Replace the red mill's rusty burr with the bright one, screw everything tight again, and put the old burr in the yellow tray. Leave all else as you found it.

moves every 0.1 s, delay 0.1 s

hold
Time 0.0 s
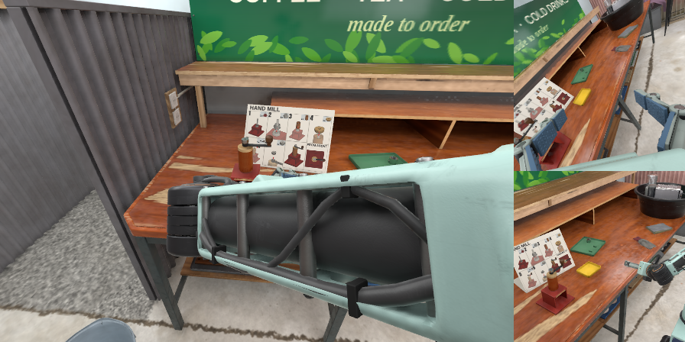C533 R533575332569546556547531417138e544507240 E504533

E499509
E495528
E492547
E491551
E494537
hold
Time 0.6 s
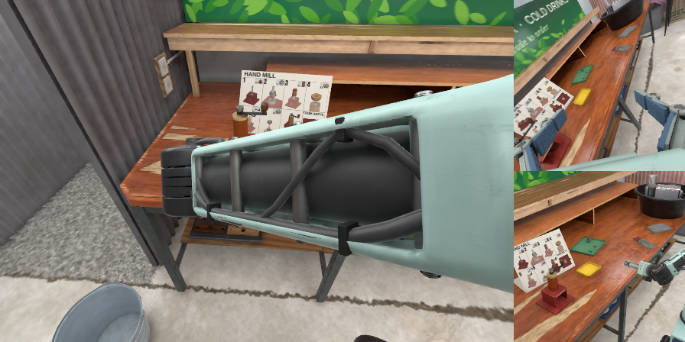C542 R530572334567546558549531418138e544503242 E502542

hold
hold
hold
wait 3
R500497500e500497500
R500491500e500491500
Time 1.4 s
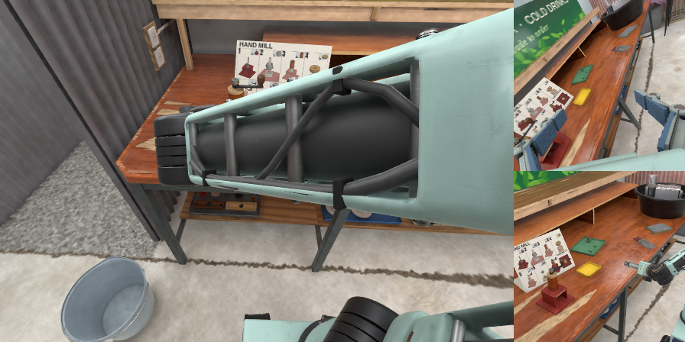C546 R529570335567546559550531419138e543502244 E502546

R500485500e500485500
R500481500e500481500
R500477500e501480499
R500475500e502480498
R500476500e501480499
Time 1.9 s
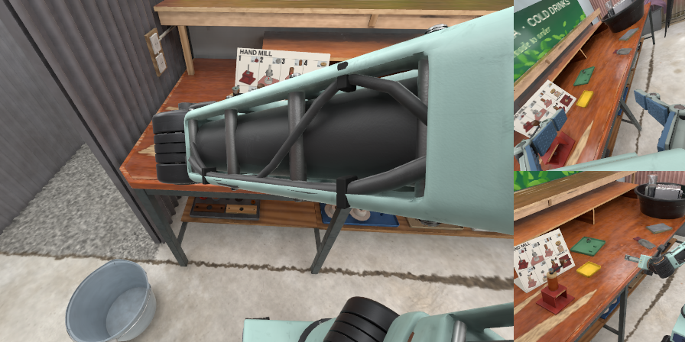C546 R529569335567546559550531419138e544503243 E502546

R500478500e500479500
R500479500e500479500
R500481500e499479501
R500481500e499479501
R500479500e500479500
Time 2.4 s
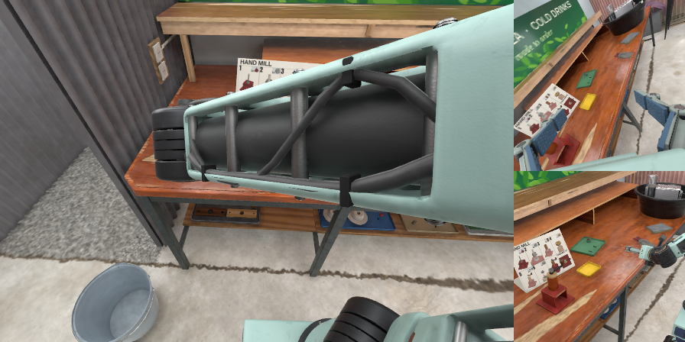C546 R529569335567546559550531419138e544503243 E502546

R500479500e500480500
R500480500e500480500
R500481500e500480500
R500481500e499479500
R500480500e500479500
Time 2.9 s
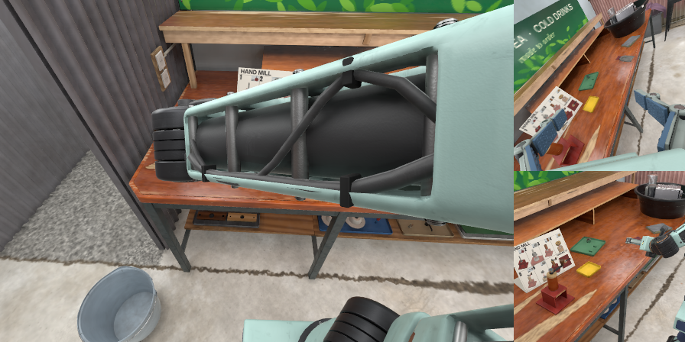C546 R529569335567546559550531419138e544503243 E502546

R500480500e500479500
R500478500e500479500
R500478500e500479500
R500482500e499479501
R500487500e498479503
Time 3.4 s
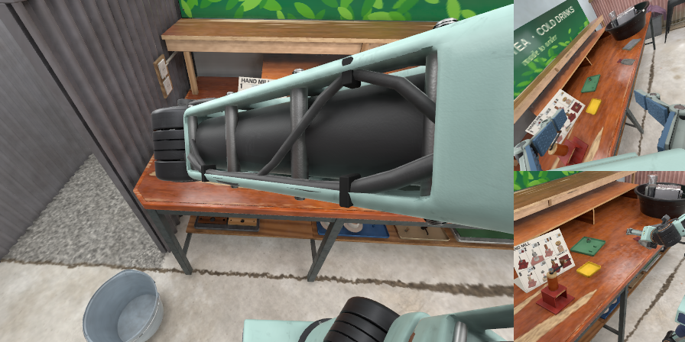C546 R529569335567546559550531419138e544503243 E502546

R500492500e498486502
hold
R500500500
hold
hold
hold
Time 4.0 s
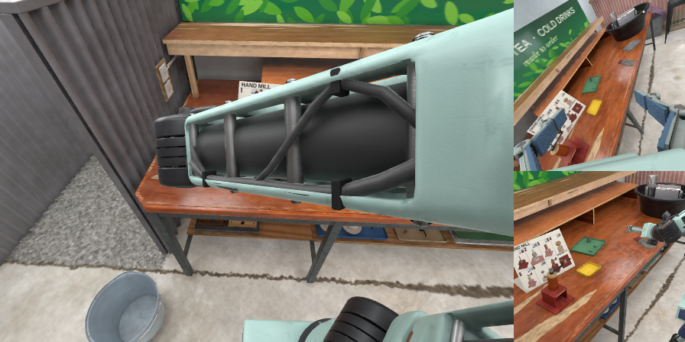C546 R529571335567546559550531419138e543502244 E502546

hold
R502501499501502502500
R503503499502505504500
R505505498503507506500
R506506497504510508500
R508507496505512510500
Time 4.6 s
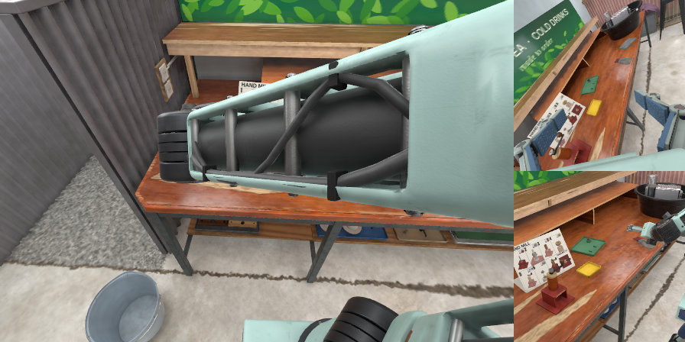C546 R530572334568548556543535417138e543502244 E502546

R509509495506515512500
R510510494507518513500
R510511493509521515500
R510512492510524515500
R510514491511527516500
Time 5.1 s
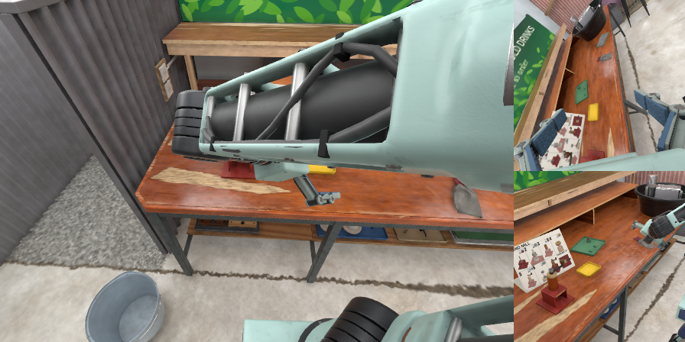C546 R535577331570558541507553415138e541501245 E502546

R510514491512529516500
R509514490514532516500
R508514489515535516500
R506514489515537515500
R505513489515540514500
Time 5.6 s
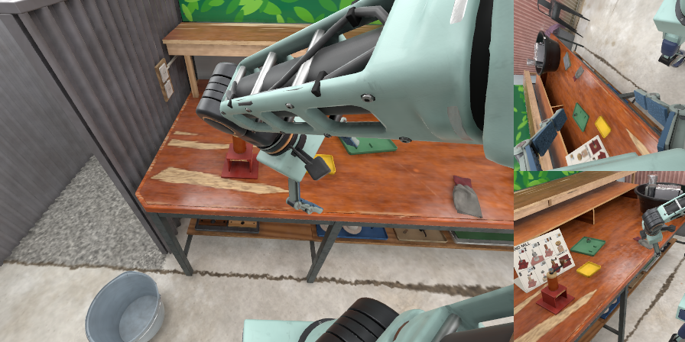C546 R540585326568572517446564445138e538501247 E502546

R503512490516542513500
R501512491516545512500
R499511492515547511500
R498510494515549509500
R497509496514550508500
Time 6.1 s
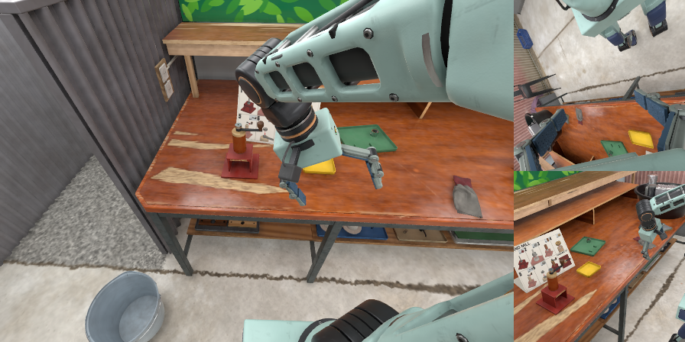C546 R541591321551585491418552523138e535501251 E502546

R495507498513550507500
R495505501511551505500
R495504504510551504500
R494504509510550503500
R494507522512544501500
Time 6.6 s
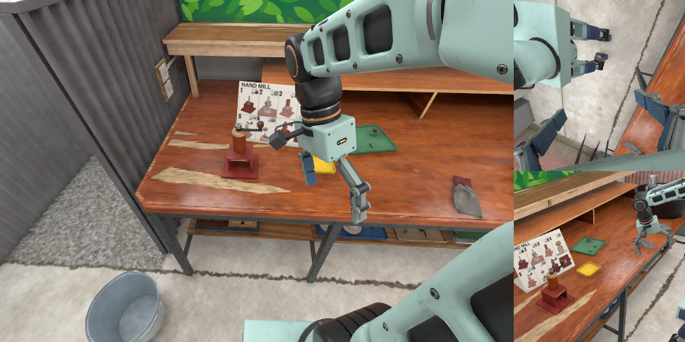C546 R538595321524594475474530591138e534501256 E502546

R492514539515531499500
R490518550518520497500
R487517551518513498500
R485515549518511500500
R484513547517511502500e502502514
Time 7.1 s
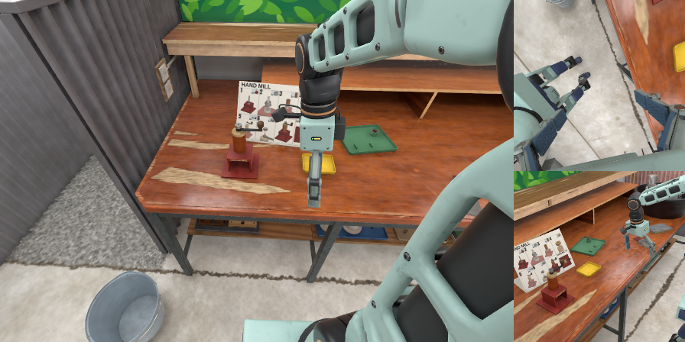C546 R535601338514598490525507597138e532501265 E502546

R483510544516510504500e506502512
R481509545517511506500e508502512
R480506541516510507500e507502511
R481503534513508507500e506502508
R483500529511507508500e506502507
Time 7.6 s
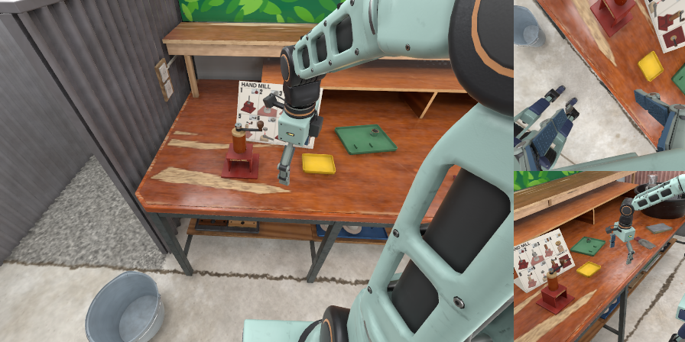C546 R525607364508598518547481586138e534502273 E502546

R484499526510506508500e506501505
R485498522509506508500e506501504
R487497518508505507500e505501503
R490497515507504506500e505501502
R492498512505503504500
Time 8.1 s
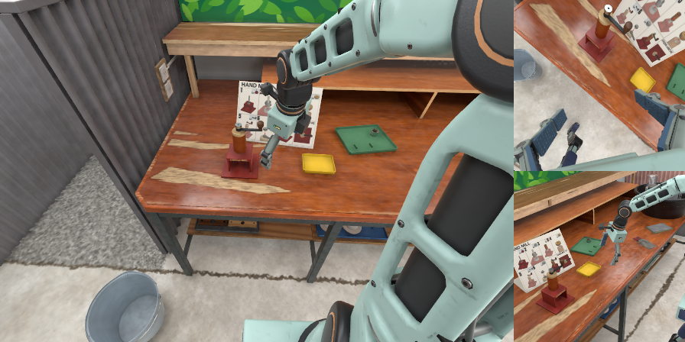C546 R517607377498594534561474575138e537503277 E502546

R494498508503502503500
hold
R499499501501500501500
hold
hold
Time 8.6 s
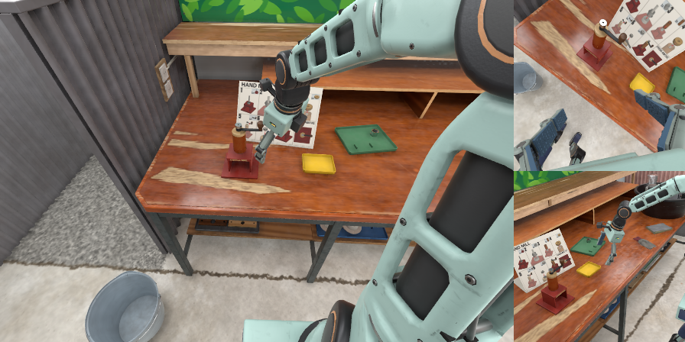C546 R515606381495592538564474572138e538504278 E502546

hold
B502502500
B510506500
B521512500
B531519500
B540525500
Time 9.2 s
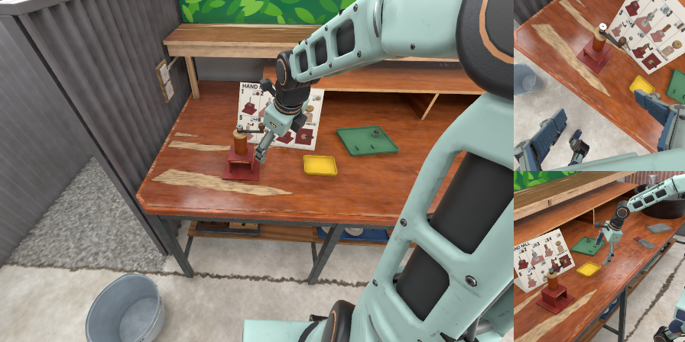C546 R515605381494592539564473572138e537504280 E502546

B547529500
B551531500
B554533500
B555534500
B553533500
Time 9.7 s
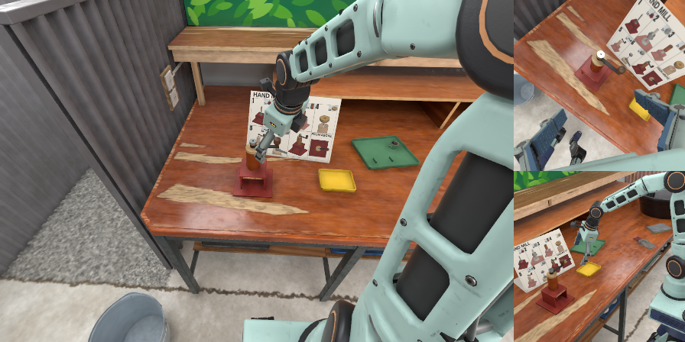C546 R515606381494592539564474572138e538504278 E502546

B549530500
R501500500 B543526500
B535521500
B526516500
B515509500
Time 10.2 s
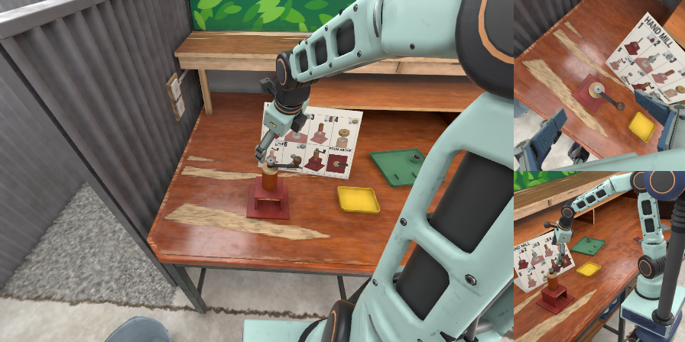C546 R515606381495592538564474572138e538504277 E502546

hold
hold
hold
hold
hold
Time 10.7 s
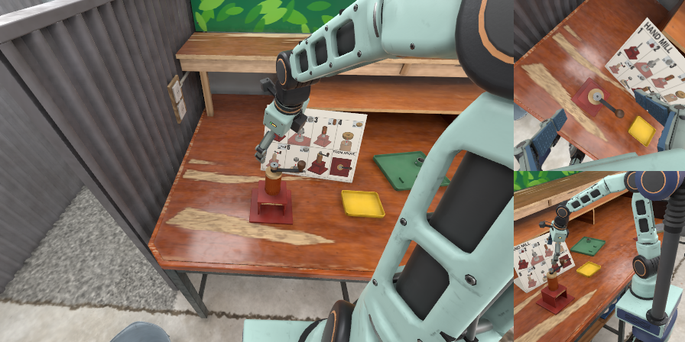C546 R515606381494592539564474572138e538504278 E502546

hold
R500506503492507500460
R501512507485515499460
R501516511482518499460
R501515509482518500500
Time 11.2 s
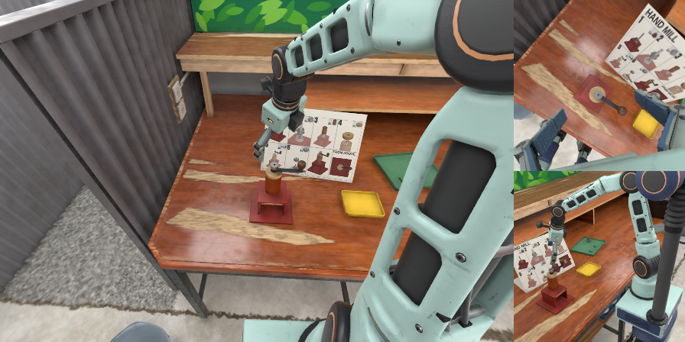C546 R515608383498596529572481567138e539506286 E502546

R501514507483518501500
R501513507484516502500e496523539
R500508505490510501460e494515524
R499503502497504500460
R500499499500500500460
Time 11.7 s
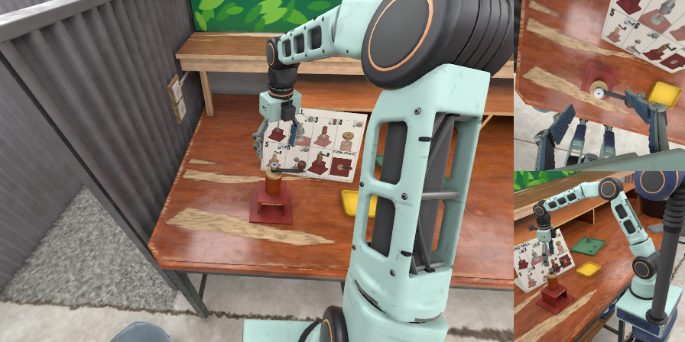C546 R516615386500600500589500546102e539517307 E502546

R500499499500499500460
R500500501500500500471
hold
R500500500
hold
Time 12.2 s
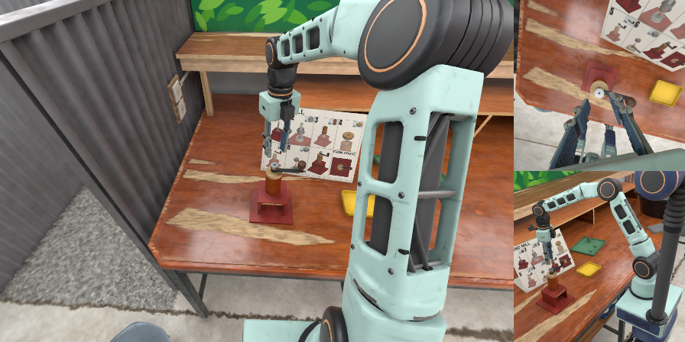C546 R515615387500600500589500545044e539518308 E502546

hold
R500512499e495500501
R500525499e489502503
R500530499e488504505
R500528499e489504506
R500522499e490504505
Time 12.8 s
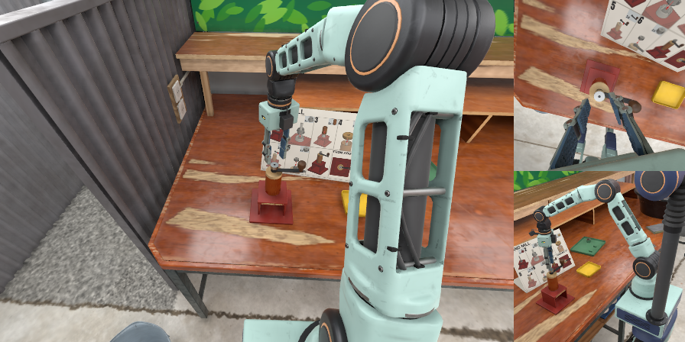C546 R516623386500600499589500546044e535519309 E502546

R500516500
R500510500
R500505500
R500502500
hold
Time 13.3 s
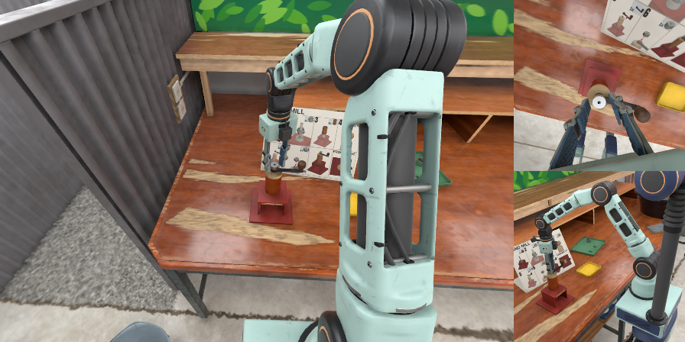C546 R515631386500600500589500546044e533520311 E502546

R500500500500500500474
hold
hold
hold
hold
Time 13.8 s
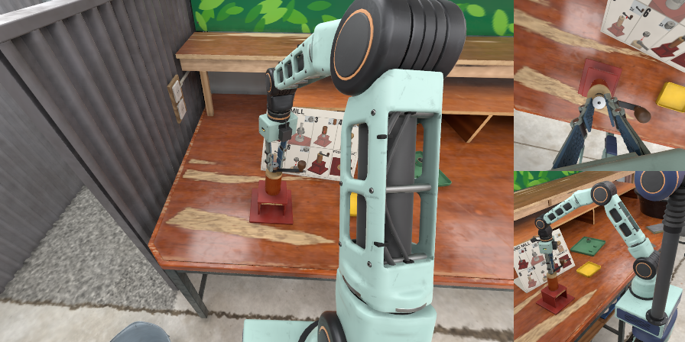C546 R515631386500600500589500546026e533520311 E502546

hold
hold
R500500500500500500490
hold
hold
hold
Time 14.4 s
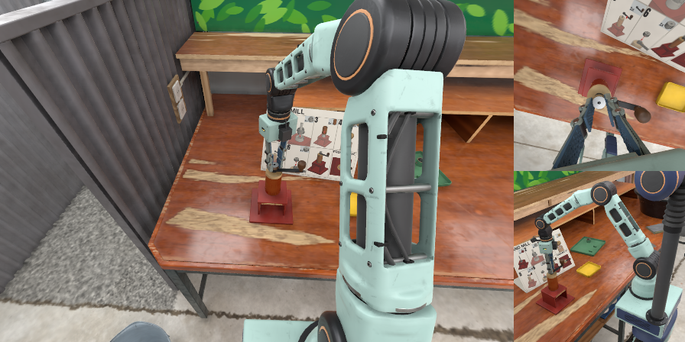C546 R515631386500600500589500546025e533520311 E502546

hold
R500500500501477500500
R500500500501454501500
R500500500500446501500
R499500500500446501500
R499499500500445501500e516503503
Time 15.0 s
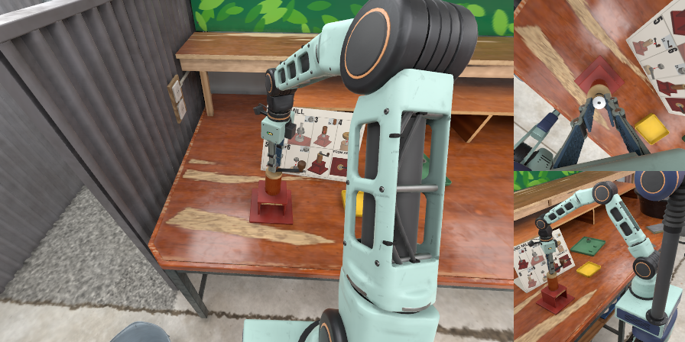C546 R516631386500600500544500590025e536521312 E502546

R499499499500445501500
R499499499500445501500
R499499499500445501500e517506504
R499499498499445501500
R499499498499445501500
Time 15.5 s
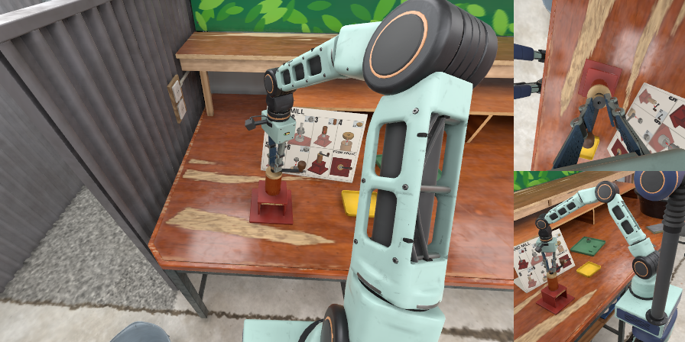C546 R516631387501600501446500584025e544523313 E502546

R499499498499445501500
R499499498499446501500e518508505
R499499497499446501500
R500499497499445501500
R500499497499445501500e518511505
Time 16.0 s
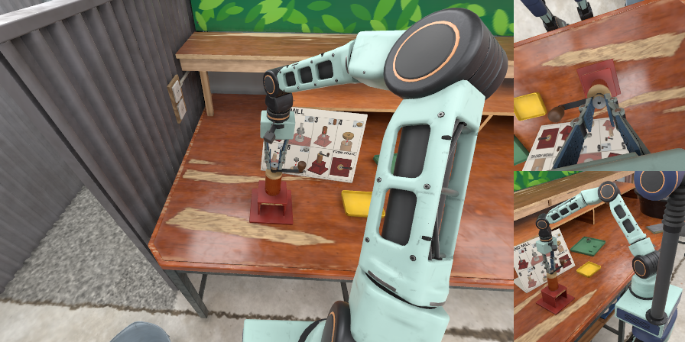C546 R515631387501600501400501508025e552526315 E502546

R500499497499446501500
R500499497499445501500
R501499497499445501500e518513506
R501499498499445501500
R501499498499445501500
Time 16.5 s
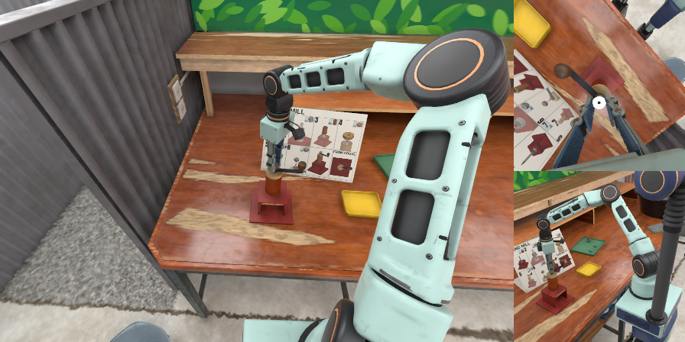C546 R515632387500600501451501413025e561532317 E502546

R501499498499446500500e515516506
R501499498499446500500
R501499499499446500500
R501499499499445500500e513517506
R501499499499444500500
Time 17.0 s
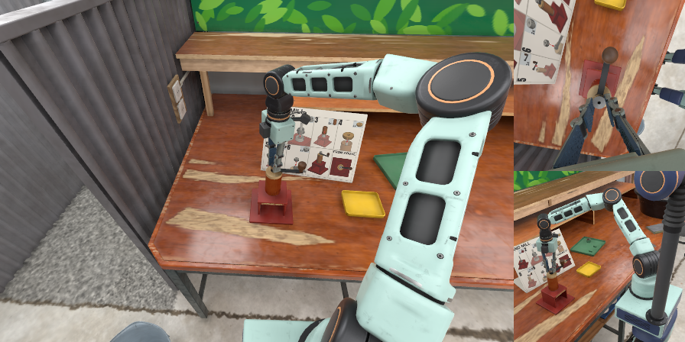C546 R515631386500600501549501413025e568539320 E502546

R501499500499445500500
R501498500500445500500e510517506
R500498500500445500500
R500498500500445501500
R500498500500446501500e507515504
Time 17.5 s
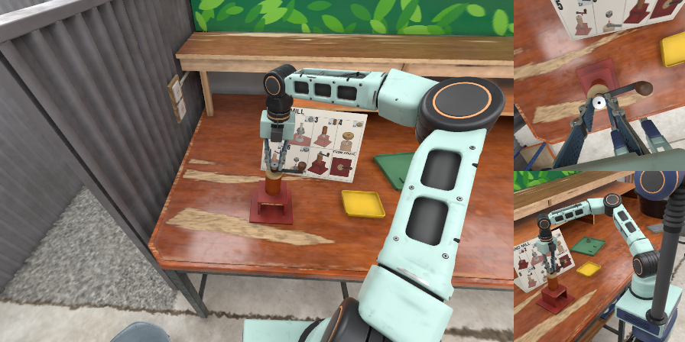C546 R515631386500600500599500487025e574548323 E502546

R499498500500453501500
R499498500500460501500
R499498500500465501500e509522506
R499498500500478501500e509524507
hold
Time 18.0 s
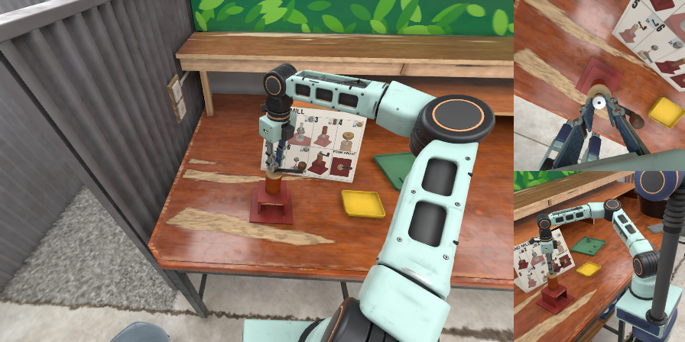C546 R516631386501600500574499568025e578557325 E502546

hold
hold
R498498500500500501514
R498498500500500501511
hold
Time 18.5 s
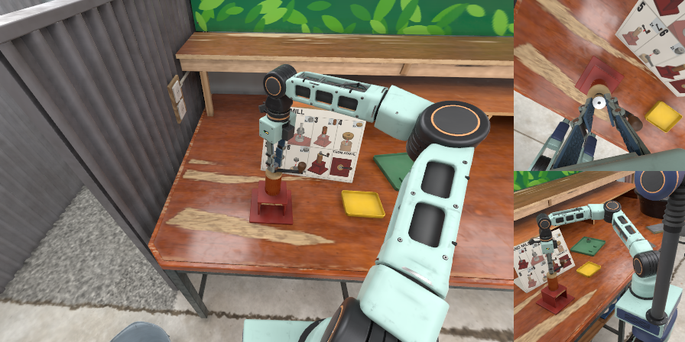C546 R515631386501600500572499570029e578560326 E502546

hold
R501501500499512500500
R501501499500534500500e499494498
R500500499500550500500
R501500499500554500500
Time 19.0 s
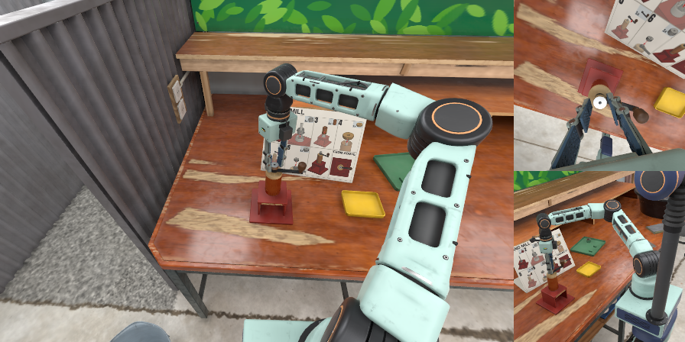C546 R515631386500600500590500543036e578558326 E502546

R500500500500555500500e494486496
R500500500500556500500
R500500500499555500500e493487497
R500500500499554500500
R500500501500554499500e492486496
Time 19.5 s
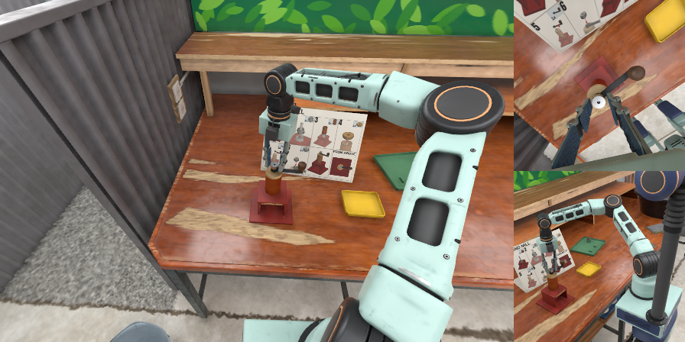C546 R515631386500600500583500445036e575550324 E502546

R500499500500555499500
R500500500500554500500
R500500500500555500500e490485495
R500500500499555500500
R500500500499555500500
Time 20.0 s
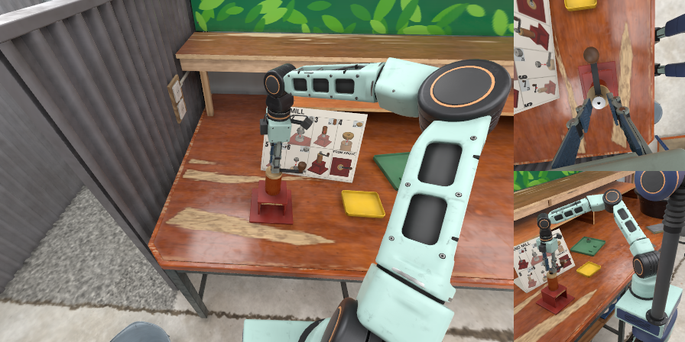C546 R515631386500600500496500400036e570542321 E502546

R500499500500555499500e488486495
R500499499500555499500
R500500500500555500500
R500500500500554500500e487488495
R500500500499555500500
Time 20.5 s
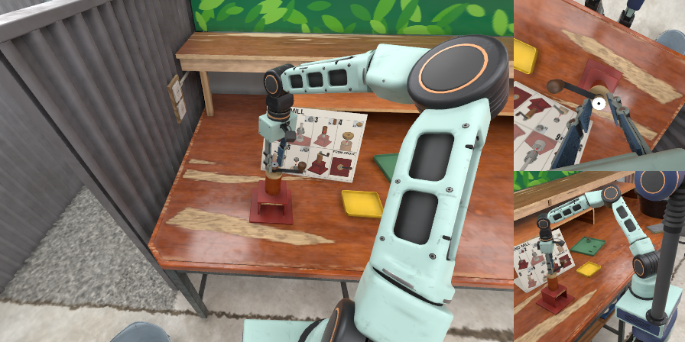C546 R515631386500600500412500452036e563534318 E502546

R500500500499555500500
R500500500500555499500e485488495
R500500500500554499500
R501500500500554500500
R500499501500555500500
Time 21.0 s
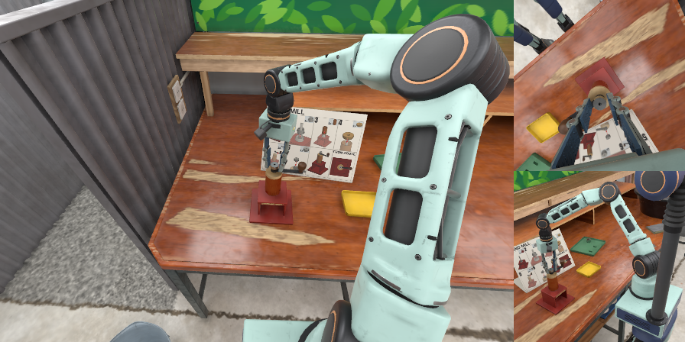C546 R515631386500600500414500551036e555528316 E502546

R500499500500554499500e486493496
R500500500500554499500
R501500500500555499500
R500500500500555500500
R499500500500555500500e487495497
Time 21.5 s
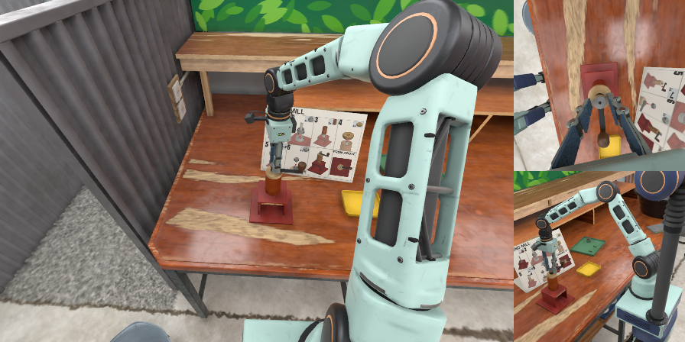C546 R516631386500600500488500599036e546524314 E502546

R500500499500554499500
R501500500500554499500
R500500500500554499500
R500500500500542500500
R500500500500521500500e490498498
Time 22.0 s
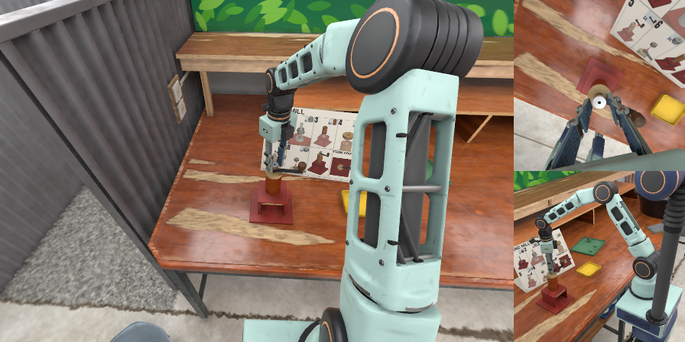C546 R515631386500600500584500554036e538521312 E502546

hold
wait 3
R500500500
hold
hold
R501500500500500500482
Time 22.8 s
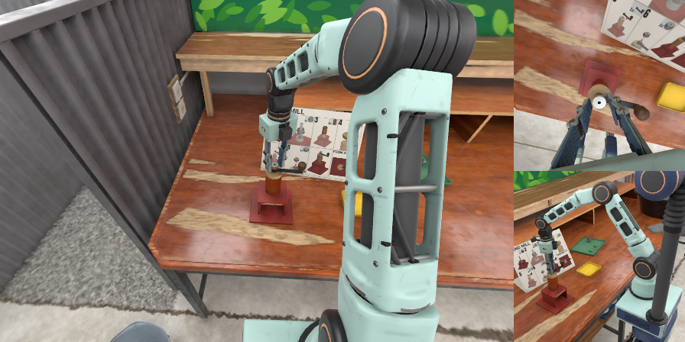C546 R515631386500600500589500546036e535520312 E502546

hold
hold
R500500500
hold
hold
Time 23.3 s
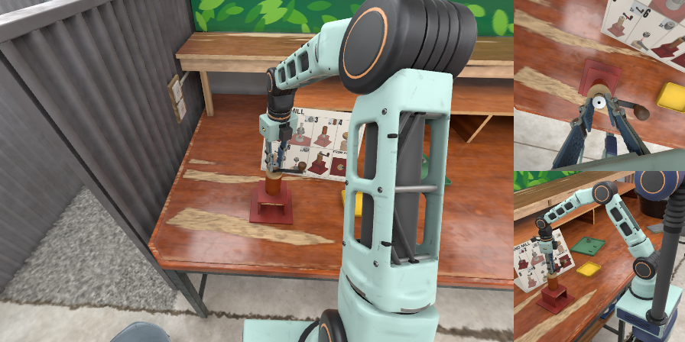C546 R516631386500600500589500546026e535520312 E502546

R500500500500488500490
R500500500500466500500
R500500500500450500500
R500500499500445501500
R500500499500446501500e517503503
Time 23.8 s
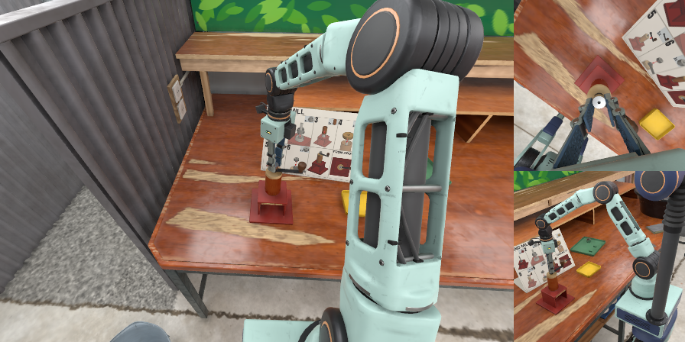C546 R516631386500600500553500585026e538521312 E502546

R499500499500445501500
R499500499500445501500
R499500498500446501500
R499500498500445501500e518507503
R499500497500445501500
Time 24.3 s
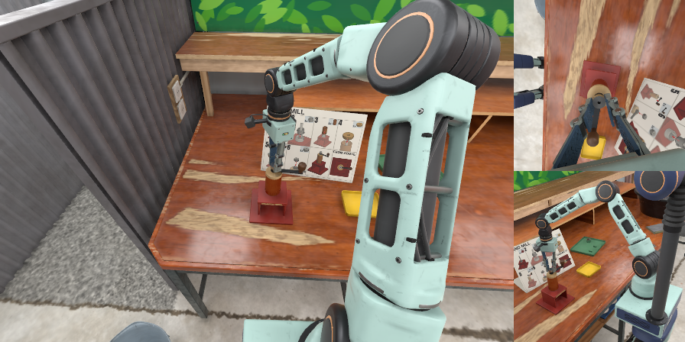C546 R516631387501600500455500589026e545523313 E502546

R500500497499445501500
R500500497499445501500
R500500497499445501500e519510504
R500500496499445501500
R501500496499446501500
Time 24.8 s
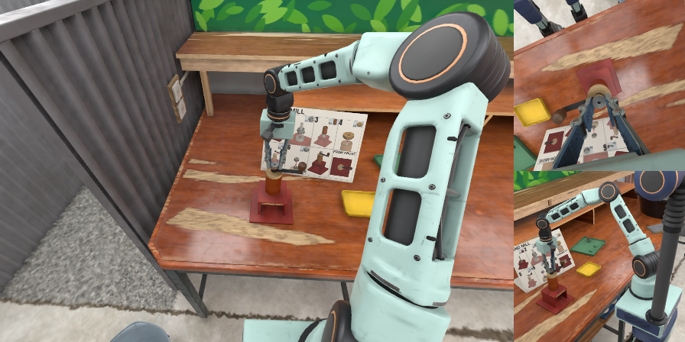C546 R516631387501600501400501508026e554527315 E502546

R501500496499445501500e519512505
R502500496499445501500e520514506
R502500496499444501500e518515506
R502500497499446500500e516515506
R502500497499445500500
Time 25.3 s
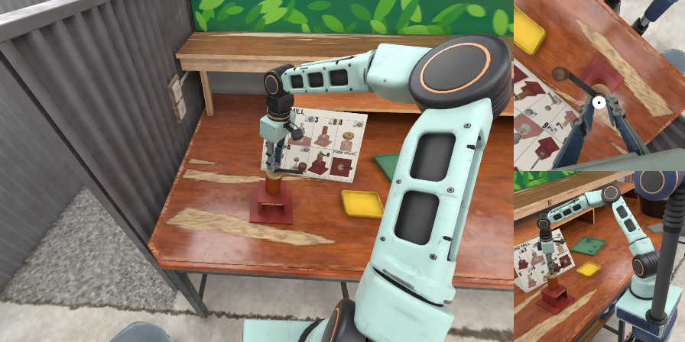C546 R515631387500600501434501425026e563533318 E502546

R503500497499445500500
R503500497499445500500e514516506
R503500498499446500500
R503500498499445500500
R503500498500445500500e511517505
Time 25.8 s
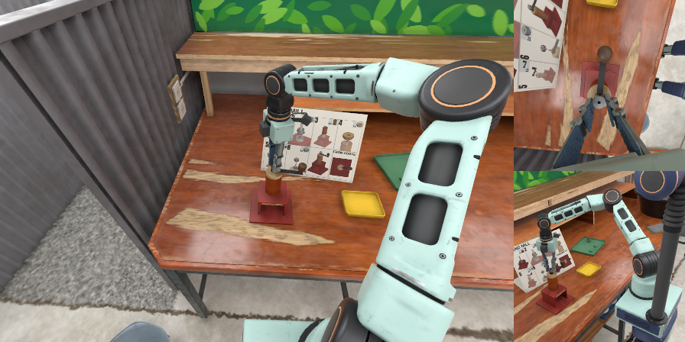C546 R515631386500600501530501405026e570541321 E502546

R503500499500446500500
R503500499500446500500e510517505
R502500499500446500500
R502500499500445500500e509516504
R502500499500445501500
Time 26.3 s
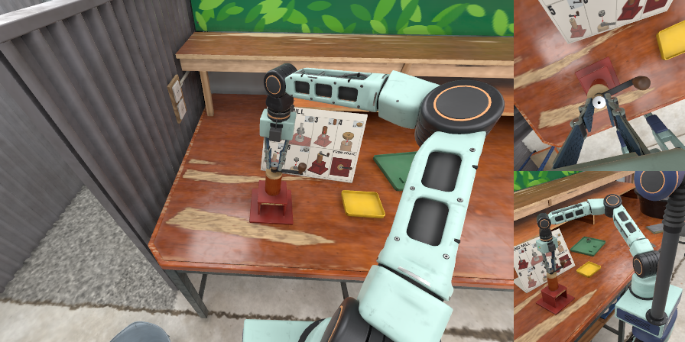C546 R516631386500600500597500477026e575550323 E502546

R502500500500446501500
R501500499500446501500e508518504
R501500500500457501500e508521505
R501500499500479501500
hold
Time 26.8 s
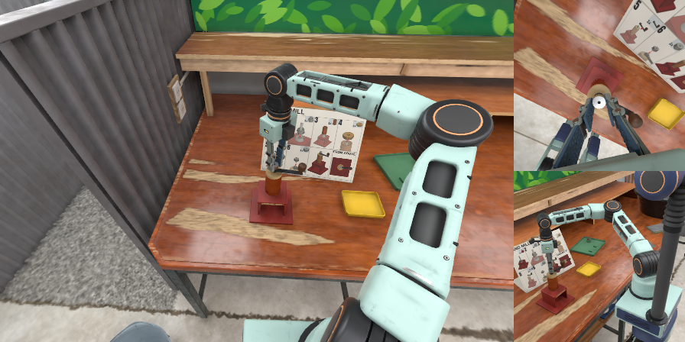C546 R516631386500600500573500569026e579559326 E502546

hold
R501500499500500500515
R501500499500500500510
hold
hold
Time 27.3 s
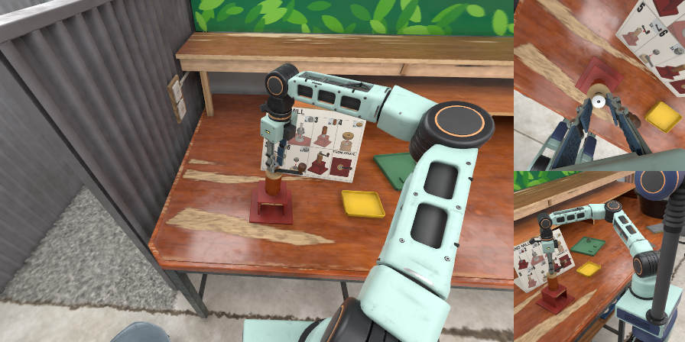C546 R516631386500600501571499570035e580559326 E502546

R499500500499504500500
R499500500499523500500e497496500
R499500500500544500500
R500500500500554500500e496488497
R500500500500555499500
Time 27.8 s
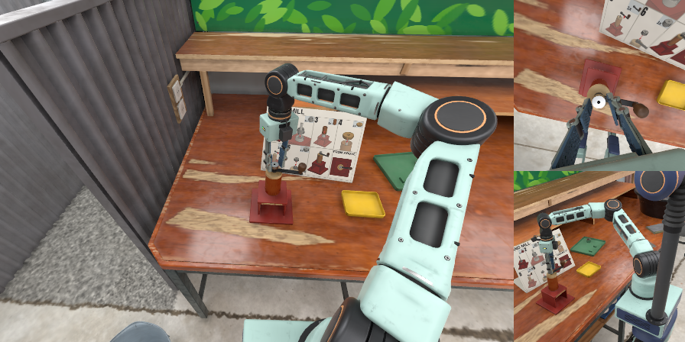C546 R516631386500600500594500533036e578557325 E502546

R500500500499555499500e494487497
R499499500500554500500
R500500500500555500500
R500500500500554500500e493486496
R500500500500555500500
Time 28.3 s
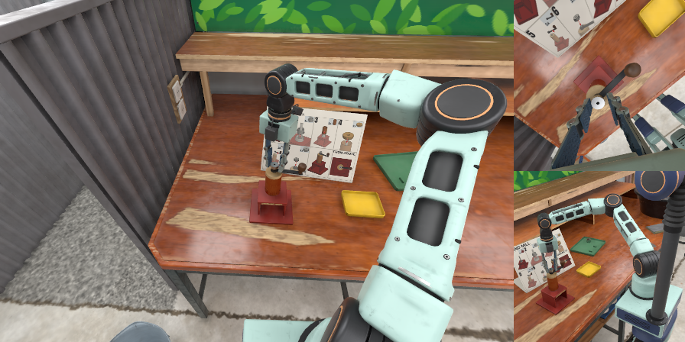C546 R516631386500600500577500437036e575549323 E502546

R500500500499555500500e491486496
R500499500499555499500
R500499500500556499500e489485495
R500499500500555499500
R500500500500555500500
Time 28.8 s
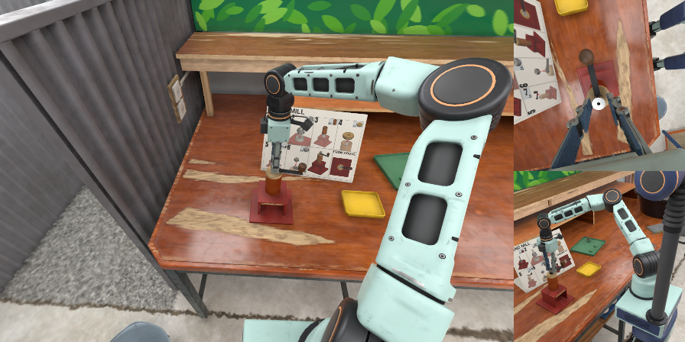C546 R516631386500600500485500401036e570541321 E502546

R499500500500554500500e488486495
R500500500500555500500
R501500500500555500500
R500500500500555499500e486488496
R499500500499554499500
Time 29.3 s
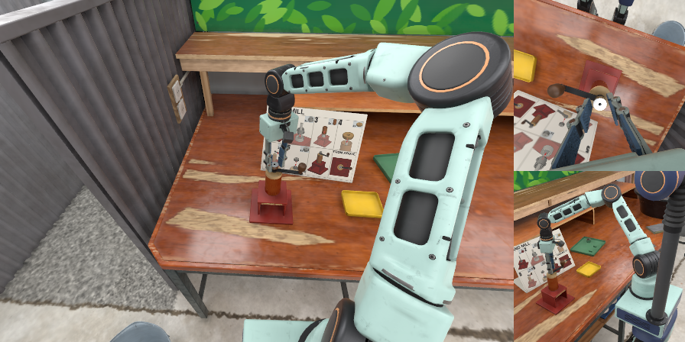C546 R516631386500600500407500462036e562533318 E502546

R500500500499554500500
R500499500500554500500
R500499500500555499500e485490495
R500500500500555499500
R500500500500555500500
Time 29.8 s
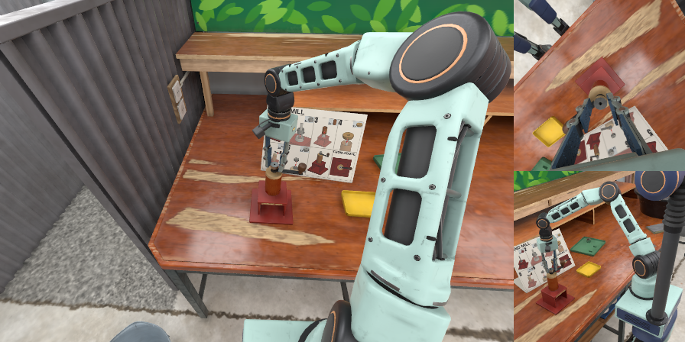C546 R516631386500600500419500559036e554527316 E502546

R500499500500555500500e486492495
R500500500500555499500
R500501500500555499500
R499500500500554499500e486494496
R500499500500555499500
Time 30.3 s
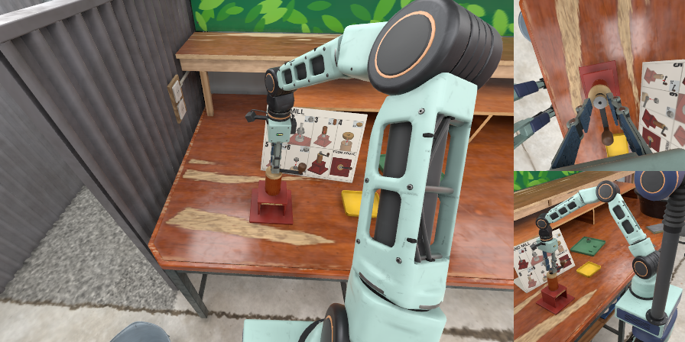C546 R516631386500600500509500600036e545523313 E502546

R501500501500554500500
R500500500500555500500
R500500499500551499500
R500499500500532499500
hold
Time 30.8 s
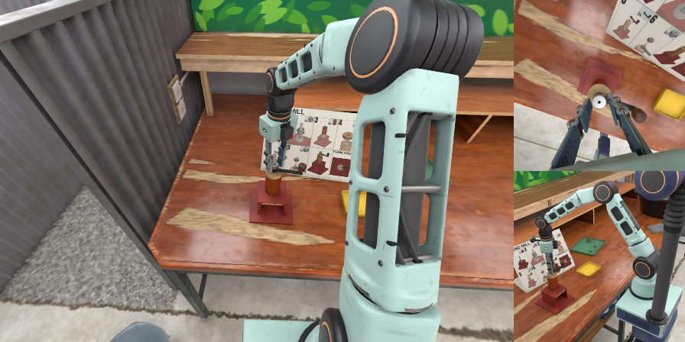C546 R516631386500600500587500549036e537521312 E502546

R501500500500502500500
hold
hold
R500500500500499500482
hold
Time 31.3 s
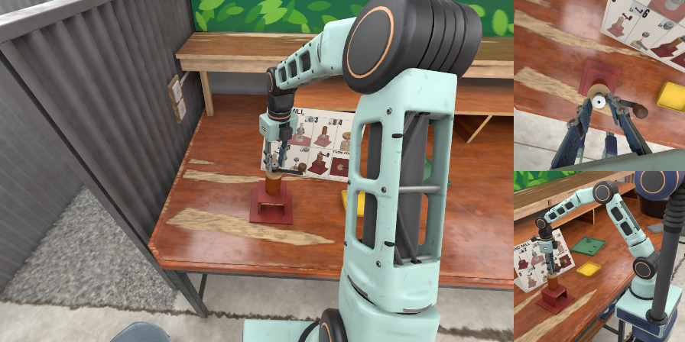C546 R516631386500600500589500546036e536520311 E502546

hold
hold
hold
hold
R500500500500497500490
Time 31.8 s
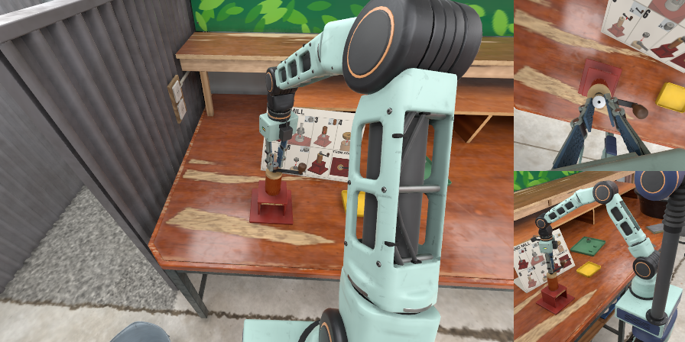C546 R516631386500600500589500546025e536520311 E502546

R500500500500478500500
R500500500500457500500
R500500500500447501500
R499500500500445501500
R499500499500445501500
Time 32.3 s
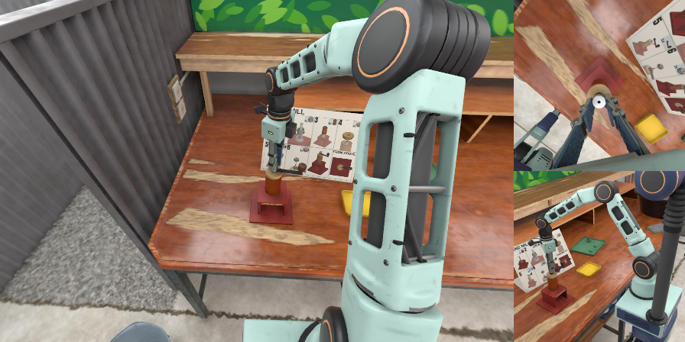C546 R516631386500600500544500590025e540521312 E502546

R499500499500445501500
R499500498500445501500e516506504
R499500498500445501500
R499499497499446501500
R499499497499445501500e517508504
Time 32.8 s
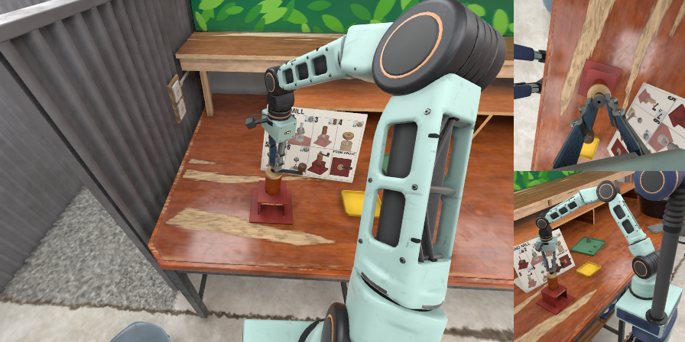C546 R516630387500600501446500584025e547523313 E502546

R499499497499445501500
R500499496499445501500
R500499496499445501500e518509504
R500499496499445500500e519511505
R501499496499446500500e518512505
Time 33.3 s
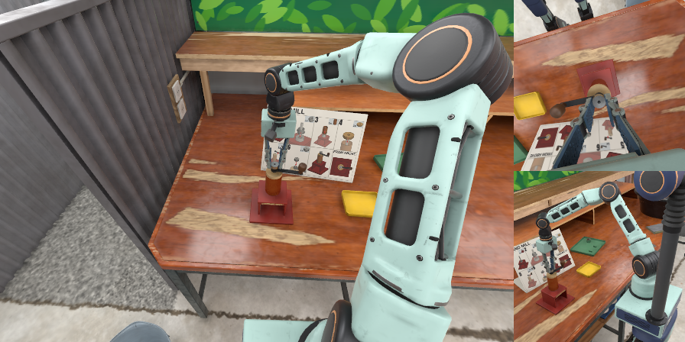C546 R516630387500600501400500507025e555528315 E502546

R501499496499445501500e517512504
R502499496499446500500e516512504
R502499496499445500500e516513505
R503499496499445500500e516514505
R503498497499445500500e515514505
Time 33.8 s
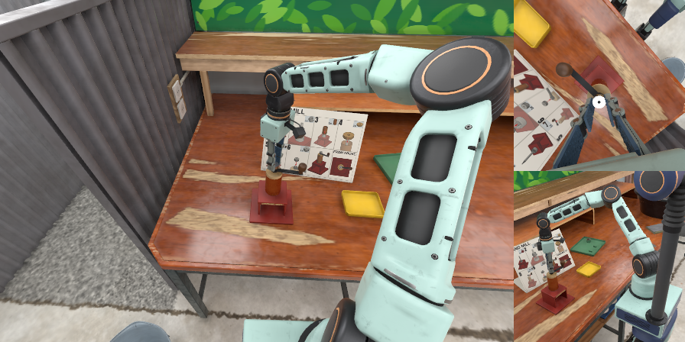C546 R515630387500600501451501413025e564534318 E502546

R503498497499446500500
R503498497500446500500
R503498498500446500500e513516504
R503498498500446500500
R503498499500445500500
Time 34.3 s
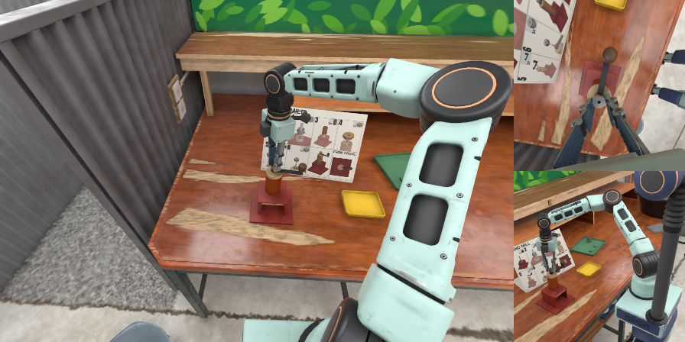C546 R515630386500600500549500413025e571542321 E502546

R503498499500445500500e511517505
R503498499500445500500
R503498499500445500500
R502498500500446501500e508514503
R502498500500446501500
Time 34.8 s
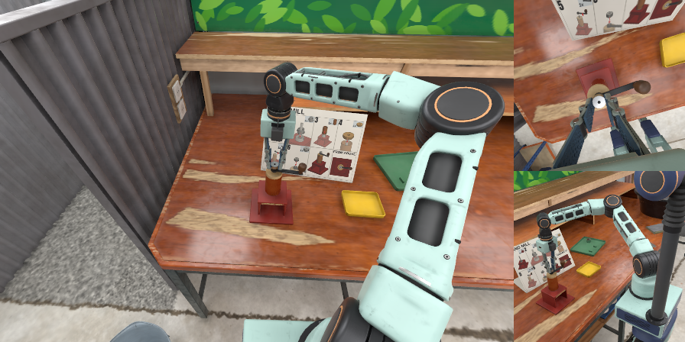C546 R516630386500600500600500498025e576550324 E502546

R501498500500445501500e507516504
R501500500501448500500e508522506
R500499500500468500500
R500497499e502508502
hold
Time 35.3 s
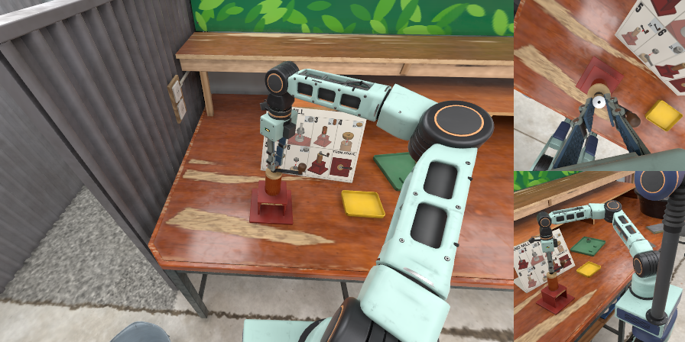C546 R516629386500600500572500570025e579559326 E502546

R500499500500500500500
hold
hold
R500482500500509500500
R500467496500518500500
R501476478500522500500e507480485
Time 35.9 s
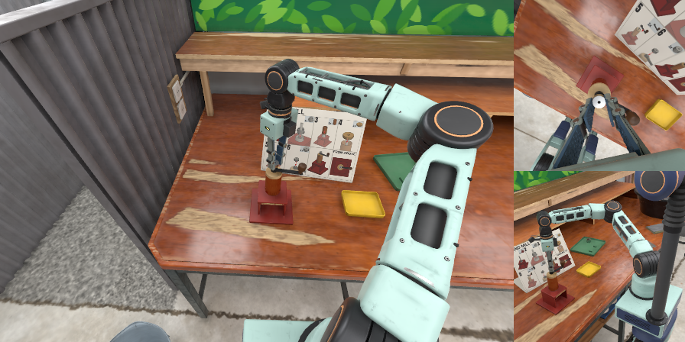C546 R516626386500600500575500566025e579558325 E502546

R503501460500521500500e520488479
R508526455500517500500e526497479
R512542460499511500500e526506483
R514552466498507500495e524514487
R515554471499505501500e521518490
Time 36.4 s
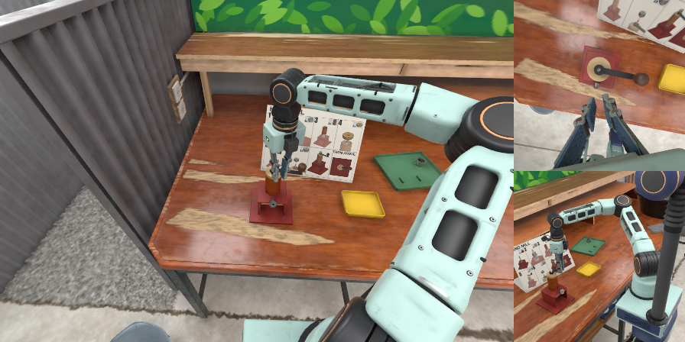C546 R519630369501600501592499538016e588553316 E502546

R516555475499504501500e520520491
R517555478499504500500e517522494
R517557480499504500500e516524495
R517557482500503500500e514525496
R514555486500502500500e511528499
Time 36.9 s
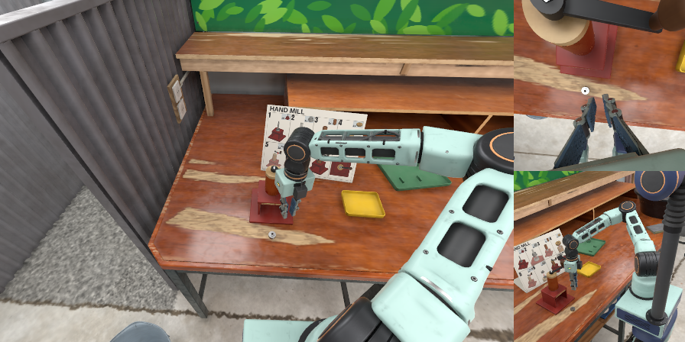C546 R528661355500600500595500530018e598564312 E502546

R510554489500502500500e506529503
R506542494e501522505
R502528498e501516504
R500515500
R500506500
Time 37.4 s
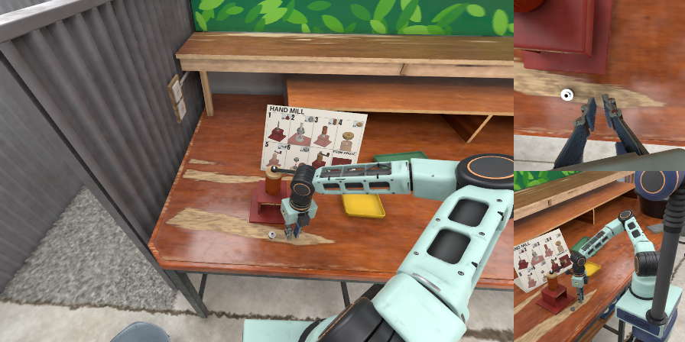C546 R532686351500600500596500527018e601577313 E502546

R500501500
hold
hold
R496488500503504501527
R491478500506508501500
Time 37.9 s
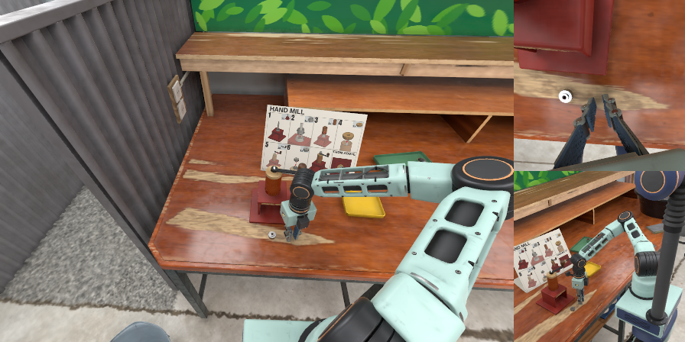C546 R532687350500600500596500527018e601579313 E502546

R489481500511515502500e503490493
R488492500514521502500e505501495
R488498500516524501500e498508504
R487499500517524499500e490513515
R486500500517524497500e481520526
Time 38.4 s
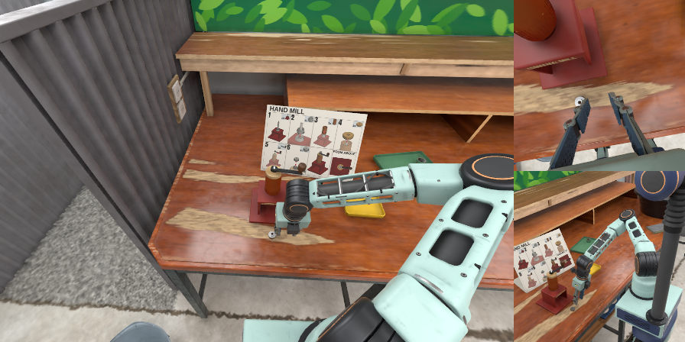C546 R526680351502597524600499493045e601576312 E502546

R485500500517525496500e468527536
R485500500516525495500e458530540
R485500499516525493500e444529544
R486500498515524491500e426515545
R487500499515524489500e412498542
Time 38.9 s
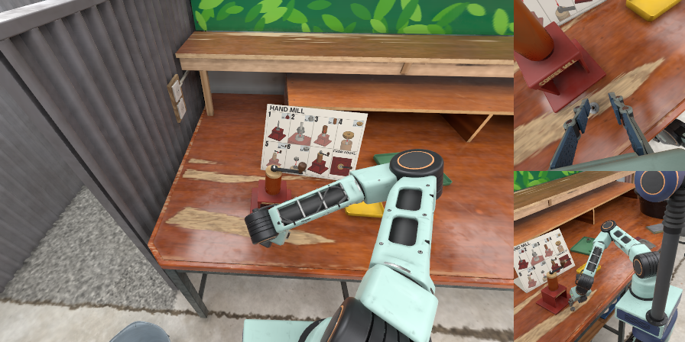C546 R519679351524586545589500454045e583589330 E502546

R487500500513524488500e409491532
R487499499512525487500e410492521
R487498498511525486500e412494510
R487498498510523486500e423495502
R490498498506515491500e452499498
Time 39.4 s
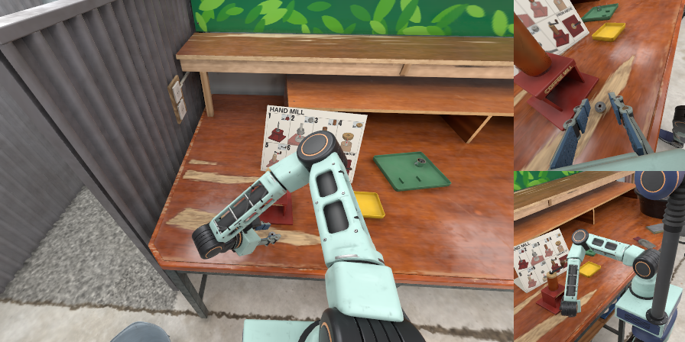C546 R511680350565562544556500417045e536587345 E502546

Re485498499
R501500500
hold
R500503500
R504510503e496499499
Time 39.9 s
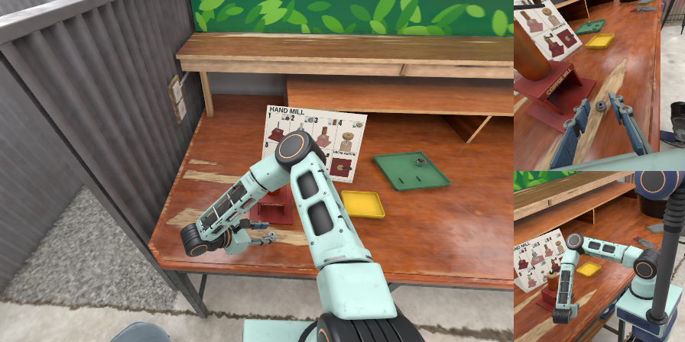C546 R509680350572557539548500412045e524587345 E502546

R507517506e493496499
R505517505e491496499
R502513503e491499499
R500508500e494502499
R500502500
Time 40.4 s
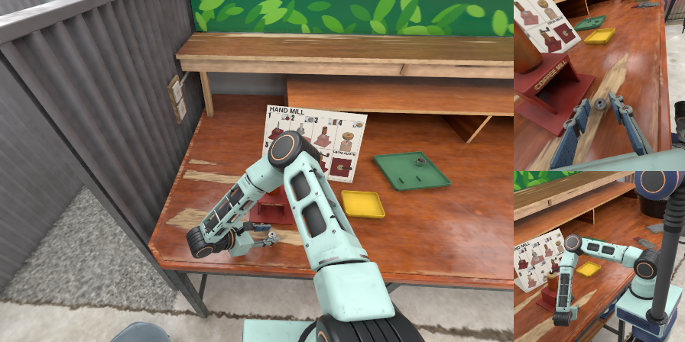C546 R511687352572557539548500412045e520587344 E502546

hold
R500499501500500501473
hold
R500500500500500500500
hold
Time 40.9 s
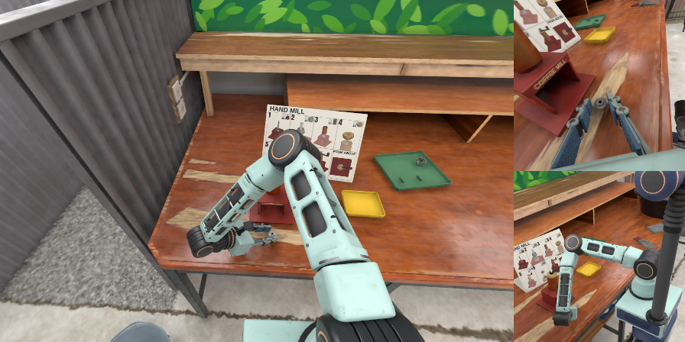C546 R511686352572558539548500412036e520586344 E502546

hold
hold
hold
R500500500500500500490
hold
hold
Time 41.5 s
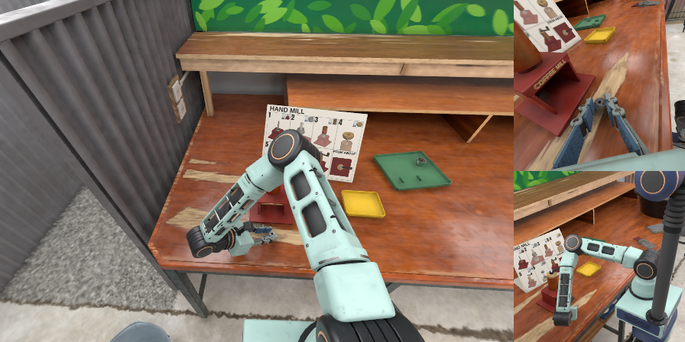C546 R511686352572557539548500412025e520586344 E502546

hold
hold
R502493500499500503500e502483499
R505486501497500506500e510467498
R509485501494501510500e528462498
R512490501491502514500e545469497
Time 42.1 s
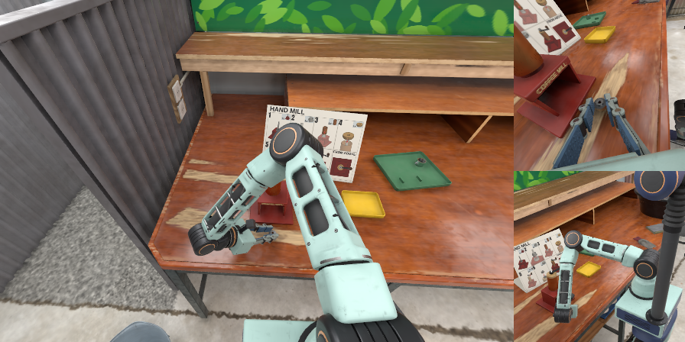C546 R512684352569561539549501413025e522579344 E502546

R513493502491502516500e556473495
R512494501491502516500
R512495501491501516500
R512496502491501516500
R512498502492501516500
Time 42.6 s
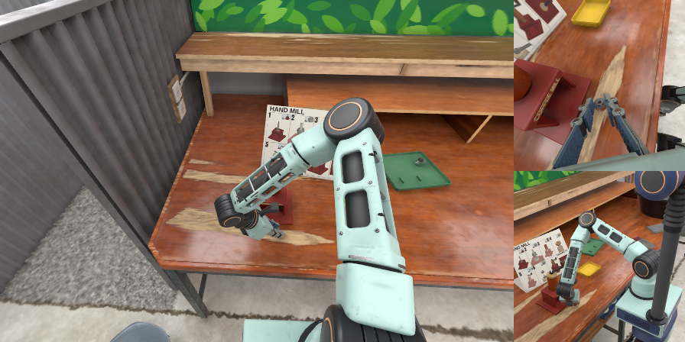C546 R519680353549583525546500411025e550564340 E502546

R513499501492502517500e555493477
R513499501491502517500
R513499502491501516500
R512500502492501516500
R512501502493501517500
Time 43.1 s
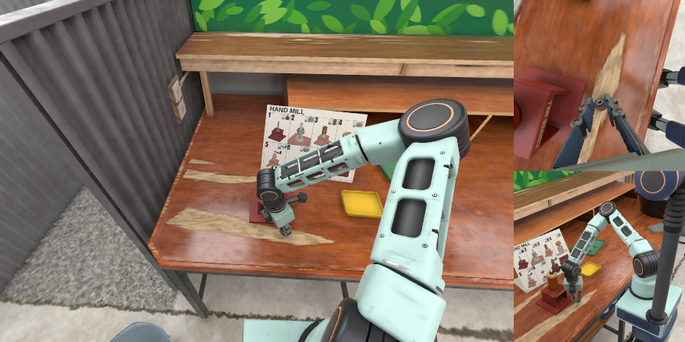C546 R526679353522597510544499410025e578560327 E502546

R513501502492501517500e542514471
R513501501492501517500e540520471
R513501502492502516500e536523472
R513501502493502516500
R512503501492501517500
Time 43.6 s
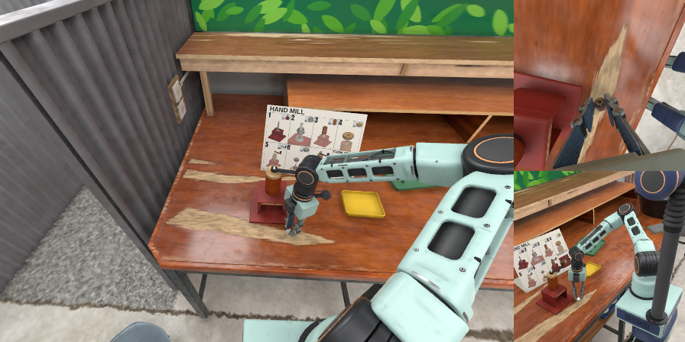C546 R532680354491599495542500409025e600567311 E502546

R512505501492501517500
R513506501493501516500
R512506501493501516500
R512506501493501516500
R511506502493501515500
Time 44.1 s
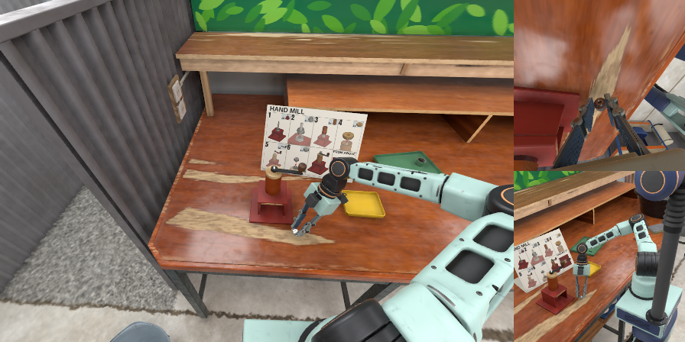C546 R539682354460590482540500408025e611585300 E502546

R507504501496501510500
hold
hold
hold
R501504500
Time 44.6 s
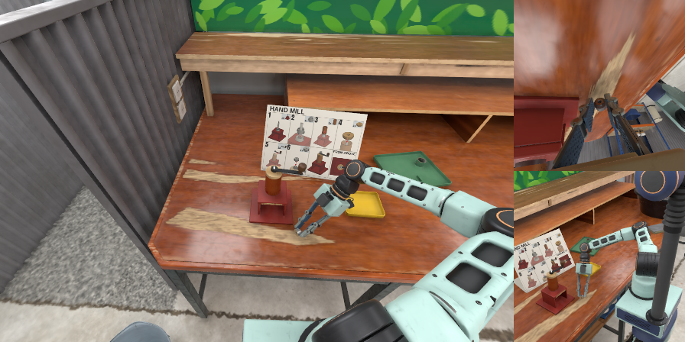C546 R542684355447582478539500408025e613594297 E502546

R501508500
R500509500e499508501
R499506500e499508501
hold
hold
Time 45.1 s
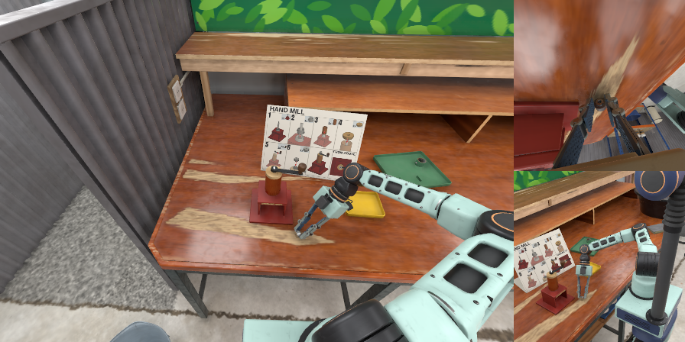C546 R542687355447582478539500408025e613597297 E502546

hold
R500501500
R500502500500500500519
hold
hold
hold
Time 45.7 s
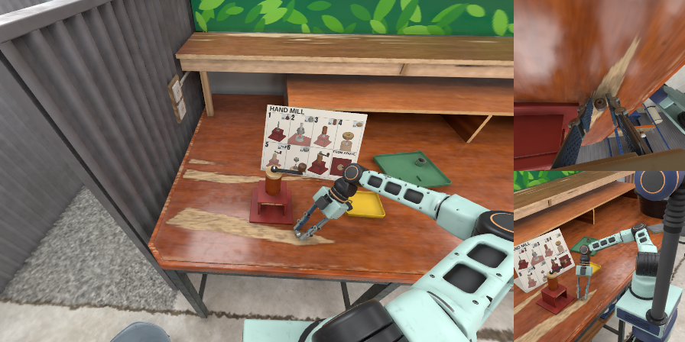C546 R542687355447582478539500408038e613597297 E502546

R500499500500500499500
R499494499502500496500
R498491499504500491500
R498493499505500487500
R497498499507500484500
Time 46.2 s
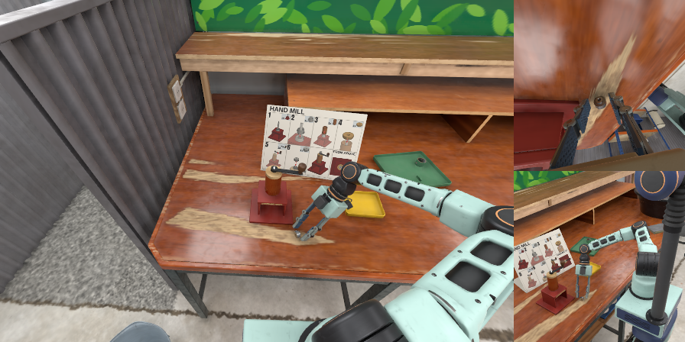C546 R542685354453586480539500408044e613592297 E502546

R496500499507500483500
R496500498507500483500e485465516
R496500499507500483500e482468518
R497500498507500483500e479471520
R496499498508500483500
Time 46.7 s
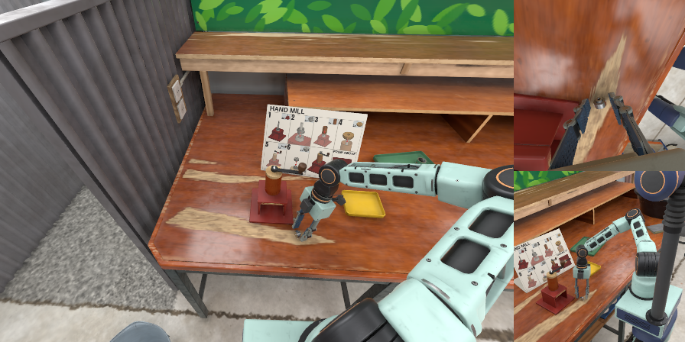C546 R540685354479597491539500408044e606573305 E502546

R496500498508500483500
R496500498507500483500
R497500499507500483500
R497499499507500483500
R496499498507500483500e463498527
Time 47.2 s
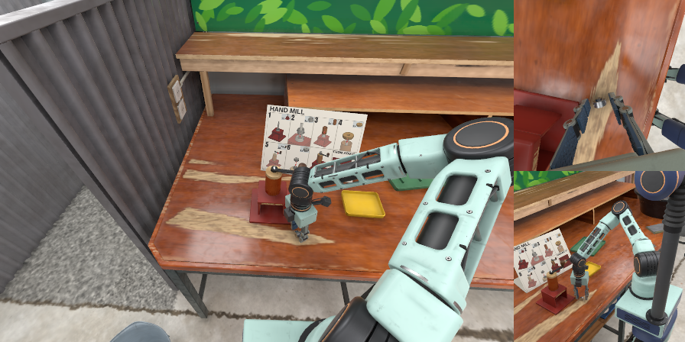C546 R538685353514599506539500408044e589561319 E502546

R496499498507500483500
R497500498507500483500
R497500499507500483500
R496500499507500482500
R497500499507500482500e454518522
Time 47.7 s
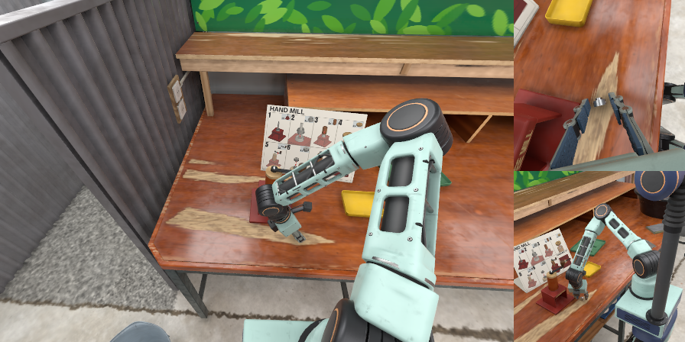C546 R536684352544588519539500408044e568562333 E502546

R497501499507500483500
R497501499507500483500
R497501499507499484500
R498500499505499490500
R499500500502500496500
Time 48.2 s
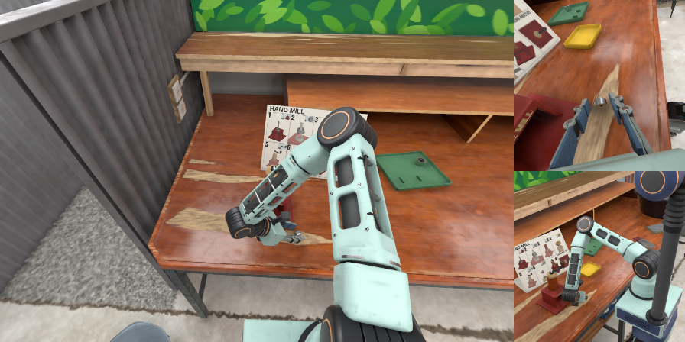C546 R534685352568567529539500408044e543572343 E502546

R501500500
hold
hold
R498504499
R497507499500500500474
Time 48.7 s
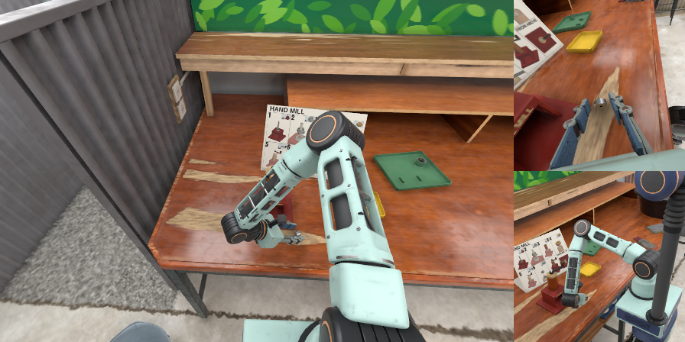C546 R534684352571564530539500408044e540574343 E502546

R498505499e499507501
R499501500e504503501
Re502501500
hold
hold
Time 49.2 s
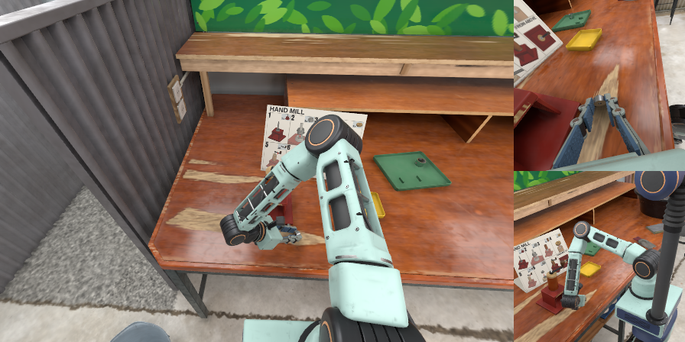C546 R533686352571564530539500408026e539576344 E502546

hold
R500501500500500500490
hold
hold
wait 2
R501493500498500503500
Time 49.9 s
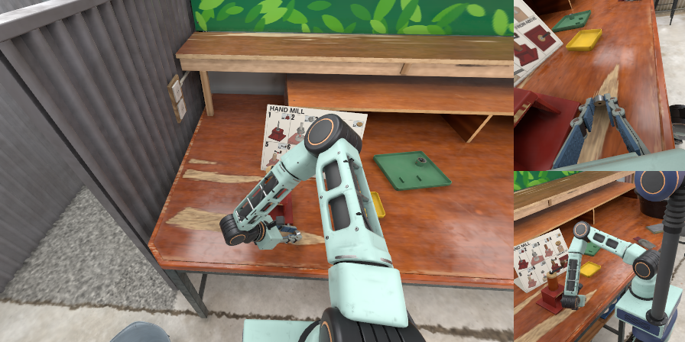C546 R533686352571564530539500408025e539576344 E502546

R501486500497500507500
R502487501495500511500
R502492501493500515500
R502494501493501517500e547476482
R502495501493501517500e549481480
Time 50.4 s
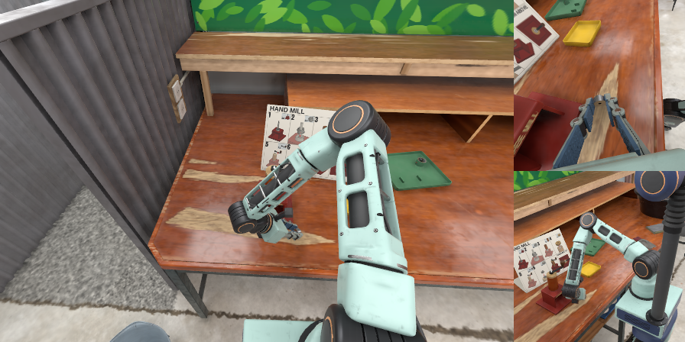C546 R534681352560576525539500408025e552565340 E502546

R502496501493500517500
R502497501493500517500
R502497501492500517500
R502498501492500517500
R503499502493500517500e540502473
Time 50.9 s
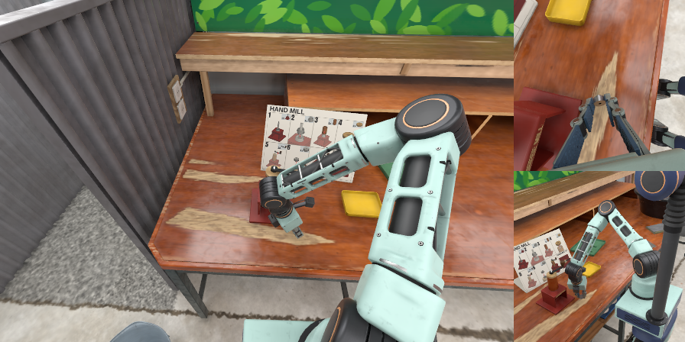C546 R535680352536592515539500408025e576557327 E502546

R503499502493500517500
R503499502493500517500
R502499501493500517500
R503500501493500517500
R503500502493500517500e529526478
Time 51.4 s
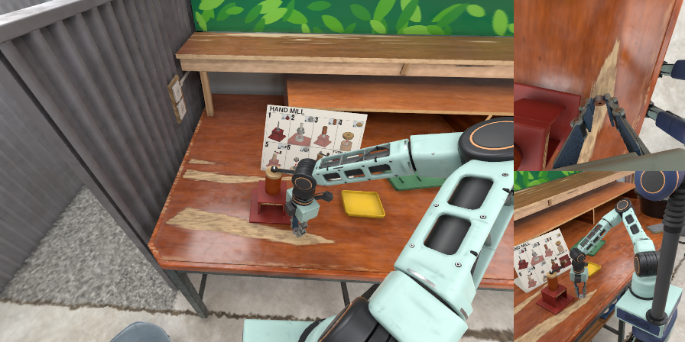C546 R537679353502600500539500408025e595560313 E502546

R503501502493500516500
R502502502493500517500
R502504501493500517500
R503505501493500517500
R503506501493500516500
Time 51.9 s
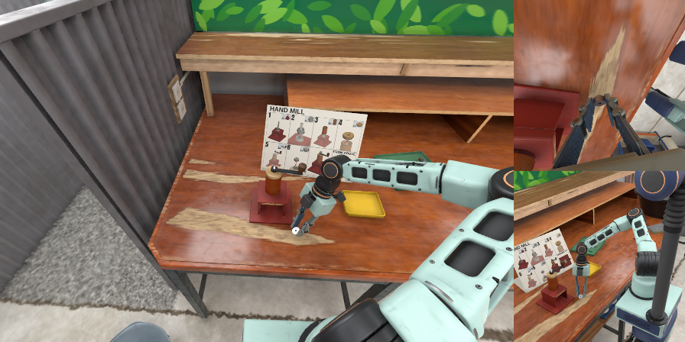C546 R538680354470595487539500408025e609576302 E502546

R502507501493500517500
R502508501493500517500e506542491
R502508501493500516500e502541494
R501508501495500509500
R500508500
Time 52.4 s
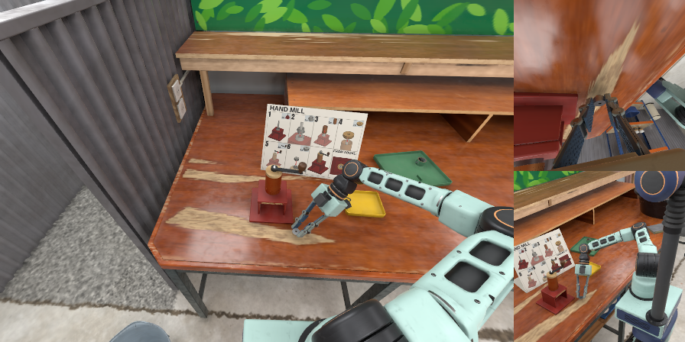C546 R539683354442578476539500408025e613597297 E502546

R500507500
R500504500
R500502500
hold
hold
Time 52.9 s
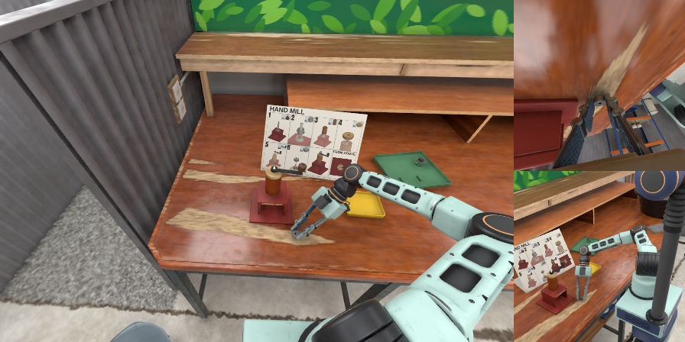C546 R539687354441577474539500408025e612600298 E502546

R500501500
R500501500500500500523
R500501500
hold
hold
hold
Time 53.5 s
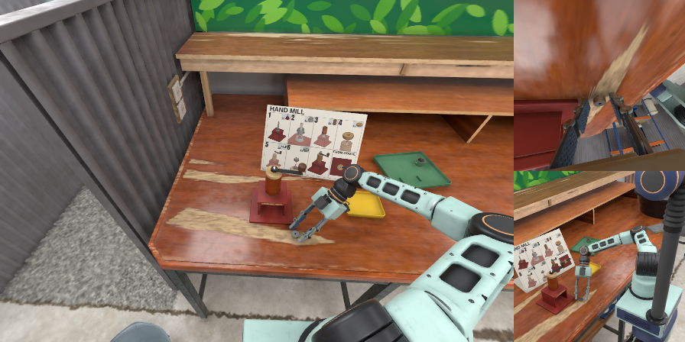C546 R539687354441577474539500408045e612601298 E502546

hold
R500497500
R500481500
R501462500
R501449501502496497500e503467498
R499443503505492493500e498459503
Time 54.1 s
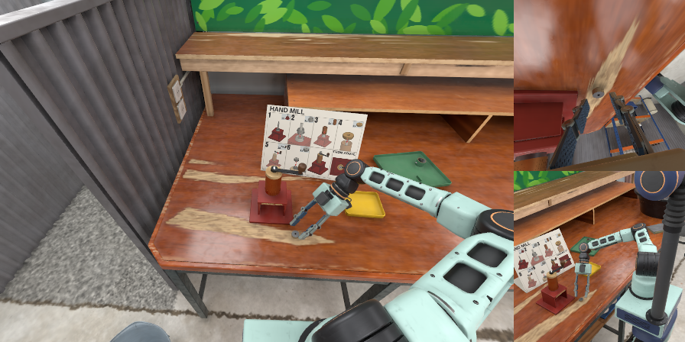C546 R540679354441577475539500408048e613595297 E502546

R498442504506490491500
R498442505506489491500
R499441509508487490500
R500444512509486490500e483457508
R499448515510485490500e482464508
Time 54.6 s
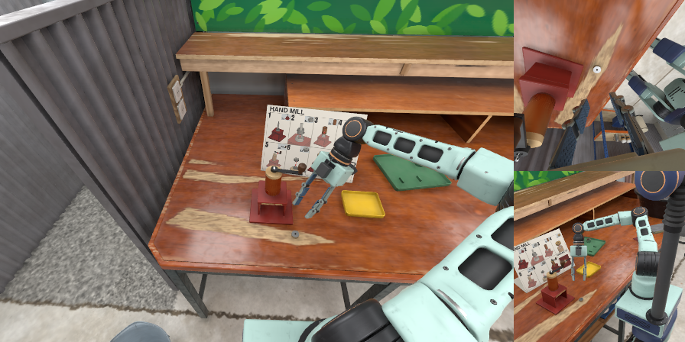C546 R539648357460588476556503417048e609570299 E502546

R500453519512484489500e481467508
R499462521513484489500
R500468522514484490500
R500476522514484492500
R501482522515484493500
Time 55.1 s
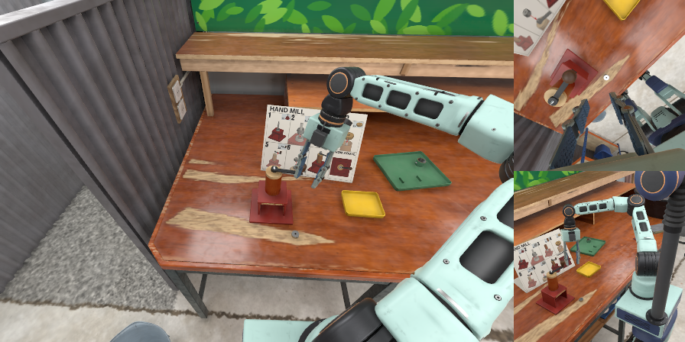C546 R539624367484598489578506438048e599552303 E502546

R501489522516485494500
R501493521516485494500
R500496520517484495500e505500493
R500499518517484496500
R501502514517485498500
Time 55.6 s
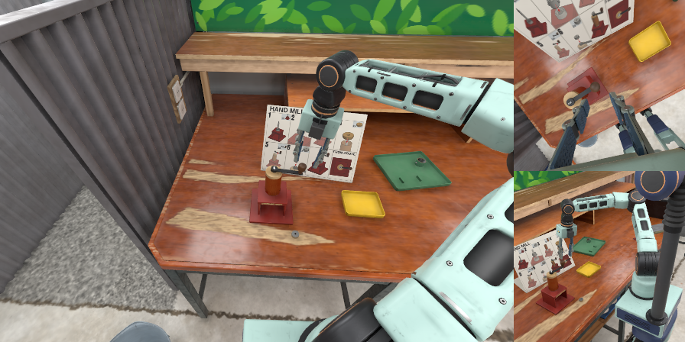C546 R539618379496599515594509466048e598547301 E502546

R501504511516485499500
R500508508514487500500
R499511505512490501500
R500508502507494501500
R500503500
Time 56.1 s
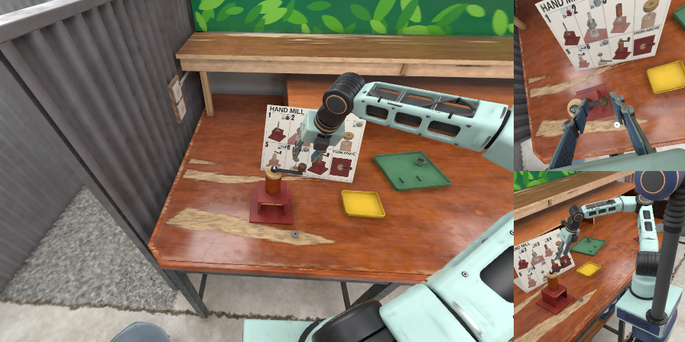C546 R539621384492591540599512493048e605552293 E502546

hold
hold
R500513499500502500500e501506503
R499525499500504500500e501509506
R499526500500503500500e501508506
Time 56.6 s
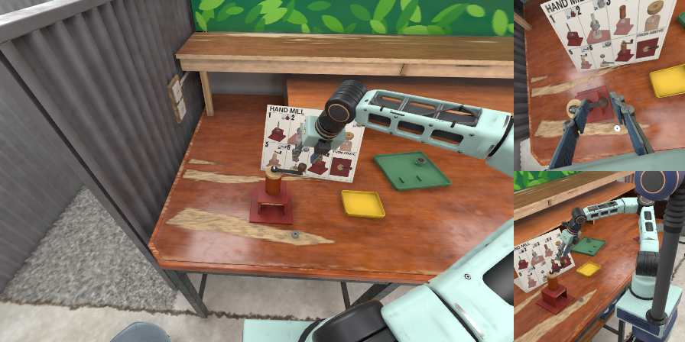C546 R539624384491590542599512495048e606553293 E502546

R499520500e501506505
R500512499500501500500
R500506499
hold
R500500500
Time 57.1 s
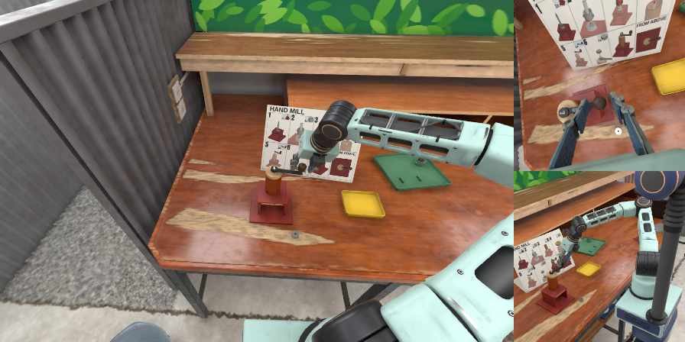C546 R539633384493590542599512491048e606556295 E502546

R500500500500500500470
hold
hold
hold
hold
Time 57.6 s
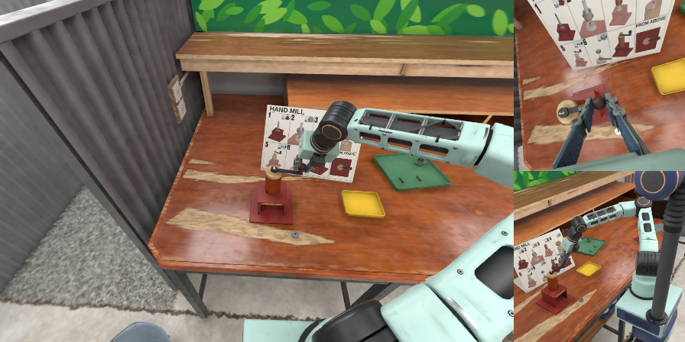C546 R539633384493590542599512491027e606556295 E502546

hold
hold
R499500500500500500490
hold
hold
hold
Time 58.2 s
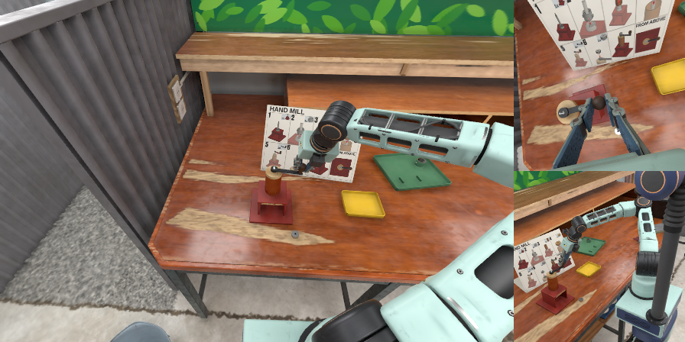C546 R539633384493590542599512491026e606556295 E502546

hold
R498493500500500494500
R497484500499499489500
R498475501499499492500
R503473499e496489495
R520483492500500500500e511499480
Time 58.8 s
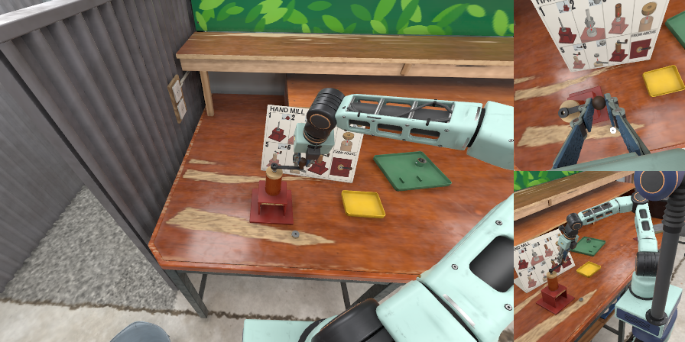C546 R538625384503591541600501492026e601549298 E502546

R535499485e520506469
R539520483e523513468
R536536485e521518475
R530546489e518522483
R524550491e515525490
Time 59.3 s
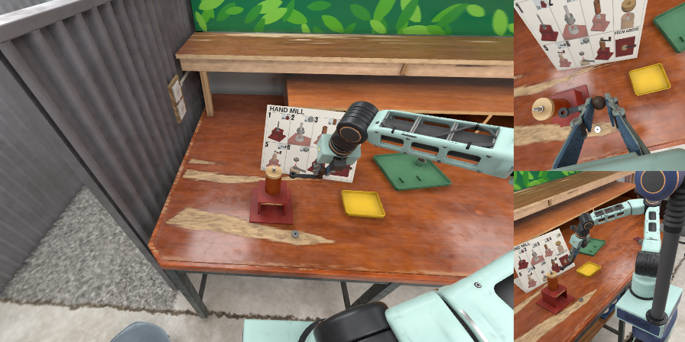C546 R555633377502591541600501492026e610553284 E502546

R519553492e513528495
R515555493e511529499
R512556495e509531502
R509555496e508533503
R507553497e506534505
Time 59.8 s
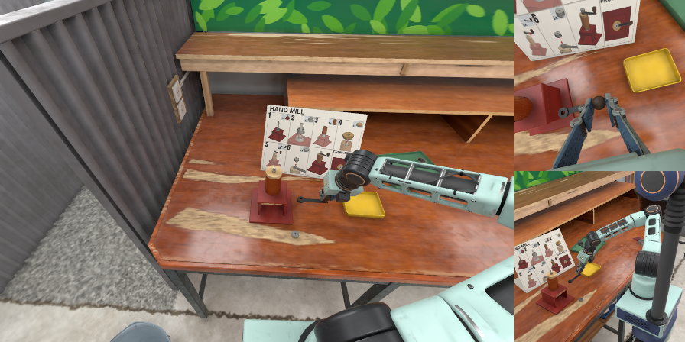C546 R565663373503591541600501492026e616568282 E502546

R505548498e503532507
R502537499e502525505
R500525499e501519503
R499513499e500512502
R500506500e500505501
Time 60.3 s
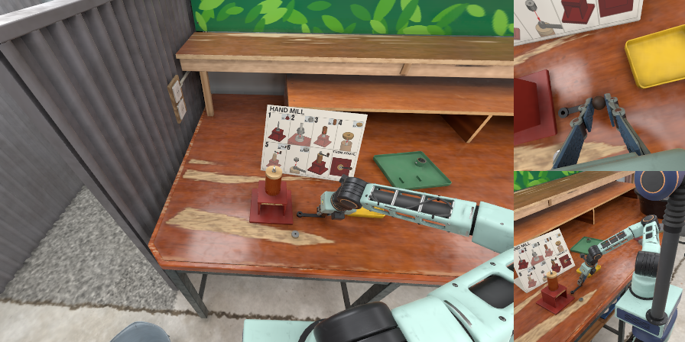C546 R566684372503591541600501492026e618584285 E502546

Re499501502
hold
hold
hold
R501503500500500500524
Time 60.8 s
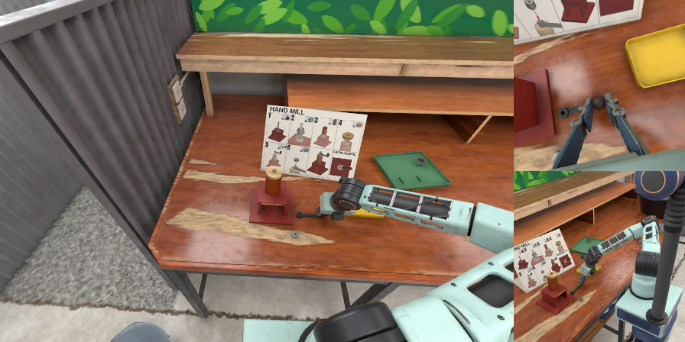C546 R566684373503591541600500492026e618585285 E502546

hold
hold
R500499500
hold
hold
R500489500
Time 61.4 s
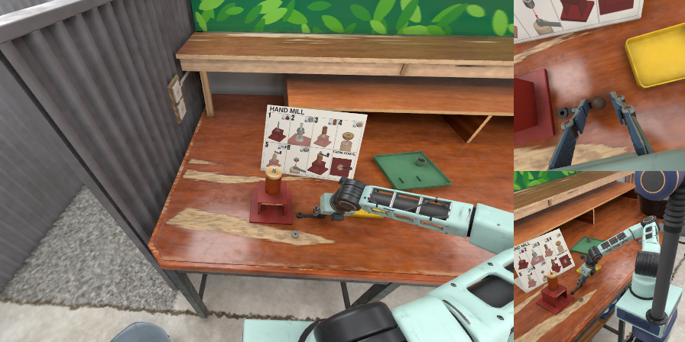C546 R566685372503591541600500492050e618585285 E502546

R499469500
R498456500499509501526e495471501
R497455501498526501500e491476513
R496460502496539501500e484480529
R495462502496547501500e476479540
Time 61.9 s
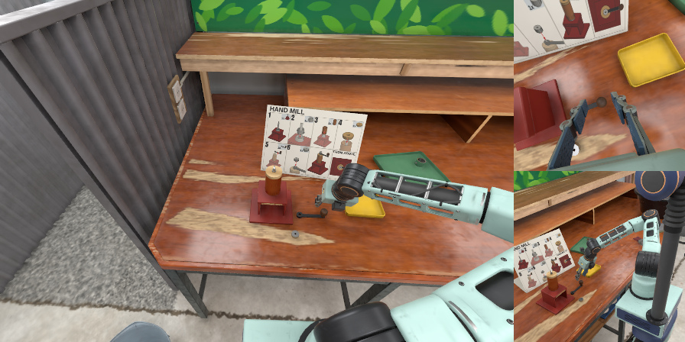C546 R566671372506591540598501482054e616575286 E502546

R494464501496551501500e474481541
R493464501496553502500e472484539
R493464502497553502500e472486535
R493464502497552502500e475486528
R491465501498552503500e476487524
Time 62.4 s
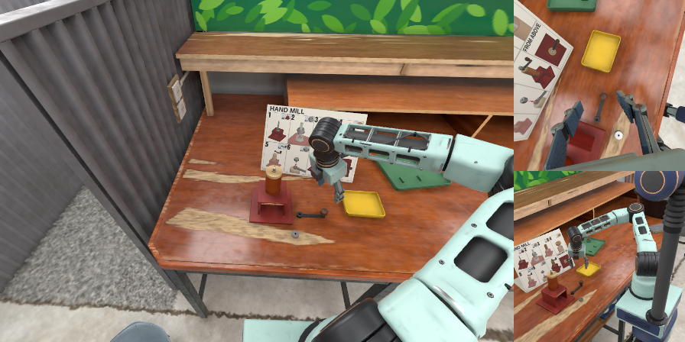C546 R563648373531594514538501408076e604565305 E502546

R489468502499551503500e479489519
R486471503500552503500e477480514
R484474504501551503500e478476509
R483478504502551503500e483483507
R483483504502551503500e490491504
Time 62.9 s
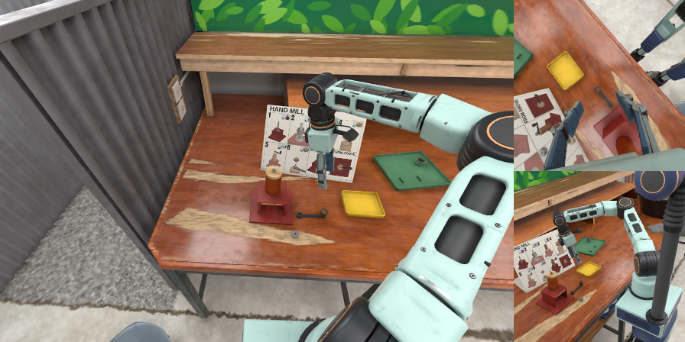C546 R556631374522596486445500417076e591556314 E502546

R484487504503552502500e494493501
R484490505503552501500e497492497
R483493504504551500500e499490494
R483494505504551500500e500487492
R482495505503551499500e499485490
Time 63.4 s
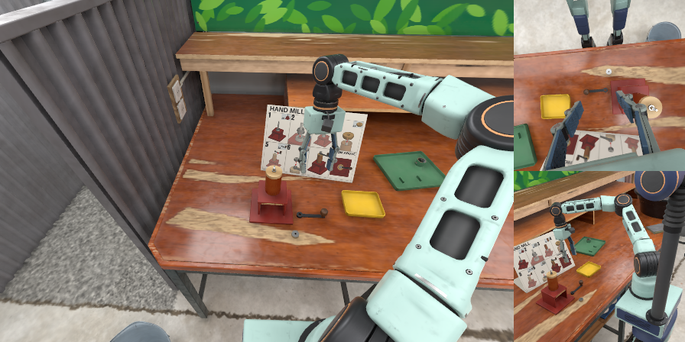C546 R547624377501598480400501498076e588550314 E502546

R482496506503551499500e496482490
R480498506503551498500e493480490
R480498506503552497500e489478491
R479499506502551497500e484477493
R478500506502551497500e479476495
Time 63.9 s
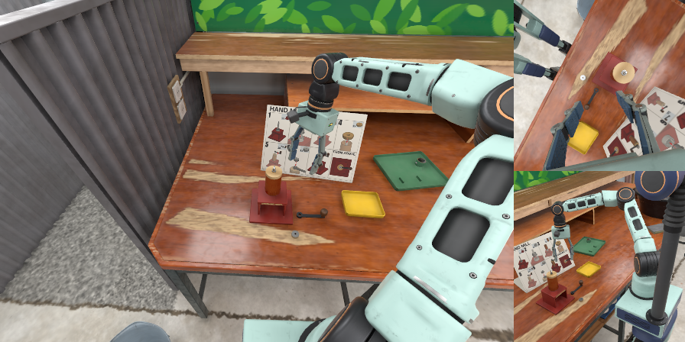C546 R536623380490599492442501581076e584540310 E502546

R478501506501552496500e474477498
R479501507500552496500e470479501
R478501507499552496500e467482504
R478501506499551496500e466486506
R481501505499544497500e464486504
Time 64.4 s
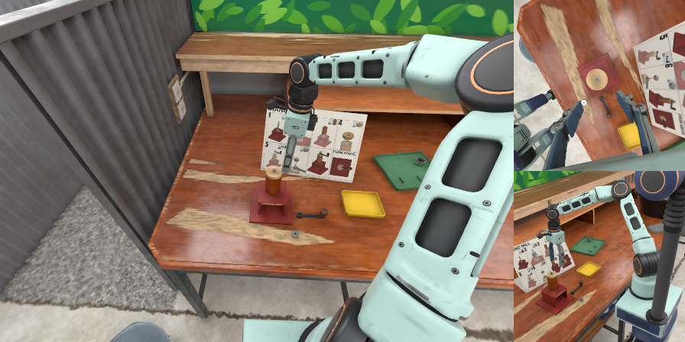C546 R525623384495600501534501594076e569529310 E502546

R487500504499532498500e467487501
R491499503499523499500e472490500
R493501502499520499500e470490499
R492502501499519498500e457487497
R493500502499516498500e456487495
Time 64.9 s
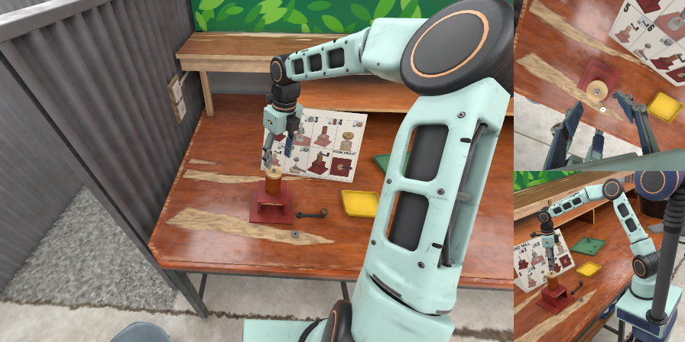C546 R517624386499600500581501558076e552523311 E502546

R496498502500509499500e474493496
Re493497498
hold
hold
hold
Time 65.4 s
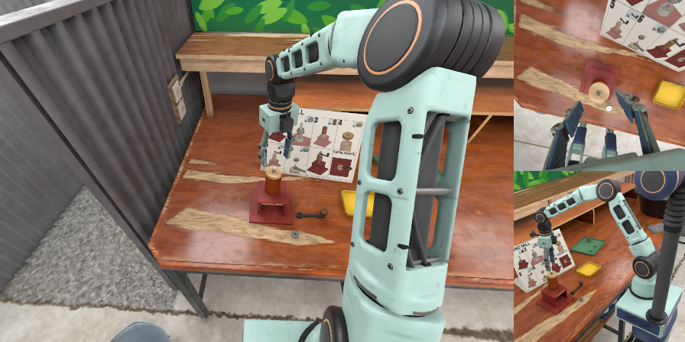C546 R516624386500600500589500545076e540520310 E502546

R500517500
R499534499e495509510
R499543499e492511513
R499541500e492511514
R500533499e492509511
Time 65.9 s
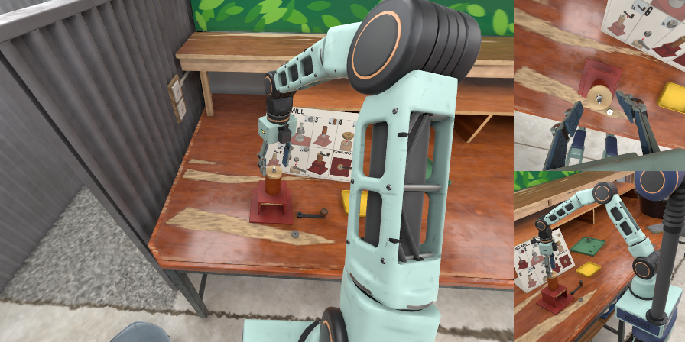C546 R515635386500600500589500546076e538523314 E502546

R500524499e490506507
R500513500e491503503
R500506500e494501500
Re497500499
hold
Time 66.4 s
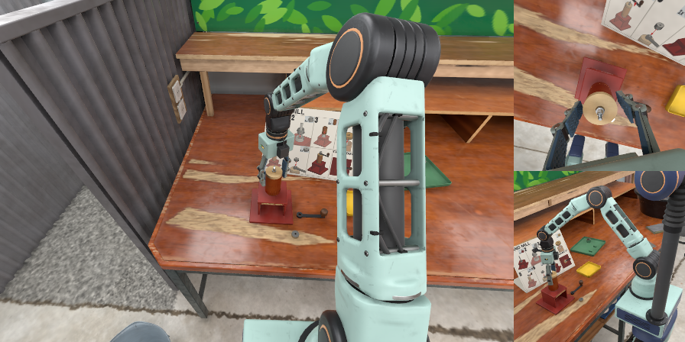C546 R515647386500600500589500546076e534526318 E502546

hold
R500500500500500500472
hold
hold
hold
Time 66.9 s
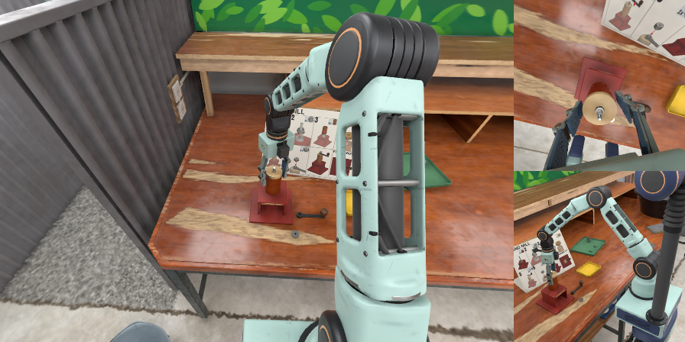C546 R515647386500600500589500546067e534526318 E502546

hold
hold
hold
hold
R499500499500477501500e499499500
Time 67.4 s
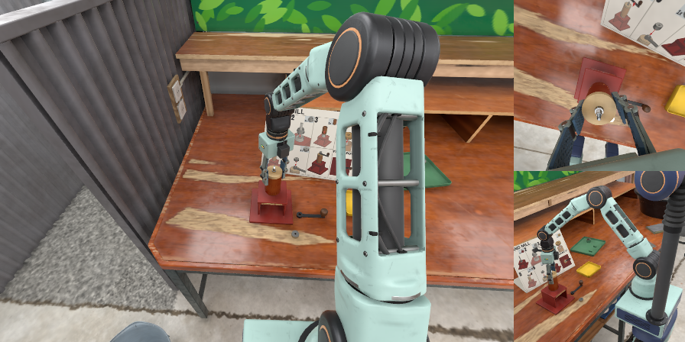C546 R515647386500600500589500545057e534526318 E502546

R499500499500454501500
R499500499500445501500
R498500499500445501500
R498500499500444501500
R498500498500444501500e520506503
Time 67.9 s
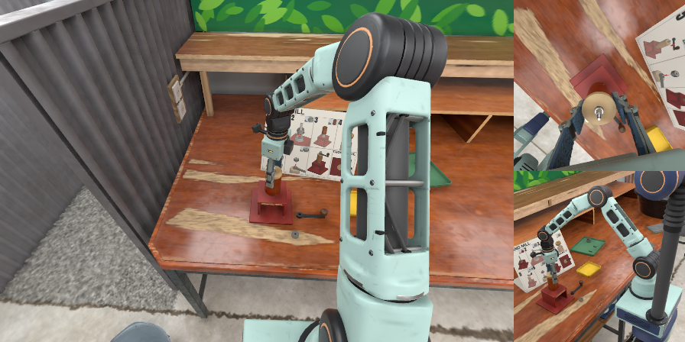C546 R516647386501600500536499593057e537527318 E502546

R498500498499444501500
R498500498499445501500
R498500497499445501500
R498500497499444501500e521509504
R498500496499444501500
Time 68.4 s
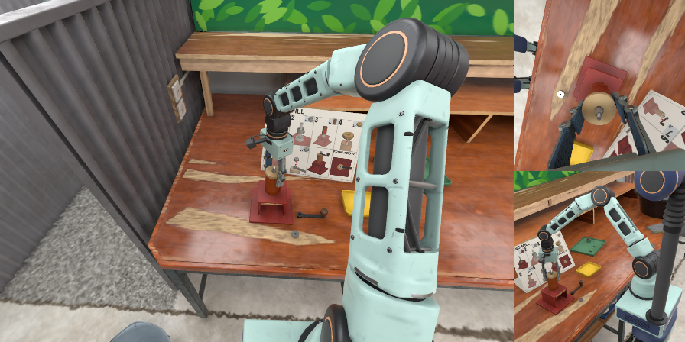C546 R516647387501600501439500579057e546529319 E502546

R499500496498444501500
R499500496498444501500
R499500496498445501500e521512505
R499500496499445501500e521513505
R500500496499444501500e519514504
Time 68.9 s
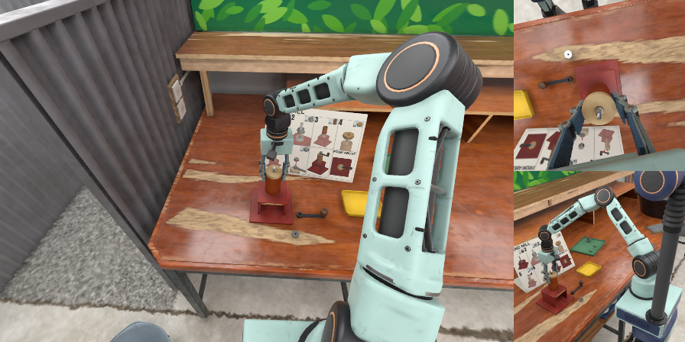C546 R515647387501600501401501488057e556534321 E502546

R500500496499444501500e518514504
R501500496499445500500e517514504
R501500496499444500500e517515504
R501500496499444500500e516516504
R501500497499445500500
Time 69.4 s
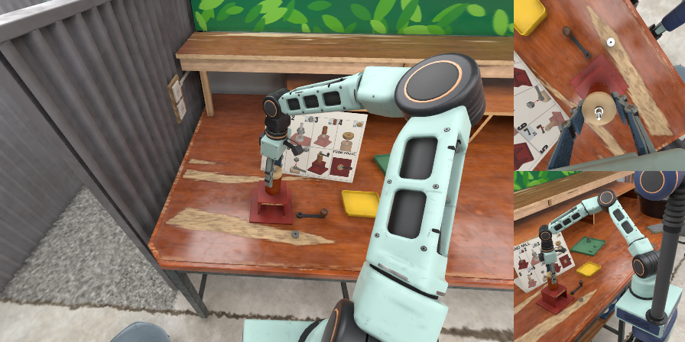C546 R515647387500600501460501408057e565541323 E502546

R501500497499445500500
R502500497499445500500
R502500498499445500500e514517503
R501500498499445500500
R501500499499444500500
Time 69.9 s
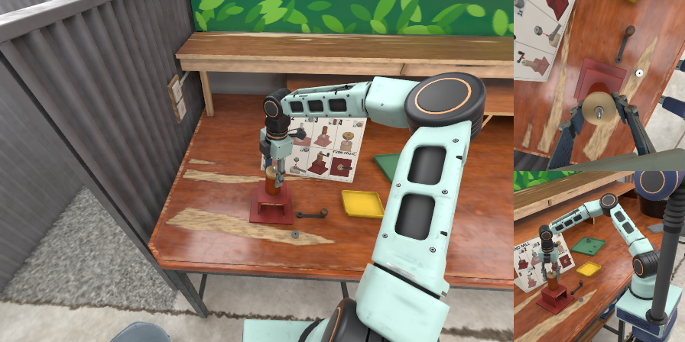C546 R515647386500600501557501418057e571549325 E502546

R501500499499444500500e510517503
R501500499499445500500
R501500499499445500500
R500500499500444501500e511521504
R500500499500444501500
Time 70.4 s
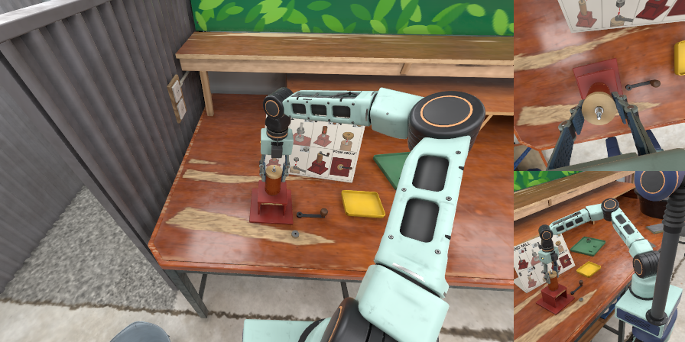C546 R516646386500600500600500507057e576556326 E502546

R500500499500449501500e507517503
R499500499500468501500
R499500499500488501500
hold
hold
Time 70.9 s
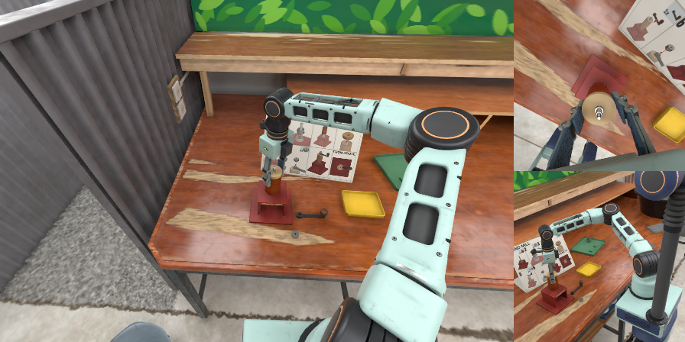C546 R516647386501600500572499570057e579563328 E502546

R499500499499500501515
R499500499499500501511
hold
R500500500
R501500500500504500500
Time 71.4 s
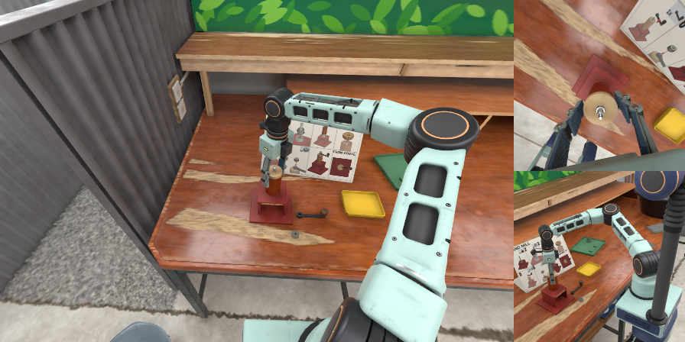C546 R516647386500600500571500570068e579563328 E502546

R500500500500523500500
R500500500500543499500e497491498
R500500500500553499500
R500500500500555500500e495488498
R500499500500555500500
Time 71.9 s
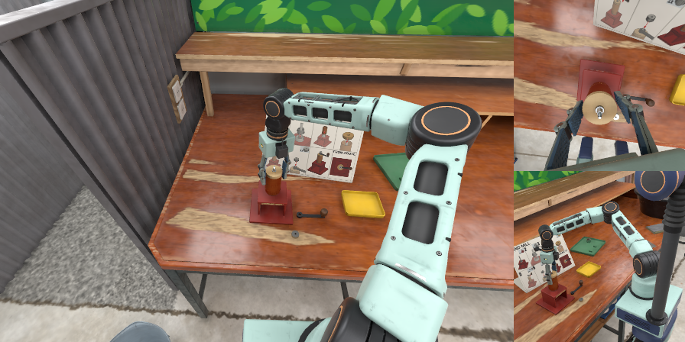C546 R516647386500600500597500524068e577560327 E502546

R500499500500555500500e493487498
R500500500499555500500
R500500500499554500500e492487498
R500499501500555499500
R500500500500555499500e490486497
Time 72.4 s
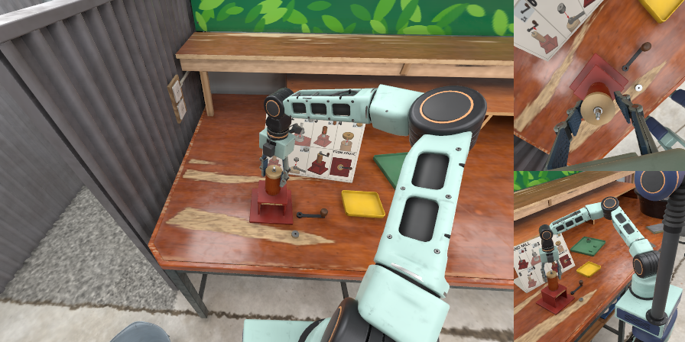C546 R515646386500600500570500429068e574552326 E502546

R500500499500555500500
R500500500499555500500
R500499500499554500500e489487498
R500500500500555499500
R500500500500555499500e487487497
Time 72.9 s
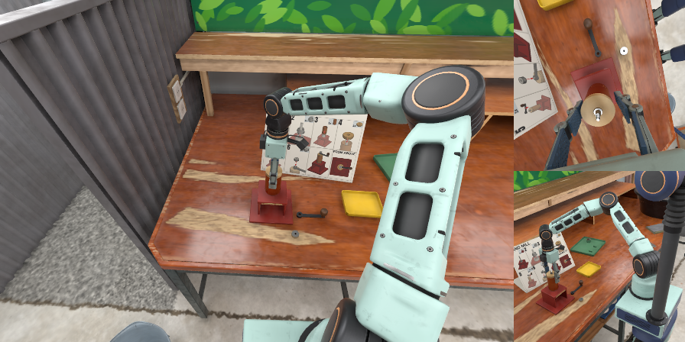C546 R515646386500600500476500403068e568544324 E502546

R500499500500554500500
R500500500500554500500
R500500500500555500500e485488497
R499500500499555500500
R500500500499554500500
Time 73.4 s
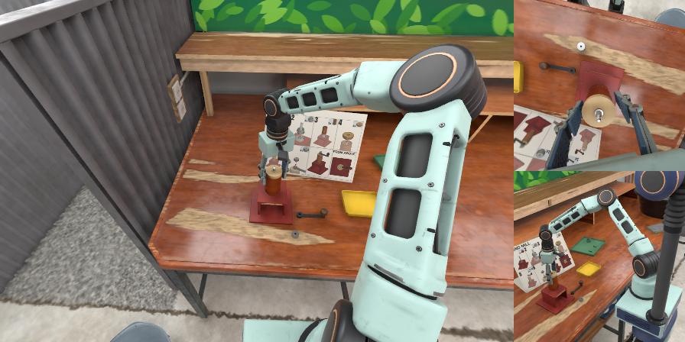C546 R515646386500600500404500472068e560537322 E502546

R500499501500554499500e484489497
R500499500500554499500
R500500500500555499500
R500500499500555500500e484492497
R500500500500555500500
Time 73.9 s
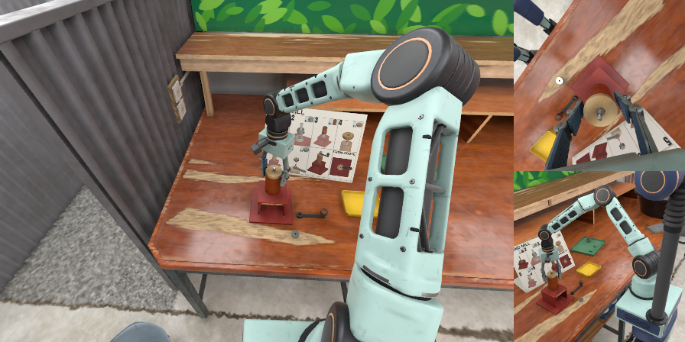C546 R515646386500600500426500567068e551531321 E502546

R501500500500554499500
R500499501500555499500e483494497
R499500500500554500500
R501500500500554500500
R500500500500555499500
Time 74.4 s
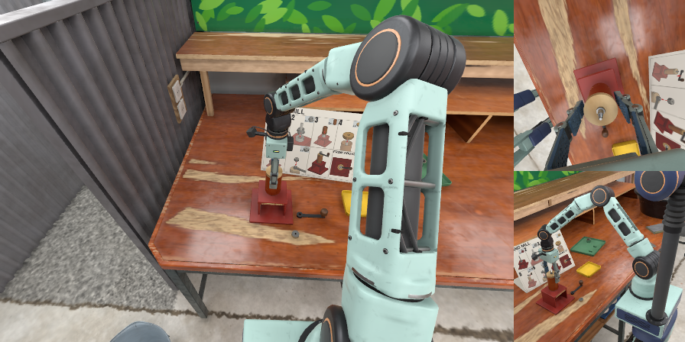C546 R515646386500600500519500598068e542528319 E502546

R499500500500555499500
R500500500500550499500e476495496
R501500500500531500500
R500499500500512500500
hold
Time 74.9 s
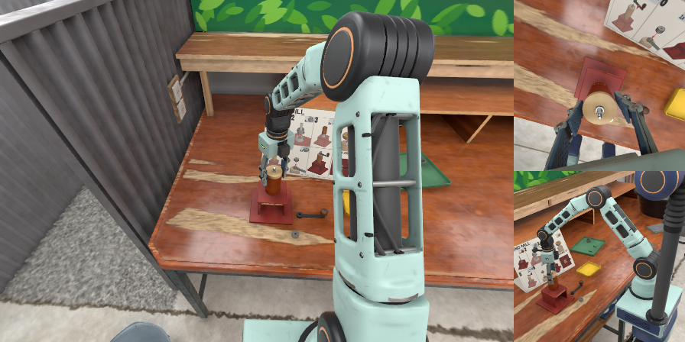C546 R515646386500600500588500547068e532525317 E502546

hold
R499500500500499500480
hold
hold
hold
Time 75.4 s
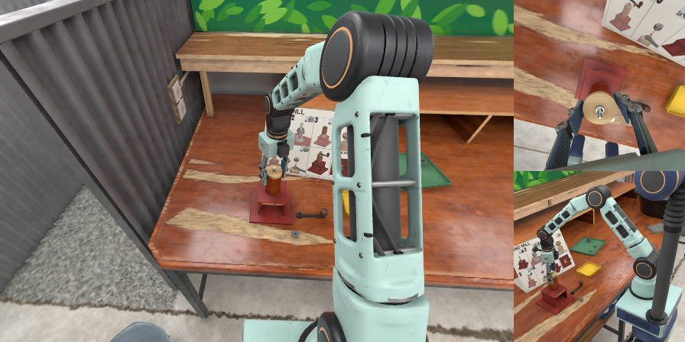C546 R515646386500600500589500546061e531525317 E502546

hold
hold
R499501499500496500500e496500500
R499501499500477500500e496500500
R499501499500457500500
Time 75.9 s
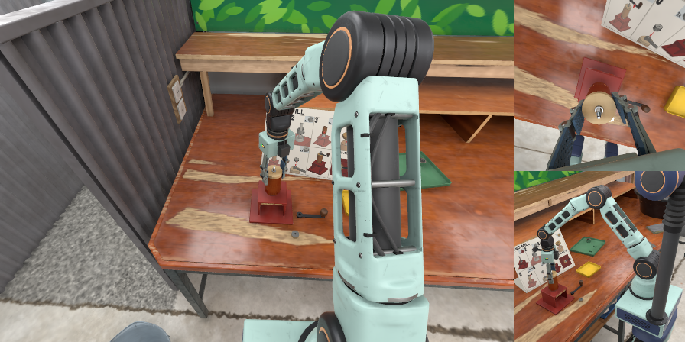C546 R515646386500600500588500548057e531525317 E502546

R499501499500446500500
R499501499500444501500
R498501499500444501500
R498500498500444501500
R498500498500444501500e520505503
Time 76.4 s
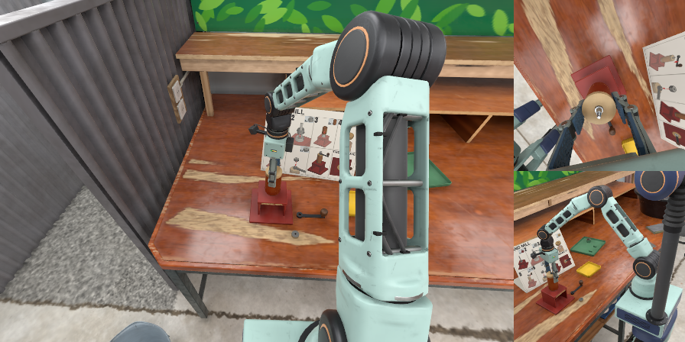C546 R516646387501600500516500599057e536526318 E502546

R498500498499444501500
R498500498499444501500
R498500497499444501500
R499500497499444501500e521508504
R499500497499444501500
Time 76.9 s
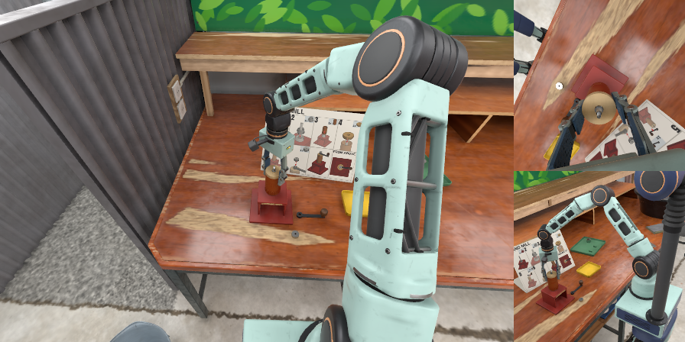C546 R516646387501600501431500572057e545528319 E502546

R499500496499444501500
R499500496499444501500
R500500496499444501500e521512504
R500500496498445501500
R501500496498445501500
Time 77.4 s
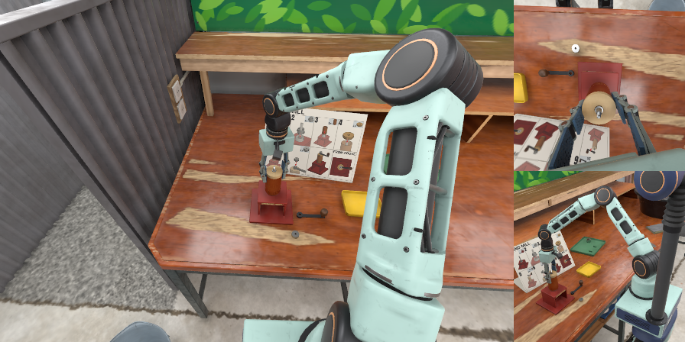C546 R515646387501600501406501467057e555533321 E502546

R501500497499444501500
R501500497499444501500e519514504
R502500497499444501500
R502500497499445500500
R502500498499445500500e516517505
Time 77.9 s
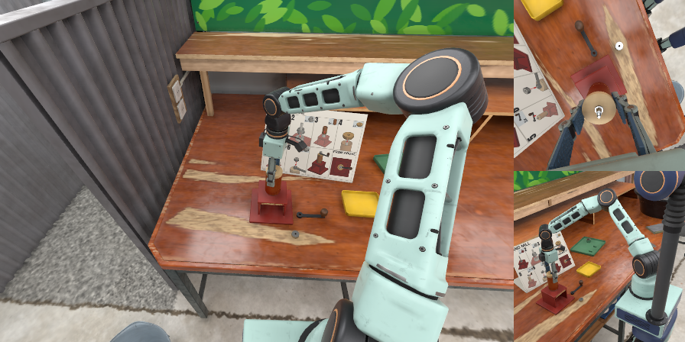C546 R515646387500600501480501402057e563539322 E502546

R502499498499444500500
R502499499499444500500
R502499499499444500500e513517504
R502499499499444500500
R502499499500445500500
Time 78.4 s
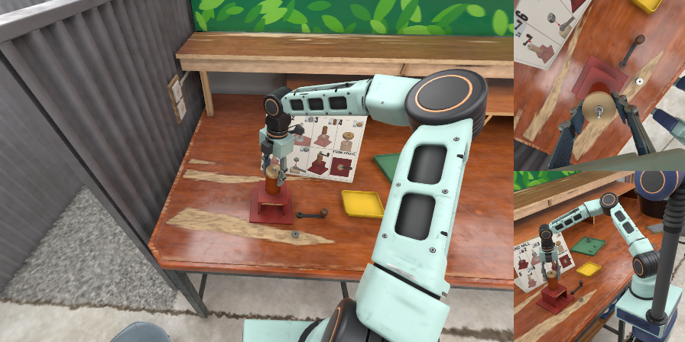C546 R515645386500600501573501432057e571547325 E502546

R502499500500445500500e511516503
R501499500500445500500
R501499500500445500500e511521504
R501499500500446501500
R500499500500450501500e508517503
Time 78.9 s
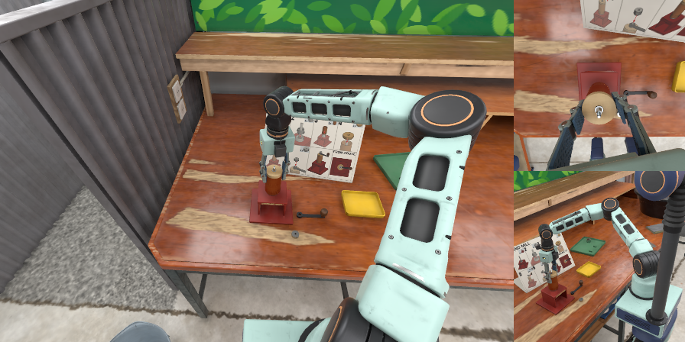C546 R516645386500600500596500528057e576556326 E502546

R500498500500468500500
R500497500500488500500
hold
hold
R500499500
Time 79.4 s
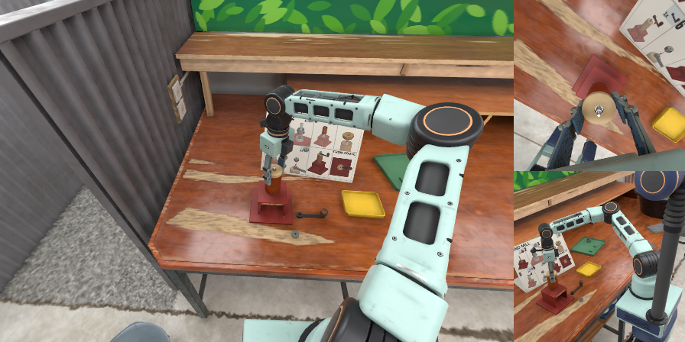C546 R516645386500600500571500570057e578561327 E502546

hold
R500498500
R500490500e502501499
R500479500500501500500e502499498
R500466500500508500500e499490496
R499457500500515500500e496481494
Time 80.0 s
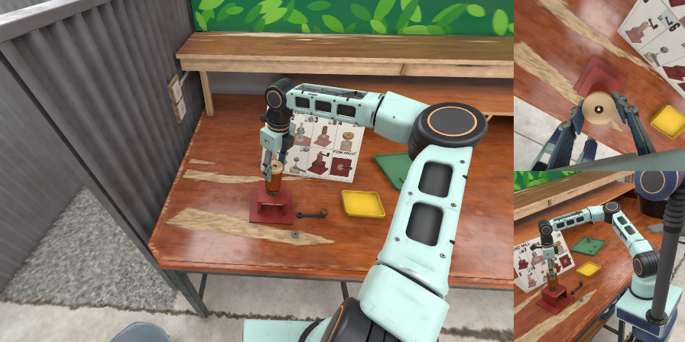C546 R516638386500600500573500568057e579560327 E502546

R499449500500520500500e492474492
R502444500500522499500e491471490
R514451503500522499500
R529463506500522500500
R545483509499518501500
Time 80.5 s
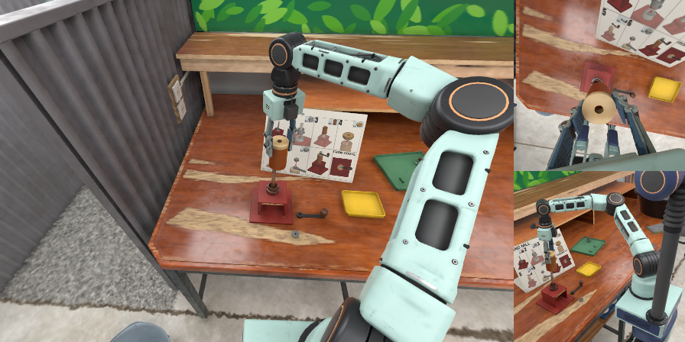C546 R520612387500600501593499536057e576548322 E502546

R554500511499514500500
R554518511500513500500e522510490
R545531509501511499500e522516493
R531545506500506499500
R517554503
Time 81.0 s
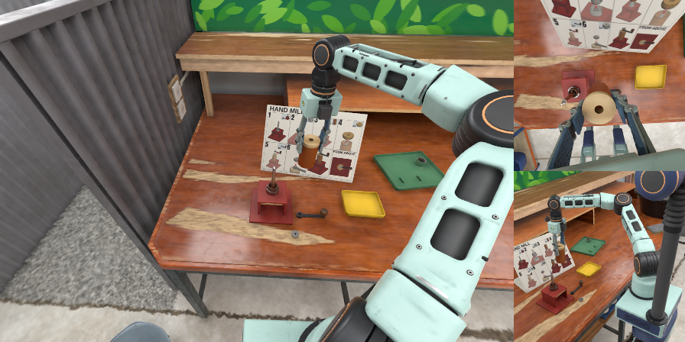C546 R546619392500600500599500512057e586549315 E502546

R507559501500501500500
R502560500e509527506
R501559500e507529508
R501558500e505529508
R501555499e504528507
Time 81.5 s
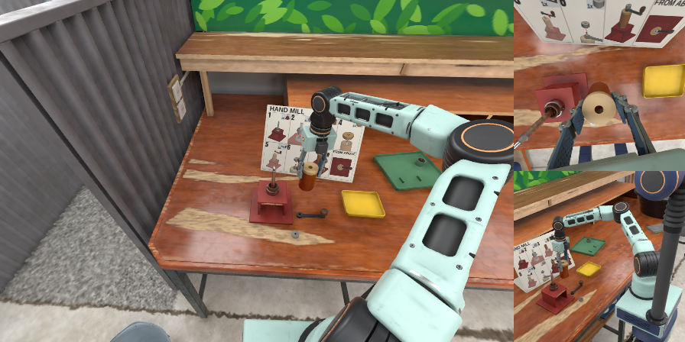C546 R549648392500600499599500510057e591563318 E502546

R500552499e502526507
R499540499e500520506
R499526500e500513503
R500514500e500506501
R500506500e500504501
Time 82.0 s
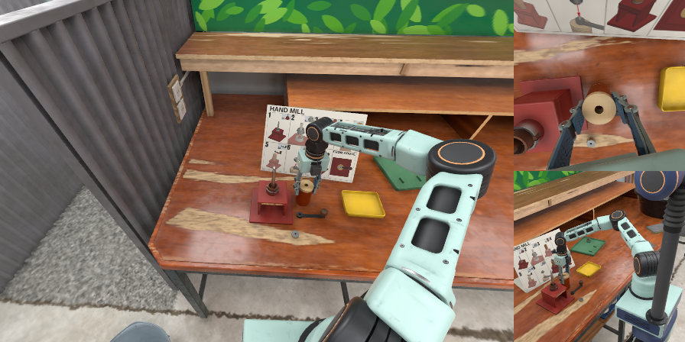C546 R549673392500600500599500510057e592576322 E502546

hold
R501503500
hold
hold
R501504500500500500519
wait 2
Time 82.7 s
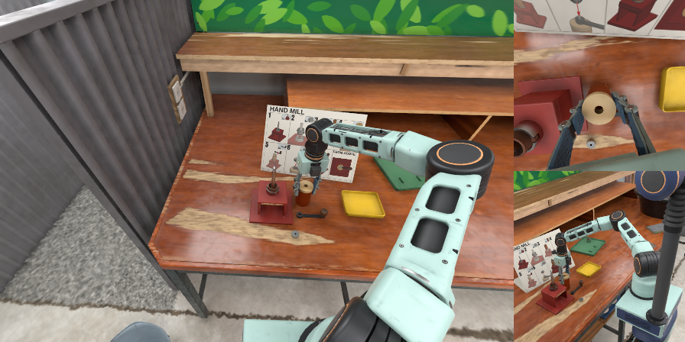C546 R549674393500600500599500510060e592576322 E502546

hold
hold
R500499500
R500489500
R500472500
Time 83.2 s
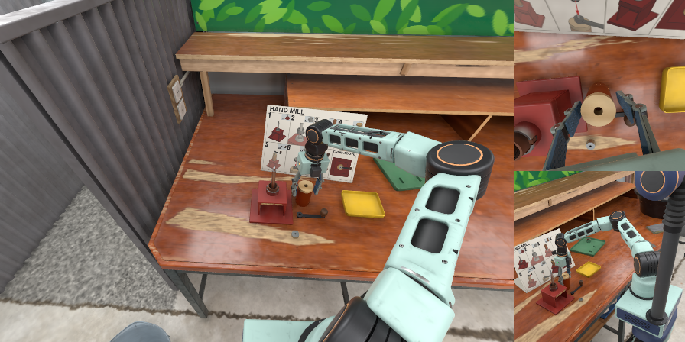C546 R549674392500600500599500510076e592577322 E502546

R499457500502501500471e503475490
R497449500506503500500e507470483
R495446500510504501500e509466477
R492446500514505501500e510464472
R490447499517506501500e509464470
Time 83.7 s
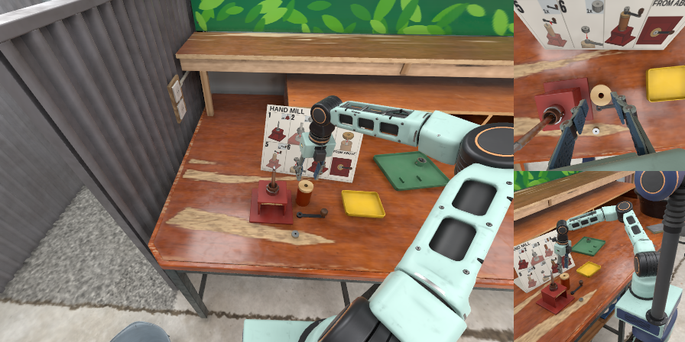C546 R548649392500599512600500506047e594562315 E502546

R489450499517506501500e505465470
R484456498515506501500e499467475
R475464495513505500500e492471484
R463476492509504500500e485476496
R452490488e478484510
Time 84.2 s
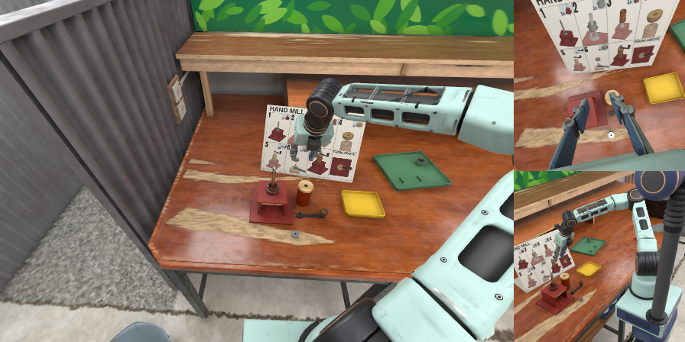C546 R539627391502592538600500496047e595544301 E502546

R450500487e475489518
R456504488e477493519
R469504492e483497514
R486502496e493500506
hold
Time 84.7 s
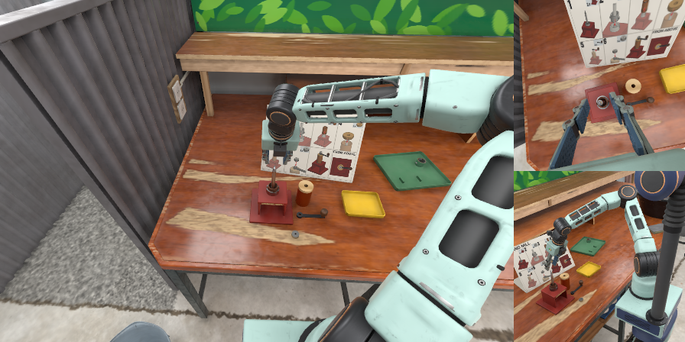C546 R516625385503591541600500494047e584538308 E502546

R501500500
hold
hold
R500515501
R500531501
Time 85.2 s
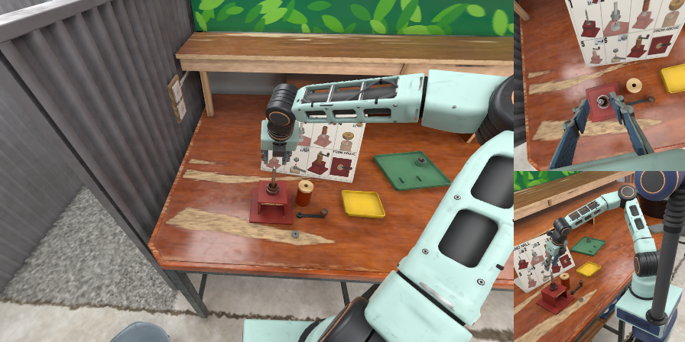C546 R516626385502591541600500494047e583538309 E502546

R499542501e499517516
R499546501e500522518
R500545501e499522518
R500540500e499520515
R500529500e499516511
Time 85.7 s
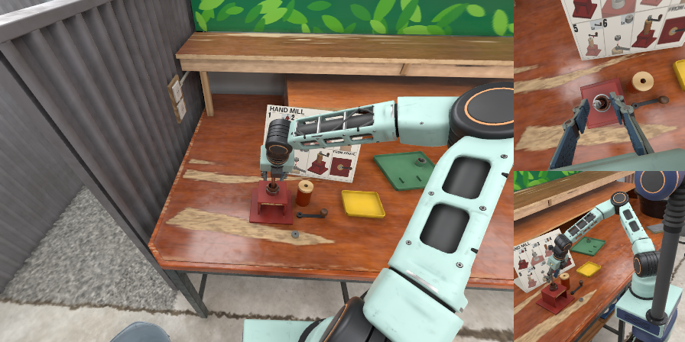C546 R516649386502591541600500494047e583548317 E502546

R500520500e499512507
R500512500
R500505500
hold
hold
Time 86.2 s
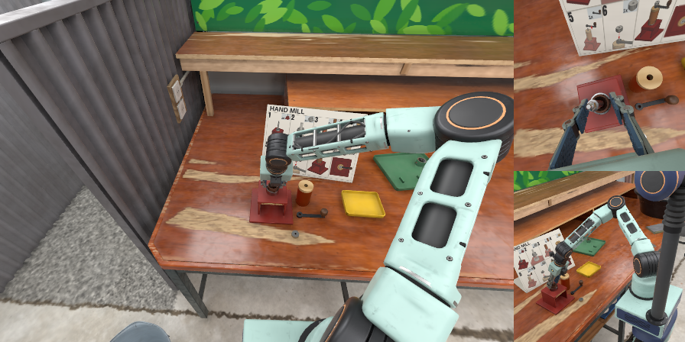C546 R515656386502591541600500494047e582553321 E502546

R500500500500500500481
hold
hold
hold
hold
hold
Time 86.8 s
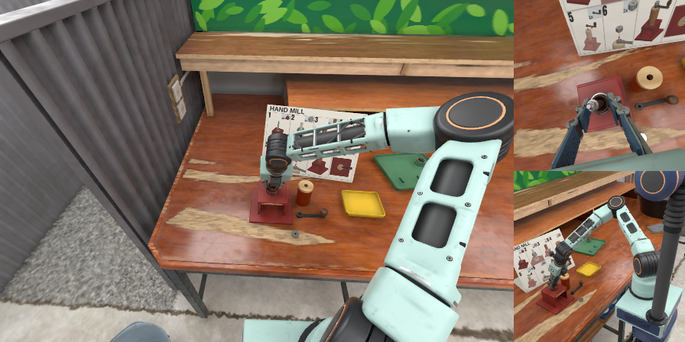C546 R515656386502591541600500494037e582553321 E502546

hold
hold
R500490500
R500479500
R500465500e502481487
R501456500e502479484
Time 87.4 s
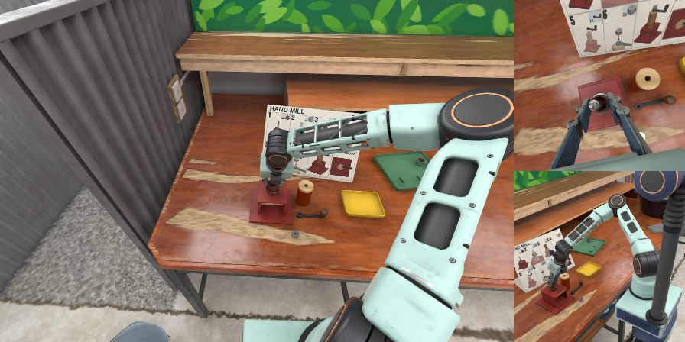C546 R515652386502591541600500494037e582550319 E502546

R500447500e501476481
R500443500e500476480
R500448501e499480482
R500458501e499485486
R500475501
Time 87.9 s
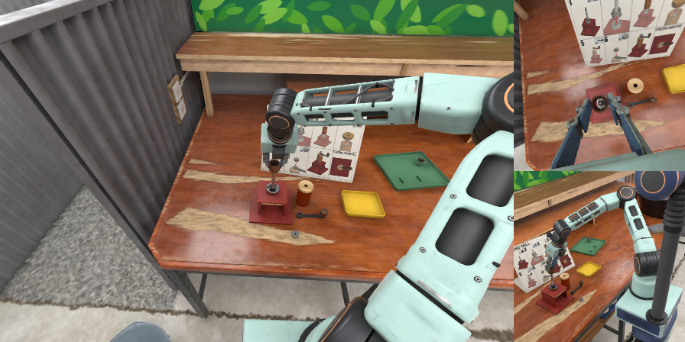C546 R516626386502591541600500494037e583538309 E502546

hold
hold
hold
hold
R500499500 B499498500
B499495500
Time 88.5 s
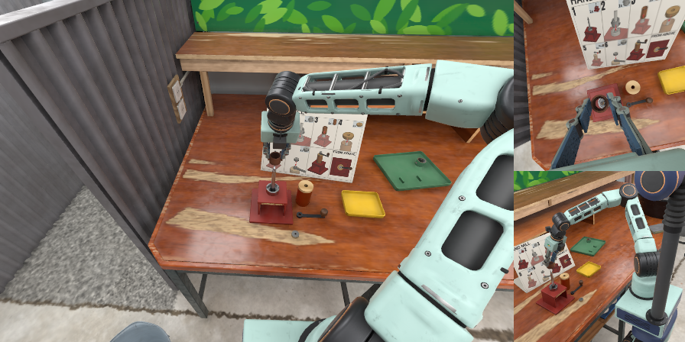C546 R516619386502591541600500494037e583536307 E502546

B500492500
B500489500
B499486500
B499484500
B499481500
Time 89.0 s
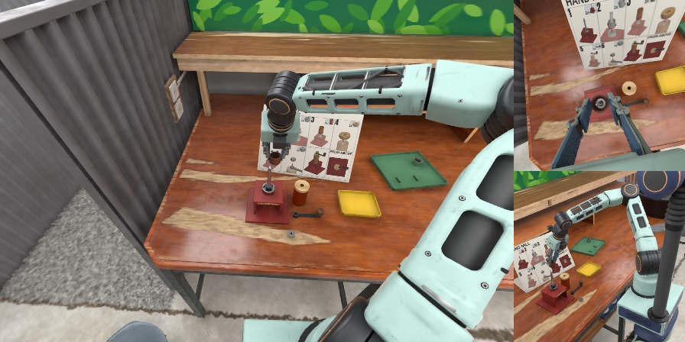C546 R516619386502591541600500494037e584536306 E502546

R500500500 B499478500
B499475500
B499473500
B499471500
B499468500
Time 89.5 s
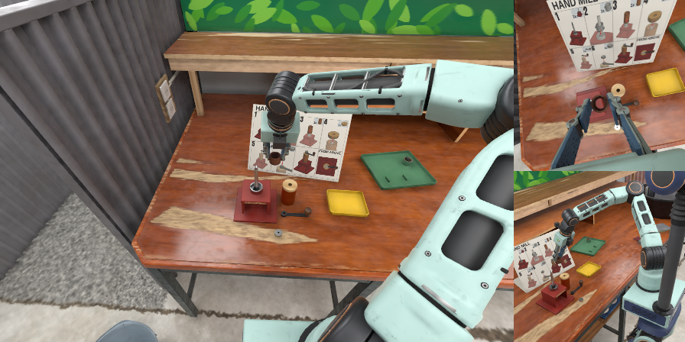C546 R516619386502591541600500494037e583536307 E502546

B499466499
B498465499
B498464500
B498463500
B499462500
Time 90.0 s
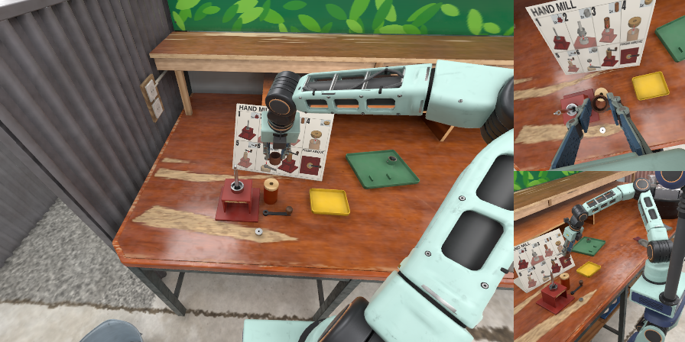C546 R516619386502591541600500494037e583536307 E502546

B499461500
B499460500
B498460500
B498461500
B498461500
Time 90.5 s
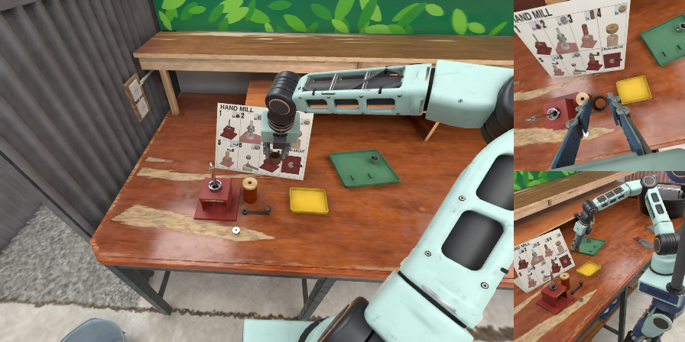C546 R516619386502591541600500494037e583536307 E502546

B498461500
B498462500
B499464500
B499465499
B499466499
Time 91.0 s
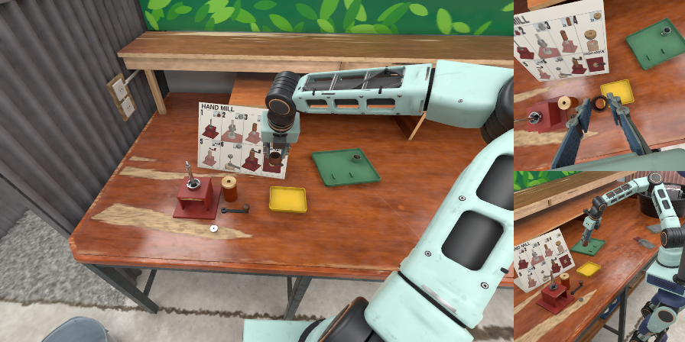C546 R516619386502591541600500494037e582536307 E502546

B498468500
B499470500
B499472500
B499475500
B499477500
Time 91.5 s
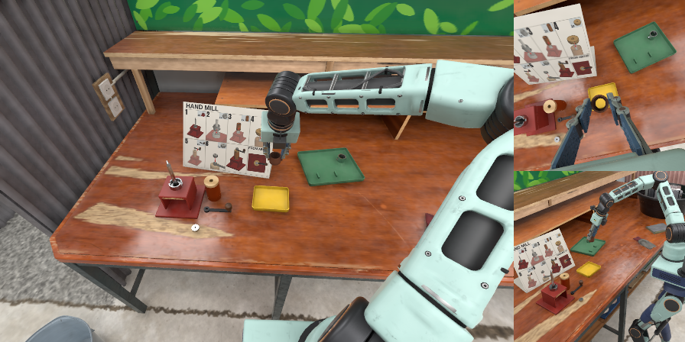C546 R516619386502591541600500494037e584536307 E502546

B499480500
B499482500
B499485500
B500488500
B500492500
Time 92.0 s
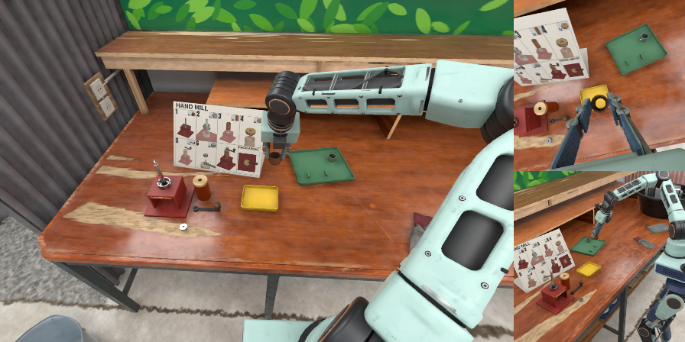C546 R515619386502591541600500494037e582536307 E502546

B500495500
hold
hold
hold
R494517504
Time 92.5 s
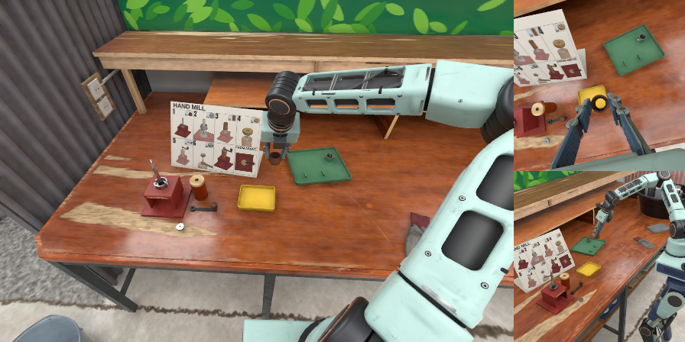C546 R516619386502591541600500494037e583536307 E502546

R489536508
R484549511e488522529
R482553511e487528533
R482555511e485531532
R482556511e483532530
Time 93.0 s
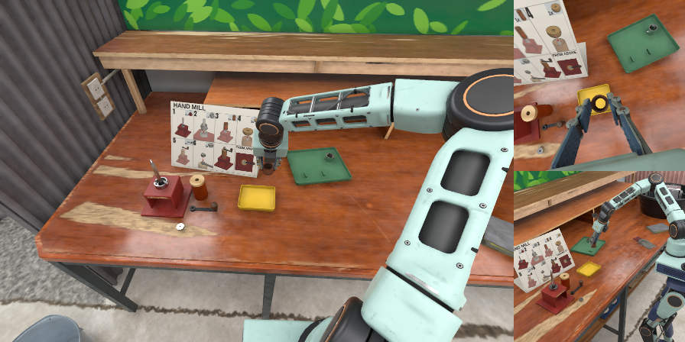C546 R511635390502591541600500494037e577544319 E502546

R483557510e483535529
R485556509e484536526
R490556506e487537521
R495552502e492534515
R498541500e494528511
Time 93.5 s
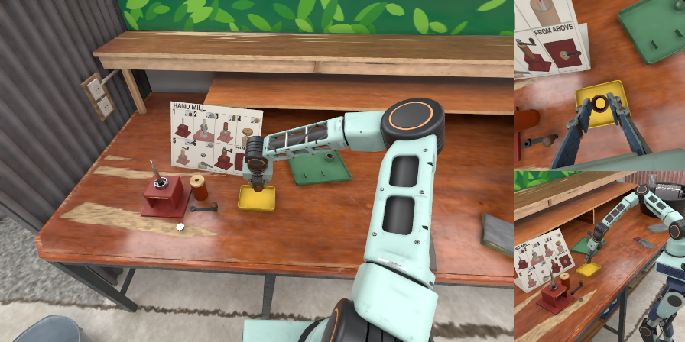C546 R502669396502591541600500494037e569563333 E502546

R499527499e497517506
R500515499e498510503
R500506499e500505501
hold
hold
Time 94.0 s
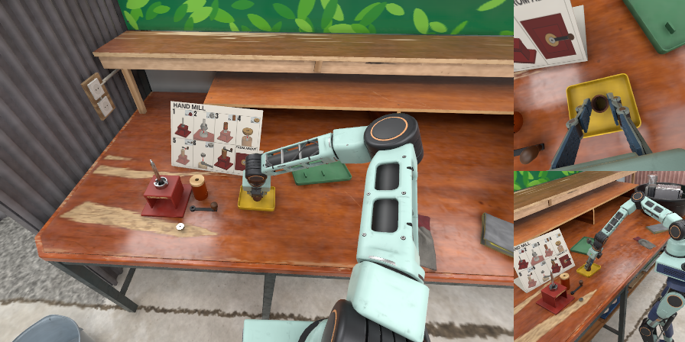C546 R501681396502591541600500494037e567572337 E502546

hold
R501503500500500500515
R501503500500500500510
hold
R500500500
R500490501
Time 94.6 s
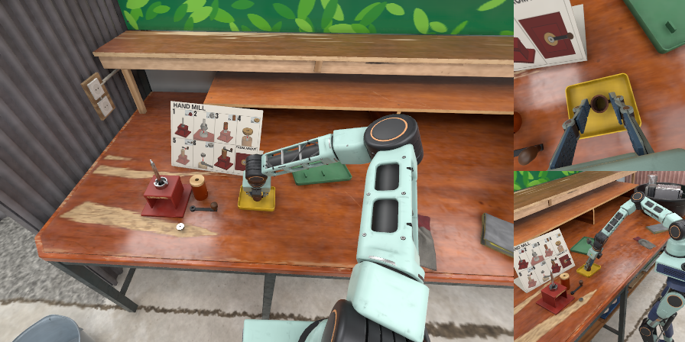C546 R501682396502591541600500494047e567572337 E502546

R501472501
R510461507e510475489
R525462517502501500500e518478485
R538472526503502500500e522485484
R545480530502502500500e522492485
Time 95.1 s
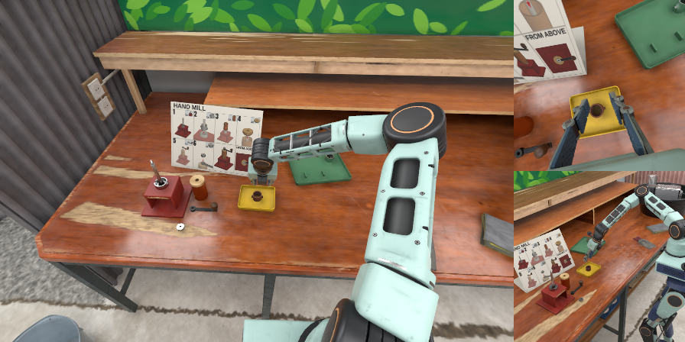C546 R508667401503590543600500493047e571563332 E502546

R547487532502501500500e521498487
R549491533502501500500e519502489
R549494532502501500500e518506491
R550495533502501499500e516508492
R549496533502501499500e513511495
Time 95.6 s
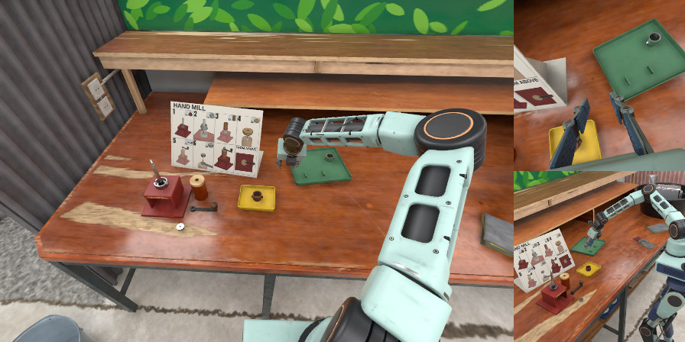C546 R535661418504589546600500491047e582562325 E502546

R549497532502501500500e512513496
R550498533503501500500e510516498
R549499533e507518500
R548501533502502499500e503521503
R549502533503502499500e501525506
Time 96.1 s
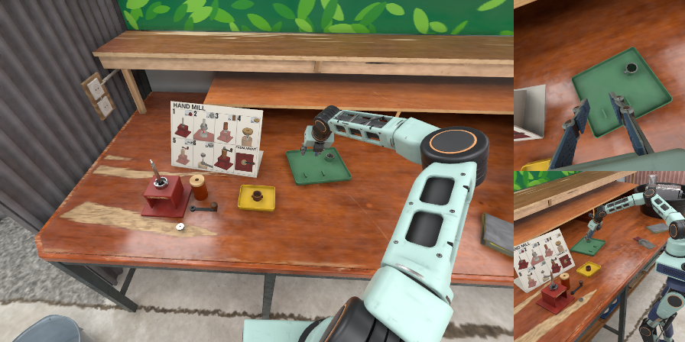C546 R562659435505588548599500490047e588571324 E502546

R549505533
R549508533503501499500
R542515529504502499500
R530523521504502499500
R518521513
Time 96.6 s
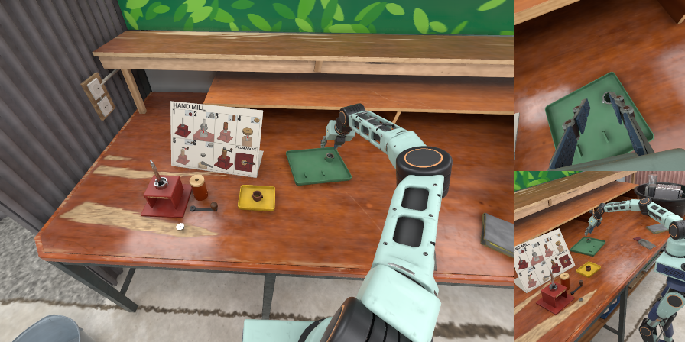C546 R587665451506586551599500487047e584586329 E502546

R507511506502501499500
hold
hold
hold
hold
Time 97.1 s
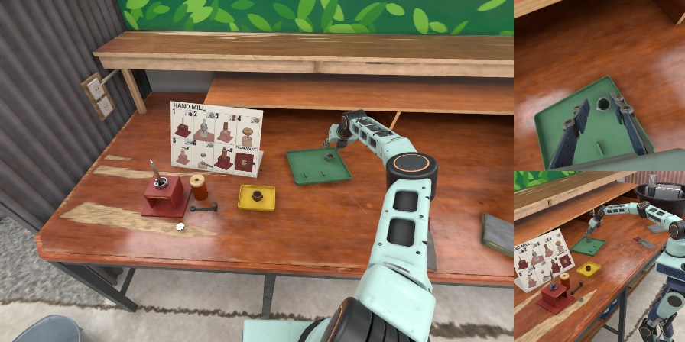C546 R590669453507585553599500486047e582591331 E502546

hold
R499500501
hold
hold
hold
R502515500
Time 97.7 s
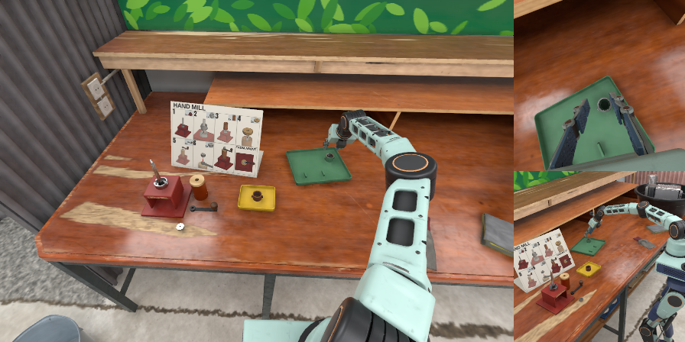C546 R590669454508585553599500486047e582591331 E502546

R504529499
R503532500
R502522500
R500513500
R501506500
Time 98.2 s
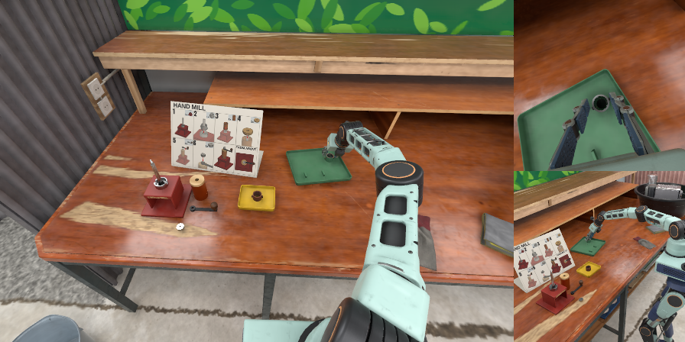C546 R591681453507585553599500486047e579598332 E502546

R500502500
hold
R500500500500500500481
hold
hold
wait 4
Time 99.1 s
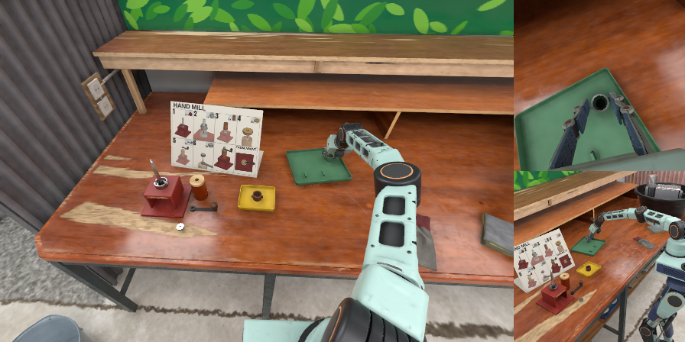C546 R591682454507585553599500486047e579599332 E502546

hold
hold
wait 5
R501501500
hold
hold
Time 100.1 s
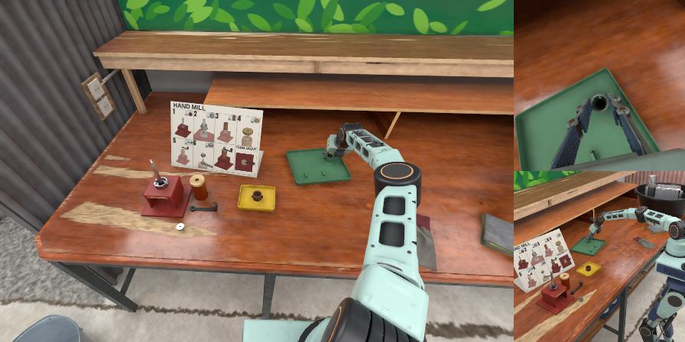C546 R591682454507585553599500486037e579599332 E502546

R500481499e508490496
R498461497
R488447490
R477450480500501500500
R467459471500502500500e520451480
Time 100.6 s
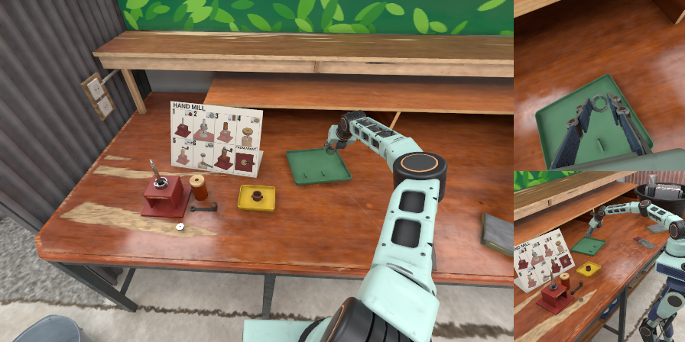C546 R588666450508584553599499486037e585590329 E502546

R461468464499503501500
R458474462499503501500
R458474461499503501500
R458475462499502501500e498463486
R457475462499502501500e496467487
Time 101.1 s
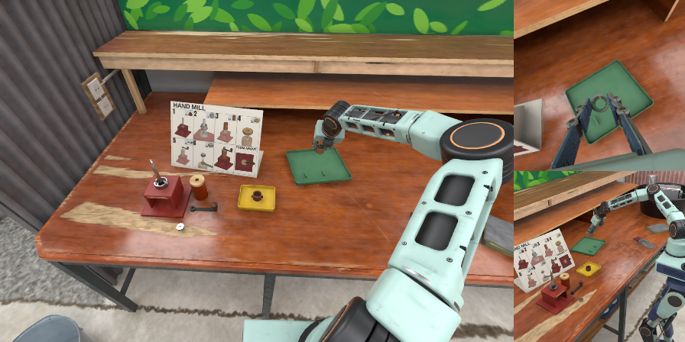C546 R567649431511584553598500480037e590563319 E502546

R457475463499503501500e492468489
R457474462499503500500e488467490
R457474462499503500500e486468490
R457474462499503501500e484470490
R458474462499503500500e483472491
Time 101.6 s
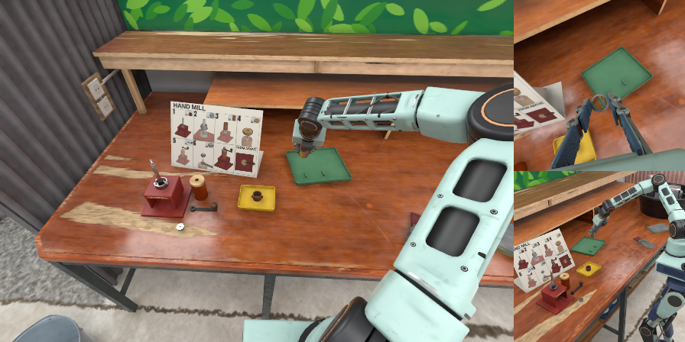C546 R544636411514584553597500475037e586545312 E502546

R457474462499502500500
R456474462499502500500
R458476463499503500500
R462478467e480481494
R469482474499502501500e485487495
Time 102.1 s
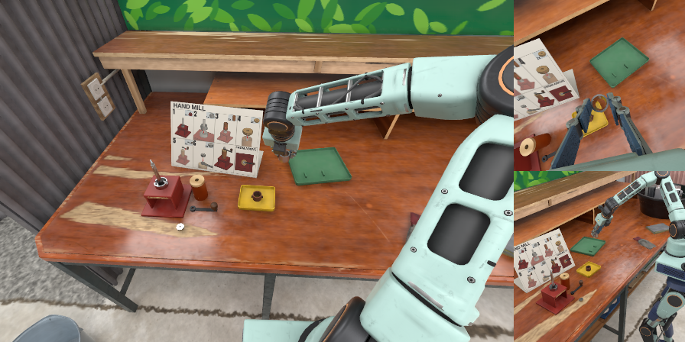C546 R522623391517584552596499470037e575530307 E502546

R482490486e491493498
R492496495e497498500
hold
hold
hold
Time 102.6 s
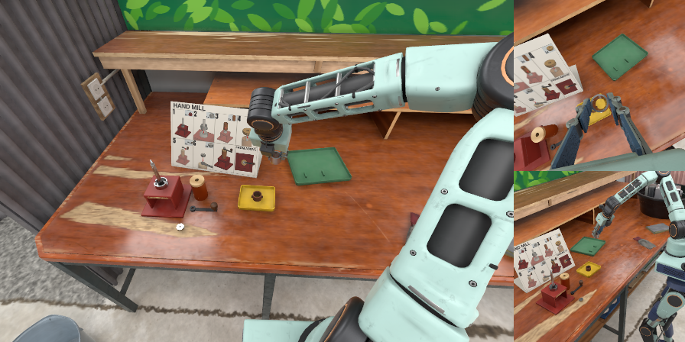C546 R515619386517585551595500469037e571526306 E502546

hold
R499499500
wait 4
B500502500
B500506500
B500510500
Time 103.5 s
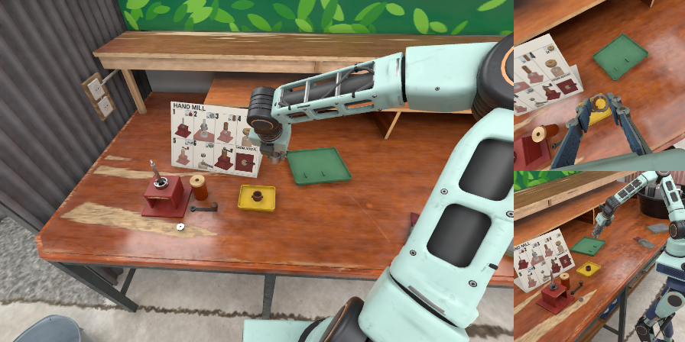C546 R515619386516585551595500469037e571526306 E502546

B501512500
B501515500
B501518500
B500521500
R499499500 B501523500
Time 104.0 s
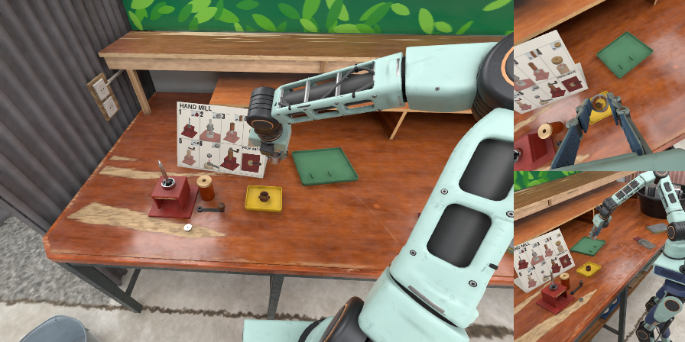C546 R515619386516585551595500469037e572526306 E502546

B501526500
B501528500
B501531500
B501532500
B501534500
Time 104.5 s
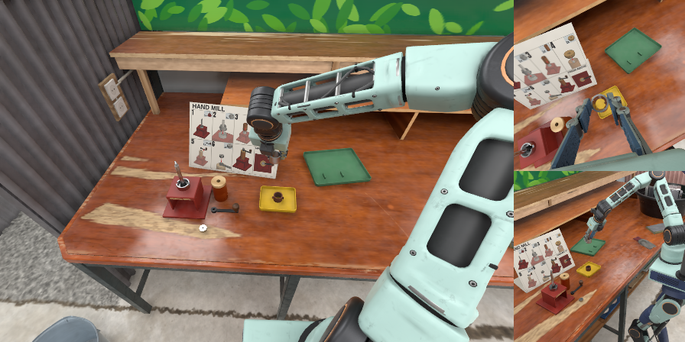C546 R515619386516585551595500469037e572526306 E502546

B501535501
B501537501
B502538500
B502539500
B501539500
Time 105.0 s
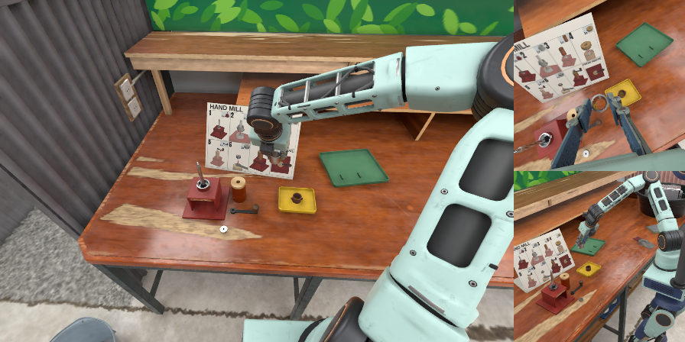C546 R515619386516585551595500469037e573526306 E502546

B501539500
B502540500
B502540500
B501540500
B501538500
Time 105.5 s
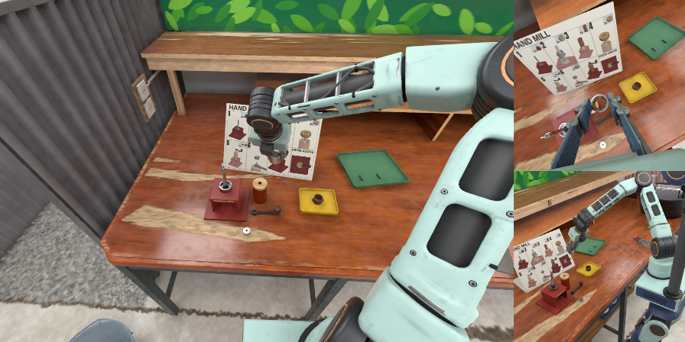C546 R515619386516585551595500469037e571526306 E502546

B501537500
B501536500
B501535500
B502534500
B502531501
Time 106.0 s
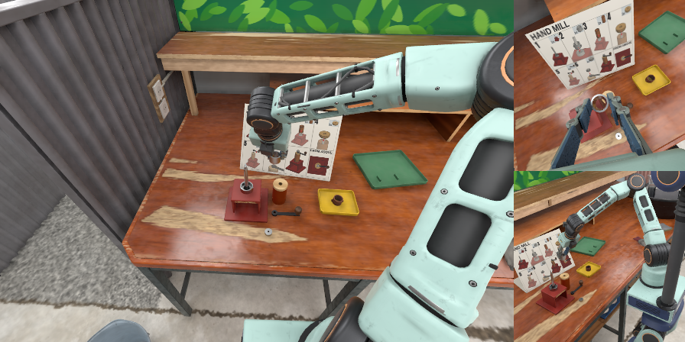C546 R515619386516585551595500469037e573526306 E502546

B501530501
B500527500
B501525500
B501523500
B501520500
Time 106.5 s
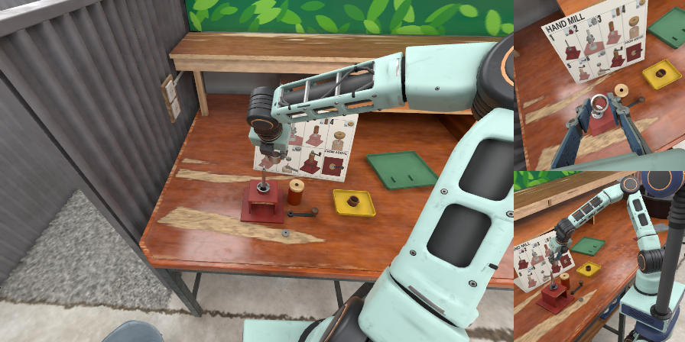C546 R515619386516585551595500469037e572526306 E502546

B500518500
B500515500
B501511500
B501508500
B500505500
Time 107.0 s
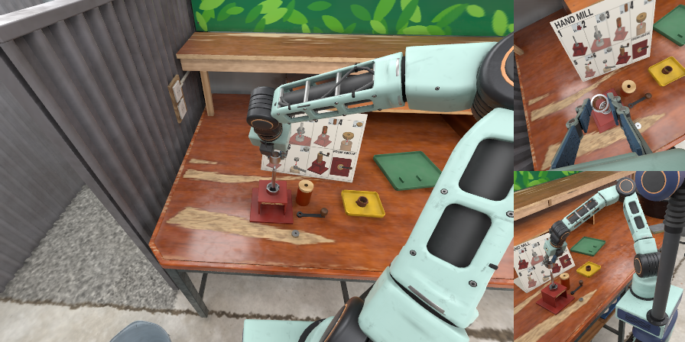C546 R515619386516585551595500469037e571526306 E502546

hold
hold
hold
hold
hold
R503512500
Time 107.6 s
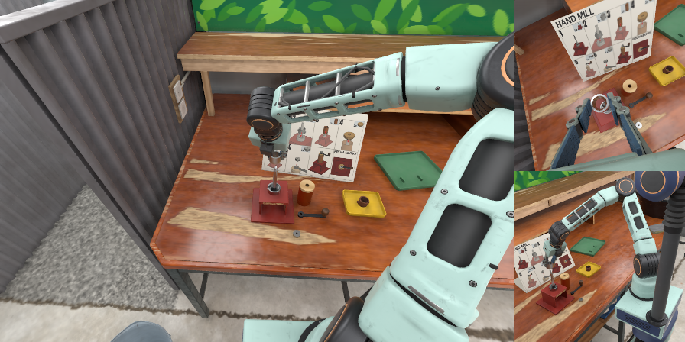C546 R515619386516585551595500469037e571526306 E502546

R505525500
R504534500e501514515
R501537499e500517519
R500542499e499521522
R500543500e498523522
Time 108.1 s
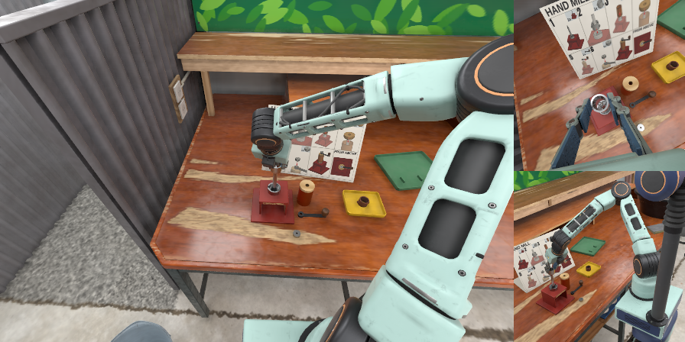C546 R516633386517585551595500469037e571532312 E502546

R500540499e498522520
R500532499e498519516
R500524499e498517513
R500518499
R500514499
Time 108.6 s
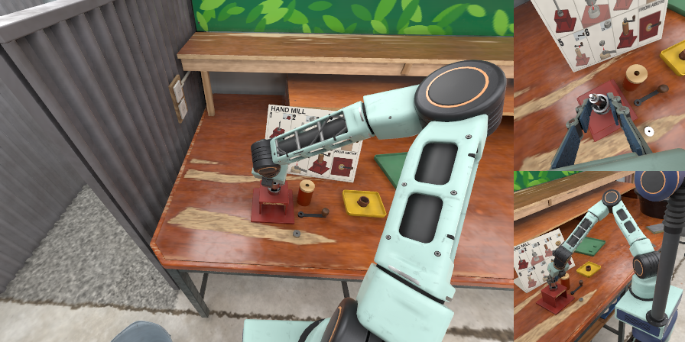C546 R516652386516585551595500469037e570543322 E502546

R500512499
R500508500
hold
hold
R500502500
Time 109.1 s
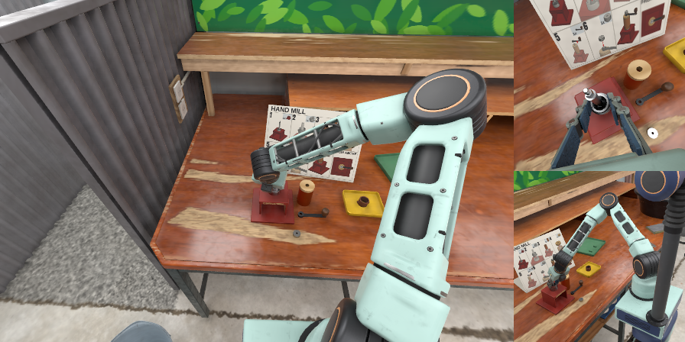C546 R516657386516584551595500469037e570546324 E502546

R500503500
hold
hold
R501504500499500501519
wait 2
R500503499500501500500
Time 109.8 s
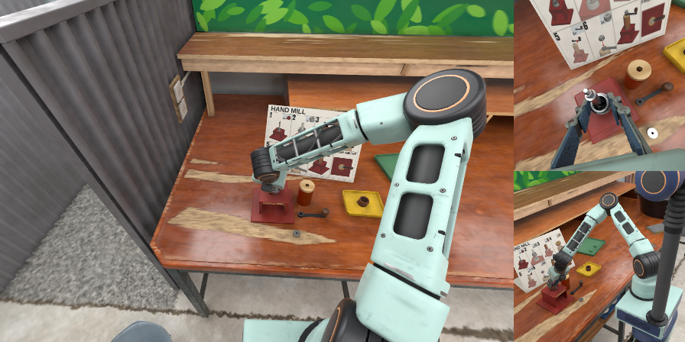C546 R516657386516585551595500469039e570546325 E502546

hold
hold
R498492494499499500520
R495475484e501481486
R493461477499499500500e503470476
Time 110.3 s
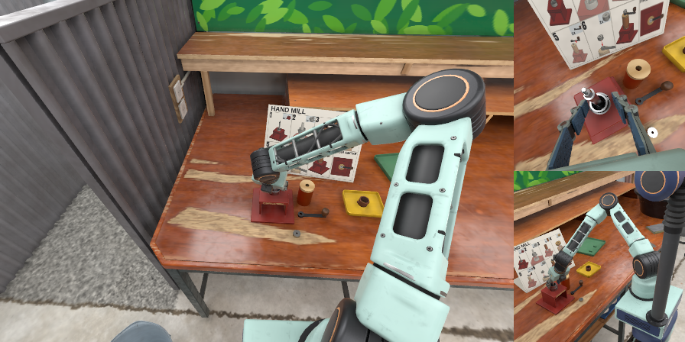C546 R516657385517585550595500469062e569545324 E502546

R494457473496497501500e506467469
R501464477491493502500e516473466
R514477484486489503500e529489468
R527490493483486504500e540507474
R538497500481485504500e544521482
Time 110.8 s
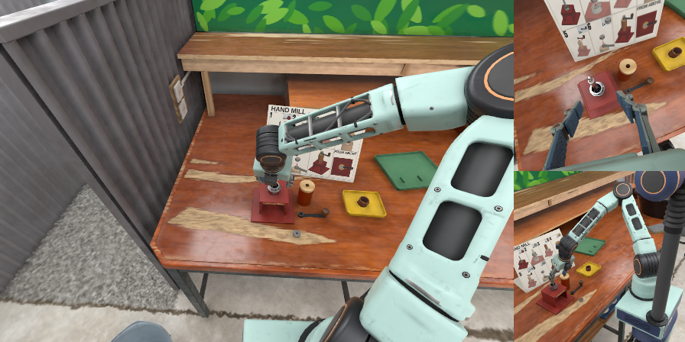C546 R517638374510590542598499478076e577532308 E502546

R545506509482485502500e538532494
R548517520483486501500e528540508
R545527529485488500500e515543521
R539533536488490499500e503542529
R531535535491492498500e495540531
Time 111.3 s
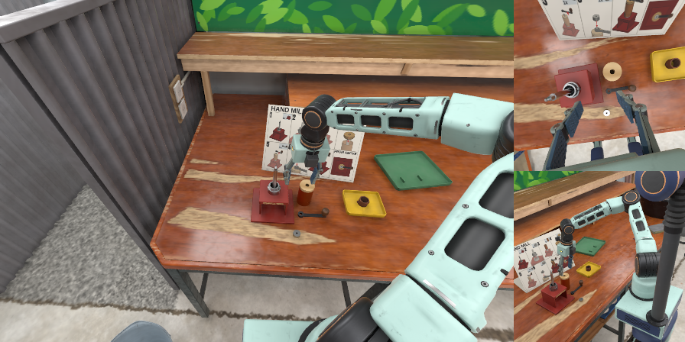C546 R540644380499599511600501504076e594549308 E502546

R523534531493494498500
R514526521496496498500
R506513510
hold
hold
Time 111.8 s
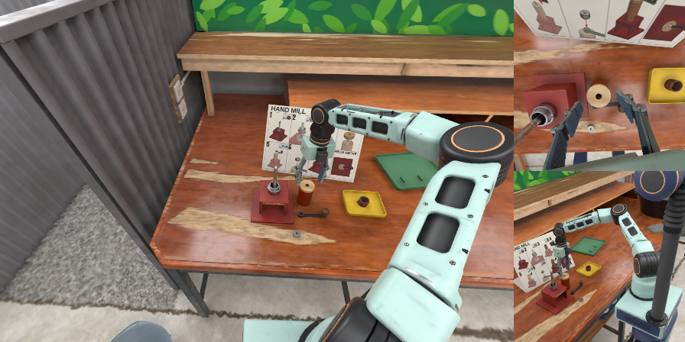C546 R551658393499600498599501514076e591565320 E502546

hold
hold
R499518501
R498536501
R498539500e500521507
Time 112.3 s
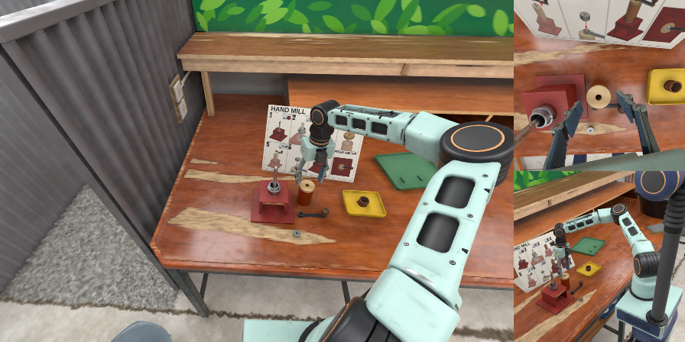C546 R551661394500600500599500514076e590566321 E502546

R499528500e501517504
R500516500
R500506501
R500502500
hold
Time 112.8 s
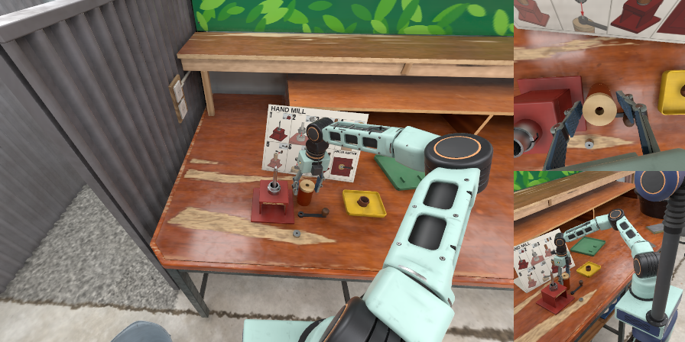C546 R550674394500600500599500514076e590573323 E502546

hold
R500499500500500500472
hold
hold
hold
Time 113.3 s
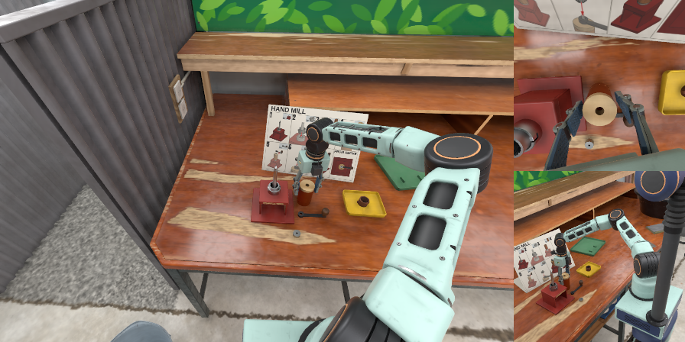C546 R550674394500600500599500514065e590573323 E502546

hold
hold
hold
hold
R500480500
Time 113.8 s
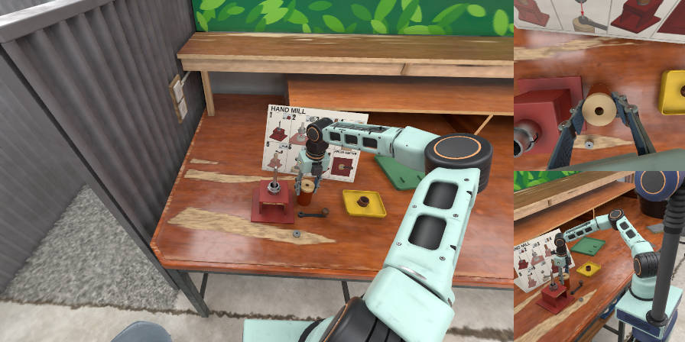C546 R550674394500600500599500514057e590573323 E502546

R500459500
R500443500e501473490
R499438500
R498437500
R496436500500499500500
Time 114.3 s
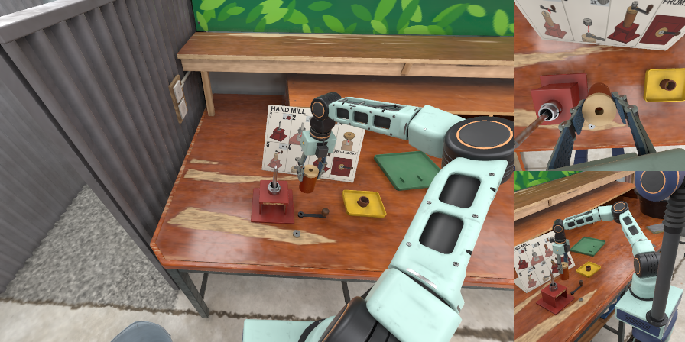C546 R550649393500600500599500514057e590562319 E502546

R495437500500498500500e492474492
R492439499e490478495
R482444497500497500500
R468452494500494500500
R453470492500490500500
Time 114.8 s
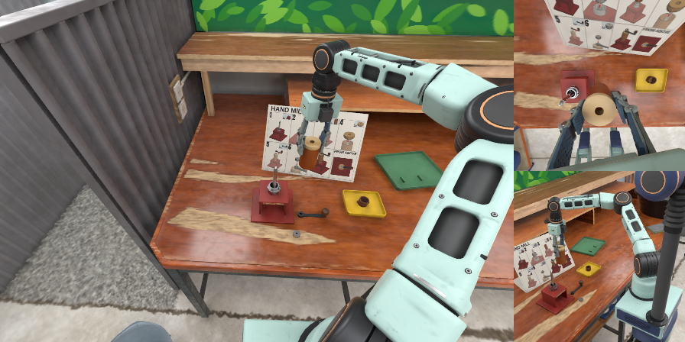C546 R543617392500600501598500518057e585547315 E502546

R444488491499487500500e477495514
R446498491499488500500e478500515
R456501492500490500500e482501512
R475501495
R492500498
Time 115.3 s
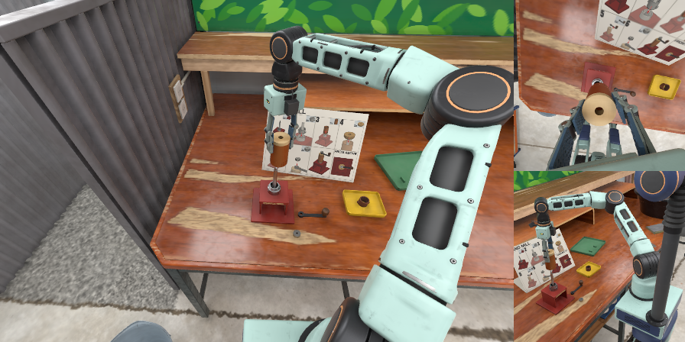C546 R517612388501600500593499538057e573543320 E502546

R500500500500500501500
hold
R500502500500499500500
R501515501500496500500
R501530501500491500500
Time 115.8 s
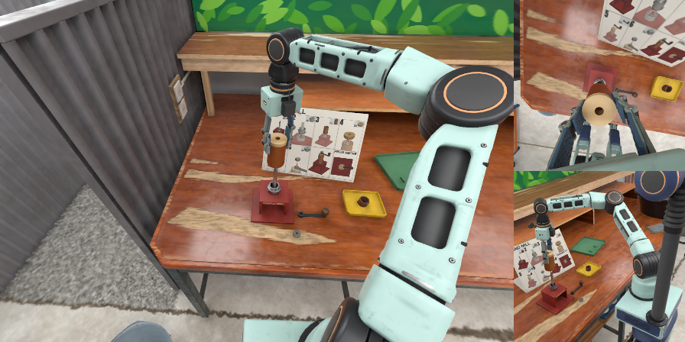C546 R517613388500600500592500539057e573544321 E502546

R500541501500485500500
R500545500500481500500e508524510
R499544500500481501500e508526510
R499538500500483501500e512538511
R499521500501490500500e510532508
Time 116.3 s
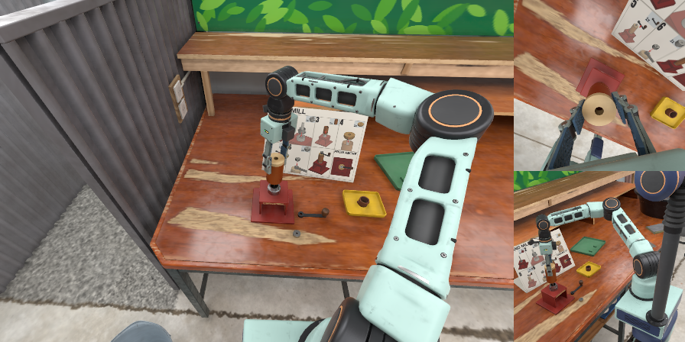C546 R517635388500600500576500565057e576554325 E502546

R500506500
hold
R500499500
hold
hold
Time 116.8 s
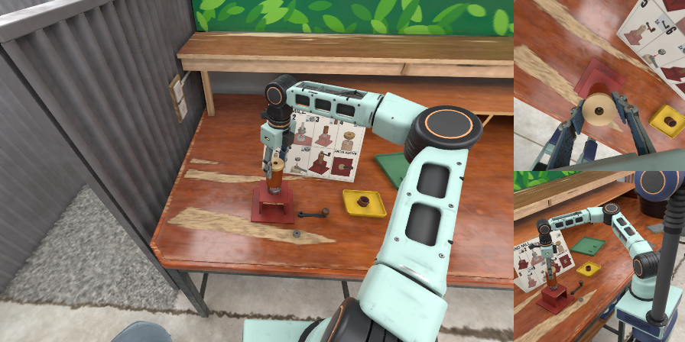C546 R517639388500600500573500569057e579562327 E502546

R500500499
hold
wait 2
R501504498
R502508497
R502511498
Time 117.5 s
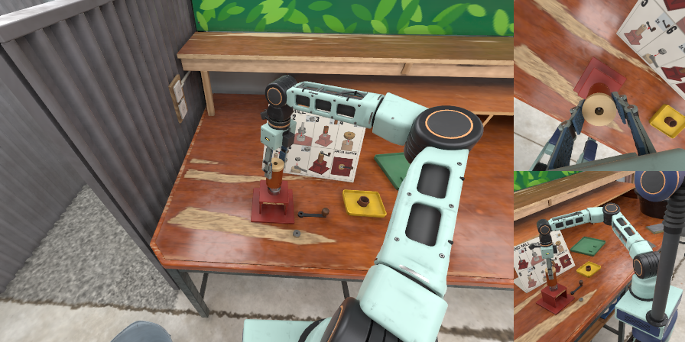C546 R517639388500600500573500569057e579562327 E502546

R501511499
R500512499
R500511500e501509503
R500507500
hold
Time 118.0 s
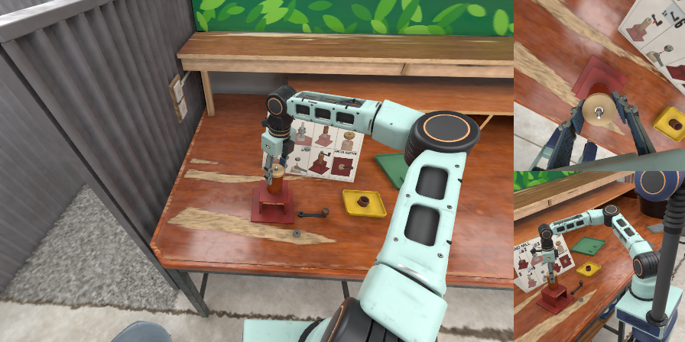C546 R517646387500600500573500569057e580566328 E502546

hold
R500503500500523500500
R500503500499545500500e497492499
R500503500499554500500
R500503500499556500500e496490499
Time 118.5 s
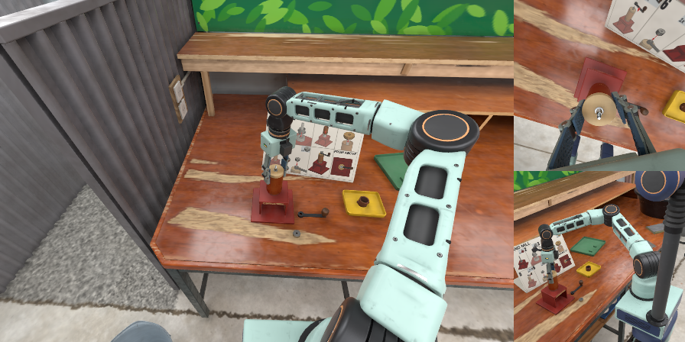C546 R517646388500600500591500542057e579564328 E502546

R500502500499556500500
R500502500499555499500e494489499
R500502500499555499500
R500502500499555499500e493488498
R500502500499555499500
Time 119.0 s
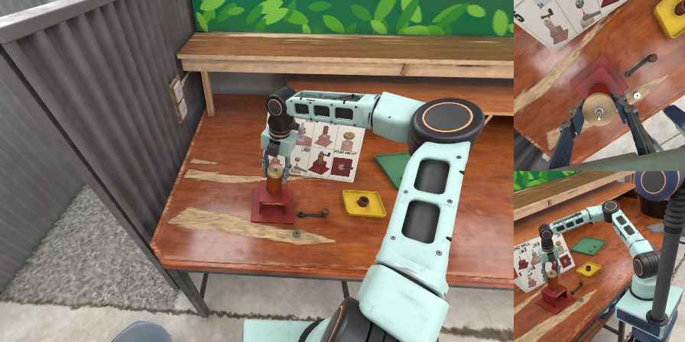C546 R517646388500600500583501444057e577558327 E502546

R500502500499555499500e491487499
R500502500499556499500
R500502500498555499500e489488499
R500502500498555499500
R500502500498555499500e488488499
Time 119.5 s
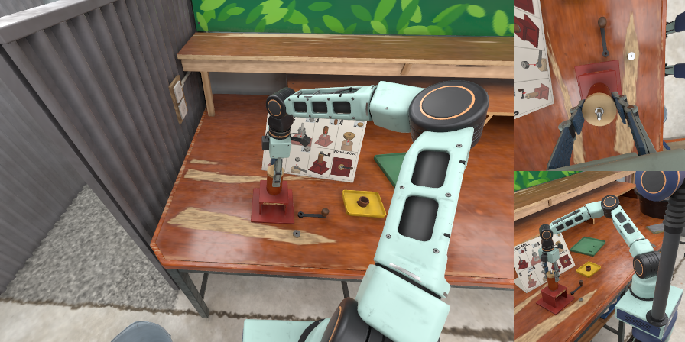C546 R517646388500600501495501400057e573550325 E502546

R500502499499555500500
R500502499499555500500
R500502499499555500500e487489499
R500502499499555500500
R500502499499555500500
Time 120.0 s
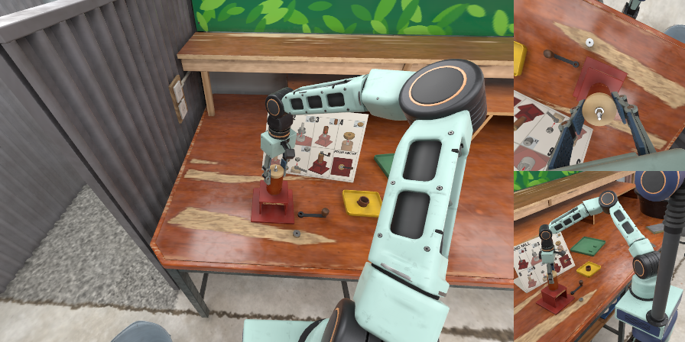C546 R517646388500600501411500454057e566542324 E502546

R500502499499554500500e486490498
R500502499499554500500
R500502499499555500500
R500502499499555500500e484490498
R500501499499554499500
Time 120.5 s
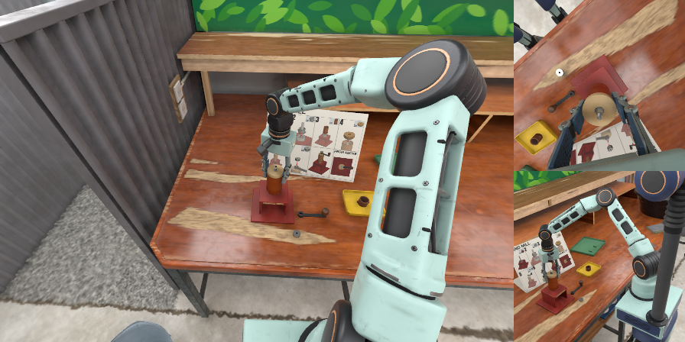C546 R517646388500600501415500552057e557535322 E502546

R500501499499555499500e484492498
R500501499499555499500
R500501499499555499500
R500501499499555499500e482494499
R500501499498554499500
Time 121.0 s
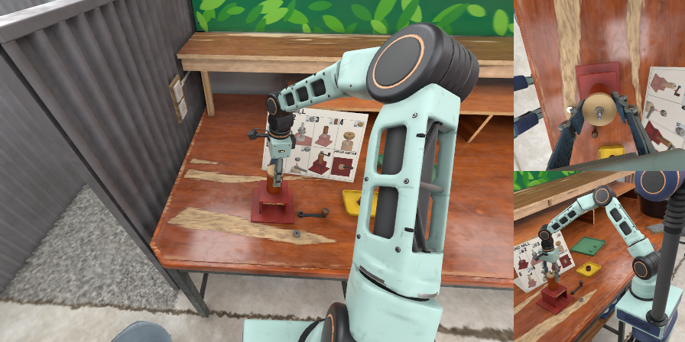C546 R517646387499600501501499600057e549530320 E502546

R500501499498554500500
R500501499499554500500
R500501499499551500500e470495497
R500501499499532500500
hold
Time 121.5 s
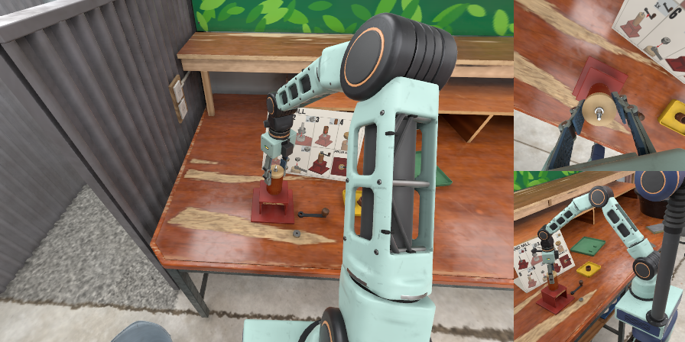C546 R517646387500600501584500554057e537526318 E502546

hold
hold
R500501499499500499515
R500501499499500499511
hold
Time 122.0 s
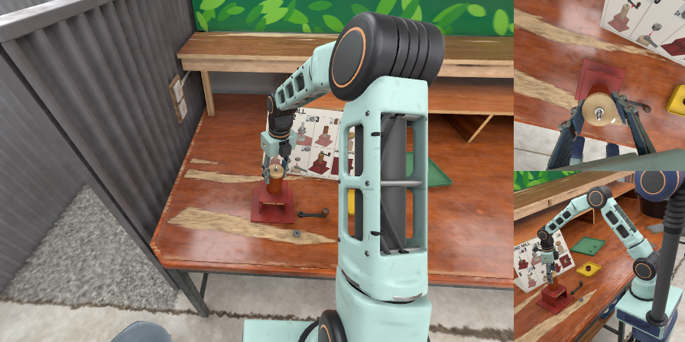C546 R517646387500600501590500544057e535526318 E502546

hold
R500500501500487500500e496499500
R500500500500466501500
R500500500500450501500
R501500500500446500500
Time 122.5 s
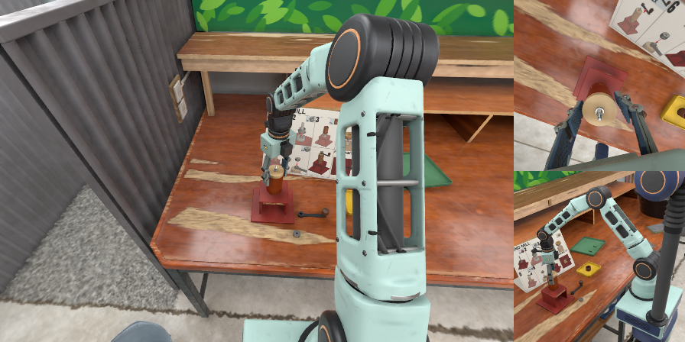C546 R517647387500600500577500564068e535526318 E502546

R500500500500445500500
R499500500500445501500
R500500500500446501500
R501501500500446501500e519506503
R500501499500445501500
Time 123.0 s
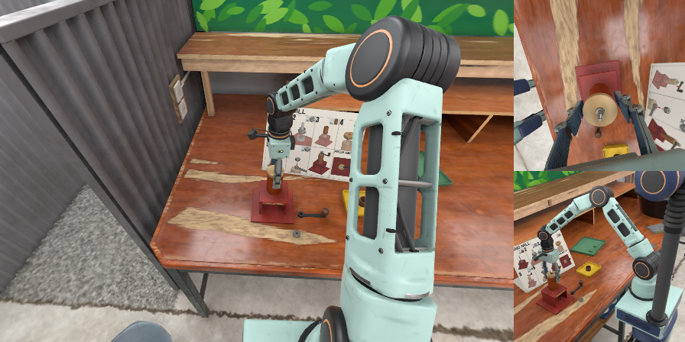C546 R517647387500600500485500599068e542528319 E502546

R500500500500445500500
R500500500500445500500e518509504
R500500500500446501500
R501500500500445501500
R500500500500445501500e517510503
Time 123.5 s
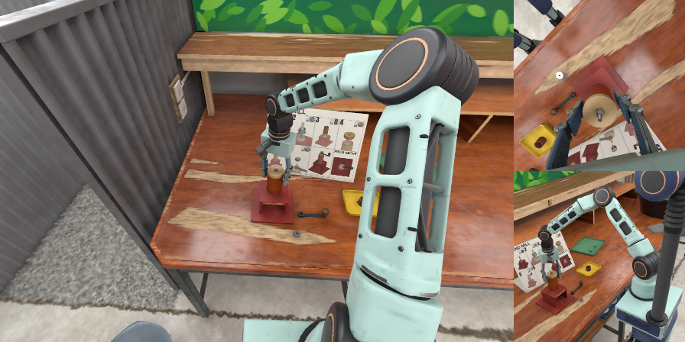C546 R517647387500600500408500539068e552532321 E502546

R499501499500446500500
R500500500500446500500e517512504
R500500500500446500500
R501500500500445501500
R500501499500445501500e516514503
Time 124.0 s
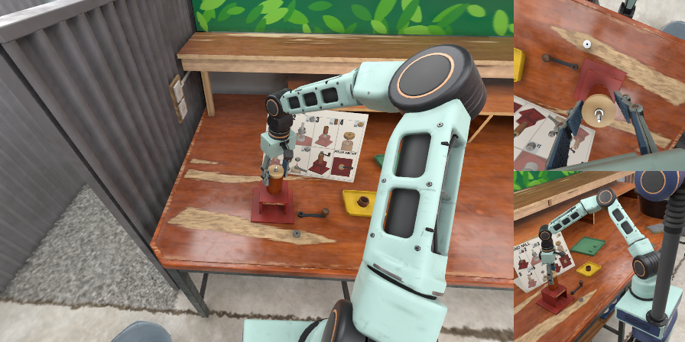C546 R517647387500600500419500441068e561538323 E502546

R500501500500445501500
R500500500500446500500
R500500500500446500500e513514503
R500500499500445501500
R500501500500446501500
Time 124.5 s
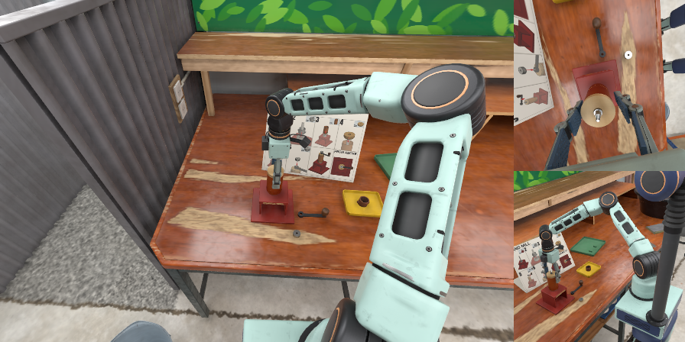C546 R517647387500600500509500400068e569545324 E502546

R500500500501446500500e511515503
R500500500501446500500
R500501500500445501500
R500500500500445501500e509515503
R500500500500445500500
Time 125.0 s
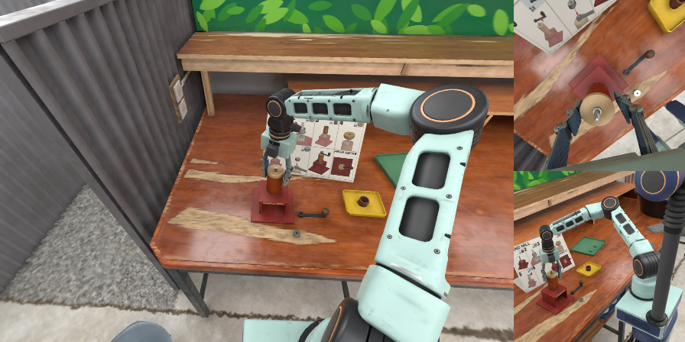C546 R517647387500600500590500456068e575553326 E502546

R500501499500445500500e509518503
R500501500500445501500e510521503
R501500500500445501500
R500500500501458500500e505511501
R499500500501479500500
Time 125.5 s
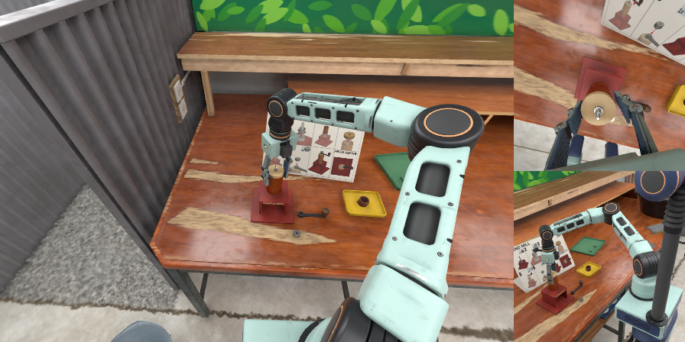C546 R518647387500600500584500554068e579562327 E502546

hold
hold
hold
R500500500500500500480
hold
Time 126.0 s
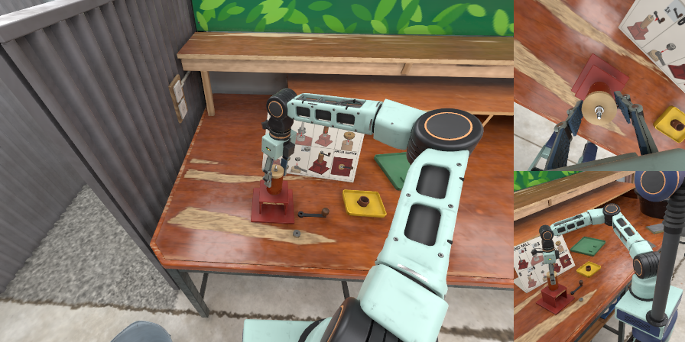C546 R517647387500600500573500569068e580563327 E502546

hold
hold
hold
hold
R499500499499513500500
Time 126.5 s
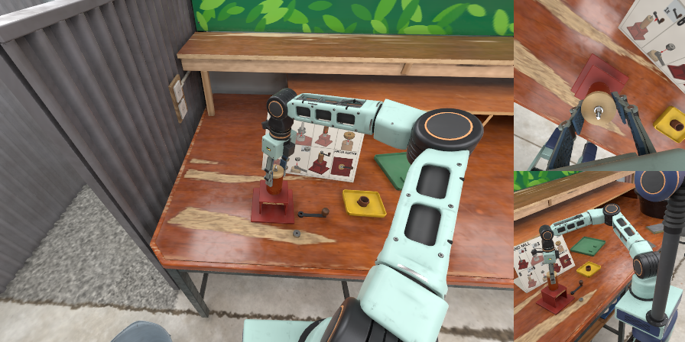C546 R518647387500600500572500569057e580563327 E502546

R499500499499534500500
R499500499499549500500e495489499
R500500500499554500500
R500500500499555500500e494489499
R501500500499555499500
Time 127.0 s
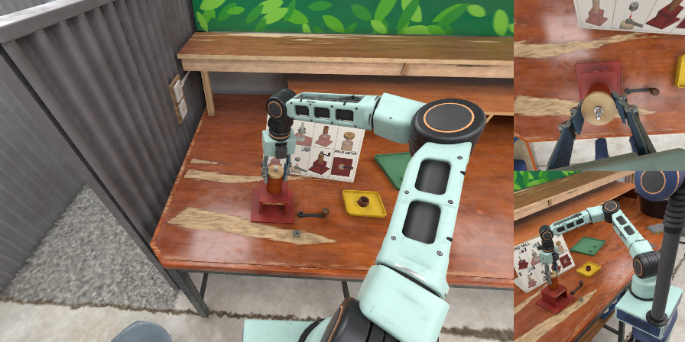C546 R517647387500600500599500512057e578559327 E502546

R501500500499555499500e494488498
R502500500500555499500
R503500499499555499500e492486497
R503500499499556499500
R504500499499555498500e490486497
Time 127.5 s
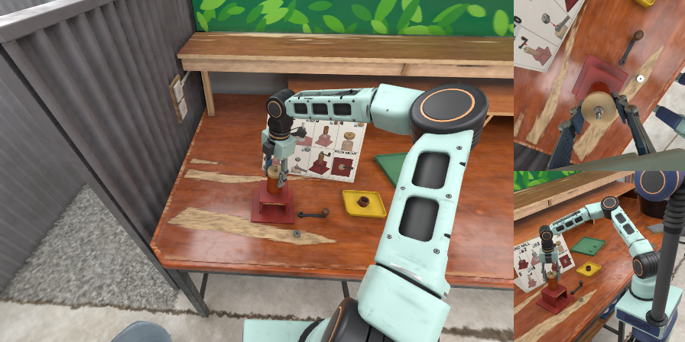C546 R517647387499600501553501415057e574552325 E502546

R504500498499555498500e490487498
R504500497498555498500
R505500497498555499500
R505500496498555499500e486486497
R504500495497555499500e486488498
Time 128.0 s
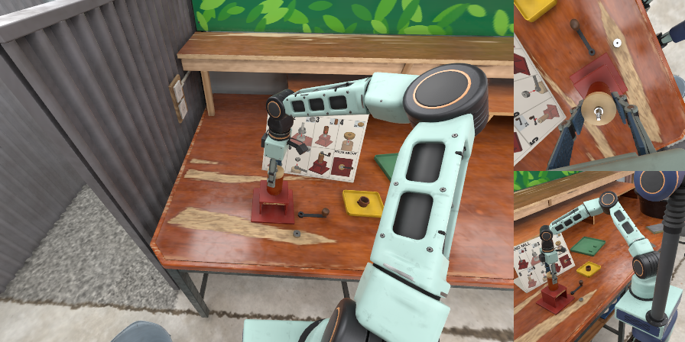C546 R516647387499600502464501407057e569544323 E502546

R504500495497555499500e485489499
R504500494497555499500e485489499
R503500494497555500500e485489498
R503500493497556500500e484490498
R502500493497555500500e485491498
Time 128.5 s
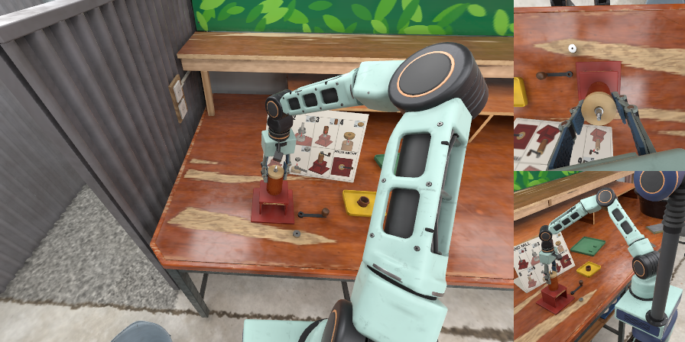C546 R517647388500600502400500493057e560537322 E502546

R501500493497554500500
R501500493498555500500
R500500493498555500500
R500500494498555500500e485493497
R499500494498555500500e486494497
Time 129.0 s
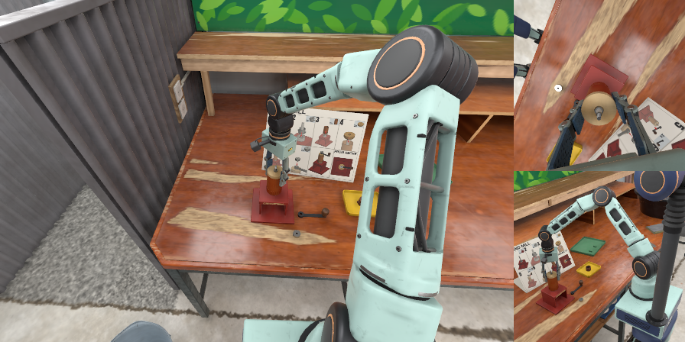C546 R517647387500600501443499582057e550531320 E502546

R499500495499554500500e484494497
R498500495499554500500e483494497
R498500496499554500500e483494498
R498500496499555500500e482495498
R498500497499555500500e482496498
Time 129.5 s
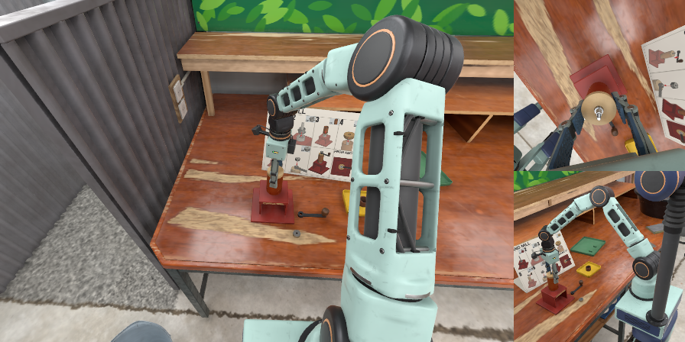C546 R517648387500600501540499592057e542528319 E502546

R499501497498555500500e475496498
R499500498499542500500e474497497
R499500499499522500500
R499500500
hold
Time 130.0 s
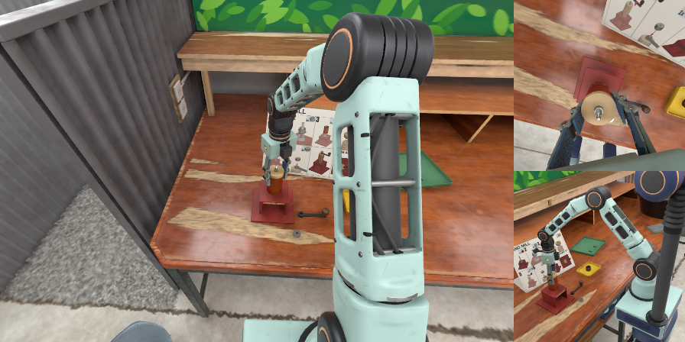C546 R517647386500600500588500547057e532526317 E502546

hold
R500500500500503500519
hold
hold
hold
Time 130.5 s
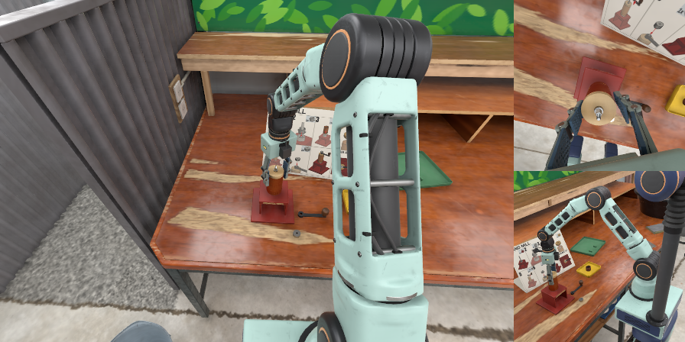C546 R517647386500600500589500545072e532526318 E502546

hold
hold
R500492500500490500500e497495496
R500477500500471501500e500490490
R499465500500457501500e508487486
R500461500500452500500e513488486
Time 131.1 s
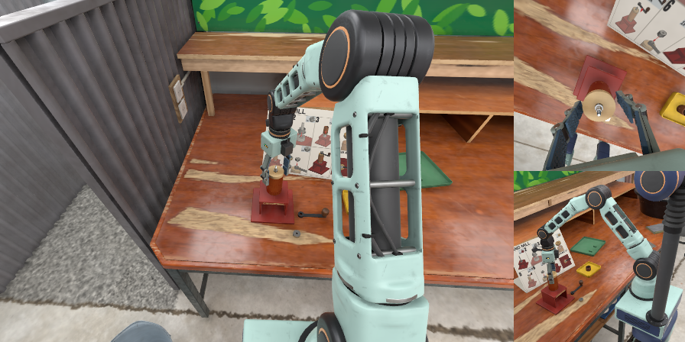C546 R517643386500600500579500561076e531524315 E502546

R503463500500450500468
R506468499500449500500
R509477497499450501500
R511486497499450501500
R514494497500450500500
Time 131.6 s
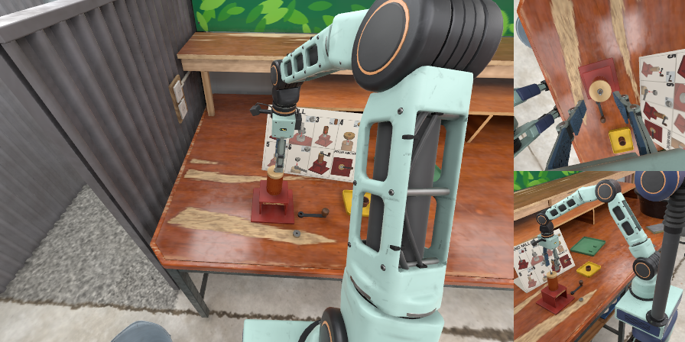C546 R519626386500600501507499600063e539518309 E502546

R516498496500449500500e520500496
R517500495500450500500e522502497
R519502495500450501500
R519502495499450501500
R520502495499450500500
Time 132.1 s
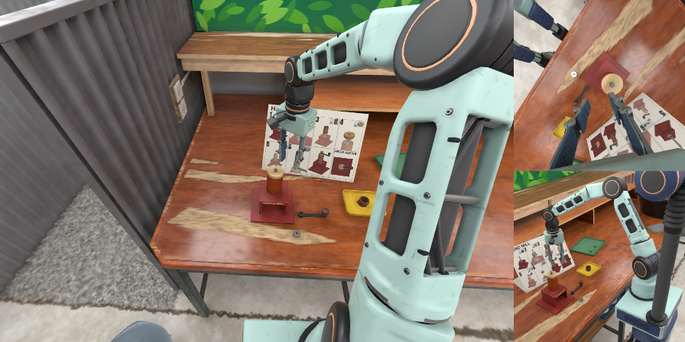C546 R528624383500600501418500557044e549518306 E502546

R520503495500450500500
R520503494500450500500
R520502494500450500500e524504495
R520502495500449501500
R520503495500449501500
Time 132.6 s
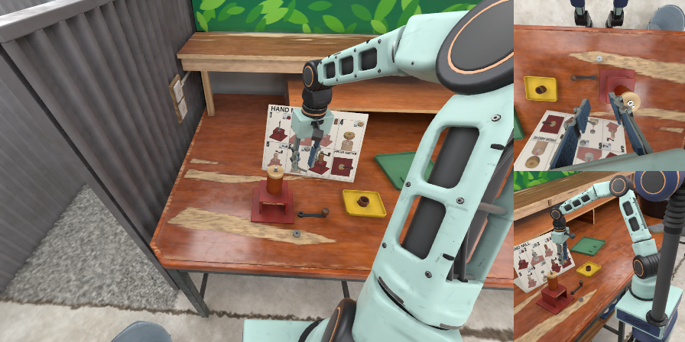C546 R539625380500600500405500468044e560520303 E502546

R518503495500450500500
R517504495500451500500
R518505496500450500500e526511495
R517506496500450500500e527513496
R515507496500449500500
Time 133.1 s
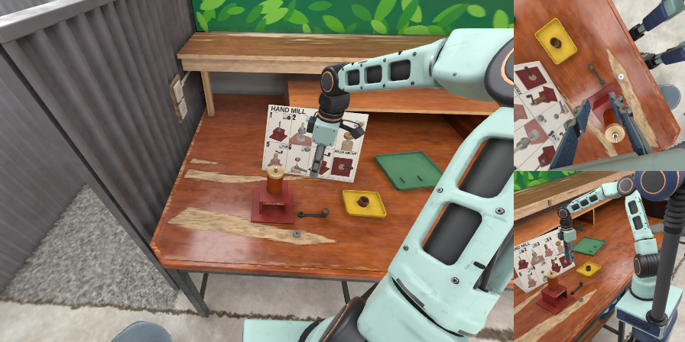C546 R549627378500600500470500404044e573524301 E502546

R514509496501450500500
R514511496501452500500
R516519495502456497500
R520531495506463492500e515509494
R520542496510467490500e513507493
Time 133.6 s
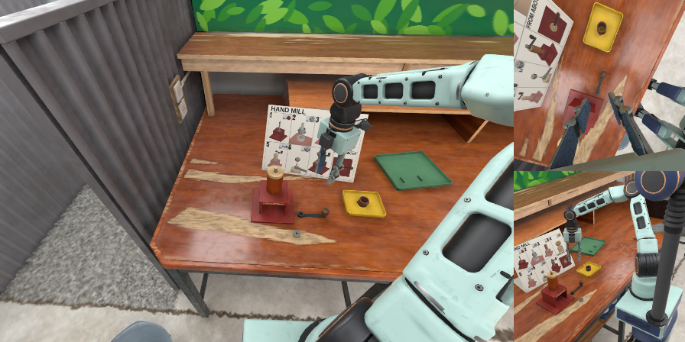C546 R556632376501600501550500414044e585531298 E502546

R516548497512470491500e511507496
R511552498513469492500e510509499
R509553498513470494500e512513501
R508551497513471496500e516518501
R507546497512474498500e522525498
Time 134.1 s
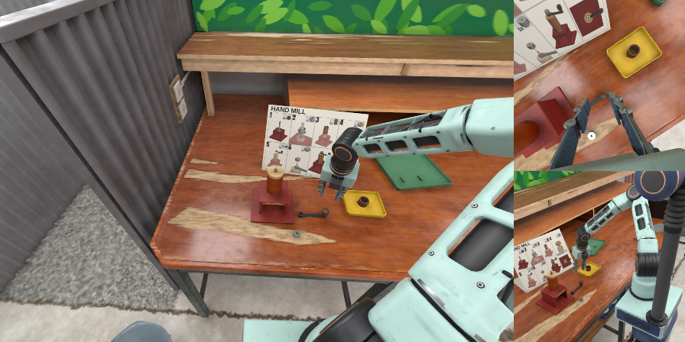C546 R566659374511596526593499464044e592536297 E502546

R504533497509482499500e521524496
R501515498505492500500e512513497
hold
hold
hold
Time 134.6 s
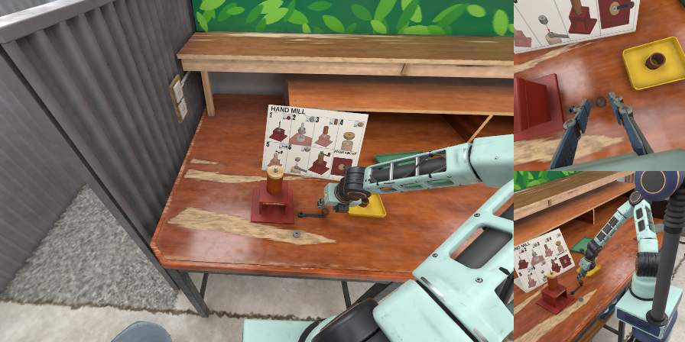C546 R567673373503591541600500492044e599545296 E502546

hold
hold
R501500501
hold
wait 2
R499512500500499500500
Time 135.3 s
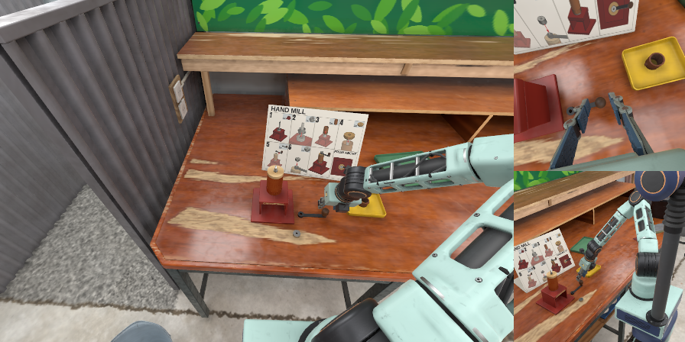C546 R568673373504591541600500491044e599545297 E502546

R498523499
R498525499
R499519500
R500512500
R500505500
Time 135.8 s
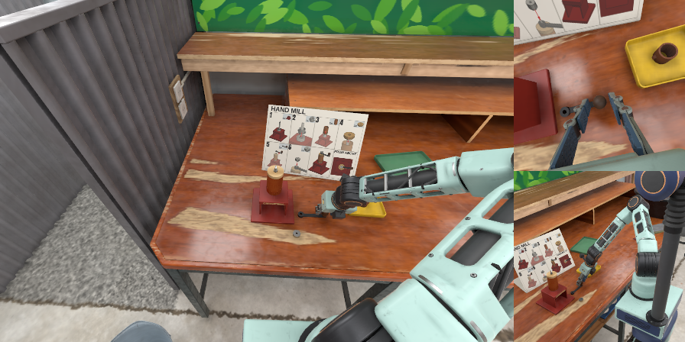C546 R567683373503591541600500492044e602554300 E502546

R500501500
hold
R500500500500500500474
hold
hold
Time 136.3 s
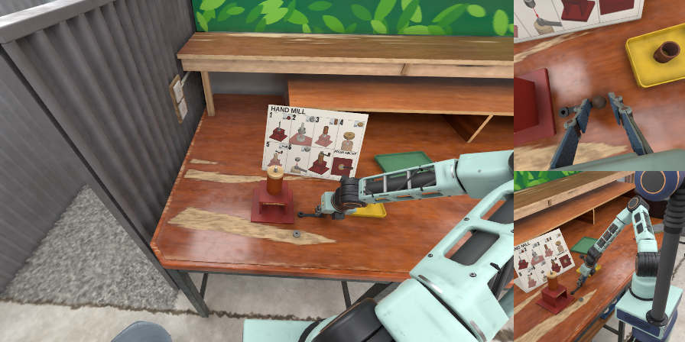C546 R567684373503591541600500492043e603556300 E502546

hold
hold
hold
hold
hold
R500481500e495483493
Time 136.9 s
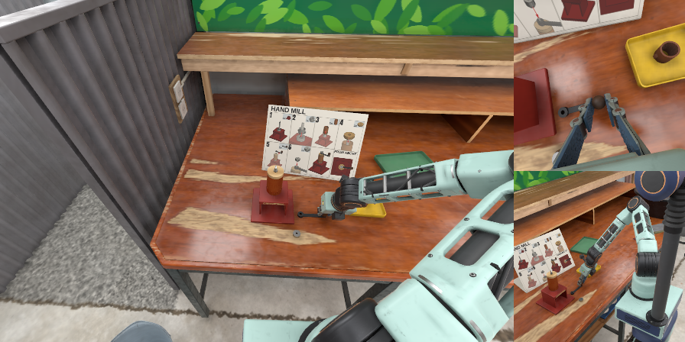C546 R567684373503591541600500492026e603556300 E502546

R499462500e486463488
R496449500e475450486
R493445502e469447483
R490443503e468451480
R488443504e473460477
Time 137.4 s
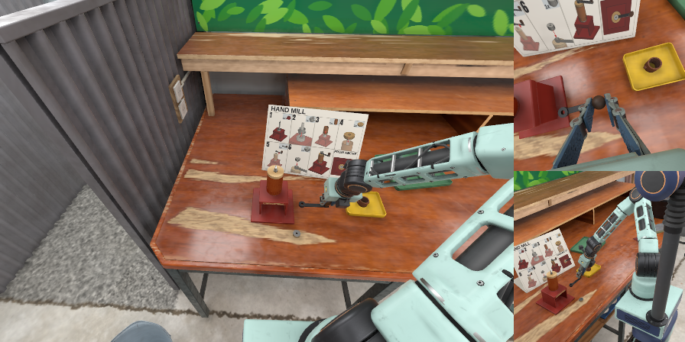C546 R566664373503591541600500492026e594536294 E502546

R485443505e479469475
R482445507e485478477
R478448509e488484483
R473451512e488488490
R466460516e487492503
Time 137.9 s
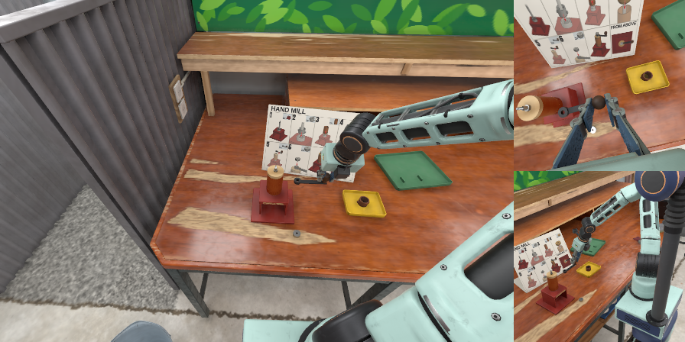C546 R557634376504591541600500492026e582520282 E502546

R461470518e485495513
R468489515e487499518
R480505510e492503517
R492508505
R498503501
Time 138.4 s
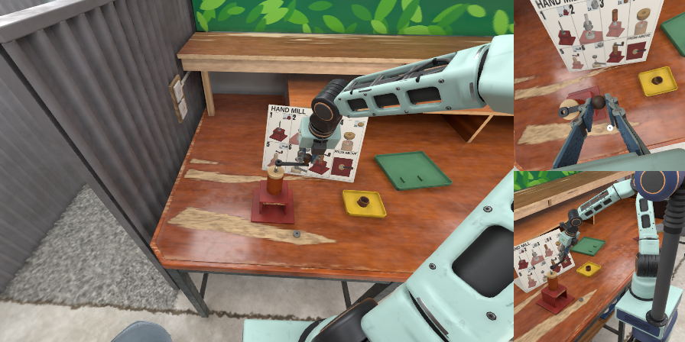C546 R541623384504592540600500492026e576518288 E502546

hold
hold
R499507501
R498513501
R498510501
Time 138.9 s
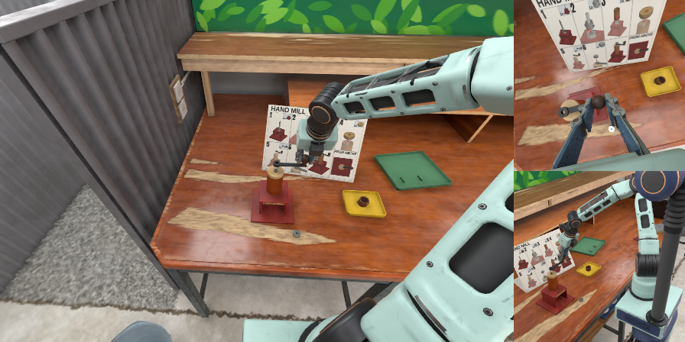C546 R540625384503591541600500492026e576519289 E502546

R500504500
hold
hold
R500501500
R501503500
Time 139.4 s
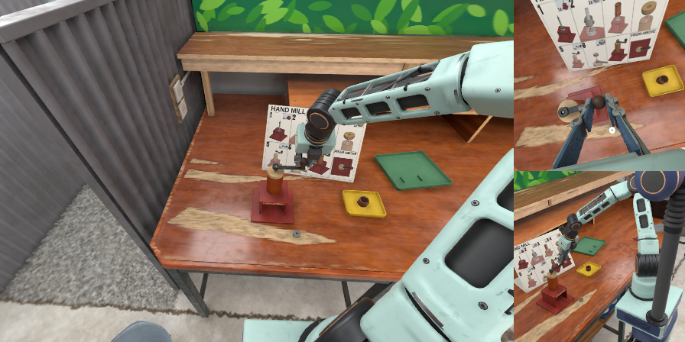C546 R540628384503591541600500492026e575520291 E502546

R500505500
R500505500
hold
hold
hold
R501503500500500501500
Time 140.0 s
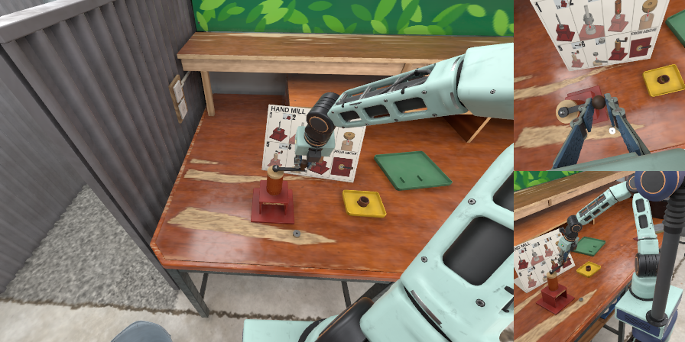C546 R540630384503591541600500492026e575520292 E502546

R501506500500500503500
R502508500500500506500
R502507500501500508500
R502505500501500505500
R500501500500500501500
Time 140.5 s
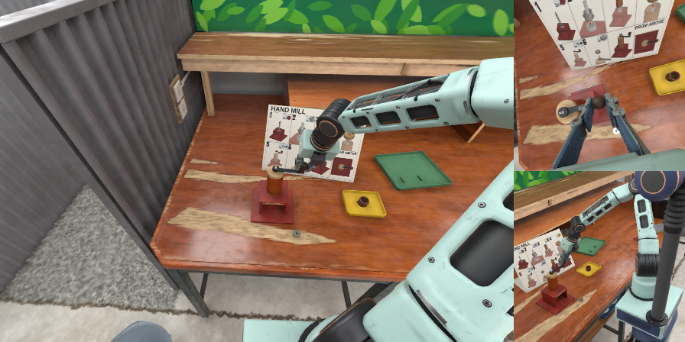C546 R540633384494591542599510492026e580523291 E502546

R500500500
hold
R500501500500500500522
hold
hold
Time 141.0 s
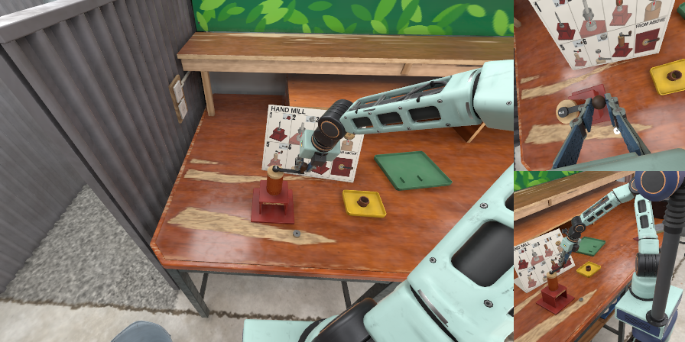C546 R540633384494591541599510492031e581524291 E502546

hold
hold
hold
R500497500
R500481497498499499500
R500469492495497499500
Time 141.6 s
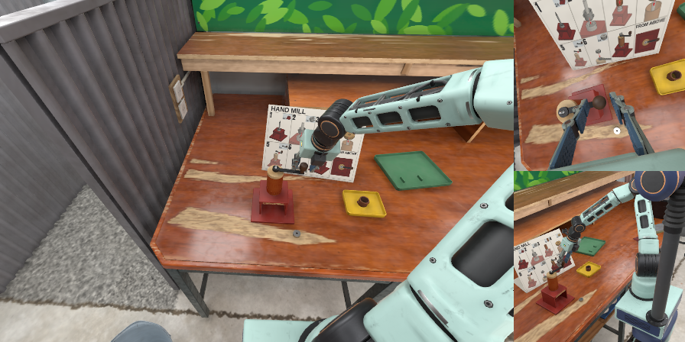C546 R540632384494591541599510492048e581523291 E502546

R499486476491492498500
R498516461487489497500
R497537457486490497500e512514508
R497547459487491497500
R498553463489492497500
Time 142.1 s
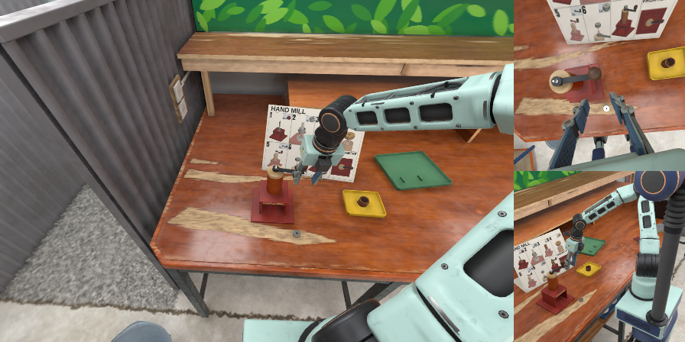C546 R539636368494597522600505505048e586525288 E502546

R497555468490492497500
R497557475491492497500
R498558481491493496496e499531540
R498554489492494496500e498534539
R499545495495496497500e496530532
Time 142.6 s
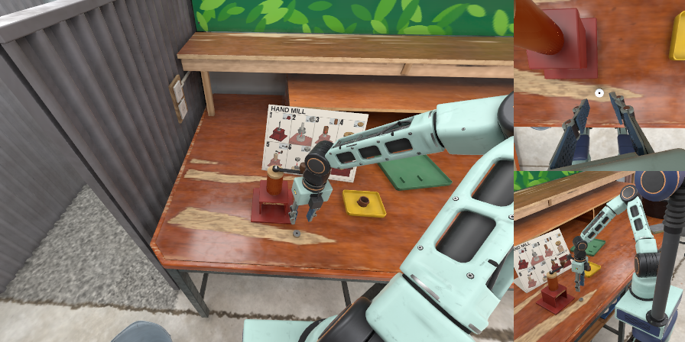C546 R538667354498600503598501519045e587538304 E502546

R500526498498498498500
hold
R500499500500500500500
hold
hold
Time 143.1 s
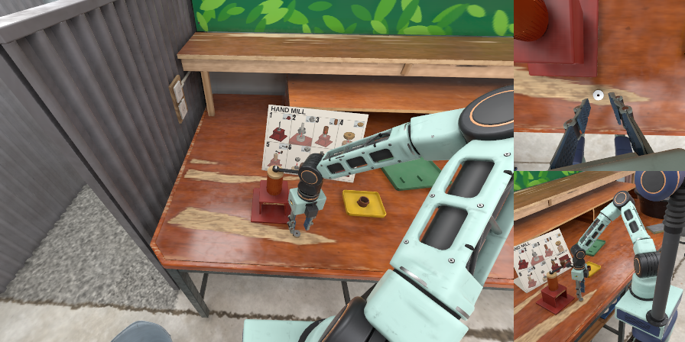C546 R538676354500600500598500522044e586546313 E502546

hold
R498513500
R497525500
R498526500
R500519500
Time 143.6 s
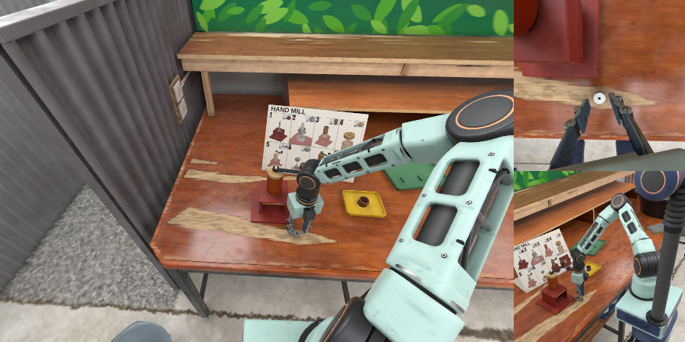C546 R537683353500600499598500522044e585550316 E502546

R500512499
R499506500
hold
hold
R501500500500500500474
hold
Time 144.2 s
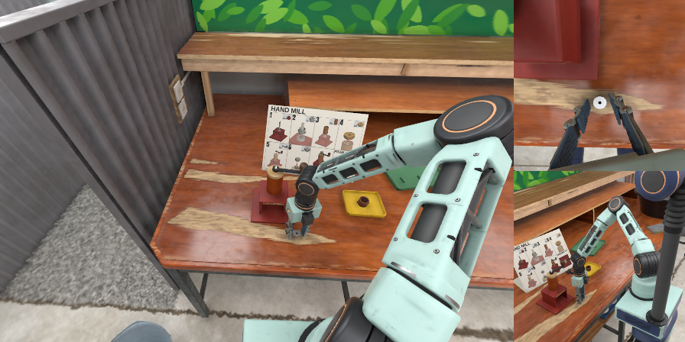C546 R537688354500600500598500522044e585553319 E502546

R500500500
hold
hold
hold
hold
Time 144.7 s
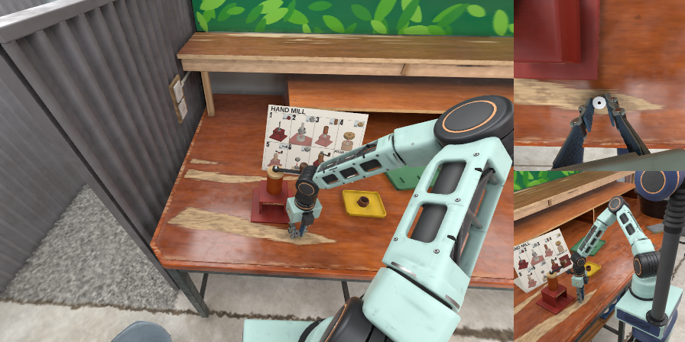C546 R537688354500600500598500522026e585553319 E502546

R500500500500500500490
hold
hold
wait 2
R499480500e503488490
R497460500e503475481
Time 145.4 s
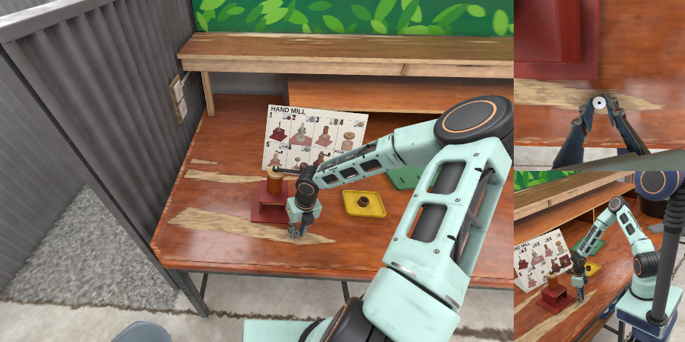C546 R537688354500600500598500522026e585553319 E502546

R493447499500498500500e500468477
R487444500500495500500e497468477
R484442504499494500500e495472479
R484442508499494500500e494477482
R484444514499494500500
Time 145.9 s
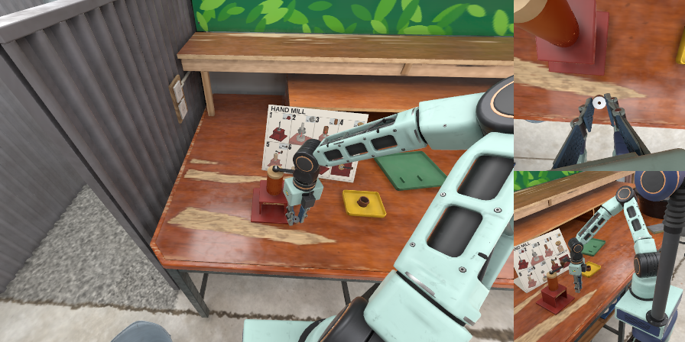C546 R532661354500600501596499527026e584538308 E502546

R484446519499494501500
R484447525500493501500
R485449529500493500500
R485452534500492500500
R484455539500491500500
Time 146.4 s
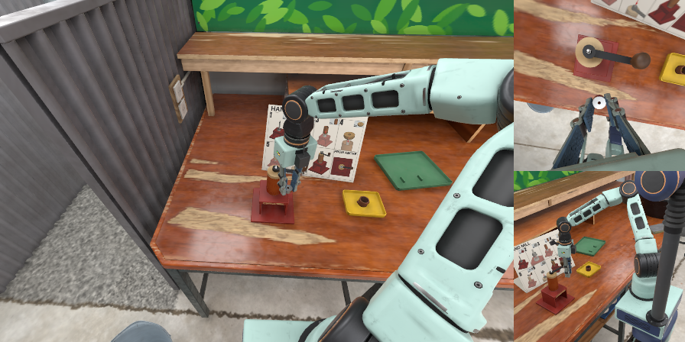C546 R524631365500600500592500539026e579531304 E502546

R486463542500490500500
R487472542500487500500e484517529
R491489529500486500500e497527527
R495503514501486500500e513542525
R498508507501486500500e522563529
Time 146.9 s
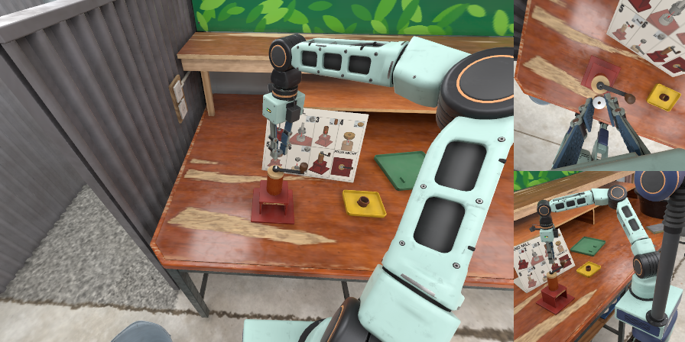C546 R517614384500600499582501557026e572538317 E502546

R500507506501489500500e518563526
Re507534513
hold
hold
hold
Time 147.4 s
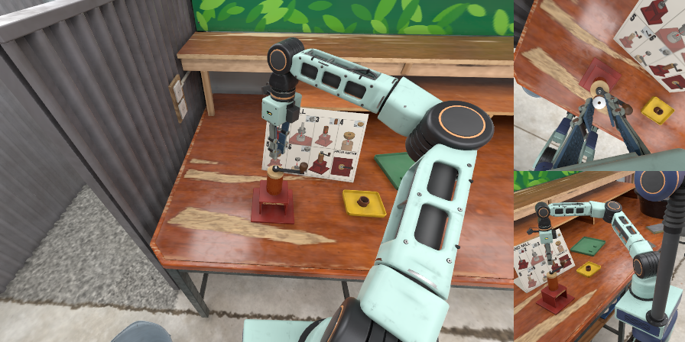C546 R517617387500600500573500569026e579559326 E502546

hold
hold
R499500500
hold
hold
hold
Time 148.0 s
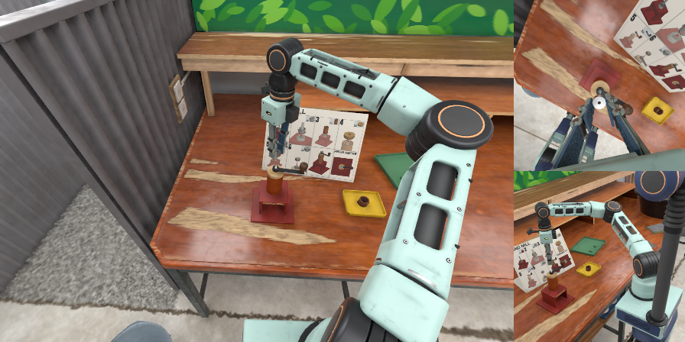C546 R517617387500600500573500569026e579559326 E502546

R501515500
R501529501
R501530501
R501521501
R500516500e503511502
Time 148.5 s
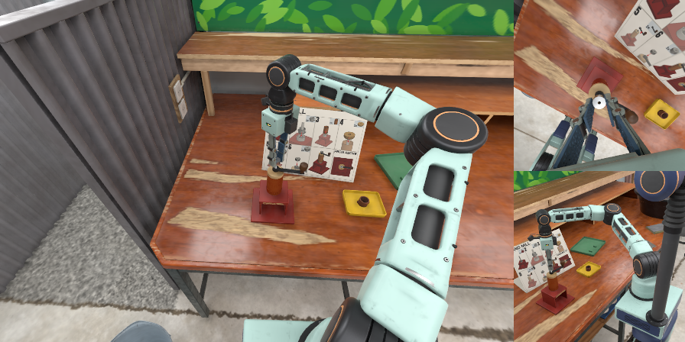C546 R517627387500600500573500569026e580563327 E502546

R500513500
R500508500
hold
hold
R500503500499523500500
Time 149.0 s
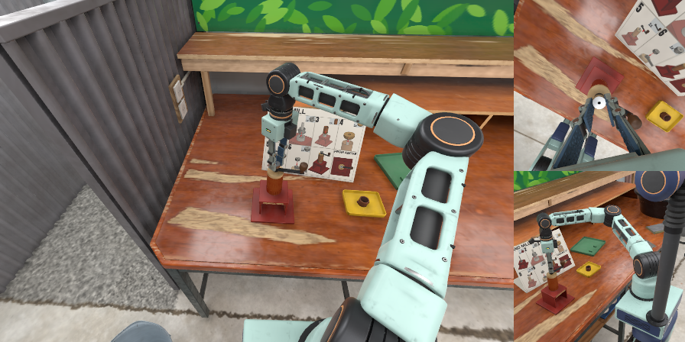C546 R517631387500600501573499569026e581566328 E502546

R500503500499546500500e499492498
R500503500499554500500
R500503500499555500500e498491498
R500503500499556499500
R500503500499556499500e496488497
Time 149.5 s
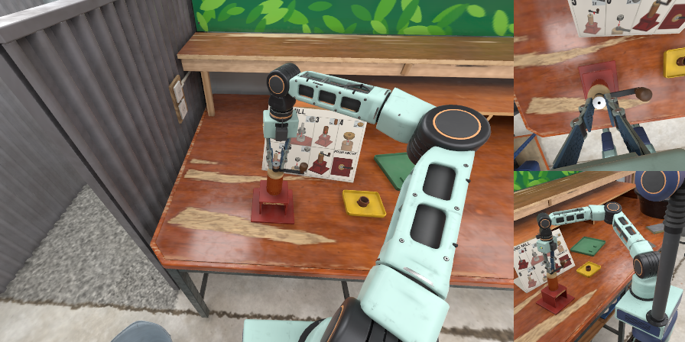C546 R517631387500600500600500492026e580561327 E502546

R500503500499556499500
R500503500499555499500e496489497
R500502500499556499500
R500502499499556499500e493486497
R500502499499555499500
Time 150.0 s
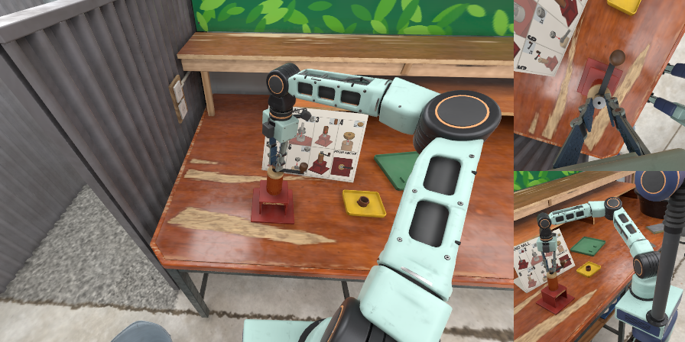C546 R517631387500600501544501410026e577554325 E502546

R500502499499555499500e492486497
R500502499499556499500
R500502499499556500500e491486497
R500502499499555500500
R500502498498556500500e489486496
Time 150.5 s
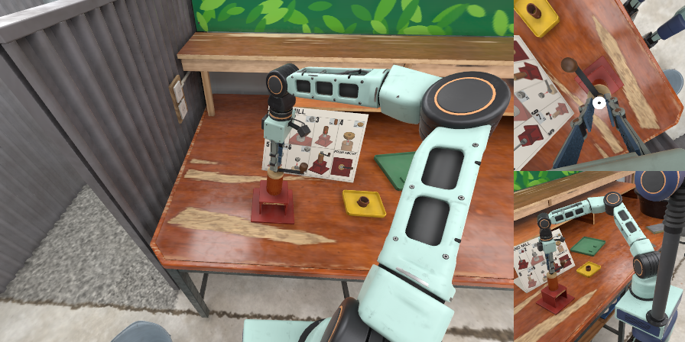C546 R517631387500600501446501416026e574546322 E502546

R500502498498555500500
R500501498499556500500e488486496
R499501498499556500500
R499501498499556500500e487487497
R499501498499555500500
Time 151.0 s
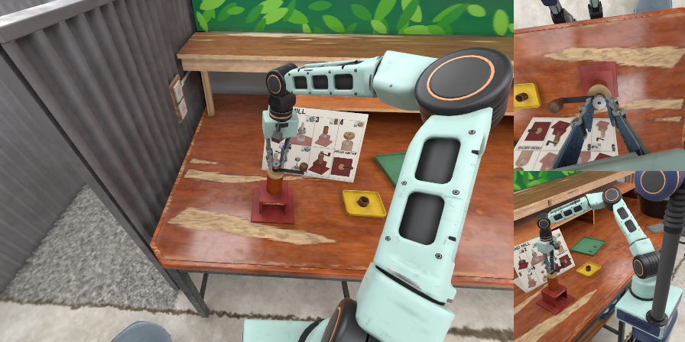C546 R517631387500600501400500503026e567538319 E502546

R499501498499555500500
R499501498499556500500e485489496
R498501498499556500500
R498501498499555500500
R498501498499556500500e484490497
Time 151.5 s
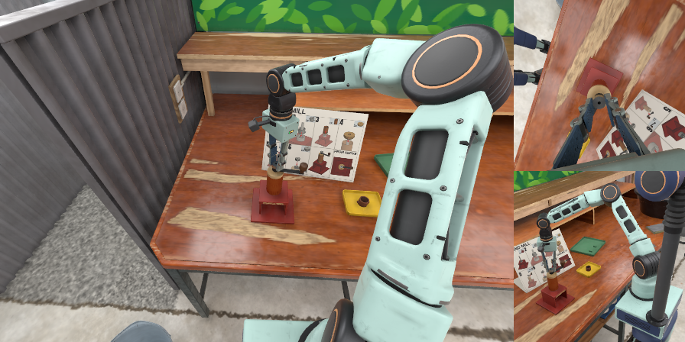C546 R517631387500600501451499587026e559531317 E502546

R498500498499555500500
R498500498499555500500
R498500498499556500500e484493497
R497500498499555500500
R497500499499547500500
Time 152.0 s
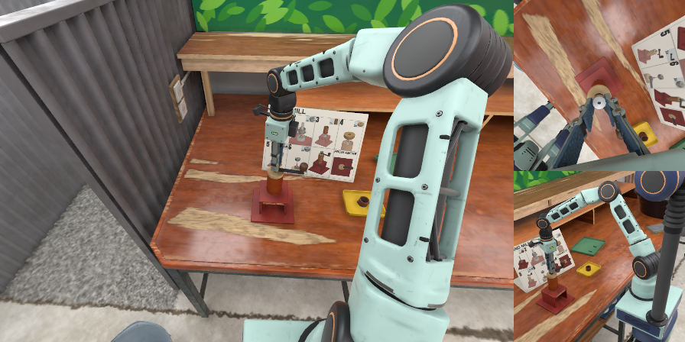C546 R517631387500600501548499588026e551525314 E502546

R498500499499539500500e481494498
R498500499499535500500e473492496
R498500499499523500500e476493497
R498500499499509500500
hold
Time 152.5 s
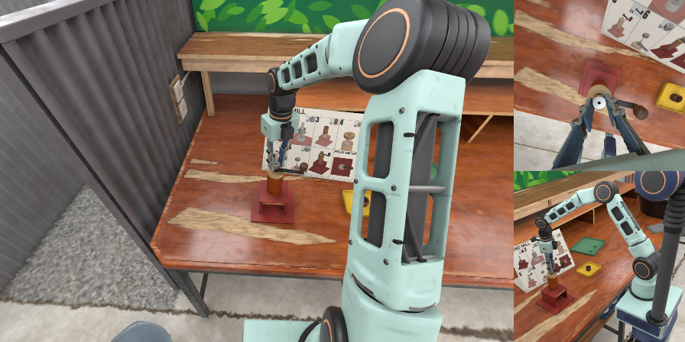C546 R517631387500600501589499545026e540522312 E502546

hold
R498500499500500500514
R498500499500500500510
hold
hold
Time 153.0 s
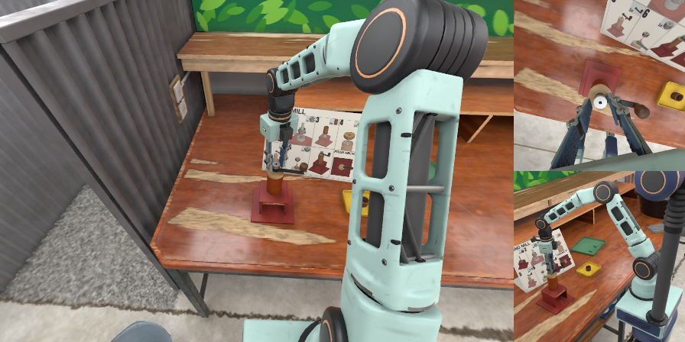C546 R516631387501600501590499545036e539521312 E502546

R500500500499491501500e498501500
R500500500499471501500
R500500500500453500500
R501500500501446500500
R501500500500445501500
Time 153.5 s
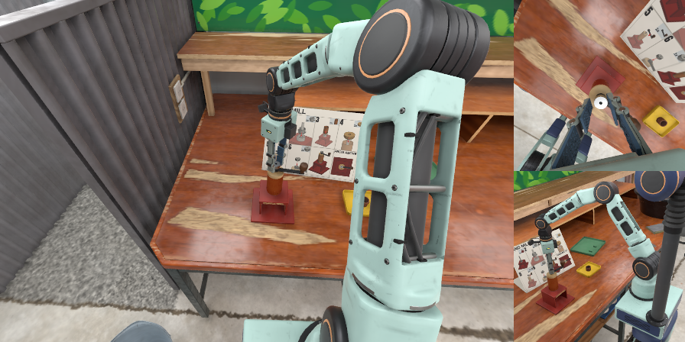C546 R516631387500600500566500575036e540522313 E502546

R500500500500445501500
R500500501500445501500
R500500500500446500500e516506504
R500501500500445500500
R500501500500445501500
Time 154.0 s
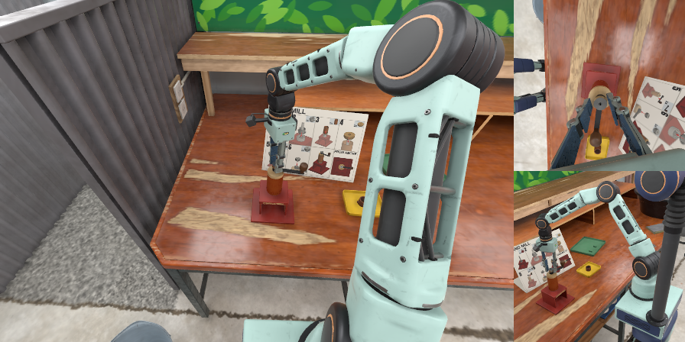C546 R516631387500600500460500592036e548524314 E502546

R500500500500445501500e517509504
R500500500500446501500
R500500500500446500500
R500500500500446500500e516510504
R500500500500446501500
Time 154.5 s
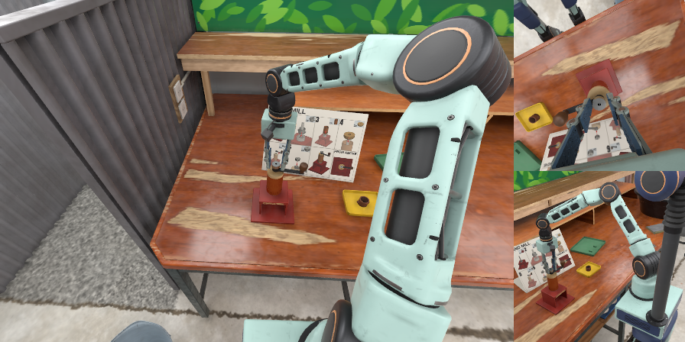C546 R516631387500600500401500512036e556528316 E502546

R501501500500445501500
R500500500500445501500e516513505
R500500500500446500500
R500500500501446500500e515515505
R500501500500445500500
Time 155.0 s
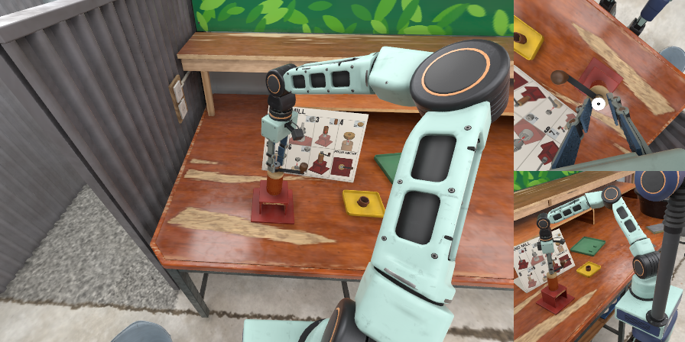C546 R517631387500600500438500422036e564535319 E502546

R500501500500445501500
R500500500500445501500
R500500499500445500500e512516505
R500500500500445500500
R500501501500445501500
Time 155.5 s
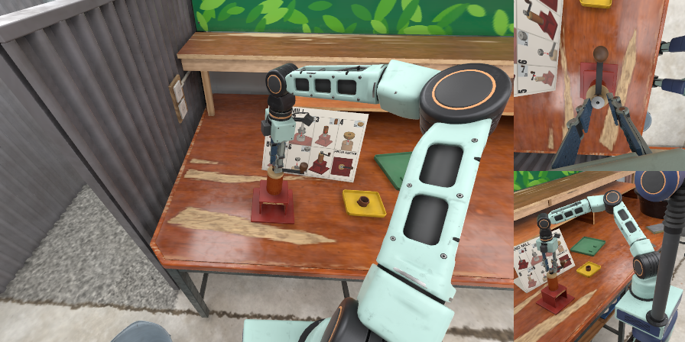C546 R517631387500600500535500406036e571543321 E502546

R500501500501445501500e510516505
R500500499501445500500
R500500500500445500500
R500500500500446500500e507516505
R500501500500445501500e509521506
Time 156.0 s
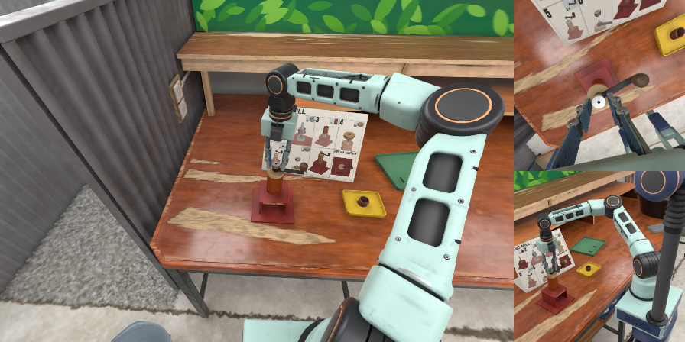C546 R517631387500600500598500482036e576551324 E502546

R500501500500445501500e508522506
R500500500500446500500
R500500500500454500500e504513503
R500500500500474500500
hold
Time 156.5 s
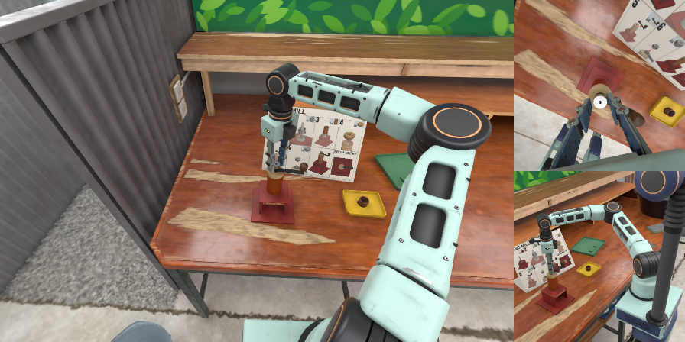C546 R517631387500600500574500567036e580561326 E502546

hold
R500500500500501500482
R500500500
hold
hold
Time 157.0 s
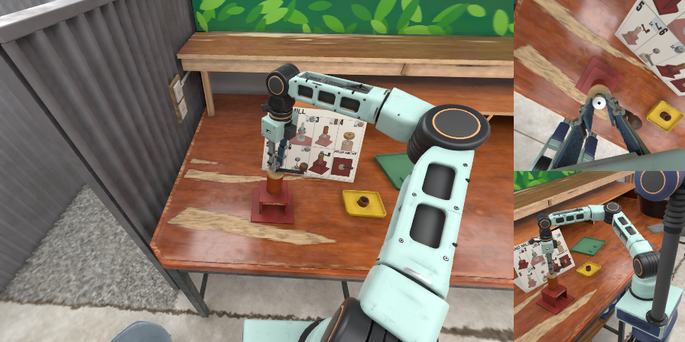C546 R517631387500600500573500569026e580561326 E502546

hold
hold
R499500498500501500490
R499500498500518500500
R498500498500540500500e497491498
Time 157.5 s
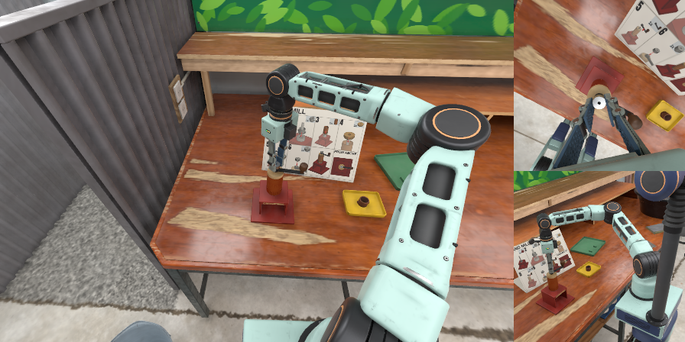C546 R517631387501600500573499568025e580561326 E502546

R498500499499552500500
R499500499499555500500e495487497
R499500499500556500500
R499500499500556500500e495486496
R499500499499555499500
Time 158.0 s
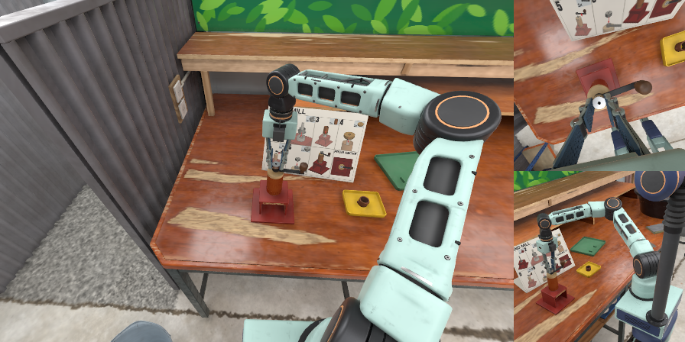C546 R517631387500600500597500475025e578554324 E502546

R499500499499554499500e492486497
R499500498499554499500
R500500498499555499500e491485496
R500500498499555499500
R500500498499556499500e489485496
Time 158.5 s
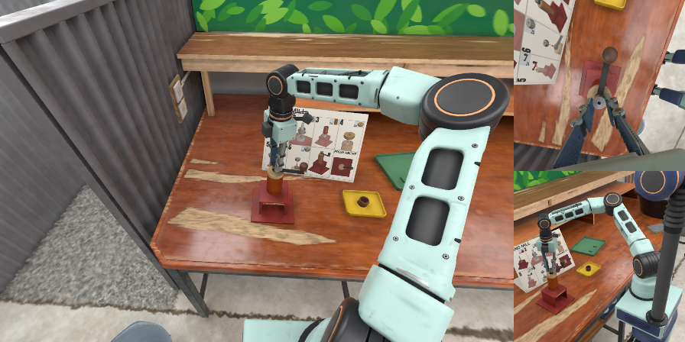C546 R517632387500600501529501404025e574547322 E502546

R500500498499555499500
R500500498499555499500e488486496
R500500497499556500500
R500500497499555500500
R499500497498554499500e486487496
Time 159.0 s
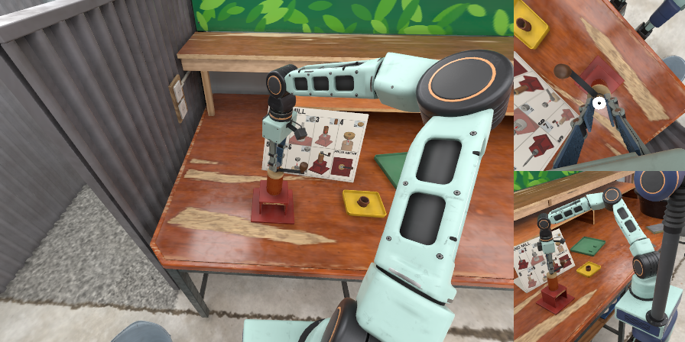C546 R517631387500600501433501426025e568538319 E502546

R499500497498555499500
R499499497499555500500
R499499497499555500500e486488495
R499499497499554500500
R498499497499554500500
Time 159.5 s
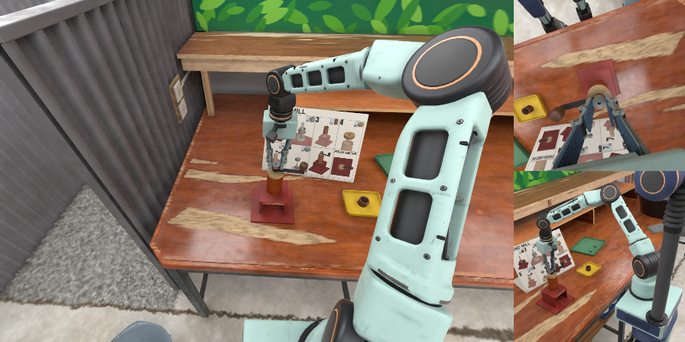C546 R517632387500600501402500519025e560531317 E502546

R498499497499555500500e484491496
R498499497499554499500
R498499497499555499500
R498499497499555500500e485492497
R498499497499555500500
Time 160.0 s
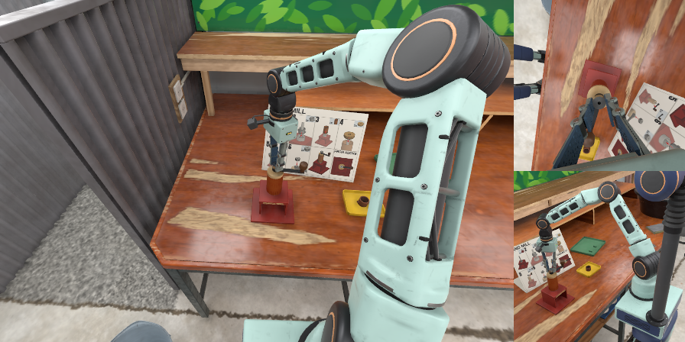C546 R517631387500600501466499594025e551526315 E502546

R497499497499554500500
R497499498499555499500e484495498
R497499498499555499500
R498499498499555500500
R498500498499554500500
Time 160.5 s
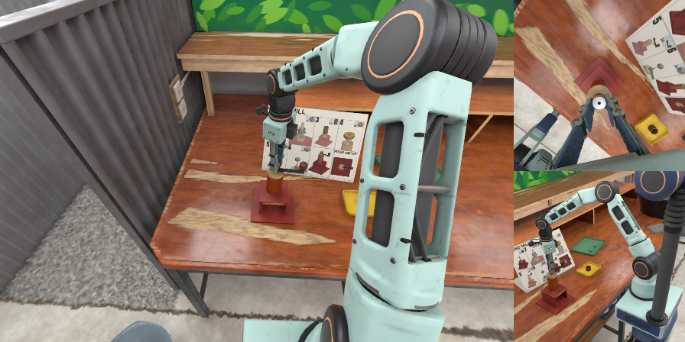C546 R517632387500600501562499578025e543523313 E502546

R498499498499537500500e483497497
R498499499499514500500
hold
hold
R498499499500500500514
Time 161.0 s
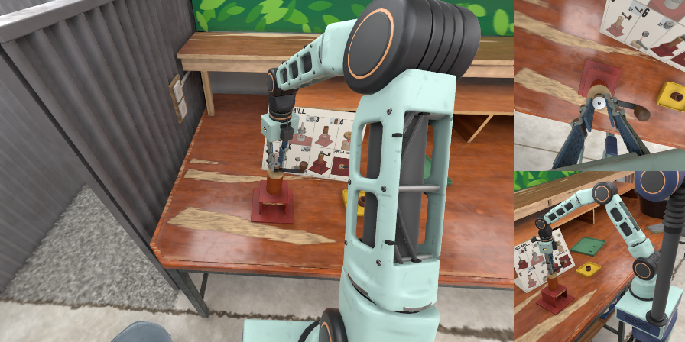C546 R517631387500600500590500544025e537521312 E502546

R498499499500500500511
hold
hold
R501501500500491501500e498500500
R500500500500470501500
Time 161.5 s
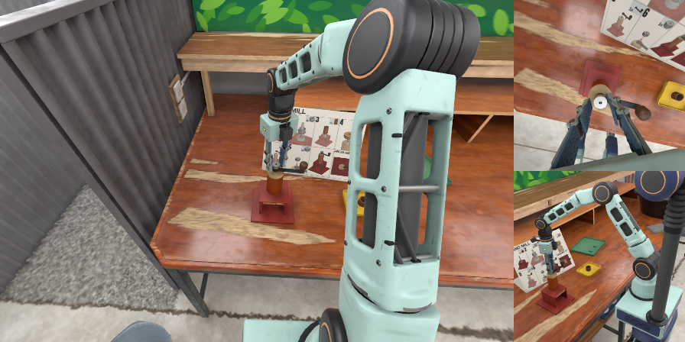C546 R516631387500600500589500545036e537521312 E502546

R500500500500453500500
R500500500500446500500
R500500500500445500500
R500500500500446500500
R500501499500445501500
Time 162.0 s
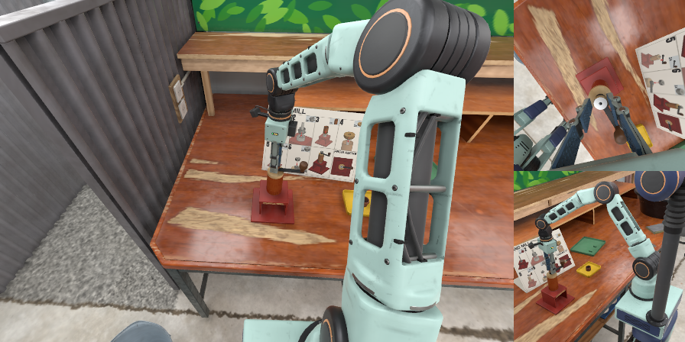C546 R516631387500600500521500598036e540522313 E502546

R500501500500445501500e517506504
R501500500500446500500
R500500500500446500500
R500500500500446501500e517507505
R500500500500446501500
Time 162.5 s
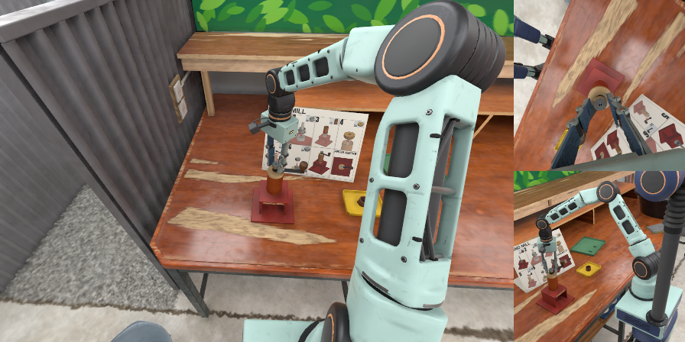C546 R516631387500600500427500568036e548524314 E502546

R501500500500446500500
R499500500500445500500e517511505
R499500500500445500500
R501501500500446501500
R500500500500445501500
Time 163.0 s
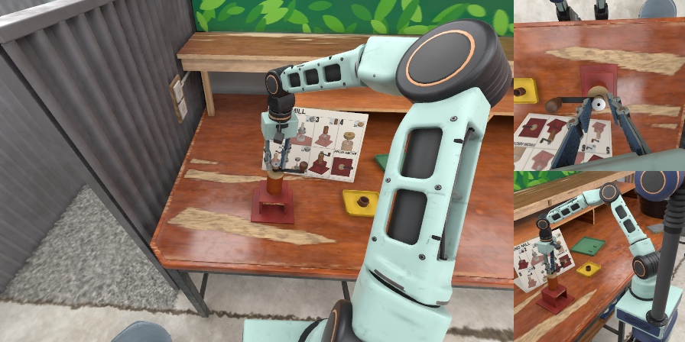C546 R516631387500600500404500473036e557529316 E502546

R500500500500446500500e516514506
R500500500500445500500
R501501500500446500500
R500500500500445501500
R500500500500445501500e515516506
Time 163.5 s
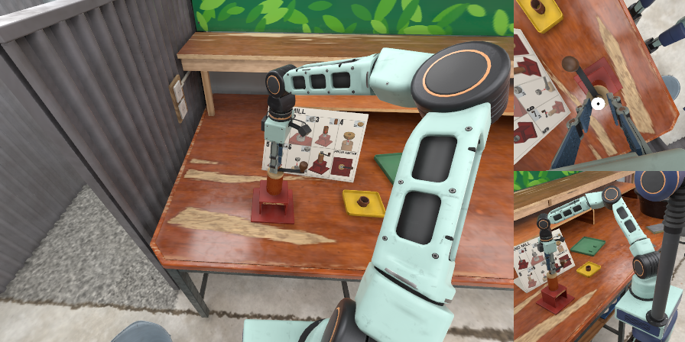C546 R517631387500600500463500407036e565536319 E502546

R500500500500445500500
R500501500501446500500
R499501500501446501500e512516505
R501500500500446500500
R501500501500445500500
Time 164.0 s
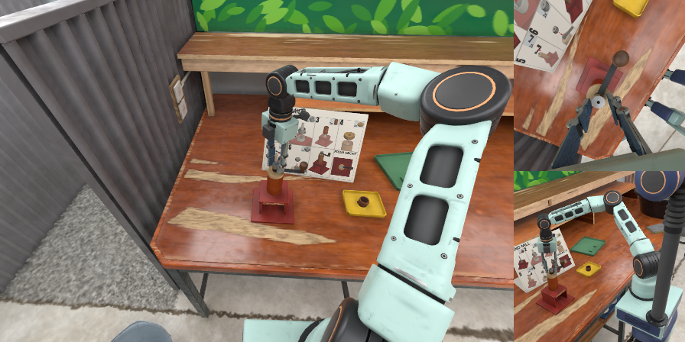C546 R517632387500600500567500426036e572544322 E502546

R499500500500445500500e509517505
R500501500500446500500
R501501500500446501500e509519505
R500500500500446501500e510522505
R500500500500446501500
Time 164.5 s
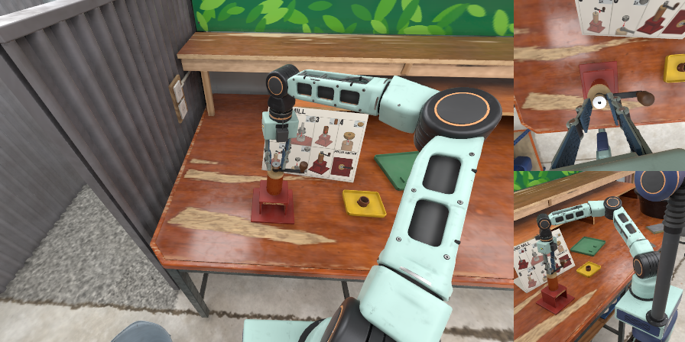C546 R517632387500600500598500519036e577553324 E502546

R500501500500453500500
R500500500500475500500e502507502
R499500500
R500500500
hold
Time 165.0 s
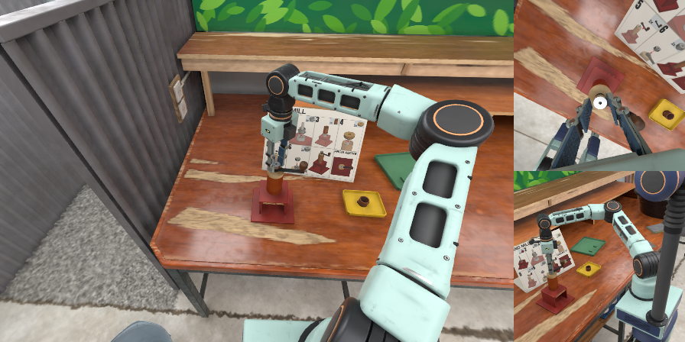C546 R517632387500600500575500566036e579559326 E502546

R500500500500500500482
hold
hold
hold
hold
R499500498500500500500
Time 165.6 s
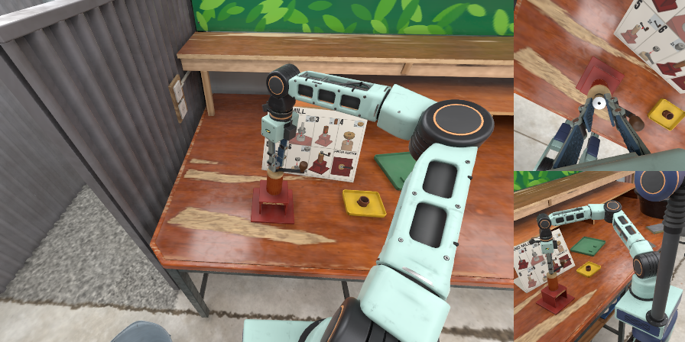C546 R517632387500600500575500566026e579559326 E502546

R499500498500508500500
R499500498500529500490
R498500498500547500500e496489498
R498500499499554500500
R499500499499556500500e493486497
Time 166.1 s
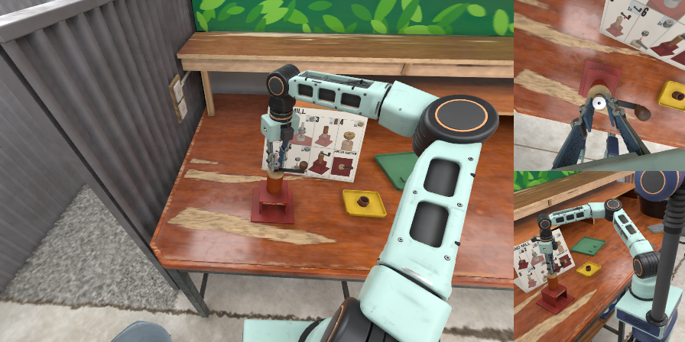C546 R517632387500600501594500534025e578556325 E502546

R499500499499555499500
R499500499499555499500e492485496
R499500499499555499500
R499500498499554499500e492486496
R499500498499554499500
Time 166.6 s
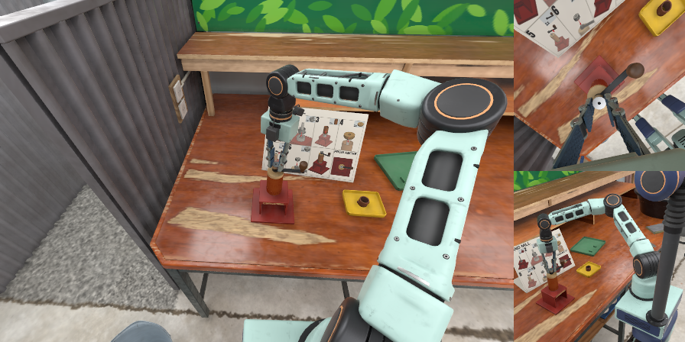C546 R517632387500600500577500436025e574548323 E502546

R499500498499554499500
R500500498499555499500e489486496
R500500498499555499500
R500500498499554499500
R500500498499554500500e487487496
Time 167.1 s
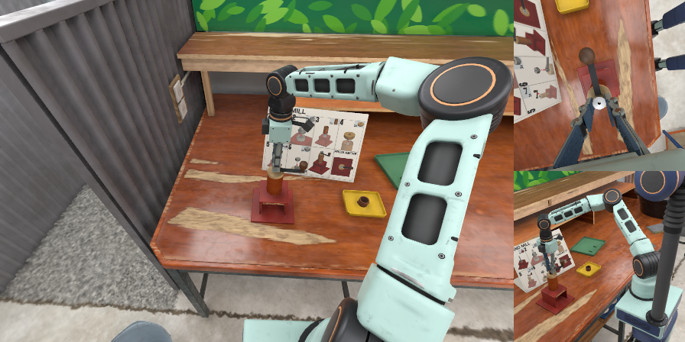C546 R517632387500600501486501401025e569540320 E502546

R499500497499554500500
R499500497498555500500
R499500497498555500500e485488497
R499500497498554500500
R499500497499554500500e486490496
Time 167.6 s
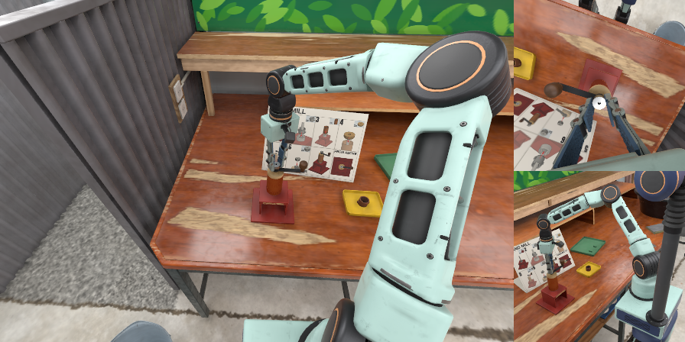C546 R517632387500600501413500451025e561532318 E502546

R499500497499555500500
R499499497499555500500
R498500497499555500500e484491497
R498500497499554500500
R498499497499555500500
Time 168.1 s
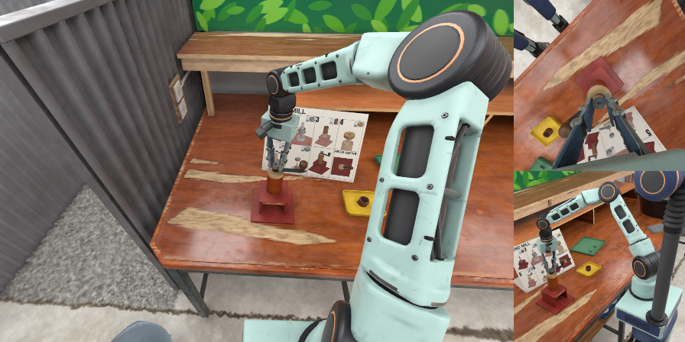C546 R517632387500600501418499558025e553527315 E502546

R498499497499555500500e485494497
R498499497499554500500
R498499497499553500500
R497499498498555500500
R497499498498555500500e485497499
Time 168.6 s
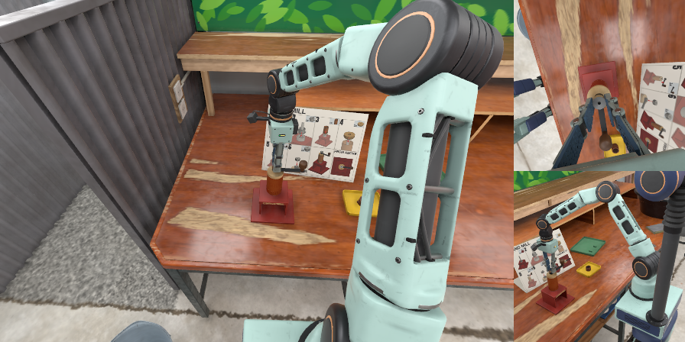C546 R517632387500600501506499600025e544523313 E502546

R497499498499554500500
R498499498499555500500
R498499498499547500500
R498499498499526499500e486498498
hold
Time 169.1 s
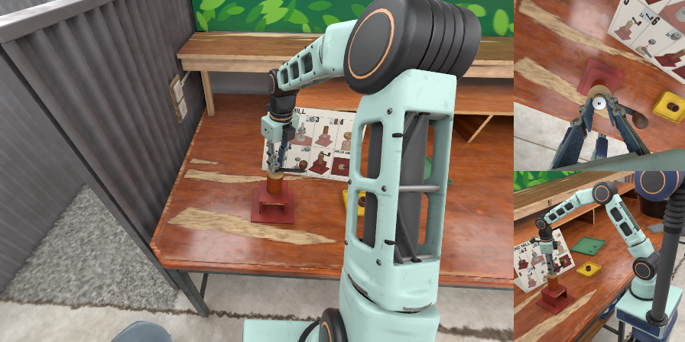C546 R517632387500600500586500551026e536521312 E502546

R498499499500502500500
hold
hold
R498499499500500500525
hold
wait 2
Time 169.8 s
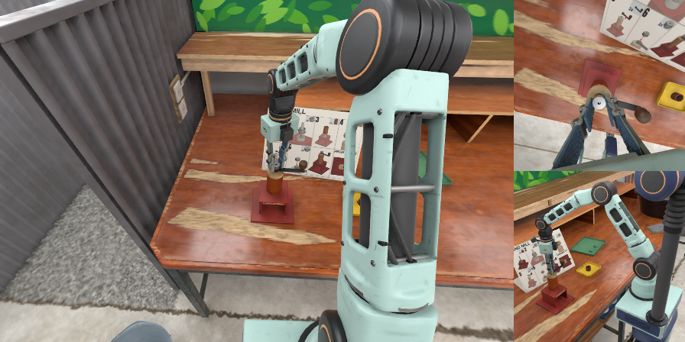C546 R517632387500600500590499545025e534521312 E502546

hold
hold
hold
hold
R500495500
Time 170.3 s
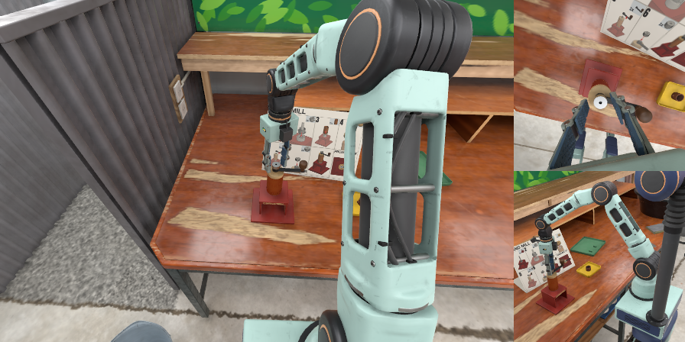C546 R516632387500600500590499545050e534520312 E502546

R500480500e494494492
R500467499501499500530e493488484
R500460496504497500500
R502461493507494500500
R503464491511491500500
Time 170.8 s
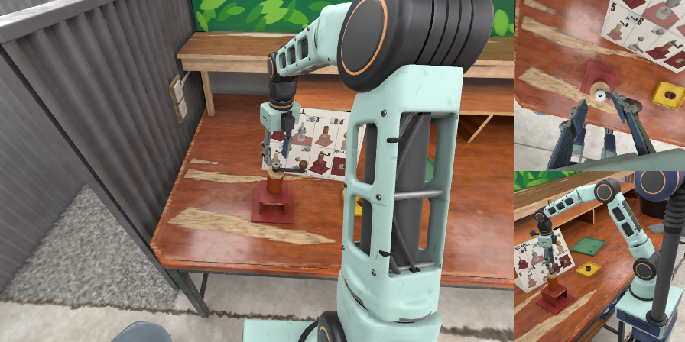C546 R516620386500600503589498546061e533516305 E502546

R502468489513489500500
R501471489513489501500
R502477492511491501500
R501489496
R500498499501499500500
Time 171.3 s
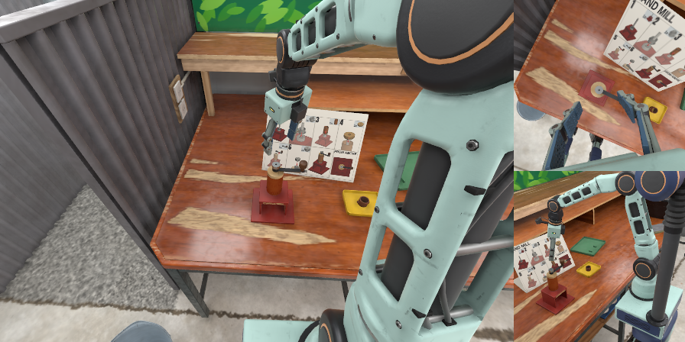C546 R517603381497597525579487560080e533505283 E502546

hold
R500500500
hold
hold
hold
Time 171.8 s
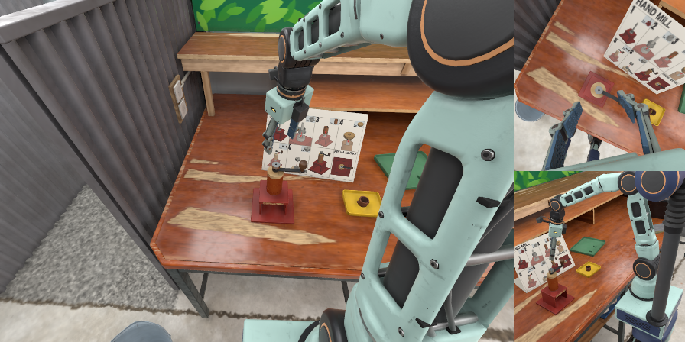C546 R517602380497596526578486560080e533504281 E502546

hold
hold
hold
hold
hold
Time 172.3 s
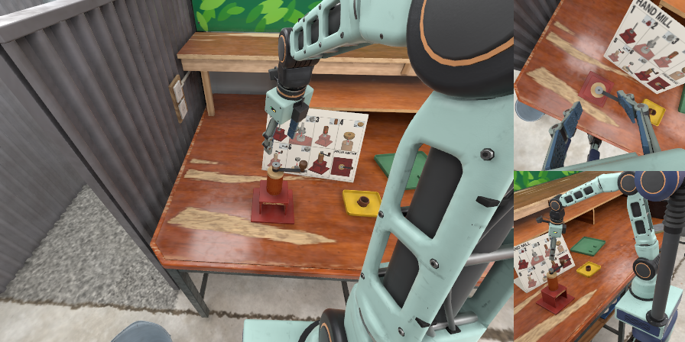C546 R517602380497596526578486560080e533504281 E502546

hold
hold
hold
hold
hold
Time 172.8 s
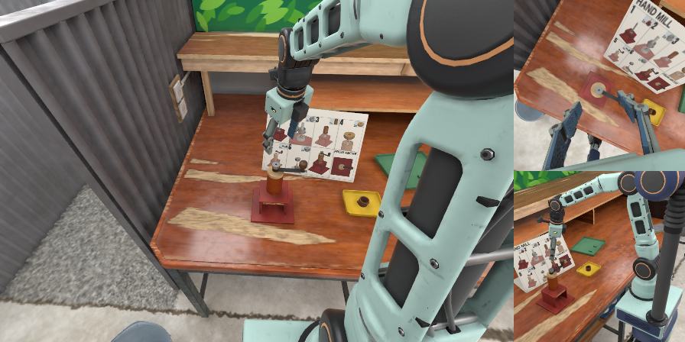C546 R517602380497596526578486560080e533504281 E502546

done
